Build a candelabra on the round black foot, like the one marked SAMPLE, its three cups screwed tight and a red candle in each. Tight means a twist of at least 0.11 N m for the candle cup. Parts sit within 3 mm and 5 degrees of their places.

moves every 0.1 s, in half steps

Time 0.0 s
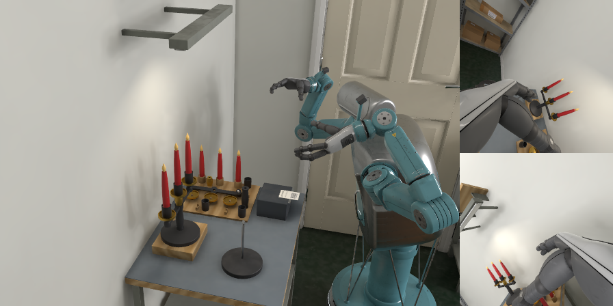C528 R556668679463517409408481534096t515488623i521606624m504606625e591734737 L557654556420517558547458577096t515512623i521394624m504394625e637682502

hold
R500498500 L500498500
R503490500e506490505 L502492499e506490501
R503482500e515482509 L504482499e510480500
R504474499e519474508 L504474499e512470499
R502468499e521470504 L503468500e514462499
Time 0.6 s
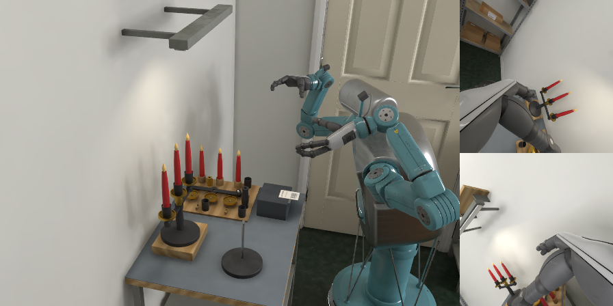C528 R557665679463517409408481534096t515488623i521606624m504606625e593730738 L557651556420517558547458577096t515512623i521394624m504394625e638678502

R502460499501500502500e524462502 L502462499501500502500e517454499
R503454500e524456502 L503454500e520446500
R503448500e521450501 L503448500e521438504
R500446500e518446501 L500444500e519436505
R500448500e518450501 L500448500e518440504
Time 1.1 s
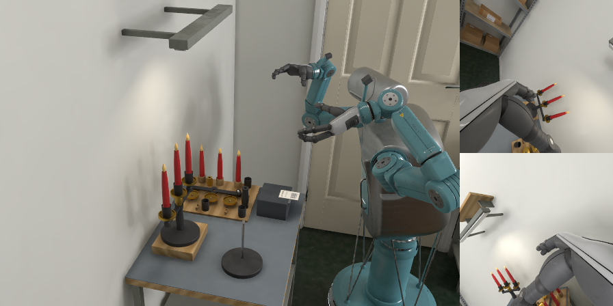C528 R557653679463517409408480534096t515488623i521606624m504606625e598718738 L558639556420516558547458577096t515512623i521394624m504394625e644664503

R500454500e519456498 L502454499e516446501
R500458500e520460497 L502458499e514448499
R500454500e519456498 L500454500e514444502
R500458500e519458498 L500456500e514446502
R500458500e518458497 L500458500e513448500
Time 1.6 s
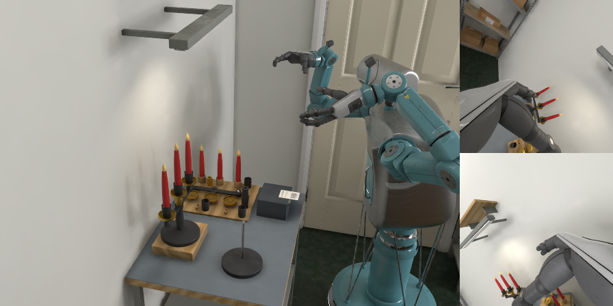C528 R558640679463517409408480534096t515488623i521606624m504606625e603706738 L558627556420516558548458577096t515512623i521394624m504394625e648649503

R500458500e518460497 L500460500e513448500
R500456500e518458497 L500456500e511446501
R500458500e518458497 L500456500e511446501
R500456500e515456496 L500456500e511446501
R500458500e515458496 L500458500e511448501
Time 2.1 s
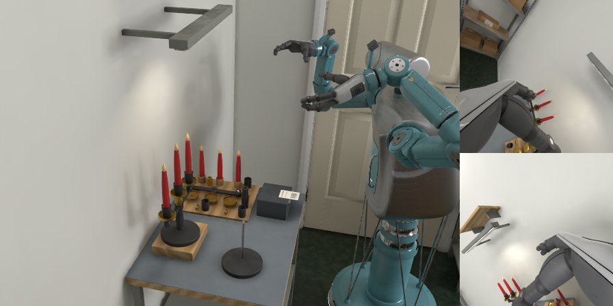C528 R558629679463517409408480534096t515488623i521606624m504606625e607694737 L558615556420516558548458577096t515512623i521394624m504394625e651634504

R498456501e513456497 L498456501e510446503
R498458501e513458497 L498458501e508448501
R500458500e513458497 L500458500e508450501
R500460500e515460496 L499460498e507452499
R499458498e513458497 L499458498e508448501
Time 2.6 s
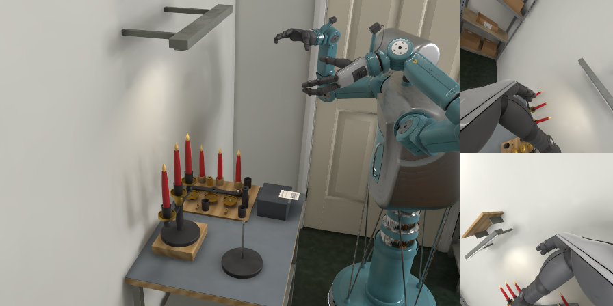C528 R558616679463517409408480534096t515488623i521606624m504606625e611683736 L558603556420516558548458577096t515512623i521394624m504394625e653621504

R497458500e512456496 L500456500e507448502
R500456500e510456497 L500456500e507448502
R500458500e513458497 L498460501e506450501
R498458501e513456497 L498458501e507448502
R498458501e510456497 L498458501e507448502
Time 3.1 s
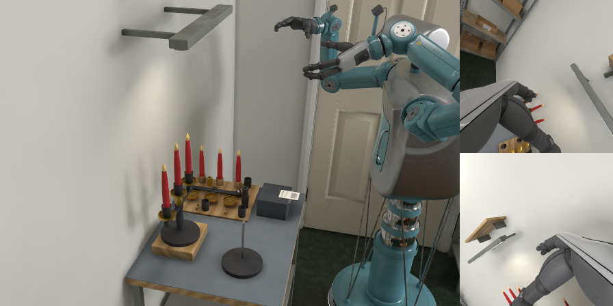C528 R557605679463517409408480534096t515488623i521606624m504606625e614671735 L557592556420516558548458577096t515512623i521394624m504394625e655607504

R500458500e510456497 L500458500e505450504
R499458498e509456498 L499458498e504452502
R497458500e509458498 L499458498e504452502
R498460501499500498500e509458498 L498458501e504452502
R498462501e509460498 L498460501499500498500e503452500
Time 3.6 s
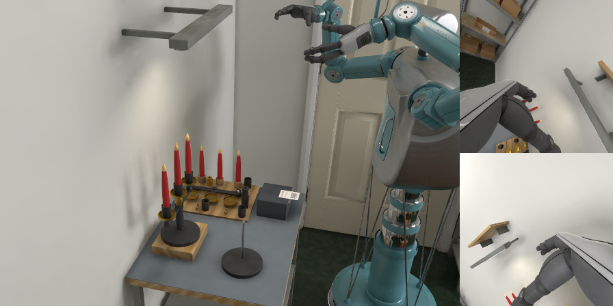C528 R557595679463517409408480534096t515488623i521606624m504606625e616660734 L557582556420516558547458577096t515512623i521394624m504394625e656594505

R498462501e509460498 L498462501e503454500
R500464500e509462498 L500464500e502456499
R500470500e512466499 L499470498e502460496
R499478498e512474499 L497478500e502468496
R497486500e507482499 L498486501e500480497
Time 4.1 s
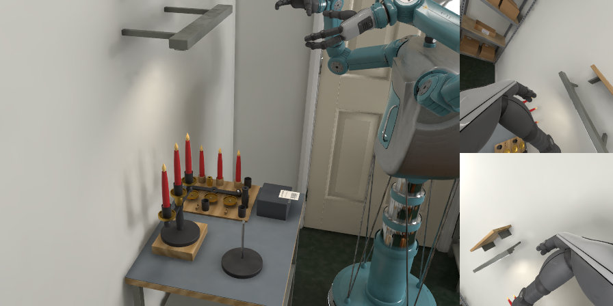C528 R557586679463517409408481534096t515488623i521606624m504606625e619651734 L557573556420517558547458577096t515512623i521394624m504394625e656583505

hold
hold
hold
L500498500
hold
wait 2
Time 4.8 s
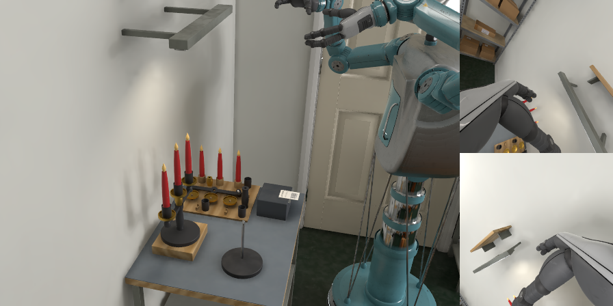C528 R556585679463517409408481534096t515488623i521606624m504606625e619650734 L557572556420517558547458577096t515512623i521394624m504394625e656582505

R500504503
R497514510502502499500
R496526518e510520500
R495538526502502496500e514532495
R495552532502502496500e521542494
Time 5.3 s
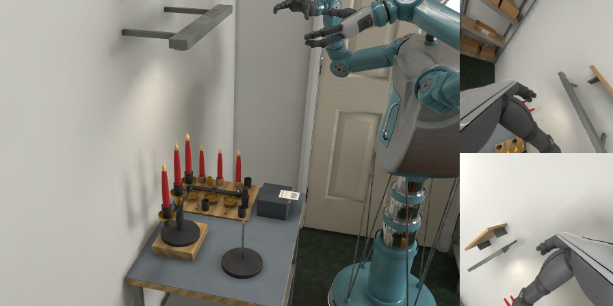C528 R555592683462518409408483535096t515488623i521606624m504606625e622654734 L557572556420517558547458577096t515512623i521394624m504394625e656582505

R497564538505504496500e530548497
R498576547506506495500e538556496
R502588554507506492500e546558494
R507600558508508491500e556562494
R513608563511508491500e566562494
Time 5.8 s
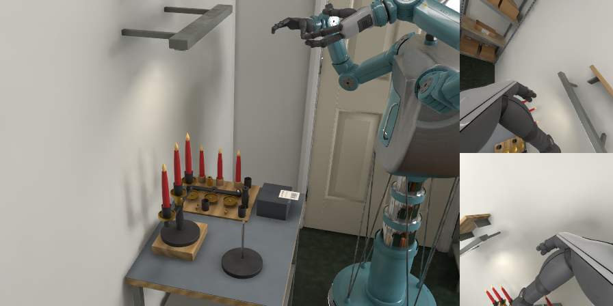C528 R556612695459525412409485539096t515488623i521606624m504606625e633669732 L557572556420517558547458577096t515512623i521394624m504394625e656582505

R523616566513508490500e574562494
R533622568513510487500e581558490
R542626571517510487500e590552489
R555626571521510484500e595544489
R565624568522510483500e601536490
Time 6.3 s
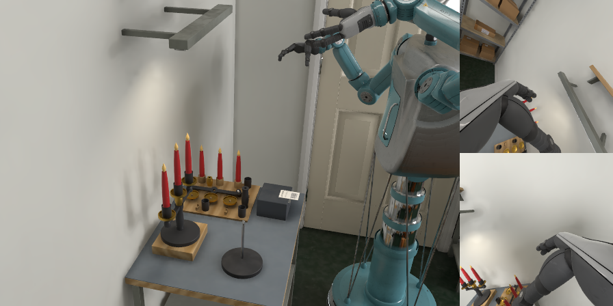C528 R567648715455543422412490546096t515488623i521606624m504606625e655684729 L557572556420517558547458577096t515512623i521394624m504394625e656582505

R574620566524508482500e603528489
R582612563524506482500
R588602558525506480500
R590590554525504480500
R591578549525502480500
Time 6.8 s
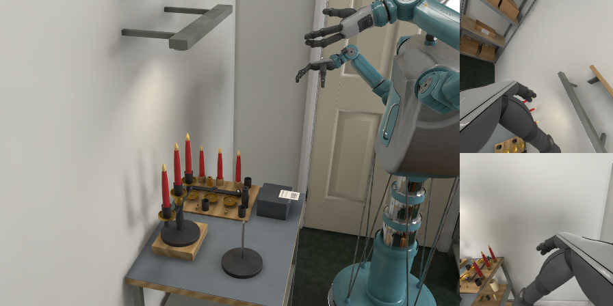C528 R590676731460566436413494549096t515488623i521606624m504606625e682688725 L557572556420517558547458577096t515512623i521394624m504394625e656582505

R587566544522500480500
R582554538521500481500
R574542534519498482500
R564534527516498485500e555480496
R552524521514498489500e546482497
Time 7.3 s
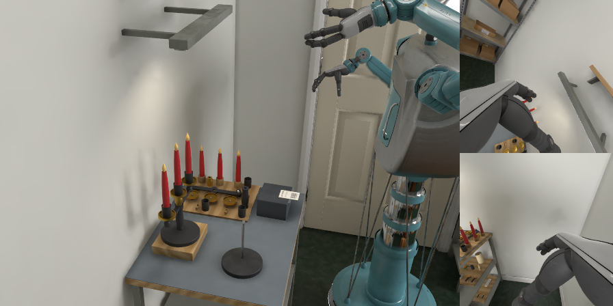C528 R610689741471581449412499548096t515488623i521606624m504606625e700684722 L557572556420517558547458577096t515512623i521394624m504394625e656582505

R539516515511498491500
R525510509505498494500
R511504504502500496500
hold
R500500500
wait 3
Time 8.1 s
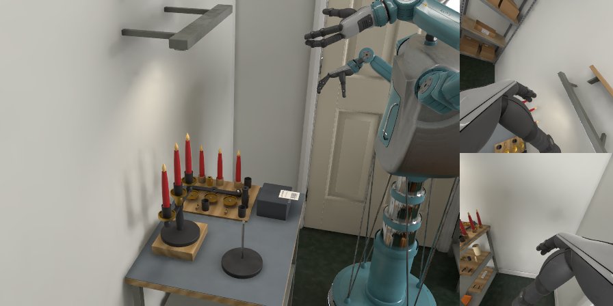C528 R615691742475584452412500547096t515488623i521606624m504606625e705682722 L557572556420517558547458577096t515512623i521394624m504394625e656582505

B502505502
B506512505
B510520509
B514528512
B517536515
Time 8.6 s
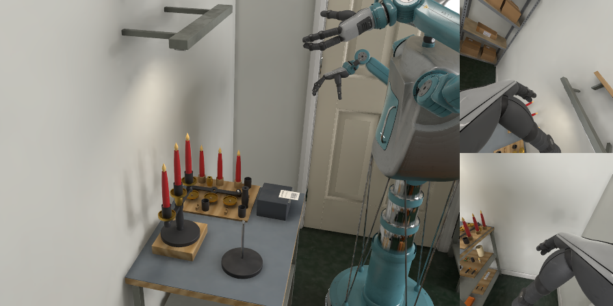C528 R607691734476584451411500545096t515488623i521606624m504606625e697682715 L553571546419517556545458579096t515512623i521394624m504394625e654582497

B520542518
B522547521
B524552523
B526557524
B528560525
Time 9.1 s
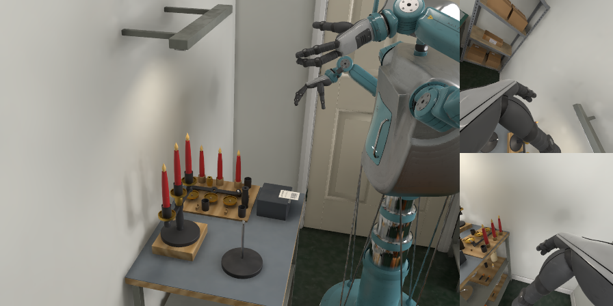C528 R585691707479584450408500539096t515488623i521606624m504606625e674682692 L545572516415517550540458582096t515512623i521394624m504394625e648582471

B529562526
L499500498 B529563527
B529563527
B529561527
B528559526
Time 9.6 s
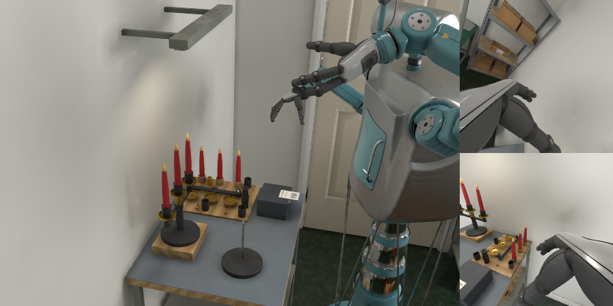C528 R554691662485584448404500528096t515488623i521606624m504606625e646682661 L536572467410517540530458585096t515512623i521394624m504394625e644582438

B526556524
B524552522
B522547520
B520541518
B517535515
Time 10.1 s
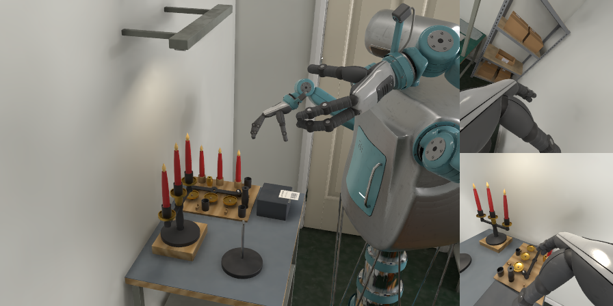C528 R537690629489584447402500521096t515488623i521606624m504606625e627682633 L532572434407517534524458587096t515512623i521394624m504394625e642582411

B513528512
B509520509
B506512505
hold
hold
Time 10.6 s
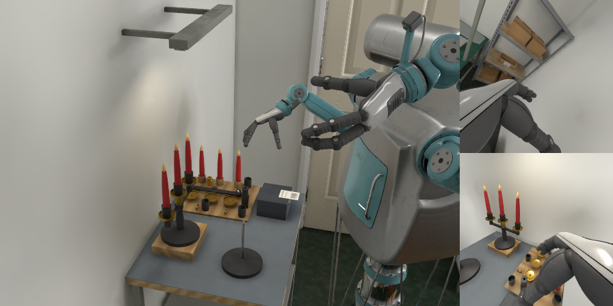C528 R529690614491584447402500517096t515488623i521606624m504606625e621682623 L532572418406517530521458588096t515512623i521394624m504394625e643582401

hold
hold
hold
hold
hold
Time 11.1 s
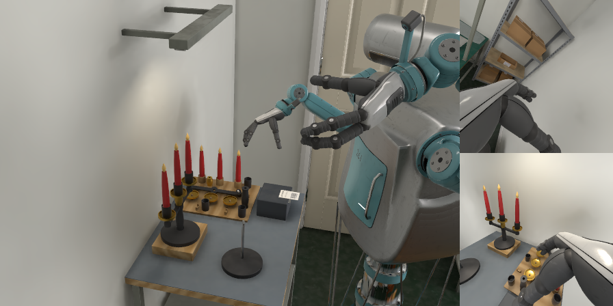C528 R529691614491584446402500517096t515488623i521606624m504606625e621682623 L532572419406517530521458588096t515512623i521394624m504394625e643582401

hold
hold
hold
R500506500 L500506500
R500522500e509506511 L497522500e494524495
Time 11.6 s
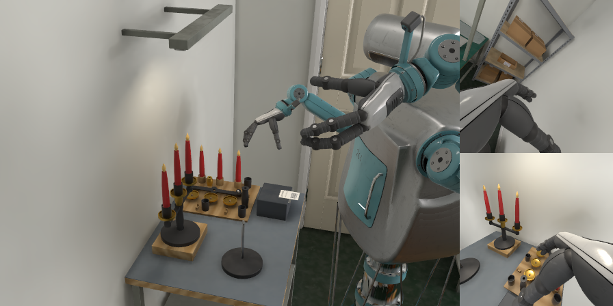C528 R529691614491584446402500517096t515488623i521606624m504606625e621682623 L532572419406517530521458588096t515512623i521394624m504394625e643582401

R500538500e513516517 L497538500e489544493
R500546500e512524516 L497548500e489556493
R498542501e510526513 L500544500e492552493
R500534500e507522512 L503532500e495544496
Re506510511 L504514502e496526498
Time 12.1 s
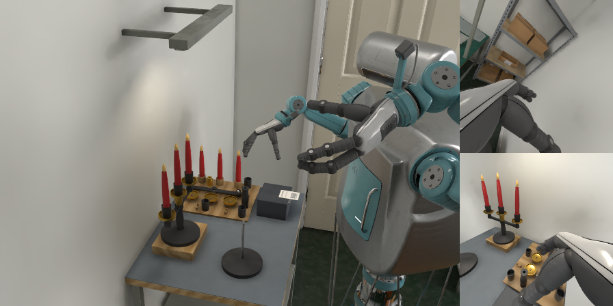C528 R529702614491584446402500517096t515488623i521606624m504606625e624688626 L532583419406517530521458588096t515512623i521394624m504394625e640595399

L503502500
hold
hold
hold
hold
R490522500t500505501i500495501m500495500
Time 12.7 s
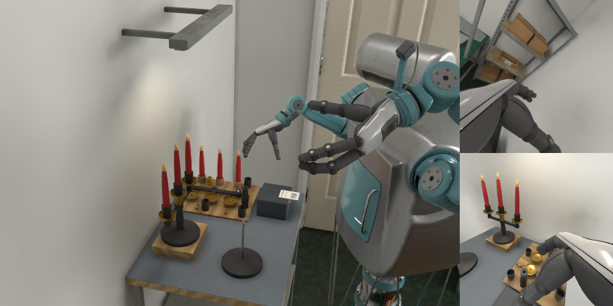C528 R529702614491584446402500517096t515488623i521606624m504606625e624688627 L532583419406517530521458588096t515512623i521394624m504394625e640596399

R480546500t500510501i500490501m500489500
R467572500t500511501i500488501m500488500
R457588500500498500500t500513500i500488500m500488500
R454598500t500512500i500489500m500488500
R456598496t500512500i500489500m500488500
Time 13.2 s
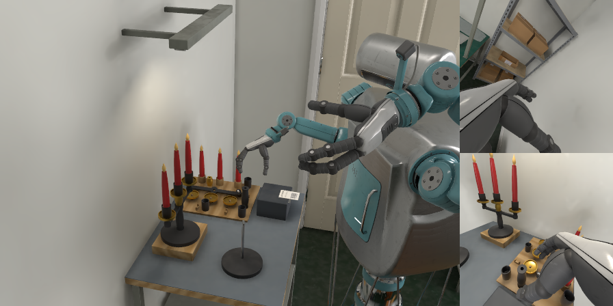C528 R520721614492584446401501516071t515504624i521589626m504590625e618693624 L532583419406517530521458588096t515512623i521394624m504394625e640596399

R469580489t500513500i500489500m500488500
R482558483t500512500i500489500m500488500
R493530488i500495500m500498500
Rt500499500m500499500
Rt500502500i500498500m500497500
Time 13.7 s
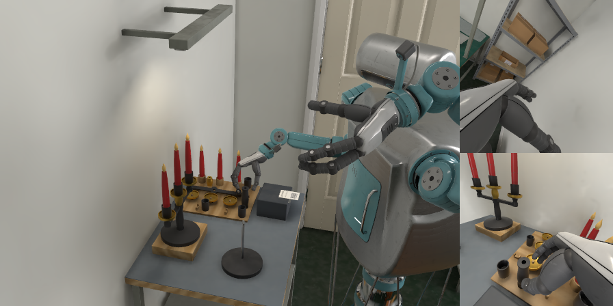C528 R516734612491584446401500516045t515518624i521577626m504579625e614696621 L532583419406517530521458588096t515512623i521394624m504394625e640596399

Rt501510499i500491499m500494499
Rt500501500i500498500m500498500
R499506496t500506499i500495499m500497499
R499518488t499496500i500503500m500500501
R498526484
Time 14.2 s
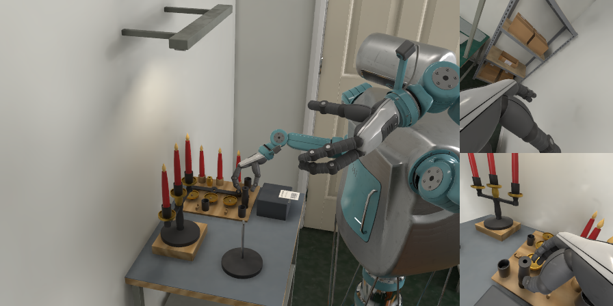C528 R516734611491584446401500516035t515522624i521571625m504574625e614697620 L532583419406517530521458588096t515512623i521394624m504394625e640596399

R497528482m500501500
R497526482500498500500
R498524484
R499518488
hold
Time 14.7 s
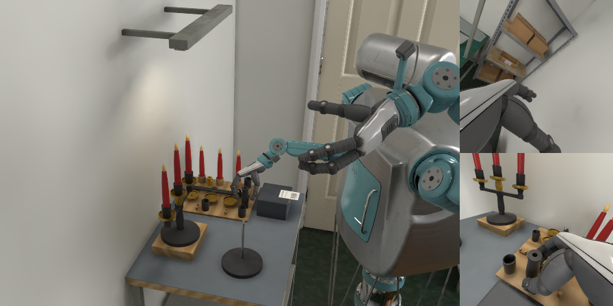C528 R515742607492584446401500515040t515519624i521574625m504574625e613699617 L532583419406517530521458588096t515512623i521394624m504394625e640596399

hold
hold
Rt500505500i500496500m500496500
hold
Ri500496500m500496500
Rt500504500i500496500m500496500
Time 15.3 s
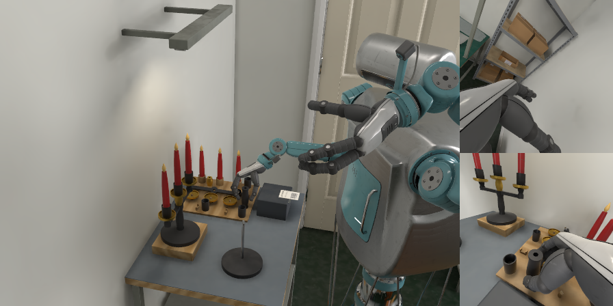C528 R515742607492584446401500516031t515524624i521570625m504570625e613699617 L532583419406517530521458588096t515512623i521394624m504394625e640596399

Rt500503500i500496500m500496500
Rt500503500i500496500m500496500
Rt500503500i500496500m500496500
Rt500503500i500496500m500496500
Rt500504500i500496500m500496500
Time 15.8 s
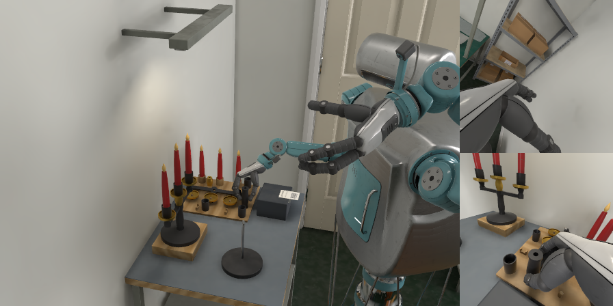C528 R515742607492584446401500515023t515527624i521565625m504565625e613699617 L532583419406517530521458588096t515512623i521394624m504394625e640596399

Rt500499500i500496500m500496500
Rt500502500i500499500m499500500
Rt500507498i500497499m500499499
Rt501512497i500496498m500499499
Rt501513497i500494498m501497499
R500490500i500493498m500496499
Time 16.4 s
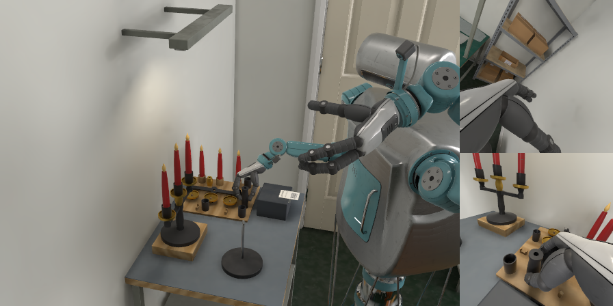C528 R515742607492584446401500515019t515530624i521563625m504564625e613699617 L532583419406517530521458588096t515512623i521394624m504394625e640596399

R500470500t501507499i499495499m500497499
R498452491500498500500m500496499
R497442480500494500500t501508498i499494498
R494434456500488500500t501509497m500495498
R493426435501480502500t501510497
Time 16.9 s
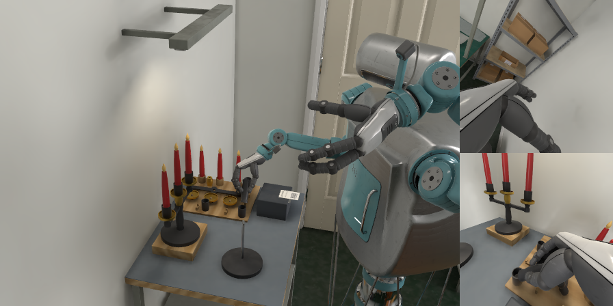C528 R514728600495584446400500510015t515532624i521559624m504564626e613697620 L532583419406517530521458588096t515512623i521394624m504394625e640596399

R490420419501476502500t501510497m500493497
R491418416500476500500i500498500m501492497e449498512
R490424412500474500500t500508498
R488436403500474500500
R488454396500474500500
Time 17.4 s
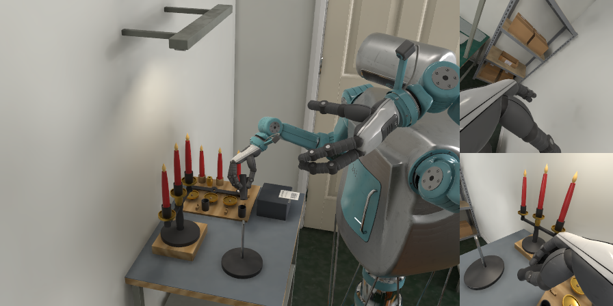C528 R512711579506585447401500489014t516532624i521558624m504564626e599697623 L532583419406517530521458588096t515512623i521394624m504394625e640596399

R487472391500474500500
R487480386501474502500
R487482386501474502500e422514452
R488468390500474500500
R489450397500474500500
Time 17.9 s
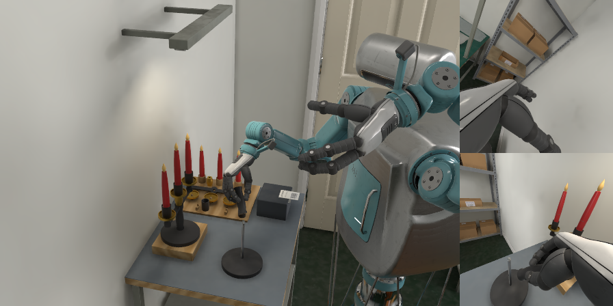C528 R509704550518585451406500466014t516532624i521558624m504564626e578699614 L532583419406517530521458588096t515512623i521394624m504394625e640596399

R489448417500478500500
R493468442498480501500
R496490465498486501500
R499500486
R499502498t499509498m501491497
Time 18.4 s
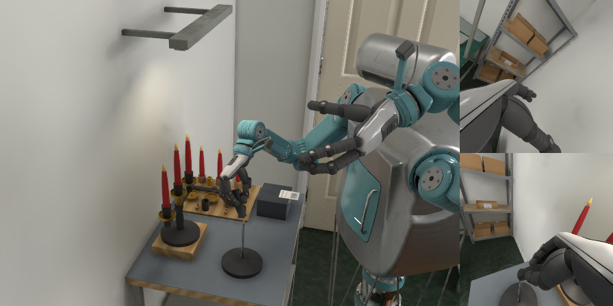C528 R507698536525586454412500452014t516532624i521558624m504564626e565697607 L532583419406517530521458588096t515512623i521394624m504394625e640596399

hold
hold
hold
R502494499508500504500
R504488495516500508500
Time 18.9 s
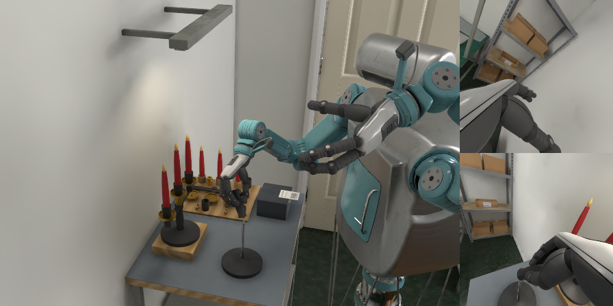C528 R507698537524587456412500452014t515532624i521557624m504564626e565696607 L532583419406517530521458588096t515512623i521394624m504394625e640596399

R504480492526500510500
R506478488533498513500
R506480485535498516500
R508482481535498516500
R510484480535498516500m500490496
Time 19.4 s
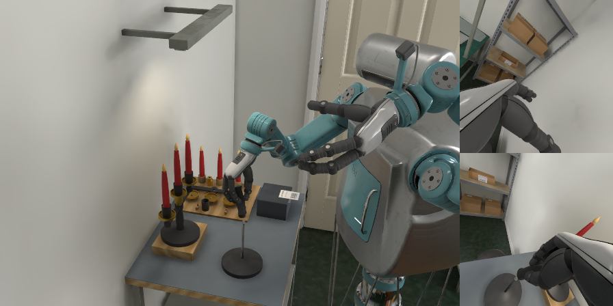C528 R508694534513597482412503452014t515532624i521557624m504564626e554691603 L532583419406517530521458588096t515512623i521394624m504394625e640596399

R510488480535498516500
R512492476535498516500
R512496476534500514500i501500500
R510496480524500512500e468474475
R506498488516500508500e475474491
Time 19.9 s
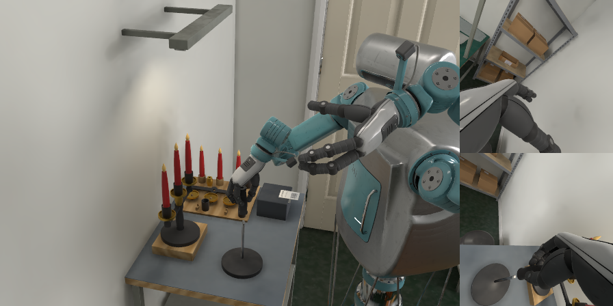C528 R511692529500599513412506453014t516532624i522558624m504564626e544684594 L532583419406517530521458588096t515512623i521394624m504394625e640596399

R502500496e484480502
R502504499e492488506
hold
hold
hold
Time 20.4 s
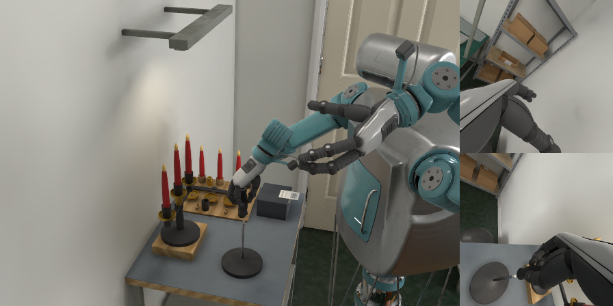C528 R511693529499599515412506453014t516532624i522558624m504564626e542682595 L532583419406517530521458588096t515512623i521394624m504394625e640596399

R506510498505500506500
R510520497510500513500
R512522496511498514500
R508518497507498509500
R503516498504500505500
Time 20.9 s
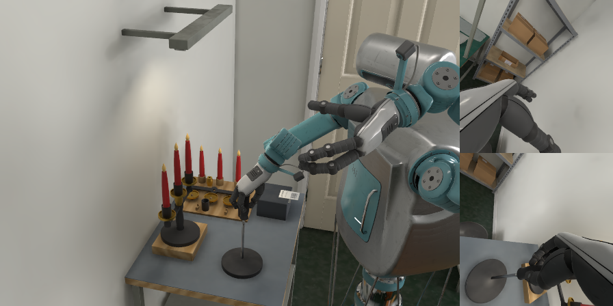C528 R512697529491597521412502452014t516532624i522558624m504564626e543683594 L532583419406517530521458588096t515512623i521394624m504394625e640596399

R500516500
R500516500
R501514502
hold
hold
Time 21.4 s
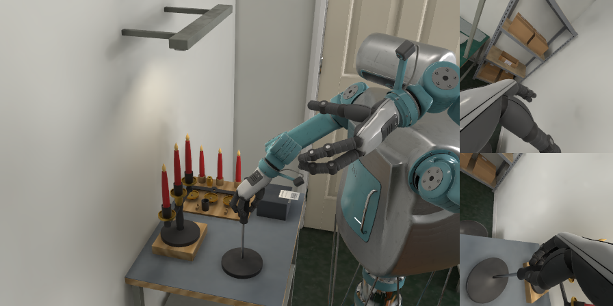C528 R513701529490597522412502453014t516532624i522558624m504564626e544684596 L532583419406517530521458588096t515512623i521394624m504394625e640596399

hold
R499506498
R500512500
R500510500
hold
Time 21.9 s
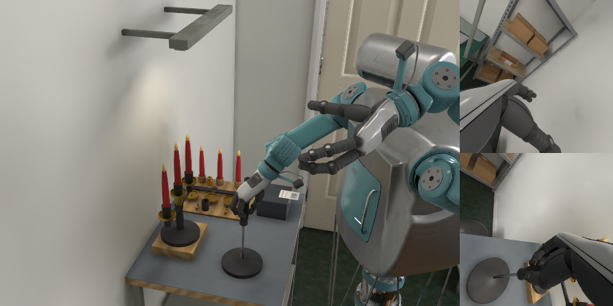C528 R512702529490597522412502453014t516532624i522558624m504564626e545685596 L532583419406517530521458588096t515512623i521394624m504394625e640596399

hold
hold
R502516499
R502532499
R501542502
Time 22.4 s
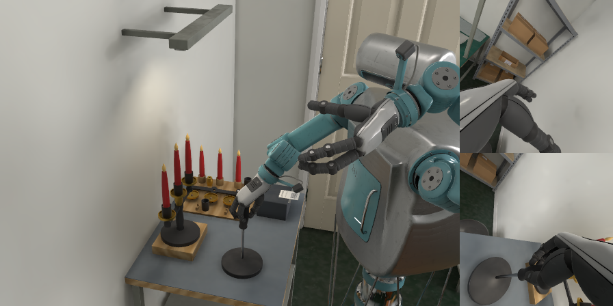C528 R512707529490597522412502453014t516532624i522558624m504564626e546686597 L532583419406517530521458588096t515512623i521394624m504394625e640596399

R501544502i499496499m501491496
R502548499503500500500
R503548498
R503554498504500502500t499509497i500499499
R503558498506500505500e514512502
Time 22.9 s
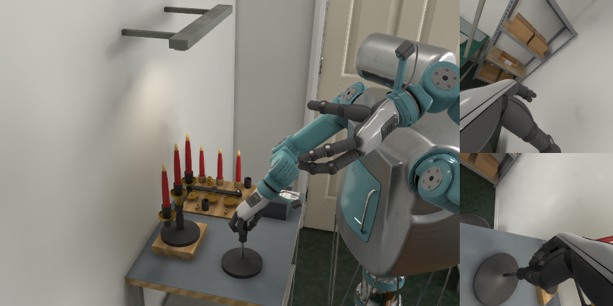C528 R512720529489596524412502453013t514532624i521556624m504565626e551690599 L532583419406517530521458588096t515512623i521394624m504394625e640596399

R505562496509500505500e513512497
R503562498508500504500e515512496
R503556498507500502500e514512495
R503548498505498504500
R503534498
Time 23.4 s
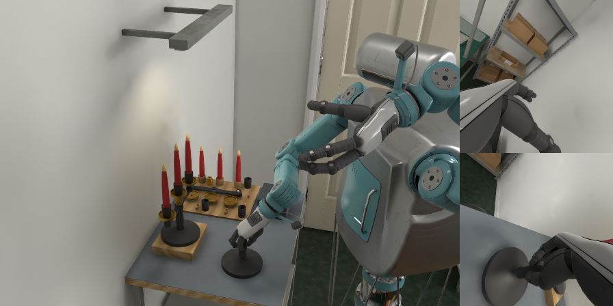C528 R512734529486594531412502453014t514532624i521556623m504565626e554693598 L532583419406517530521458588096t515512623i521394624m504394625e640596399

R502520499501500502500
R502508499
Rt501509498i500499500m500489495
hold
hold
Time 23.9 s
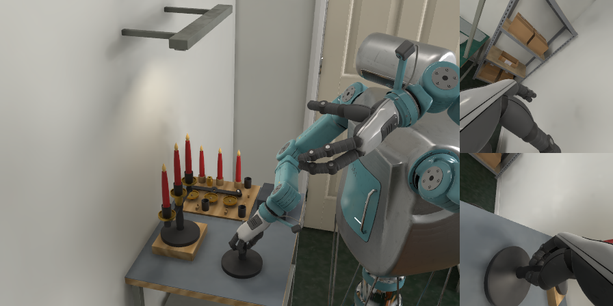C528 R512736529486594531412502453013t514532624i521556624m504565626e555693597 L532583419406517530521458588096t515512623i521394624m504394625e640596399

Rt501504499m500495498
Rt499500500i500500499m501500500
R503496498t500499500i500501500m501501500
R503492498t500498500i500502500m501501500
R504476492t500497500i500503501m500501500
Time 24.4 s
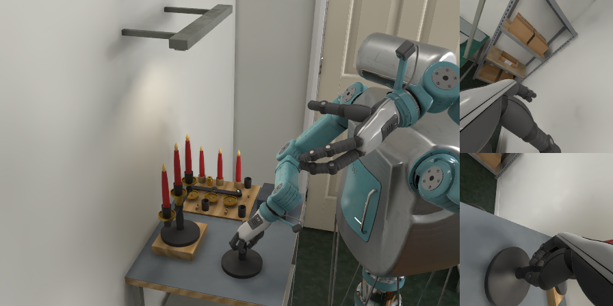C528 R513735528486594531412502453017t514531624i521558623m504568627e555693597 L532583419406517530521458588096t515512623i521394624m504394625e640596399

R506458488i500504500m500502499
R508444484500502500500t500491500i500511501m500507499
R505440491500506503500t501491500i500513501
R498448514499516506500t501492500i500512501
R490462543499528511500i500507501
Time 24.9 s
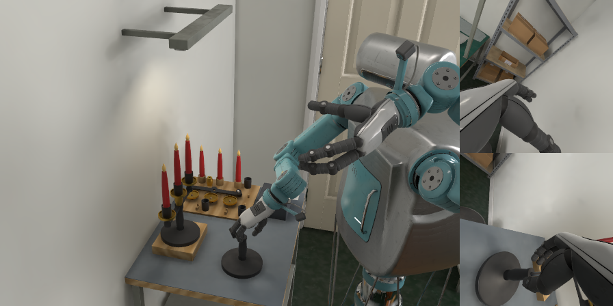C528 R514722527485594531409500457036t515521624i521571625m504574626e552692594 L532583419406517530521458588096t515512623i521394624m504394625e640596399

R483480569498534514500e505496536
R481494583495536514500e514496550
R480500589495536514500e520496555
R480502589498536514500e522496551
R480502589498536514500e522494548
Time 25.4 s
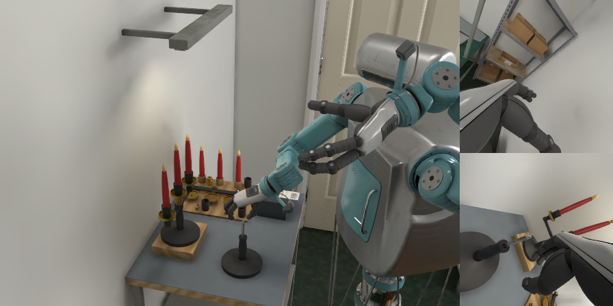C528 R509720550484593533401486492040t515520624i521574625m504575626e556691606 L532583419406517530521458588096t515512623i521394624m504394625e640596399

R480502589498536514500e522492548
R480502589498536514500
R485502588498536514500
R489504587497536515500
R493508586497536515500
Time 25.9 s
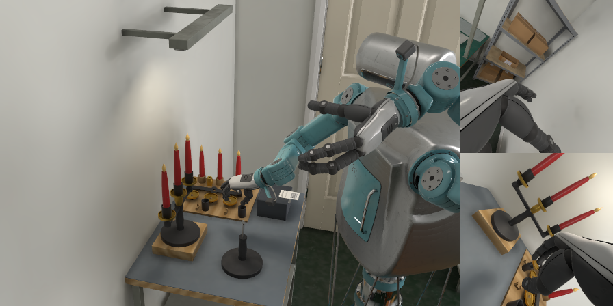C528 R505721574483592536407473524040t515520624i521574625m504575626e563689617 L532583419406517530521458588096t515512623i521394624m504394625e640596399

R499514587498536514500e528490539
R505518588498536514500e527488538
R511522585498534514500
R514524583495534514500
R518526582495536514500
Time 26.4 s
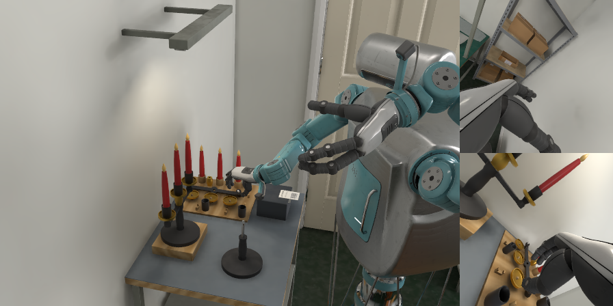C528 R507726596483591538423464553040t515520624i521574625m504575626e571687627 L532583419406517530521458588096t515512623i521394624m504394625e640596399

R519526584498536514500
R520530581498536514500
R516534573497534512500e522496516
R509534554499528511500
R500530533499520508500
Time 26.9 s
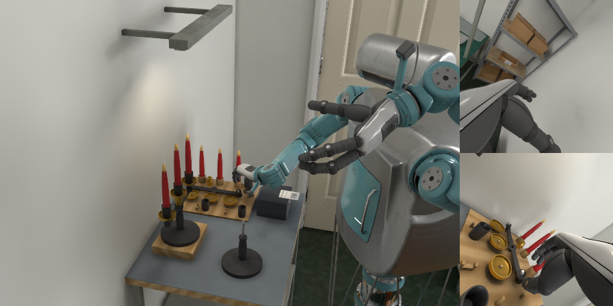C528 R511733614485590541445458572040t515520624i521574625m504575626e578686631 L532583419406517530521458588096t515512623i521394624m504394625e640596399

R498520514
R500508503500504500500
hold
R500500500500500500500
R500500500
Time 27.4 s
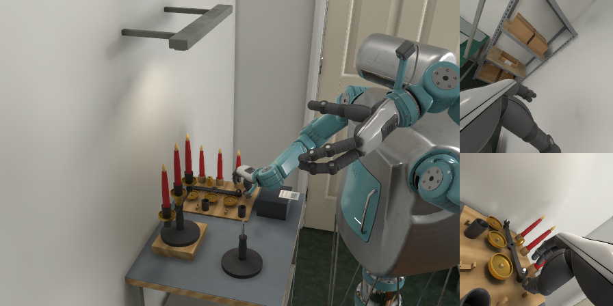C528 R511736615485590541449457575040t515520624i521574625m504575626e579687630 L532583419406517530521458588096t515512623i521394624m504394625e640596399

R498508504t500502500i500499500m500499499
R495520509t501507499i499496499m500497499
R493530513502500499500t500502500i500499500m500499500
R493532513t500506499i500496499m500497499
R493528513t500498501i500500501m500499501
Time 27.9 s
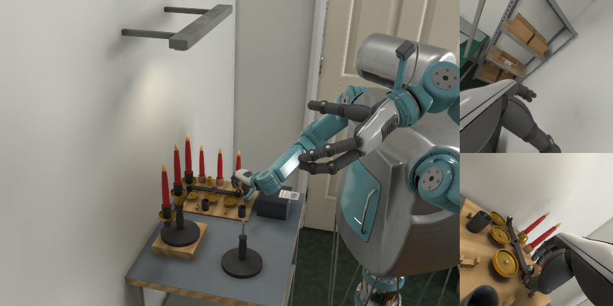C528 R510742618486590542449457574032t515525624i521571625m504572625e579688629 L532583419406517530521458588096t515512623i521394624m504394625e640596399

R495526514501500502500t500503500i500498500m500499500
R497520510t500497501i500501501
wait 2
R500500500t500499500
hold
Rt500504500i500496500m500498500
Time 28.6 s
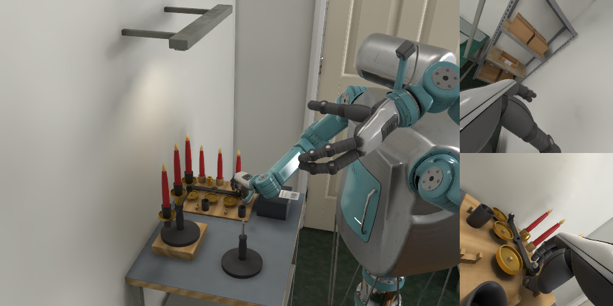C528 R509745620485589542449456574034t515522625i521571626m504572625e580689628 L532583419406517530521458588096t515512623i521394624m504394625e640596399

Rt500506500i500494500m500495500
Ri500494500
Rt500505500i500493500m500495500
Rt500505500i500494500m500495500
Ri500493500m500495500
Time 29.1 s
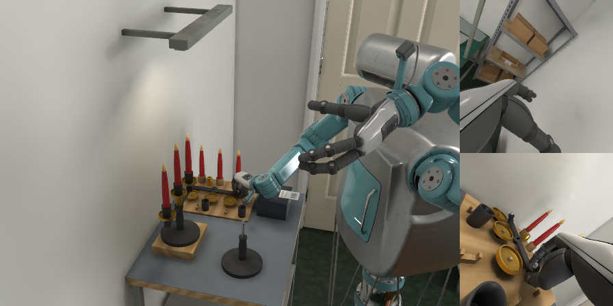C528 R509745620485589542449456574019t515530625i521563626m504565625e580689628 L532583419406517530521458588096t515512623i521394624m504394625e640596399

Rt500504500i500493500m500495500
Rt500505500i500493500m500495500
Rt500500499i500498499m500495500
Rm500495500
Rt500506498i499493498m500499499
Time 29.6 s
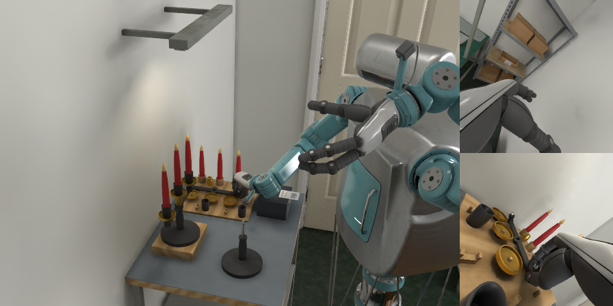C528 R509745620485589542449456574013t515530624i521558626m504558626e580689628 L532583419406517530521458588096t515512623i521394624m504394625e640596399

Rt501513497i499490498m500499499
Rt501515496i499489497
Rt501514497m500498499
Ri499489496m500497498
R506494498493500501500
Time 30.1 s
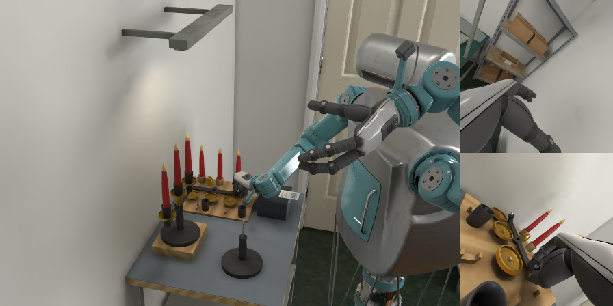C528 R509745620485590542449457574010t515533625i521556626m504559625e580689628 L532583419406517530521458588096t515512623i521394624m504394625e640596399

R513488497484500505500t502514496
R522488498475500507500
R527492499469500509500e527464542
R529498498466500509500t502516495i499488496m500496499
R528504496466500509500t502517494i499488495m500495498
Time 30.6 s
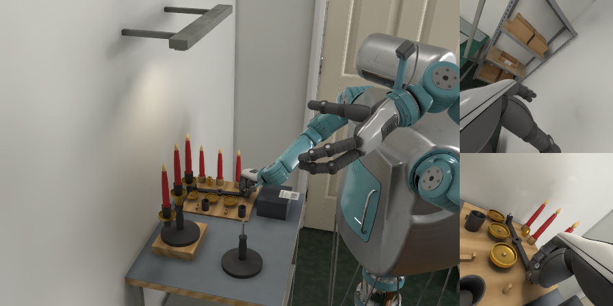C528 R514744618479596521451471582009t515534625i521556626m504559625e586682637 L532583419406517530521458588096t515512623i521394624m504394625e640596399

R523510497472500506500
R520516500481500505500
R508508501490500503500
hold
R503502500
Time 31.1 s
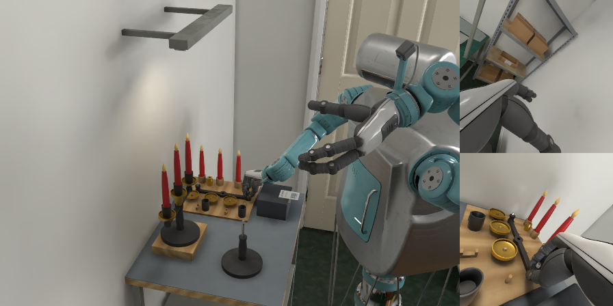C528 R518746617476597506452483586007t515535624i521554625m504560625e590678641 L532583419406517530521458588096t515512623i521394624m504394625e640596399

hold
Ri500491497m501493498
Rt501507498i500496499m500497499
Rt500499500i500501500m500499500
Rm500501500
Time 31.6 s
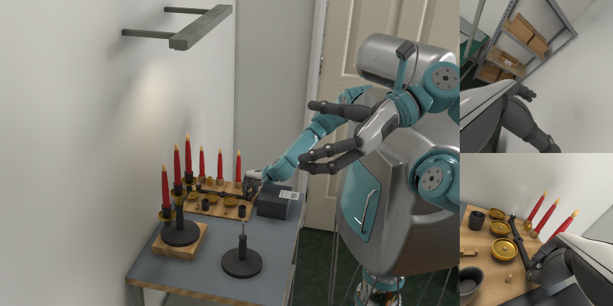C528 R518746617476597506452483586009t515534624i521555625m504560625e590678641 L532583419406517530521458588096t515512623i521394624m504394625e640596399

R501500502t500499500i499502500m500502500
R501486502t500499500i499502500m500503500
R498464501t500498500i500503500m500503500
R496448501t500491500i500513500m500509500
R493442501500504500500t500485500i500518500m500514500
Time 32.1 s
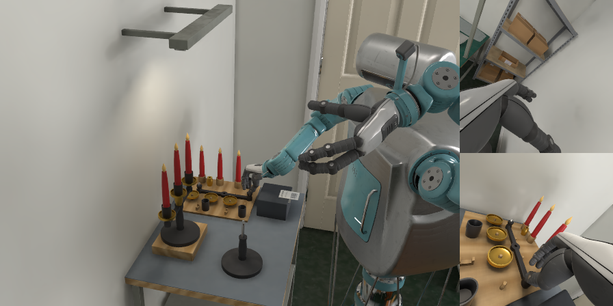C528 R518740617476597506452483586017t515530624i521560625m504565625e590675643 L532583419406517530521458588096t515512623i521394624m504394625e640596399

R479450506497512500500t500488500i500515500m500511500
R459466512493524498500t501494500m500504500
R447478516490534497500e462528474
R441482515490536497500
R439482517490536497500
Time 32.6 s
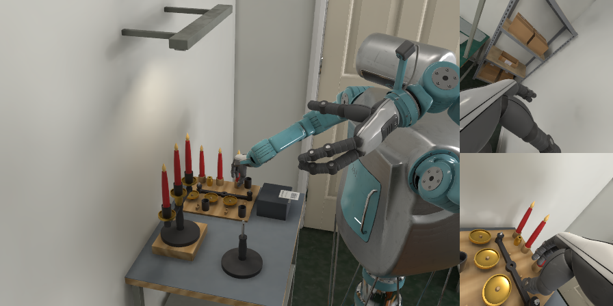C528 R506730621479598505475490596041t515519624i521574625m504574625e582678639 L532583419406517530521458588096t515512623i521394624m504394625e640596399

R441482518490536497500
R445488517490536497500
R453500514490536497500
R468512507490532497500
R482518503494524499500
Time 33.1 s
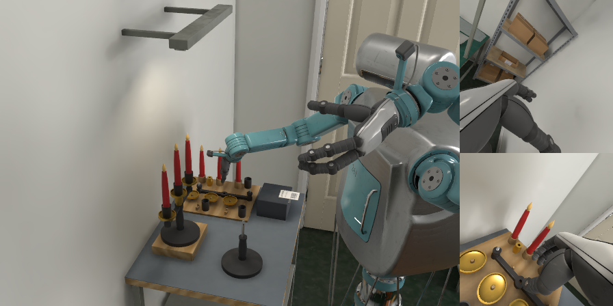C528 R494730624483598502506499600040t515519624i521575625m504574625e569684628 L532583419406517530521458588096t515512623i521394624m504394625e640596399

R494516502497516500500
hold
R501504502
hold
R500500500
R500502500
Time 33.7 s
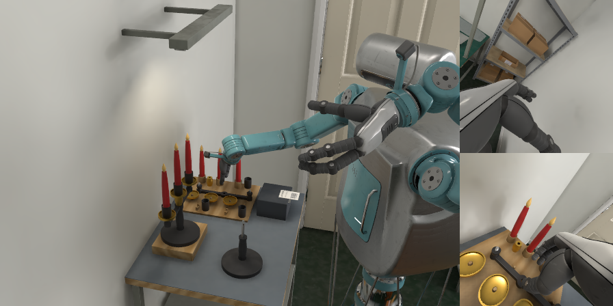C528 R494732625483599502511500599040t515519624i521575625m504574625e567686625 L532583419406517530521458588096t515512623i521394624m504394625e640596399

R500518500499504496500
R503536500497508490500
R503550500497512487500
R501554502498512484500
R501550502497510487500e476504473
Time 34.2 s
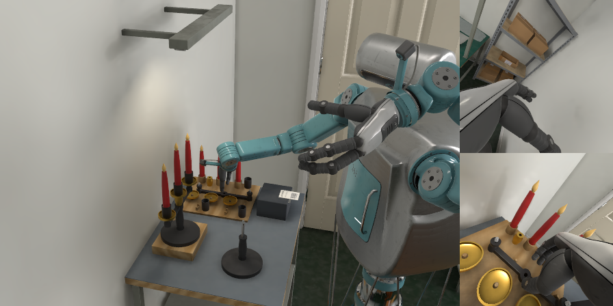C528 R495741625492600501518500598040t515519624i521575625m504574625e564688620 L532583419406517530521458588096t515512623i521394624m504394625e640596399

R500540500497508490500e478500479
R500534500498508491500
R499528498499508493500
R498516501
R500506500
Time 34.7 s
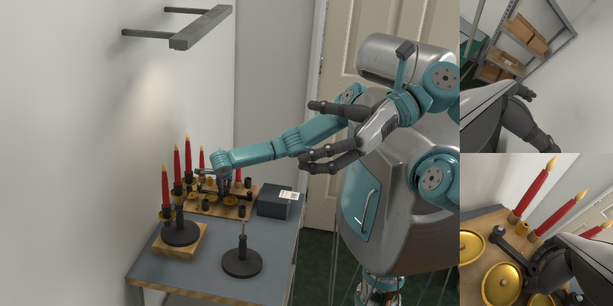C528 R495749625499600500525500597040t515519624i521574625m504574625e559688615 L532583419406517530521458588096t515512623i521394624m504394625e640596399

hold
hold
hold
Rt500506500i500495500m500495500
hold
Rm500495500
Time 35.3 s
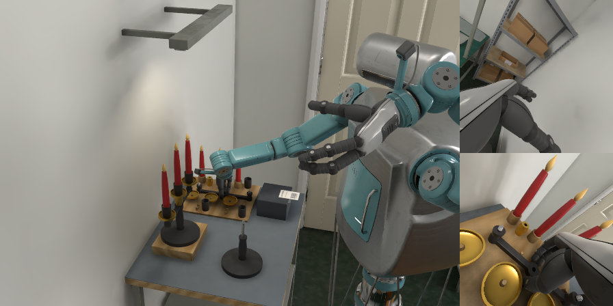C528 R495749625499600500525500597034t515522625i521572626m504570625e559688615 L532583419406517530521458588096t515512623i521394624m504394625e640596399

Rt500505500i500494500m500495500
Rt500505500i500494500m500495500
Rt500506500i500494500m500495500
Rt500506499i500493499m500495500
Rt500506499i500492499m500495500
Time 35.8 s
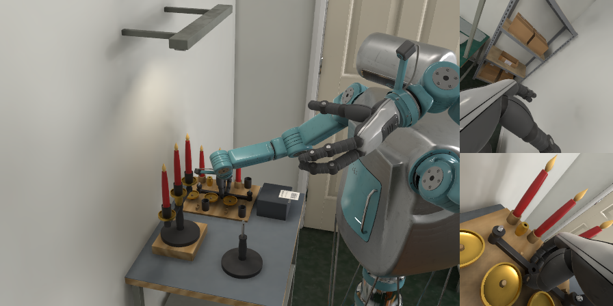C528 R495749625499600500525500597023t515527625i521565626m504564626e559688615 L532583419406517530521458588096t515512623i521394624m504394625e640596399

Rt500501500i500493500m500499500
Rt500502500i500499500
Rt501510498i500496499m500497499
Rt501518495i500492497m501494498
Rt502523492i499488495m501493497
Rt502521493m501493497
R501494502t501521493i499487496m500491497
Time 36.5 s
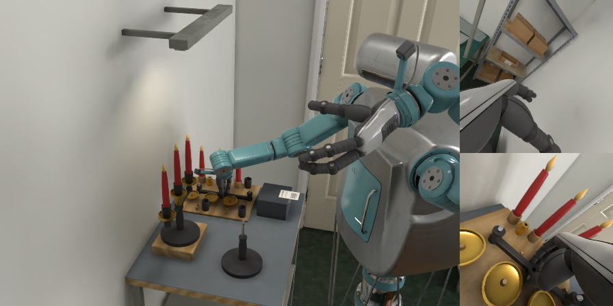C528 R495749625499600500525500597019t516529624i521562625m504563625e559688615 L532583419406517530521458588096t515512623i521394624m504394625e640596399

R501476502
R502458496500496500500i500487496
R506448485500490500500
R513442475500480500500
R517436464500470500500
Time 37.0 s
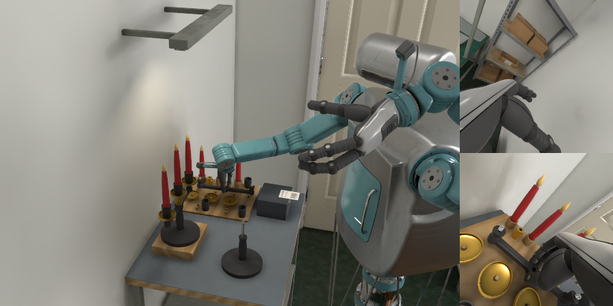C528 R496741623499600500520500598018t515529624i522562625m504563626e562687619 L532583419406517530521458588096t515512623i521394624m504394625e640596399

R520434454500464500500e516486533
R521436448500462500500e503464543
R522436450499462498500e489440554
R523434452500462497500e480428553
R523436452500464497500e479430542
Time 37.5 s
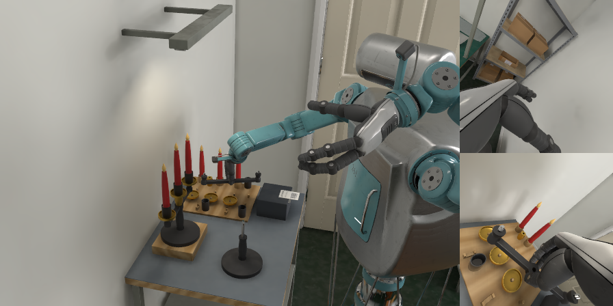C528 R502723609499600500483499599018t515529624i522562625m504563626e562677631 L532583419406517530521458588096t515512623i521394624m504394625e640596399

R523436452499464498500e480432533
R523436452499462498500e481438525
R522438450499462498500e481444518
R520442447499462498500e477450510
R518446445500462500500e477458503
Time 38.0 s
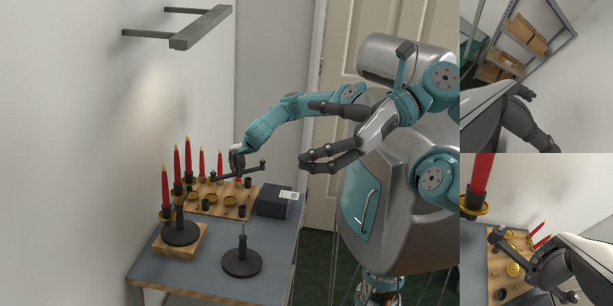C528 R508707596500600500451500587018t515529624i522562625m504563626e557662636 L532583419406517530521458588096t515512623i521394624m504394625e640596399

R516454442500464500500e475468494
R514460436499464498500e472478486
R510470431499462498500e468488479
R508478428500462500500e468494475
R504484424500462500500e463490468
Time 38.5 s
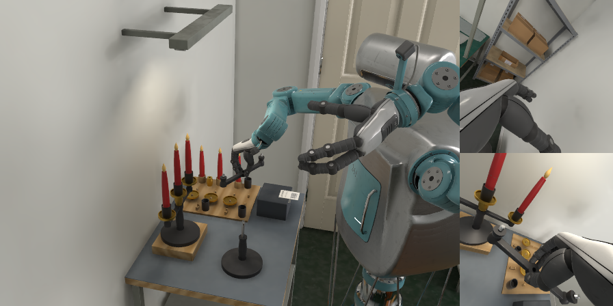C528 R511698579500600501425499566018t515529624i522562625m504563626e550657632 L532583419406517530521458588096t515512623i521394624m504394625e640596399

R502490420499462498500e459480463
R500496419499462498500e459482461
R500498419498464501500e463494458
R500498419498464501500e467504455
R499496417500462500500e470506452
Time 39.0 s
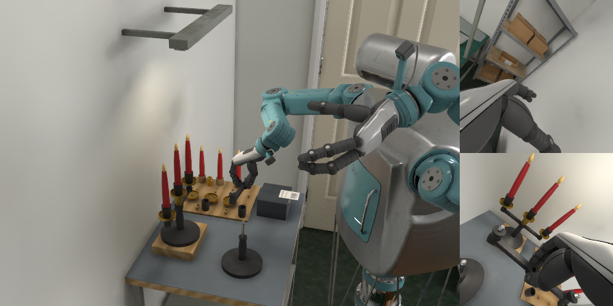C528 R511698560500600500408500540018t515529624i522562625m504563626e539654622 L532583419406517530521458588096t515512623i521394624m504394625e640596399

R501496416500462500500t503521494m501490496e471502449
R502498418500462500500e473502452
R500500419499462498500e477502454
R499500420499462498500e479500456
R500504434498468501500e485500464
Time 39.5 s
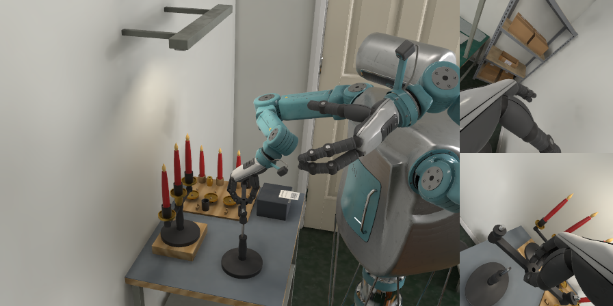C528 R511698538500600500400500506018t516529625i522562625m504563626e532655609 L532583419406517530521458588096t515512623i521394624m504394625e640596399

R501514459498474501500
R501516482498484501500
R500512497
R500504500500498500500
hold
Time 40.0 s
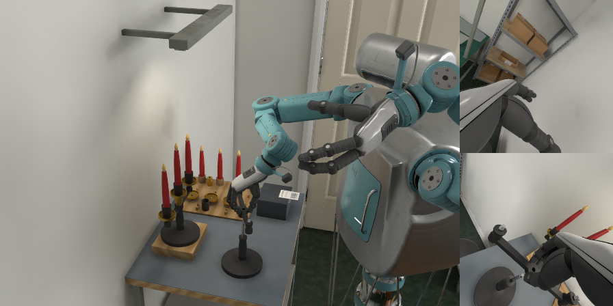C528 R511701531500600500401500490018t516529625i522562625m504563626e532656607 L532583419406517530521458588096t515512623i521394624m504394625e640596399

hold
hold
R501512502
R501528502498500501500
R500528500
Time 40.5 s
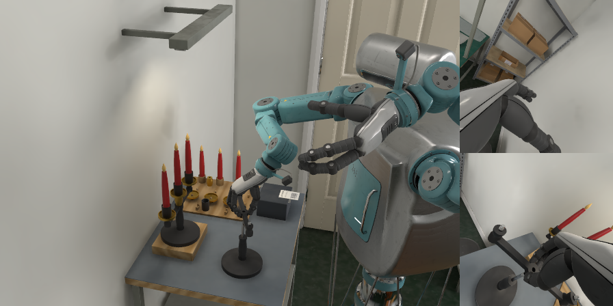C528 R511704531499600500401499489018t516529625i522562625m504563626e533658607 L532583419406517530521458588096t515512623i521394624m504394625e640596399

R500520500
R500514500
R500512500
R500512500
R500510500
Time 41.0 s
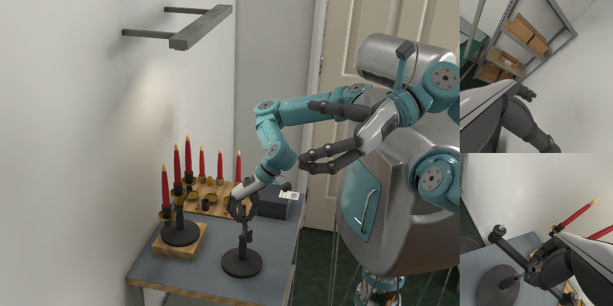C528 R511709531499600500401499489018t516529625i522562625m504563626e534660607 L532583419406517530521458588096t515512623i521394624m504394625e640596399

R500506500
hold
hold
hold
R500520500
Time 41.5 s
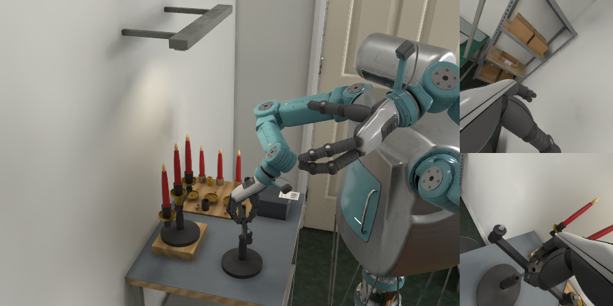C528 R510710531499600500401499489018t516529625i522562625m504563626e534661607 L532583419406517530521458588096t515512623i521394624m504394625e640596399

R500542500
R503556500e509522495
R500552500501500502500e508518497
R502540499e505516496
R502524499e504510499
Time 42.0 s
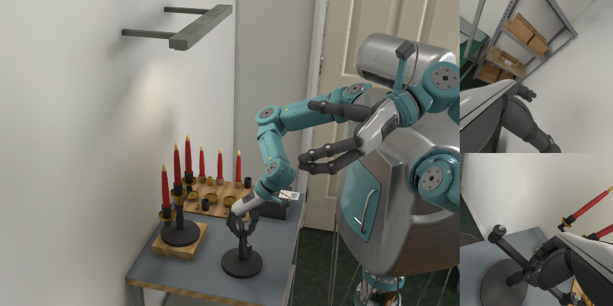C528 R511723531499600500401499489018t516529625i522562625m504563626e536666607 L532583419406517530521458588096t515512623i521394624m504394625e640596399

R500510500
R500502500
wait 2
Rt501516495i499491497m500492497
R500498500t500505499i500497499m500497499
Rt500499500i500501500m500501500
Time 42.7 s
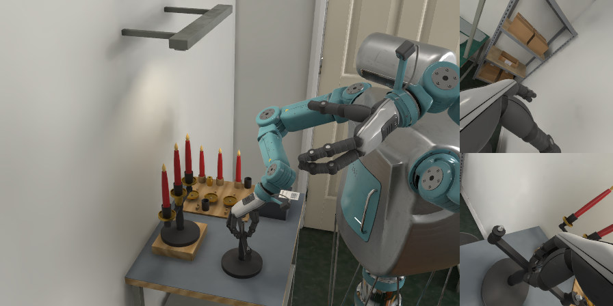C528 R511724531499600500401499489020t516528625i522562625m504563626e536667607 L532583419406517530521458588096t515512623i521394624m504394625e640596399

R500492500t500499500i500501500
R500474500t500499500i500502500m500502500
R501456504500502500500t500498500i500502500m500502500
R504454528500512500500t500495500i500506500m500506500
R505460552500522500500t499491500i500510500m500510500
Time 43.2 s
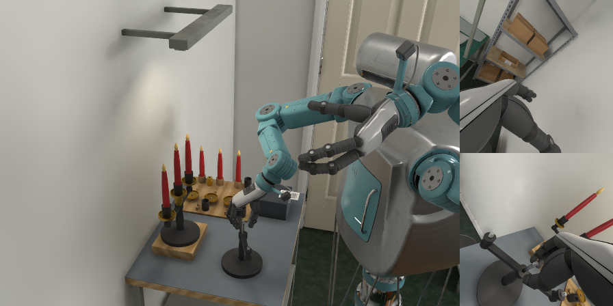C528 R511715534499600500400499495028t516524625i522567625m504568626e536664608 L532583419406517530521458588096t515512623i521394624m504394625e640596399

R508468575499530498500t499493500e514480547
R509474589500536500500i499505500m500505499e520480555
R509476594500538500500t500499499i499502500e527482558
R509476594502538499500e531482557
R508478592502538499500e533480555
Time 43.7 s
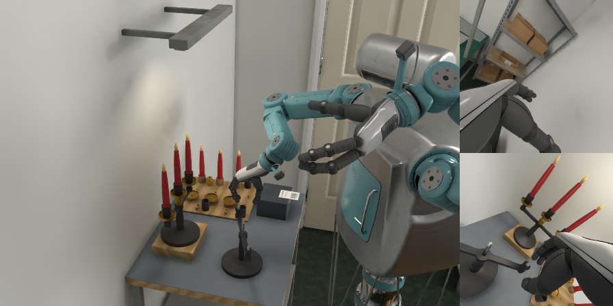C528 R513709555499600500403499524040t515519624i521574625m504574625e542659623 L532583419406517530521458588096t515512623i521394624m504394625e640596399

R505478592500538500500e537478555
R500482591500538500500e539476553
R493484592502538499500
R484488591502538499500
R477490591500538500500
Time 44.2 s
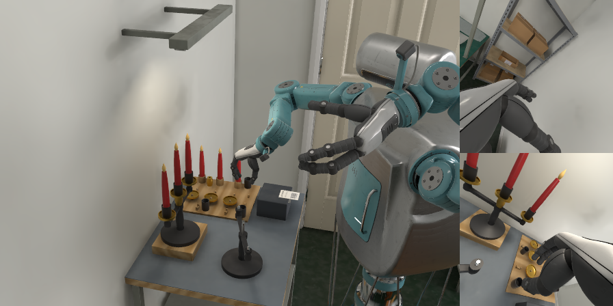C528 R512704582499600500419499558040t515519624i521574625m504574625e553653636 L532583419406517530521458588096t515512623i521394624m504394625e640596399

R470494589500538500500
R463498587500538500500
R459502585500538500500
R457504584500538500500
R456512580500538500500e504490505
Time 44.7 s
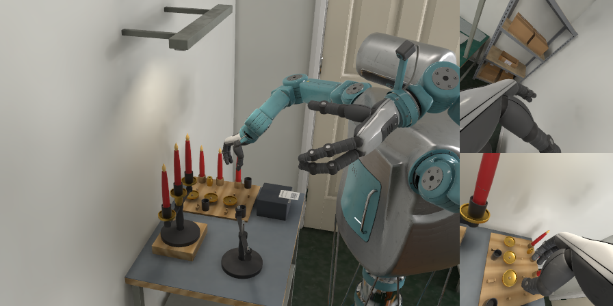C528 R502704604499600499444500583040t515519624i521574625m504574625e560649642 L532583419406517530521458588096t515512623i521394624m504394625e640596399

R455522573502538499500
R454534561500538500500
R452544552500538500500
R450554546501538502500
R448564540501538502500
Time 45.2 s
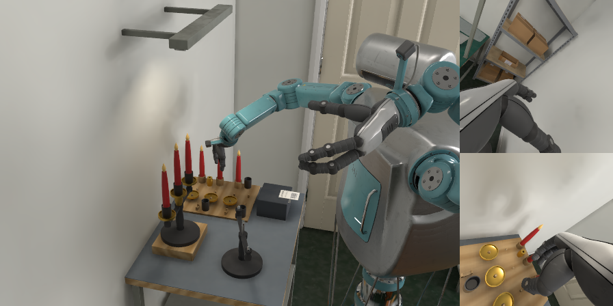C528 R490715620500600499475501597040t515519624i521574625m504574625e555652639 L532583419406517530521458588096t515512623i521394624m504394625e640596399

R447570536501538502500
R447572533501538502500
R449570535500536500500
R455562537500536500500
R477542538501530502500
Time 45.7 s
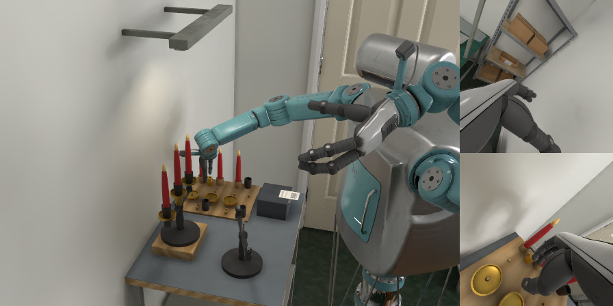C528 R478733629501600499509501600040t515519624i521574625m504574625e544662623 L532583419406517530521458588096t515512623i521394624m504394625e640596399

R494522538501520502500
R503510536501510502500
R507510535
R510510535
R510510535e508494514
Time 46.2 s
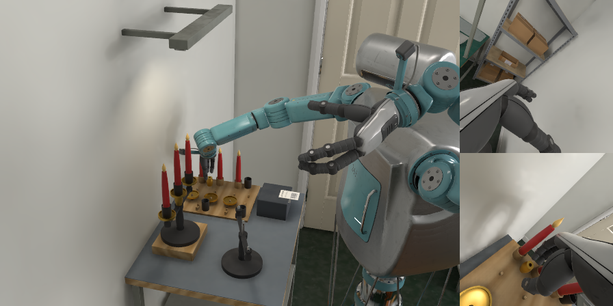C528 R479736639500600500516500599040t515519624i521574625m504574625e544663622 L532583419406517530521458588096t515512623i521394624m504394625e640596399

R509508534
R506508531
R505506519
hold
R500500500
hold
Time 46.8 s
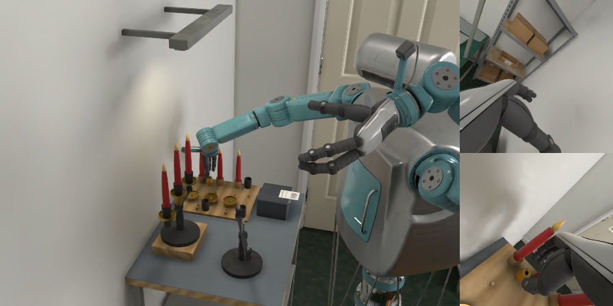C528 R481737644500600500516500599040t515519624i521574625m504574625e545663624 L532583419406517530521458588096t515512623i521394624m504394625e640596399

hold
R499514498t500502500i500498500
R499528498t500506500i500496500m500498500
R499534498t500501500i500498500m500499500
R500532500i500501500
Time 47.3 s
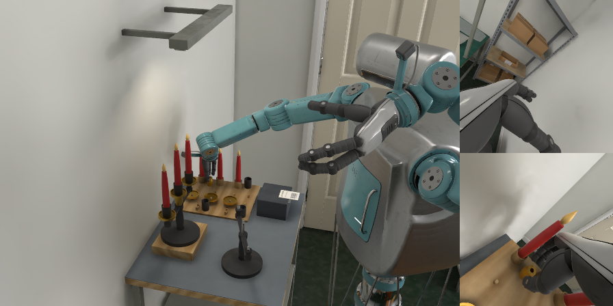C528 R480743644500600500516500599035t516522624i521571625m504573625e544665621 L532583419406517530521458588096t515512623i521394624m504394625e640596399

R502530499
R500526500
R500516500
R500506500
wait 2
Rt500504500i500495500m500495500
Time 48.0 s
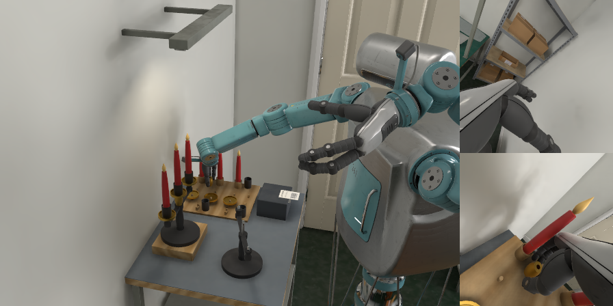C528 R480747644500600500516500599038t515520624i521573626m504573625e543668618 L532583419406517530521458588096t515512623i521394624m504394625e640596399

hold
Ri500494500
Rt500503500i500494500m500495500
Rt500503500i500494500m500495500
Ri500494500m500495500
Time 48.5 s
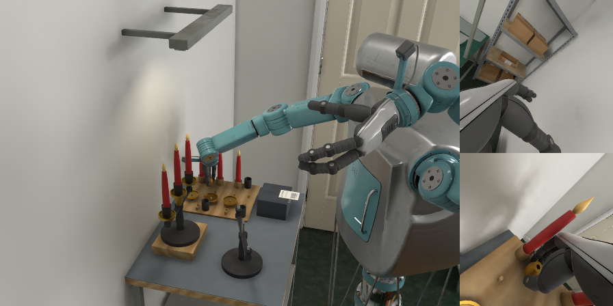C528 R480747644500600500516500599025t515525624i521565626m504566625e543668618 L532583419406517530521458588096t515512623i521394624m504394625e640596399

Rt500503500i500494500m500495500
Rt500503500i500499499m500495500
Rt500501500m500495500
Rt500499500i500501500m500495500
Rt500503500i500496500m500500499
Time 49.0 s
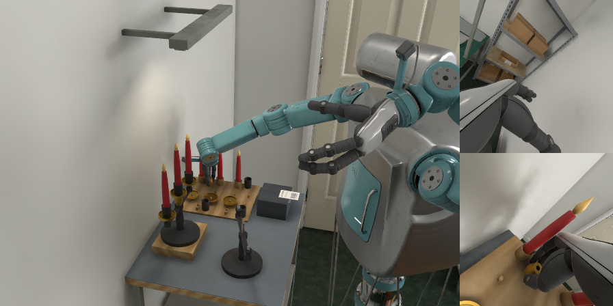C528 R480747644500600500516500599020t516526624i521562625m504561626e543668618 L532583419406517530521458588096t515512623i521394624m504394625e640596399

Rt500508499i500494499m500499499
Rt500508499m500500499
Rt500505499i500497499
R497494492t500505499i500496499
R494484479t500506498m500498499
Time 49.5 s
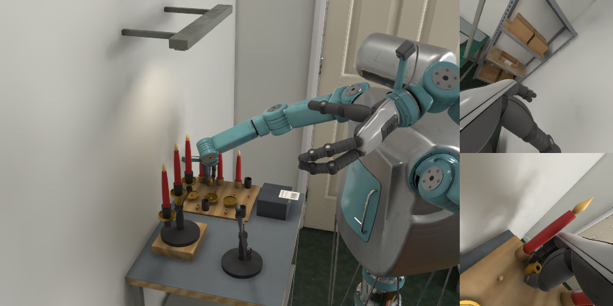C528 R480747644500600500516500599019t515527624i521561625m504561625e543668618 L532583419406517530521458588096t515512623i521394624m504394625e640596399

R491476469i499495498
R492472463t501508498i499493498m500496499
R492470463t501509498
R493468465t501510498i500493498
R502466463500494500500t501511498i500492498
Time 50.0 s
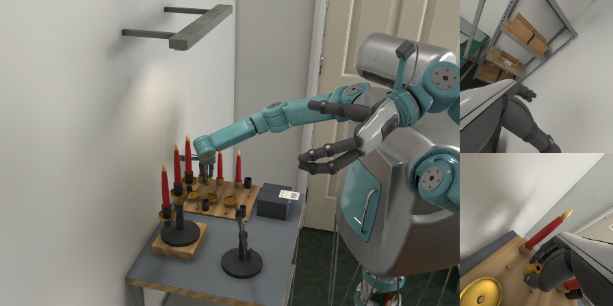C528 R478740635500600500516500599017t515528624i521560625m504560625e542665619 L532583419406517530521458588096t515512623i521394624m504394625e640596399

R518458461500480500500
R534448459500468500500m501496498e533468563
R544442456499462498500
R547440453499460498500
R547440453499460498500
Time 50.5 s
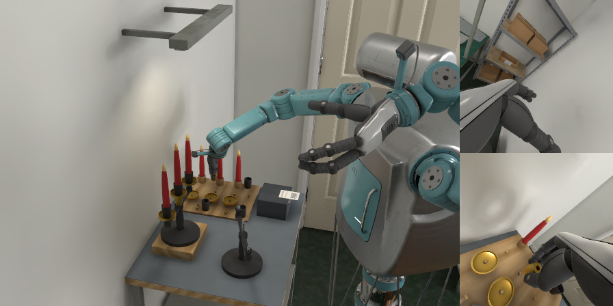C528 R485728624500600500492500600017t516528624i522559626m504560625e550658632 L532583419406517530521458588096t515512623i521394624m504394625e640596399

R548440455499460498500
R547440453499460498500
R547440453500460500500
R546438454500460500500
R544440453499460498500
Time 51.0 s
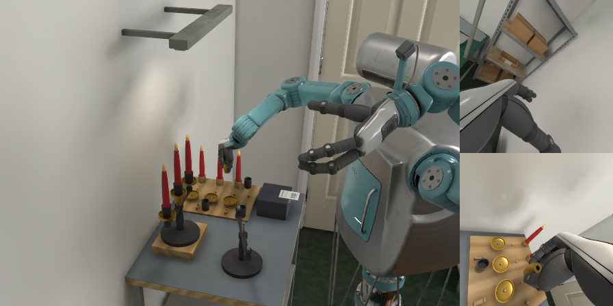C528 R499710611499600500454499589017t516528624i522559626m504560625e559650642 L532583419406517530521458588096t515512623i521394624m504394625e640596399

R542444450499460498500
R540450447499460498500
R534456443500460497500
R527464436502460499500
R520472428500460500500e480496488
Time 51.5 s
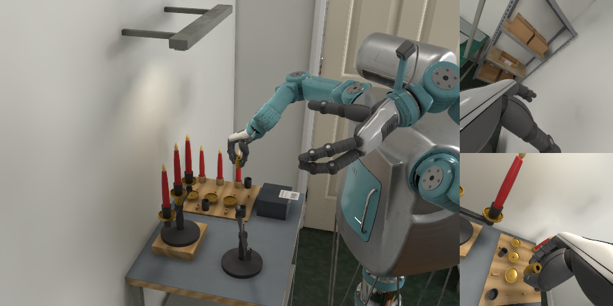C528 R507699598500600500428500569017t516528624i522559626m504560625e562646644 L532583419406517530521458588096t515512623i521394624m504394625e640596399

R514482423499460498500e472500484
R509488420499460498500e466508476
R505494415500460500500e460514468
R503498412498460501500e458514462
R501500410498460501500
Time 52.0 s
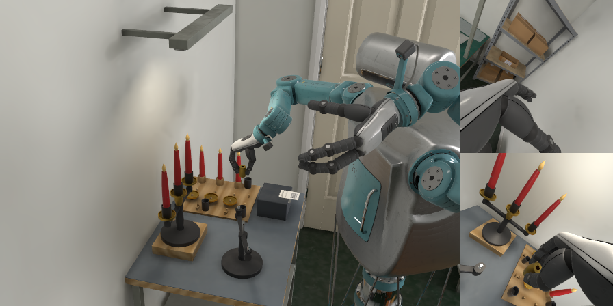C528 R510695577500600500408500539017t516528624i522559626m504560625e552649637 L532583419406517530521458588096t515512623i521394624m504394625e640596399

R501500410499462498500
R501498410499462498500
R501498410500460500500
R501500410500460500500
R500500412500460500500e464506450
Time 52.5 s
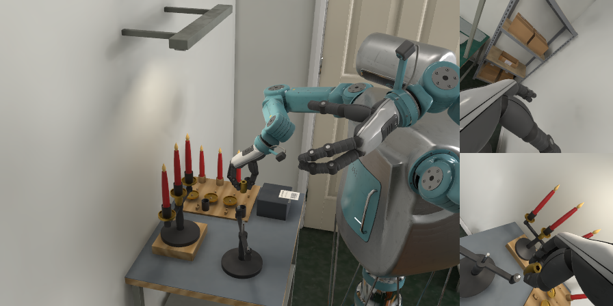C528 R510695554500600500400500504017t516528624i522559626m504560625e541653624 L532583419406517530521458588096t515512623i521394624m504394625e640596399

R501500413498460501500e468500452
R503500412498460501500e469500450
R502504428498464501500
R502516453500472500500
R501520479499482498500
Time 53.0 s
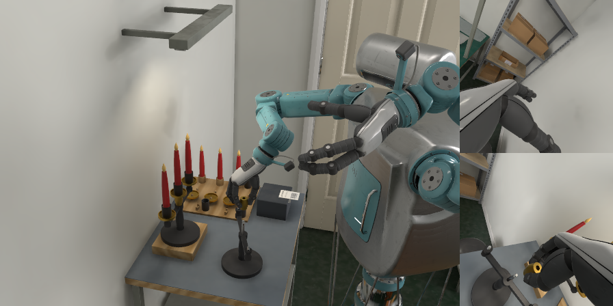C528 R510697532500600500405500468017t516528625i522559626m504560625e534654613 L532583419406517530521458588096t515512623i521394624m504394625e640596399

R501514494
R500506500
hold
hold
hold
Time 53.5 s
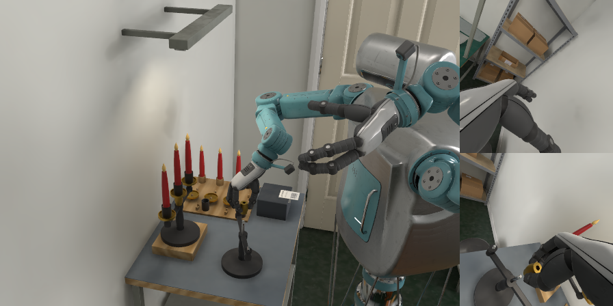C528 R510699531500600500406500465017t516528625i522559626m504560625e535655613 L532583419406517530521458588096t515512623i521394624m504394625e640596399

R498514501
R498528501
R498530501
R500522500498500501500
R500516500
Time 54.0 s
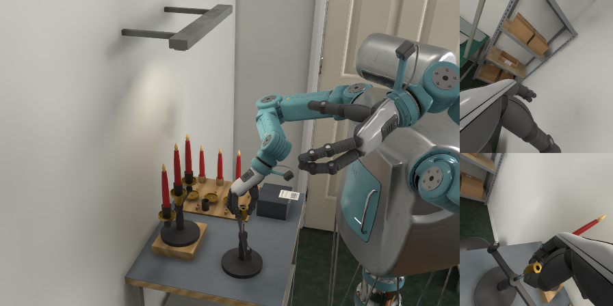C528 R510704531500600499406500465017t516528625i522559626m504560625e536658614 L532583419406517530521458588096t515512623i521394624m504394625e640596399

R501516502
R500514500
R500512500
hold
R500502500t501512497m500497499
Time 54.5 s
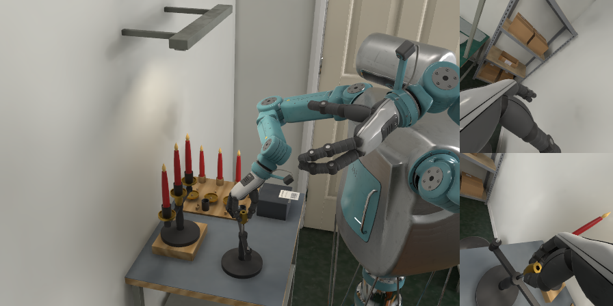C528 R510707531500600499406500465017t516528625i522559626m504560625e537660614 L532583419406517530521458588096t515512623i521394624m504394625e640596399

hold
hold
R500518500
R500538500
R500546500
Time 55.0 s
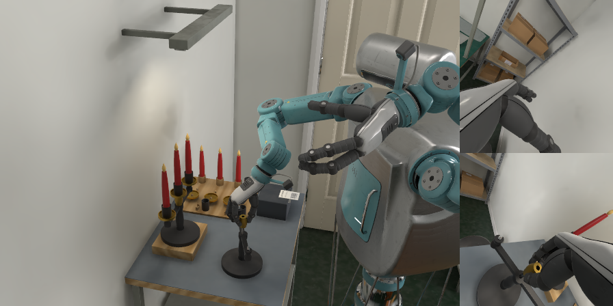C528 R510713531500600499406500465017t516528624i522560626m504560625e537662614 L532583419406517530521458588096t515512623i521394624m504394625e640596399

R500540500e504512499
R500530500
R500520500
R500510500
hold
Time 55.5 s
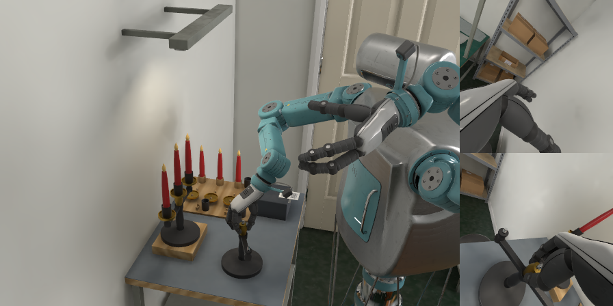C528 R510718531500600499406499465017t516528624i522560626m504560625e538664614 L532583419406517530521458588096t515512623i521394624m504394625e640596399

hold
Rt501506499i499496499m500498500
R500498500t500499500i500499500m500499500
Ri500501500m500501500
R500494500t500499500i500502500m500502500
R500476500t500499500i500503500m500503500
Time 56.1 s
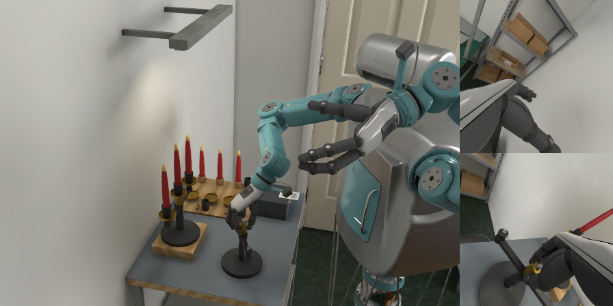C528 R510717531500600499406500465021t516526625i522562626m504562626e538664614 L532583419406517530521458588096t515512623i521394624m504394625e640596399

R500456503t500498500i500503500m500503500
R497446512500502500500t500492499i500510499m500510499
R492448526497506500500t499487500i500515500m500515500
R484468558494516499500t499484500i499518500m500517500
R476492590493524501500t500484500i499517500m500517500e543478575
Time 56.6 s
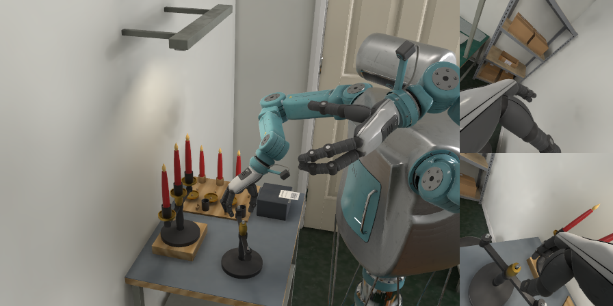C528 R508707537500600497405499470047t515515625i522576626m504576626e539658619 L532583419406517530521458588096t515512623i521394624m504394625e640596399

R474506606491528502500t500491500e559476589
R472506610490528503500t500496500
R472506610488528501500
R473506609490530500500
R473506609490530500500
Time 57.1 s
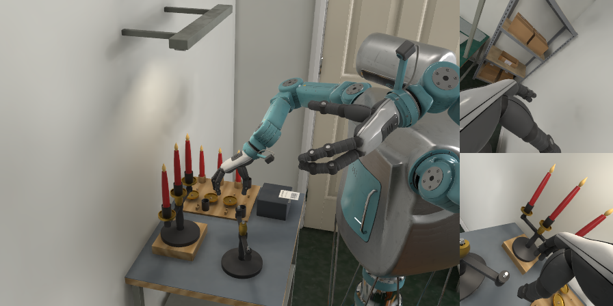C528 R502708565497599488400496495067t515506625i521587625m504587625e557652639 L532583419406517530521458588096t515512623i521394624m504394625e640596399

R471508609491528502500
R466512607490528503500
R463520602490530503500
R458528599490530503500
R451534594490530500500
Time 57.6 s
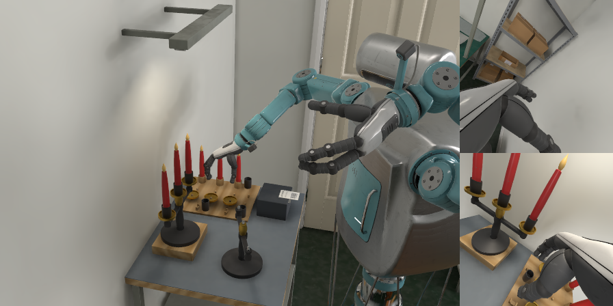C528 R491713595490597480403495525067t515506625i521587625m504587625e570646648 L532583419406517530521458588096t515512623i521394624m504394625e640596399

R447542589490530500500
R444548581490530503500e489512493
R443552580490530503500e480516488
R442552578491528502500
R443554577491528502500
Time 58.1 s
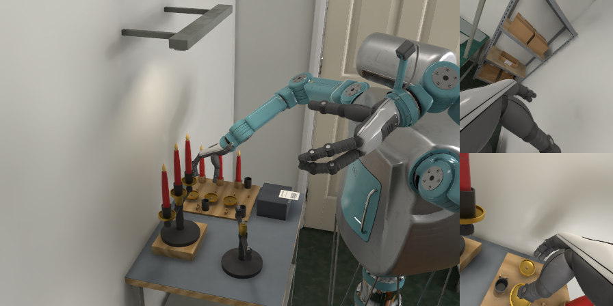C528 R478724615484595474412498547067t515506625i521587625m504587625e567650646 L532583419406517530521458588096t515512623i521394624m504394625e640596399

R445556570491528502500
R462554549492524503500
R481550525494518502500
R495532509498510501500
R498512501500504500500
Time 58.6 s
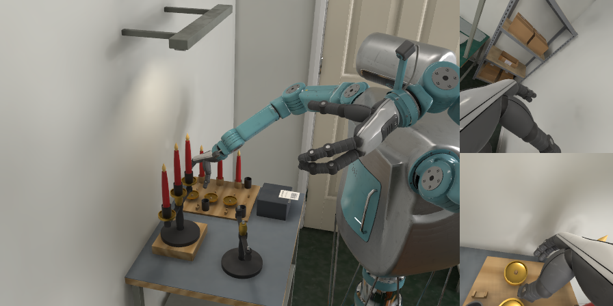C528 R469737626477593472422500563067t515506625i521587625m504587625e561658641 L532583419406517530521458588096t515512623i521394624m504394625e640596399

hold
hold
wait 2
R487508483
R477518467
R476528466
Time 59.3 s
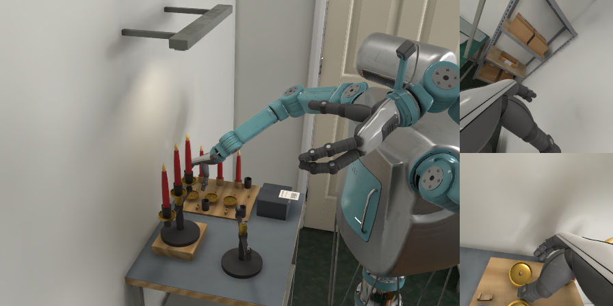C528 R467739622478593472422500563067t515506625i521587625m504587625e559660638 L532583419406517530521458588096t515512623i521394624m504394625e640596399

R483534478
R491536489
R498532497
R500522500
hold
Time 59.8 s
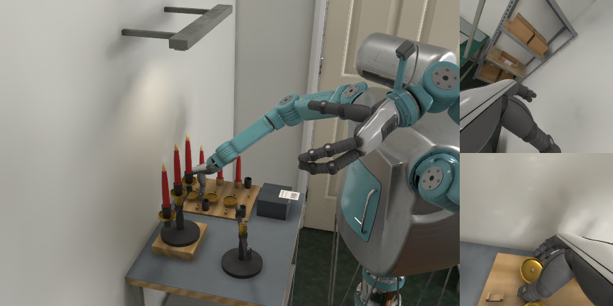C528 R465747619478593472422500563067t515506625i521587625m504587625e556665633 L532583419406517530521458588096t515512623i521394624m504394625e640596399

hold
hold
Rt500504500i500495500m500495500
hold
Rm500495500
Rt500504500i500495500m500495500
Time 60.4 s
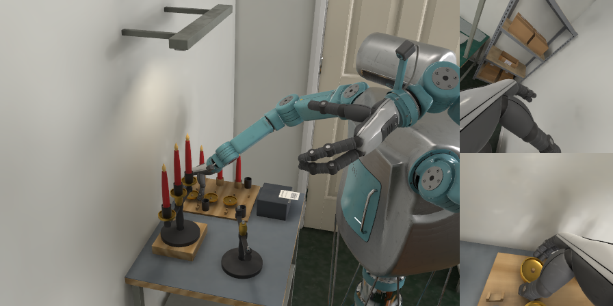C528 R465747619477593472422500563059t515509625i521583625m504583625e556666633 L532583419406517530521458588096t515512623i521394624m504394625e640596399

Ri500495500m500495500
Rt500504500i500495500m500495500
Rt500504500i500495500m500495500
Rt500504500i500495500m500495500
Rt500500499i500499500m500499500
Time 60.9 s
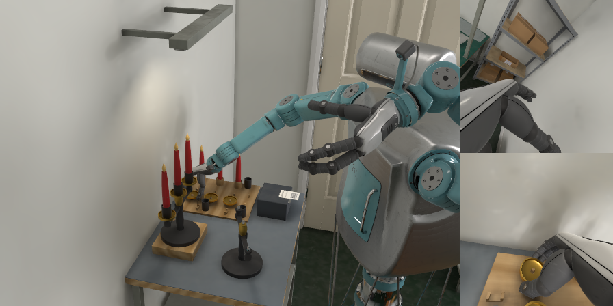C528 R465747619477593472422500563049t515512625i521576626m504576626e556666633 L532583419406517530521458588096t515512623i521394624m504394625e640596399

Rt500504499i500498499m500499499
Rt500509499i500496499m500498499
Rt501512499i500494499m500497499
R502488499e498488507
R502470499t501511499i500493499m500495499
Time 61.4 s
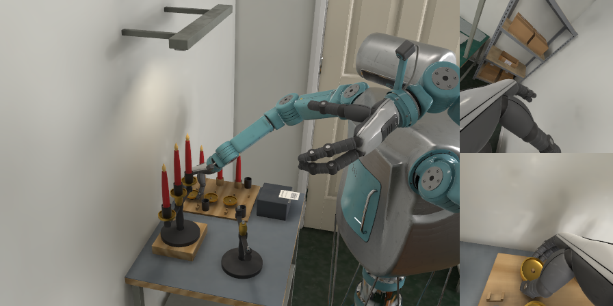C528 R465745619477593472422500563048t515514624i521576625m504577625e556665633 L532583419406517530521458588096t515512623i521394624m504394625e640596399

R508452494500498500500
R521442481500492500500
R536434465500486500500
R549426452500480500500
R557420446500478500500
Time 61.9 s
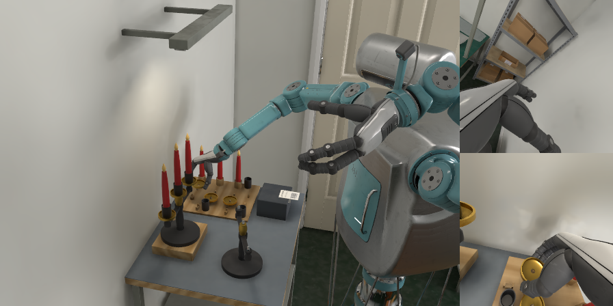C528 R472731613480593471417499556047t515514624i521576625m504576625e562656642 L532583419406517530521458588096t515512623i521394624m504394625e640596399

R558420445500476500500
R559420442499476498500
R557422440500476497500
R557428433502476499500
R557438423500474500500
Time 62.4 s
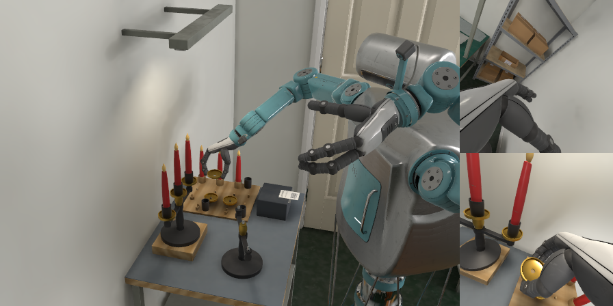C528 R488709595487594468406499535047t515514624i521576625m504576625e570646649 L532583419406517530521458588096t515512623i521394624m504394625e640596399

R552452414499474498500
R549468406499474498500
R546482399500476500500e469512483
R542492394500476500500e456516476
R541498393502476499500
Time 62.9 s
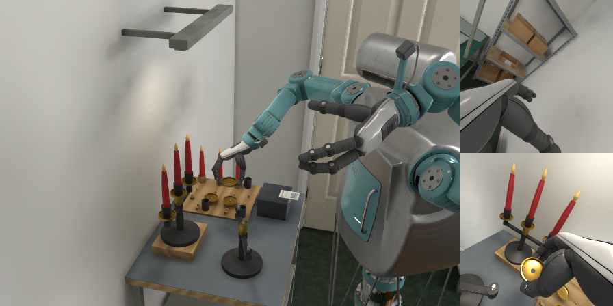C528 R500703572494594466401499516047t515514624i521576625m504576625e566647646 L532583419406517530521458588096t515512623i521394624m504394625e640596399

R538500392502476499500
R538500392499478498500
R539500394499478498500
R535506407500478500500
R524516433500482500500
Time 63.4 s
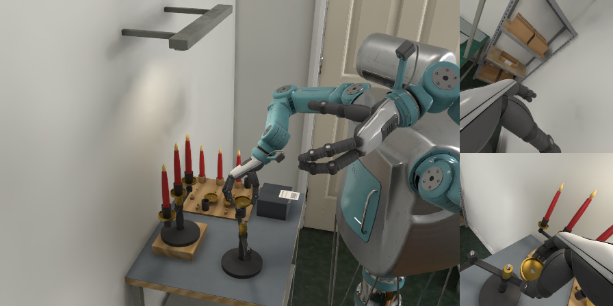C528 R510703542502594466400500493047t515514624i521576625m504576625e551656634 L532583419406517530521458588096t515512623i521394624m504394625e640596399

R513520462500488500500
R506514485
R502508496
hold
hold
R500500503
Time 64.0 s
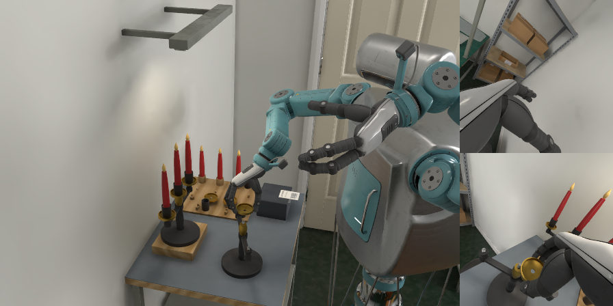C528 R511706539503594466401500490047t515514624i521576625m504576625e549659630 L532583419406517530521458588096t515512623i521394624m504394625e640596399

hold
R500500497
R498500481
R494502466e475506471
R493504462499500498500
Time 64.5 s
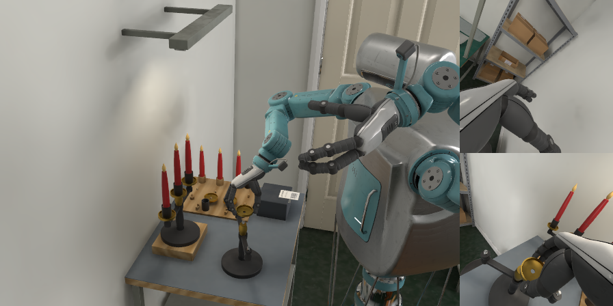C528 R511707536503594466401500490047t515514624i521576625m504576625e546660627 L532583419406517530521458588096t515512623i521394624m504394625e640596399

R495506468
R498510481
R499514493
R499516498
R500516500
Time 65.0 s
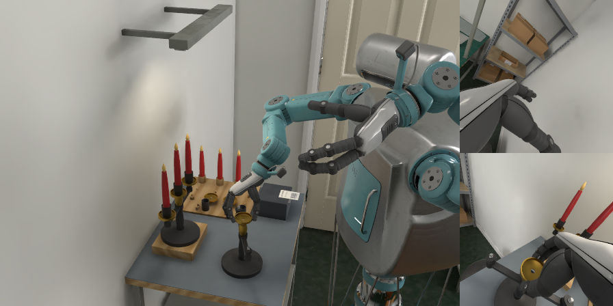C528 R510710531504594466401500490047t515514624i521576625m504576625e544663623 L532583419406517530521458588096t515512623i521394624m504394625e640596399

R500516500
R500516500
R500510500
hold
hold
Rt501508499i499495499m501496499
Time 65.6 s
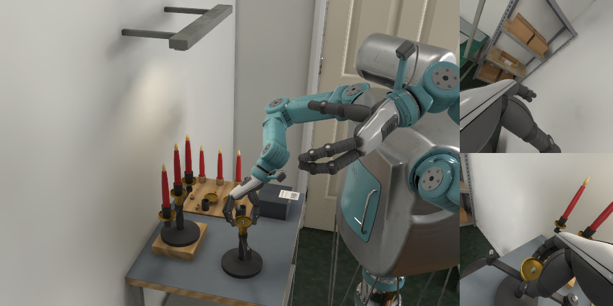C528 R510713531504594466401500490047t515514624i521576625m504576625e545664623 L532583419406517530521458588096t515512623i521394624m504394625e640596399

Rt500503500i500498500m500499500
R500498503t500499500i500501500m500501500
R500494503t500499500i500502500m500502500
R499476508t500498500i500502500m500502500
R499462518502500499500t500498500i500502500m500503500
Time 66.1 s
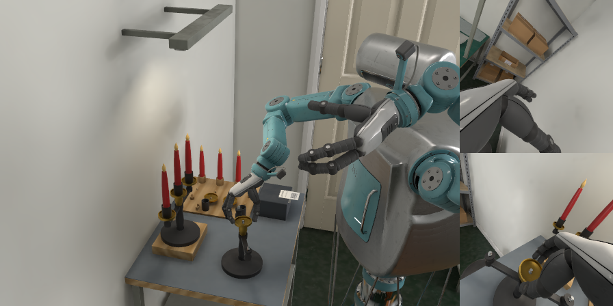C528 R510709532504594466401500490052t515511624i521578625m504578625e545663624 L532583419406517530521458588096t515512623i521394624m504394625e640596399

R499464541504502499500t500495500i500507500m500507500
R500478566508506501500t500494500i500509500m500509500
R501492586513510500500t500496500e536464553
R502504597514510499500e544462557
R503512602516510501500e553466555
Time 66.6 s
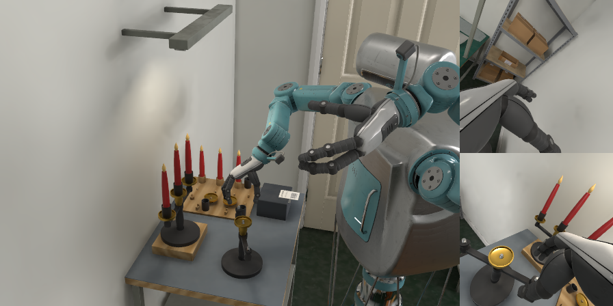C528 R510706553502597474400501497066t515506624i521587625m504587625e552655635 L532583419406517530521458588096t515512623i521394624m504394625e640596399

R504518603516512501500
R502528600517512499500
R502538597517512499500
R501550590517512499500
R502558584514512499500
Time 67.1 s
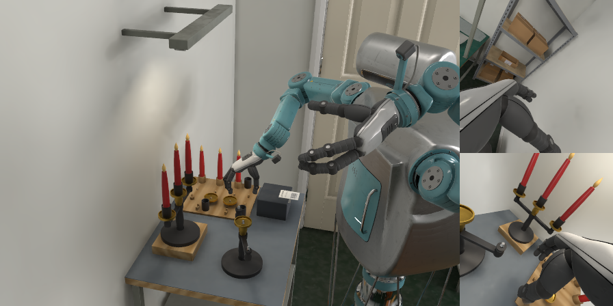C528 R511716579500599489400501508066t515506624i521587625m504588625e566649646 L532583419406517530521458588096t515512623i521394624m504394625e640596399

R501564580514512499500
R501566573516510501500
R501562550513508500500
R500550523510506500500
R501530504506504501500
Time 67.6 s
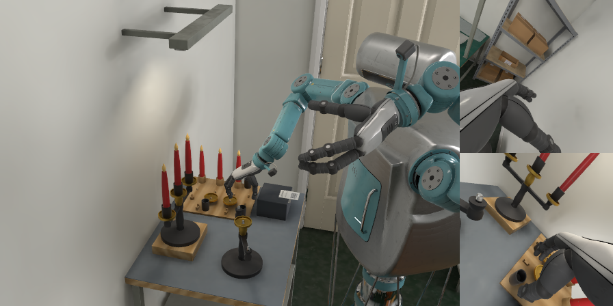C528 R512731592500600499401500515066t515506624i521587625m504588625e570651647 L532583419406517530521458588096t515512623i521394624m504394625e640596399

hold
R500500500
hold
hold
R500508500t500507500i500494500m500494500
R500516500t500513500i500488500m500489500
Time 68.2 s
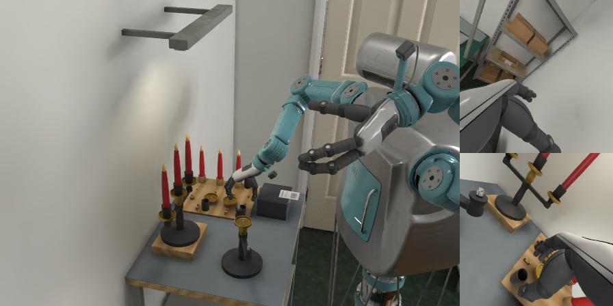C528 R512733592500600500401500516061t515509624i521584625m504585625e569652646 L532583419406517530521458588096t515512623i521394624m504394625e640596399

R500522500m500488500
R500522500t500504500i500498500m500499500
R502522499i500499500m500499500
R502522499t500499500m500499500e491506495
R500526500t500505500i500495500m500495500
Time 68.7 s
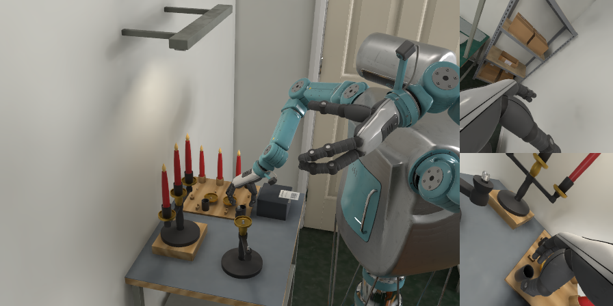C528 R512738592500600500401500516046t515516624i521577625m504577625e568655645 L532583419406517530521458588096t515512623i521394624m504394625e640596399

R497530500t500501500i500498500m500498500
R500532500t500503500m500499500
R502530499t499500500
R500518500t500501500
R500508500
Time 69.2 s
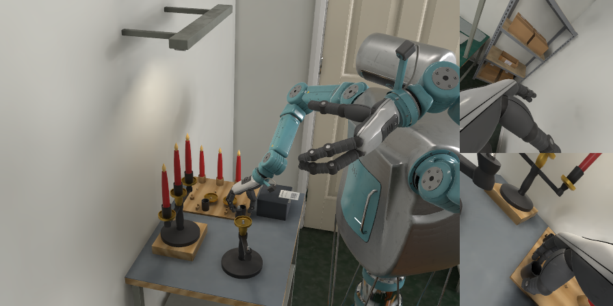C528 R512745592500600500401500516041t515519624i521575625m504575625e566658643 L532583419406517530521458588096t515512623i521394624m504394625e640596399

hold
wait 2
Rt500505500i500496500m500495500
hold
Ri500496500m500495500
Rt500504500i500496500m500495500
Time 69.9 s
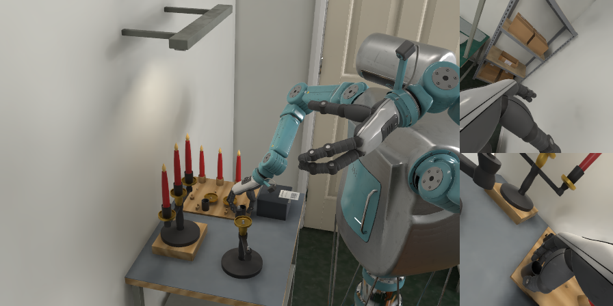C528 R512745592500600500401500516033t515523624i521571625m504571625e566659643 L532583419406517530521458588096t515512623i521394624m504394625e640596399

Rt500504500i500496500m500495500
Rt500504500i500496500m500495500
Rt500501500i500496500m500495500
Rt500499500i500496500m500495500
Rt500501500i500501500m500499500
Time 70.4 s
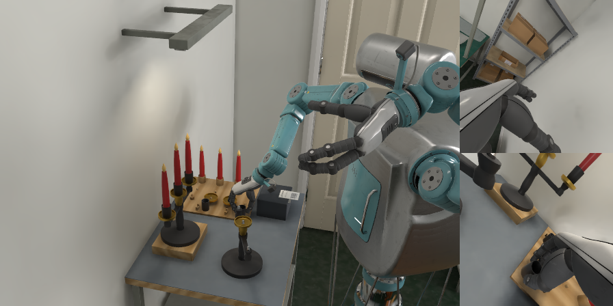C528 R512745592500600500401500516025t515526625i521566625m504565626e566659643 L532583419406517530521458588096t515512623i521394624m504394625e640596399

Rt500507498i500498499m500499499
Rt501513497i500496499m500499499
Rt501515496i500492498m501496498
R500490500t501512497
R500472500t500510498i499493498
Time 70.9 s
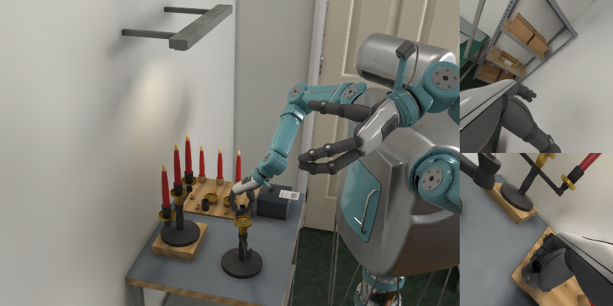C528 R512745592500600500401500516022t516529624i521566625m504565625e566658643 L532583419406517530521458588096t515512623i521394624m504394625e640596399

R499456496t500508499i499495499
R500448490500496500500
R498436478500492500500t500510498i500494499
R499422463500488500500t501511497i500493498
R499410453500484500500t501513496m500495498
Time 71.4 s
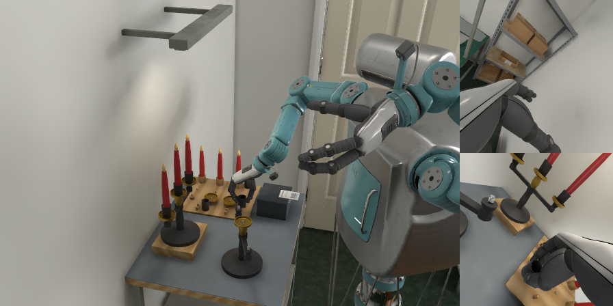C528 R512732589500600500401500512022t515528625i521565625m504564625e567653646 L532583419406517530521458588096t515512623i521394624m504394625e640596399

R498406448500482500500
R498406448500482500500i499493498
R500406447500482500500i499492498e473478488
R500410444499482498500e467476487
R499414440499482498500
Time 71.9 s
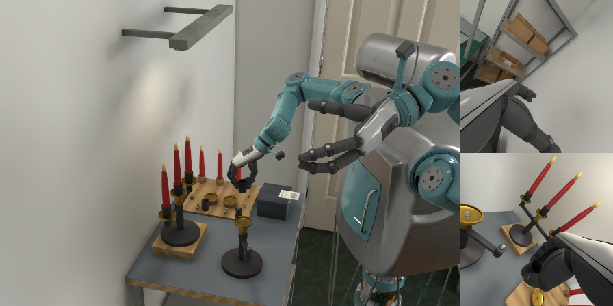C528 R511705574500600500400500495021t516529624i521565625m504564625e562647644 L532583419406517530521458588096t515512623i521394624m504394625e640596399

R499428427500480500500
R498448413500480500500
R498470400502480499500
R498488396500482500500
R498498393500482500500
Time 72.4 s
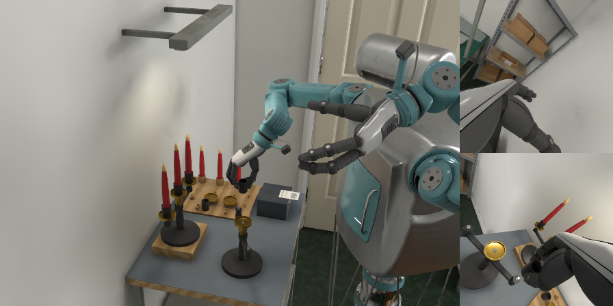C528 R511693551500600500403500477021t516529624i521565625m504564625e544649629 L532583419406517530521458588096t515512623i521394624m504394625e640596399

R499500394500482500500e438512414
R500506412498484501500
R498516438498488501500
R500520467500468500500
R500510487500430500500
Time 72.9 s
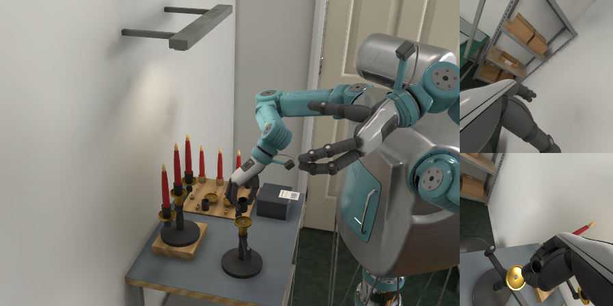C528 R510696531500600501409500459021t516529624i521565625m504564625e535653614 L532583419406517530521458588096t515512623i521394624m504394625e640596399

R502502499499404498500
R502498503497398500500e521464547
R501498502497402500500
R498496501498406501500
R498498501498408501500
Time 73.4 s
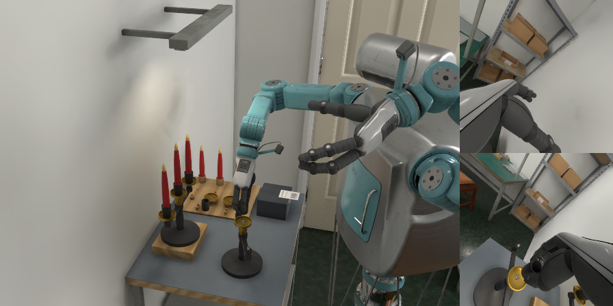C528 R511696531500600501472501404021t516529624i521565625m504564625e538647622 L532583419406517530521458588096t515512623i521394624m504394625e640596399

R498498501497406500500
R501498502499400498500
R503498500500394500500t500511497
R503500500498392501500e462504418
R500500500498392501500
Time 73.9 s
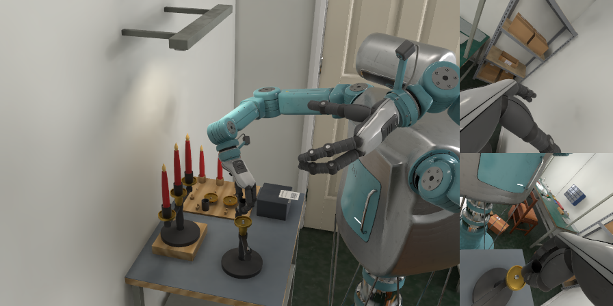C528 R511696531500600500558500418021t516528624i521565625m504564625e531649609 L532583419406517530521458588096t515512623i521394624m504394625e640596399

R501500502501392502500e466486405
R501500502501390502500
R498498501501390502500e479478405
R498498501501390502500e485466408
R498500501502394503500e490444422
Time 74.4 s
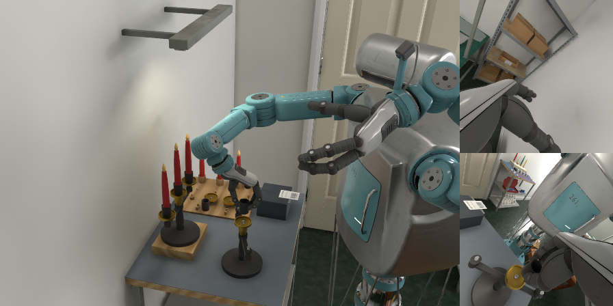C528 R511696531501600499600499503021t516528624i521565625m504564625e524644585 L532583419406517530521458588096t515512623i521394624m504394625e640596399

R500502503501428502500e494448446
R500502503503468500500
R500502503
hold
hold
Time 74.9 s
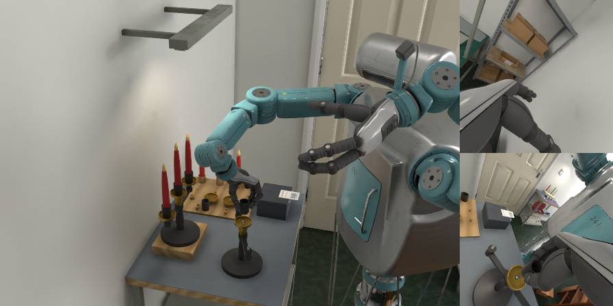C528 R511697532500600500594500535021t516528624i521565625m504564625e524638578 L532583419406517530521458588096t515512623i521394624m504394625e640596399

hold
R499516498503500500500
R496530498506500501500e501510482
R498532497e502510486
R499522498
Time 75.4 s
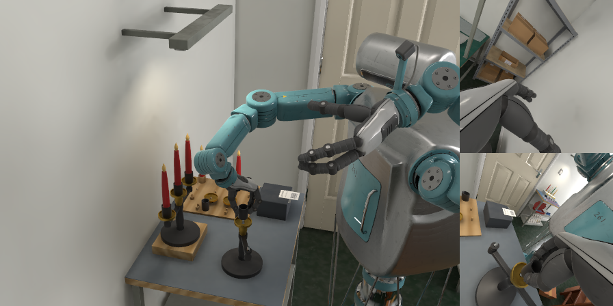C528 R510701531500600503594499535021t516528624i521565625m504564625e524640575 L532583419406517530521458588096t515512623i521394624m504394625e640596399

R500518500
R501516502
R500514500
R500512500500508500500
R500508500500542500500
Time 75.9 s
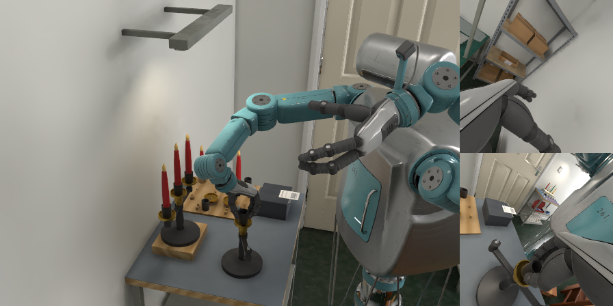C528 R510706531500600503595499530021t516529624i521565625m504564625e524642575 L532583419406517530521458588096t515512623i521394624m504394625e640596399

R498504501500580500500e499506554
R497500500500600500500
R497500500500604500500
R497500500498606501500e513502599
R497500500498606501500
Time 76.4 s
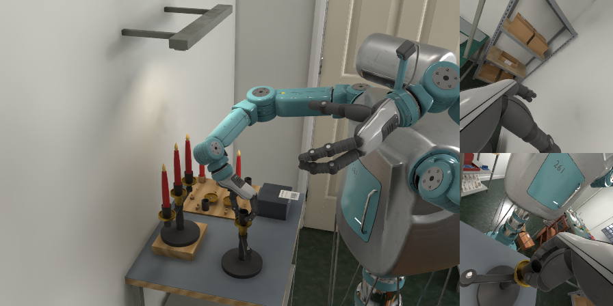C528 R510706532502600502583500445021t516529624i521566625m504564625e525644594 L532583419406517530521458588096t515512623i521394624m504394625e640596399

R497500500497606500500e527490600
R497502500499604498500
R497500500500604500500
R496500501498602501500e528458562
R496502501498586501500
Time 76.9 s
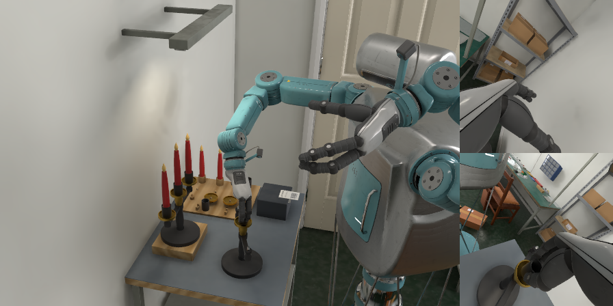C528 R511706532503600500506500400021t516529624i521566625m504564625e533638616 L532583419406517530521458588096t515512623i521394624m504394625e640596399

R496500501498568501500
R496500501498560501500e506452508
R498502501498556501500t498512497m500496499
R498502501500556500500
R498502501500558500500
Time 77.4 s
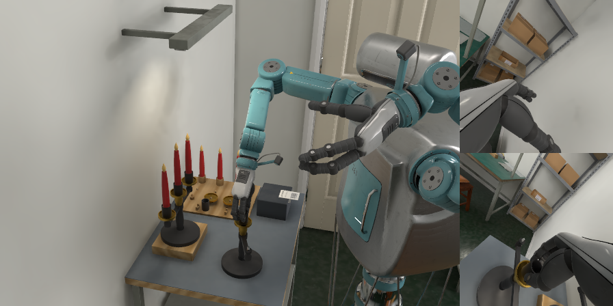C528 R511706531502600498455499411021t515528624i521565625m504564625e535629619 L532583419406517530521458588096t515512623i521394624m504394625e640596399

R497502500500560500500
R497502502500572500500
R497502502501590502500e485538474
R497502502501602502500
R496502501500606500500
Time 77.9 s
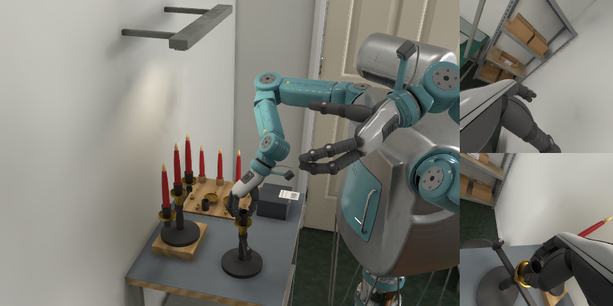C528 R511706531500600497406499466021t515528624i521565625m504564625e532639615 L532583419406517530521458588096t515512623i521394624m504394625e640596399

R497502502500606500500e465530413
R498502501500604500500
R498500501501574502500
R500500503503534500500
hold
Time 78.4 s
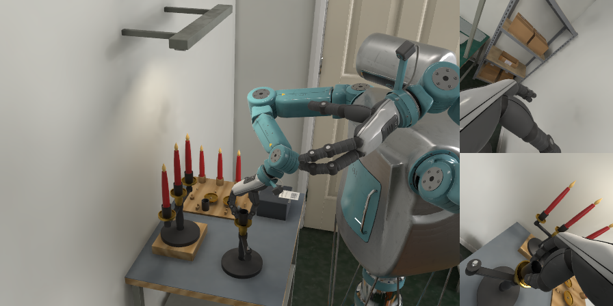C528 R510706531498600497404499527022t514527624i521564625m504564625e526646597 L532583419406517530521458588096t515512623i521394624m504394625e640596399

hold
hold
R500502503502496499500t501508498i500495498m500498499
R500502503503494498500t500502500i500499500m500499500
R500500503505492496500t500499500i500501500m500501500
R500500503505484496500t499499500i500502500m500502500
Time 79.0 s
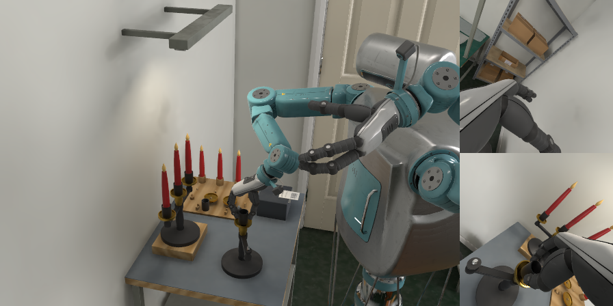C528 R510706531498600498403499525023t515526625i522565625m504564625e526645597 L532583419406517530521458588096t515512623i521394624m504394625e640596399

R500502503503448498500t499498500i500502500m500503500e509476544
R500502503502410499500t499498500i500503500m500503500
R500500503500390500500t500496499i500504500m500506500
R500500500500386500500t500497499e536466586
R502500499500390500500t501499500i500503500
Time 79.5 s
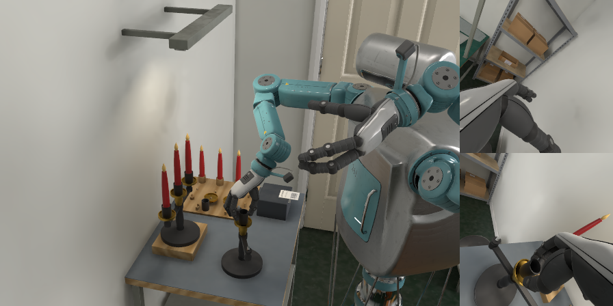C528 R510707532500600501412500453033t514522624i522569625m504570625e532639614 L532583419406517530521458588096t515512623i521394624m504394625e640596399

R502500499499396498500e519444534
R502498499499412498500
R499496498497430500500
R499498498497442500500
R496498498498448501500e495484486
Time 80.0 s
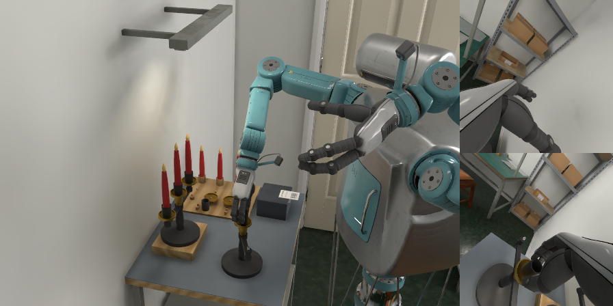C528 R510707532500600500466500406034t515522625i522571625m504571625e534626617 L532583419406517530521458588096t515512623i521394624m504394625e640596399

R496498498500446500500
R500500500500440500500
R501500502500434500500
R500500500500430500500
R500500497500414500500
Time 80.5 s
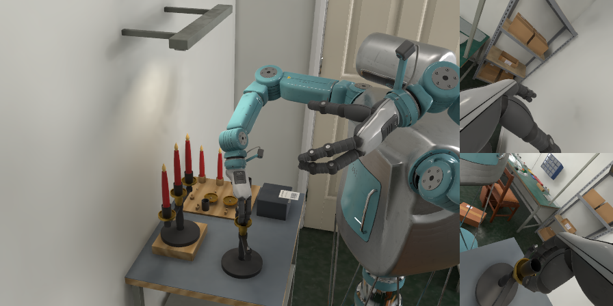C528 R510706532500600500514501401034t515522625i522571625m504571625e532635615 L532583419406517530521458588096t515512623i521394624m504394625e640596399

R500500497500398500500
R502500499500388500500e468522413
R502500499500384500500
R502500499500384500500e475504390
R500500500501386502500
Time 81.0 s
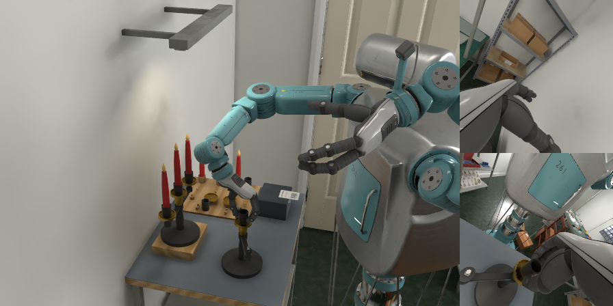C528 R510706531501600499593499463034t515522625i522571625m504571625e525641593 L532583419406517530521458588096t515512623i521394624m504394625e640596399

R500500500502386503500
R500502500502390503500e497492414
R498502501501426502500
R497500502501470502500
hold
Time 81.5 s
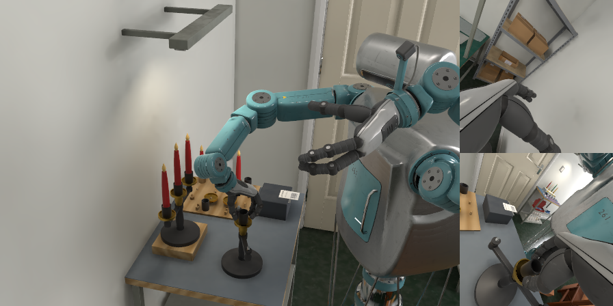C528 R510706531501600499594500535034t515522625i522571625m504571625e524640576 L532583419406517530521458588096t515512623i521394624m504394625e640596399

R498500501501500502500
hold
Rt500506500i500496500m500495500
R501500502500504500500
R501500502500506500500t500506500i500496500m500495500
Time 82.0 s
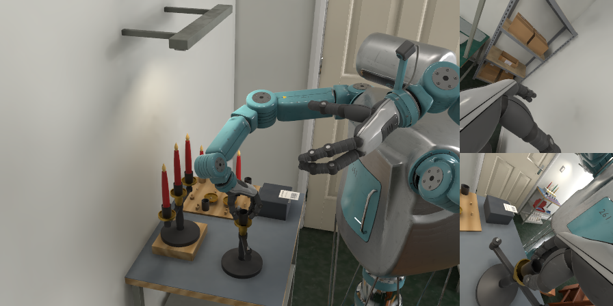C528 R510706531500600500594500535030t515525625i522569625m504569625e524640576 L532583419406517530521458588096t515512623i521394624m504394625e640596399

R501500502500508500500t500505500i500495500m500495500
R500500500500508500500t500501500m500495500
R500500500500508500500i500501500m500498500
R500502500500526500500t500506498i499498499
R500502500500566500500t501512497i499494498m500498498e500502546
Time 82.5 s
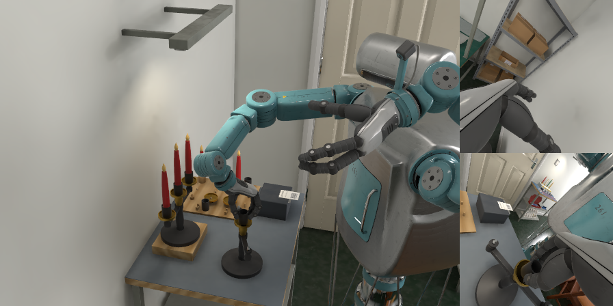C528 R510706531500600500596500527024t515527625i522567626m504565626e524641578 L532583419406517530521458588096t515512623i521394624m504394625e640596399

R498502501500598500500t501513496i499492498m501497498
R498500501500612500500t501512497
R500500500500614500500t501512497i500491498m501496499e517496603
R498500501499614498500t501512497
R498500501499614498500e530482601
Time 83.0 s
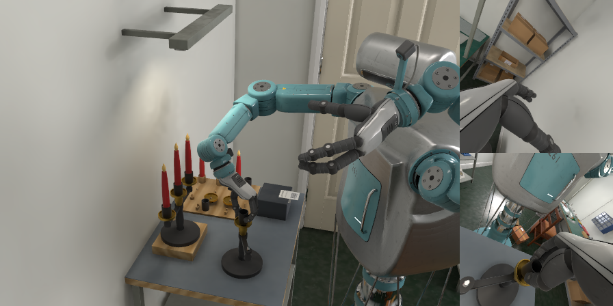C528 R510706532500600501574500433021t515529624i522567625m504565625e527640602 L532583419406517530521458588096t515512623i521394624m504394625e640596399

R498500501498614501500
R498500501498602501500m500495498e527458565
R498500501498582501500
R497500500500566500500e511448517
R497500500500558500500
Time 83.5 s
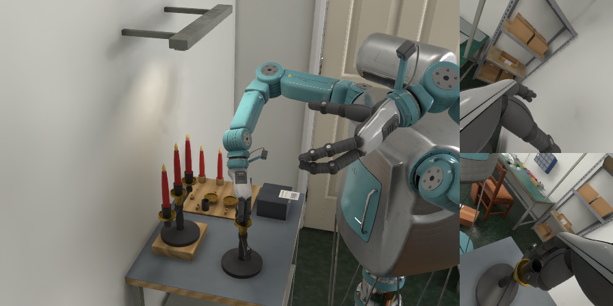C528 R510706532500600500500500400021t516530624i522567625m504565625e533630616 L532583419406517530521458588096t515512623i521394624m504394625e640596399

R498500501500556500500
R498500501500552500500e505478504
R498500501500550500500
R498500501500552500500
R498502501500556500500
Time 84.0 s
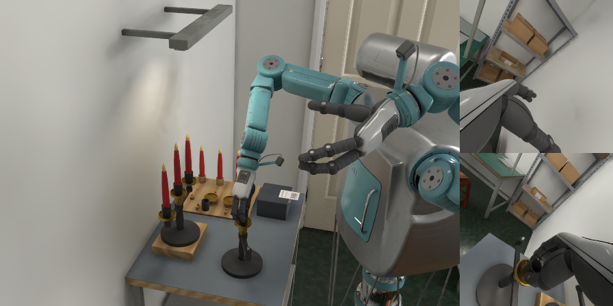C528 R511706532500600500454500411021t516529624i522566625m504565625e534627618 L532583419406517530521458588096t515512623i521394624m504394625e640596399

R498502501500572500500
R498500501500592500500e486540478
R498500501500606500500
R498500501500612500500
R497500502501614502500e466534410
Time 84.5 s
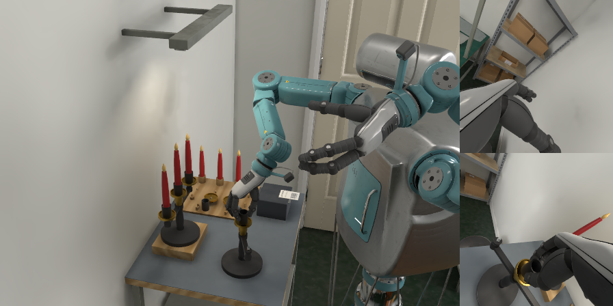C528 R511706532501600499404501473021t516529624i522566625m504564625e530638610 L532583419406517530521458588096t515512623i521394624m504394625e640596399

R497500502501610502500
R498500501501576502500e482518431
R500500503501534502500
Rt502514496m500497499
hold
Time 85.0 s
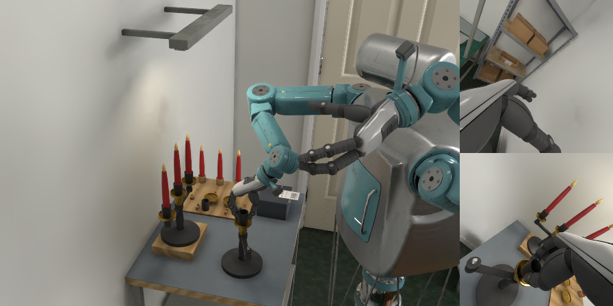C528 R511706531500600499404500527021t516529625i522566625m504564625e525642596 L532583419406517530521458588096t515512623i521394624m504394625e640596399

hold
R497500502502496499500t500508498i499495499m500498500
R497500502502494499500t500501500i500499500m500499500
R498500504500492500500t500499500i500501500m500501500
R500500503500486500500t500499500i500502500m500502500
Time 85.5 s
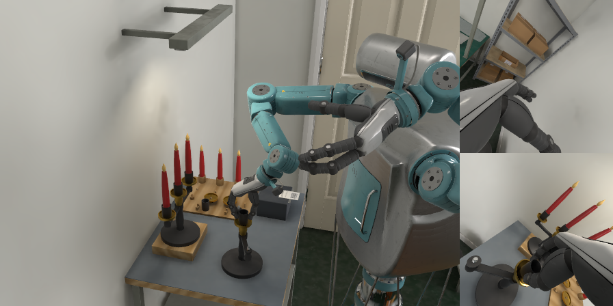C528 R511706532500600500403500524023t516527625i522566626m504564625e526642596 L532583419406517530521458588096t515512623i521394624m504394625e640596399

R498502501500450500500t499499500i500502500m500503500
R498502501500410500500t499498500i500503500m500503500e523472578
R500500503500388500500t499496500i500504500m500505500
R500498503500384500500t499496499i499503500
R501500502500388500500t499498499e532460564
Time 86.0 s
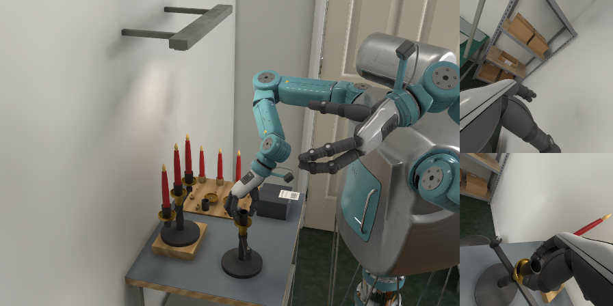C528 R510707532500600501412501452033t516523625i522571626m504570625e532636614 L532583419406517530521458588096t515512623i521394624m504394625e640596399

R502500499499394498500
R499498498497414500500m500501500e508438507
R499496498497436500500
R500498500499450498500
R497498500500456500500
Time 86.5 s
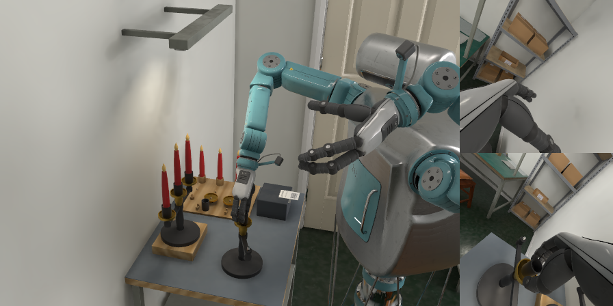C528 R511707532500600500461501408034t515522624i521571626m504571625e534622615 L532583419406517530521458588096t515512623i521394624m504394625e640596399

R494498499498456501500e496506495
R499500498500448500500e500560520
R502502499500438500500e498592517
R501502502500430500500e496588501
R501500502500418500500
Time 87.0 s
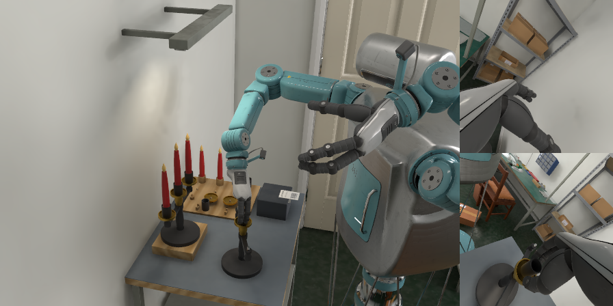C528 R510707532500600500508500400034t515522624i521571626m504571625e533635616 L532583419406517530521458588096t515512623i521394624m504394625e640596399

R500498500500402500500
R500500497500390500500
R500502497500386500500e468516403
R502502499500384500500
R500500500501384502500e480496392
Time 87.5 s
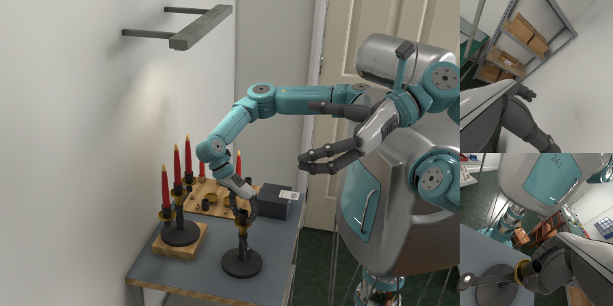C528 R510707532501600499589499455034t515522624i521571626m504571625e526643595 L532583419406517530521458588096t515512623i521394624m504394625e640596399

R500500500501384502500e488486396
R498500501502386503500
R498500501502410503500
R498500501502454503500e500488467
hold
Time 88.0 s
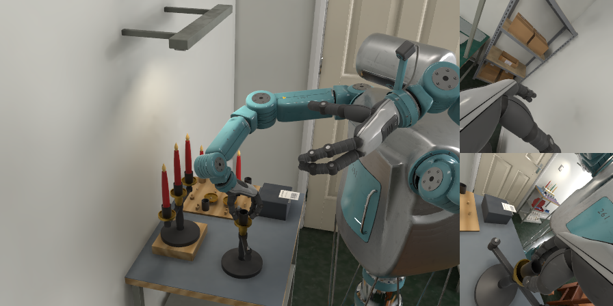C528 R511706531501600499594500533034t515522624i521571626m504571625e524641576 L532583419406517530521458588096t515512623i521394624m504394625e640596399

R498500501501498502500
hold
hold
R500500500500504500500t500502500i500497500m500497500
R500500500500506500500t500504500i500494500m500495500
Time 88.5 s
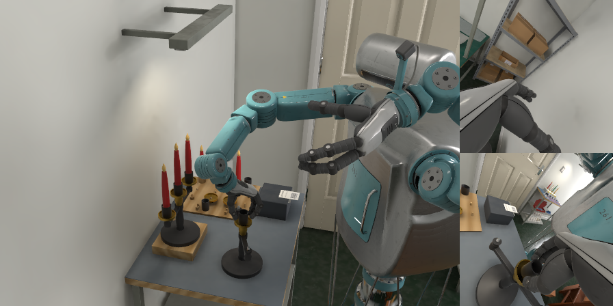C528 R510706531500600500594500535034t515522624i521571626m504571625e524640576 L532583419406517530521458588096t515512623i521394624m504394625e640596399

R498500501500508500500m500495500
R498500501500508500500t500503501i500494500m500495500
R500500500500508500500t500503501i500499500m500495500
R500500500500514500500t500504500m500498500
R497502500500548500500t500503500m500501500
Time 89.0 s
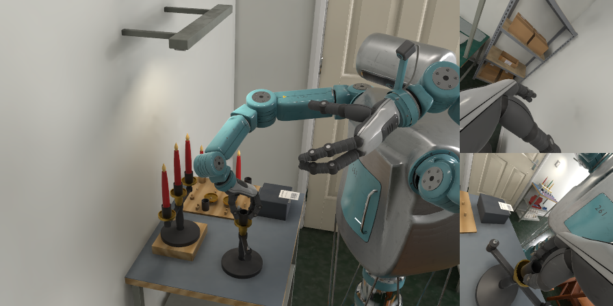C528 R510706532500600500597500526024t515527625i521567626m504565626e524640578 L532583419406517530521458588096t515512623i521394624m504394625e640596399

R497502500500588500500t500505499i500493499m500498499e503504566
R498502501500610500500t501509497i499489497m500495498
R498500501500614500500t501512496i499487496m500493497e513498601
R497500500498614501500m500494498
R496500501498614501500i499489497e528486605
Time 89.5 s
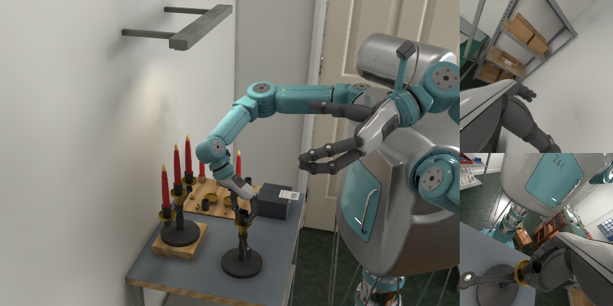C528 R510707532500600501580501440021t515529624i521565626m504564625e526641599 L532583419406517530521458588096t515512623i521394624m504394625e640596399

R496500501498614501500t501512497
R496500501498610501500e530464575
R496500501498592501500e522452548
R494500502498572501500
R494500502498560501500e508444507
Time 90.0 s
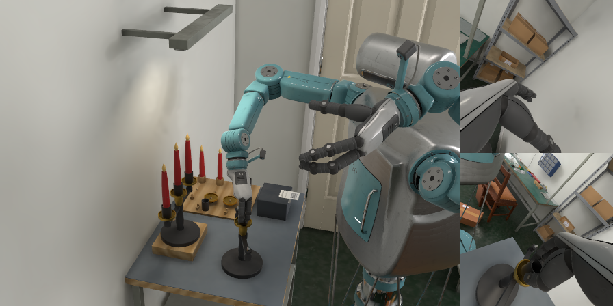C528 R510707532500600500504500400021t516529624i521566626m504564625e533631616 L532583419406517530521458588096t515512623i521394624m504394625e640596399

R495500504500556500500e504440495
R497500502500554500500e504462499
R498500504500552500500e507500512
R498500504501550502500
R497500502501550502500t498512497
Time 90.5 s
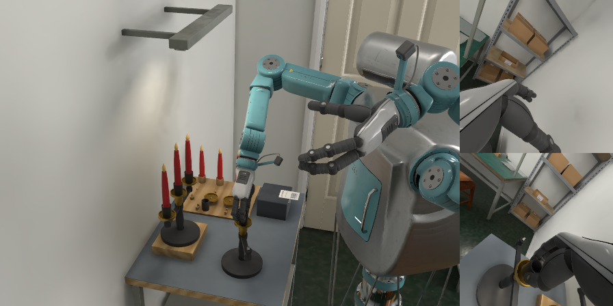C528 R511707532501600500462500408021t516529624i521566626m504564625e534626617 L532583419406517530521458588096t515512623i521394624m504394625e640596399

R497502502501564502500
R497502502501584502500e491548489
R495500504501602502500
R495500504501610502500e468534436
R498500504501614502500
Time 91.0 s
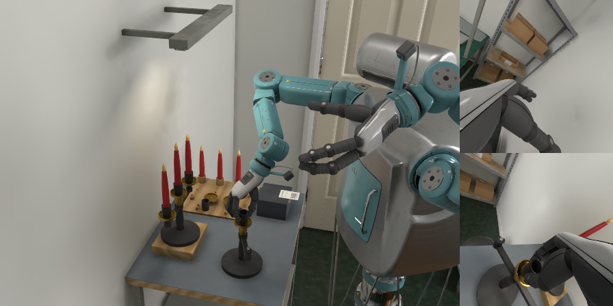C528 R511707531501600499411501455021t515528624i521565626m504563625e531637611 L532583419406517530521458588096t515512623i521394624m504394625e640596399

R498500504501614502500e468532403
R498500504503594500500
R500500503504550502500
hold
hold
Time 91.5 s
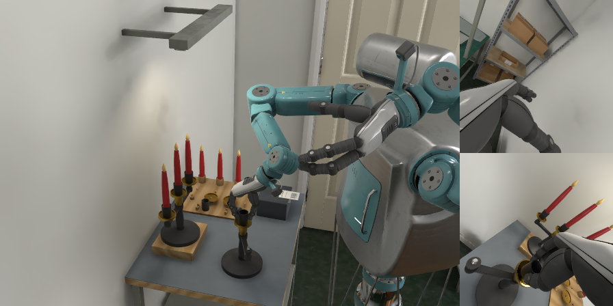C528 R510707531500600500404500527021t515527624i521564626m504563625e526643596 L532583419406517530521458588096t515512623i521394624m504394625e640596399

R499500506500500500500
hold
hold
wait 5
R500500503502496499500t500512497i500492498m501498499
R500500503502494499500t500505499i500497499m500499500
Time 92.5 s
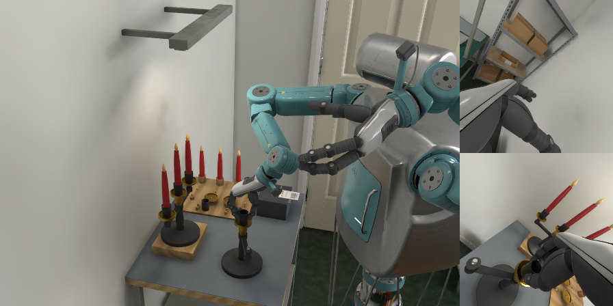C528 R510707531500600499404500527021t515527624i521564626m504563625e526643596 L532583419406517530521458588096t515512623i521394624m504394625e640596399

R498500504500492500500t500499500i500501500m500501500
R500500503501484502500
R500500503501448502500t499498500i499502500m500502500e510480545
R500502503500408500500t499498500i500502500m500503500
R500500503500388500500t499496500i500505500m500506500e533466598
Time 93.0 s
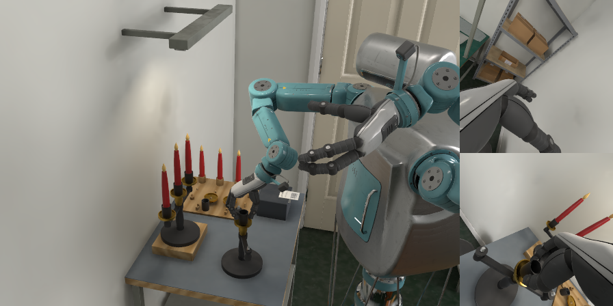C528 R510707532500600500400500501026t516524625i521566626m504564625e528640605 L532583419406517530521458588096t515512623i521394624m504394625e640596399

R500500500500384500500i500505500m500506500
R502498499500386500500t500498499e532460564
R502500499499392498500e519442531
R499498498497412500500t500501500
R496496498496436501500e498442484
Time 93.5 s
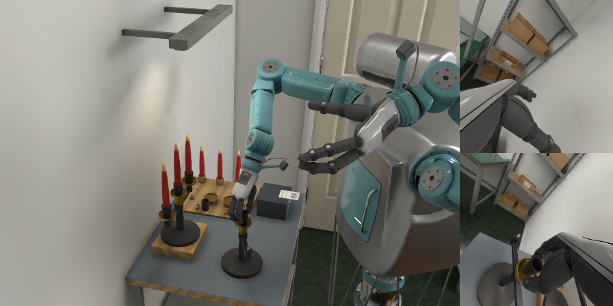C528 R511707532501600501448501414035t515522624i521572626m504571625e534628617 L532583419406517530521458588096t515512623i521394624m504394625e640596399

R499496498498450501500
R497498500500456500500i500499500e493468478
R497498500500456500500
R497500500500448500500e498560514
R500502500500436500500e499590518
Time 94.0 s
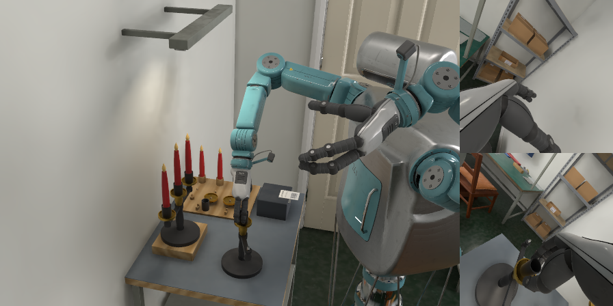C528 R510707532500600500484500401033t515522625i521571626m504571625e533626615 L532583419406517530521458588096t515512623i521394624m504394625e640596399

R501500502500430500500e497588502
R500498500498418501500
R502500499498402501500
R502502499500390500500
R502500499500386500500e467512402
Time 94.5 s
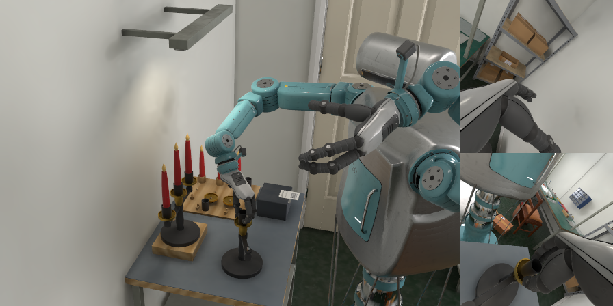C528 R510707532500600500563500423033t515523625i521571626m504571625e529642606 L532583419406517530521458588096t515512623i521394624m504394625e640596399

R502500499501384502500
R500500500501384502500e478496390
R500500500501384502500e486486394
R497500500502386503500
R498500501502410503500
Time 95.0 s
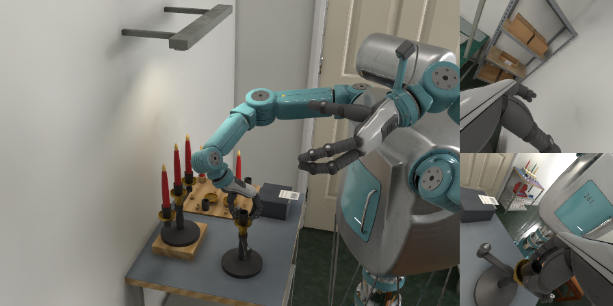C528 R510707531501600498600499505033t515523625i521571626m504571625e524641580 L532583419406517530521458588096t515512623i521394624m504394625e640596399

R498500501502454503500
R497500502502486503500
hold
hold
R500500500500504500500t500503500i500495500m500497500
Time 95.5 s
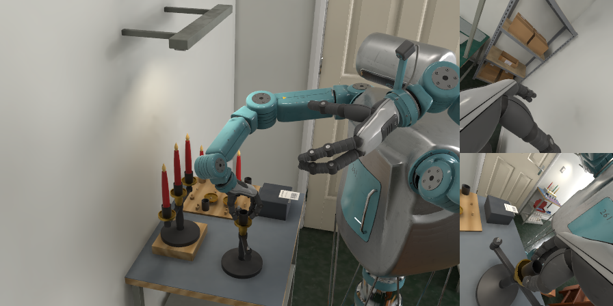C528 R510707532500600500594500535033t515523625i521571626m504571625e524641576 L532583419406517530521458588096t515512623i521394624m504394625e640596399

R500500500500506500500t500506500i500493500m500495500
R500500500500508500500i500493500
R500500500500508500500t500505500i500498499m500495500
R498500501500508500500t500501500m500495500
R498500501500514500500i500499499m500495500e499494508
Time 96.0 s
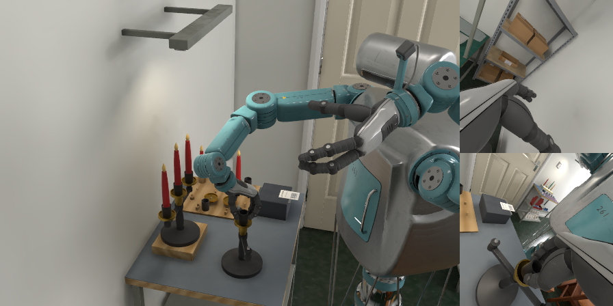C528 R510707532500600500596500529024t515527625i521567626m504565626e524641577 L532583419406517530521458588096t515512623i521394624m504394625e640596399

R500500500500548500500t500504499i500495499m500500499
R497500500501588502500t501510498i500491499m501499499
R498502501500610500500t501514496i499489497m501497498e507502591
R498500501500614500500i499489497m500495498
R498500501500614500500i499489497m500495498e521492605
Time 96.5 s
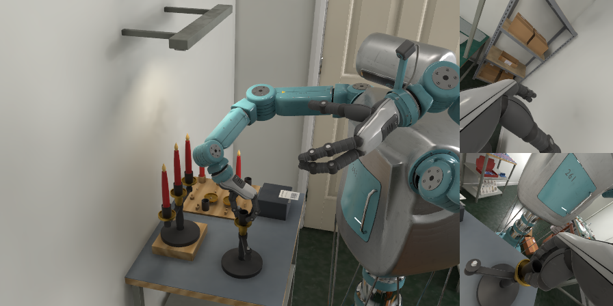C528 R510707532500600501591501458021t514529624i521566626m504566625e525641594 L532583419406517530521458588096t515512623i521394624m504394625e640596399

R496500501497616500500t502512497
R496500501497616500500e533478598
R496500501498612501500
R496500501498592501500e524452550
R496500501498572501500
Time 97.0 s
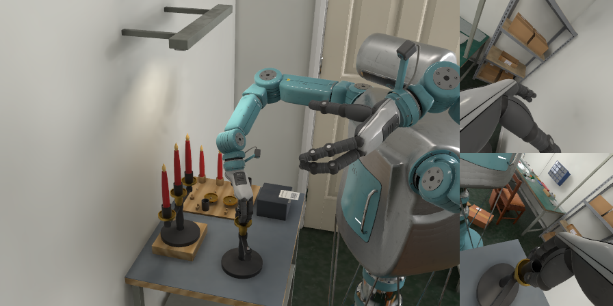C528 R510707532500600501517501401021t516530624i522566626m504565625e532634615 L532583419406517530521458588096t515512623i521394624m504394625e640596399

R496500501498562501500
R495500504500560500500
R497500502500556500500e503464498
R497502502500552500500
R497502502498550501500
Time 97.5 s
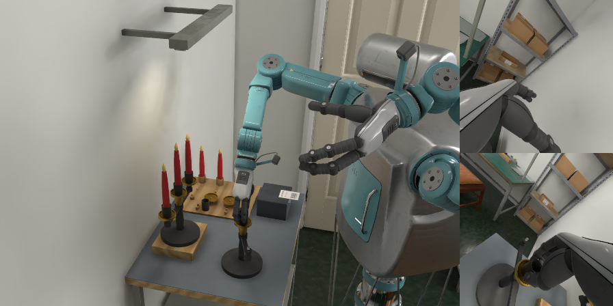C528 R511707532500600501470501405021t517529624i522566626m504564625e534625616 L532583419406517530521458588096t515512623i521394624m504394625e640596399

R497500502500550500500
R497502502500564500500
R497502502501586502500
R497500502501602502500e480546465
R495500504501612502500
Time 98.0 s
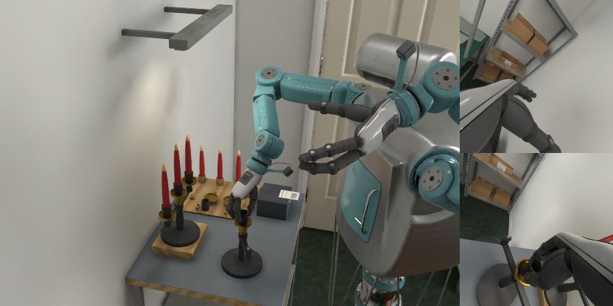C528 R511707532501600500421501438021t517529624i522566626m504564625e532636615 L532583419406517530521458588096t515512623i521394624m504394625e640596399

R497502502500614503500e465532416
R497502502501614502500t498513496m500498499
R498500504501594502500
R498500504501552502500
hold
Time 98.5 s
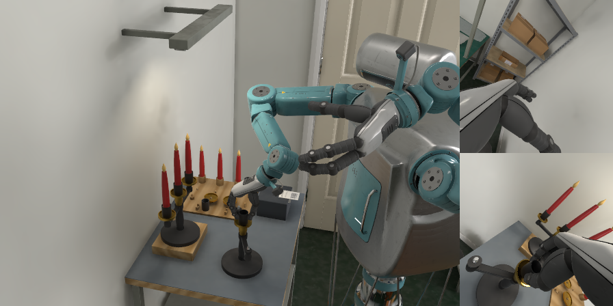C528 R510707531500600499403500524021t515528625i522564626m504563624e526644596 L532583419406517530521458588096t515512623i521394624m504394625e640596399

hold
hold
hold
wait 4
R499500506502496499500t501512497i499492498m500499500
R499500506502494499500t500505499i500497499
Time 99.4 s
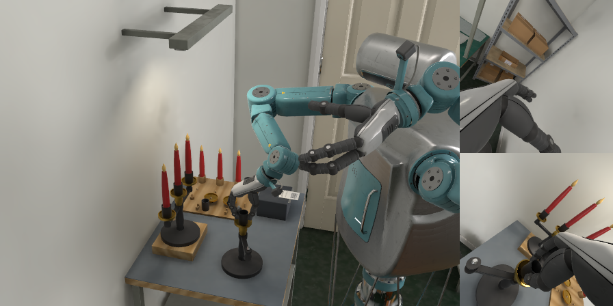C528 R510707531500600499404500527021t515527625i522564626m504563624e526644596 L532583419406517530521458588096t515512623i521394624m504394625e640596399

R498500504502492499500t500499500i500501500m500501500
R498500504502486499500t499499500i500501500e501488512
R498502504500450500500t499499500i500502500m500502500
R500502503500410500500t499498500i500502500m500503500e522470581
R500500503500388500500t499497500i500505500m500505500
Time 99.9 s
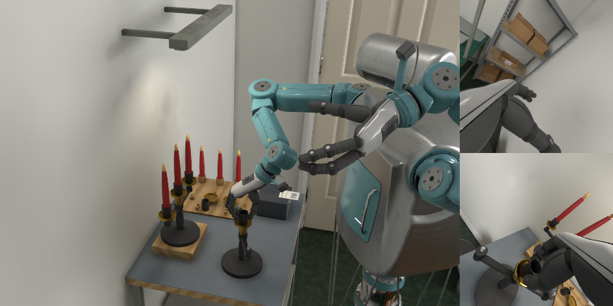C528 R510707532500600500400500492027t515524625i522566626m504565624e528640605 L532583419406517530521458588096t515512623i521394624m504394625e640596399

R501500502500384500500t499497499i499505499m500505500e536464586
R503500500500386500500t500498500i499504500m500504501
R502500499500390500500e520444535
R499498498497412500500t500501500e506436505
R497496500497436500500
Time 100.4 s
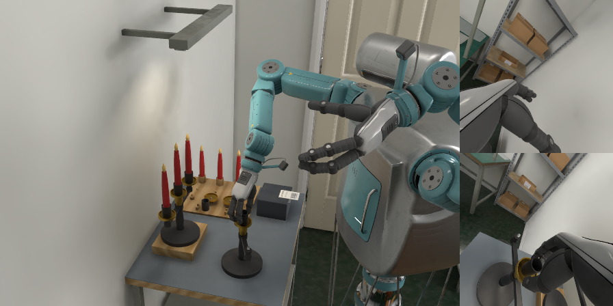C528 R511707532501600501448501414035t515522625i521572626m504571625e534628617 L532583419406517530521458588096t515512623i521394624m504394625e640596399

R499498498498450501500
R497498500498456501500i500499500
R497498500500456500500e496506495
R497498500500448500500e499558516
R500502500500436500500e498588514
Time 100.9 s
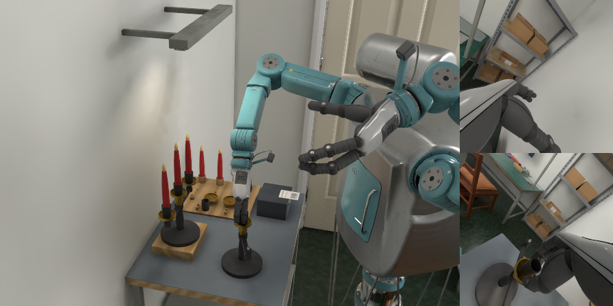C528 R510707532500600500490500401033t515522624i521571626m504571625e533626615 L532583419406517530521458588096t515512623i521394624m504394625e640596399

R500500500500430500500e497586502
R502500499500420500500
R502500499500402500500
R502500499500390500500e468524416
R502500499500386500500
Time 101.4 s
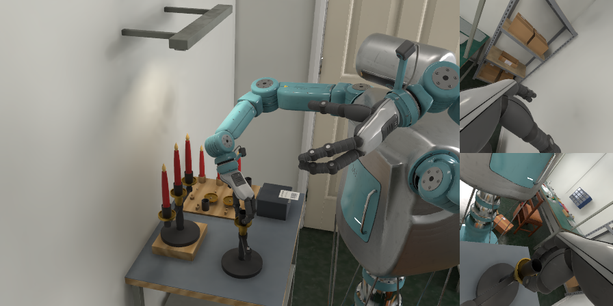C528 R510707532500600500563500423033t515522624i521571626m504571625e529642606 L532583419406517530521458588096t515512623i521394624m504394625e640596399

R500500500500384500500
R500502500501384502500e480498392
R500502500501384502500e486482394
R500500500502386503500
R498500501502410503500
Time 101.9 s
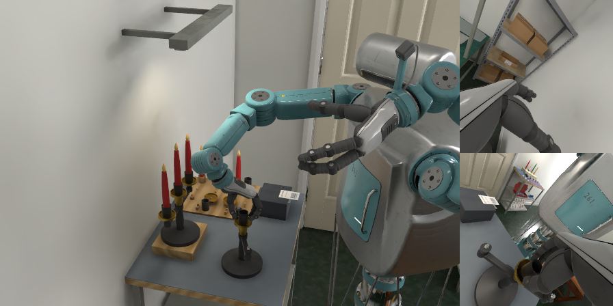C528 R510707531501600499599499515033t515522624i521571626m504571625e524641580 L532583419406517530521458588096t515512623i521394624m504394625e640596399

R498500501502454503500
R497500502501486502500
hold
hold
R500500500501504502500t500503500i500496500m500497500
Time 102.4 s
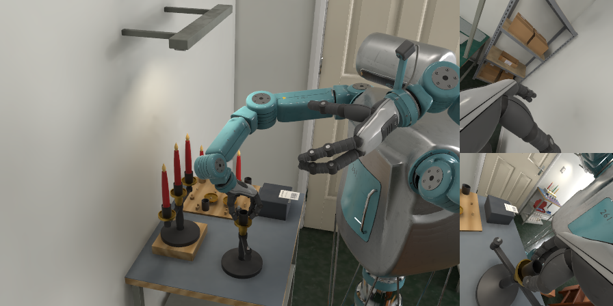C528 R510707532500600499594500535033t515523624i521571626m504571625e524641576 L532583419406517530521458588096t515512623i521394624m504394625e640596399

R500500500501506502500t500505500i500493500m500495500
R500500500500508500500t500505500m500495500
R500500500500508500500t500505500i500493500m500495500
R500500500500508500500t500505500i500499499m500495500
R499500498500514500500t500502500i500496499m500499500
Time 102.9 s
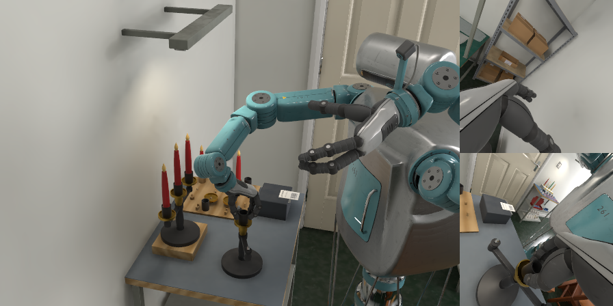C528 R510707532500600500596500529023t515527625i521566626m504565626e524641577 L532583419406517530521458588096t515512623i521394624m504394625e640596399

R499502498500550500500t501507498i499493498m500498499e499498531
R500502500500588500500t501509497i499490497m500497498
R498500501500608500500t501510497i499490497e507500591
R497500500500614500500t501511497i499489497m501496498
R497500500498614501500t501512497i499489497e521494605
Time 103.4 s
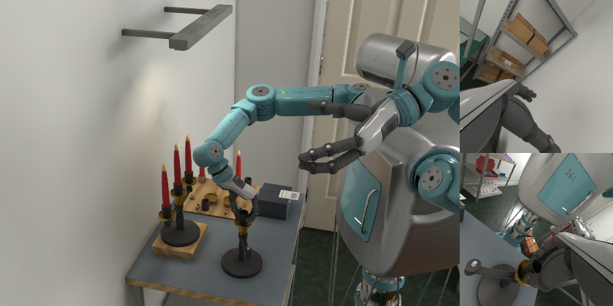C528 R510707532500600501591501458022t515529624i521565626m504565625e525641594 L532583419406517530521458588096t515512623i521394624m504394625e640596399

R496500501497614500500
R496500501497616500500m500496499e533478598
R496500501498612501500
R496500501498592501500e522452548
R494500502498572501500
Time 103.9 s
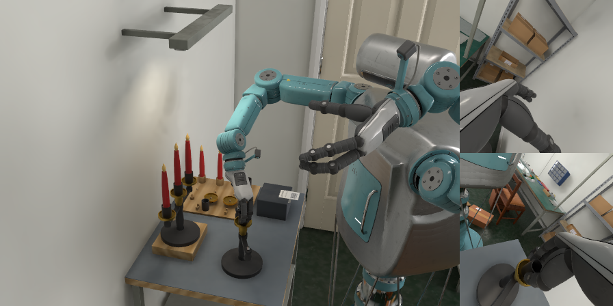C528 R511707532500600501517500401021t516529624i521566626m504565625e532634615 L532583419406517530521458588096t515512623i521394624m504394625e640596399

R494500502500562500500
R495500504500558500500
R495500504500554500500e503464498
R497500502500552500500
R497500502501552502500t498511497i499488497
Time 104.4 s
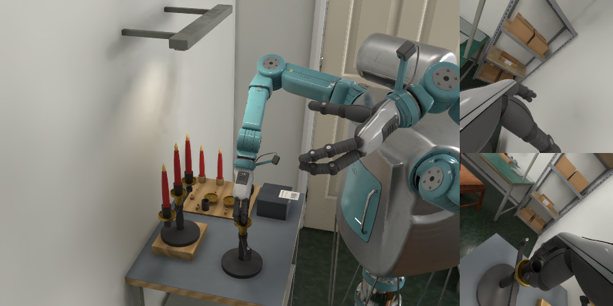C528 R511707532501600500466501406021t517529624i521566626m504564625e534625616 L532583419406517530521458588096t515512623i521394624m504394625e640596399

R497500502500554503500
R496502505501568502500
R496502505501588502500
R495500504501604502500
R495500504500610503500e470536435
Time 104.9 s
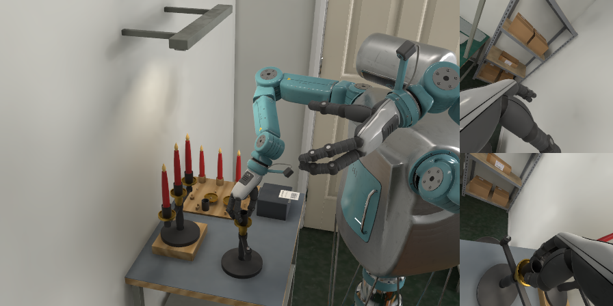C528 R511707531501600500415501448021t516529624i521565626m504564625e532636615 L532583419406517530521458588096t515512623i521394624m504394625e640596399

R496500505501614502500
R496500505501616502500
R499500506501592502500e479528420
R499500506504546502500
R499500506503514500500
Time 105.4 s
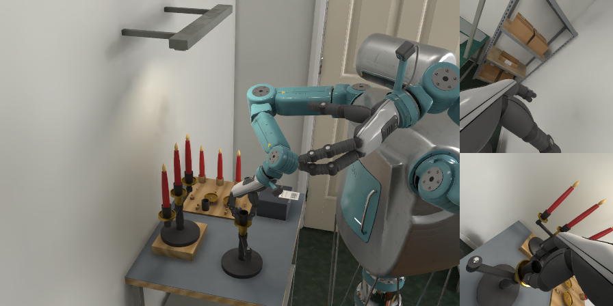C528 R510707531500600499403500525021t515528624i521564626m504564625e526643596 L532583419406517530521458588096t515512623i521394624m504394625e640596399

hold
hold
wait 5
R499500506501496502500t499511497i500492497m500499499
R499500506501494502500t500504499i500497499
R499500506503492500500t500499500i500501500m500501500
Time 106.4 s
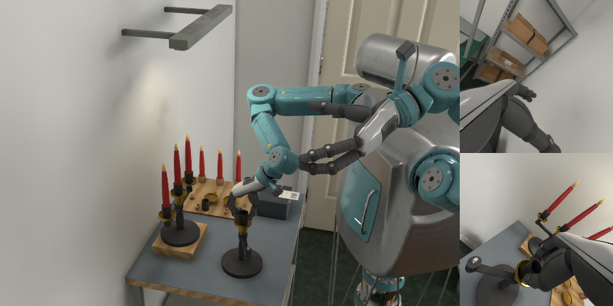C528 R510707531500600499403500525022t516527624i522564626m504564625e526643596 L532583419406517530521458588096t515512623i521394624m504394625e640596399

R499500506502486499500i499501500
R498500504500450500500t499498500i499502500m500503500
R500500503500410500500t499498500i500502500m500503500e523470578
R500500503501390502500t499496500i500506500m500506500
R500500503500384500500
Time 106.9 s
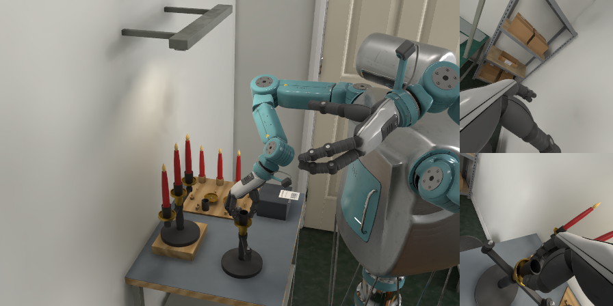C528 R510707532500600500402500481028t516524625i521567626m504566625e530638610 L532583419406517530521458588096t515512623i521394624m504394625e640596399

R501500502500386500500t499499500e532460564
R502500499500392500500
R499498498498412501500e504436499
R497496500497436500500i500499500
R498498501498450501500
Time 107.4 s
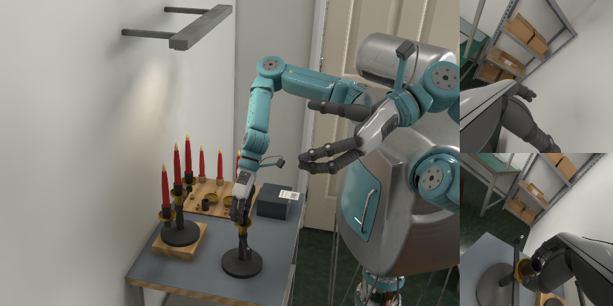C528 R510707532500600500454501411034t515522625i521572626m504570625e534625616 L532583419406517530521458588096t515512623i521394624m504394625e640596399

R497500500500456500500e494474482
R497500500500456500500
R499500498500446500500e499562516
R502500499500436500500e499590516
R501500502500428500500e496584498
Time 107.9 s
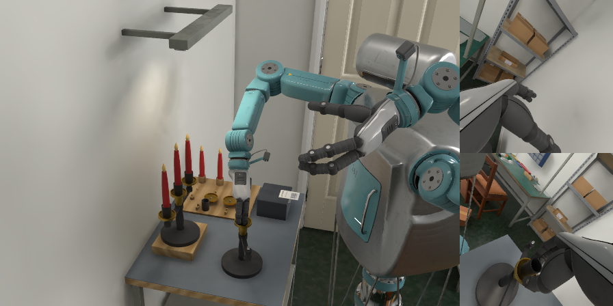C528 R510707532500600501503501400033t515522625i521571626m504571625e533632616 L532583419406517530521458588096t515512623i521394624m504394625e640596399

R500500500500416500500
R502502499500400500500
R502500499500390500500
R500500500500386500500e467512399
R500500500500384500500
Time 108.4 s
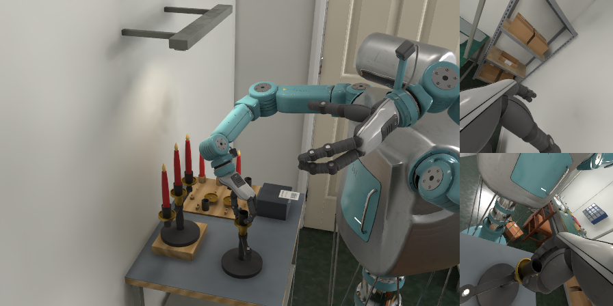C528 R510707532500600500579499439033t515522625i521571626m504571625e527643600 L532583419406517530521458588096t515512623i521394624m504394625e640596399

R502500499501384502500e480494392
R500500500501384502500e486486394
R498500501502386503500
R498500501502414503500
R498500501502458503500
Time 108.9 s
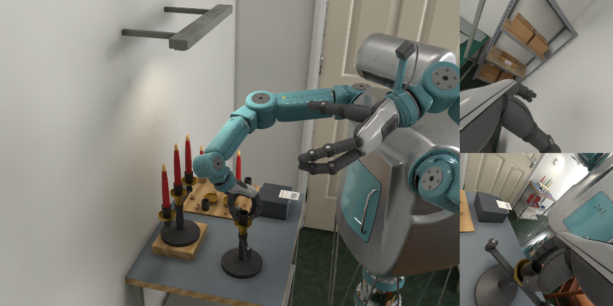C528 R511707531501600499597499525033t515522625i521571626m504571625e524642577 L532583419406517530521458588096t515512623i521394624m504394625e640596399

hold
hold
hold
R500500500500502500500t500504500i500495500m500498501
R500500500500506500500t500506500i500493500m500496501
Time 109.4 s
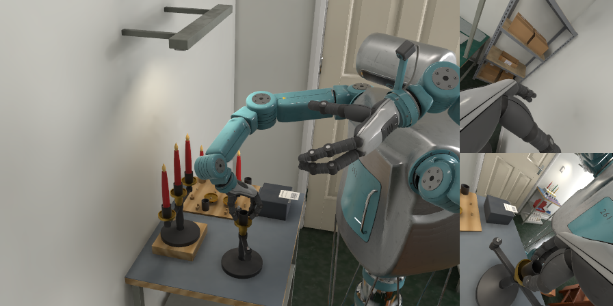C528 R510707532500600500594500535032t515523625i521570626m504570625e524641576 L532583419406517530521458588096t515512623i521394624m504394625e640596399

R498500501500508500500t500506500i500493500
R498500501500508500500t500506500i500493500m500494500
R499502498500508500500t500500499i500498499m500494499
R499502498500512500500m500497500e500494503
R499502498500540500500t501510497i499490497m500497498
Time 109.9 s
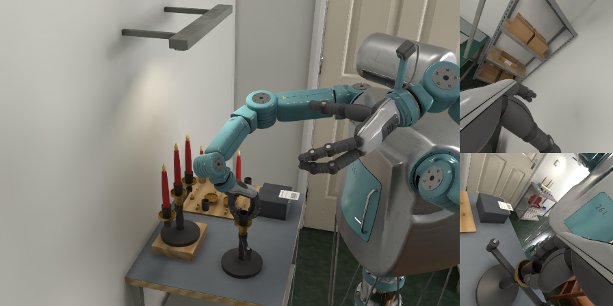C528 R510707532500600500597500524024t515527624i521566626m504565626e524641577 L532583419406517530521458588096t515512623i521394624m504394625e640596399

R497500500500572500500t502519495i499485496m500495498
R497500500498590501500t503525493i499480494m500492497e502504572
R497500500498594501500
R499500498500594500500m501492497
R499500498500588500500i498480493e517494583
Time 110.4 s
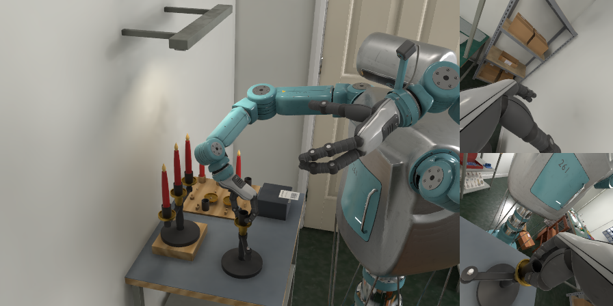C528 R510707532500600501585500448020t515530624i522565626m504565626e525642595 L532583419406517530521458588096t515512623i521394624m504394625e640596399

R497500500499556498500
R497500500497524500500
R496500498
hold
hold
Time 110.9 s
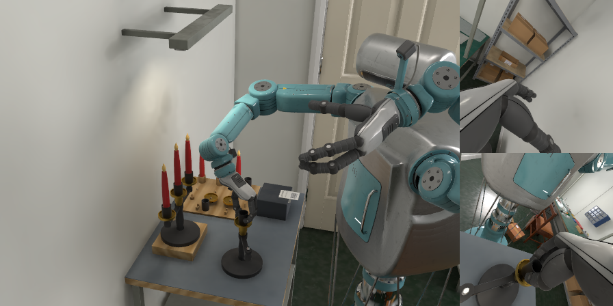C528 R510707532500600500575499434020t515530624i522565626m504565626e527641602 L532583419406517530521458588096t515512623i521394624m504394625e640596399

R496500498501546502500
R496500498501584502500e523482566
R496500501497566500500
R496500501497528500500
R494500499
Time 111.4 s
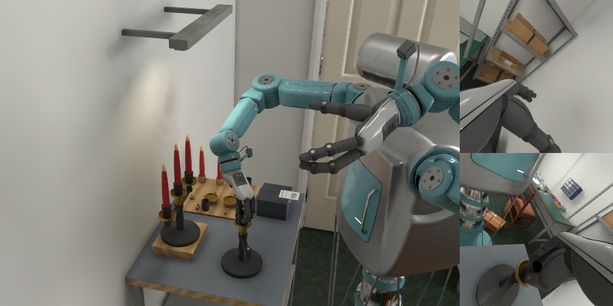C528 R511707532500600500543499410020t514530624i522565626m504565626e531639611 L532583419406517530521458588096t515512623i521394624m504394625e640596399

hold
hold
hold
hold
hold
Rt505523492
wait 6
R494500499500498500500t504514496i499488496m500495498
R494500499501494502500t501502500i500498500m500499500
R494500499500494503500t500499500i500501500m500501500
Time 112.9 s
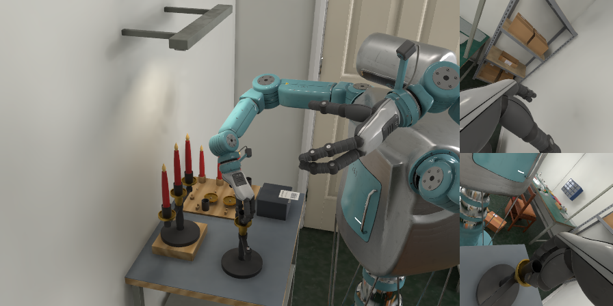C528 R511707532501600500544500410021t514529624i522565626m504565626e530639611 L532583419406517530521458588096t515512623i521394624m504394625e640596399

R494500499498488501500t499499500i500501500m500502500
R496502501500456500500t499498500i499501500m500502500
R497502500501422502500t499497500i499502500m500503500e476510433
R499500498500404500500t500494500i499505499m500506500
R500500497500400500500m500506499
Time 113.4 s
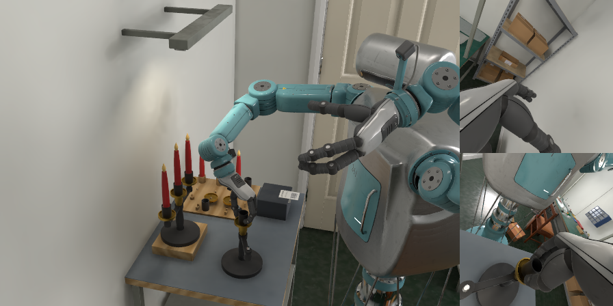C528 R510707532500600500581500441030t514525625i522570627m504570626e526641599 L532583419406517530521458588096t515512623i521394624m504394625e640596399

R502500499500400500500t501497500i499503498m500502500e485500408
R502500499501400502500i499500499m500499500
R502500499501402502500
R502500499501408502500i500498501e498492428
R500500500501440502500
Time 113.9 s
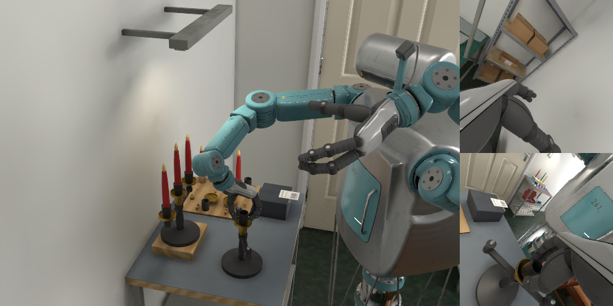C528 R510707531500600499597500525034t514522625i521572625m504571626e524641578 L532583419406517530521458588096t515512623i521394624m504394625e640596399

Ri500499500
hold
hold
hold
R502500499500504500500t501506500i500495500m500494500
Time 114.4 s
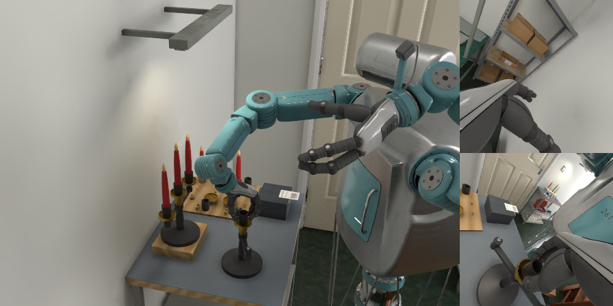C528 R510707532500600500594501535034t515522625i521571625m504571626e524641576 L532583419406517530521458588096t515512623i521394624m504394625e640596399

R500500500500506500500i500496500
R500500500500506500500i500495500m500494500
R500500500500508500500t500505500i501500500m500494500
R500500500500508500500t500504499i500497499m500498499
R500500500500508500500t501513497i500492498m500495498
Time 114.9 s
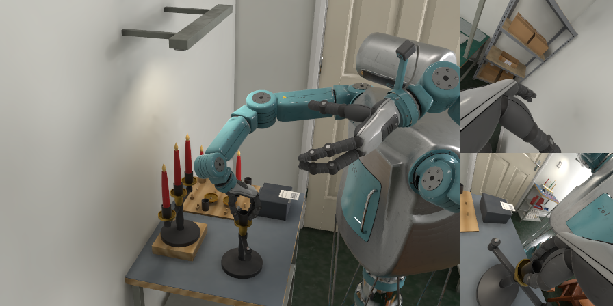C528 R510707532500600500595500530024t515527625i521568625m504566626e524641577 L532583419406517530521458588096t515512623i521394624m504394625e640596399

R500500500500506500500t502521493i499487496m500493496
R502500499500510500500t503523492i499486496m500491496
R502500499500528500500t503523492i499485496m500490497
R502500499499546498500t502516495i499490498m501493498
R500500500499556498500t502518495i499489497m501493498e501500540
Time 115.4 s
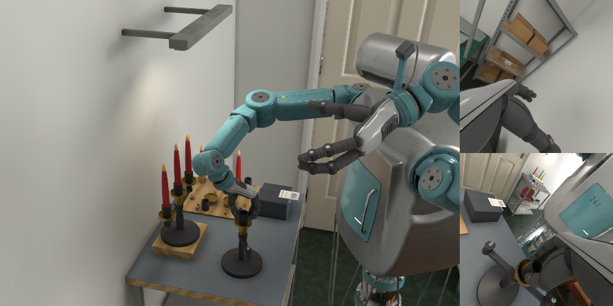C528 R510707532499600500599500514021t514529624i521565625m504565625e524642581 L532583419406517530521458588096t515512623i521394624m504394625e640596399

R500500500500554500500t504521493i499488496m501492497
R500500497500534500500t506523492i499487495m500491496
Ri499487496
Rt508523492
hold
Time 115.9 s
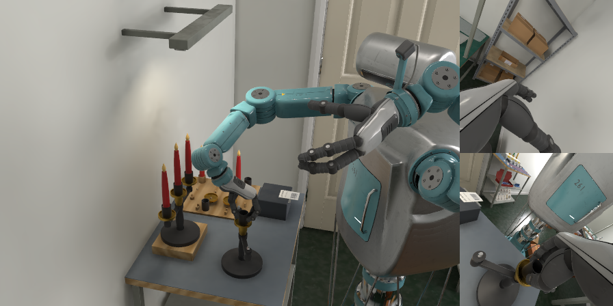C528 R510707532500600500599500484020t512530624i522564625m504565625e524642587 L532583419406517530521458588096t515512623i521394624m504394625e640596399

hold
hold
hold
Rt509523492
R500498497500502500500
hold
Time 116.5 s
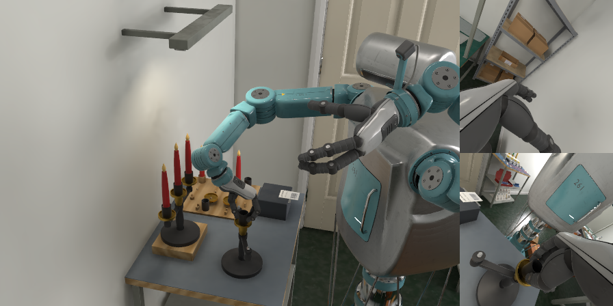C528 R510707532500600500599500483020t513530624i522565625m504565625e524642587 L532583419406517530521458588096t515512623i521394624m504394625e640596399

hold
hold
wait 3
R500500500498544501500t509523492i498486495
R500500500498582501500e511498580
R500498500500566500500
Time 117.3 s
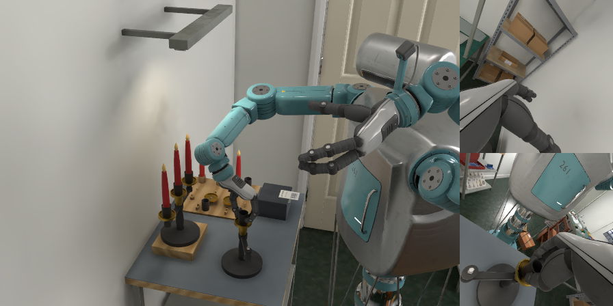C528 R510707532500600500590500456020t514530624i523564625m504565625e525642595 L532583419406517530521458588096t515512623i521394624m504394625e640596399

R499498498500528500500
hold
Rt510523492
hold
hold
hold
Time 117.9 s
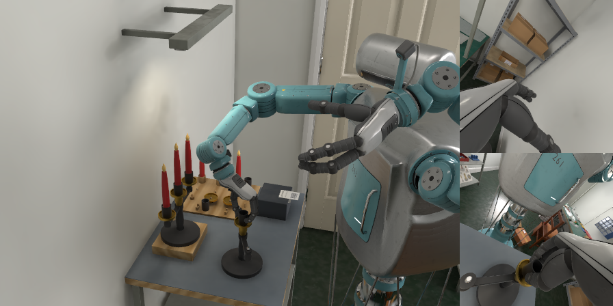C528 R511707532500600500584500446020t514530624i523564625m504565625e526641598 L532583419406517530521458588096t515512623i521394624m504394625e640596399

hold
hold
hold
Rt511524492
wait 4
R498500497500498500500t507514496i498492498m500494499
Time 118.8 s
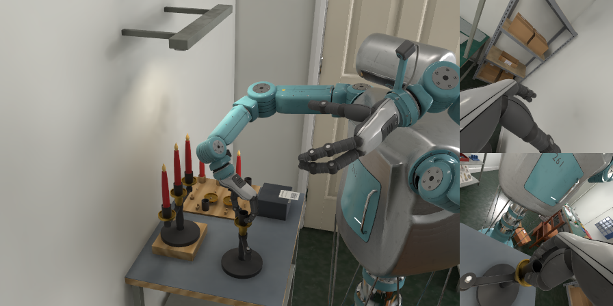C528 R510707532500600500584500446020t515530624i523564625m504565625e526641598 L532583419406517530521458588096t515512623i521394624m504394625e640596399

R498500497500496500500t501502500i500499500m500499500
R498500497500494500500t500499500i500501500m500501500
R499500498500488500500t500499500i500501500m500502500
R499500498500462500500t500499500i500502500m500502500
R499500498500436500500t500498500i500502500m500503500
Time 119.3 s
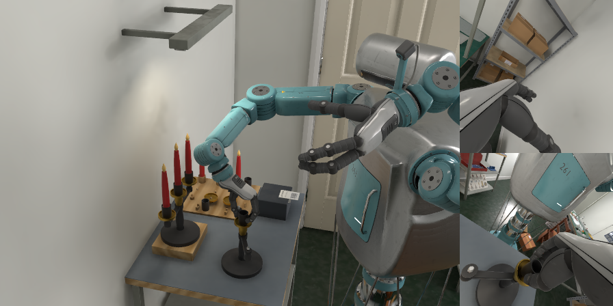C528 R510707532500600500591500458025t515527625i523567625m504567626e525642594 L532583419406517530521458588096t515512623i521394624m504394625e640596399

R500502500500422500500t500494500i499505500m500504500e490496429
R500502500500418500500i499505500
R500500500501418502500t500497500i499503500
R502498499501426502500i499500500
R500498500500452500500
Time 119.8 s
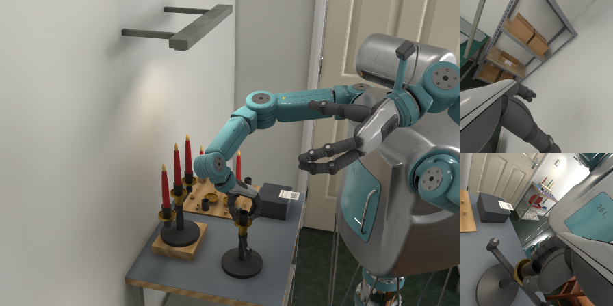C528 R510707531500600500596500527034t515522625i522572625m504571626e524642577 L532583419406517530521458588096t515512623i521394624m504394625e640596400

hold
hold
hold
hold
R500500500501504502500t500507500i500495500m501494500
R500500500501506502500
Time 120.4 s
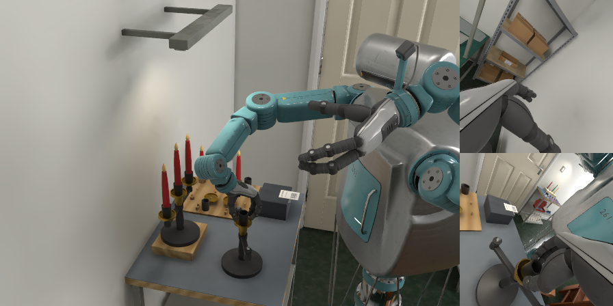C528 R510707531500600500594500535033t515522625i521571625m504571626e524642576 L532583419406517530521458588096t515512623i521394624m504394625e640596399

R500500500500506500500i500495500m500494500e501494504
R500500500499508498500t500501500i500495500m500494500e500494503
R500500500500508500500t501510497i500494498m500496498
R500502500500508500500t502521493i499488496m500493496
R500502500500506500500t503529489i499484494m500491495
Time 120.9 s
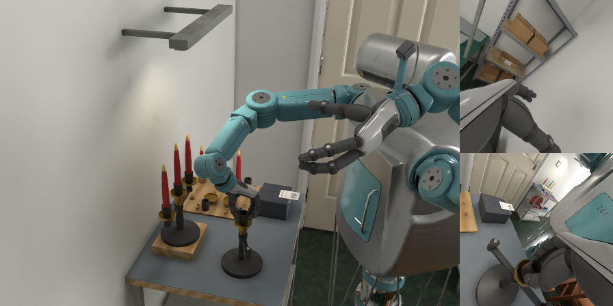C528 R510707532500600500596500528022t515528624i521565625m504565625e524641577 L532583419406517530521458588096t515512623i521394624m504394625e640596399

R500500500500510500500
R500500500500528500500t503524491i499485495m501492497
R500498500500546500500t502519494i499489497m501493498
R500498500500556500500t503520494i499488497
R502500499500554500500t506522493i499486496m500491497e502498542
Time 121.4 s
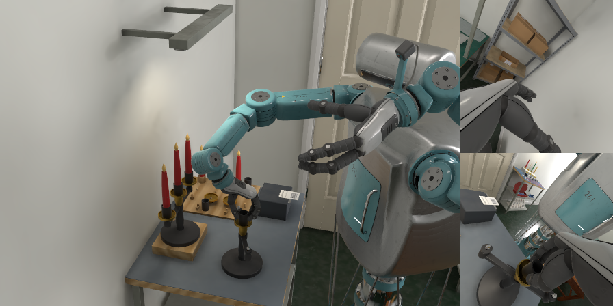C528 R510707532500600500600500499020t510530624i522565625m504566626e524642583 L532583419406517530521458588096t515512623i521394624m504394625e640596399

R500500497497534500500t509525491i498485495m500489496
R500498497497514500500t511526491
hold
Rt513527491
hold
Rt514527490
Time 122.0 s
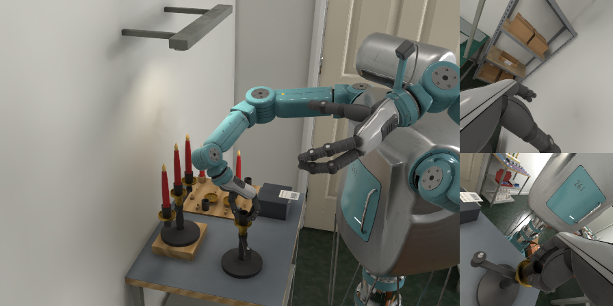C528 R510707532500600500599500484019t508530624i522563625m504565626e524642587 L532583419406517530521458588096t515512623i521394624m504394625e640596399

hold
hold
Rt515527490i498485495
hold
hold
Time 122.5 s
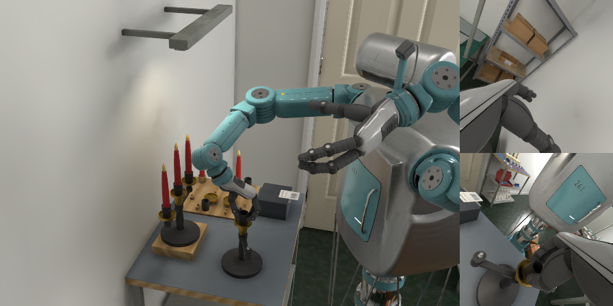C528 R510707532500600500599500484020t511530624i522564625m504565626e524642587 L532583419406517530521458588096t515512623i521394624m504394625e640596399

hold
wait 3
R499500496500504500500t509517495i499491497m500493497
R499500496500506500500t501503500i500498500m500499500
R499500496500508500500t500499500i500501500m500501500
R499500496500508500500t500499500i499502500m500501500
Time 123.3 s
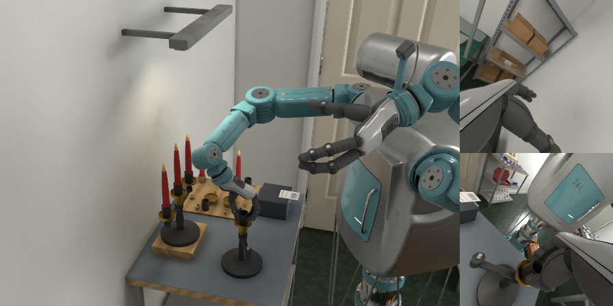C528 R510707532501600500598499481022t511528624i522565626m503566626e524642588 L532583419406517530521458588096t515512623i521394624m504394625e640596399

R500500497498508501500t501498500i499502500m500502500
R499500498498514501500t501498500i500502500m500503500
R498500501501546502500t502492500i500506500m500507500
R498502501500578500500t502488500i500514500m500511500e512496571
R500500503500596500500t503484500i499518500m501515500
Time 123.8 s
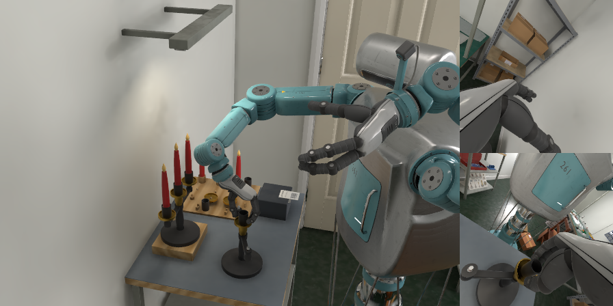C528 R510707531499600500590501457033t512523624i522571626m503571626e526642596 L532583419406517530521458588096t515512623i521394624m504394625e640596399

R501500502500600500500t502485500i499515500m501514500
R501498502499602498500i500508500e529480584
R501500502499600498500
R500500500497588500500
R500500500498574501500e515450529
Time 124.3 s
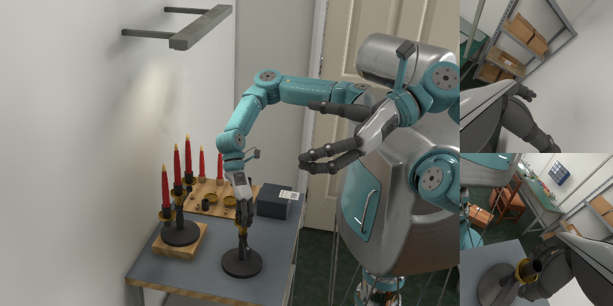C528 R510707532500600500517500401066t515506624i521587626m504587626e533636616 L532583419406517530521458588096t515512623i521394624m504394625e640596399

R500498500500568500500
R500498500499562498500
R502500499499556498500e506484508
R502500499499552498500e508532517
R502500499500558500500e510562523
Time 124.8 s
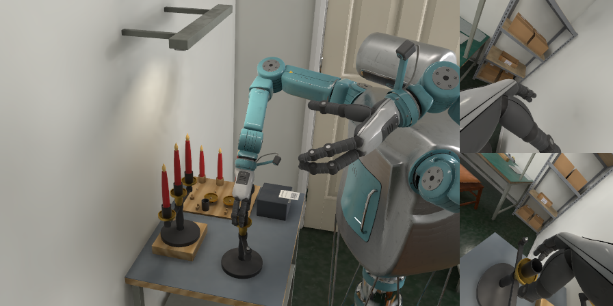C528 R511707532500600500464500407066t515506624i522587626m504587626e534629618 L532583419406517530521458588096t515512623i521394624m504394625e640596399

R498502501500576500500e509576518
R496500501500594500500
R497498500498602501500
R498490497500590503500
R499472498500554503500
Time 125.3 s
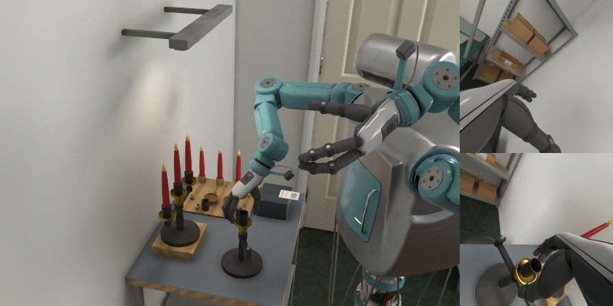C528 R511707532500600500409500459066t515506624i522587626m504587626e533644615 L532583419406517530521458588096t515512623i521394624m504394625e640596399

R500456503500520500500
R497450512500506500500e502466509
R493462531497510500500e512472526
R484494561494522502500e529498551
R477526588490530503500e548516572
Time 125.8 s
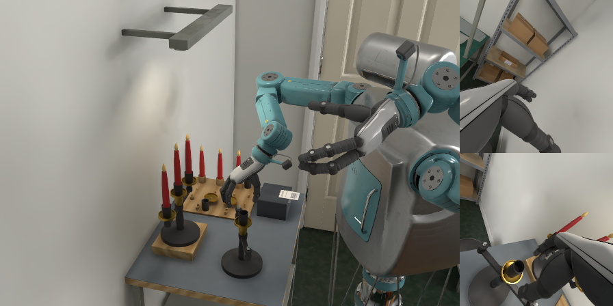C528 R509697536499600498404499472066t515506624i522587626m504587626e535640619 L532583419406517530521458588096t515512623i521394624m504394625e640596399

R473540602488534501500
R474540604488536501500
R474540601490536503500
R474540601488536504500
R473540602488536504500
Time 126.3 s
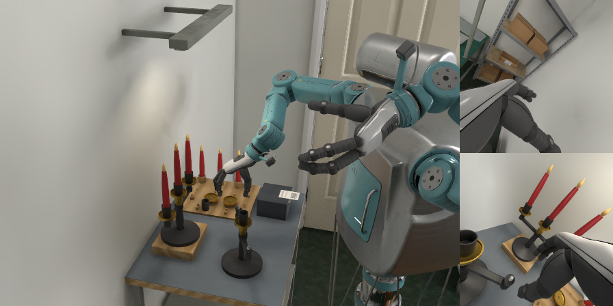C528 R502708565494599487400495507066t515506624i522587626m504587626e552645637 L532583419406517530521458588096t515512623i521394624m504394625e640596399

R473540602490536503500e552496541
R474540601488536501500
R473540599488536501500
R474540601490536503500
R474538601488536504500
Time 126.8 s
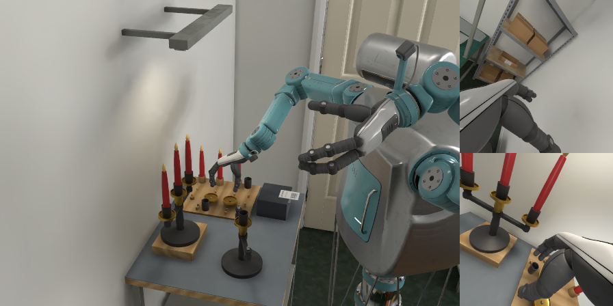C528 R495719591487597480408495539066t515506624i522587626m504587626e564645646 L532583419406517530521458588096t515512623i521394624m504394625e640596399

R474540601488536504500
R473540599490534503500
R475542595490534503500
R477542581490534503500
R480544549491528502500
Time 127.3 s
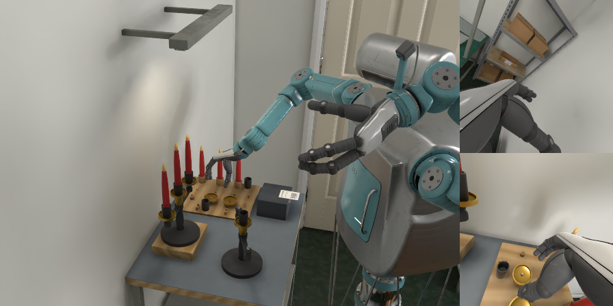C528 R488730616477594476425499566066t515506624i522587626m504587626e568646648 L532583419406517530521458588096t515512623i521394624m504394625e640596399

R485538517494520502500
R492522503e481508489
hold
R500498500
hold
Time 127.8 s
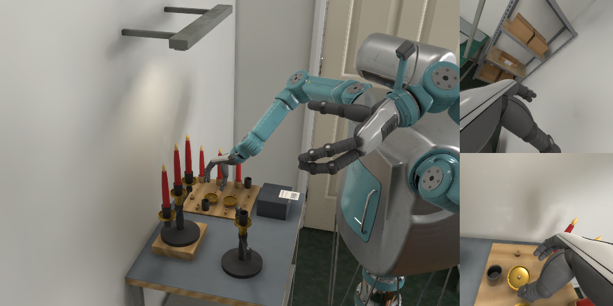C528 R486735619474593475431500573066t515506624i522587626m504587626e565648646 L532583419406517530521458588096t515512623i521394624m504394625e640596399

hold
R496514495
R493534488
R491544485
R489542486
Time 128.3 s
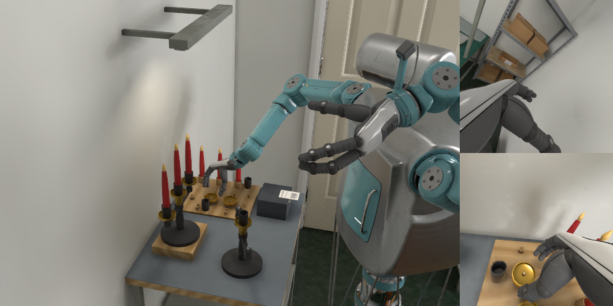C528 R485740617474593475431500572066t515506624i522587626m504587626e562651643 L532583419406517530521458588096t515512623i521394624m504394625e640596399

R491536489
R493532491
R492522493
hold
hold
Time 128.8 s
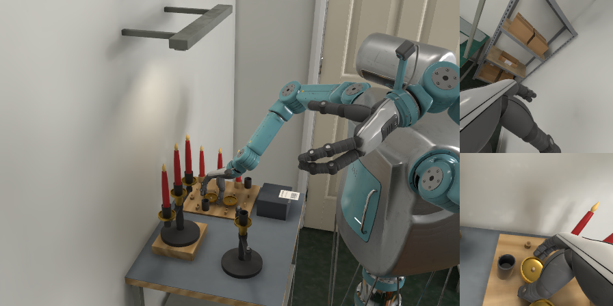C528 R483747614474593475431500572066t515506624i522587626m504587626e559656640 L532583419406517530521458588096t515512623i521394624m504394625e640596399

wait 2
Rt500501500m500499500
Rt500505500i500497500m500495500
hold
Rt500505500m500495500
Rt500504500i500497500m500494500
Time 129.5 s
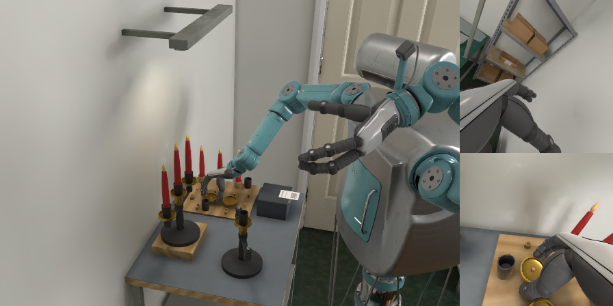C528 R483747615474593475431500572057t515511624i521585626m504582626e559656640 L532583419406517530521458588096t515512623i521394624m504394625e640596399

Rt500504500i500496500m500494500
Rt500504500m500494500
Rt500504500i500496500m500494500
Rt500499500i500495500m500499499
Ri500495500
Ri500494500
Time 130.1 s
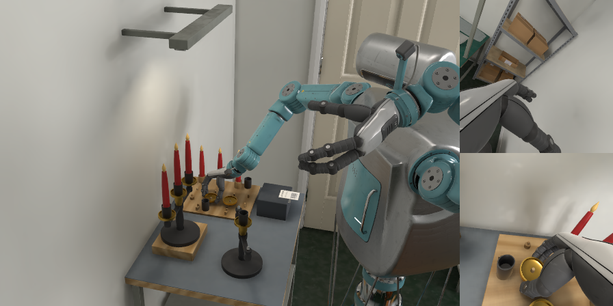C528 R483747615474593475431500572050t515512625i521578626m504578626e559656640 L532583419406517530521458588096t515512623i521394624m504394625e640596399

Ri500497500
R502500499t500505499i500497499m500498499
Rt501509499i499495498m500497499
Rt501511499i499493498m500496499
R502486499i499492499
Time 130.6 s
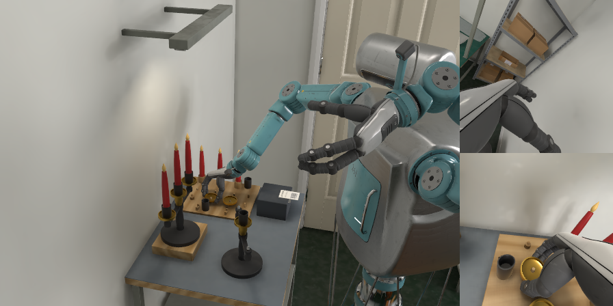C528 R483747615474593475431500572047t515515624i521577625m504577625e559656640 L532583419406517530521458588096t515512623i521394624m504394625e640596399

R502468499t500510499m500495499
R504450489500498500500
R508440474500494500500
R513430455500488500500
R519422442500484500500e511466514
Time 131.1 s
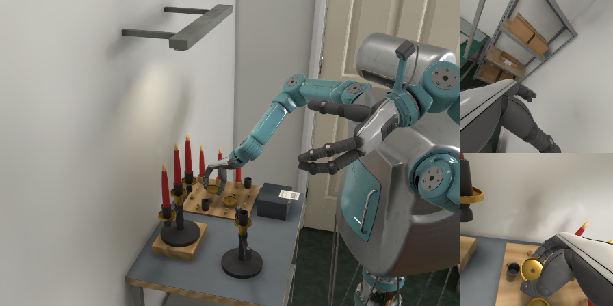C528 R485734609475593474428500569047t515514624i521576625m504576625e562650643 L532583419406517530521458588096t515512623i521394624m504394625e640596399

R523416434500484500500
R523416432502484499500
R523418432502482499500
R522418430499482498500
R522416430499482498500
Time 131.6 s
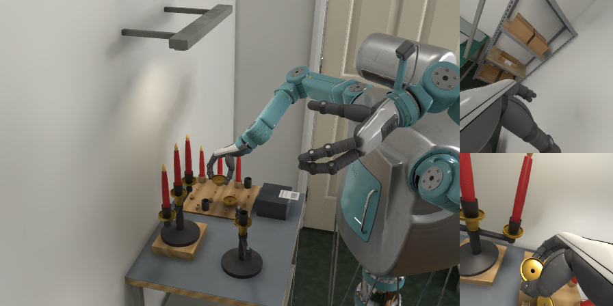C528 R491710590480594471417500556047t515514624i521576625m504576625e564644645 L532583419406517530521458588096t515512623i521394624m504394625e640596399

R523418429500482500500
R525426425500482500500
R526436416500482500500e464484480
R529452407500482500500e450488468
R532466401500482500500e443494458
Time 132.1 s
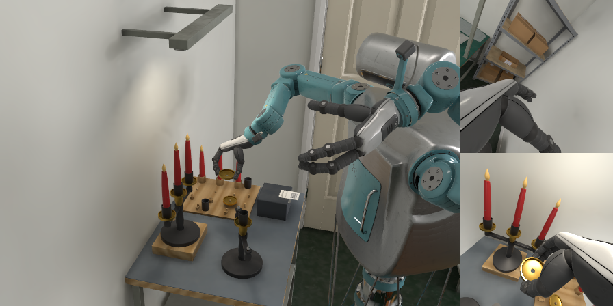C528 R498694570484594469410499544047t515514624i521576625m504576625e556640641 L532583419406517530521458588096t515512623i521394624m504394625e640596399

R534482397500480497500
R533492396500482497500
R535498395500482500500
R535500395500482500500e436508421
R535500395500482500500e439506415
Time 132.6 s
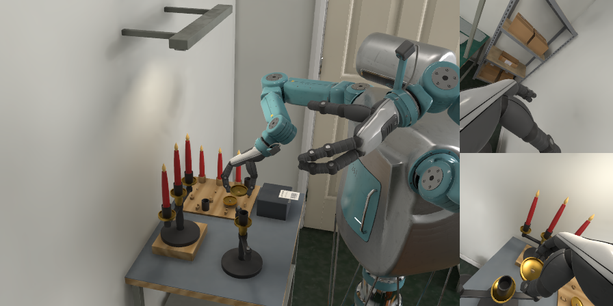C528 R508692540491594467404500527047t515514624i521576625m504576625e539642624 L532583419406517530521458588096t515512623i521394624m504394625e640596399

R533500396500484500500e445506409
R534504397500482500500e453510407
R534510397500482500500e462514405
R527538421499482498500e480528432
R514572453499480498500e499542466
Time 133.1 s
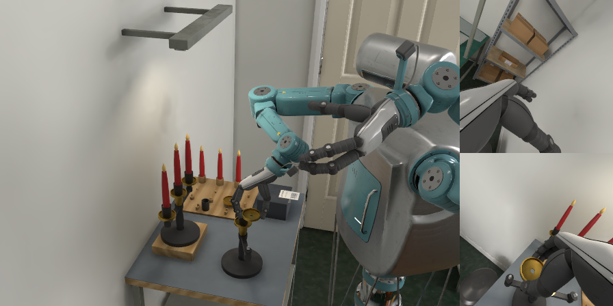C528 R515697516497594466401500511047t515514624i521576625m504576625e528646601 L532583419406517530521458588096t515512623i521394624m504394625e640596400

R507584482500482500500e508544497
R502570496498488501500e509536505
R498544501498494501500
R498522501500498500500
R500508500
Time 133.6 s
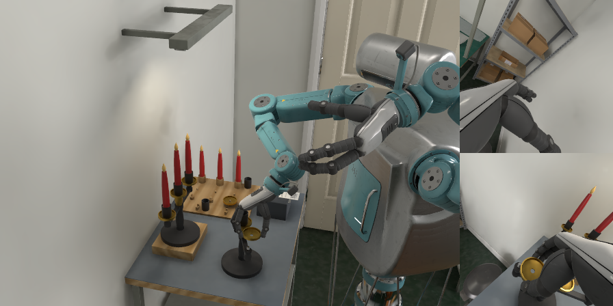C528 R516710514499594466400500503047t515514624i521576625m504576625e529653601 L532583419406517530521458588096t515512623i521394624m504394625e640596399

hold
hold
R493500485499500498500
R488502469498500497500
R487504464498500497500
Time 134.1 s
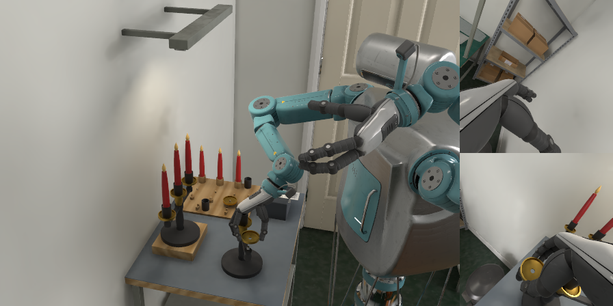C528 R515711511500594465400501503047t515514624i521576625m504576625e528654598 L532583419406517530521458588096t515512623i521394624m504394625e640596399

R490506467
R492510481499500498500
R497514492
R500514500
R500514500498500501500
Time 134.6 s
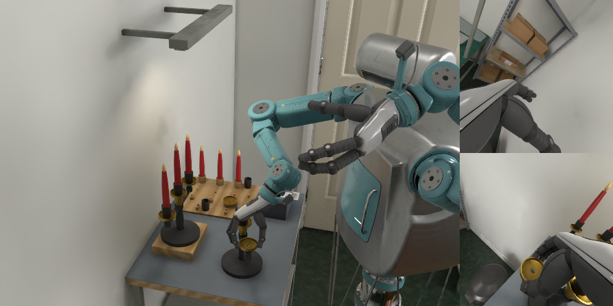C528 R513714507501593464400502503047t515514624i521576625m504576625e528656595 L532583419406517530521458588096t515512623i521394624m504394625e640596399

R500516500e500504497
R501518502
R500510500
hold
hold
Rt499508499i500495499m500497499
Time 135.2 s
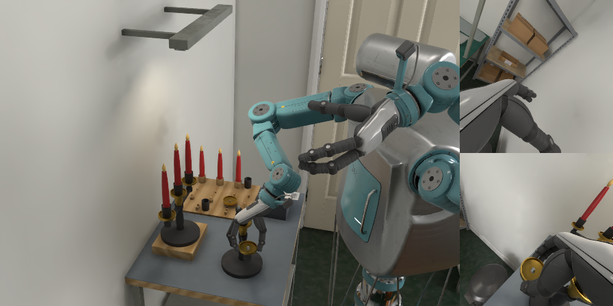C528 R513717507501593464400502503047t515514624i521576625m504576625e528657594 L532583419406517530521458588096t515512623i521394624m504394625e640596400

Rt500503500i500498500m500499500
R501498502t500499500i500501500m500501500
R500494503t501499500i500502500
R500476510t500498500i500502500m500502500
R499454516t500498500i500502500m500503500
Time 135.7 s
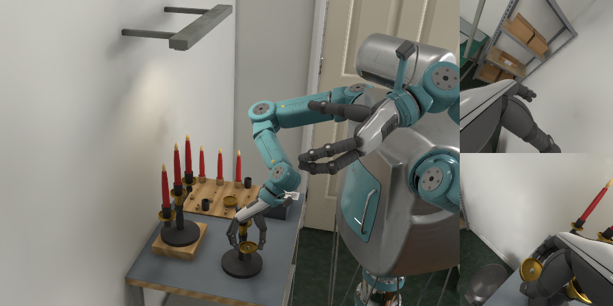C528 R513715507501593464400502503051t515512624i521578625m504578625e528656595 L532583419406517530521458588096t515512623i521394624m504394625e640596400

R500432513500504500500t500495500i500507500m500506500e493460511
R499422511500506500500t500494500i500509500m500508500e492454506
R497430535501510502500m500507500e499458528
R494450568502514499500e511468560
R491472596500514500500e527480583
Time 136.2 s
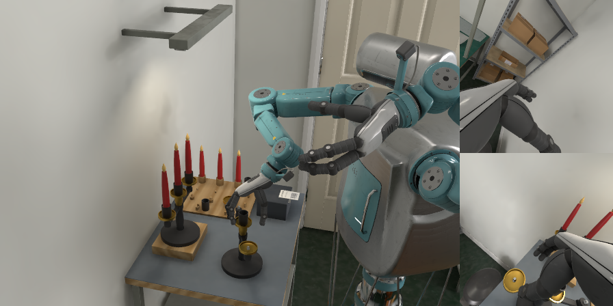C528 R513699514498593464400501509065t515506624i521586625m504586625e528647603 L532583419406517530521458588096t515512623i521394624m504394625e640596399

R491490609500512500500t501500500e540486598
R490500611500512500500e551488602
R490500611500512500500e563488601
R490500611501512502500e572486599
R490502611503512500500e578484591
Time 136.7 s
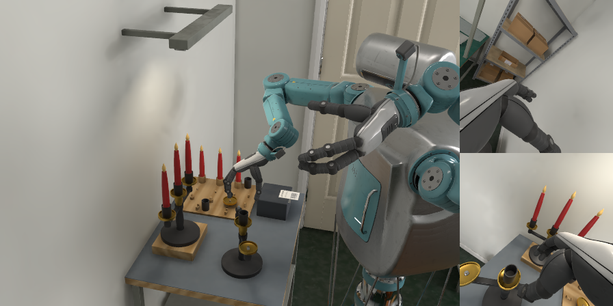C528 R510696542494593464402501520066t515506624i521587625m504587625e543643630 L532583419406517530521458588096t515512623i521394624m504394625e640596399

R490506611502514499500e585484583
R490510611500514500500
R491518609500512500500
R491528606500512500500
R490542601501514502500
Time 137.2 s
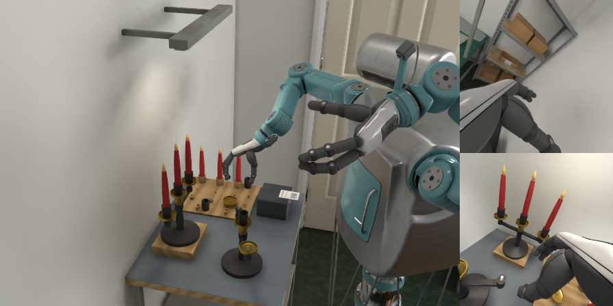C528 R508699571490593465405501531066t515506624i521587625m504587625e567640648 L532583419406517530521458588096t515512623i521394624m504394625e640596399

R492552597501514502500
R494562593500514500500
R493566592500512500500
R491568590501512502500
R492568587501514502500
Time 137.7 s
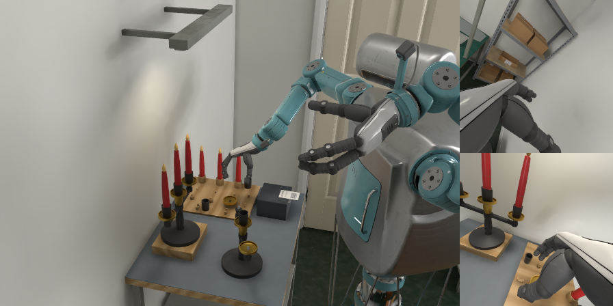C528 R506716599485593467410500543066t515506624i521587625m504587625e580639652 L532583419406517530521458588096t515512623i521394624m504394625e640596399

R492568585500514500500
R491568580500512500500
R492564552501510502500
R493554521501508502500
R494530502
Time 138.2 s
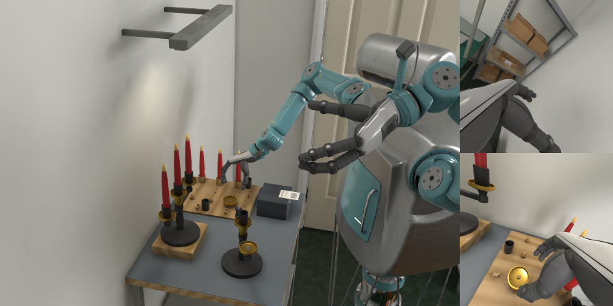C528 R504732614482593469414500551066t515506624i521587625m504587625e578642652 L532583419406517530521458588096t515512623i521394624m504394625e640596399

R497510500
hold
hold
hold
R497520492
R492540486e466518486
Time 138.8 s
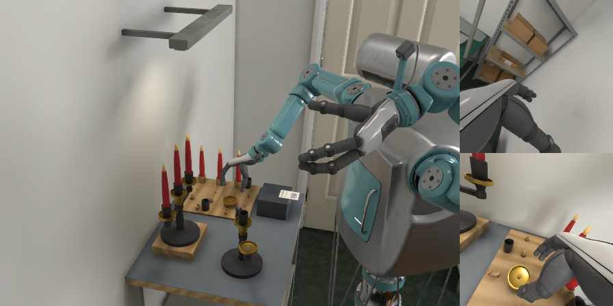C528 R503735614481593469415500552066t515506624i521587625m504587625e576644651 L532583419406517530521458588096t515512623i521394624m504394625e640596399

R491548485
R489542486500502500500
R495538486
R494530489
R497518492
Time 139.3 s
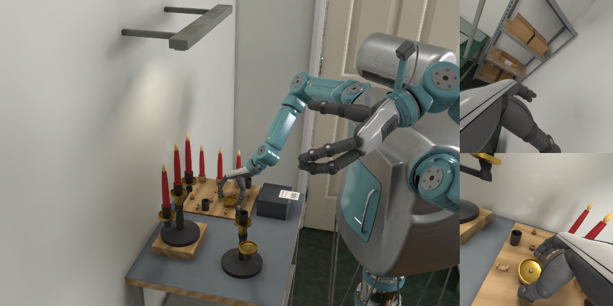C528 R501746611481593469415500553066t515506624i521587625m504587625e568650647 L532583419406517530521458588096t515512623i521394624m504394625e640596399

R498506497
hold
hold
Rt500504500i500497500m500497500
Rt500506500i500495500m500495500
Ri500495500
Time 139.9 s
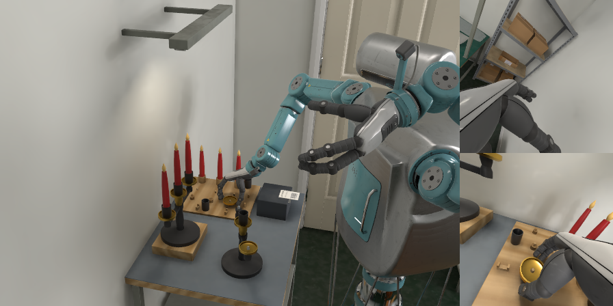C528 R501747610481593469415500553059t515510624i521584625m504584625e568651646 L532583419406517530521458588096t515512623i521394624m504394625e640596399

Rt500505500i500495500m500495500
Rt500504500i500495500m500495500
Rt500504500i500495500m500495500
Rt500504500i500495500m500495500
Rt500499500i500499500m500495500
Rt500503500i500499500m501500500
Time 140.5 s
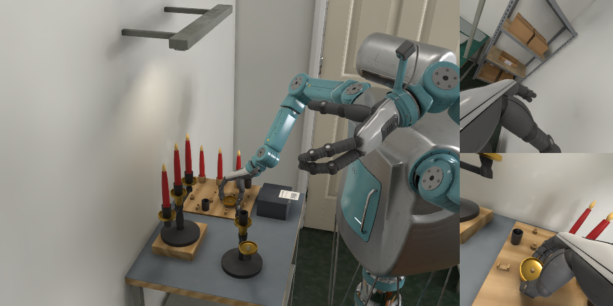C528 R501747610481593469415500553050t516512624i521578625m504577625e568651646 L532583419406517530521458588096t515512623i521394624m504394625e640596399

Rt500508500i500496500m500500499
Rt500513499i500494499m500499499
Rt500511499
R500498500t500511499i500492499m500495500
R500484500
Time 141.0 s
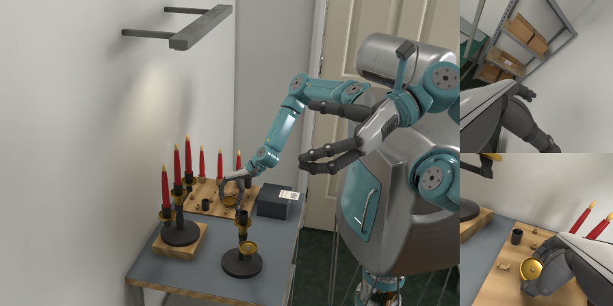C528 R501747610481593469415500553048t515515625i521577625m504578625e568650646 L532583419406517530521458588096t515512623i521394624m504394625e640596399

R500466497500498500500
R502456486500492500500t501511498m500496499
R504452469500484500500
R507448447500476500500
R509446433502468499500
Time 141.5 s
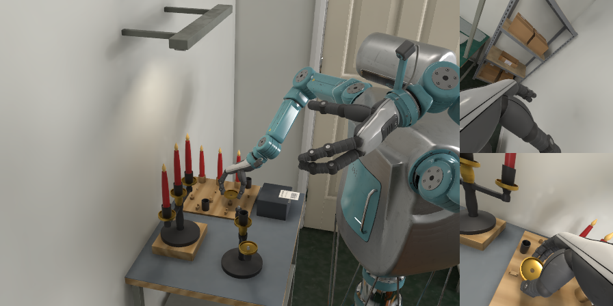C528 R502734602485593468409500541047t515515624i522577625m504577625e571646649 L532583419406517530521458588096t515512623i521394624m504394625e640596399

R510444424502464499500
R510442424500464500500
R508442423500464500500
R508444423500464500500
R510444421500464500500e479484493
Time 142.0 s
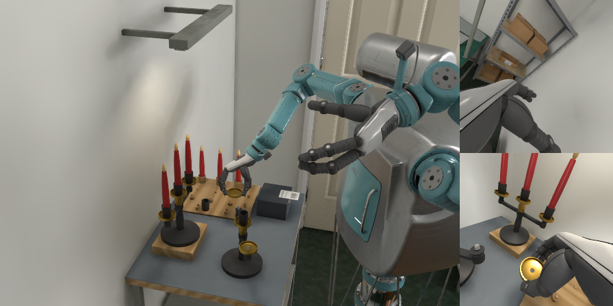C528 R505720582497594466400500510047t515515624i522577625m504577625e571643649 L532583419406517530521458588096t515512623i521394624m504394625e640596399

R510444424500464500500
R510444424502464499500
R510452429502464499500t502511499i499493499
R506474449500470500500
R502498473500480500500
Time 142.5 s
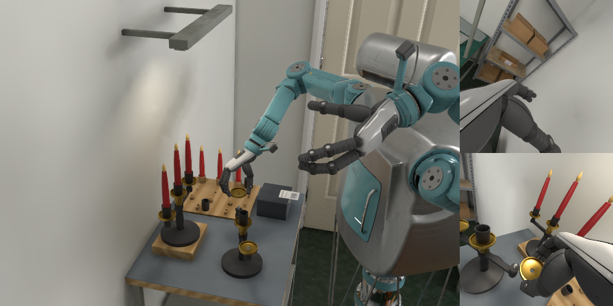C528 R507709565507594467402500480047t516515624i521577625m504577625e563639646 L532583419406517530521458588096t515512623i521394624m504394625e640596399

R500510490500490500500
R500510497
hold
hold
hold
R499500483498500501500
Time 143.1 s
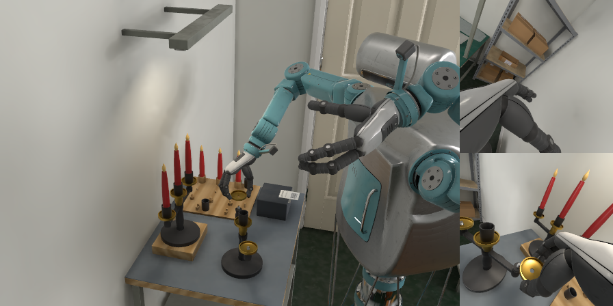C528 R507710564508594467403500477047t516515624i521577625m504577625e562640645 L532583419406517530521458588096t515512623i521394624m504394625e640596399

R501502466
R502504460498500501500
R500508467498500501500
R500510480
R499514493
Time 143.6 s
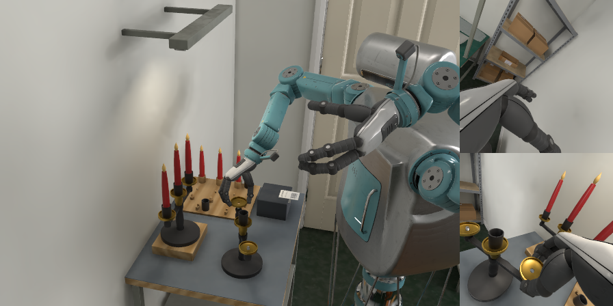C528 R507712556507594466403499477047t516515624i521577625m504577625e556642641 L532583419406517530521458588096t515512623i521394624m504394625e640596399

R502514499
R502516499
R500516500
R498516501
R500512500
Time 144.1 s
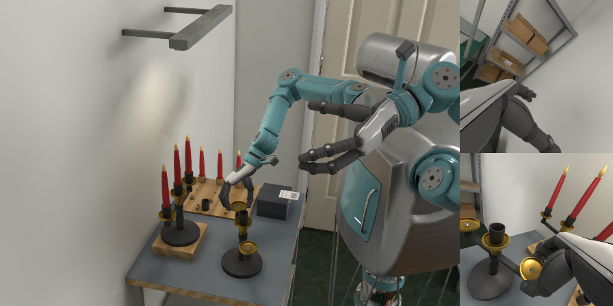C528 R507716556507594466403499477047t516515624i521577625m504577625e556644640 L532583419406517530521458588096t515512623i521394624m504394625e640596399

R500504500e495496496
hold
Rt499511499
hold
Rt500506500i500496500m500498500
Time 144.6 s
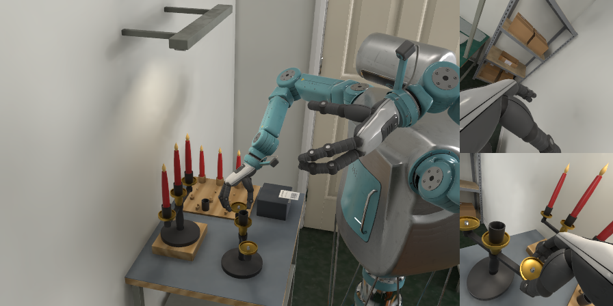C528 R507717556507594466403499477047t516515624i521577625m504577625e555644640 L532583419406517530521458588096t515512623i521394624m504394625e640596399

Rt501500500i500500501m500499500
R501498502t501499500i500501500m500501500
Rt500498500i500502500m500502500
R499486506t500498500i500502499m500503500
R497466512t500497500i500503500m500503500
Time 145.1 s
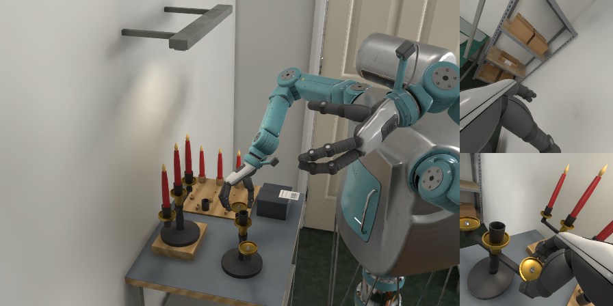C528 R507715557507594466403499477052t516512624i521579626m504579625e556643641 L532583419406517530521458588096t515512623i521394624m504394625e640596399

R493470531502502499500t500493500i500508500m500508500
R490498553507508499500t499495500
R487528571513514500500
R484548583517518499500
R472552588518520501500
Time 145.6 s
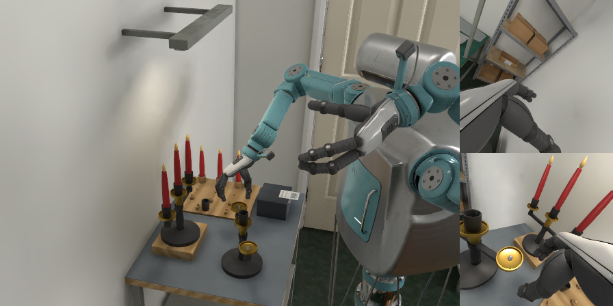C528 R505716569505596471401500484065t515507624i521587626m504587625e562642645 L532583419406517530521458588096t515512623i521394624m504394625e640596399

R458546586518520501500
R441534581520520500500e483496491
R425522573520520500500
R416514568520520502500
R416512565518520501500
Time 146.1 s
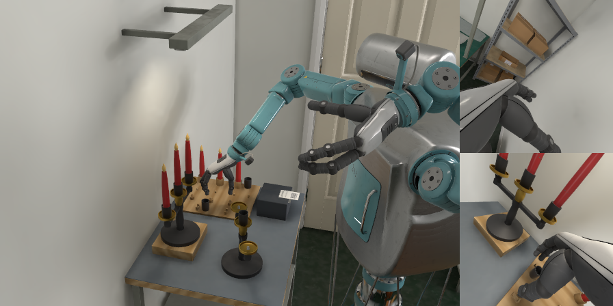C528 R491725591501599488400502503065t515507624i521587626m504587625e558642642 L532583419406517530521458588096t515512623i521394624m504394625e640596399

R430518554517518499500
R455530533514516502500
R478532514510510503500
hold
R500504500503502500500
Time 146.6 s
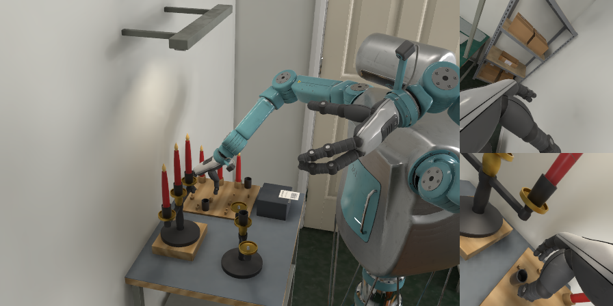C528 R478731602500600499401500516065t515507624i521587626m504587625e551645637 L532583419406517530521458588096t515512623i521394624m504394625e640596399

hold
hold
R500508500t500504500i500498500m500497500
R500518500t500509500i500493500m500492500
R502522499t500512500i500489500m500488500
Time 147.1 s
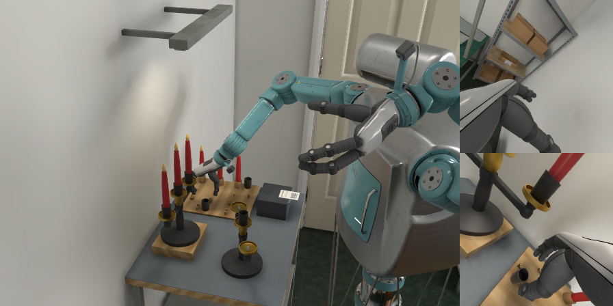C528 R478733601500600500401500516060t515510624i521585626m504584625e550646636 L532583419406517530521458588096t515512623i521394624m504394625e640596399

R502522499t500501500i500500499m501500500
R501522502t500505500i500498500m501499500
R501522502t499500500i500497500m500497500
R500526500t500504500i500495500m500495500
R502530499i500495500m500496500
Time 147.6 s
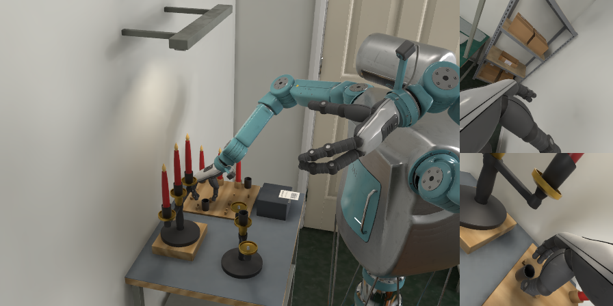C528 R478739602500600500401500516047t515516625i521578626m504578625e549649635 L532583419406517530521458588096t515512623i521394624m504394625e640596399

R500532500t500505499
R500530500t500501500m500499500e490510487
R500518500t500504500i500497500m500498500
R500506500t500499500i500500499m500499500
Ri500501500
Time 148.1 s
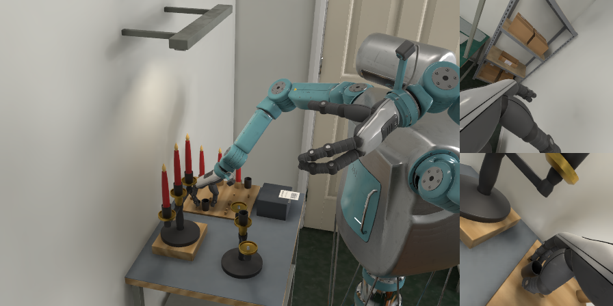C528 R478745601500600500401500516038t515520624i521573625m504574625e548651632 L532583419406517530521458588096t515512623i521394624m504394625e640596399

Ri500501500m500501500
hold
Rt500505500i500495500m500495500
Rt500505500
Ri500495500m500495500
Rt500504500i500495500m500495500
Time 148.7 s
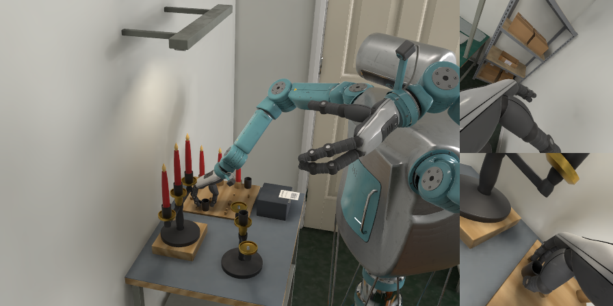C528 R479745601500600500401500516033t515523624i521571625m504570625e548651632 L532583419406517530521458588096t515512623i521394624m504394625e640596399

Rt500503500i500495500m500495500
Rt500503500i500495500m500495500
Rt500504500i500495500m500495500
Rt500501500i500499500m500499500
Rt500504499i500498499m500499499
Rt501509497i500495498m500497498
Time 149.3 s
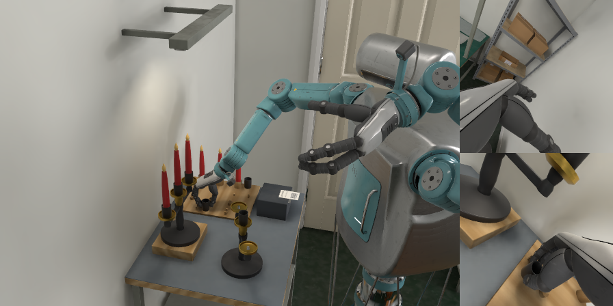C528 R478745601500600500401500516024t515526624i521565625m504565626e548651632 L532583419406517530521458588096t515512623i521394624m504394625e640596399

Rt501513497i499492498m500496498
hold
R500488500m500495498
R500470500
R504454495500498500500
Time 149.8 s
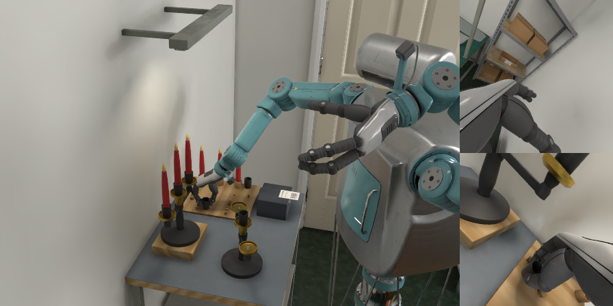C528 R479743601500600500401500516022t516527624i521564625m504565625e548650633 L532583419406517530521458588096t515512623i521394624m504394625e640596399

R515442486500494500500m500495499
R531434471500490500500
R545424457500484500500
R554420448500482500500
R558416447499482498500
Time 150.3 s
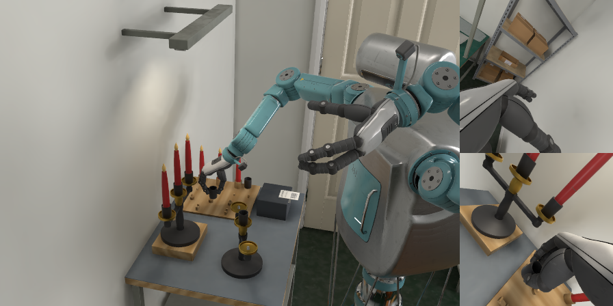C528 R487725593500600500400499506022t516527624i521564625m504564626e555643640 L532583419406517530521458588096t515512623i521394624m504394625e640596399

R558416445499480498500e526470520
R558416445500480500500e518468514
R558418445500480500500
R558420445500480497500
R556424439500480497500
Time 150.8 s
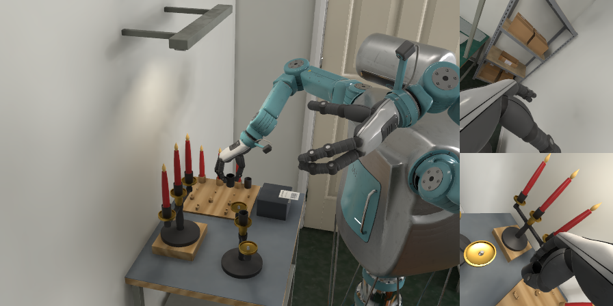C528 R502703579500600500401500488022t515527624i521564625m504564626e560636644 L532583419406517530521458588096t515512623i521394624m504394625e640596399

R553432428500480500500
R551444415500480500500t500512497
R546460403499480498500
R540478395499480498500e424476435
R535492392500480500500
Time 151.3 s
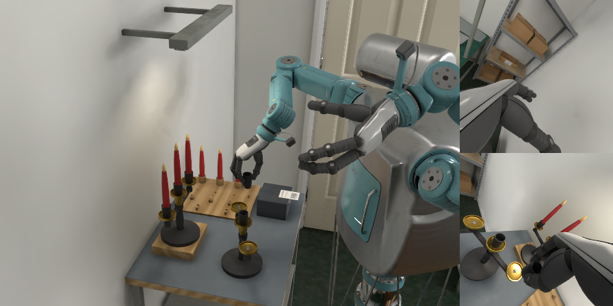C528 R514690559500600500404500472022t515527624i521564625m504564626e549631635 L532583419406517530521458588096t515512623i521394624m504394625e640596400

R528498390500480500500
R521504387499480498500
R511508387499480498500e437500392
R500516389500480500500e447502392
R485522390500480500500e458510401
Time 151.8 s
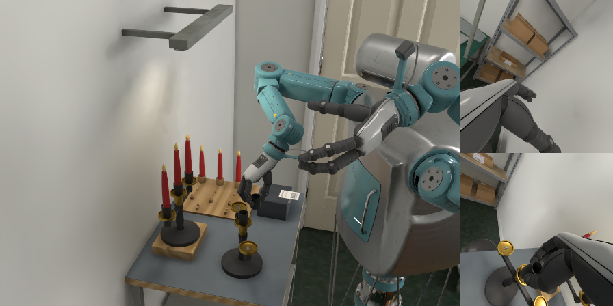C528 R519691529500600500411500455022t515527624i521564625m504564626e530629609 L532583419406517530521458588096t515512623i521394624m504394625e640596400

R475528393498480501500e469518408
R474530411498482501500
R481536439498486501500
R489530466497468500500
R496516488499432498500
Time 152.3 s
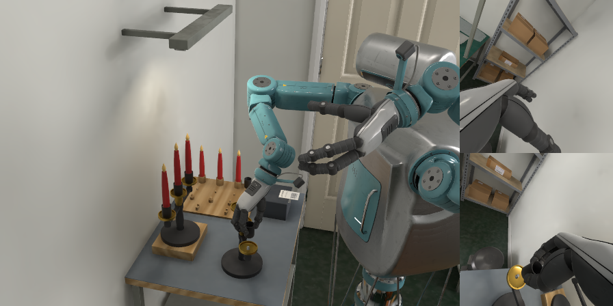C528 R514700506500600500422501437022t515527624i521564625m504564626e525635593 L532583419406517530521458588096t515512623i521394624m504394625e640596399

R498504501500414500500e508470537
R498498504498420501500e506454518
R497498502498430501500
R497496502497436500500
R498496501498438501500
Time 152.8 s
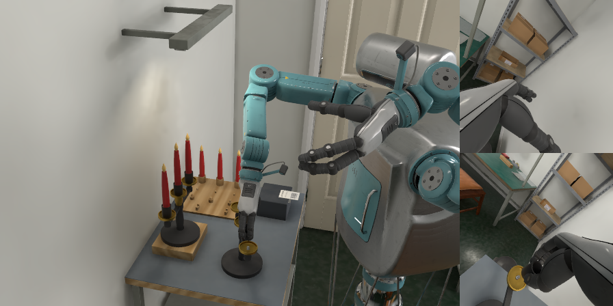C528 R514701506500600500479500402022t515527624i521564625m504564626e526627597 L532583419406517530521458588096t515512623i521394624m504394625e640596399

R498498501500438500500e498552504
R500500500500434500500e498582497
R501502502500422500500e498584481
R501500502500406500500
R501500502500396500500
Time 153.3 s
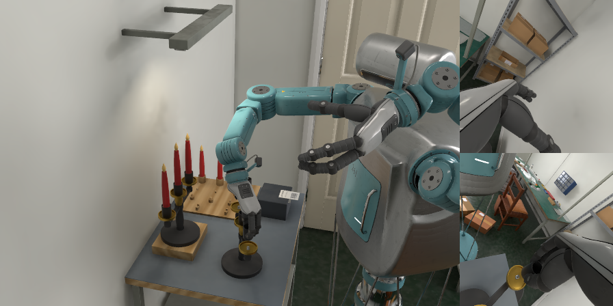C528 R514701507500600500544500410022t515527624i521564625m504564626e525643592 L532583419406517530521458588096t515512623i521394624m504394625e640596399

R500498500498392501500
R500500500498392501500e499500394
R500500500501392502500
R497498500502392503500
R498500501502392503500
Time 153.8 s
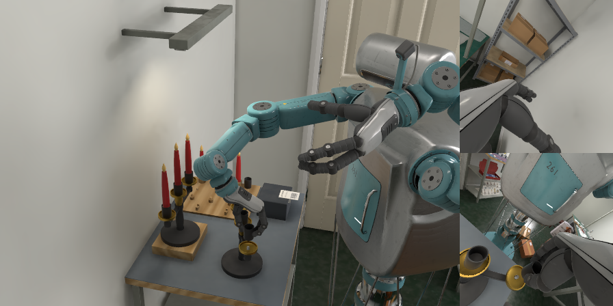C528 R514700507501600499597499476022t515527624i521564625m504564626e525645565 L532583419406517530521458588096t515512623i521394624m504394625e640596400

R498500501502394503500e528482400
R496500501502396503500
R496500501502428503500
R498502501502468503500
R497502502t499511497
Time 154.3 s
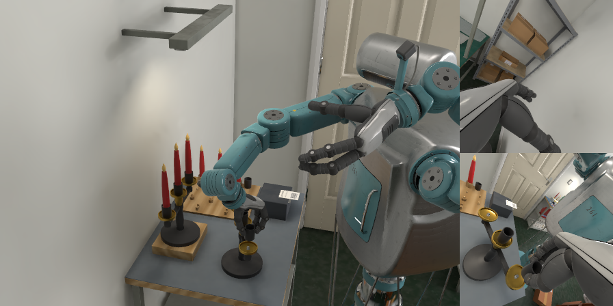C528 R514701507501600500585499553022t515527624i521564625m504564626e531643548 L532583419406517530521458588096t515512623i521394624m504394625e640596399

hold
hold
hold
R498516501500500500500
R495530504499500498500
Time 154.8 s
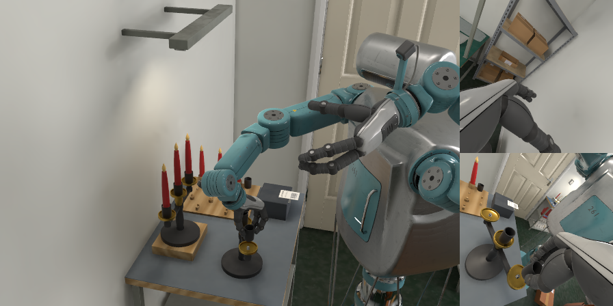C528 R513701507500600500585500553022t514527624i521564625m504564626e531643548 L532583419406517530521458588096t515512623i521394624m504394625e640596399

R497532502
R498522501499500498500t502512498i500493498m501495498
R500516500
R500516500
R500516500
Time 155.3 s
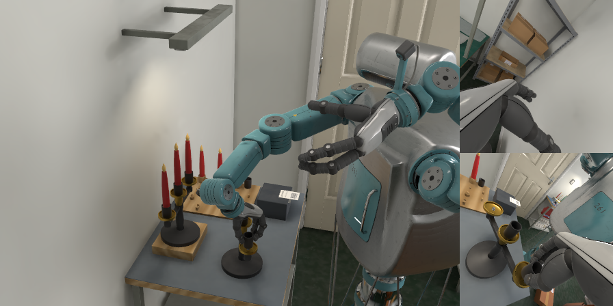C528 R513708507502600499585499553022t514527625i521564625m504564626e532647546 L532583419406517530521458588096t515512623i521394624m504394625e640596399

R498514501500506500500
R500508500500542500500
R500502500500580500500e474506558
R500502500500600500500
R500502500500604500500
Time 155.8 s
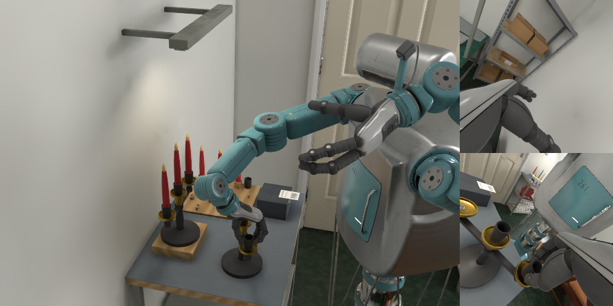C528 R513710507501600499600499510022t514528625i521564625m505565626e528649556 L532583419406517530521458588096t515512623i521394624m504394625e640596399

R500502500500606500500e475512615
R499502498499606498500
R499502498497606500500e493504619
R499502498497606500500
R499502498497604500500
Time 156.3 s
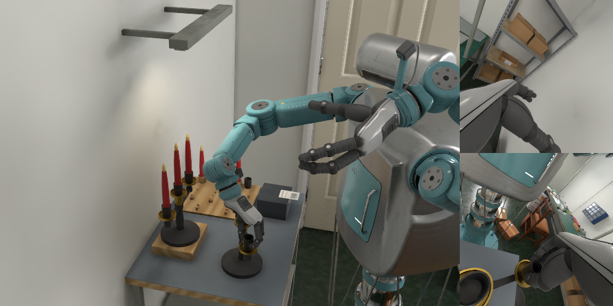C528 R514710507499600499573500432022t515528625i521564625m505565626e525651586 L532583419406517530521458588096t515512623i521394624m504394625e640596399

R497502500499600498500e507476578
R496502498500590500500
R497502500498580501500
R497502500498574501500e504482528
R497502500497572500500
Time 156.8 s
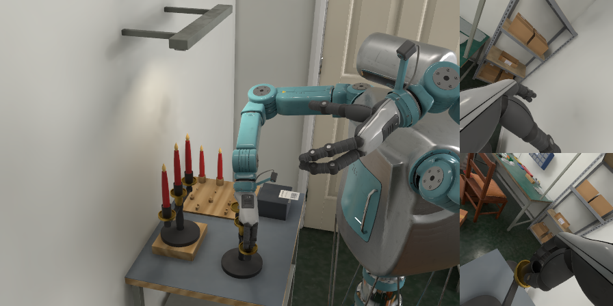C528 R514710507498600499501499400022t515528625i521564625m505565626e527644599 L532583419406517530521458588096t515512623i521394624m504394625e640596399

R497502500499572498500
R497502500500576500500
R496502498501588502500
R496502498500600503500
R494502499498604501500e499544440
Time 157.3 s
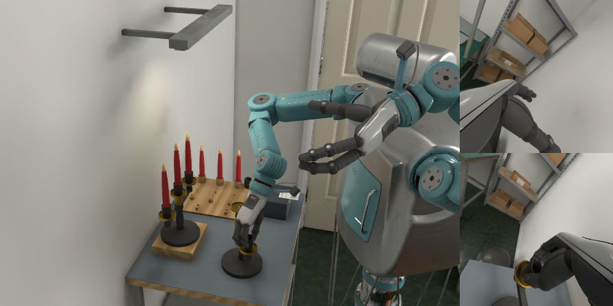C528 R514710506499600500428499431022t515528625i521564625m505565626e527652596 L532583419406517530521458588096t515512623i521394624m504394625e640596399

R494502499498606501500
R494502499501606502500
R496502501501596502500e505532412
R497500502501560502500t502513496
hold
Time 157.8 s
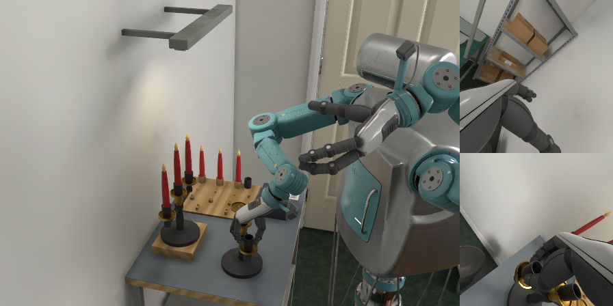C528 R513710506499600500400499502022t514527625i521563625m505564625e528660577 L532583419406517530521458588096t515512623i521394624m504394625e640596400

hold
hold
Rt501512497i500494498
R498502501500496500500t500506499i500497499m500498499
R498500504499494498500t500499500i500501500m500501500
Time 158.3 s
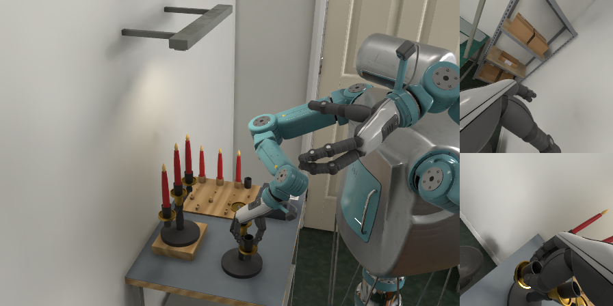C528 R513710506499600500400499505022t515526624i521563625m505564625e528661577 L532583419406517530521458588096t515512623i521394624m504394625e640596400

R499500506499492498500
R499500506499486498500t500499500i500502500m500502500
R500502503502450499500t499499500i500502500m500503500
R500502503502410499500t499497500i500503500m500504500e496468579
R500500503500390500500t499496500i500505500m500505500
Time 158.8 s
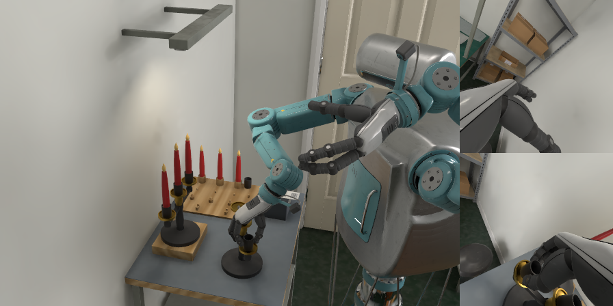C528 R513711507500600501405500470028t516524625i521566625m505567625e527657587 L532583419406517530521458588096t515512623i521394624m504394625e640596399

R500498500500386500500t499497500e502456582
R502500499499392498500t499500500
R502500499499402498500e496444534
R500500500499412498500
R497496500497420500500t500501500
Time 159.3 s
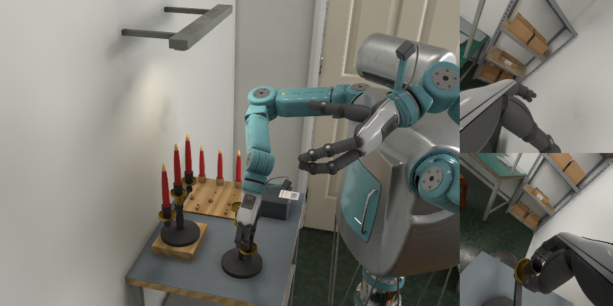C528 R513711507500600501459501409034t515522625i521571625m505571625e527645600 L532583419406517530521458588096t515512623i521394624m504394625e640596399

R496496498497426500500
R496498498498426501500
R500500497500420500500e502554470
R502500499500414500500e505572458
R503502500500404500500
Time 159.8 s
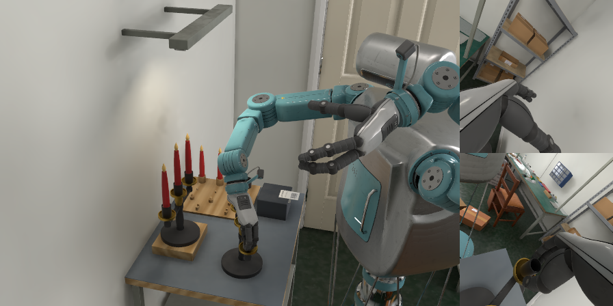C528 R513710507500600500527501404033t515522625i521571625m505571625e527651594 L532583419406517530521458588096t515512623i521394624m504394625e640596399

R502500499500392500500
R500500497500386500500
R500500497500386500500
R500500500501386502500
R500500500501384504500e522474374
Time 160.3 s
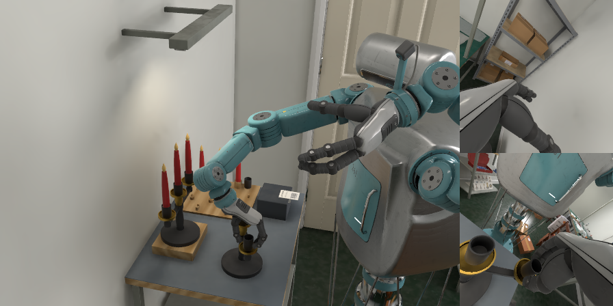C528 R513710507501600499598499478033t515522625i521571625m505571625e527653565 L532583419406517530521458588096t515512623i521394624m504394625e640596400

R500500500501384504500
R498498501502386503500
R498498501502418503500
R496500501502462503500
hold
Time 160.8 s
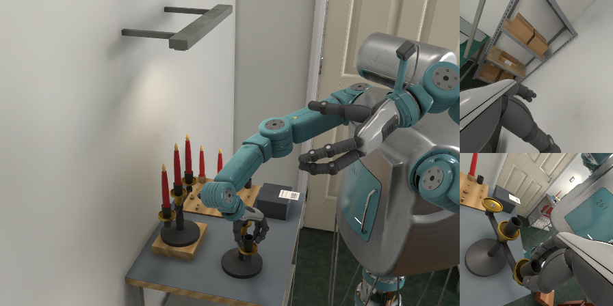C528 R513710506501600499585500553033t515522625i521571625m505571625e533649546 L532583419406517530521458588096t515512623i521394624m504394625e640596399

R498500501
hold
hold
R498500501500502500500t500505500i500497500m500496500
R498500501500506500500t500506500i500495500m500495500
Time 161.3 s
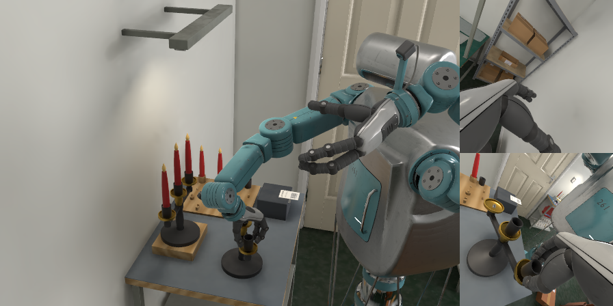C528 R513710507500600500585500553032t515523625i521570625m505570625e533649546 L532583419406517530521458588096t515512623i521394624m504394625e640596399

R500500500500508500500t500506500m500495500
R500500500500508500500t500505500i500495500m500495500
R500500500500508500500t500501500i500499500m500499500
R500502500500514500500t501506498i499497499m500498499
R500502500500548500500t501511497i499494498m500497498e484502535
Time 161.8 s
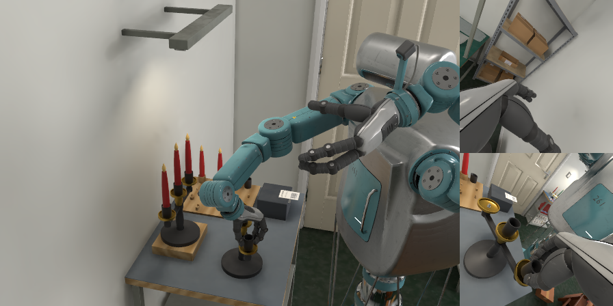C528 R513710507500600500589500546024t515527625i521567626m505566626e532650547 L532583419406517530521458588096t515512623i521394624m504394625e640596399

R500502500500588500500t501514496i499492498m500496498
R498500501500610500500
R498500501500614500500i500491498m500496499e473518619
R500500500500614500500
R500500500499614498500e493512625
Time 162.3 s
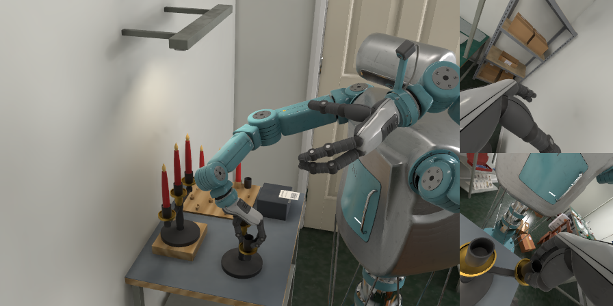C528 R513710507499600501594501467022t515529624i521567625m504566625e526653572 L532583419406517530521458588096t515512623i521394624m504394625e640596399

R498500501497614500500
R498500501497612500500
R497500500500602500500e508484585
R497502500500590500500
R497502500500584500500
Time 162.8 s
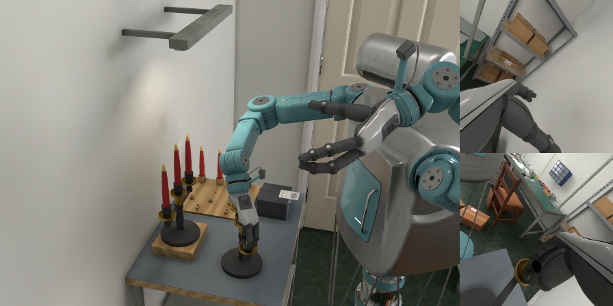C528 R513711507500600501518501402022t515529624i522566625m504565625e527651597 L532583419406517530521458588096t515512623i521394624m504394625e640596399

R498500501500582500500e507496532
R498502501500582500500
R498502501500586500500
R497502500500594500500
R497500500498604501500
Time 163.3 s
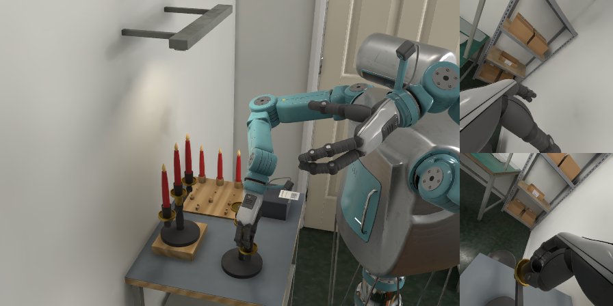C528 R514711507501600501445501417022t515529624i522566625m504565625e529655600 L532583419406517530521458588096t515512623i521394624m504394625e640596399

R497500500498610501500
R497500500498614501500e500542419
R496500501500614500500
R497500502501598502500
R498500501501556502500
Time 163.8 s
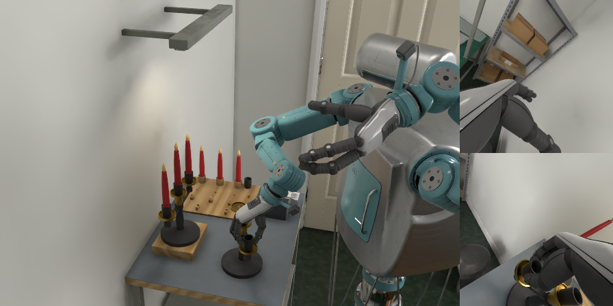C528 R514711507500600499400500491022t515528624i522565625m504565625e530666581 L532583419406517530521458588096t515512623i521394624m504394625e640596400

hold
R498500504t502512497i499493498m500498499
Rt502513497m500497499
Rt502511497i499494498m500498499
R497500502502498499500t500505499i500497499m500499500
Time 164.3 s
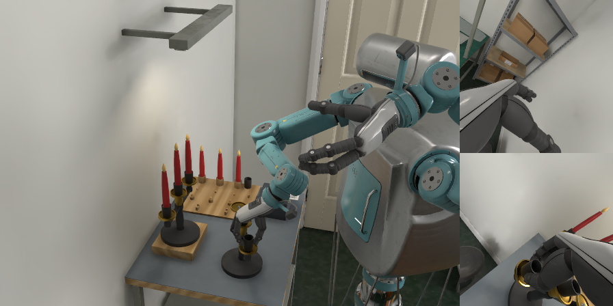C528 R514711507499600499400499506022t515528624i522565625m504564625e531667578 L532583419406517530521458588096t515512623i521394624m504394625e640596399

R497500502502494499500t499500500i500501500m500501500
R498500501502492499500t499499500i500501500m500502500
R498500501500488500500t499499500i500502500m500503500
R498502501500456500500t500499499i500503500m500503500e492480542
R498502501500416500500t500497499i500504500m500504500
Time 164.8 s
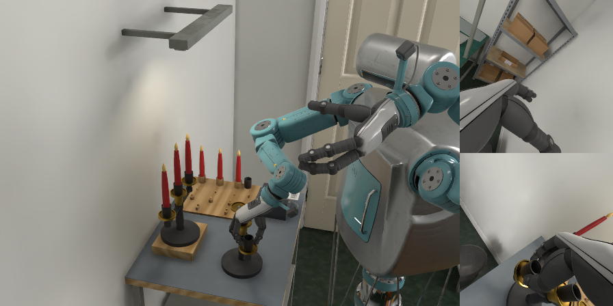C528 R513711507500600500400500492027t515525625i522568625m504567625e530665582 L532583419406517530521458588096t515512623i521394624m504394625e640596399

R500500503500392500500t500497499
R501500502500386500500t500497500e499454587
R503500500500390500500m500501500
R502500499499396498500t500500501m500501500e495444542
R500500500499404498500i499500500
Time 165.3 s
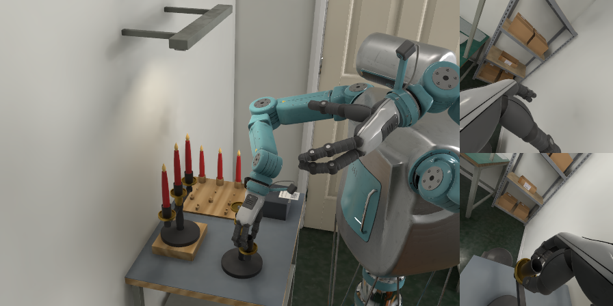C528 R514711507500600501450501414034t515522624i522571625m504570625e529653600 L532583419406517530521458588096t515512623i521394624m504394625e640596399

R497498500499414498500t500501500
R496498498499420498500
R498498497499420498500
R499498498498416501500e497528464
R502498499497410500500
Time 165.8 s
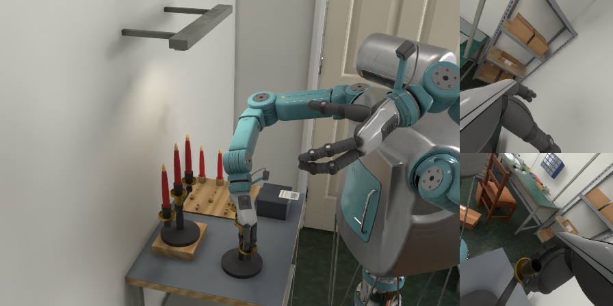C528 R513711507500600501522501402033t515523624i521571625m504571625e527650596 L532583419406517530521458588096t515512623i521394624m504394625e640596399

R502500499499400498500
R500500497500392500500
R500500497501386502500
R502500499501384502500
R502500499501384502500
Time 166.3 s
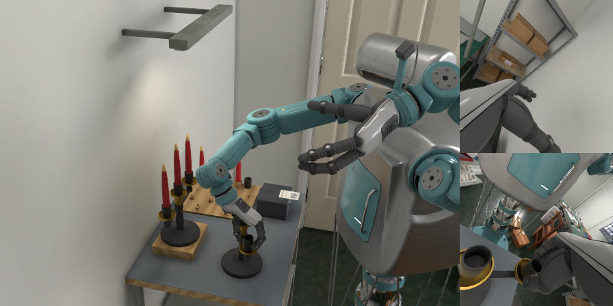C528 R513711507500600499593499463033t515523624i521571625m504571625e526653571 L532583419406517530521458588096t515512623i521394624m504394625e640596399

R502500499501386502500
R500500500502386503500e531474390
R498500501502390503500
R498498501502426503500
R498500501501468502500
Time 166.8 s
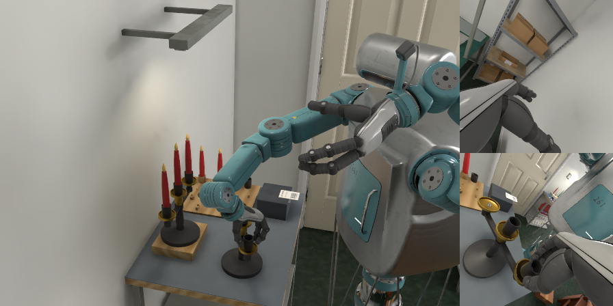C528 R514711506501600500586499551033t515523624i521571625m504571625e533649546 L532583419406517530521458588096t515512623i521394624m504394625e640596400

hold
hold
hold
R500500500501504502500t500505500i500495500m500496500
R500500500501506502500
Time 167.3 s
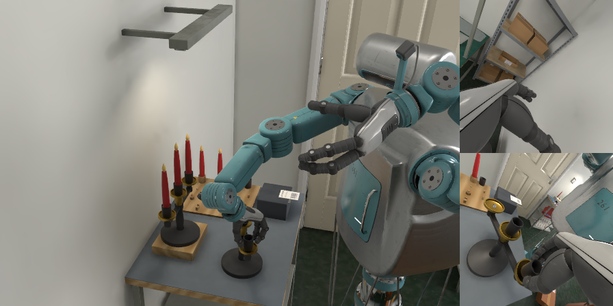C528 R513711507500600500584500554033t515523624i521571625m504571625e533649546 L532583419406517530521458588096t515512623i521394624m504394625e640596399

R498500501500508500500i500495500m500496500
R497500500500508500500t500504500i500495500m500496500
R497500500500508500500t500499500i500499500m500496500
R499500498498514501500t500501500i500498500m500501500
R497500500498550501500t501505498i500495498m500499499
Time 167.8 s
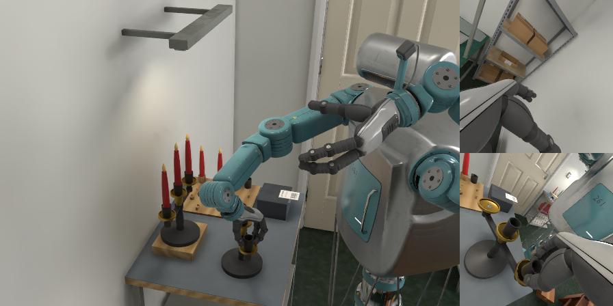C528 R513710507500600500589500546025t515526624i521567626m504566626e532649547 L532583419406517530521458588096t515512623i521394624m504394625e640596399

R497502500500588500500t501511498i500492498m500497499e474510571
R498502501499610498500t501512497i499490497m500495499
R497500500499614498500
R497500500499614498500i499490497m500496498e483516625
R497500500500616500500
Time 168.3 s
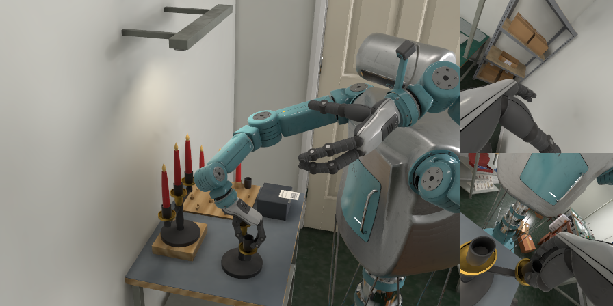C528 R513711507500600500591501458021t516530624i521567626m504566625e526653572 L532583419406517530521458588096t515512623i521394624m504394625e640596399

R497500500498616501500i499489497
R497500500497614500500e507498611
R496500501497604500500
R494500499497592500500
R496500501498586501500
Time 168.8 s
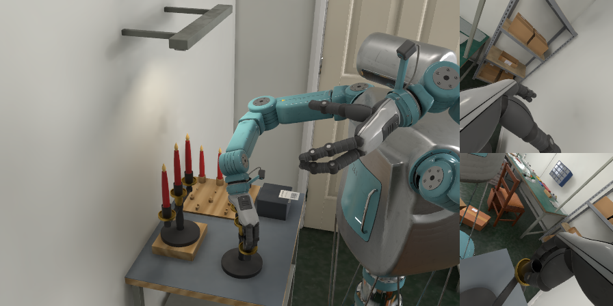C528 R513711507500600501519501402021t516529624i522566625m504565624e528652597 L532583419406517530521458588096t515512623i521394624m504394625e640596399

R496500501498584501500e506492534
R496500501498582501500
R496500501500586500500
R496500501500594500500t498511497i499490498m501498500
R494500502498600501500
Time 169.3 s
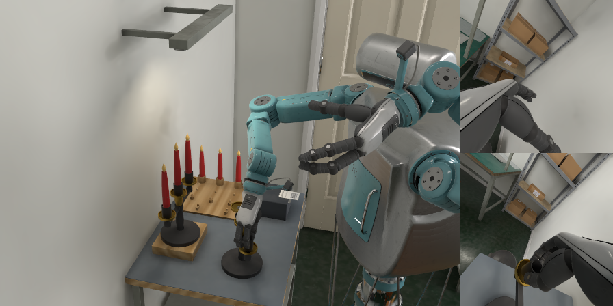C528 R514711507501600501453501412021t516529624i521566625m504565624e529655600 L532583419406517530521458588096t515512623i521394624m504394625e640596400

R494500502500606503500
R494500502500612503500
R494500502500616503500e505540408
R495500504501602502500
R498500504501560502500t500512497i499493498
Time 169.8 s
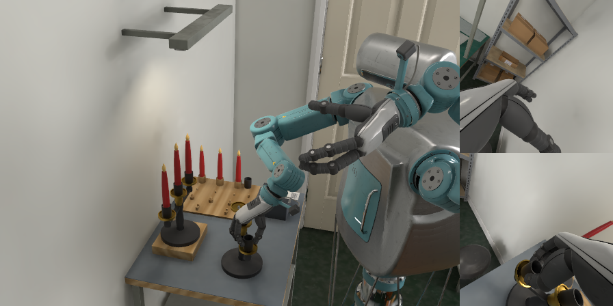C528 R513711506500600499400500497022t515528624i521564626m505565625e530666581 L532583419406517530521458588096t515512623i521394624m504394625e640596399

hold
R496500505503504500500
hold
hold
hold
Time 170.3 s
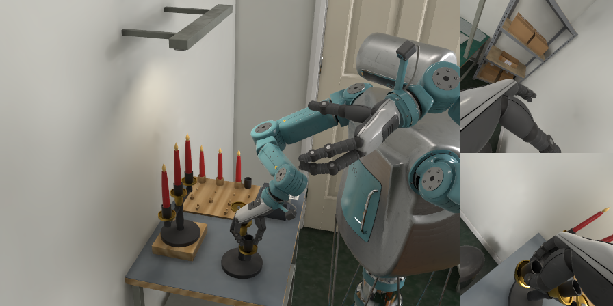C528 R513711506500600499400500507022t515528624i521564626m505565625e531667578 L532583419406517530521458588096t515512623i521394624m504394625e640596399

hold
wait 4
R496500505500496500500t500506499i500497499m500499500
R496500505500494500500t500499500i500501500m500501500
R498500504503492500500
R498502504503484500500t499499500i500502500m500502500
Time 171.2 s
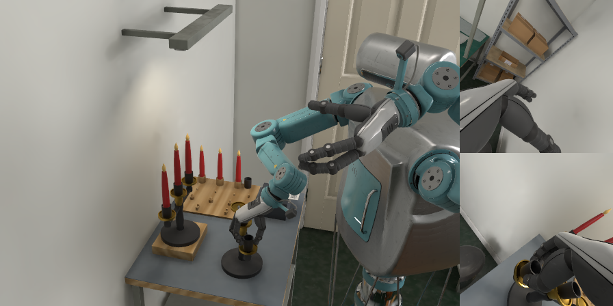C528 R513711507500600500400500502025t516525625i522566626m505565625e530666579 L532583419406517530521458588096t515512623i521394624m504394625e640596399

R498502501502448499500t499499500i500502500m500503500e492478549
R498502501500410500500t499498500i500504500m500504500
R500500503500388500500t499497499i500504500m500504500
R500500503500384500500t499497499e498454585
R501500502500390500500t500499500i500503500
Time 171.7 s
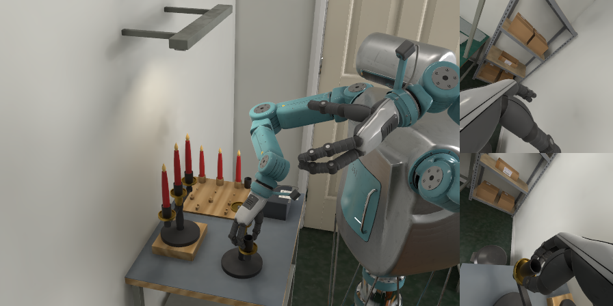C528 R513711507500600501431500428034t515522624i522570626m505570625e529659596 L532583419406517530521458588096t515512623i521394624m504394625e640596399

R502500499499398498500i500501500e493442536
R500498500499406498500m500501500
R497496500499414498500t500501500
R497498500498420501500
R498498497498420501500
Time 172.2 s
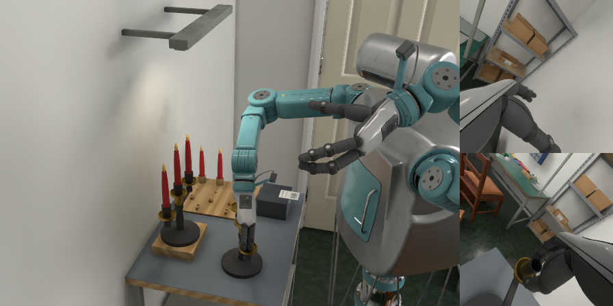C528 R513711507499600501503501400034t515522624i522571626m505571625e527648599 L532583419406517530521458588096t515512623i521394624m504394625e640596399

R499500498500414500500e498534458
R500500497499408498500
R502500499499400498500
R502500499500390500500
R502500499500386500500
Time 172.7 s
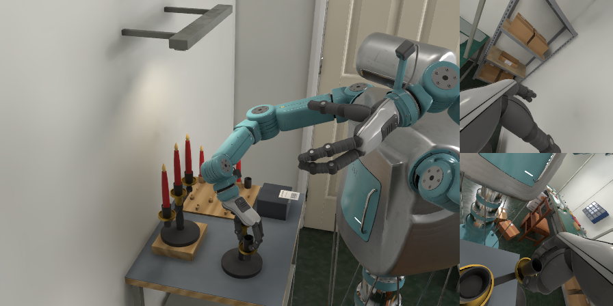C528 R513711507500600500580500439034t515522624i522571626m505571625e526654582 L532583419406517530521458588096t515512623i521394624m504394625e640596399

R502500499501384502500
R502500499500384503500
R500500500501386502500e524474378
R498500501502386503500
R497498500502396503500
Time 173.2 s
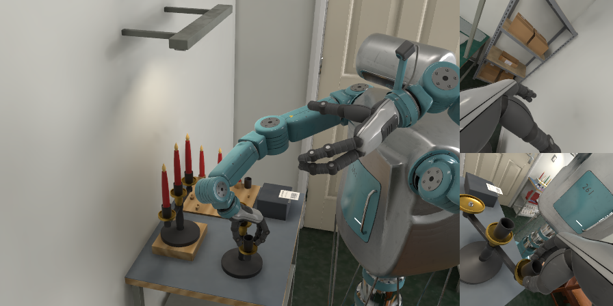C528 R513711507501600499593499537034t515522624i522571626m505571625e530650551 L532583419406517530521458588096t515512623i521394624m504394625e640596400

R497498500502436503500
R497500502502476503500
hold
hold
Ri500498500
R500500500500502500500t500505500i500494500m500496500
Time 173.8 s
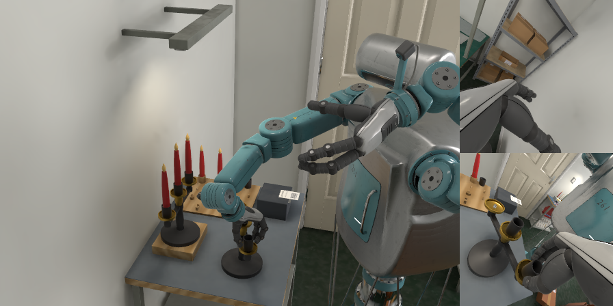C528 R513711507500600500585500553034t515522624i522571626m505571625e533649546 L532583419406517530521458588096t515512623i521394624m504394625e640596400

R500500500500506500500i500494500
R500500500498508501500i500494499m500496500
R500500500498508501500t500504500m499496500
R500500500500506500500t500504500i499499499m499496500
R500500497500514500500t500501500i499499500m499500500
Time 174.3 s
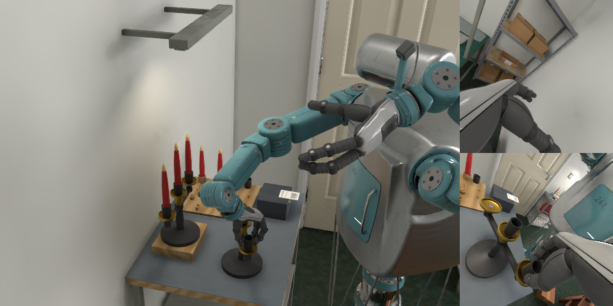C528 R513711507500600500587500549024t515527625i522566625m504566625e532649547 L532583419406517530521458588096t515512623i521394624m504394625e640596400

R500500497500550500500t501505498i499495499m500500499
R500502500500588500500t501510497i500491498m501498499e474508568
R498502501499608498500
R498500501499614498500t501510497i499490497m500497499
R498500501499614498500i499490497m500497499e481518626
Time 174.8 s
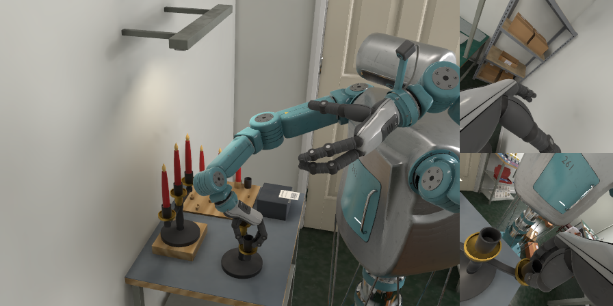C528 R513711507500600500597500477022t515529624i522566626m504566625e527653566 L532583419406517530521458588096t515512623i521394624m504394625e640596399

R497500500500614500500
R497500500498614501500t501510498
R496500501498612501500e507496611
R496500501497602500500
R496500501498592501500
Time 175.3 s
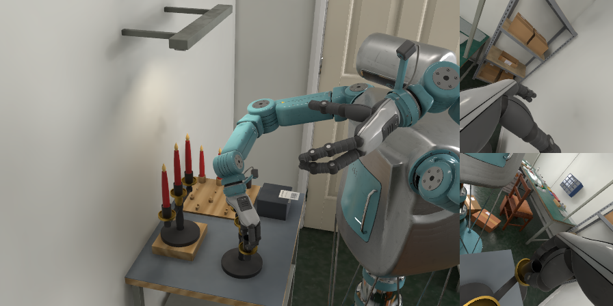C528 R513711507500600501534501406022t516529624i522566625m504565625e527653594 L532583419406517530521458588096t515512623i521394624m504394625e640596399

R497500502498586501500
R497500502498582501500e507494532
R497502502500580500500
R497502502500586500500
R497502502501594502500
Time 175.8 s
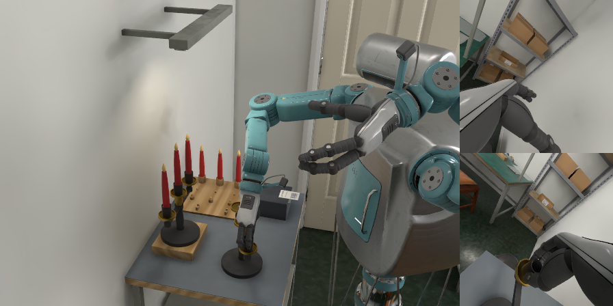C528 R514711507501600500460501408021t516529624i522566625m504565625e529653601 L532583419406517530521458588096t515512623i521394624m504394625e640596399

R496500501500604503500
R496500501500610503500
R497500502501614502500e502542420
R497500502500614500500
R497500502501598502500
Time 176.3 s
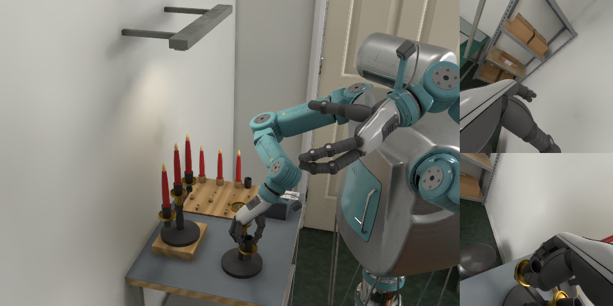C528 R513711507501600499402500482022t516528624i522565625m504564624e530665585 L532583419406517530521458588096t515512623i521394624m504394625e640596399

R498500504501556502500
hold
hold
hold
hold
hold
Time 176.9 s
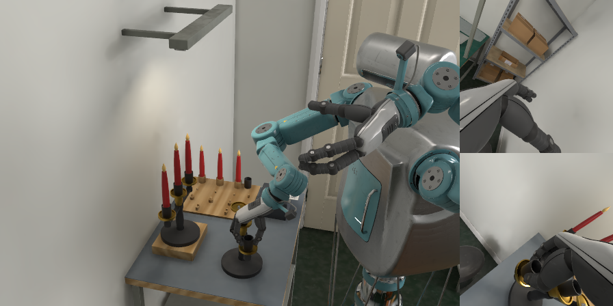C528 R513711507500600499400500507022t516528624i522565625m504564624e531667578 L532583419406517530521458588096t515512623i521394624m504394625e640596399

hold
Rt499512497
hold
Rt499511497i499492498m500499500
Rt500505499i500497499m500499500
R498500504500494500500t500499500i500501500m500501500
R498500504500492500500t500499500i500501500
R498500504502490499500t500499500i500502500m500502500e493488511
R498502501502460499500t499499500i500502500m500503500
R500502500500418500500t499497500i500504500m500504500
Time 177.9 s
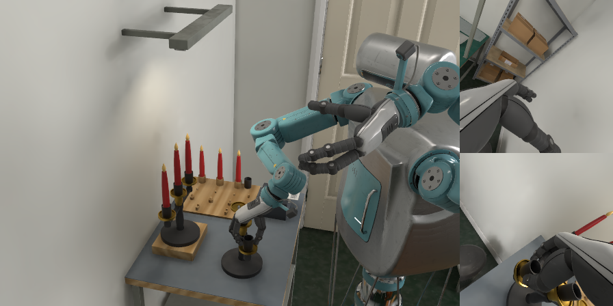C528 R513711507500600500400500494027t516525625i522567625m504566625e530665582 L532583419406517530521458588096t515512623i521394624m504394625e640596399

R500502503500392500500e495462595
R500500503500384500500t500498499
R503500500500388500500t500499500m500502501
R502500499499396498500i499501500e495446542
R502498499499404498500t499500500
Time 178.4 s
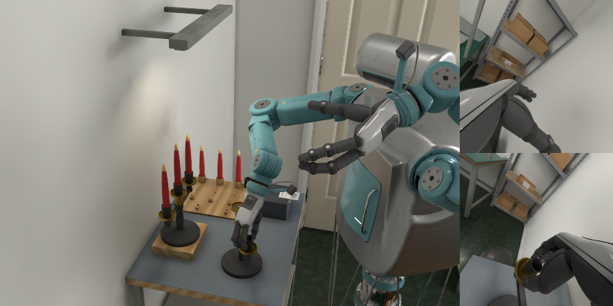C528 R513712507500600501440501420033t516522624i522570625m504570625e529655600 L532583419406517530521458588096t515512623i521394624m504394625e640596399

R497496500497412500500m500501500
R497498500497418500500
R499498498499420498500
R500498497500416500500
R500498497500412500500e498534448
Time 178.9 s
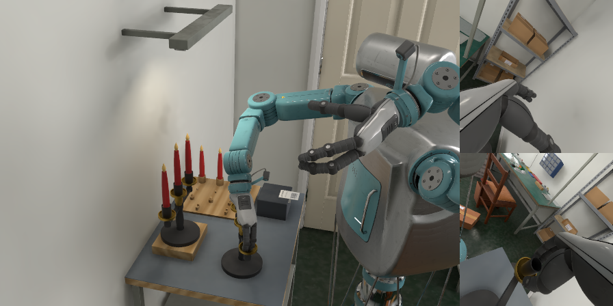C528 R513711507500600501513501401034t515522624i521571625m504571625e527650596 L532583419406517530521458588096t515512623i521394624m504394625e640596399

R502500499499402498500
R502500499499392498500
R500500497498386501500
R500500497500384503500
R500500500501386502500e512476372
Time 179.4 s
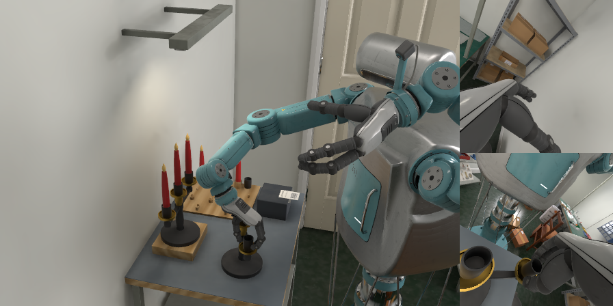C528 R513711507500600499592499461034t515522624i521571625m504571625e526654571 L532583419406517530521458588096t515512623i521394624m504394625e640596399

R500500500502386503500
R500500500502386503500
R500500500502388503500
R498498501502422503500
R497498502502464503500
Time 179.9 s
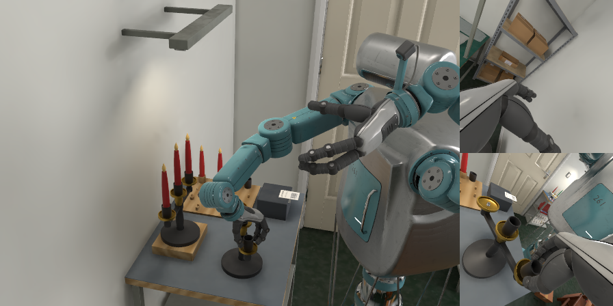C528 R514711506501600499586499551034t515522624i521571625m504571625e533650546 L532583419406517530521458588096t515512623i521394624m504394625e640596399

hold
hold
R499502498
hold
hold
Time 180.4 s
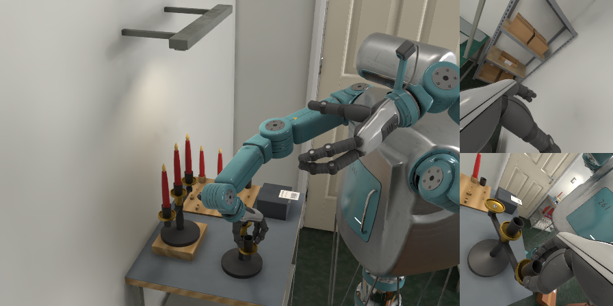C528 R513711507500600500584500554034t515522624i521571625m504571625e533650545 L532583419406517530521458588096t515512623i521394624m504394625e640596399

R500500500500504500500t500504500i500495500m500496500
R500500500500506500500t500505500m500495500
R500500500500508500500i500495500m500495500
R502500499500508500500t500504500i500495500m500495500
R500500497500506500500t500504500i500499500m500495500
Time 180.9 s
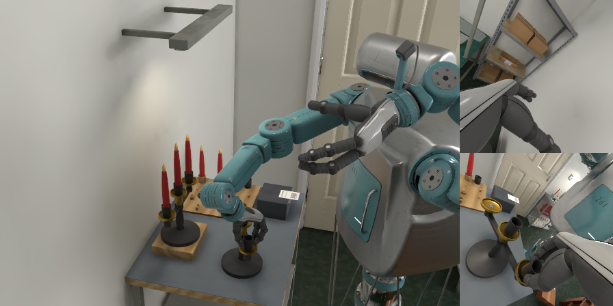C528 R513711507500600500587500549025t515527624i521566626m504566625e533650546 L532583419406517530521458588096t515512623i521394624m504394625e640596399

R499500498500514500500t500499500m500498500
R499500498498550501500t500504499i500496499m500499499e483500536
R500502500498588501500t501509498i499492498m500498499
R498500501499608498500i499491498m500498499
R498500501499614498500t501510497i499491497m500497498e472518618
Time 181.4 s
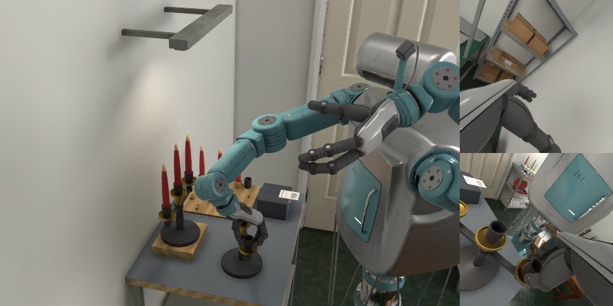C528 R513711507499600500600501498022t515528624i521566626m504565625e528652559 L532583419406517530521458588096t515512623i521394624m504394625e640596399

R497500500500614500500t501511497i500490497m500497498
R497500500500614500500m500496499
R497500500497614500500e499506622
R498500501497612500500
R498500501497602500500m501498499
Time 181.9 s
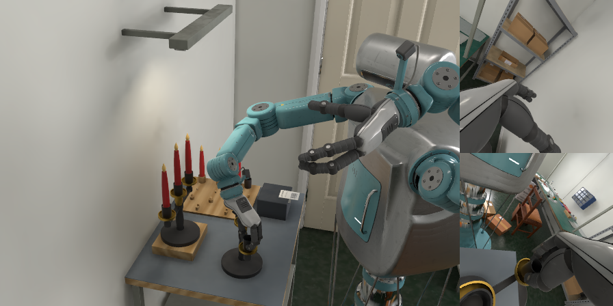C528 R513711507500600501550501413021t516529624i522566625m504564625e526654590 L532583419406517530521458588096t515512623i521394624m504394625e640596399

R497500502498592501500
R498500501500586500500
R498500501500582500500e506494528
R498500501500580500500
R498500501500586500500
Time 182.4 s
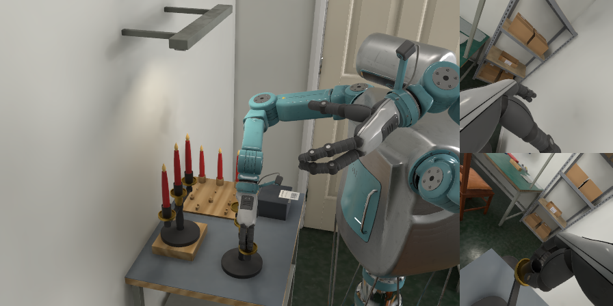C528 R513711507500600501475501403021t516529624i522566625m505564625e529652601 L532583419406517530521458588096t515512623i521394624m504394625e640596399

R498502501498596501500
R498500501498604501500
R498500501498610501500
R497500500498614501500e502542420
R497500500500614500500
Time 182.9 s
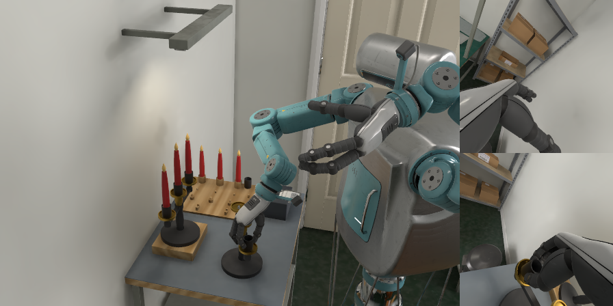C528 R513711507500600500412500453021t515529624i522566625m505564625e530663590 L532583419406517530521458588096t515512623i521394624m504394625e640596399

R498500501501596502500
R498500501501556502500
hold
hold
hold
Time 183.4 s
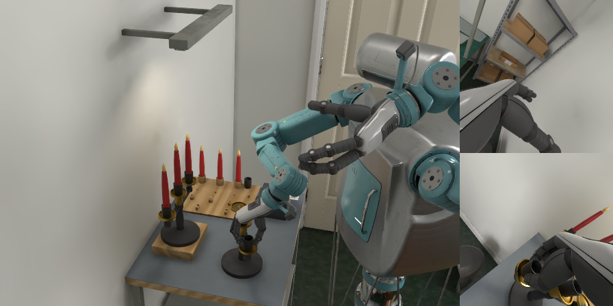C528 R513711507500600499400500507022t515528624i522565625m505564625e531668578 L532583419406517530521458588096t515512623i521394624m504394625e640596399

R498500501500496500500t502511497i499493498
R498500501500492500500t501505499i499497499m500499500
R498500501500492500500t500499500i500501500m500501500
R498500501502486499500i500501500
R498500501502450499500t500498500i500502500m500502500e490476546
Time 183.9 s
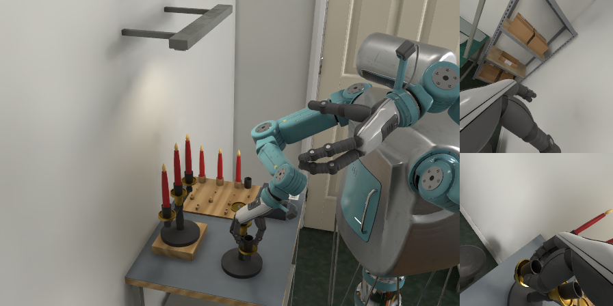C528 R513711507500600500400500500024t515526624i522566625m505564625e531667580 L532583419406517530521458588096t515512623i521394624m504394625e640596399

R498500501500410500500t500498500i500502500m500503500
R500500503500388500500t499497500i500504500m500504500
R501500502500386500500t499497500e498454582
R502500499499392498500t499498500m500503500
R502500499499398498500m500503500e493440536
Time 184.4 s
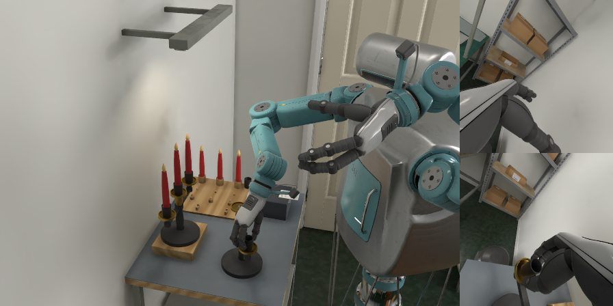C528 R513711507500600501431501428032t515522624i522570625m505568625e529657599 L532583419406517530521458588096t515512623i521394624m504394625e640596399

R500500500499406498500i499501500
R497498500497414500500
R497498500497420500500
R497498500500420500500
R499498498500416500500e497532460
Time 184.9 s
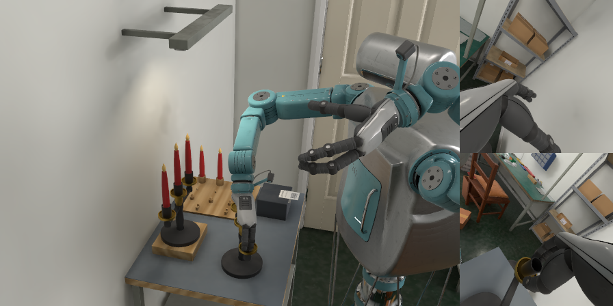C528 R513711507500600501510501401034t515522624i521571625m505571625e527649598 L532583419406517530521458588096t515512623i521394624m504394625e640596399

R502498496499408498500
R503500498499398498500
R500500497498390501500
R502502499498386501500
R502500499501386502500
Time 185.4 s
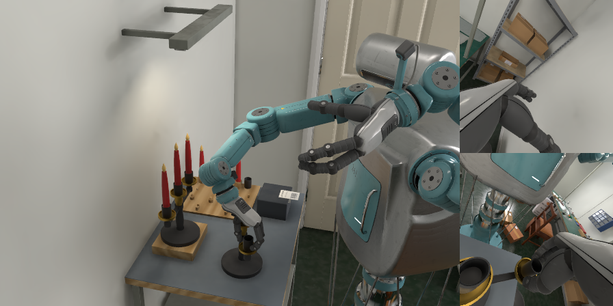C528 R513711507500600499585499448034t515522624i521571625m505571625e526655576 L532583419406517530521458588096t515512623i521394624m504394625e640596400

R500500500501386502500
R500500500502384503500e527472375
R500500500502384503500
R500498500502396503500
R498500501502436503500
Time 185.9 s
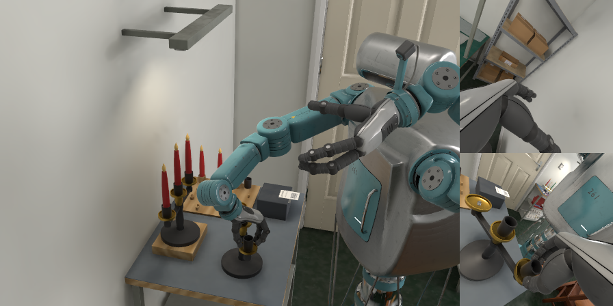C528 R514711506501600499593499537034t515522624i521571625m505571625e532650547 L532583419406517530521458588096t515512623i521394624m504394625e640596399

R496500501502476503500
hold
hold
Rt500501500
R500500500500502500500t500506500i500495500m500496500
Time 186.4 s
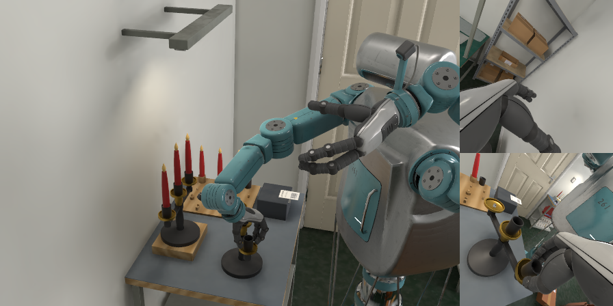C528 R513711506500600500585500553034t515522624i521571625m505571625e533649545 L532583419406517530521458588096t515512623i521394624m504394625e640596399

R498500501500506500500
R498502501500508500500i500495500m500496500
R500502500500508500500t500504500i500499500m500496500
R500500500500506500500t500504500m500496500
R500500500498512501500t500499500m500496500
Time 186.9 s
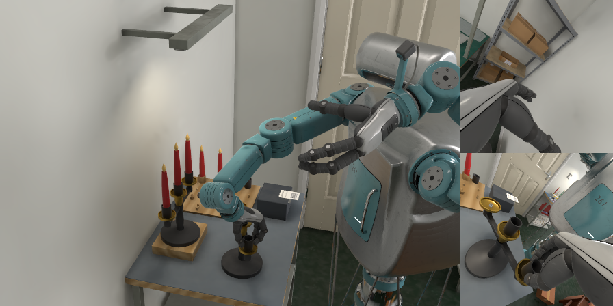C528 R513711507500600500588500548024t515528625i521568626m505566625e533650546 L532583419406517530521458588096t515512623i521394624m504394625e640596399

R500502500498546501500t501505499i500496499m500499500
R498502501500584500500t501513496i500490497m500497498e473508566
R498502501499602498500t502522492i499485495m500495497
R498500501499604498500t502523492i499484495m500493497
R498500501499606498500e479514617
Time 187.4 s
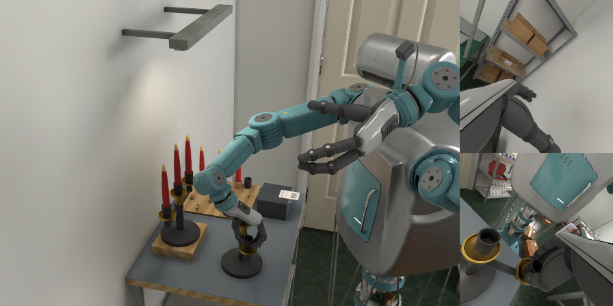C528 R513712507499600500596500473021t514530624i522566625m504565625e527653564 L532583419406517530521458588096t515512623i521394624m504394625e640596399

R500498500499600498500t503518494i499486496m500494498
R500498500499564498500t504520494i499485496m500493498
Rt504521493
R499498498500504500500t504515496i499489497m500495498
Rt504517495i499488496m500494498
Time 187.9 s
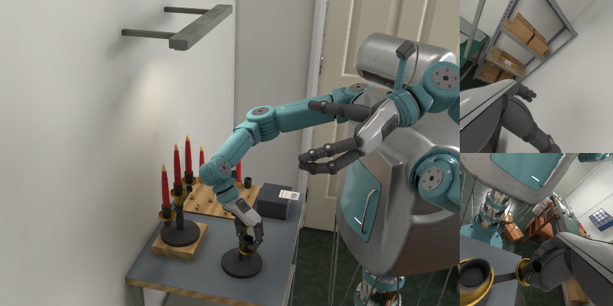C528 R513711507500600500579500439021t514530624i522566625m504565625e526654579 L532583419406517530521458588096t515512623i521394624m504394625e640596399

Rt504519494i498486496
Rt504522492i498485495m501493497
hold
hold
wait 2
R499500498500546500500
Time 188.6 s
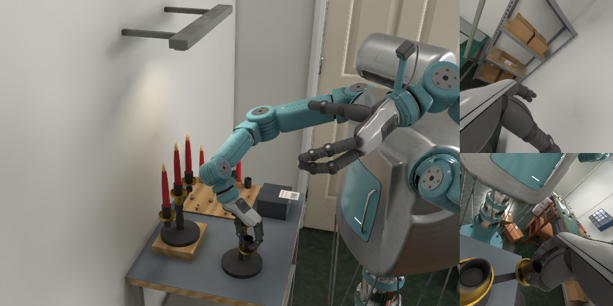C528 R513711507500600500579500439021t514530624i521566625m504565625e526654579 L532583419406517530521458588096t515512623i521394624m504394625e640596399

R499500498500584500500
R500498500499566498500
R499498498499528498500
Rt508521493
hold
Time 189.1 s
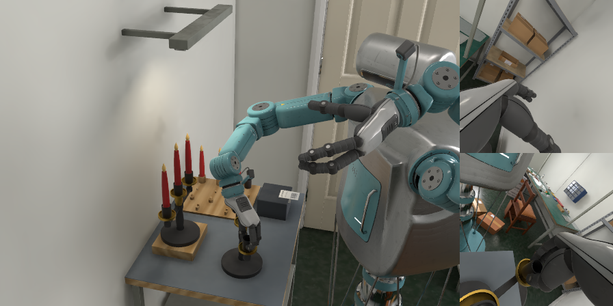C528 R513711507501600500549499413021t512530624i521565625m505565625e527655591 L532583419406517530521458588096t515512623i521394624m504394625e640596399

hold
hold
Rt509522492
hold
hold
hold
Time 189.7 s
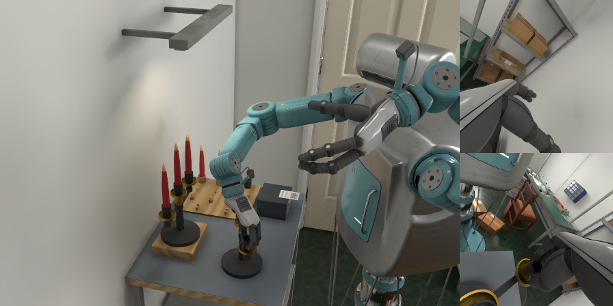C528 R513711507501600500549499413021t513529624i521566625m505565625e527655590 L532583419406517530521458588096t515512623i521394624m504394625e640596399

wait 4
Rt509523493i499485495
R498498501501516502500
R498500501501552502500e502482539
R498500501500568500500
R501498502497544500500t510522492
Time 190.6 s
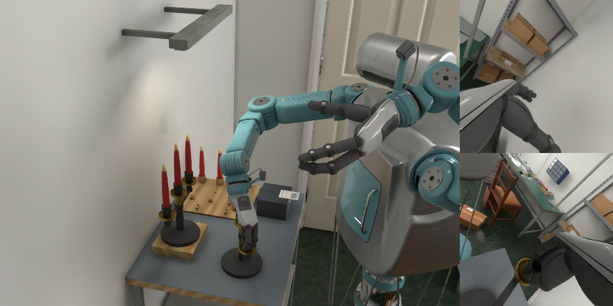C528 R513711507500600500522500403020t512530624i522566625m505564624e527652596 L532583419406517530521458588096t515512623i521394624m504394625e640596399

R500498500498516501500
R500500500500504500500
Rt513522492i498484495m499494498
hold
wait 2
Rt514522492
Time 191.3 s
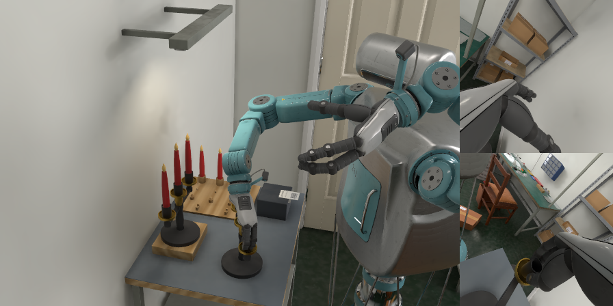C528 R513711507500600499516499401019t512530624i522566625m503563624e528652598 L532583419406517530521458588096t515512623i521394624m504394625e640596399

hold
hold
hold
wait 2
Rt515522492i498483494m501496499
hold
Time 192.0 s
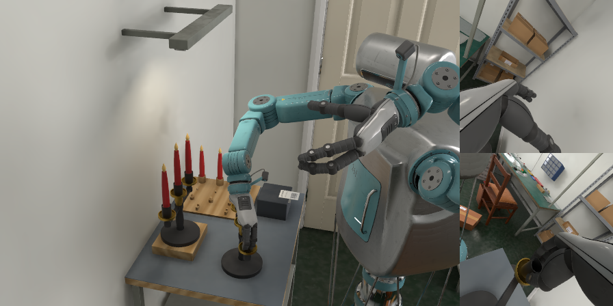C528 R513711507500600499516499401020t512530624i522566625m503563624e528652598 L532583419406517530521458588096t515512623i521394624m504394625e640596399

R500500500500518500500
R500500500500544500500
R501498502500546500500
R503498500
hold
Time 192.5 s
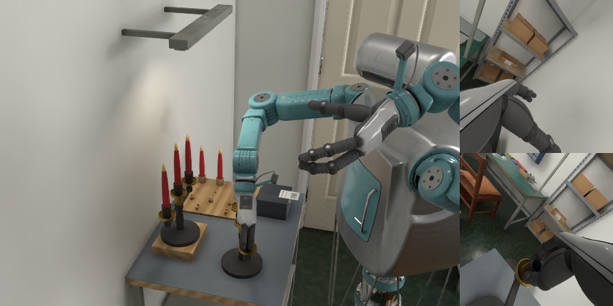C528 R513711507500600499493499400020t519530624i522566625m504564625e528651600 L532583419406517530521458588096t515512623i521394624m504394625e640596399

hold
Rt507522492m500495498
hold
hold
R498500501t505522492
hold
hold
hold
hold
Rt504522493
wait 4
Rt503521492
hold
hold
R496498501500506500500t503517494i499487496m501495498
R496498501500508500500t501507499i499495499m500498500
R497498500500508500500t500499500i500501500m500501500
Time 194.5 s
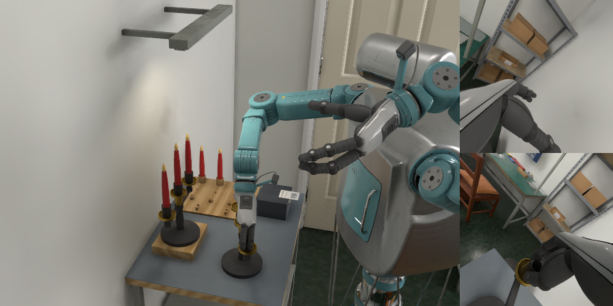C528 R513711507500600499491499400020t517530624i522566625m504564625e528651600 L532583419406517530521458588096t515512623i521394624m504394625e640596399

R497500500500508500500t500499500i500501500m500501500
R497500502501508502500t501499500i500502500m500502500
R498500501500514500500t500499500i500502500m500503500
R501500502502536499500t500494500i500504500m500505500
R503502500502562499500t499491500i499508499m500508500
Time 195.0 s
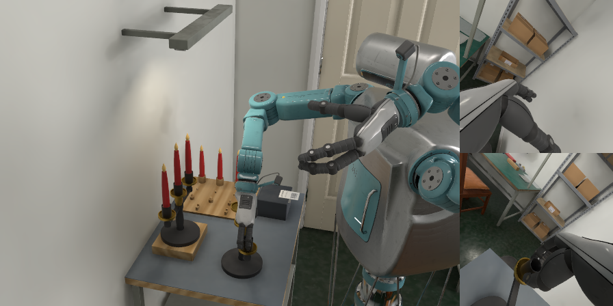C528 R513711507500600500475500403028t517527624i522570626m503568625e529651601 L532583419406517530521458588096t515512623i521394624m504394625e640596399

R502500499500576500500t498492500i499506500
R500500497498580501500i499502500
R500500497498580501500m501502500
R500496500498574501500e498524461
R500476500500548500500
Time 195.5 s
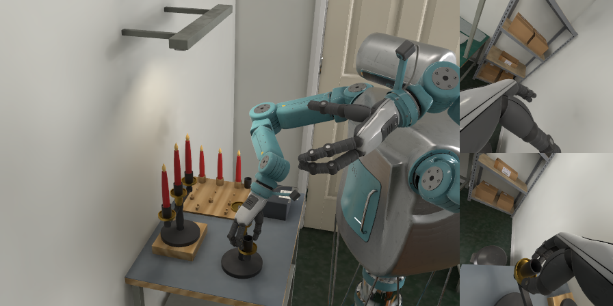C528 R513711507500600500423500436041t516519624i521575626m504575625e529659596 L532583419406517530521458588096t515512623i521394624m504394625e640596399

R500456503
R500444510500506500500
R497446525500508500500
R491464557500516500500
R487482591500524500500
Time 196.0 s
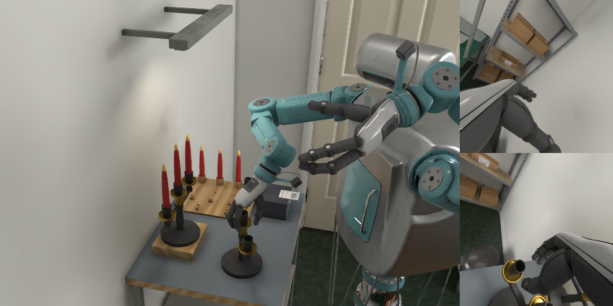C528 R512699513500600500412500453041t515519624i521575625m504575625e528654599 L532583419406517530521458588096t515512623i521394624m504394625e640596399

R485490608500530500500e526486586
R486490609502532499500e530482581
R486492609502532499500e537482580
R486492609502532499500
R487492611500532500500
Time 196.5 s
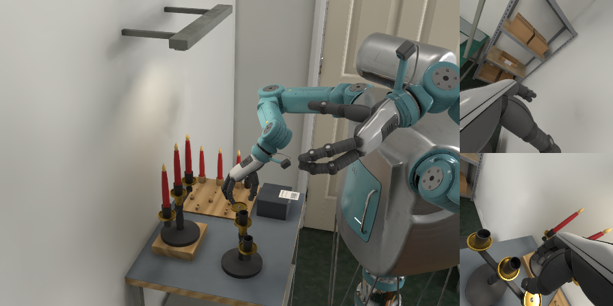C528 R509697542500600500402500480041t515519624i521575625m504575625e538650621 L532583419406517530521458588096t515512623i521394624m504394625e640596399

R490494611500532500500
R495496610502532499500
R501496608502532499500
R506496609500532500500
R512498610500532500500
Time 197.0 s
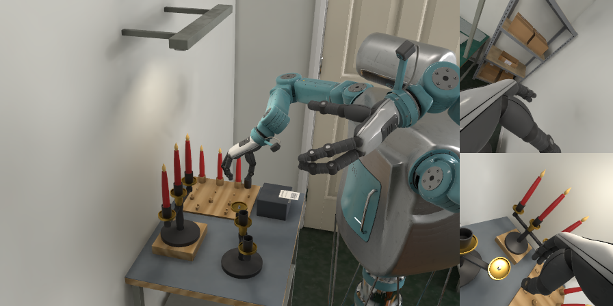C528 R508695571500600499400500509041t515519624i521575625m504575625e555646640 L532583419406517530521458588096t515512623i521394624m504394625e640596399

R515500610502532499500
R517500611502532499500
R519500609501530502500
R520500608500532500500
R519500609502532499500
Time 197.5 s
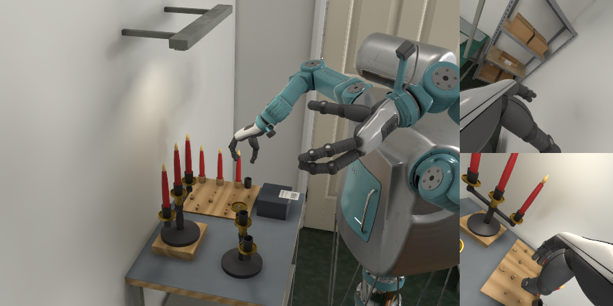C528 R513695600500600499407500537041t515519624i521575625m504575625e578638652 L532583419406517530521458588096t515512623i521394624m504394625e640596399

R519500609502532499500
R519500609500532500500e578474516
R519502609500532500500
R516512606500534500500
R516526599502536499500
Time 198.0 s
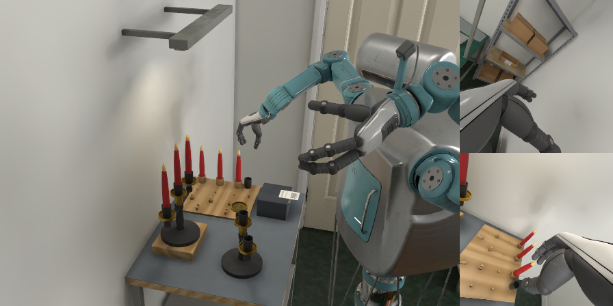C528 R518695626500600499420500560041t515519624i521575625m504575625e596631655 L532583419406517530521458588096t515512623i521394624m504394625e640596399

R514548580502536499500
R511570560500536500500
R506592534501536502500
R501604514501536502500
R500610503500532500500
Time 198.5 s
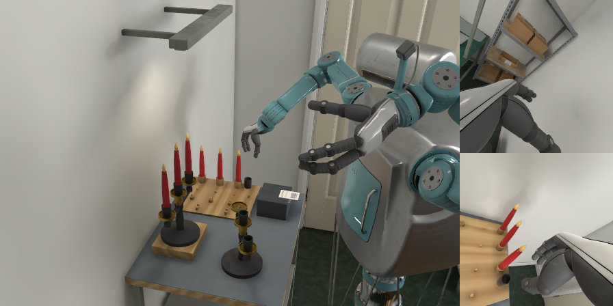C528 R521716642500600499447500585041t515519624i521575625m504575625e591634655 L532583419406517530521458588096t515512623i521394624m504394625e640596399

R500606500502530499500
R500588500502526499500
R500562500501518502500
R500532500501510502500
hold
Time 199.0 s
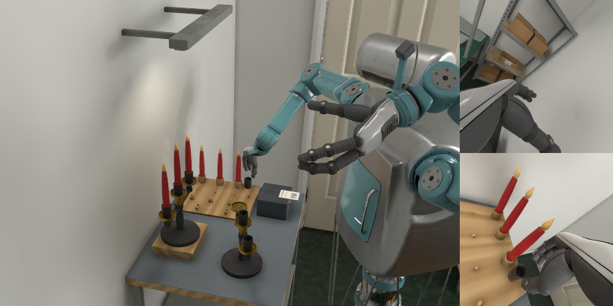C528 R521735642500600500464500593041t515519624i521575625m504575625e578643651 L532583419406517530521458588096t515512623i521394624m504394625e640596399

hold
hold
R491512495
R484526489
R486532488
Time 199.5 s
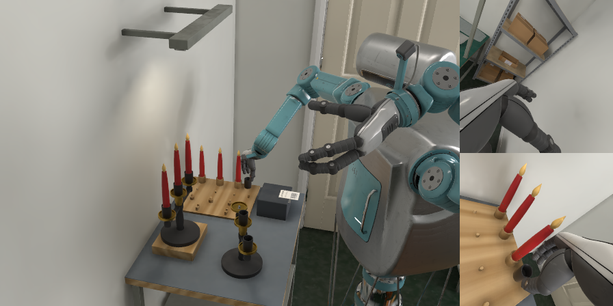C528 R519739641500600500464500593041t515519624i521575625m504575625e575645650 L532583419406517530521458588096t515512623i521394624m504394625e640596399

R492532493
R499530498
R500526500
R500516500
hold
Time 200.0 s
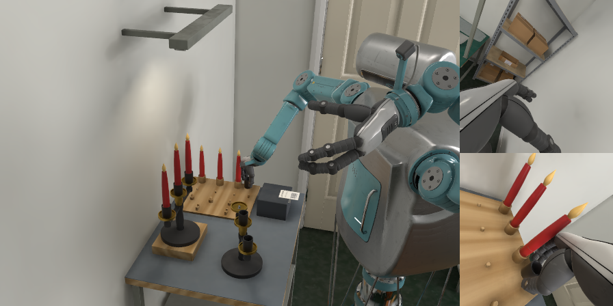C528 R519745640500600500464500593041t515519624i521575625m504575625e572649648 L532583419406517530521458588096t515512623i521394624m504394625e640596399

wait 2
Rt500506500i500495500m500495500
hold
Ri500495500
Rt500505500i500494500m500495500
Ri500495500
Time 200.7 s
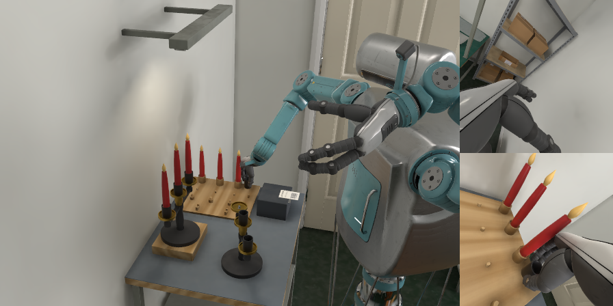C528 R519745640500600500464500593030t516525624i521569626m504570625e572649648 L532583419406517530521458588096t515512623i521394624m504394625e640596399

Rt499504500i500494500m500496500
Rt499500500i500494500m500495500
Ri500499500
Rm500495500
Rt501505499i500496499m499500500
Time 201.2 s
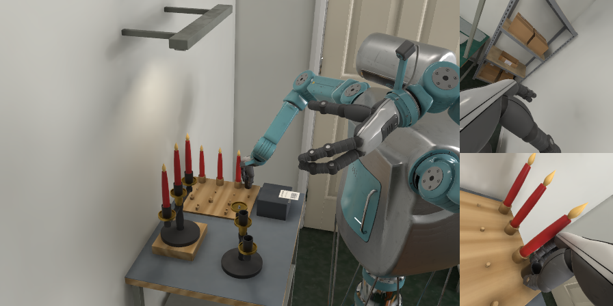C528 R519745640500600500464500593025t515525625i521564626m504564625e572649648 L532583419406517530521458588096t515512623i521394624m504394625e640596399

Rt501510498i500492498m500499499
hold
R500490500t501511498i500493498m500498499
R498474501
R498456501500498500500t501511497i499492498
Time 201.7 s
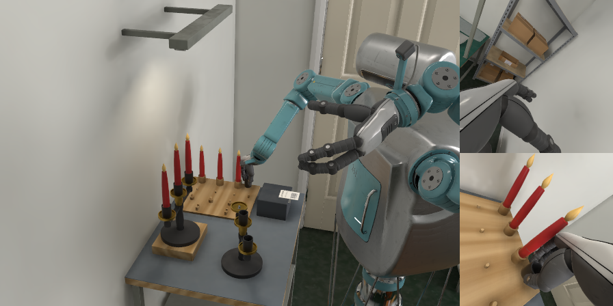C528 R519744640500600500464500593022t515527625i521563626m504564625e573648649 L532583419406517530521458588096t515512623i521394624m504394625e640596399

R500444500500494500500
R500430500500486500500t501512497i499491498m500497499
R500412500500476500500t501513497i500490497
R501398502499470498500i500489497m501496499
R500392500499468498500
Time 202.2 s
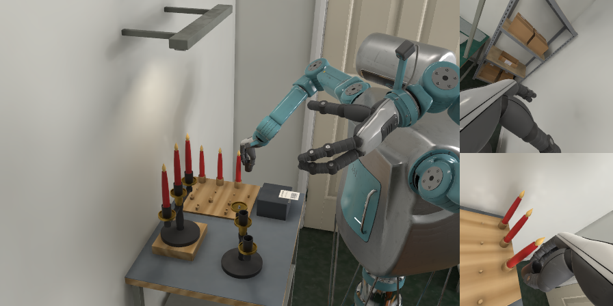C528 R518723641500600500450500587021t515527624i522563626m504564625e584637653 L532583419406517530521458588096t515512623i521394624m504394625e640596399

R500394490500468500500e565466513
R497402477500466500500t501514496
R496420455500464500500
R493442435500462500500
R489464415500462500500
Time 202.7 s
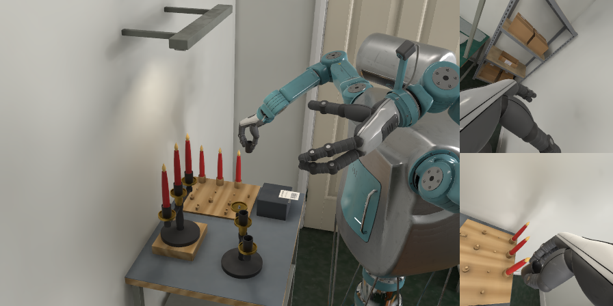C528 R518701634500600500428500569021t515527624i522563626m505564625e595632655 L532583419406517530521458588096t515512623i521394624m504394625e640596400

R488482400500466500500
R488494393499468498500
R490498392497468500500
R490500392498468501500
R488500393500468500500
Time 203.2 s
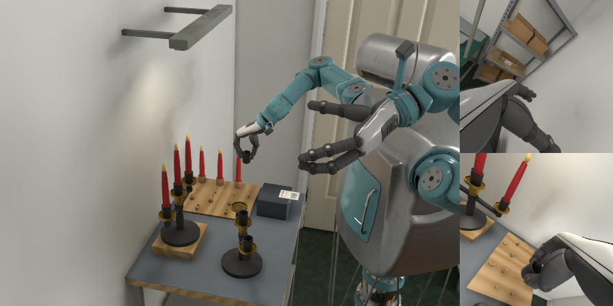C528 R515697607500600500410500544021t515527624i522563626m505564625e581637653 L532583419406517530521458588096t515512623i521394624m504394625e640596400

R487500391500468500500
R488500390500468500500e416526464
R490500392500468500500e417520458
R488498393498468501500
R488498393497468500500
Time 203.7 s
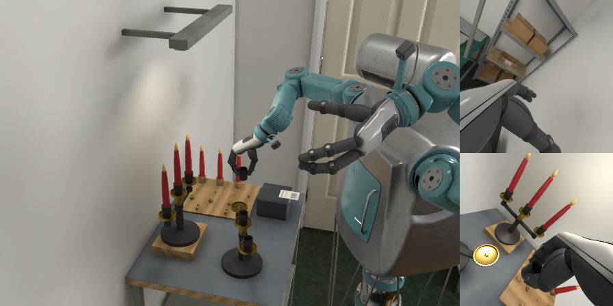C528 R511697576500600500401500513021t515527624i522563626m505564625e559644643 L532583419406517530521458588096t515512623i521394624m504394625e640596400

R488500393499468498500
R490506409500472500500
R494516436500478500500
R497518467498460501500
R500512487498426501500
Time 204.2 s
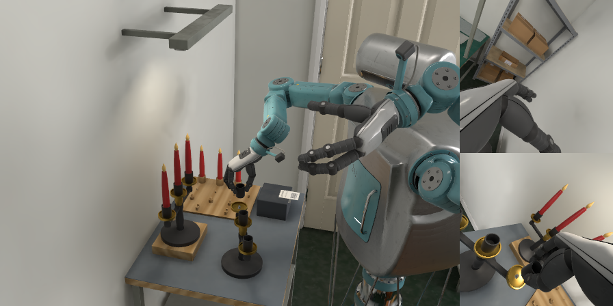C528 R508700556500600500401500490021t515527624i522563626m505564625e547648632 L532583419406517530521458588096t515512623i521394624m504394625e640596400

R503504500500406500500t502513497m500496498
R502498503500404500500e537462537
R500496503497408500500
R497496502497412500500
R498498504498416501500
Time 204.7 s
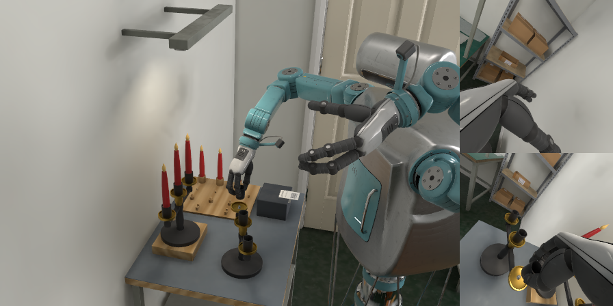C528 R509701556501600500445501417021t515527624i522563626m504564625e554642640 L532583419406517530521458588096t515512623i521394624m504394625e640596399

R498498501498414501500
R500498500498412501500
R500498500498408501500
R500498500500400500500e448510449
R500500500500394500500
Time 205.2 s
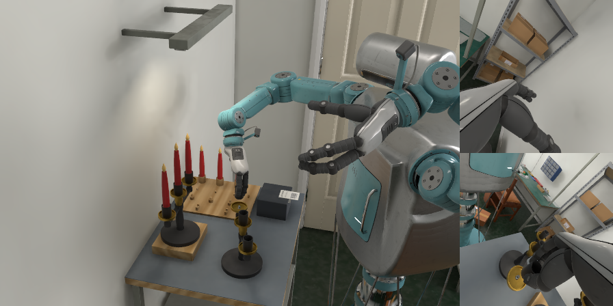C528 R509700556500600500523500403021t515527624i522563626m504564625e546644632 L532583419406517530521458588096t515512623i521394624m504394625e640596399

R500498500500390500500
R500498500500390500500e441500417
R500500500501390502500
R500500500501390502500e454486414
R500500500501390502500
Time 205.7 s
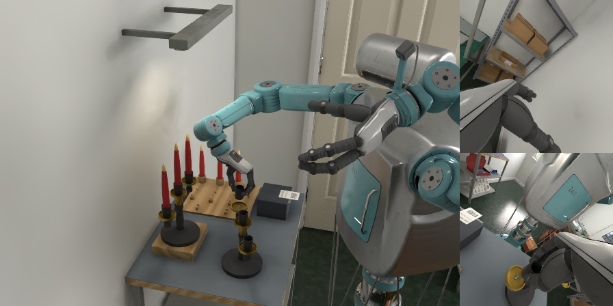C528 R509700556501600499594499465021t515527624i522563626m504564625e531644612 L532583419406517530521458588096t515512623i521394624m504394625e640596400

R498500501501402502500e470480432
R500504503501440502500
R498504501501478502500e493484485
R500502503501496502500
hold
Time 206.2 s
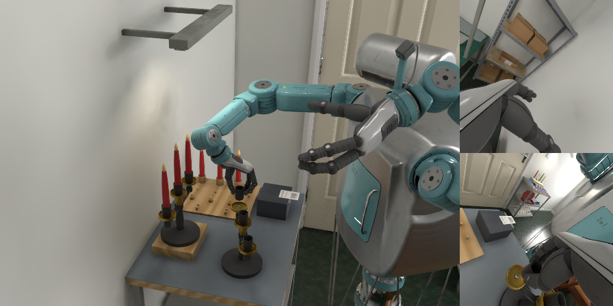C528 R508701556500600499599500511021t515527624i522563626m504564625e527641603 L532583419406517530521458588096t515512623i521394624m504394625e640596400

R500500500
hold
hold
R500510500504500499500i498489496
R500524500506500498500
R498530501506500498500
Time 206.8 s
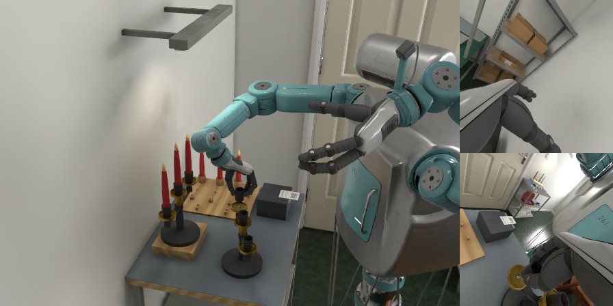C528 R508703556501600501599499511021t515527624i521562626m504563625e527642601 L532583419406517530521458588096t515512623i521394624m504394625e640596400

R498526501504500499500
R500520500
R500516500
R500514500
R500514500
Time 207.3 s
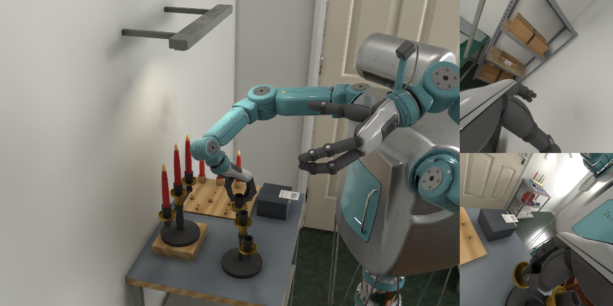C528 R508709557501600503599498511021t515527625i520562626m504563625e527645599 L532583419406517530521458588096t515512623i521394624m504394625e640596400

R500510500500526500500
R500506500500566500500e513504540
R499502498498596501500
R499502498500604500500
R499500498499606498500e539502583
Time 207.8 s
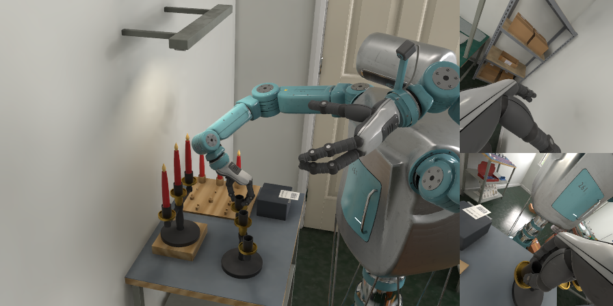C528 R508710557503600503589499455021t516527624i520563626m504563625e531646611 L532583419406517530521458588096t515512623i521394624m504394625e640596399

R497502500497606500500
R497502500498606501500
R497500500498604501500e556488578
R496502501498602501500
R496502501500600500500
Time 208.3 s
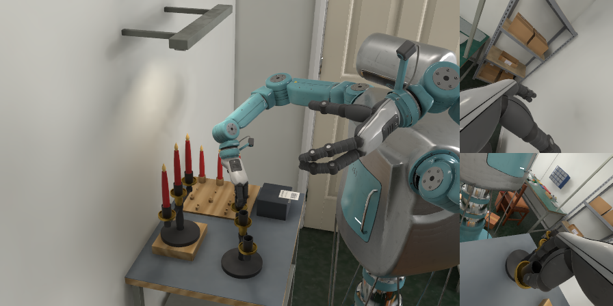C528 R508710556503600499516499401021t516527625i520563626m504563625e545644631 L532583419406517530521458588096t515512623i521394624m504394625e640596399

R497502502500594500500t499513496m500498499
R497502502498582501500
R497502502498572501500
R497502502498570501500
R497502502498572501500
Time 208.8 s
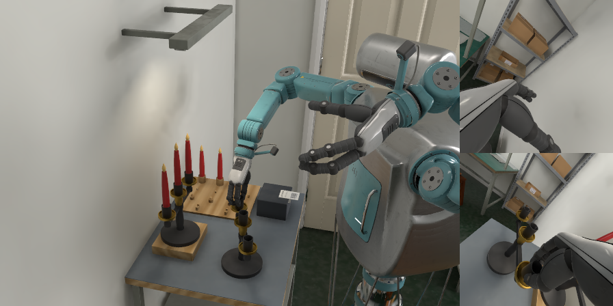C528 R508710556502600497447499415021t515527624i520563626m504564625e553642639 L532583419406517530521458588096t515512623i521394624m504394625e640596400

R497502502500572500500
R497502502500580500500
R497502502501594502500
R497502502501602502500e460534458
R496502505501606502500
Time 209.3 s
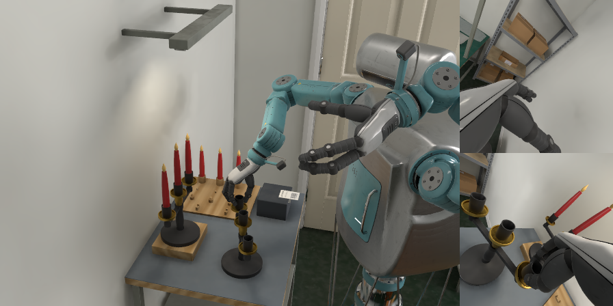C528 R508710556500600497405499468021t515527624i520563626m504564625e549649634 L532583419406517530521458588096t515512623i521394624m504394625e640596400

R498502504501606502500
R498502504500606500500e445542413
R501500504500582500500
R501500504503542500500
hold
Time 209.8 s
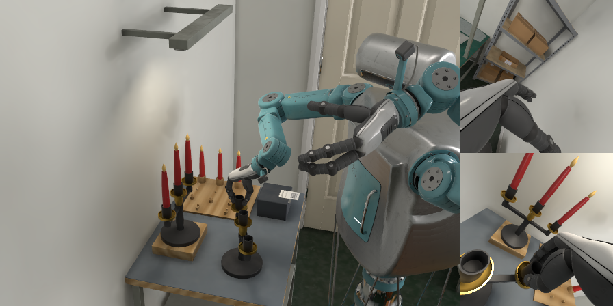C528 R507710556497600498413498549022t515526624i520563625m504564624e538658617 L532583419406517530521458588096t515512623i521394624m504394625e640596400

hold
hold
R502502503502496499500t500510498i500492498m500498500
R502502503502492496500t500503499i500497499m500499500
R502500503504492495500t500499500i500501500m500501500
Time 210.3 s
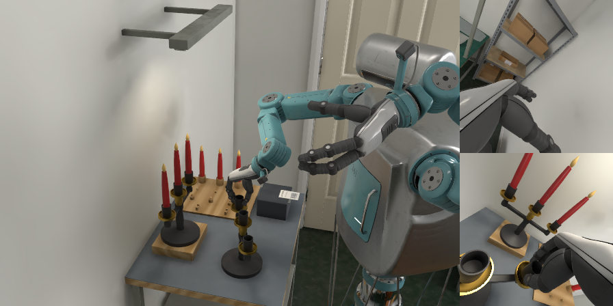C528 R508710556497600499413498548022t515526624i521563626m504564625e538657617 L532583419406517530521458588096t515512623i521394624m504394625e640596399

R502500503504484495500t500499500m500502500
R502502503502448496500t499498500i499502500m500503500
R502502503500410497500t499498500i499502500m500503500e543460578
R502500503500388500500t499496500i500504500m500504500
R500498500500384500500
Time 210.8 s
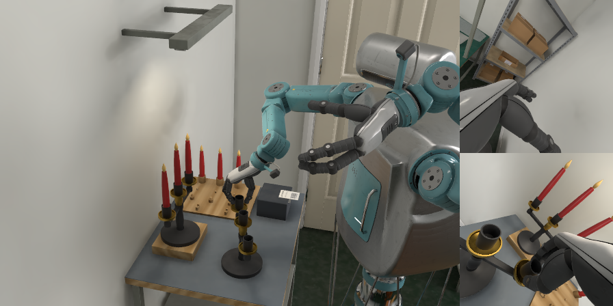C528 R508711557500600500400500496029t515523624i520567626m504567625e545651629 L532583419406517530521458588096t515512623i521394624m504394625e640596399

R502498499500390500500t500499500i500502499
R502498499499396498500e535456541
R500498500497406500500t500501500i500503500m500501500
R497496500496418501500
R497498500497426500500
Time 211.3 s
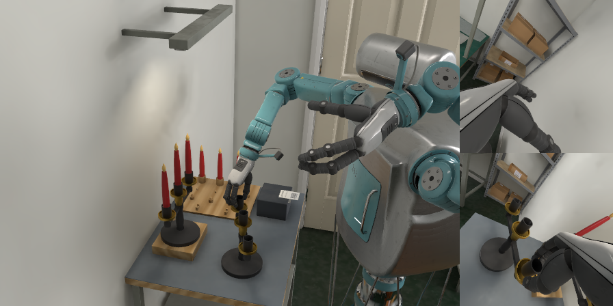C528 R508711557501600501439501421033t515522624i520571626m504570625e552642638 L532583419406517530521458588096t515512623i521394624m504394625e640596399

R497498500498428501500i501500500m500501500
R499498498498426501500
R499498498500426500500e474498477
R499498498500420500500
R500500497500404500500e455510452
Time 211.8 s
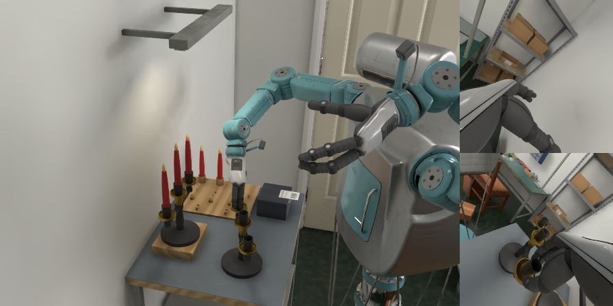C528 R507710557500600501501501400034t515522624i521571626m504571625e547641633 L532583419406517530521458588096t515512623i521394624m504394625e640596399

R503502498499392498500
R500498497499386498500
R500500497500384500500e443508413
R500500497500384500500
R500500500501386502500e456496410
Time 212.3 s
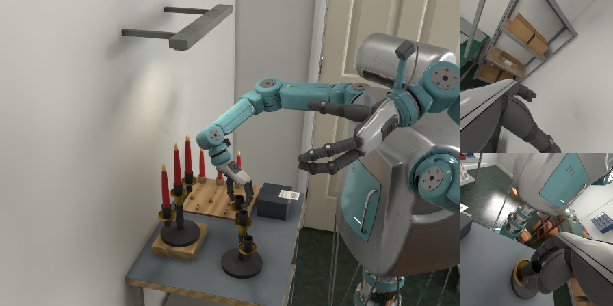C528 R508710556500600499585499448034t515522624i521571626m504571625e532644614 L532583419406517530521458588096t515512623i521394624m504394625e640596400

R500500500501386502500
R500500500501402502500
R498500501503444500500
hold
hold
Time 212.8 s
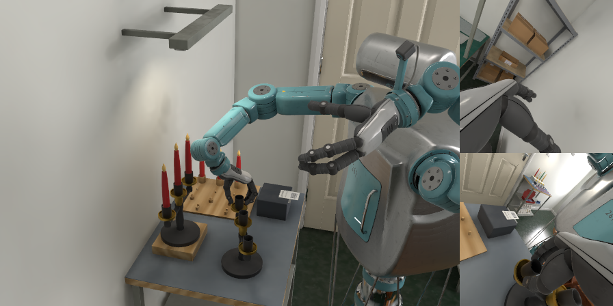C528 R508710556501600500599499511034t515522624i521571626m504571625e527644600 L532583419406517530521458588096t515512623i521394624m504394625e640596399

hold
hold
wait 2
R502502499
hold
hold
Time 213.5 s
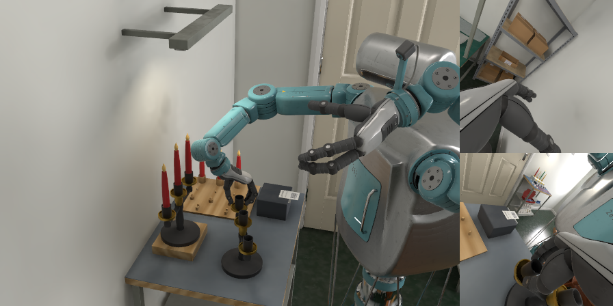C528 R508711556500600500599500511034t515522624i521571626m504571625e527644600 L532583419406517530521458588096t515512623i521394624m504394625e640596399

hold
R501500502500502500500t500504500i500495500m500496500
R501500502500506500500t500505500
R500500500500508500500i500494500m500496500
R500500500500508500500t500504500i500494500m500496500
R498500501500506500500t500499500i500499499m500496500
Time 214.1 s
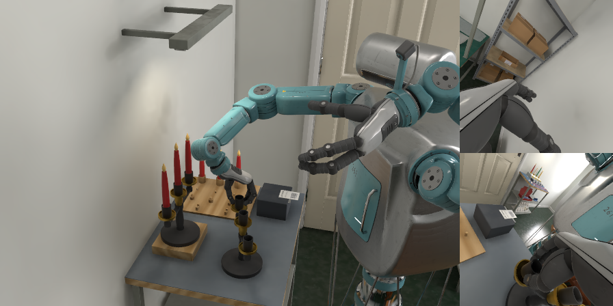C528 R508710556500600500600500505024t515526624i521566626m504565625e527644601 L532583419406517530521458588096t515512623i521394624m504394625e640596399

R498500501500514500500i500500499m500496500e502494509
R498500501498550501500m500499500
R498500501498588501500t501506499i500494499
R498500501500608500500t501511498i499490499m500498499e535502581
R498500501500614500500t501514497i499488498m500496499
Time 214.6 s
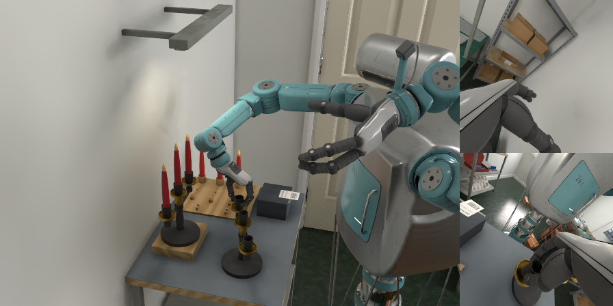C528 R508711557500600501584501445022t515528624i521566626m504565625e532644612 L532583419406517530521458588096t515512623i521394624m504394625e640596400

R498500501500616500500m500496498e551492589
R498502501498616501500
R497502502498614501500
R497502502498612501500e552472564
R497500502498596501500
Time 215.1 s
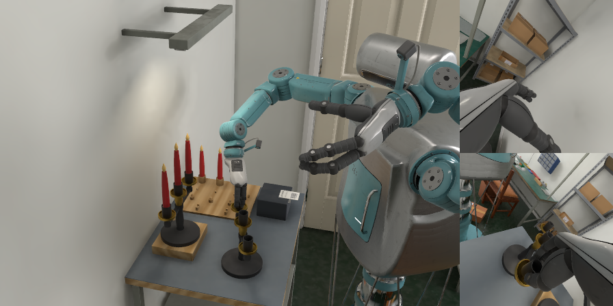C528 R508711556500600501498501400021t515529624i521565626m504564625e546641632 L532583419406517530521458588096t515512623i521394624m504394625e640596399

R497500502498576501500
R498502504498566501500
R498502504500566500500e513486510
R498502504500566500500
R498502504500566500500
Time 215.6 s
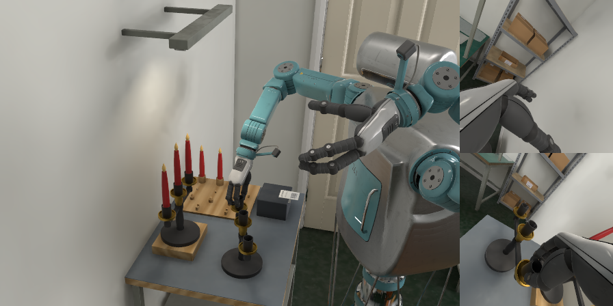C528 R508711556501600500446501416021t516529624i521566626m504564625e551637637 L532583419406517530521458588096t515512623i521394624m504394625e640596399

R498502504500568500500
R498502504501580502500
R498502504501596502500e473526475
R498502504501608502500
R498502504501612502500
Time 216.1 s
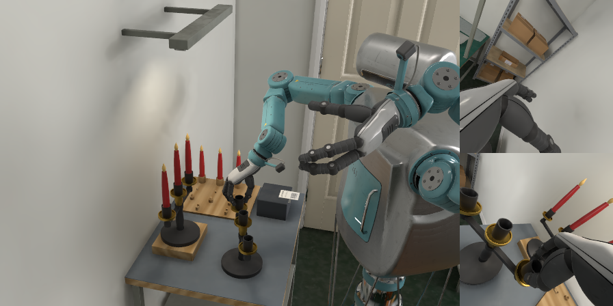C528 R508711556501600500401501487021t516528624i521565626m504564624e546643632 L532583419406517530521458588096t515512623i521394624m504394625e640596399

R500502503501614502500t499511497i499488496m501498500e438534417
R500500503501612502500
R500500503503578500500
R502500503503534500500
hold
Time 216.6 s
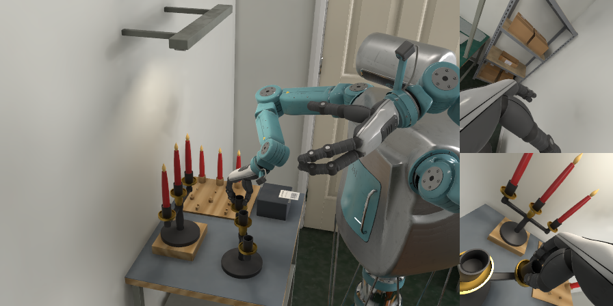C528 R508711556500600500414500550022t515528624i521564626m505564625e535651616 L532583419406517530521458588096t515512623i521394624m504394625e640596399

hold
hold
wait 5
R501500504500496500500t500508498i499493498
R501500504500492500500t500502500i500498500m500499500
R501500504500492500500t500499500i500501500m500501500
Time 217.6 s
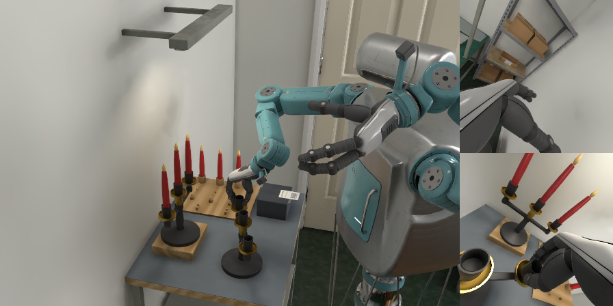C528 R508711556499600500413500549022t516527624i521565626m505564625e535651616 L532583419406517530521458588096t515512623i521394624m504394625e640596399

R502500503500484500500t499499500i500502500m500502500
R501502502502448499500t499498500i500502500m500503500
R498500501500408500500t499498500i500502500m500503500e543466575
R498498501499388498500t500496500i500505500m500505500
R501498502499384498500i500504500
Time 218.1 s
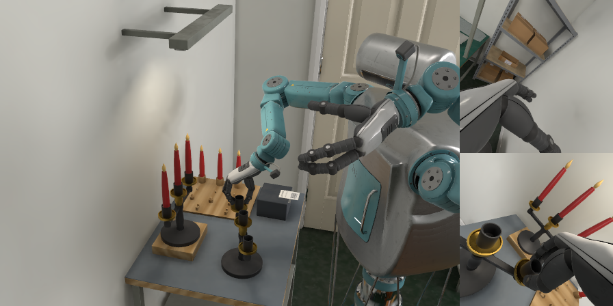C528 R508711557501600501400501496029t515524625i522569626m505568625e543645629 L532583419406517530521458588096t515512623i521394624m504394625e640596399

R500498500498390501500t500499500m500503500e555464561
R500498500498398501500
R499498498498410501500e516460518
R499498498497424500500
R497496500497434500500
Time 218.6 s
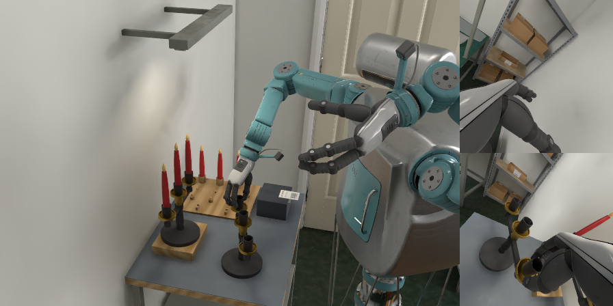C528 R508711557501600501438501422033t515523625i522571626m505570625e550636637 L532583419406517530521458588096t515512623i521394624m504394625e640596399

R497498500498438501500
R497498500498438501500e490502490
R500500500500436500500
R502500499500434500500
R502500499500424500500
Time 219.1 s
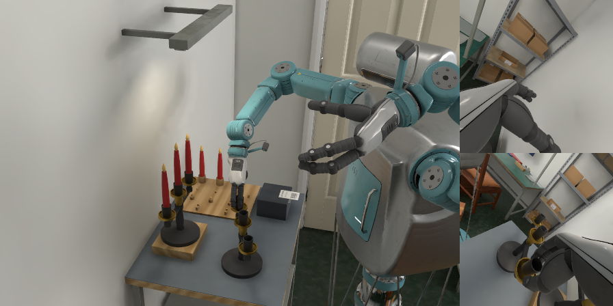C528 R508711557500600501490501401033t515523625i522571626m505570625e547636634 L532583419406517530521458588096t515512623i521394624m504394625e640596399

R500500497500406500500
R500500497499392498500
R500500497499386498500e442514421
R502500499500386500500
R500498500501386502500e450500410
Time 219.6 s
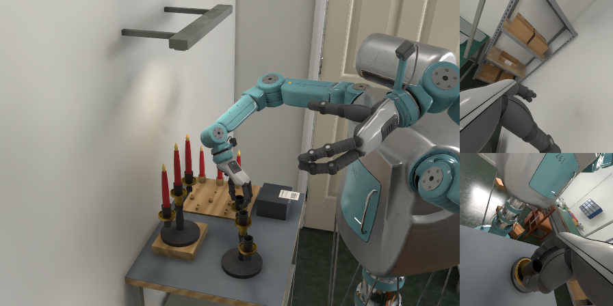C528 R508711557500600499574499433033t515523625i522571626m505570625e534642618 L532583419406517530521458588096t515512623i521394624m504394625e640596400

R500500500501384502500
R500500500501384502500e465494413
R500502500503406500500
R498500501503450500500
hold
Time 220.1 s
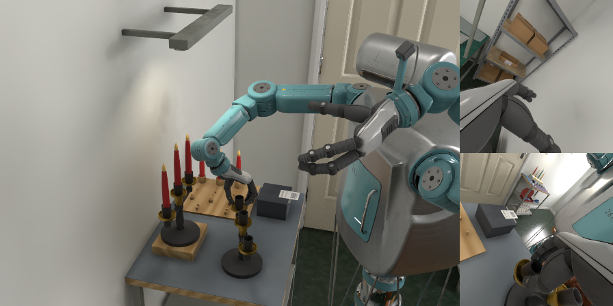C528 R508711556501600500599499510033t515523625i522571626m505570625e527641600 L532583419406517530521458588096t515512623i521394624m504394625e640596399

R500500503501498502500
hold
R499500498t500503500i499496499m500498500
R499500498500504500500t500506500i499493499m500495500
R500500500500506500500t500506500
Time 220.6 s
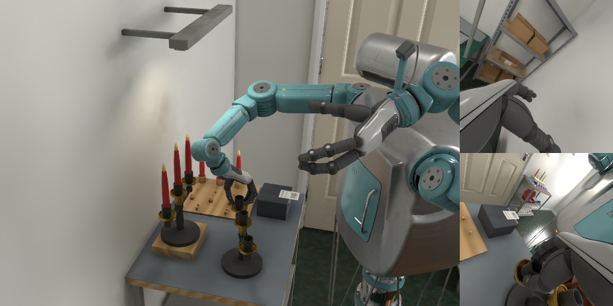C528 R508711556500600500599500510029t515525625i521568625m505569625e527641600 L532583419406517530521458588096t515512623i521394624m504394625e640596399

R500500500500508500500t500505500i500495500m500495500
R500500500500508500500t500500499i500501500m500495500
R498502501500508500500m500495500
R498502501500512500500t501505499i500497499m500499499
R497500500500546500500t501510498i500493499m500499499
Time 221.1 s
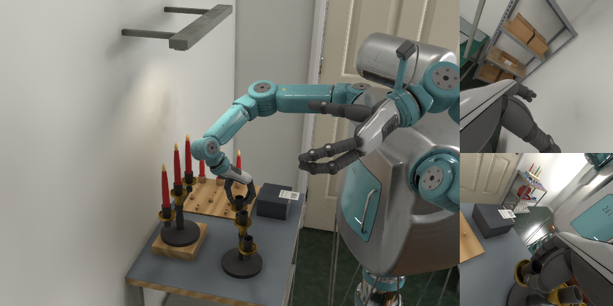C528 R508711556501600500600499504025t515526624i521567625m505564626e527642601 L532583419406517530521458588096t515512623i521394624m504394625e640596399

R497502500501584502500t501513497i500492498m500498498e521500560
R498502501498608501500t501509498
R500500500498612501500t501509498i499492498m500496498e543494591
R498500501500614500500t501510498i499491498
R498500501500614500500t501512497i499490498m500495499
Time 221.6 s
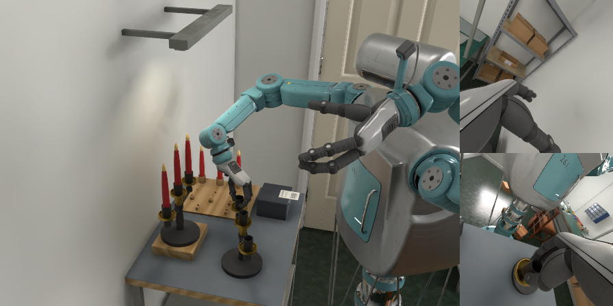C528 R508711557500600501564501423022t515529624i521567625m504565625e536641620 L532583419406517530521458588096t515512623i521394624m504394625e640596400

R498500501498612501500e558486579
R497502502498608501500
R497502502498594501500e540466545
R497502502498578501500
R498502501500568500500
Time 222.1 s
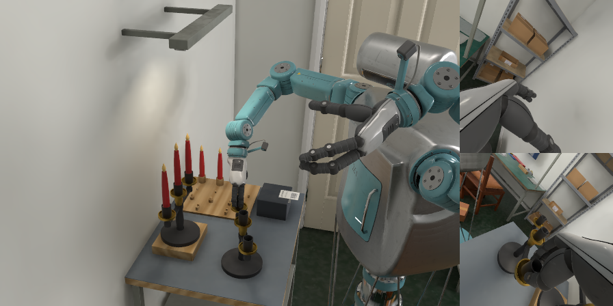C528 R508711557500600501481501402021t516529624i521567626m504564625e547635634 L532583419406517530521458588096t515512623i521394624m504394625e640596399

R498502501500564500500e517496515
R498502501500564500500
R500502503501564502500
R498502501501564502500
R498502501500574500500
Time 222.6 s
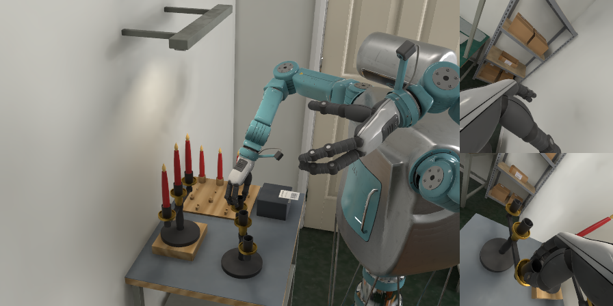C528 R508711557500600501435501424021t516529624i521566626m504564625e551637637 L532583419406517530521458588096t515512623i521394624m504394625e640596399

R498502501500590500500t499512497
R498502501501604502500e459530461
R498502501501612502500
R497502502501614502500
R500502503500614500500e441532411
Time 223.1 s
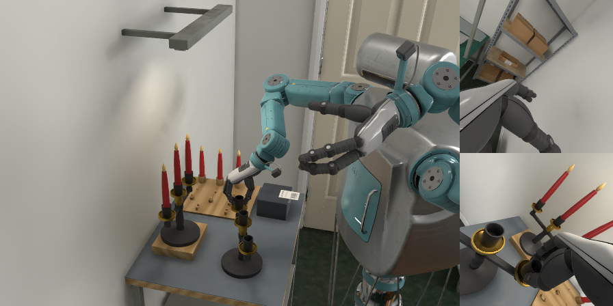C528 R508711556500600500400500501021t516528624i521565626m504564625e540646625 L532583419406517530521458588096t515512623i521394624m504394625e640596400

R500500503501590502500
R500500503503546500500
hold
hold
hold
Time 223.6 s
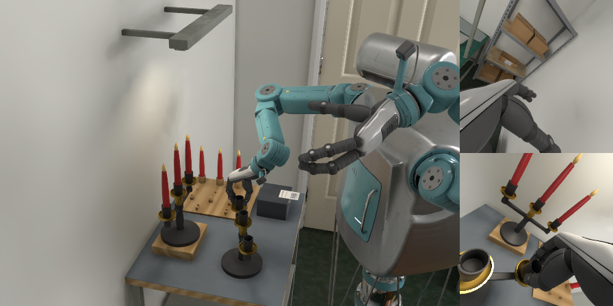C528 R508711556500600500413500550021t515528625i521565626m504563625e534649615 L532583419406517530521458588096t515512623i521394624m504394625e640596399

R500502503500496500500t500510497i500494498m500498499
R500502503500494500500t500503499i500498499m500499499
R500502503502492499500t500499500i500501500m500501500
R500500503502484499500t500499500i500502500m500502500
R500500503500448500500t499499500i500502500m500503500
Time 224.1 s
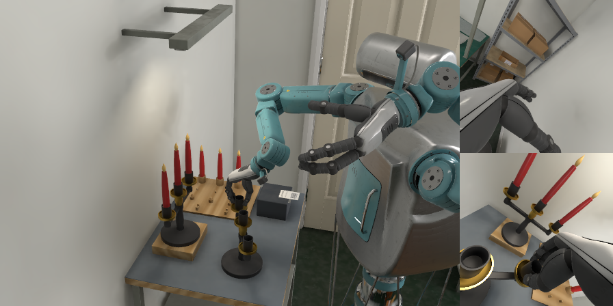C528 R508711557500600500411500546024t516526625i522566625m504564625e535649617 L532583419406517530521458588096t515512623i521394624m504394625e640596399

R501502502499410498500t499499500i500503500m500503500e543468575
R501500502500388500500t499496500i500505500m500506500
R501500502500384500500
R500500500500390500500t500498500
R502500499499396498500e535456539
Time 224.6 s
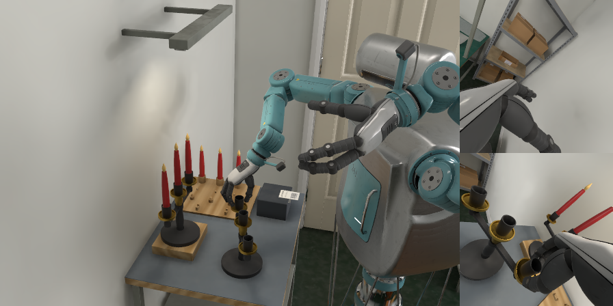C528 R508711557500600501406501467034t515522625i522571625m504570625e548642635 L532583419406517530521458588096t515512623i521394624m504394625e640596400

R502498499497410500500
R497496500497426500500
R497496500498436501500t500501500
R497496500498440501500
R499500498500440500500
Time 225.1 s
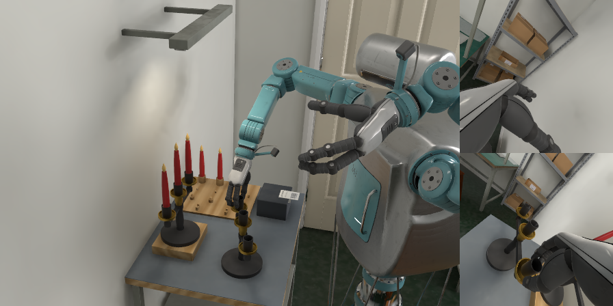C528 R508711557500600501455501410034t515522625i522571625m504571625e549633636 L532583419406517530521458588096t515512623i521394624m504394625e640596400

R499500498500438500500e489522489
R500500497500438500500
R501500502499432498500
R500500500500414500500
R500500497498396501500
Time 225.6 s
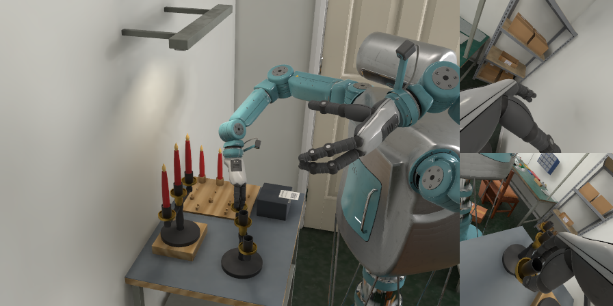C528 R508711557500600501516501401034t515523625i522572625m504571625e544639631 L532583419406517530521458588096t515512623i521394624m504394625e640596399

R500500497498386501500
R500500497500384500500e440510413
R500500497502386499500
R500500500503386500500
R500500500501386502500e465496413
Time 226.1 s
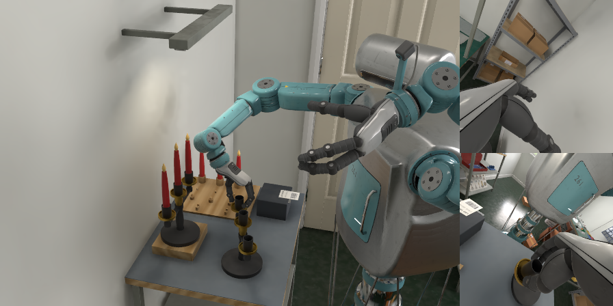C528 R508711556500600499593499462034t515523625i522572625m504571625e530643610 L532583419406517530521458588096t515512623i521394624m504394625e640596400

R500500500501396502500
R498498501501436502500
R498500501503476500500
hold
R500500503501500502500
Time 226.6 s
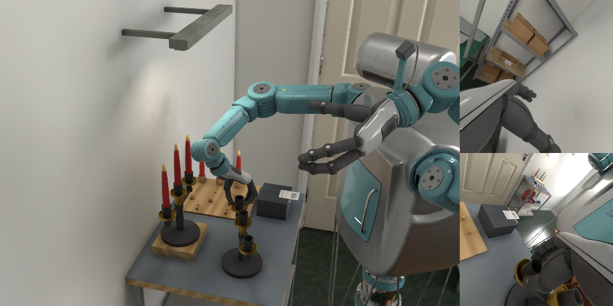C528 R508711556501600500599499511034t515523625i522572625m504571625e527642599 L532583419406517530521458588096t515512623i521394624m504394625e640596399

hold
R500500500t500502500
R500502500500502500500t500506500i500495500m500496501
R500502500500504500500
R500500500500506500500t500506500i500495500m500495500
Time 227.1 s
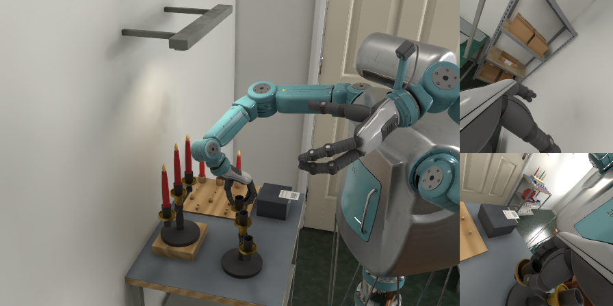C528 R508711556500600500600500510027t515527625i522568625m504568626e527642600 L532583419406517530521458588096t515512623i521394624m504394625e640596399

R500500500500508500500t500505500i500495500m500494500
R500500500500508500500t500500499i499500500m500494500
R500500500500508500500t500502499i499499499m500499499
R500500500500534500500t501508498i499496499m500499499e507498522
R500500500500574500500t501513497i500492498m500498498
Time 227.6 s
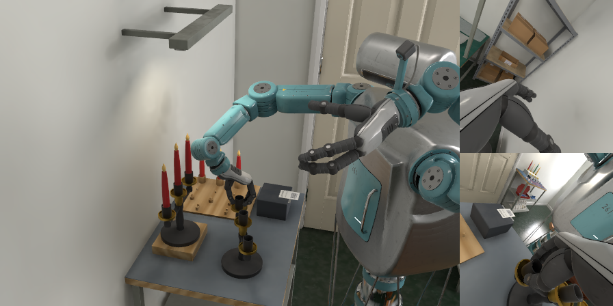C528 R508711556500600500600500502024t515527625i521567625m504565626e527642602 L532583419406517530521458588096t515512623i521394624m504394625e640596399

R500500500500604500500t501511498i500493499e529500576
R501500502498612501500
R498500501498612501500e548494592
R498500501499612498500t501511497i499493498m500497499
R498500501499612498500t501512497i499492498m500496499e556484578
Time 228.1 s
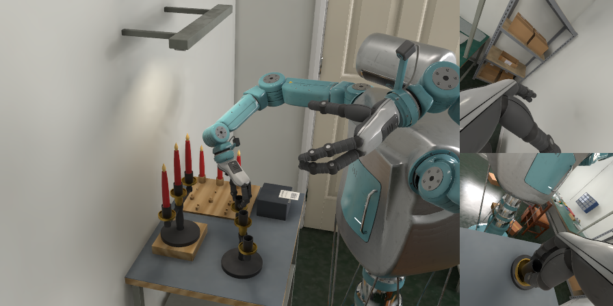C528 R508711557500600501553500415022t515529625i521567626m504565625e538641624 L532583419406517530521458588096t515512623i521394624m504394625e640596400

R498502501500610500500t501513496i499490497
R498500501500598503500e544470550
R498500501498580501500
R497500502498566501500
R497500502500560500500e510472510
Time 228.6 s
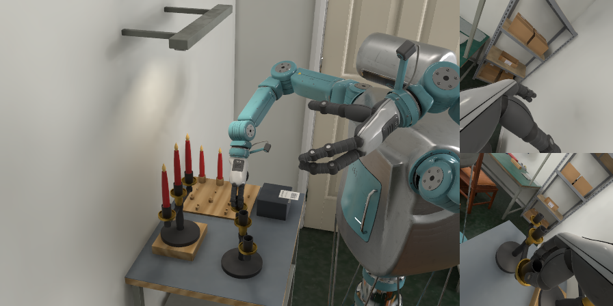C528 R508711557500600500474500403021t515530624i521567626m504565625e548635635 L532583419406517530521458588096t515512623i521394624m504394625e640596399

R498500501500558500500
R498500501503558500500
R498502501503560500500t501512497i499491498
R497502502500562500500
R497502502500576500500i499490497
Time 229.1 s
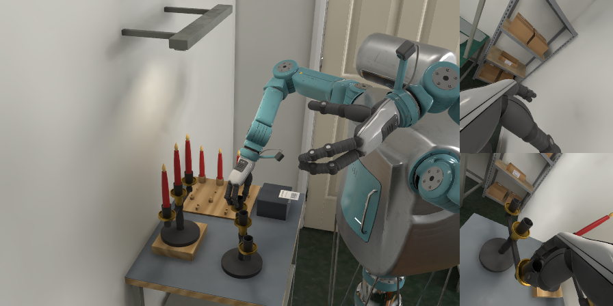C528 R508711557501600500429501430021t515530624i521567626m504565625e550636637 L532583419406517530521458588096t515512623i521394624m504394625e640596400

R497500502500594500500e476530476
R497500502501606502500t499512496
R497500502501612502500e441528434
R497500502501614502500
R500500503501612502500e442532409
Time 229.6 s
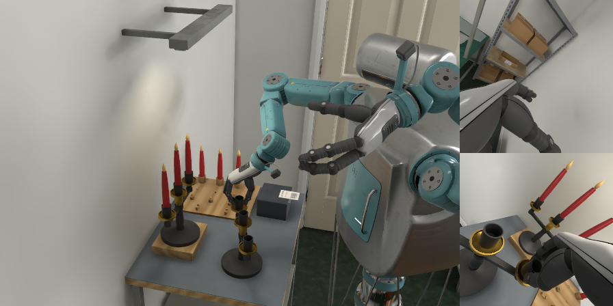C528 R508711556500600500400501505021t516529624i521566625m504564625e539645624 L532583419406517530521458588096t515512623i521394624m504394625e640596400

R500500503501582502500
R501500504503538500500
R501500504502510499500
hold
hold
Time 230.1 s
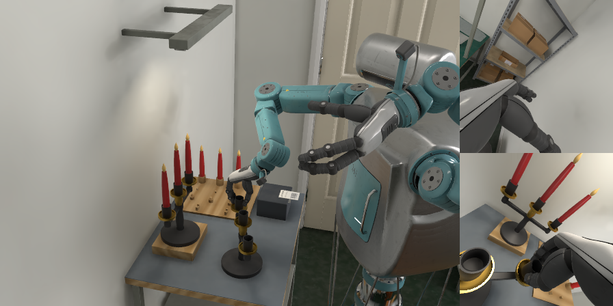C528 R508711556500600500413500550021t515528624i521565625m504564625e534648615 L532583419406517530521458588096t515512623i521394624m504394625e640596400

hold
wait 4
R501500504502496499500t500510498i500494499m500498499
R501500504502494499500t500503500i500498500m500499500
R501500504500492500500t500499500i500501500m500501500
R501500504500484500500t500499500i500501500m500502500
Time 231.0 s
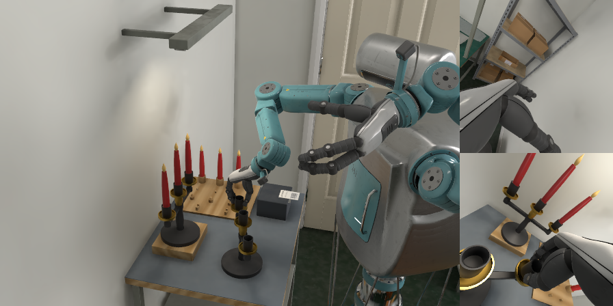C528 R508711556499600500411499546024t516527625i521567625m504564625e534648616 L532583419406517530521458588096t515512623i521394624m504394625e640596400

R500500503500448497500t499498500i500502500m500503500
R500502503500410497500i500503500m500503500e544468573
R500502503500388500500t499497499i500504500m500504500
R501500502500384500500i500502500
R502500499499390498500m500503500e554468560
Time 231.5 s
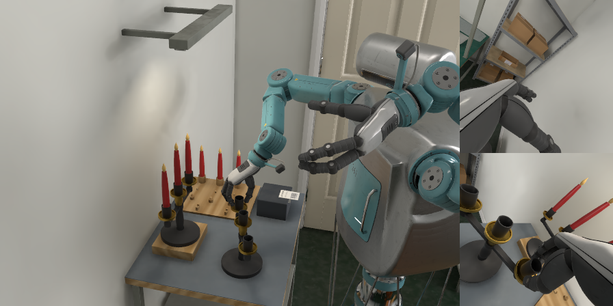C528 R508711557500600501403500476031t515524624i521570626m504569625e545642632 L532583419406517530521458588096t515512623i521394624m504394625e640596399

R502500499499398498500t500499500m500502500e535456539
R500498500497412500500i500501500
R497496500497428500500
R499498498497440500500
R499498498498446501500
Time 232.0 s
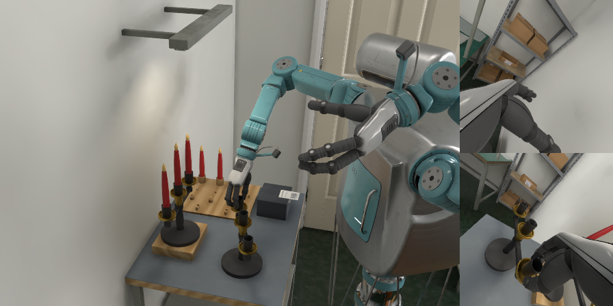C528 R508711557501600500449501414034t515522624i521571626m504571625e549632636 L532583419406517530521458588096t515512623i521394624m504394625e640596400

R498500501500446503500
R497500500500444500500e492518493
R499500498500440500500e494542495
R502500499499438498500e491548492
R502500499500426500500
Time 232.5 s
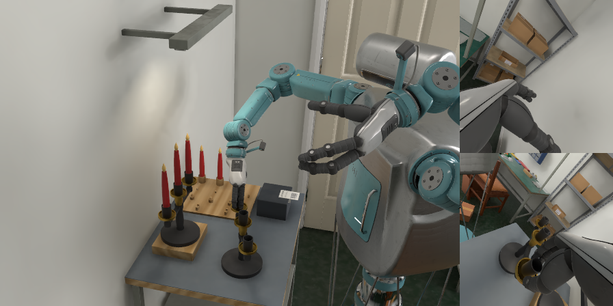C528 R508711557500600500493500400034t515522624i521571626m504571625e547637634 L532583419406517530521458588096t515512623i521394624m504394625e640596399

R500500500500404500500
R500500497500390500500
R500500497500386500500
R502500499500384500500e447506412
R500500500500384500500
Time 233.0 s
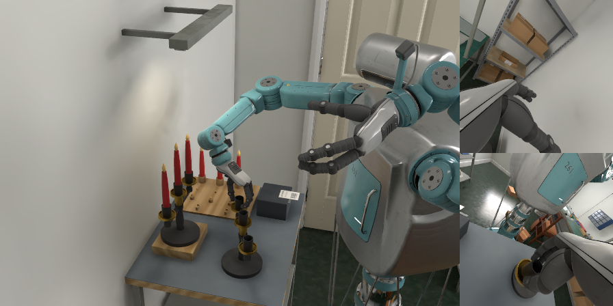C528 R508711557500600499583499445034t515522624i521571626m504571625e534643617 L532583419406517530521458588096t515512623i521394624m504394625e640596400

R500500500501386502500e457492409
R500502500502386503500e464486414
R498500501504414502500
R498500501503458500500
hold
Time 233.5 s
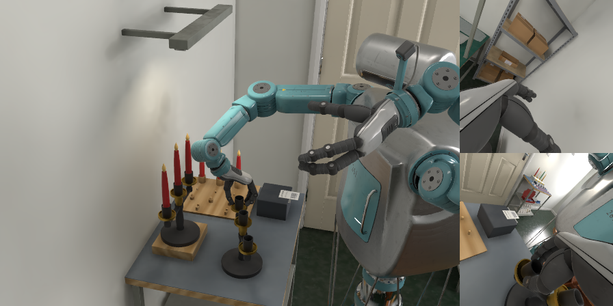C528 R508711556501600500599499511034t515522624i521571626m504571625e526641600 L532583419406517530521458588096t515512623i521394624m504394625e640596400

hold
hold
R500500500501504502500t500503500i500496500m500497500
R500500500501506502500t500505500i500494500m500495500
R498500501500506500500
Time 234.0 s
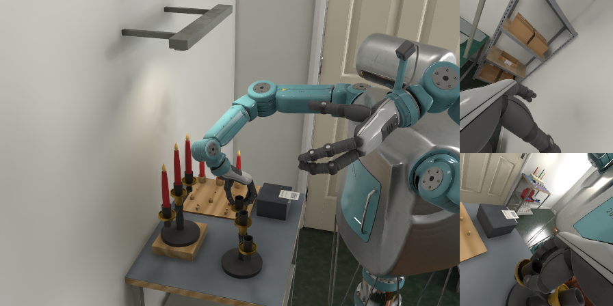C528 R508711557500600500600500508027t515526624i521567626m504567625e527641600 L532583419406517530521458588096t515512623i521394624m504394625e640596400

R498500501500506500500t500504500i500494500m500495500
R500500500500508500500t500504500i500499500m500495500
R500500500500516500500t501500500i500498499m501500500
R498500501500550500500t501505499i499495498m501499499e510500533
R498502501498588501500t501510497i499492497m500498498
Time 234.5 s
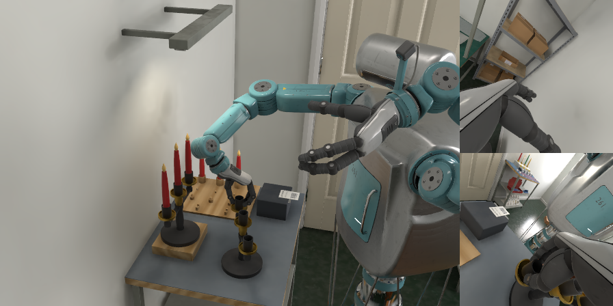C528 R508711557500600501598500482023t515528624i521566625m504566625e528642603 L532583419406517530521458588096t515512623i521394624m504394625e640596400

R498500501498608501500t501512496i499491497m500496498e534498583
R498500501500614500500t501511497i499491498
R497500500500614500500e550492588
R497500500498614501500t501509498i499490498m500495499
R497500502498612501500e558484579
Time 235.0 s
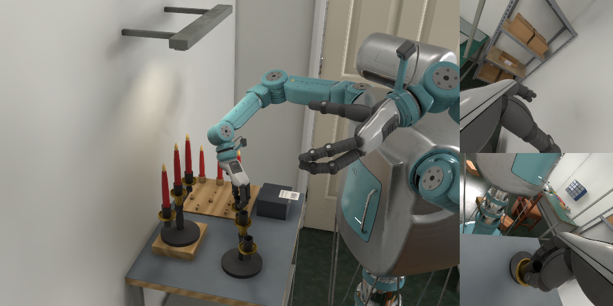C528 R508711557500600501537501407021t516529624i521566626m504565625e539641625 L532583419406517530521458588096t515512623i521394624m504394625e640596399

R495500504498610501500
R495500504498594501500e537466542
R495500504498576501500
R495500504498566501500
R497500502500564500500e518500517
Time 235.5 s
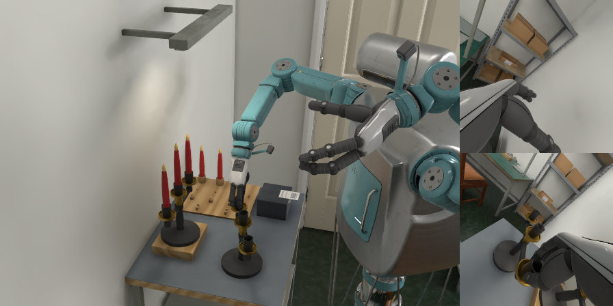C528 R508711557501600500464500407021t517529624i521566626m504565625e548634635 L532583419406517530521458588096t515512623i521394624m504394625e640596399

R498500504500562500500t498509498m500497499
R498502504501562502500
R498502504501564502500
R496502505501576502500
R496502505501592502500
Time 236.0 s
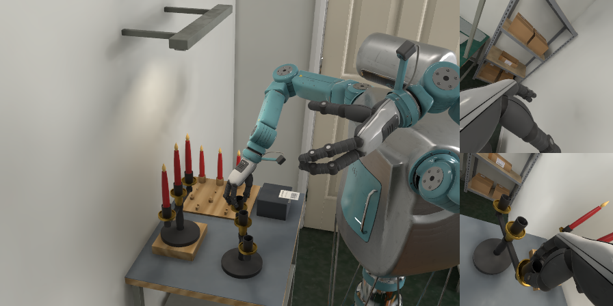C528 R508711556501600500421501438021t516529624i521566626m504565625e550639637 L532583419406517530521458588096t515512623i521394624m504394625e640596400

R496500505501604502500e461528459
R496500505501612502500
R496500505501614502500
R499502506503616500500t498511497i500491497e439534408
R499500506503590500500
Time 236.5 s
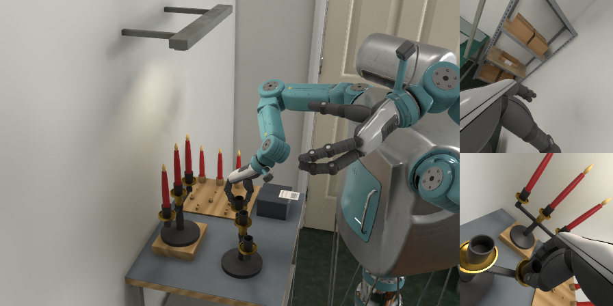C528 R508711556500600499408501539021t515528624i522564625m504564625e537648621 L532583419406517530521458588096t515512623i521394624m504394625e640596400

R501500504504546502500
hold
hold
hold
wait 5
R501500507502498499500t500509497i499494498
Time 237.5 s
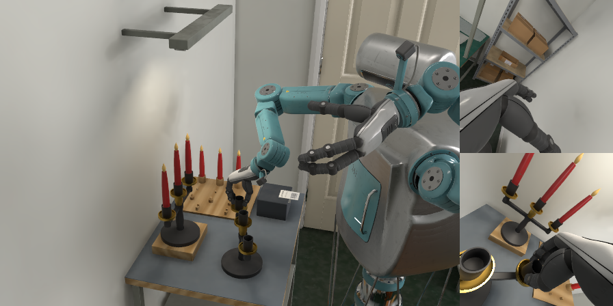C528 R508711556500600500413500549021t514528624i522564625m504564625e534649616 L532583419406517530521458588096t515512623i521394624m504394625e640596400

R501500507502496499500t500504499i500498499m500499499
R501500504500494500500t500499500i500501500m500501500
R501500504501486502500i500501500m500502500
R499500506503450500500t499498500i500502500m500503500
R500500503502410499500t499498500i500502500m500503500e543468575
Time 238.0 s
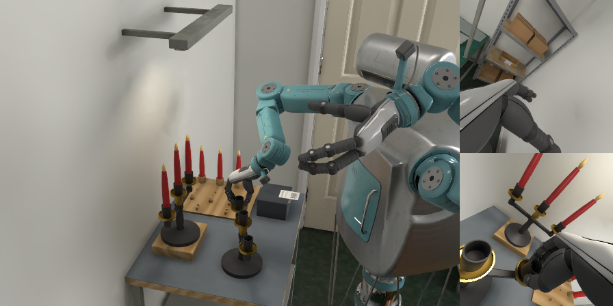C528 R508712557500600500409500541025t515526624i522566625m504565625e537648620 L532583419406517530521458588096t515512623i521394624m504394625e640596400

R500500503500388500500t499496500i500504500m500505500
R501500502500384500500t500497500i499504500
R501500502500390500500t500498500e554466560
R500500500500398500500t501500500m500502500e534458537
R499498498498412501500
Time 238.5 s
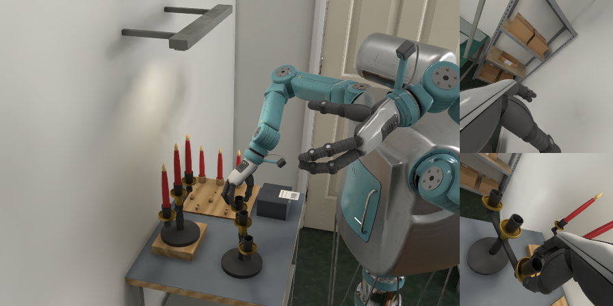C528 R508712557501600501414501449033t514522624i522571625m504570625e549639636 L532583419406517530521458588096t515512623i521394624m504394625e640596400

R497498500497428500500
R498498501497438500500e494462495
R498498501498440501500
R497500500501440502500e487496487
R497502500500440500500e491528492
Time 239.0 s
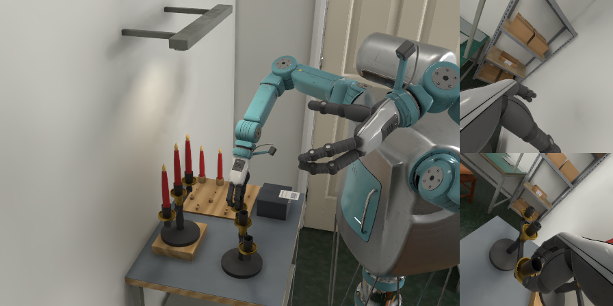C528 R507711557500600501465500406034t515522624i521571625m504571625e548632635 L532583419406517530521458588096t515512623i521394624m504394625e640596399

R502500499500438500500e491542492
R502500499500434500500e486546485
R502498499500416500500
R502500499500398500500
R500500497500388500500
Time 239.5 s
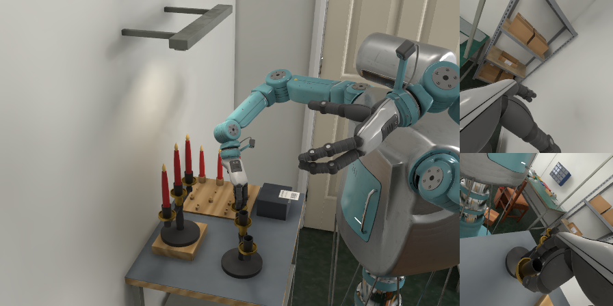C528 R508711557500600500533500406034t515522624i521571625m504571625e542642628 L532583419406517530521458588096t515512623i521394624m504394625e640596400

R500500497500384500500
R500500500500384500500e445506409
R500502500501386502500
R500500500501386502500e460488409
R500500500503392500500
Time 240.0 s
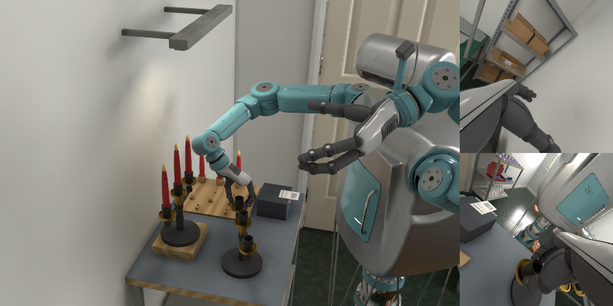C528 R508712556500600498595499470034t515522624i521571625m504571625e529644606 L532583419406517530521458588096t515512623i521394624m504394625e640596400

R498498501504430502500
hold
R498500501501496502500
R498502501
hold
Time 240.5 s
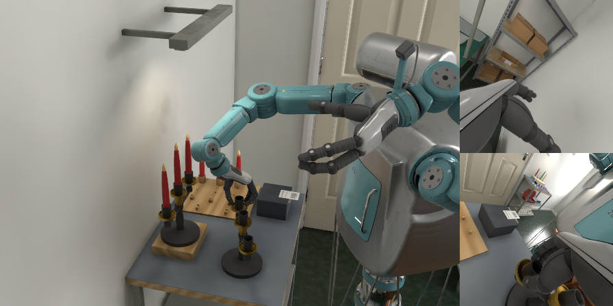C528 R508711557500600500599500511034t515522624i521571625m504571625e527643600 L532583419406517530521458588096t515512623i521394624m504394625e640596399

Rt500505500i500496500m501496500
R500500500500504500500
R500500500500506500500t500505500i500496500m500496500
R500500500500508500500t500505500i500496500m500496500
R500500500500508500500i500495500m500496500
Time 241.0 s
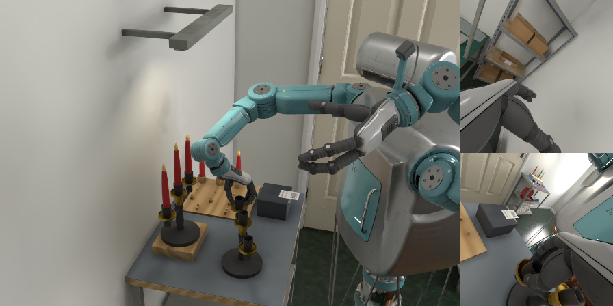C528 R508711557500600500600500507025t515527625i521567625m504567625e527643600 L532583419406517530521458588096t515512623i521394624m504394625e640596399

R500500500500508500500t500499500i500501500m500496500
R500500500500526500500t500504499i499497499m500499500e502496516
R500500500500558500500t501514496i499492498m500497499
R498500501500582500500t502522493i499486496m500496498
R498500501498590501500m500495498e531500570
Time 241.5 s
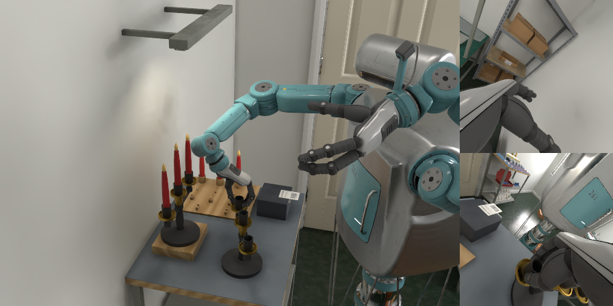C528 R508711557500600500597500478022t515529624i521566625m504565625e529644608 L532583419406517530521458588096t515512623i521394624m504394625e640596400

R500500500498592501500t502520494i499485496m500494498
R500500500500592500500i499485495m500493497
R499500498499572498500t503521493i499484495e534496557
R497500500499536498500t504522493
R497498500500510500500t504523492
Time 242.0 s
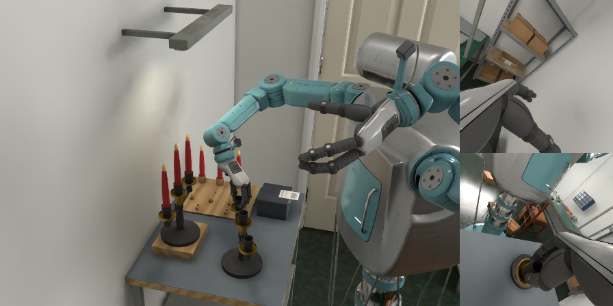C528 R508712557500600500557500418020t514530624i522565625m504565625e538643623 L532583419406517530521458588096t515512623i521394624m504394625e640596399

hold
hold
hold
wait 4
R497500500501546502500t505523493
R497500500500584500500e541486557
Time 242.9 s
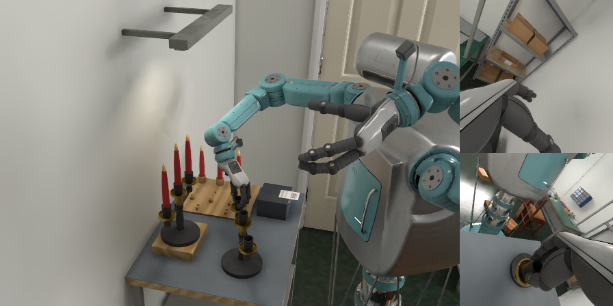C528 R508712557500600501546501411020t514530624i522565625m504565625e539642625 L532583419406517530521458588096t515512623i521394624m504394625e640596399

R498498501498566501500
R497500500498526501500t507523492m501493498
hold
hold
hold
Rt510523492m500491497
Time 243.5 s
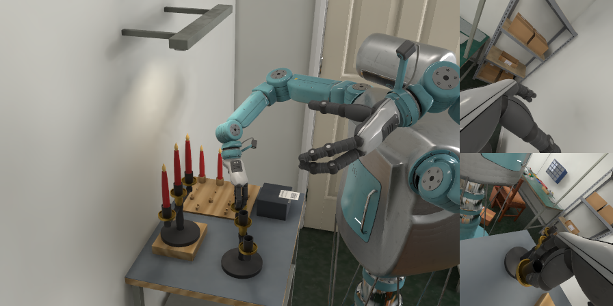C528 R508712557500600500519500402020t512530624i522565625m504566625e544641631 L532583419406517530521458588096t515512623i521394624m504394625e640596400

hold
hold
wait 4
Rt510523492i498484495m500492497
hold
hold
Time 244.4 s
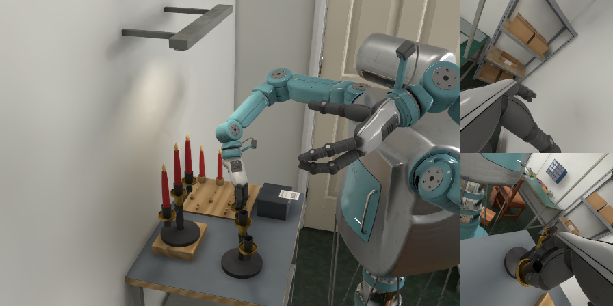C528 R508712557500600500519500402020t513530624i522565625m504565625e544641631 L532583419406517530521458588096t515512623i521394624m504394625e640596400

R497500500500504500500t506514496i498490497m500495498
R497500500500506500500t501502500i500498500m500499500
R497500500501508502500t500499500i500501500m500501500
R497500500501508502500t500499500i500502500m500502500
R498502501500506500500t500499500m500503500
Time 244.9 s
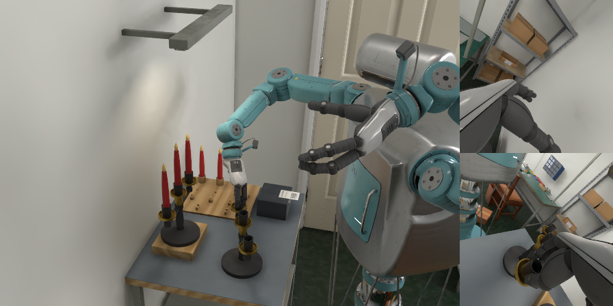C528 R508711556500600500514500401024t513527625i523567626m504566625e544640631 L532583419406517530521458588096t515512623i521394624m504394625e640596400

R498502501500510500500t500498500i500502500m500503500
R501502502502534499500t501492499i500507499m500507500
R501500502503558500500t502491499i499510499m500507500e519472521
R501500502501570502500t502493500i499506500
R500498500498570501500t501497500i499502500
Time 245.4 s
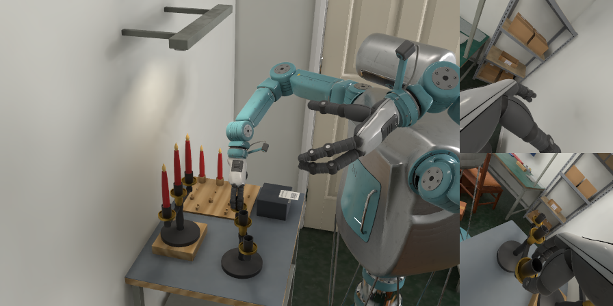C528 R507712557499600501478501402041t514519624i522576625m504574625e548636635 L532583419406517530521458588096t515512623i521394624m504394625e640596400

R502500499499566498500e522512518
R502500499499564498500i500499500e522532518
R501502502500572500500e520550512
R498500501500582500500i500499500e512560503
R496498501500594503500
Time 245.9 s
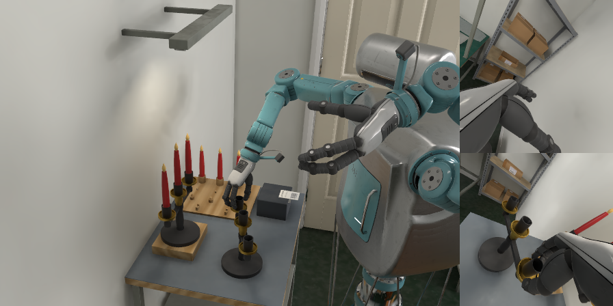C528 R508712557501600501424501435041t515519624i521575625m504575625e553645638 L532583419406517530521458588096t515512623i521394624m504394625e640596400

R497498500500602503500
R498492497500594503500
R499478498498558501500
R500464500
R500458500
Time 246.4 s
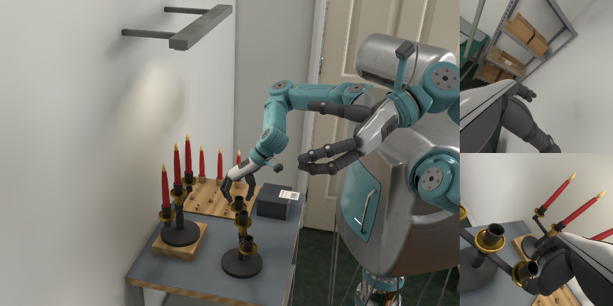C528 R508707557500600499400500491041t515519624i521575625m504575625e547651632 L532583419406517530521458588096t515512623i521394624m504394625e640596400

R500466500
R500482500
R500494500502500499500
hold
hold
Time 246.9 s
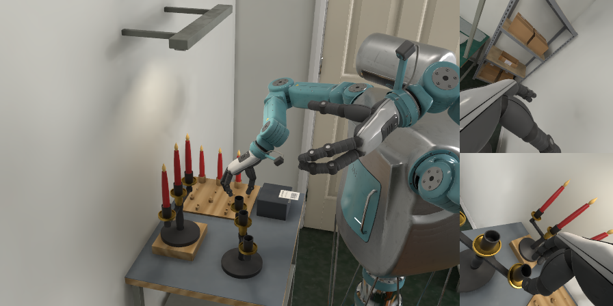C528 R508703557500600500400500491041t515519624i521575625m504575625e546649632 L532583419406517530521458588096t515512623i521394624m504394625e640596400

hold
Re503512498
Re510534500
Re516552498
Re518558494
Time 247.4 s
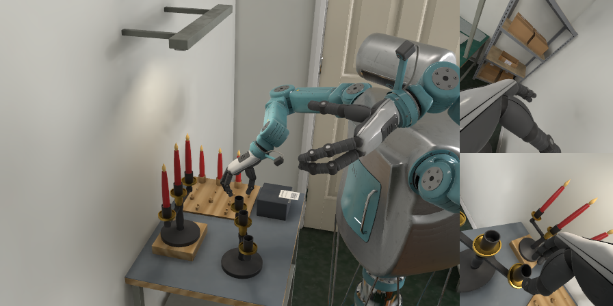C528 R508703557500600500400500491041t515519624i521575625m504575625e548655631 L532583419406517530521458588096t515512623i521394624m504394625e640596400

Re521558491
Re521560488
Re522562483
Re524564479
R499500498e525566473
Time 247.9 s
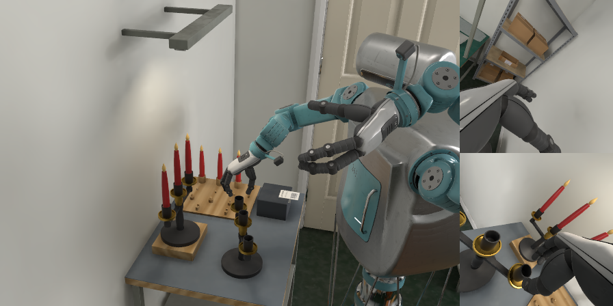C528 R508703557500600500400500491041t515519624i521575625m504575625e554671628 L532583419406517530521458588096t515512623i521394624m504394625e640596400

Re528568468
Re529568462
Re531566456
Re534566449
Re530556451
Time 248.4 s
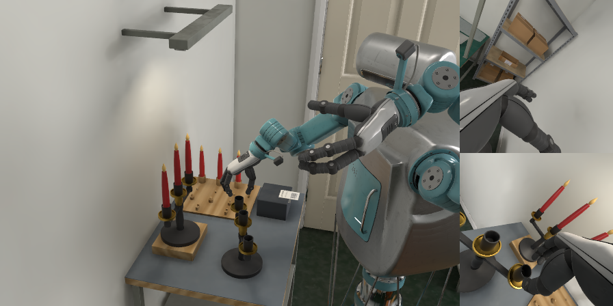C528 R508703557500600500400500491041t515519624i521575625m504575625e561688617 L532583419406517530521458588096t515512623i521394624m504394625e640596400

hold
R500500500
hold
hold
hold
R495496519498502501500
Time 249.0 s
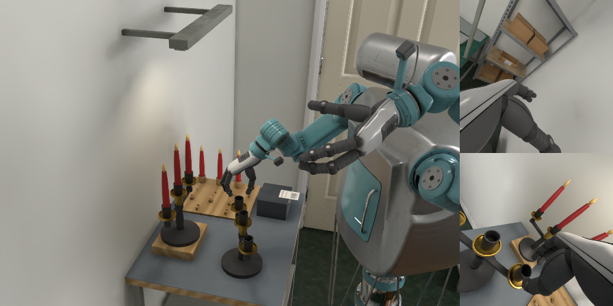C528 R508703557500600500400500491041t515519624i521575625m504575625e563692613 L532583419406517530521458588096t515512623i521394624m504394625e640596400

R488492540494506502500
R479488567491508502500
R475486588488512501500
R470482602487514503500e543480558
R468482603488514504500e542480551
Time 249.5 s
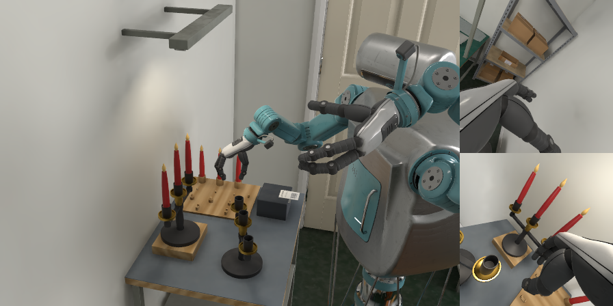C528 R502699575498600492400498499041t515519624i521575625m504575625e571688626 L532583419406517530521458588096t515512623i521394624m504394625e640596400

R468484603490514503500
R468484603490514503500
R468488603487514503500
R467492604487514503500
R468496606488514504500
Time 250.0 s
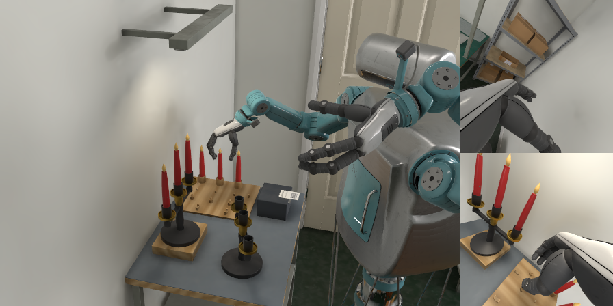C528 R493696604493598480401496513041t515519624i521575625m504575625e580683635 L532583419406517530521458588096t515512623i521394624m504394625e640596400

R468498606488514504500
R470498604490514503500
R468500603490514503500
R468502603488514504500
R467502604487516503500
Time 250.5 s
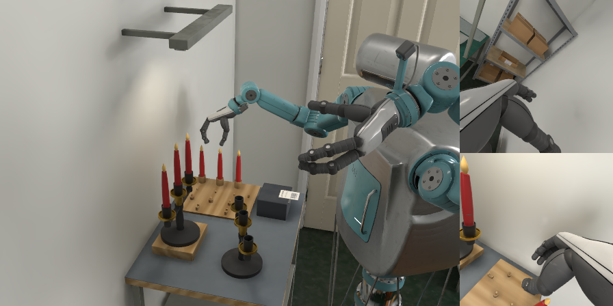C528 R485695632487594470404495526041t515519624i521575625m504575625e582680638 L532583419406517530521458588096t515512623i521394624m504394625e640596400

R467502604488516501500
R468506603490514503500
R472526595488516504500
R477550584485518504500
R484578555485518504500
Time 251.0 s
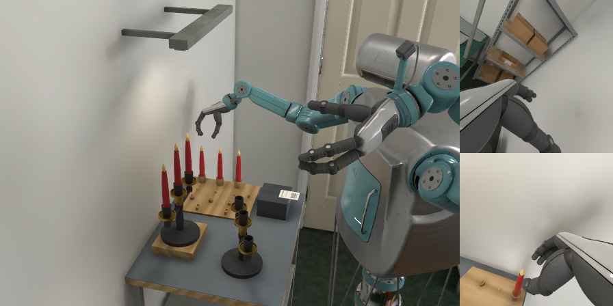C528 R478702656480589460408497540041t515519624i521575625m504575625e575676638 L532583419406517530521458588096t515512623i521394624m504394625e640596400

R492598529487518503500
R496608508487516503500
R496604498490514503500
R494584489492512503500
R493560485494508502500
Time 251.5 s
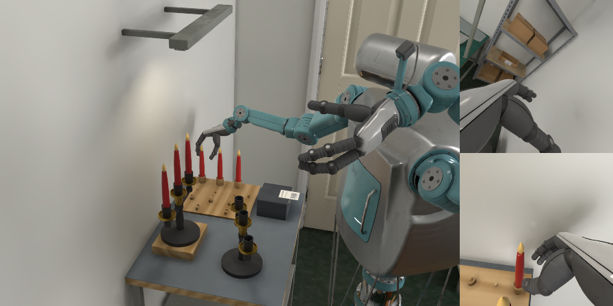C528 R476725657473585454414499551041t515519624i521575625m504575625e573683631 L532583419406517530521458588096t515512623i521394624m504394625e640596400

R494530489
R498510497
R500500500500502500500
hold
hold
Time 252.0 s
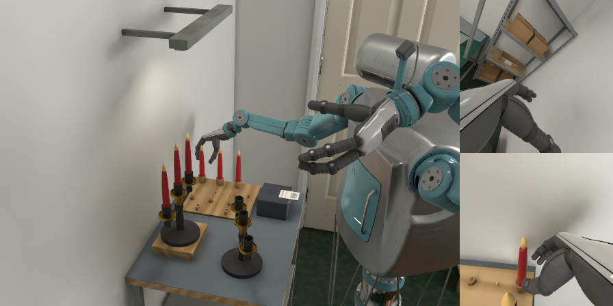C528 R476729656471584454415500553041t515519624i521575625m504575625e572685629 L532583419406517530521458588096t515512623i521394624m504394625e640596400

hold
R494512492t500501500
R489522483t501505500i500497500m501498500
R488526481t500502500i500498500
R491526485t500502500
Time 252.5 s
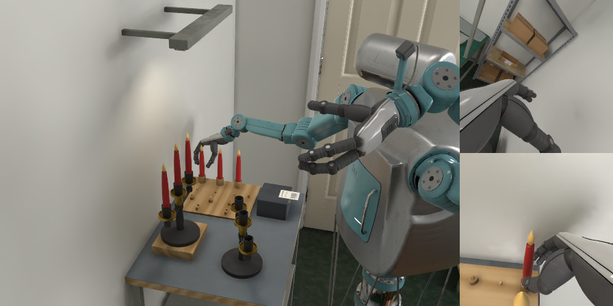C528 R474733653471584454415500552037t515521624i521573625m504573625e570686627 L532583419406517530521458588096t515512623i521394624m504394625e640596400

R492524486t500506499i500496499m500497499
R493522488t500501500i500499500m500499500
R495514494t500499500
R498506497i500502501
hold
hold
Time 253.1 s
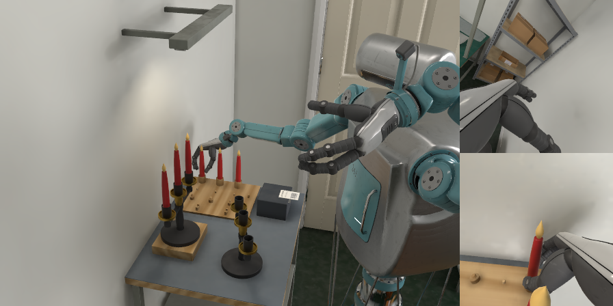C528 R472737651471584454415500553036t515522624i521573626m504572625e568687625 L532583419406517530521458588096t515512623i521394624m504394625e640596400

hold
Rt500504500i500494499m500495500
hold
Rt500504500i500494500m500495500
Rt500503500i500496500m500495500
Rt500503500i500496500m500495500
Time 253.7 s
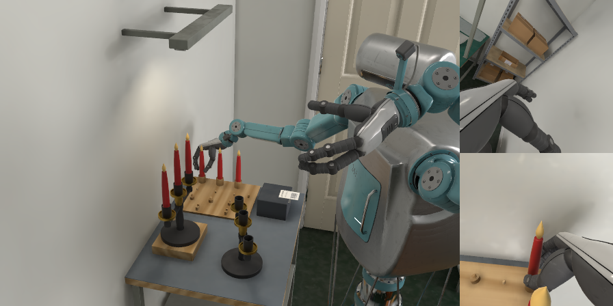C528 R472737651471584454415500553024t515526624i521565625m504565625e568687625 L532583419406517530521458588096t515512623i521394624m504394625e640596400

Rt500503500i500495500m500495500
Rt500503500i500496500m500495500
Rt500504500i500496500m500495500
Rt500504500i500495500m500495500
Rt500504500m500495500
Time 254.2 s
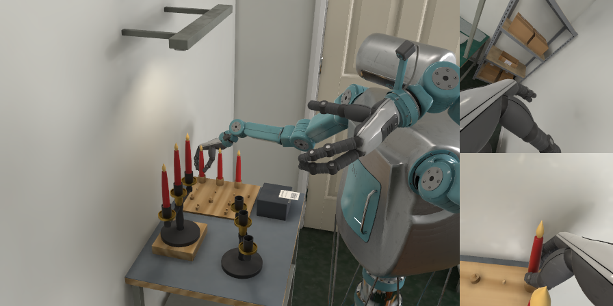C528 R472737651471584454415500553014t515530624i521559625m504559626e568687625 L532583419406517530521458588096t515512623i521394624m504394625e640596400

Rt500499500i500495500m500500499
Ri500495500m500501499
Ri500496500
Rt500507499i499499499m500497500
Rt501512497i499498498m500495499
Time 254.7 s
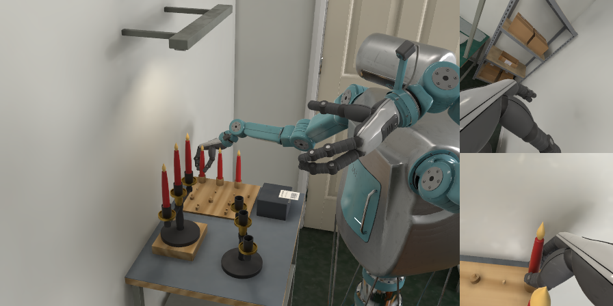C528 R472737651471584454415500553013t515530624i521555625m504559625e568687625 L532583419406517530521458588096t515512623i521394624m504394625e640596400

Rt500507499m500496500
R500490500i500497499m500496499
R500472500t500506499i500495499
R500456500t500507498m500496498
R501450502
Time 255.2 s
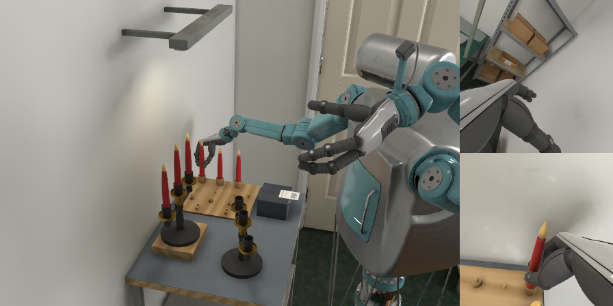C528 R472732651471584454415500553011t516530625i521555625m504558626e570686627 L532583419406517530521458588096t515512623i521394624m504394625e640596400

R504448489500498500500i500497498
R510446470500494500500
R515440448500490500500t500508498m500496498
R520434431500486500500t500509498i499496499
R523432419500484500500t500510498m500495498
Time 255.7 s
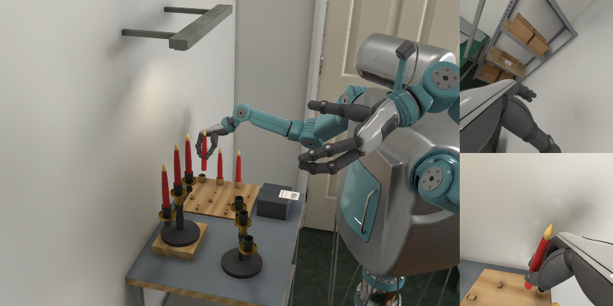C528 R475717641474584453412499547011t516531624i521555624m504558625e577687629 L532583419406517530521458588096t515512623i521394624m504394625e640596400

R525432415500484500500i499495499
R524432413499484498500t499510497i500495498
R522430414499484498500
R523430416500484500500
R525432415500484500500
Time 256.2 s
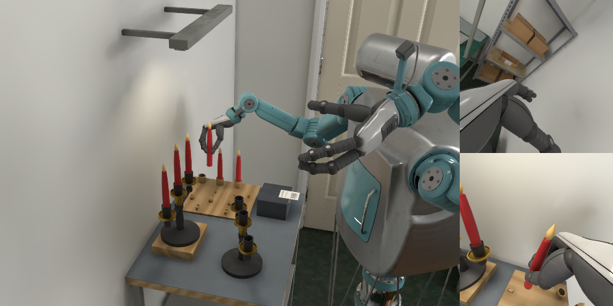C528 R482697616482585450406499534009t516532624i521554625m503558626e580687631 L532583419406517530521458588096t515512623i521394624m504394625e640596400

R524432413499484498500m501494497
R524432413499484498500
R526438409500484500500
R528448405500484500500e470496488
R528462400500484500500
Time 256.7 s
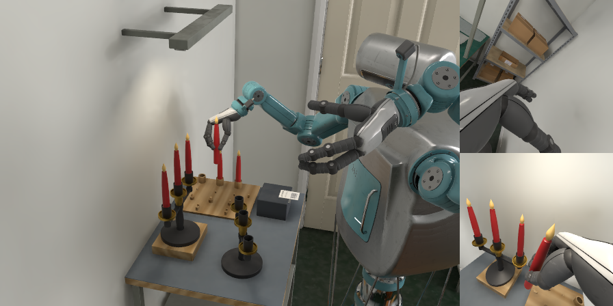C528 R489681592489585449402500520009t516532624i521554624m504558625e575685631 L532583419406517530521458588096t515512623i521394624m504394625e640596400

R529474397498482501500
R529484394500482500500
R531492393499484498500
R531498393499486498500t498509497i500497499
R531500393500484500500
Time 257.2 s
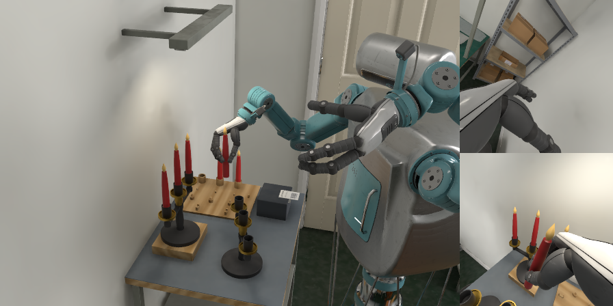C528 R497679564497585448400500506010t515532624i521554624m504558625e566686624 L532583419406517530521458588096t515512623i521394624m504394625e640596400

R531500393500484500500
R531500393500484500500
R531504393500484500500
R531506393500484500500
R531512393500486500500
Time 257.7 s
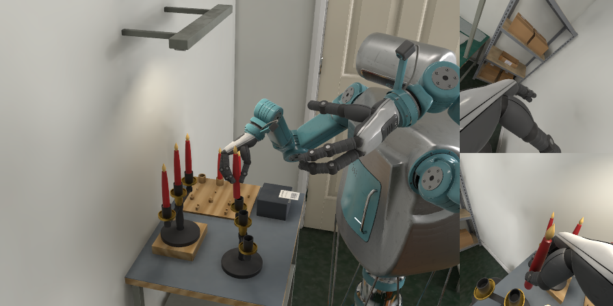C528 R505680535504586448400500492010t515532624i522554625m504558625e556689609 L532583419406517530521458588096t515512623i521394624m504394625e640596400

R531518393500486500500
R530522396500484500500m501493497
R529524397500484500500
R525528412500486500500t498508498i499498499
R518532438500488500500t498507498
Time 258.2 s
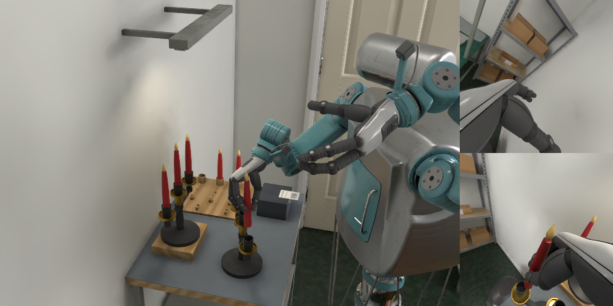C528 R512686510511586450402500479010t515531624i521554624m505558625e552693591 L532583419406517530521458588096t515512623i521394624m504394625e640596400

R510530467t498508498m500493497
R503520488t498506499i500499500m500494498
hold
R500502500
Rt499507498m500494497
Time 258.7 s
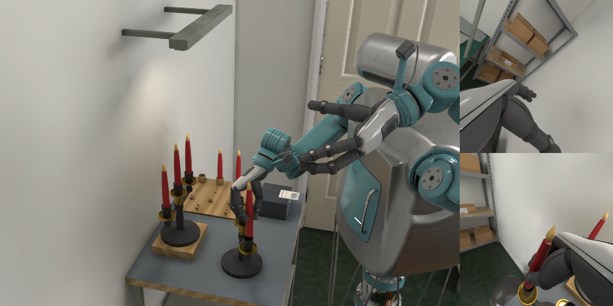C528 R513690507512586450403500477011t514531624i521555625m504558626e554694590 L532583419406517530521458588096t515512623i521394624m504394625e640596400

hold
hold
R500500497507498502500
R499502493512498506500
R499502493514500505500
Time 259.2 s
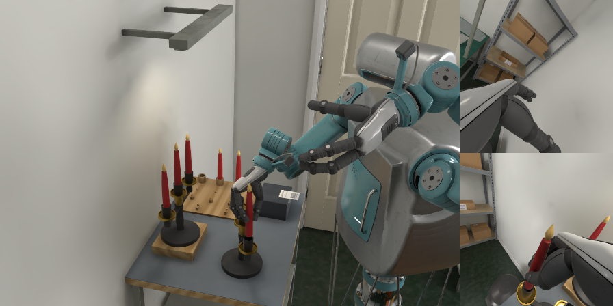C528 R513690506510589455403499476010t515531624i521555625m504558625e552694588 L532583419406517530521458588096t515512623i521394624m504394625e640596400

R499506496510502503500
R500508497506500501500
R499512498
R500514500
R500514500
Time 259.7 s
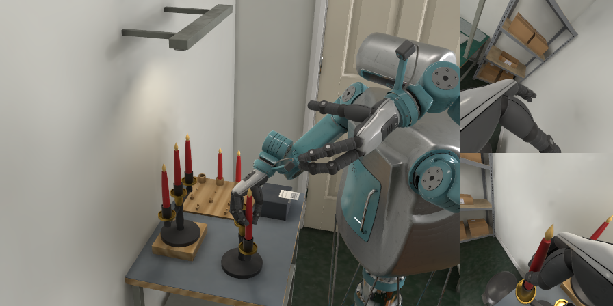C528 R513693506510590458403499476010t515531624i521555625m504558625e552693587 L532583419406517530521458588096t515512623i521394624m504394625e640596400

R500508500
hold
hold
hold
R500514500
R500528500
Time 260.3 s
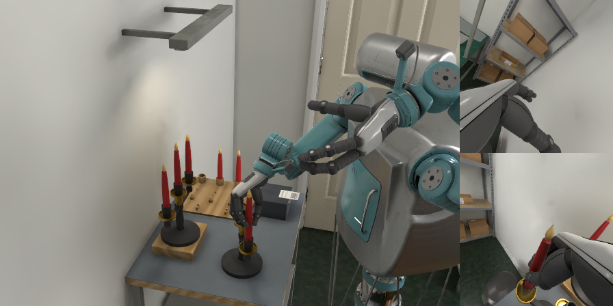C528 R513695506510590458403499476010t515531624i521555625m504558625e553694588 L532583419406517530521458588096t515512623i521394624m504394625e640596400

R501528502
R500518500
R500510500
hold
hold
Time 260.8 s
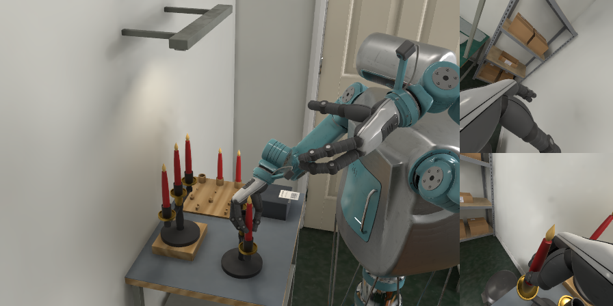C528 R513699506510590458403499476010t515531624i521555625m504558625e555696589 L532583419406517530521458588096t515512623i521394624m504394625e640596400

Rt500503499i500499500m500497499
R498500501t500501500i500501500m500499500
R500500503t500499500m500501500
R499496506t500499500i500502500m500502500
R496486521t500498500i500503500m500503500
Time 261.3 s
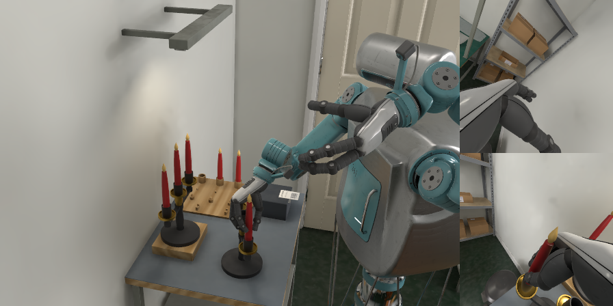C528 R513699506510590458403500476013t515529624i521556625m504560626e555695590 L532583419406517530521458588096t515512623i521394624m504394625e640596400

R489474539t500497500i500503500m500503500
R486472557500502503500t500492500i500513500m500509500
R485474569498504501500t500490500i500516500m500511500
R486484589499508498500t500494500i500512501
R485494605499512498500t500499500
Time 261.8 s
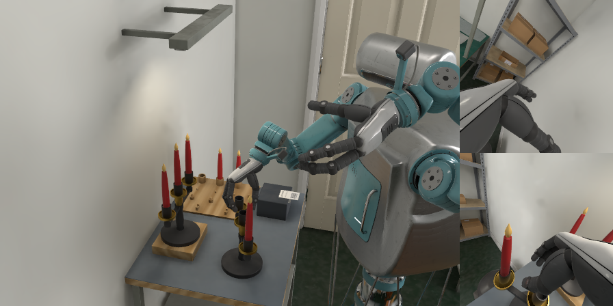C528 R509693525507590457402499481037t515520625i521572626m504572626e556693601 L532583419406517530521458588096t515512623i521394624m504394625e640596400

R487502614497514500500t500501500i500501500
R488502615498516501500
R488502615498516501500
R487502614497514500500
R485504615497514500500
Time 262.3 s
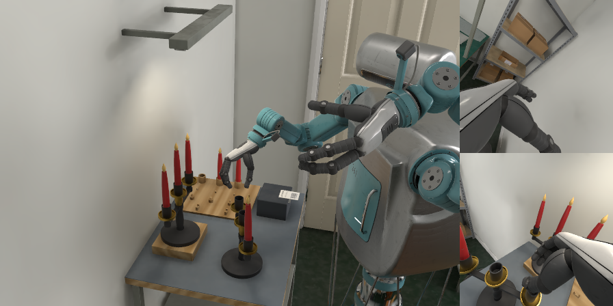C528 R506693555501589454400498494037t515521625i521572625m504572626e571688625 L532583419406517530521458588096t515512623i521394624m504394625e640596399

R485504615497516500500
R485502615499516498500
R487502614500516500500
R485502615498516501500
R487502617497516500500
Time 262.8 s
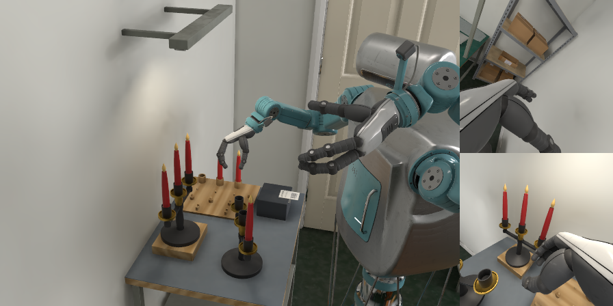C528 R503693586494588452400498508037t515521625i521573625m504572626e588680639 L532583419406517530521458588096t515512623i521394624m504394625e640596399

R487502617497514500500
R487502614498514501500
R487502614498516501500
R487502614499516498500
R485504615499516498500
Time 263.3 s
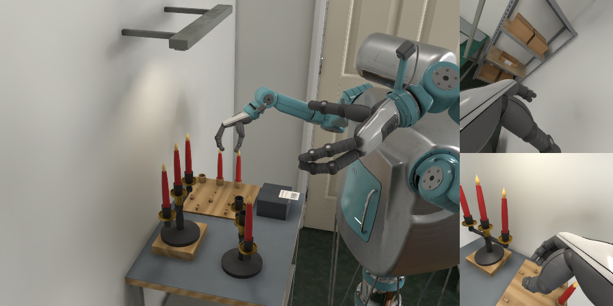C528 R500694613489587451402498520037t515521625i521573625m504572626e597678642 L532583419406517530521458588096t515512623i521394624m504394625e640596400

R485504615498516501500
R487502614498516501500
R487506614497516500500
R488520608499516498500
R488542598500518500500
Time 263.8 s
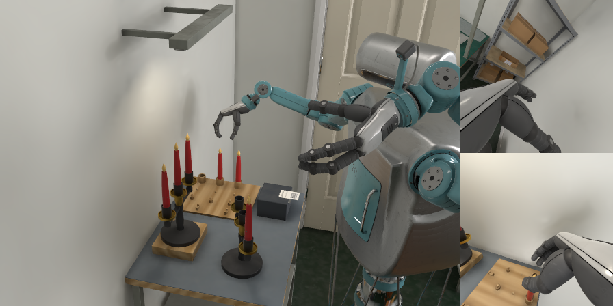C528 R496697645481585451406499535037t515521625i521573625m504572626e596675643 L532583419406517530521458588096t515512623i521394624m504394625e640596400

R491572570498520501500
R496598541497520500500
R499612516497518500500
R499612498498516501500
R496592488500512500500
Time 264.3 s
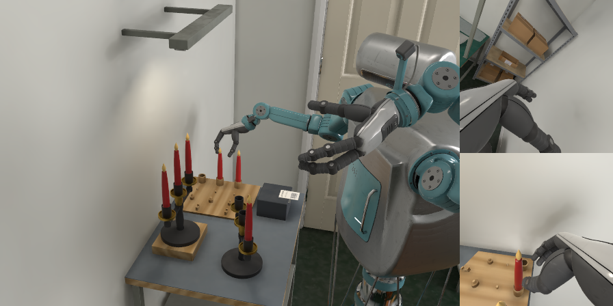C528 R495723653473584452413500550037t515521625i521573625m504572626e595684637 L532583419406517530521458588096t515512623i521394624m504394625e640596400

R492564483500508500500
R493532488500506500500
hold
hold
hold
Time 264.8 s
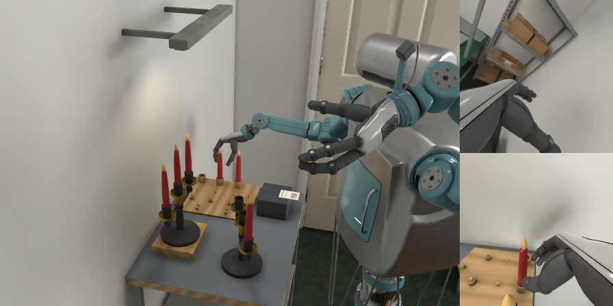C528 R494729651472584453415500552037t515521625i521573625m504572626e595687633 L532583419406517530521458588096t515512623i521394624m504394625e640596400

hold
R500500500
hold
hold
hold
hold
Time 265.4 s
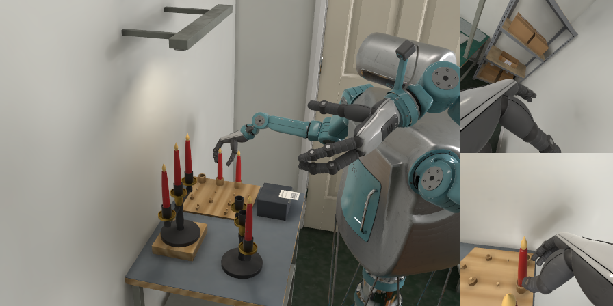C528 R494729651472584453415500552037t515521625i521573625m504572626e595687633 L532583419406517530521458588096t515512623i521394624m504394625e640596400

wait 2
R497512492
R493524485
R492530483
R492528486
R492526486
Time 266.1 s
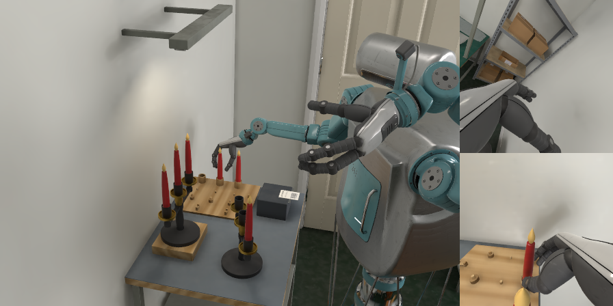C528 R492734648472584453415500552037t515521625i521573625m504572626e593689631 L532583419406517530521458588096t515512623i521394624m504394625e640596400

R492522486
hold
hold
R500500500
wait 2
Rt500506500i500495500m500494500
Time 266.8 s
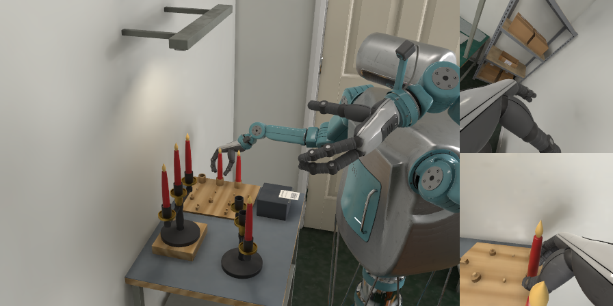C528 R491737646472584453415500552037t515521625i521573625m504572626e592691630 L532583419406517530521458588096t515512623i521394624m504394625e640596400

hold
Ri500495500m500494500
Rt500505500i500495500m500494500
Rt500505500i500495500m500494500
Rt500505500i500495500m500494500
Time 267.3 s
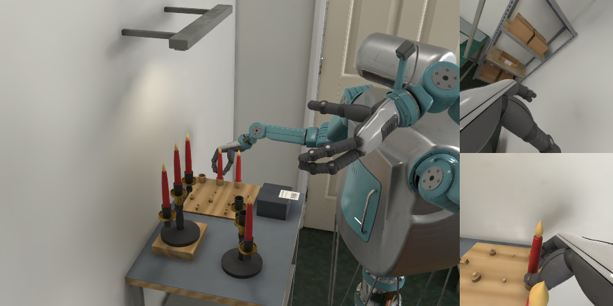C528 R491737646472584453415500552020t515529625i521565625m504563626e592691630 L532583419406517530521458588096t515512623i521394624m504394625e640596400

Rt500505500i500495500m500494500
Rt500505500i500495500m500494500
Rt499500500i500495500m500499499
Ri500495500
Rt500504499i500499500m501497499
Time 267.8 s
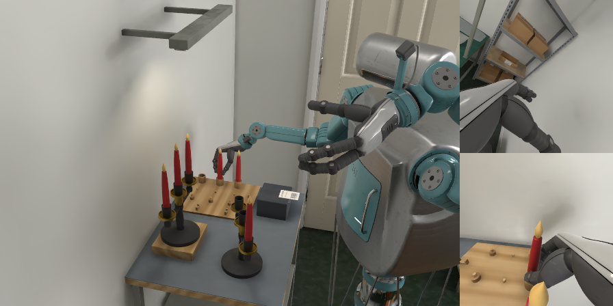C528 R491737646472584453415500552014t515530625i521559626m504560626e592691630 L532583419406517530521458588096t515512623i521394624m504394625e640596400

Rt500509498i499498499m501495499
Rt501513497i499496498m500494499
Rt501514496i499494498m500494498
R500490500
R500472500i500494498
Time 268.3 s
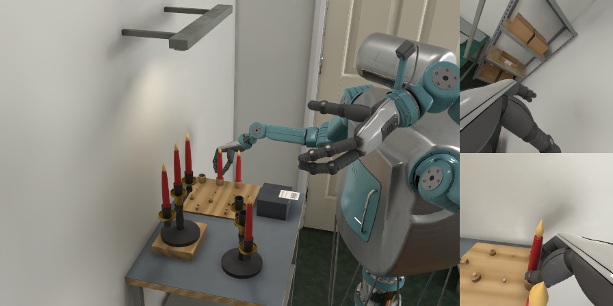C528 R491737646472584453415500552011t516532625i521559626m504559626e593691630 L532583419406517530521458588096t515512623i521394624m504394625e640596400

R500456500m501493497
R500450500i500493497
R501446489500496500500
R505442471500492500500
R509436450500486500500
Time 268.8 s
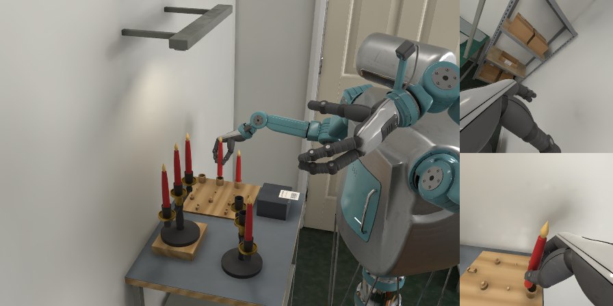C528 R491725644472584453414500551011t516532625i521558625m504559626e595687633 L532583419406517530521458588096t515512623i521394624m504394625e640596400

R511428433500482500500
R513424422500478500500
R513422419500478500500
R513422419500478500500
R513422419500476500500
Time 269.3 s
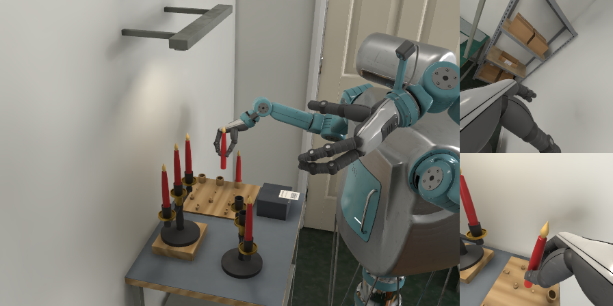C528 R495706626481584450407500536011t516532625i521558625m505558626e597683637 L532583419406517530521458588096t515512623i521394624m504394625e640596400

R512424417500476500500
R512426415499476498500
R514434411499476498500
R516444404500476500500
R517458398500476500500
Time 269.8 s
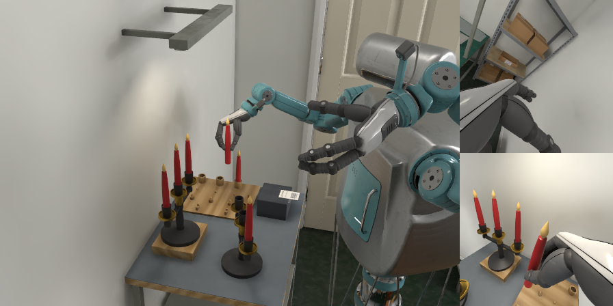C528 R499686600493585448401500513011t517533625i521558625m505558626e589677641 L532583419406517530521458588096t515512623i521394624m504394625e640596400

R518472393498476501500
R517486391498478501500t499512497i499494499
R517494388500478500500
R519498387500478500500
R517498388500478500500
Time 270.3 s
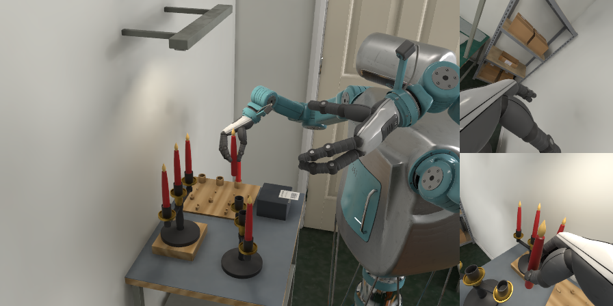C528 R503682574503585448400500494011t516532625i521559626m505558626e577675639 L532583419406517530521458588096t515512623i521394624m504394625e640596400

R517500388500478500500
R519498387500478500500e434532437
R520500388500478500500
R520498388500476500500
R516506404500478500500
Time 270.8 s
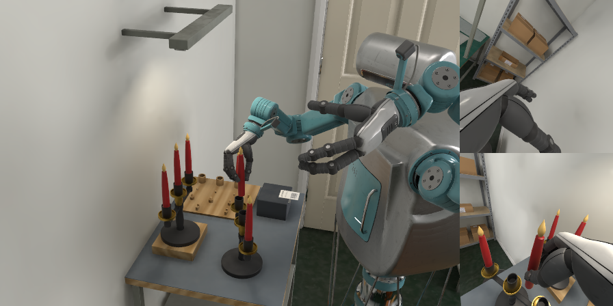C528 R509682542514586451404500472011t516532625i521559626m505558626e559681623 L532583419406517530521458588096t515512623i521394624m504394625e640596400

R510516431500484500500
R506520462498490501500
R503514485
R500508497
hold
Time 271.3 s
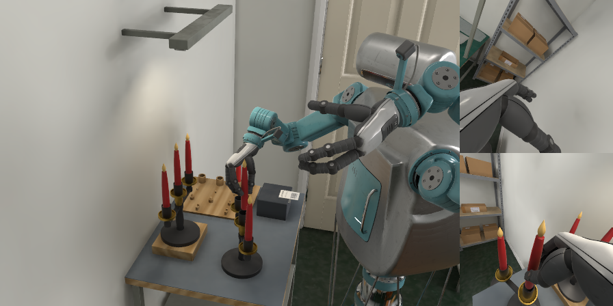C528 R510685532518586452407500464011t516532625i521559626m505558626e556684617 L532583419406517530521458588096t515512623i521394624m504394625e640596400

hold
hold
R498504501498500501500t498512496m500492496
R497510500498500504500
R497514500
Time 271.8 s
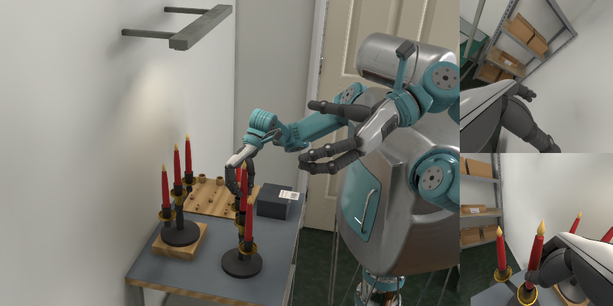C528 R510687532517586451407498464011t516532625i521558626m504558626e557685617 L532583419406517530521458588096t515512623i521394624m504394625e640596399

R500516500
R500514500
R500514500
R500510500
hold
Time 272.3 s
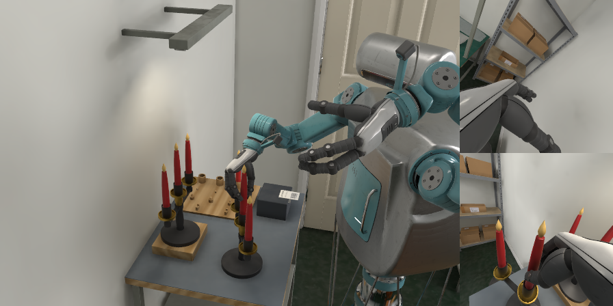C528 R510690532517586451407498464011t516532625i521558626m504558626e559686618 L532583419406517530521458588096t515512623i521394624m504394625e640596399

hold
hold
R500514500
R500526500
R500528500
R500520500
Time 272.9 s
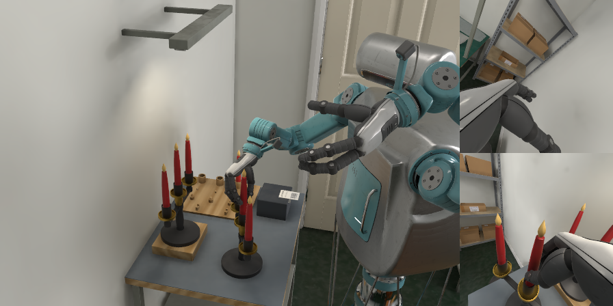C528 R510694532517586451407498464011t516532625i521558626m504558626e561688618 L532583419406517530521458588096t515512623i521394624m504394625e640596400

R500510500
hold
hold
R501502502t499506499i500497499m500496499
R500502503t500501500i500500501m500499500
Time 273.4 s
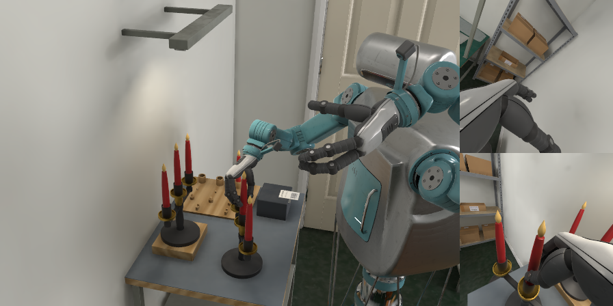C528 R510695532516586451407498464011t516532625i521558626m504558626e562688618 L532583419406517530521458588096t515512623i521394624m504394625e640596400

Rt500499500i500501500m500501500
R498502507t500499500i500502500m500502500
R491502525t499498499i500502499m500503499
R481500548t500497500i500503500m500503500
R475500570500506500500t499492499i500510499m500509499
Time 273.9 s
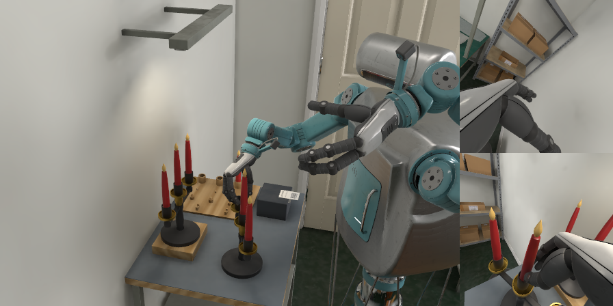C528 R509695535517586451407498464016t516529625i521561626m504561626e564686622 L532583419406517530521458588096t515512623i521394624m504394625e640596400

R475500588500514500500t500491500i500512500m500512500
R474500601500520500500t500494500
R473500609500522500500i500504500m500505500
R473500612499522498500
R474500614499524498500e550466548
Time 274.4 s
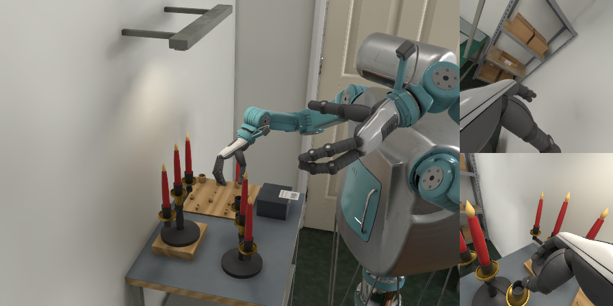C528 R501695563509585448402498480036t515521625i521572626m504572625e575677637 L532583419406517530521458588096t515512623i521394624m504394625e640596399

R473500612500524500500
R473502612500524500500
R474502614500524500500
R479506613499524498500
R489516613499526498500
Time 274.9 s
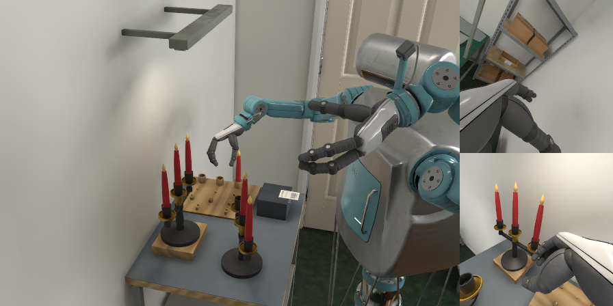C528 R495696590498585447400498500036t515521625i521572626m504572625e586670645 L532583419406517530521458588096t515512623i521394624m504394625e640596400

R502526610500526500500
R516538606500526500500
R528546602500526500500
R539554596499524498500
R543558591500524497500
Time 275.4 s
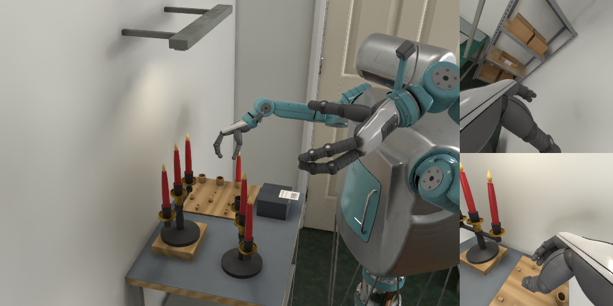C528 R499706621485584447403499525036t515521625i521572626m504572625e602675643 L532583419406517530521458588096t515512623i521394624m504394625e640596400

R546560588502524499500
R546560588500524500500
R546560588499524498500
R542560581499524498500
R526558550500520500500
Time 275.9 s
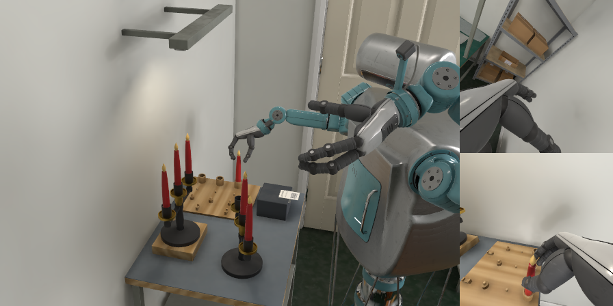C528 R511721644475583451411500545036t515521625i521572626m504572625e614681638 L532583419406517530521458588096t515512623i521394624m504394625e640596400

R510552520502516499500
R500532503502510499500
hold
hold
hold
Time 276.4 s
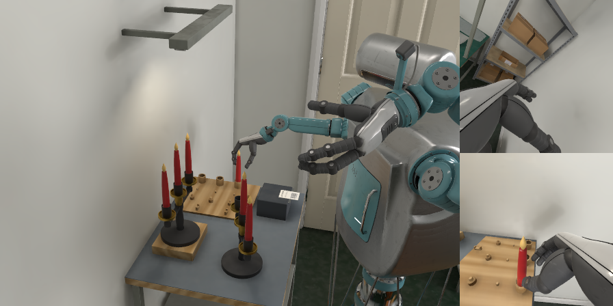C528 R512729646472584453415500552036t515521625i521572626m504572625e615684635 L532583419406517530521458588096t515512623i521394624m504394625e640596400

hold
hold
hold
hold
hold
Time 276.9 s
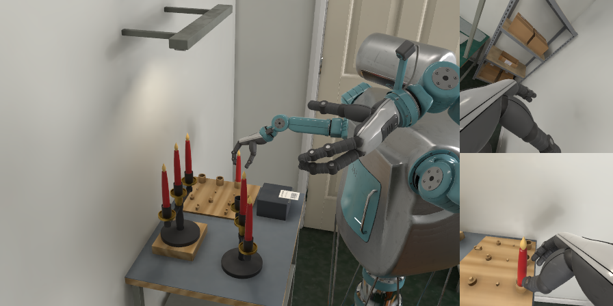C528 R512728646472584454415500552036t515521625i521572626m504572625e615684635 L532583419406517530521458588096t515512623i521394624m504394625e640596400

hold
hold
hold
hold
hold
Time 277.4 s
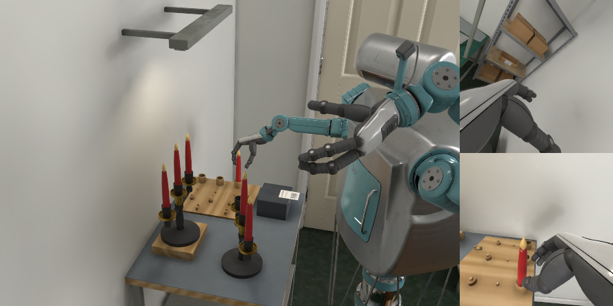C528 R512728646472584453415500552036t515521625i521572626m504572625e615684635 L532583419406517530521458588096t515512623i521394624m504394625e640596400

hold
hold
hold
hold
hold
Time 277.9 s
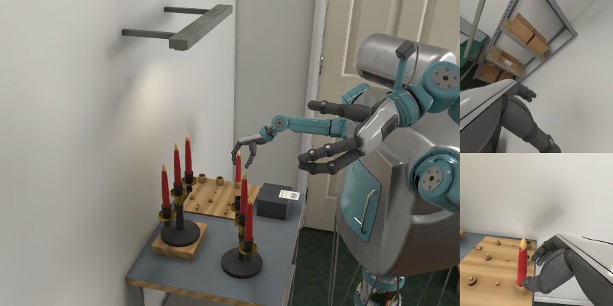C528 R512728646472584453415500552036t515521625i521572626m504572625e615684635 L532583419406517530521458588096t515512623i521394624m504394625e640596400

hold
hold
R497512492
R491524485
R490530480
R491528485
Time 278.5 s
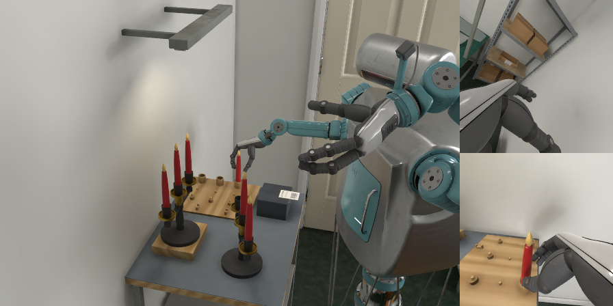C528 R510732644472584453415500552036t515521625i521572626m504572625e614685634 L532583419406517530521458588096t515512623i521394624m504394625e640596400

R492526486
R493522488
R495512491
hold
hold
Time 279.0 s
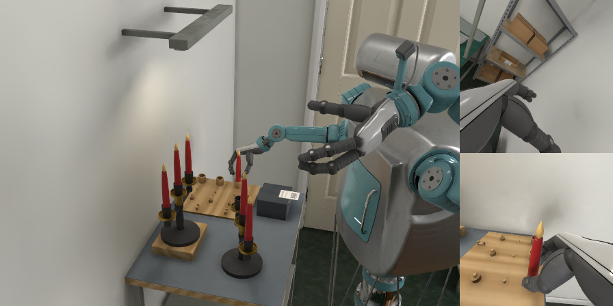C528 R509737641472584453415500552036t515521625i521572626m504572625e613688632 L532583419406517530521458588096t515512623i521394624m504394625e640596400

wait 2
Rt500506500i500497500m500497500
Rt500508500i500495500m500495500
Ri500495500
Rt500507499i500494500m500495500
Rt500506500i500494500m500495500
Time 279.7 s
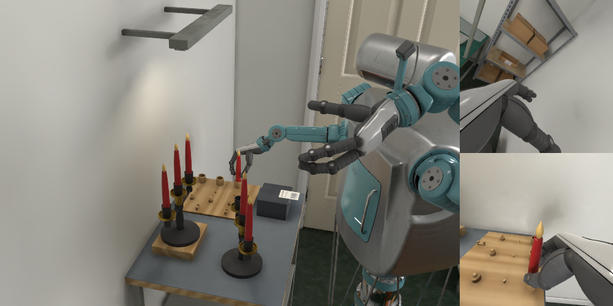C528 R509737641472584453415500552023t516529625i521567626m504567625e613688632 L532583419406517530521458588096t515512623i521394624m504394625e640596400

Ri500494500m500495500
Rt499504500i500494500m500495500
Rt499505500i500494500m500495500
Rt499501500i500494500m500495500
Rt500505498i500498499m500499499
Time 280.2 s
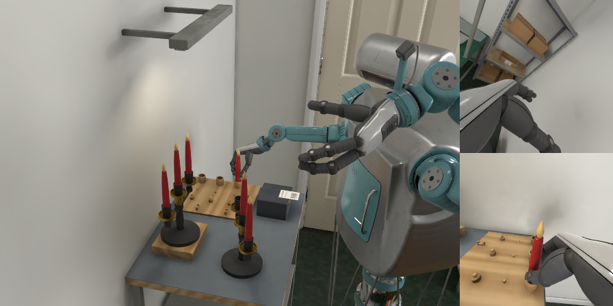C528 R509737641472584453415500552013t515532626i521559626m504561626e613688632 L532583419406517530521458588096t515512623i521394624m504394625e640596400

R500502500t501510497i500496498m500499499
Rt502514495i500495497m500499498
R500498500t501512496
R500482500t501510497i499494498m501496499
R500464500t500507498i499495498
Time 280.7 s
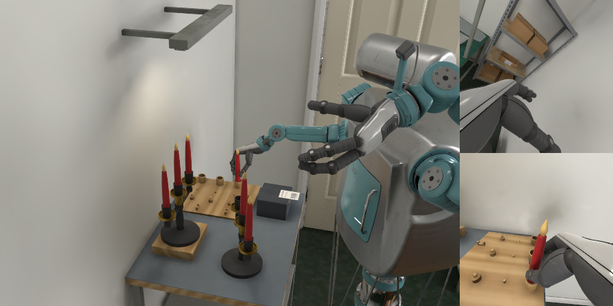C528 R509735641472584453415500552011t516535624i522559625m504562625e613687632 L532583419406517530521458588096t515512623i521394624m504394625e640596400

R500452500
R499450496
R499452476500494500500i500495499m500497499
R499452453500486500500
R498452428500480500500
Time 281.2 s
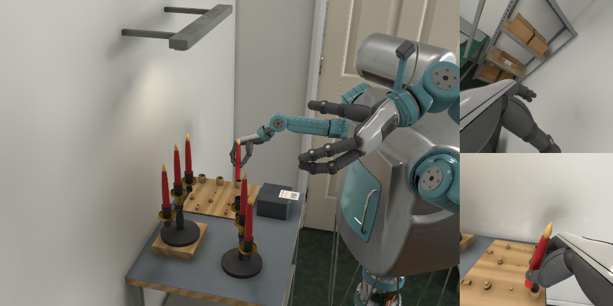C528 R509723636474584453412500548011t516535624i522559625m504562626e615684635 L532583419406517530521458588096t515512623i521394624m504394625e640596400

R497454408500476500500
R498454400500474500500t500509497i499494498m500496498
R497452398500474500500t501510497i499493498m500495498
R497452401500474500500t501511497
R497454401500474500500
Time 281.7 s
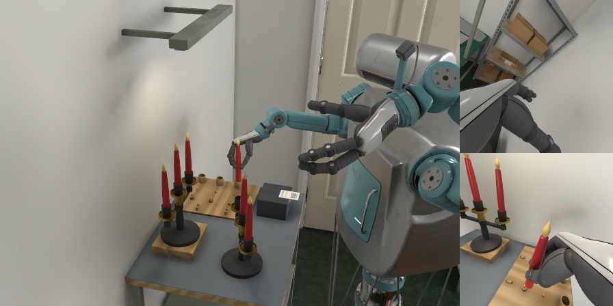C528 R508711611485585449404500528011t516535624i521559626m504561625e611682637 L532583419406517530521458588096t515512623i521394624m504394625e640596400

R498454400500474500500
R497452398500472500500
R497452398500472500500
R496454400500474500500
R498454400500474500500
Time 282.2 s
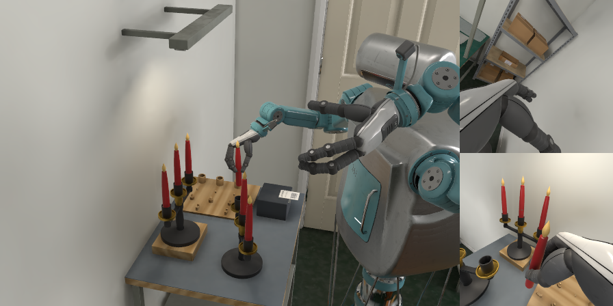C528 R508699584498585448400500504010t516535624i521559626m504561625e596678641 L532583419406517530521458588096t515512623i521394624m504394625e640596400

R498452400500474500500
R497452398500474500500
R496456404500474500500
R497476424500476500500
R497496447500482500500
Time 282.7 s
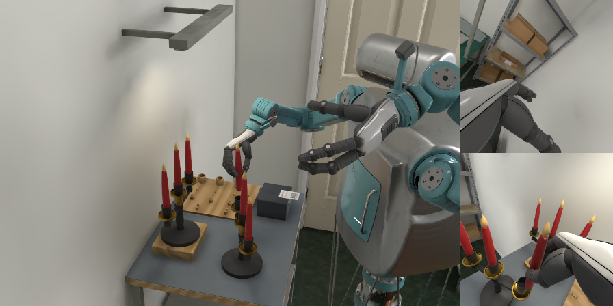C528 R508688560510586450402500481010t516535624i521559626m504561625e574677637 L532583419406517530521458588096t515512623i521394624m504394625e640596400

R499506473500490500500t500509498i499494498
Rt499507498i500495498m501497498
R500504500
hold
Rt500508498i499496499m500497499
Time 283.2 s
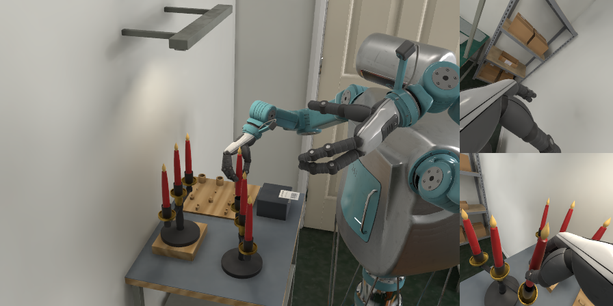C528 R508689557512586450403500477011t515534625i522558625m504562625e572678635 L532583419406517530521458588096t515512623i521394624m504394625e640596400

hold
hold
R502502499503500500500
R505506496507500499500
R505510496
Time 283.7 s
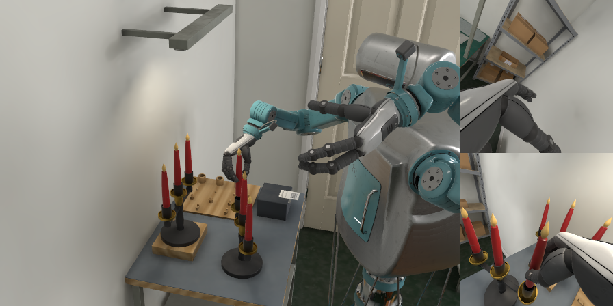C528 R508690556512586451403500477011t515534625i521559626m504562625e571678635 L532583419406517530521458588096t515512623i521394624m504394625e640596400

R502514499
R500516500
R500516500
hold
hold
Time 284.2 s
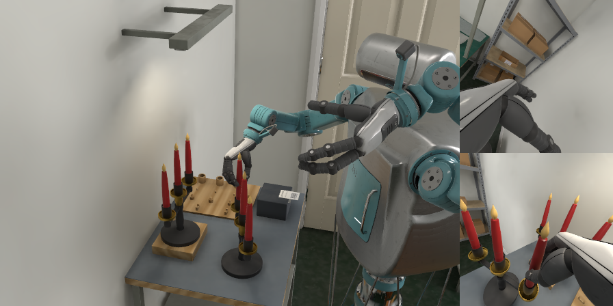C528 R508693556512587453403501477011t515534625i521559626m504562625e572679635 L532583419406517530521458588096t515512623i521394624m504394625e640596400

R500500500
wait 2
R500488500
R500476500
R500474500
R500482500
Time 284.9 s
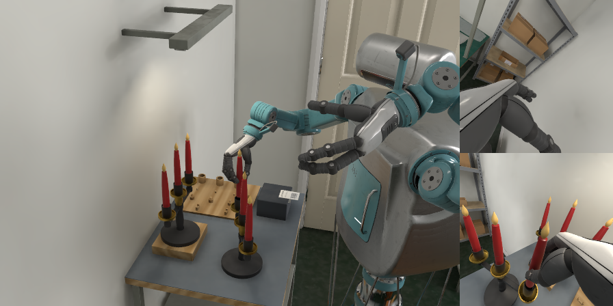C528 R508690556512587453403501477011t515534625i521559626m504562625e571678635 L532583419406517530521458588096t515512623i521394624m504394625e640596400

hold
R498500501
hold
R500502500
hold
hold
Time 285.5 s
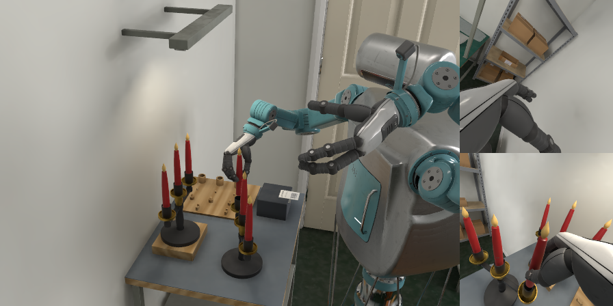C528 R508689556512587453403501477011t515534625i521559626m504562625e570678635 L532583419406517530521458588096t515512623i521394624m504394625e640596400

R500508500
R499516498501500502500
R500518497
R502514499
R500514500
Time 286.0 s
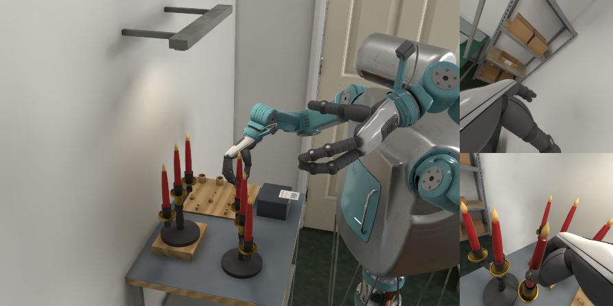C528 R508692556512588453403501477011t515534625i521559626m504562625e572679634 L532583419406517530521458588096t515512623i521394624m504394625e640596400

R500514500
R500508500
hold
hold
R500514500
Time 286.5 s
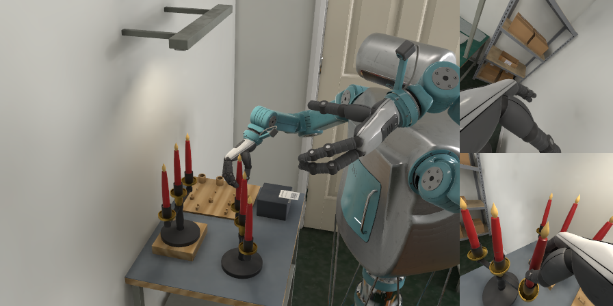C528 R508694556512588453403501477011t515534625i521559626m504562625e572679634 L532583419406517530521458588096t515512623i521394624m504394625e640596400

R500526500
R500528500
R500520500
hold
hold
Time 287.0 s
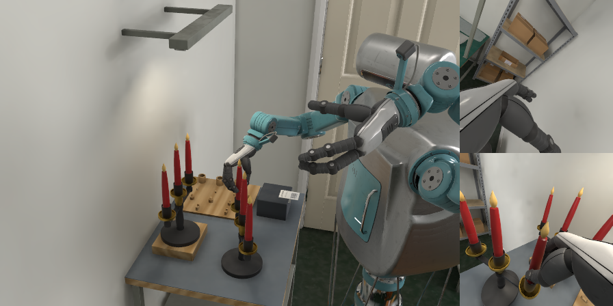C528 R508699556511588453403500477011t516534625i521559626m504562625e574681634 L532583419406517530521458588096t515512623i521394624m504394625e640596400

R500504500t501509497i500495498
Rt501510497i500494498m500496499
Rt501511497i500493498
R500504500t500505498i500497499m500498499
R500504503t499500500i499500500m501500500
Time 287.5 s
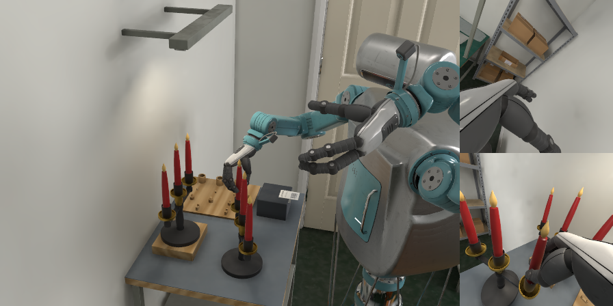C528 R508699556511588453403500477011t516534625i522559625m504561625e574681634 L532583419406517530521458588096t515512623i521394624m504394625e640596400

R500502503t500499500i499501500m500501500
Rt500499500i500502500m500502500
R497496512t500498500i500503500m500503500
R494484528t500497500i500503500m500504500
R490474543t499491500i500509500m500509500
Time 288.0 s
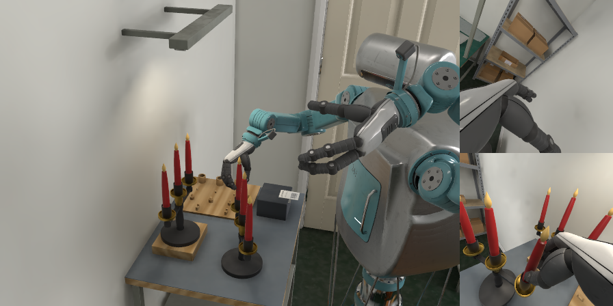C528 R507697560512588453403501477019t516531625i521563626m504565625e575679636 L532583419406517530521458588096t515512623i521394624m504394625e640596400

R489472551t499486499i500515499m500513500
R496474564t499484500i500516500m500515501e526464533
R507480581t500489500m500509500e546458540
R515484592m500503500e559458540
R516486596i500501500e560474529
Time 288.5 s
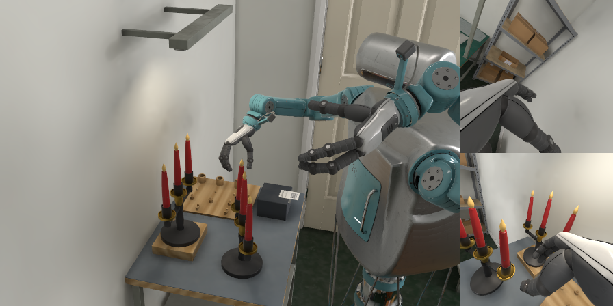C528 R508691580511588453403500477050t515514625i521580626m504580625e584669645 L532583419406517530521458588096t515512623i521394624m504394625e640596400

R514490583e551492514
R511492560
R507496535
hold
R500500503
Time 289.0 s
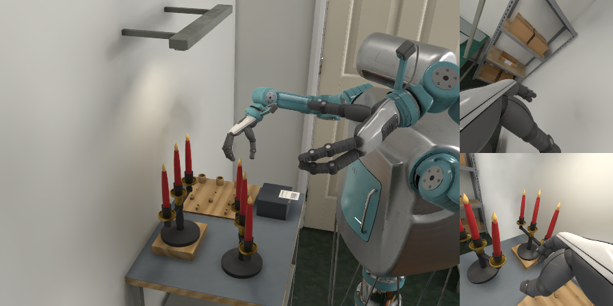C528 R510690591512588453403500477051t515514625i521579625m504579625e592668647 L532583419406517530521458588096t515512623i521394624m504394625e640596399

hold
hold
hold
hold
hold
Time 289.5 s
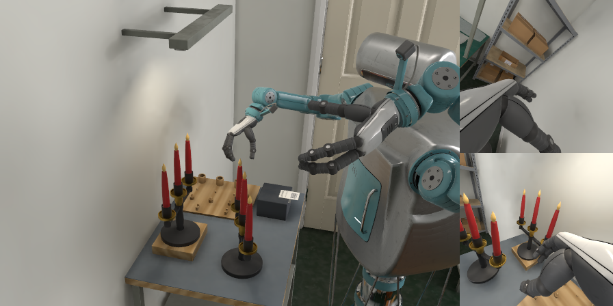C528 R510690591512588453403501477051t515514625i521579625m504579625e592668647 L532583419406517530521458588096t515512623i521394624m504394625e640596400

hold
hold
hold
hold
hold
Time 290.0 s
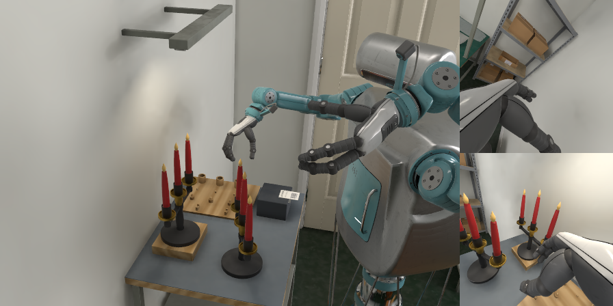C528 R510690591512588453403501477051t515514625i521579625m504579625e592668647 L532583419406517530521458588096t515512623i521394624m504394625e640596400

hold
hold
hold
hold
hold
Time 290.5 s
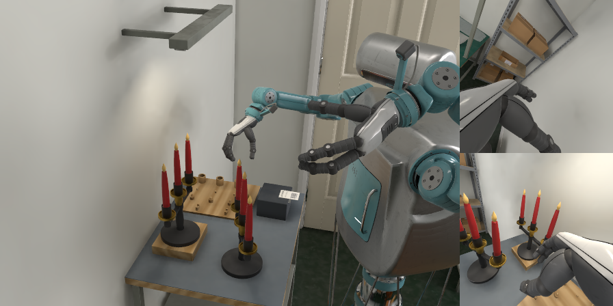C528 R510690591512588453403501477051t515514625i521579625m504579625e592668647 L532583419406517530521458588096t515512623i521394624m504394625e640596400

hold
hold
hold
hold
hold
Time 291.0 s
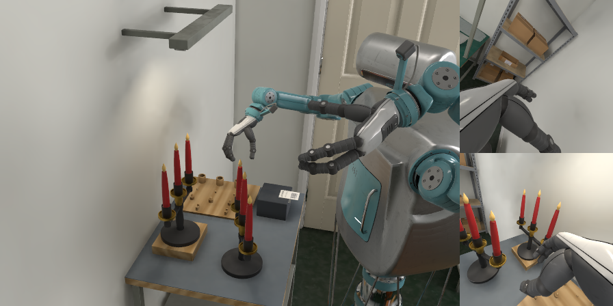C528 R510690591512588453403501477051t515514625i521579625m504579625e592668647 L532583419406517530521458588096t515512623i521394624m504394625e640596400

hold
hold
hold
hold
hold
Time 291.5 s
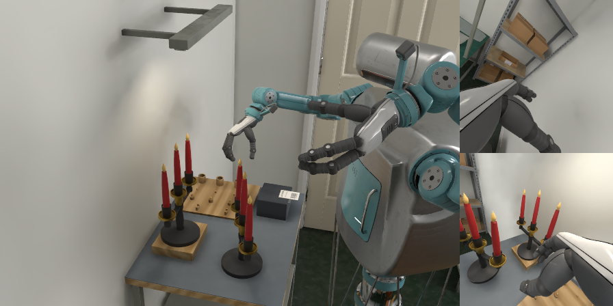C528 R510690591512588453403501477051t515514625i521579625m504579625e592668647 L532583419406517530521458588096t515512623i521394624m504394625e640596399

hold
hold
hold
hold
hold
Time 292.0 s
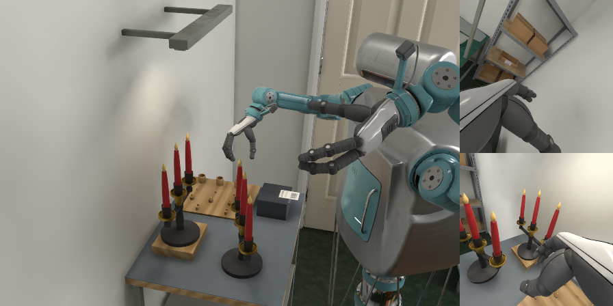C528 R510690591512588453403501477051t515514625i521579625m504579625e592668647 L532583419406517530521458588096t515512623i521394624m504394625e640596399

hold
hold
hold
hold
hold
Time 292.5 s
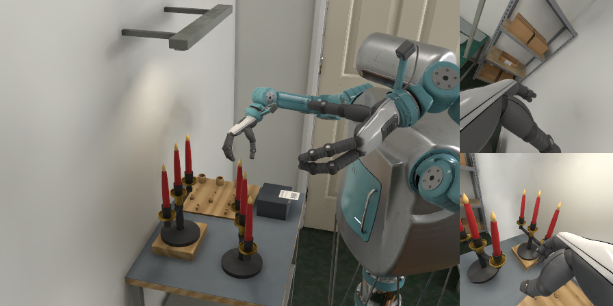C528 R510690591512588453403501477051t515514625i521579625m504579625e592668647 L532583419406517530521458588096t515512623i521394624m504394625e640596400

hold
hold
hold
hold
hold
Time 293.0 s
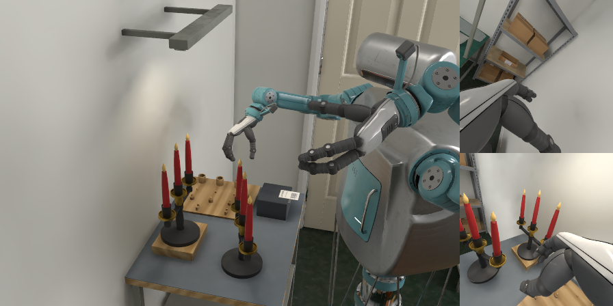C528 R510690591512588453403501477051t515514625i521579625m504579625e592668647 L532583419406517530521458588096t515512623i521394624m504394625e640596400

done
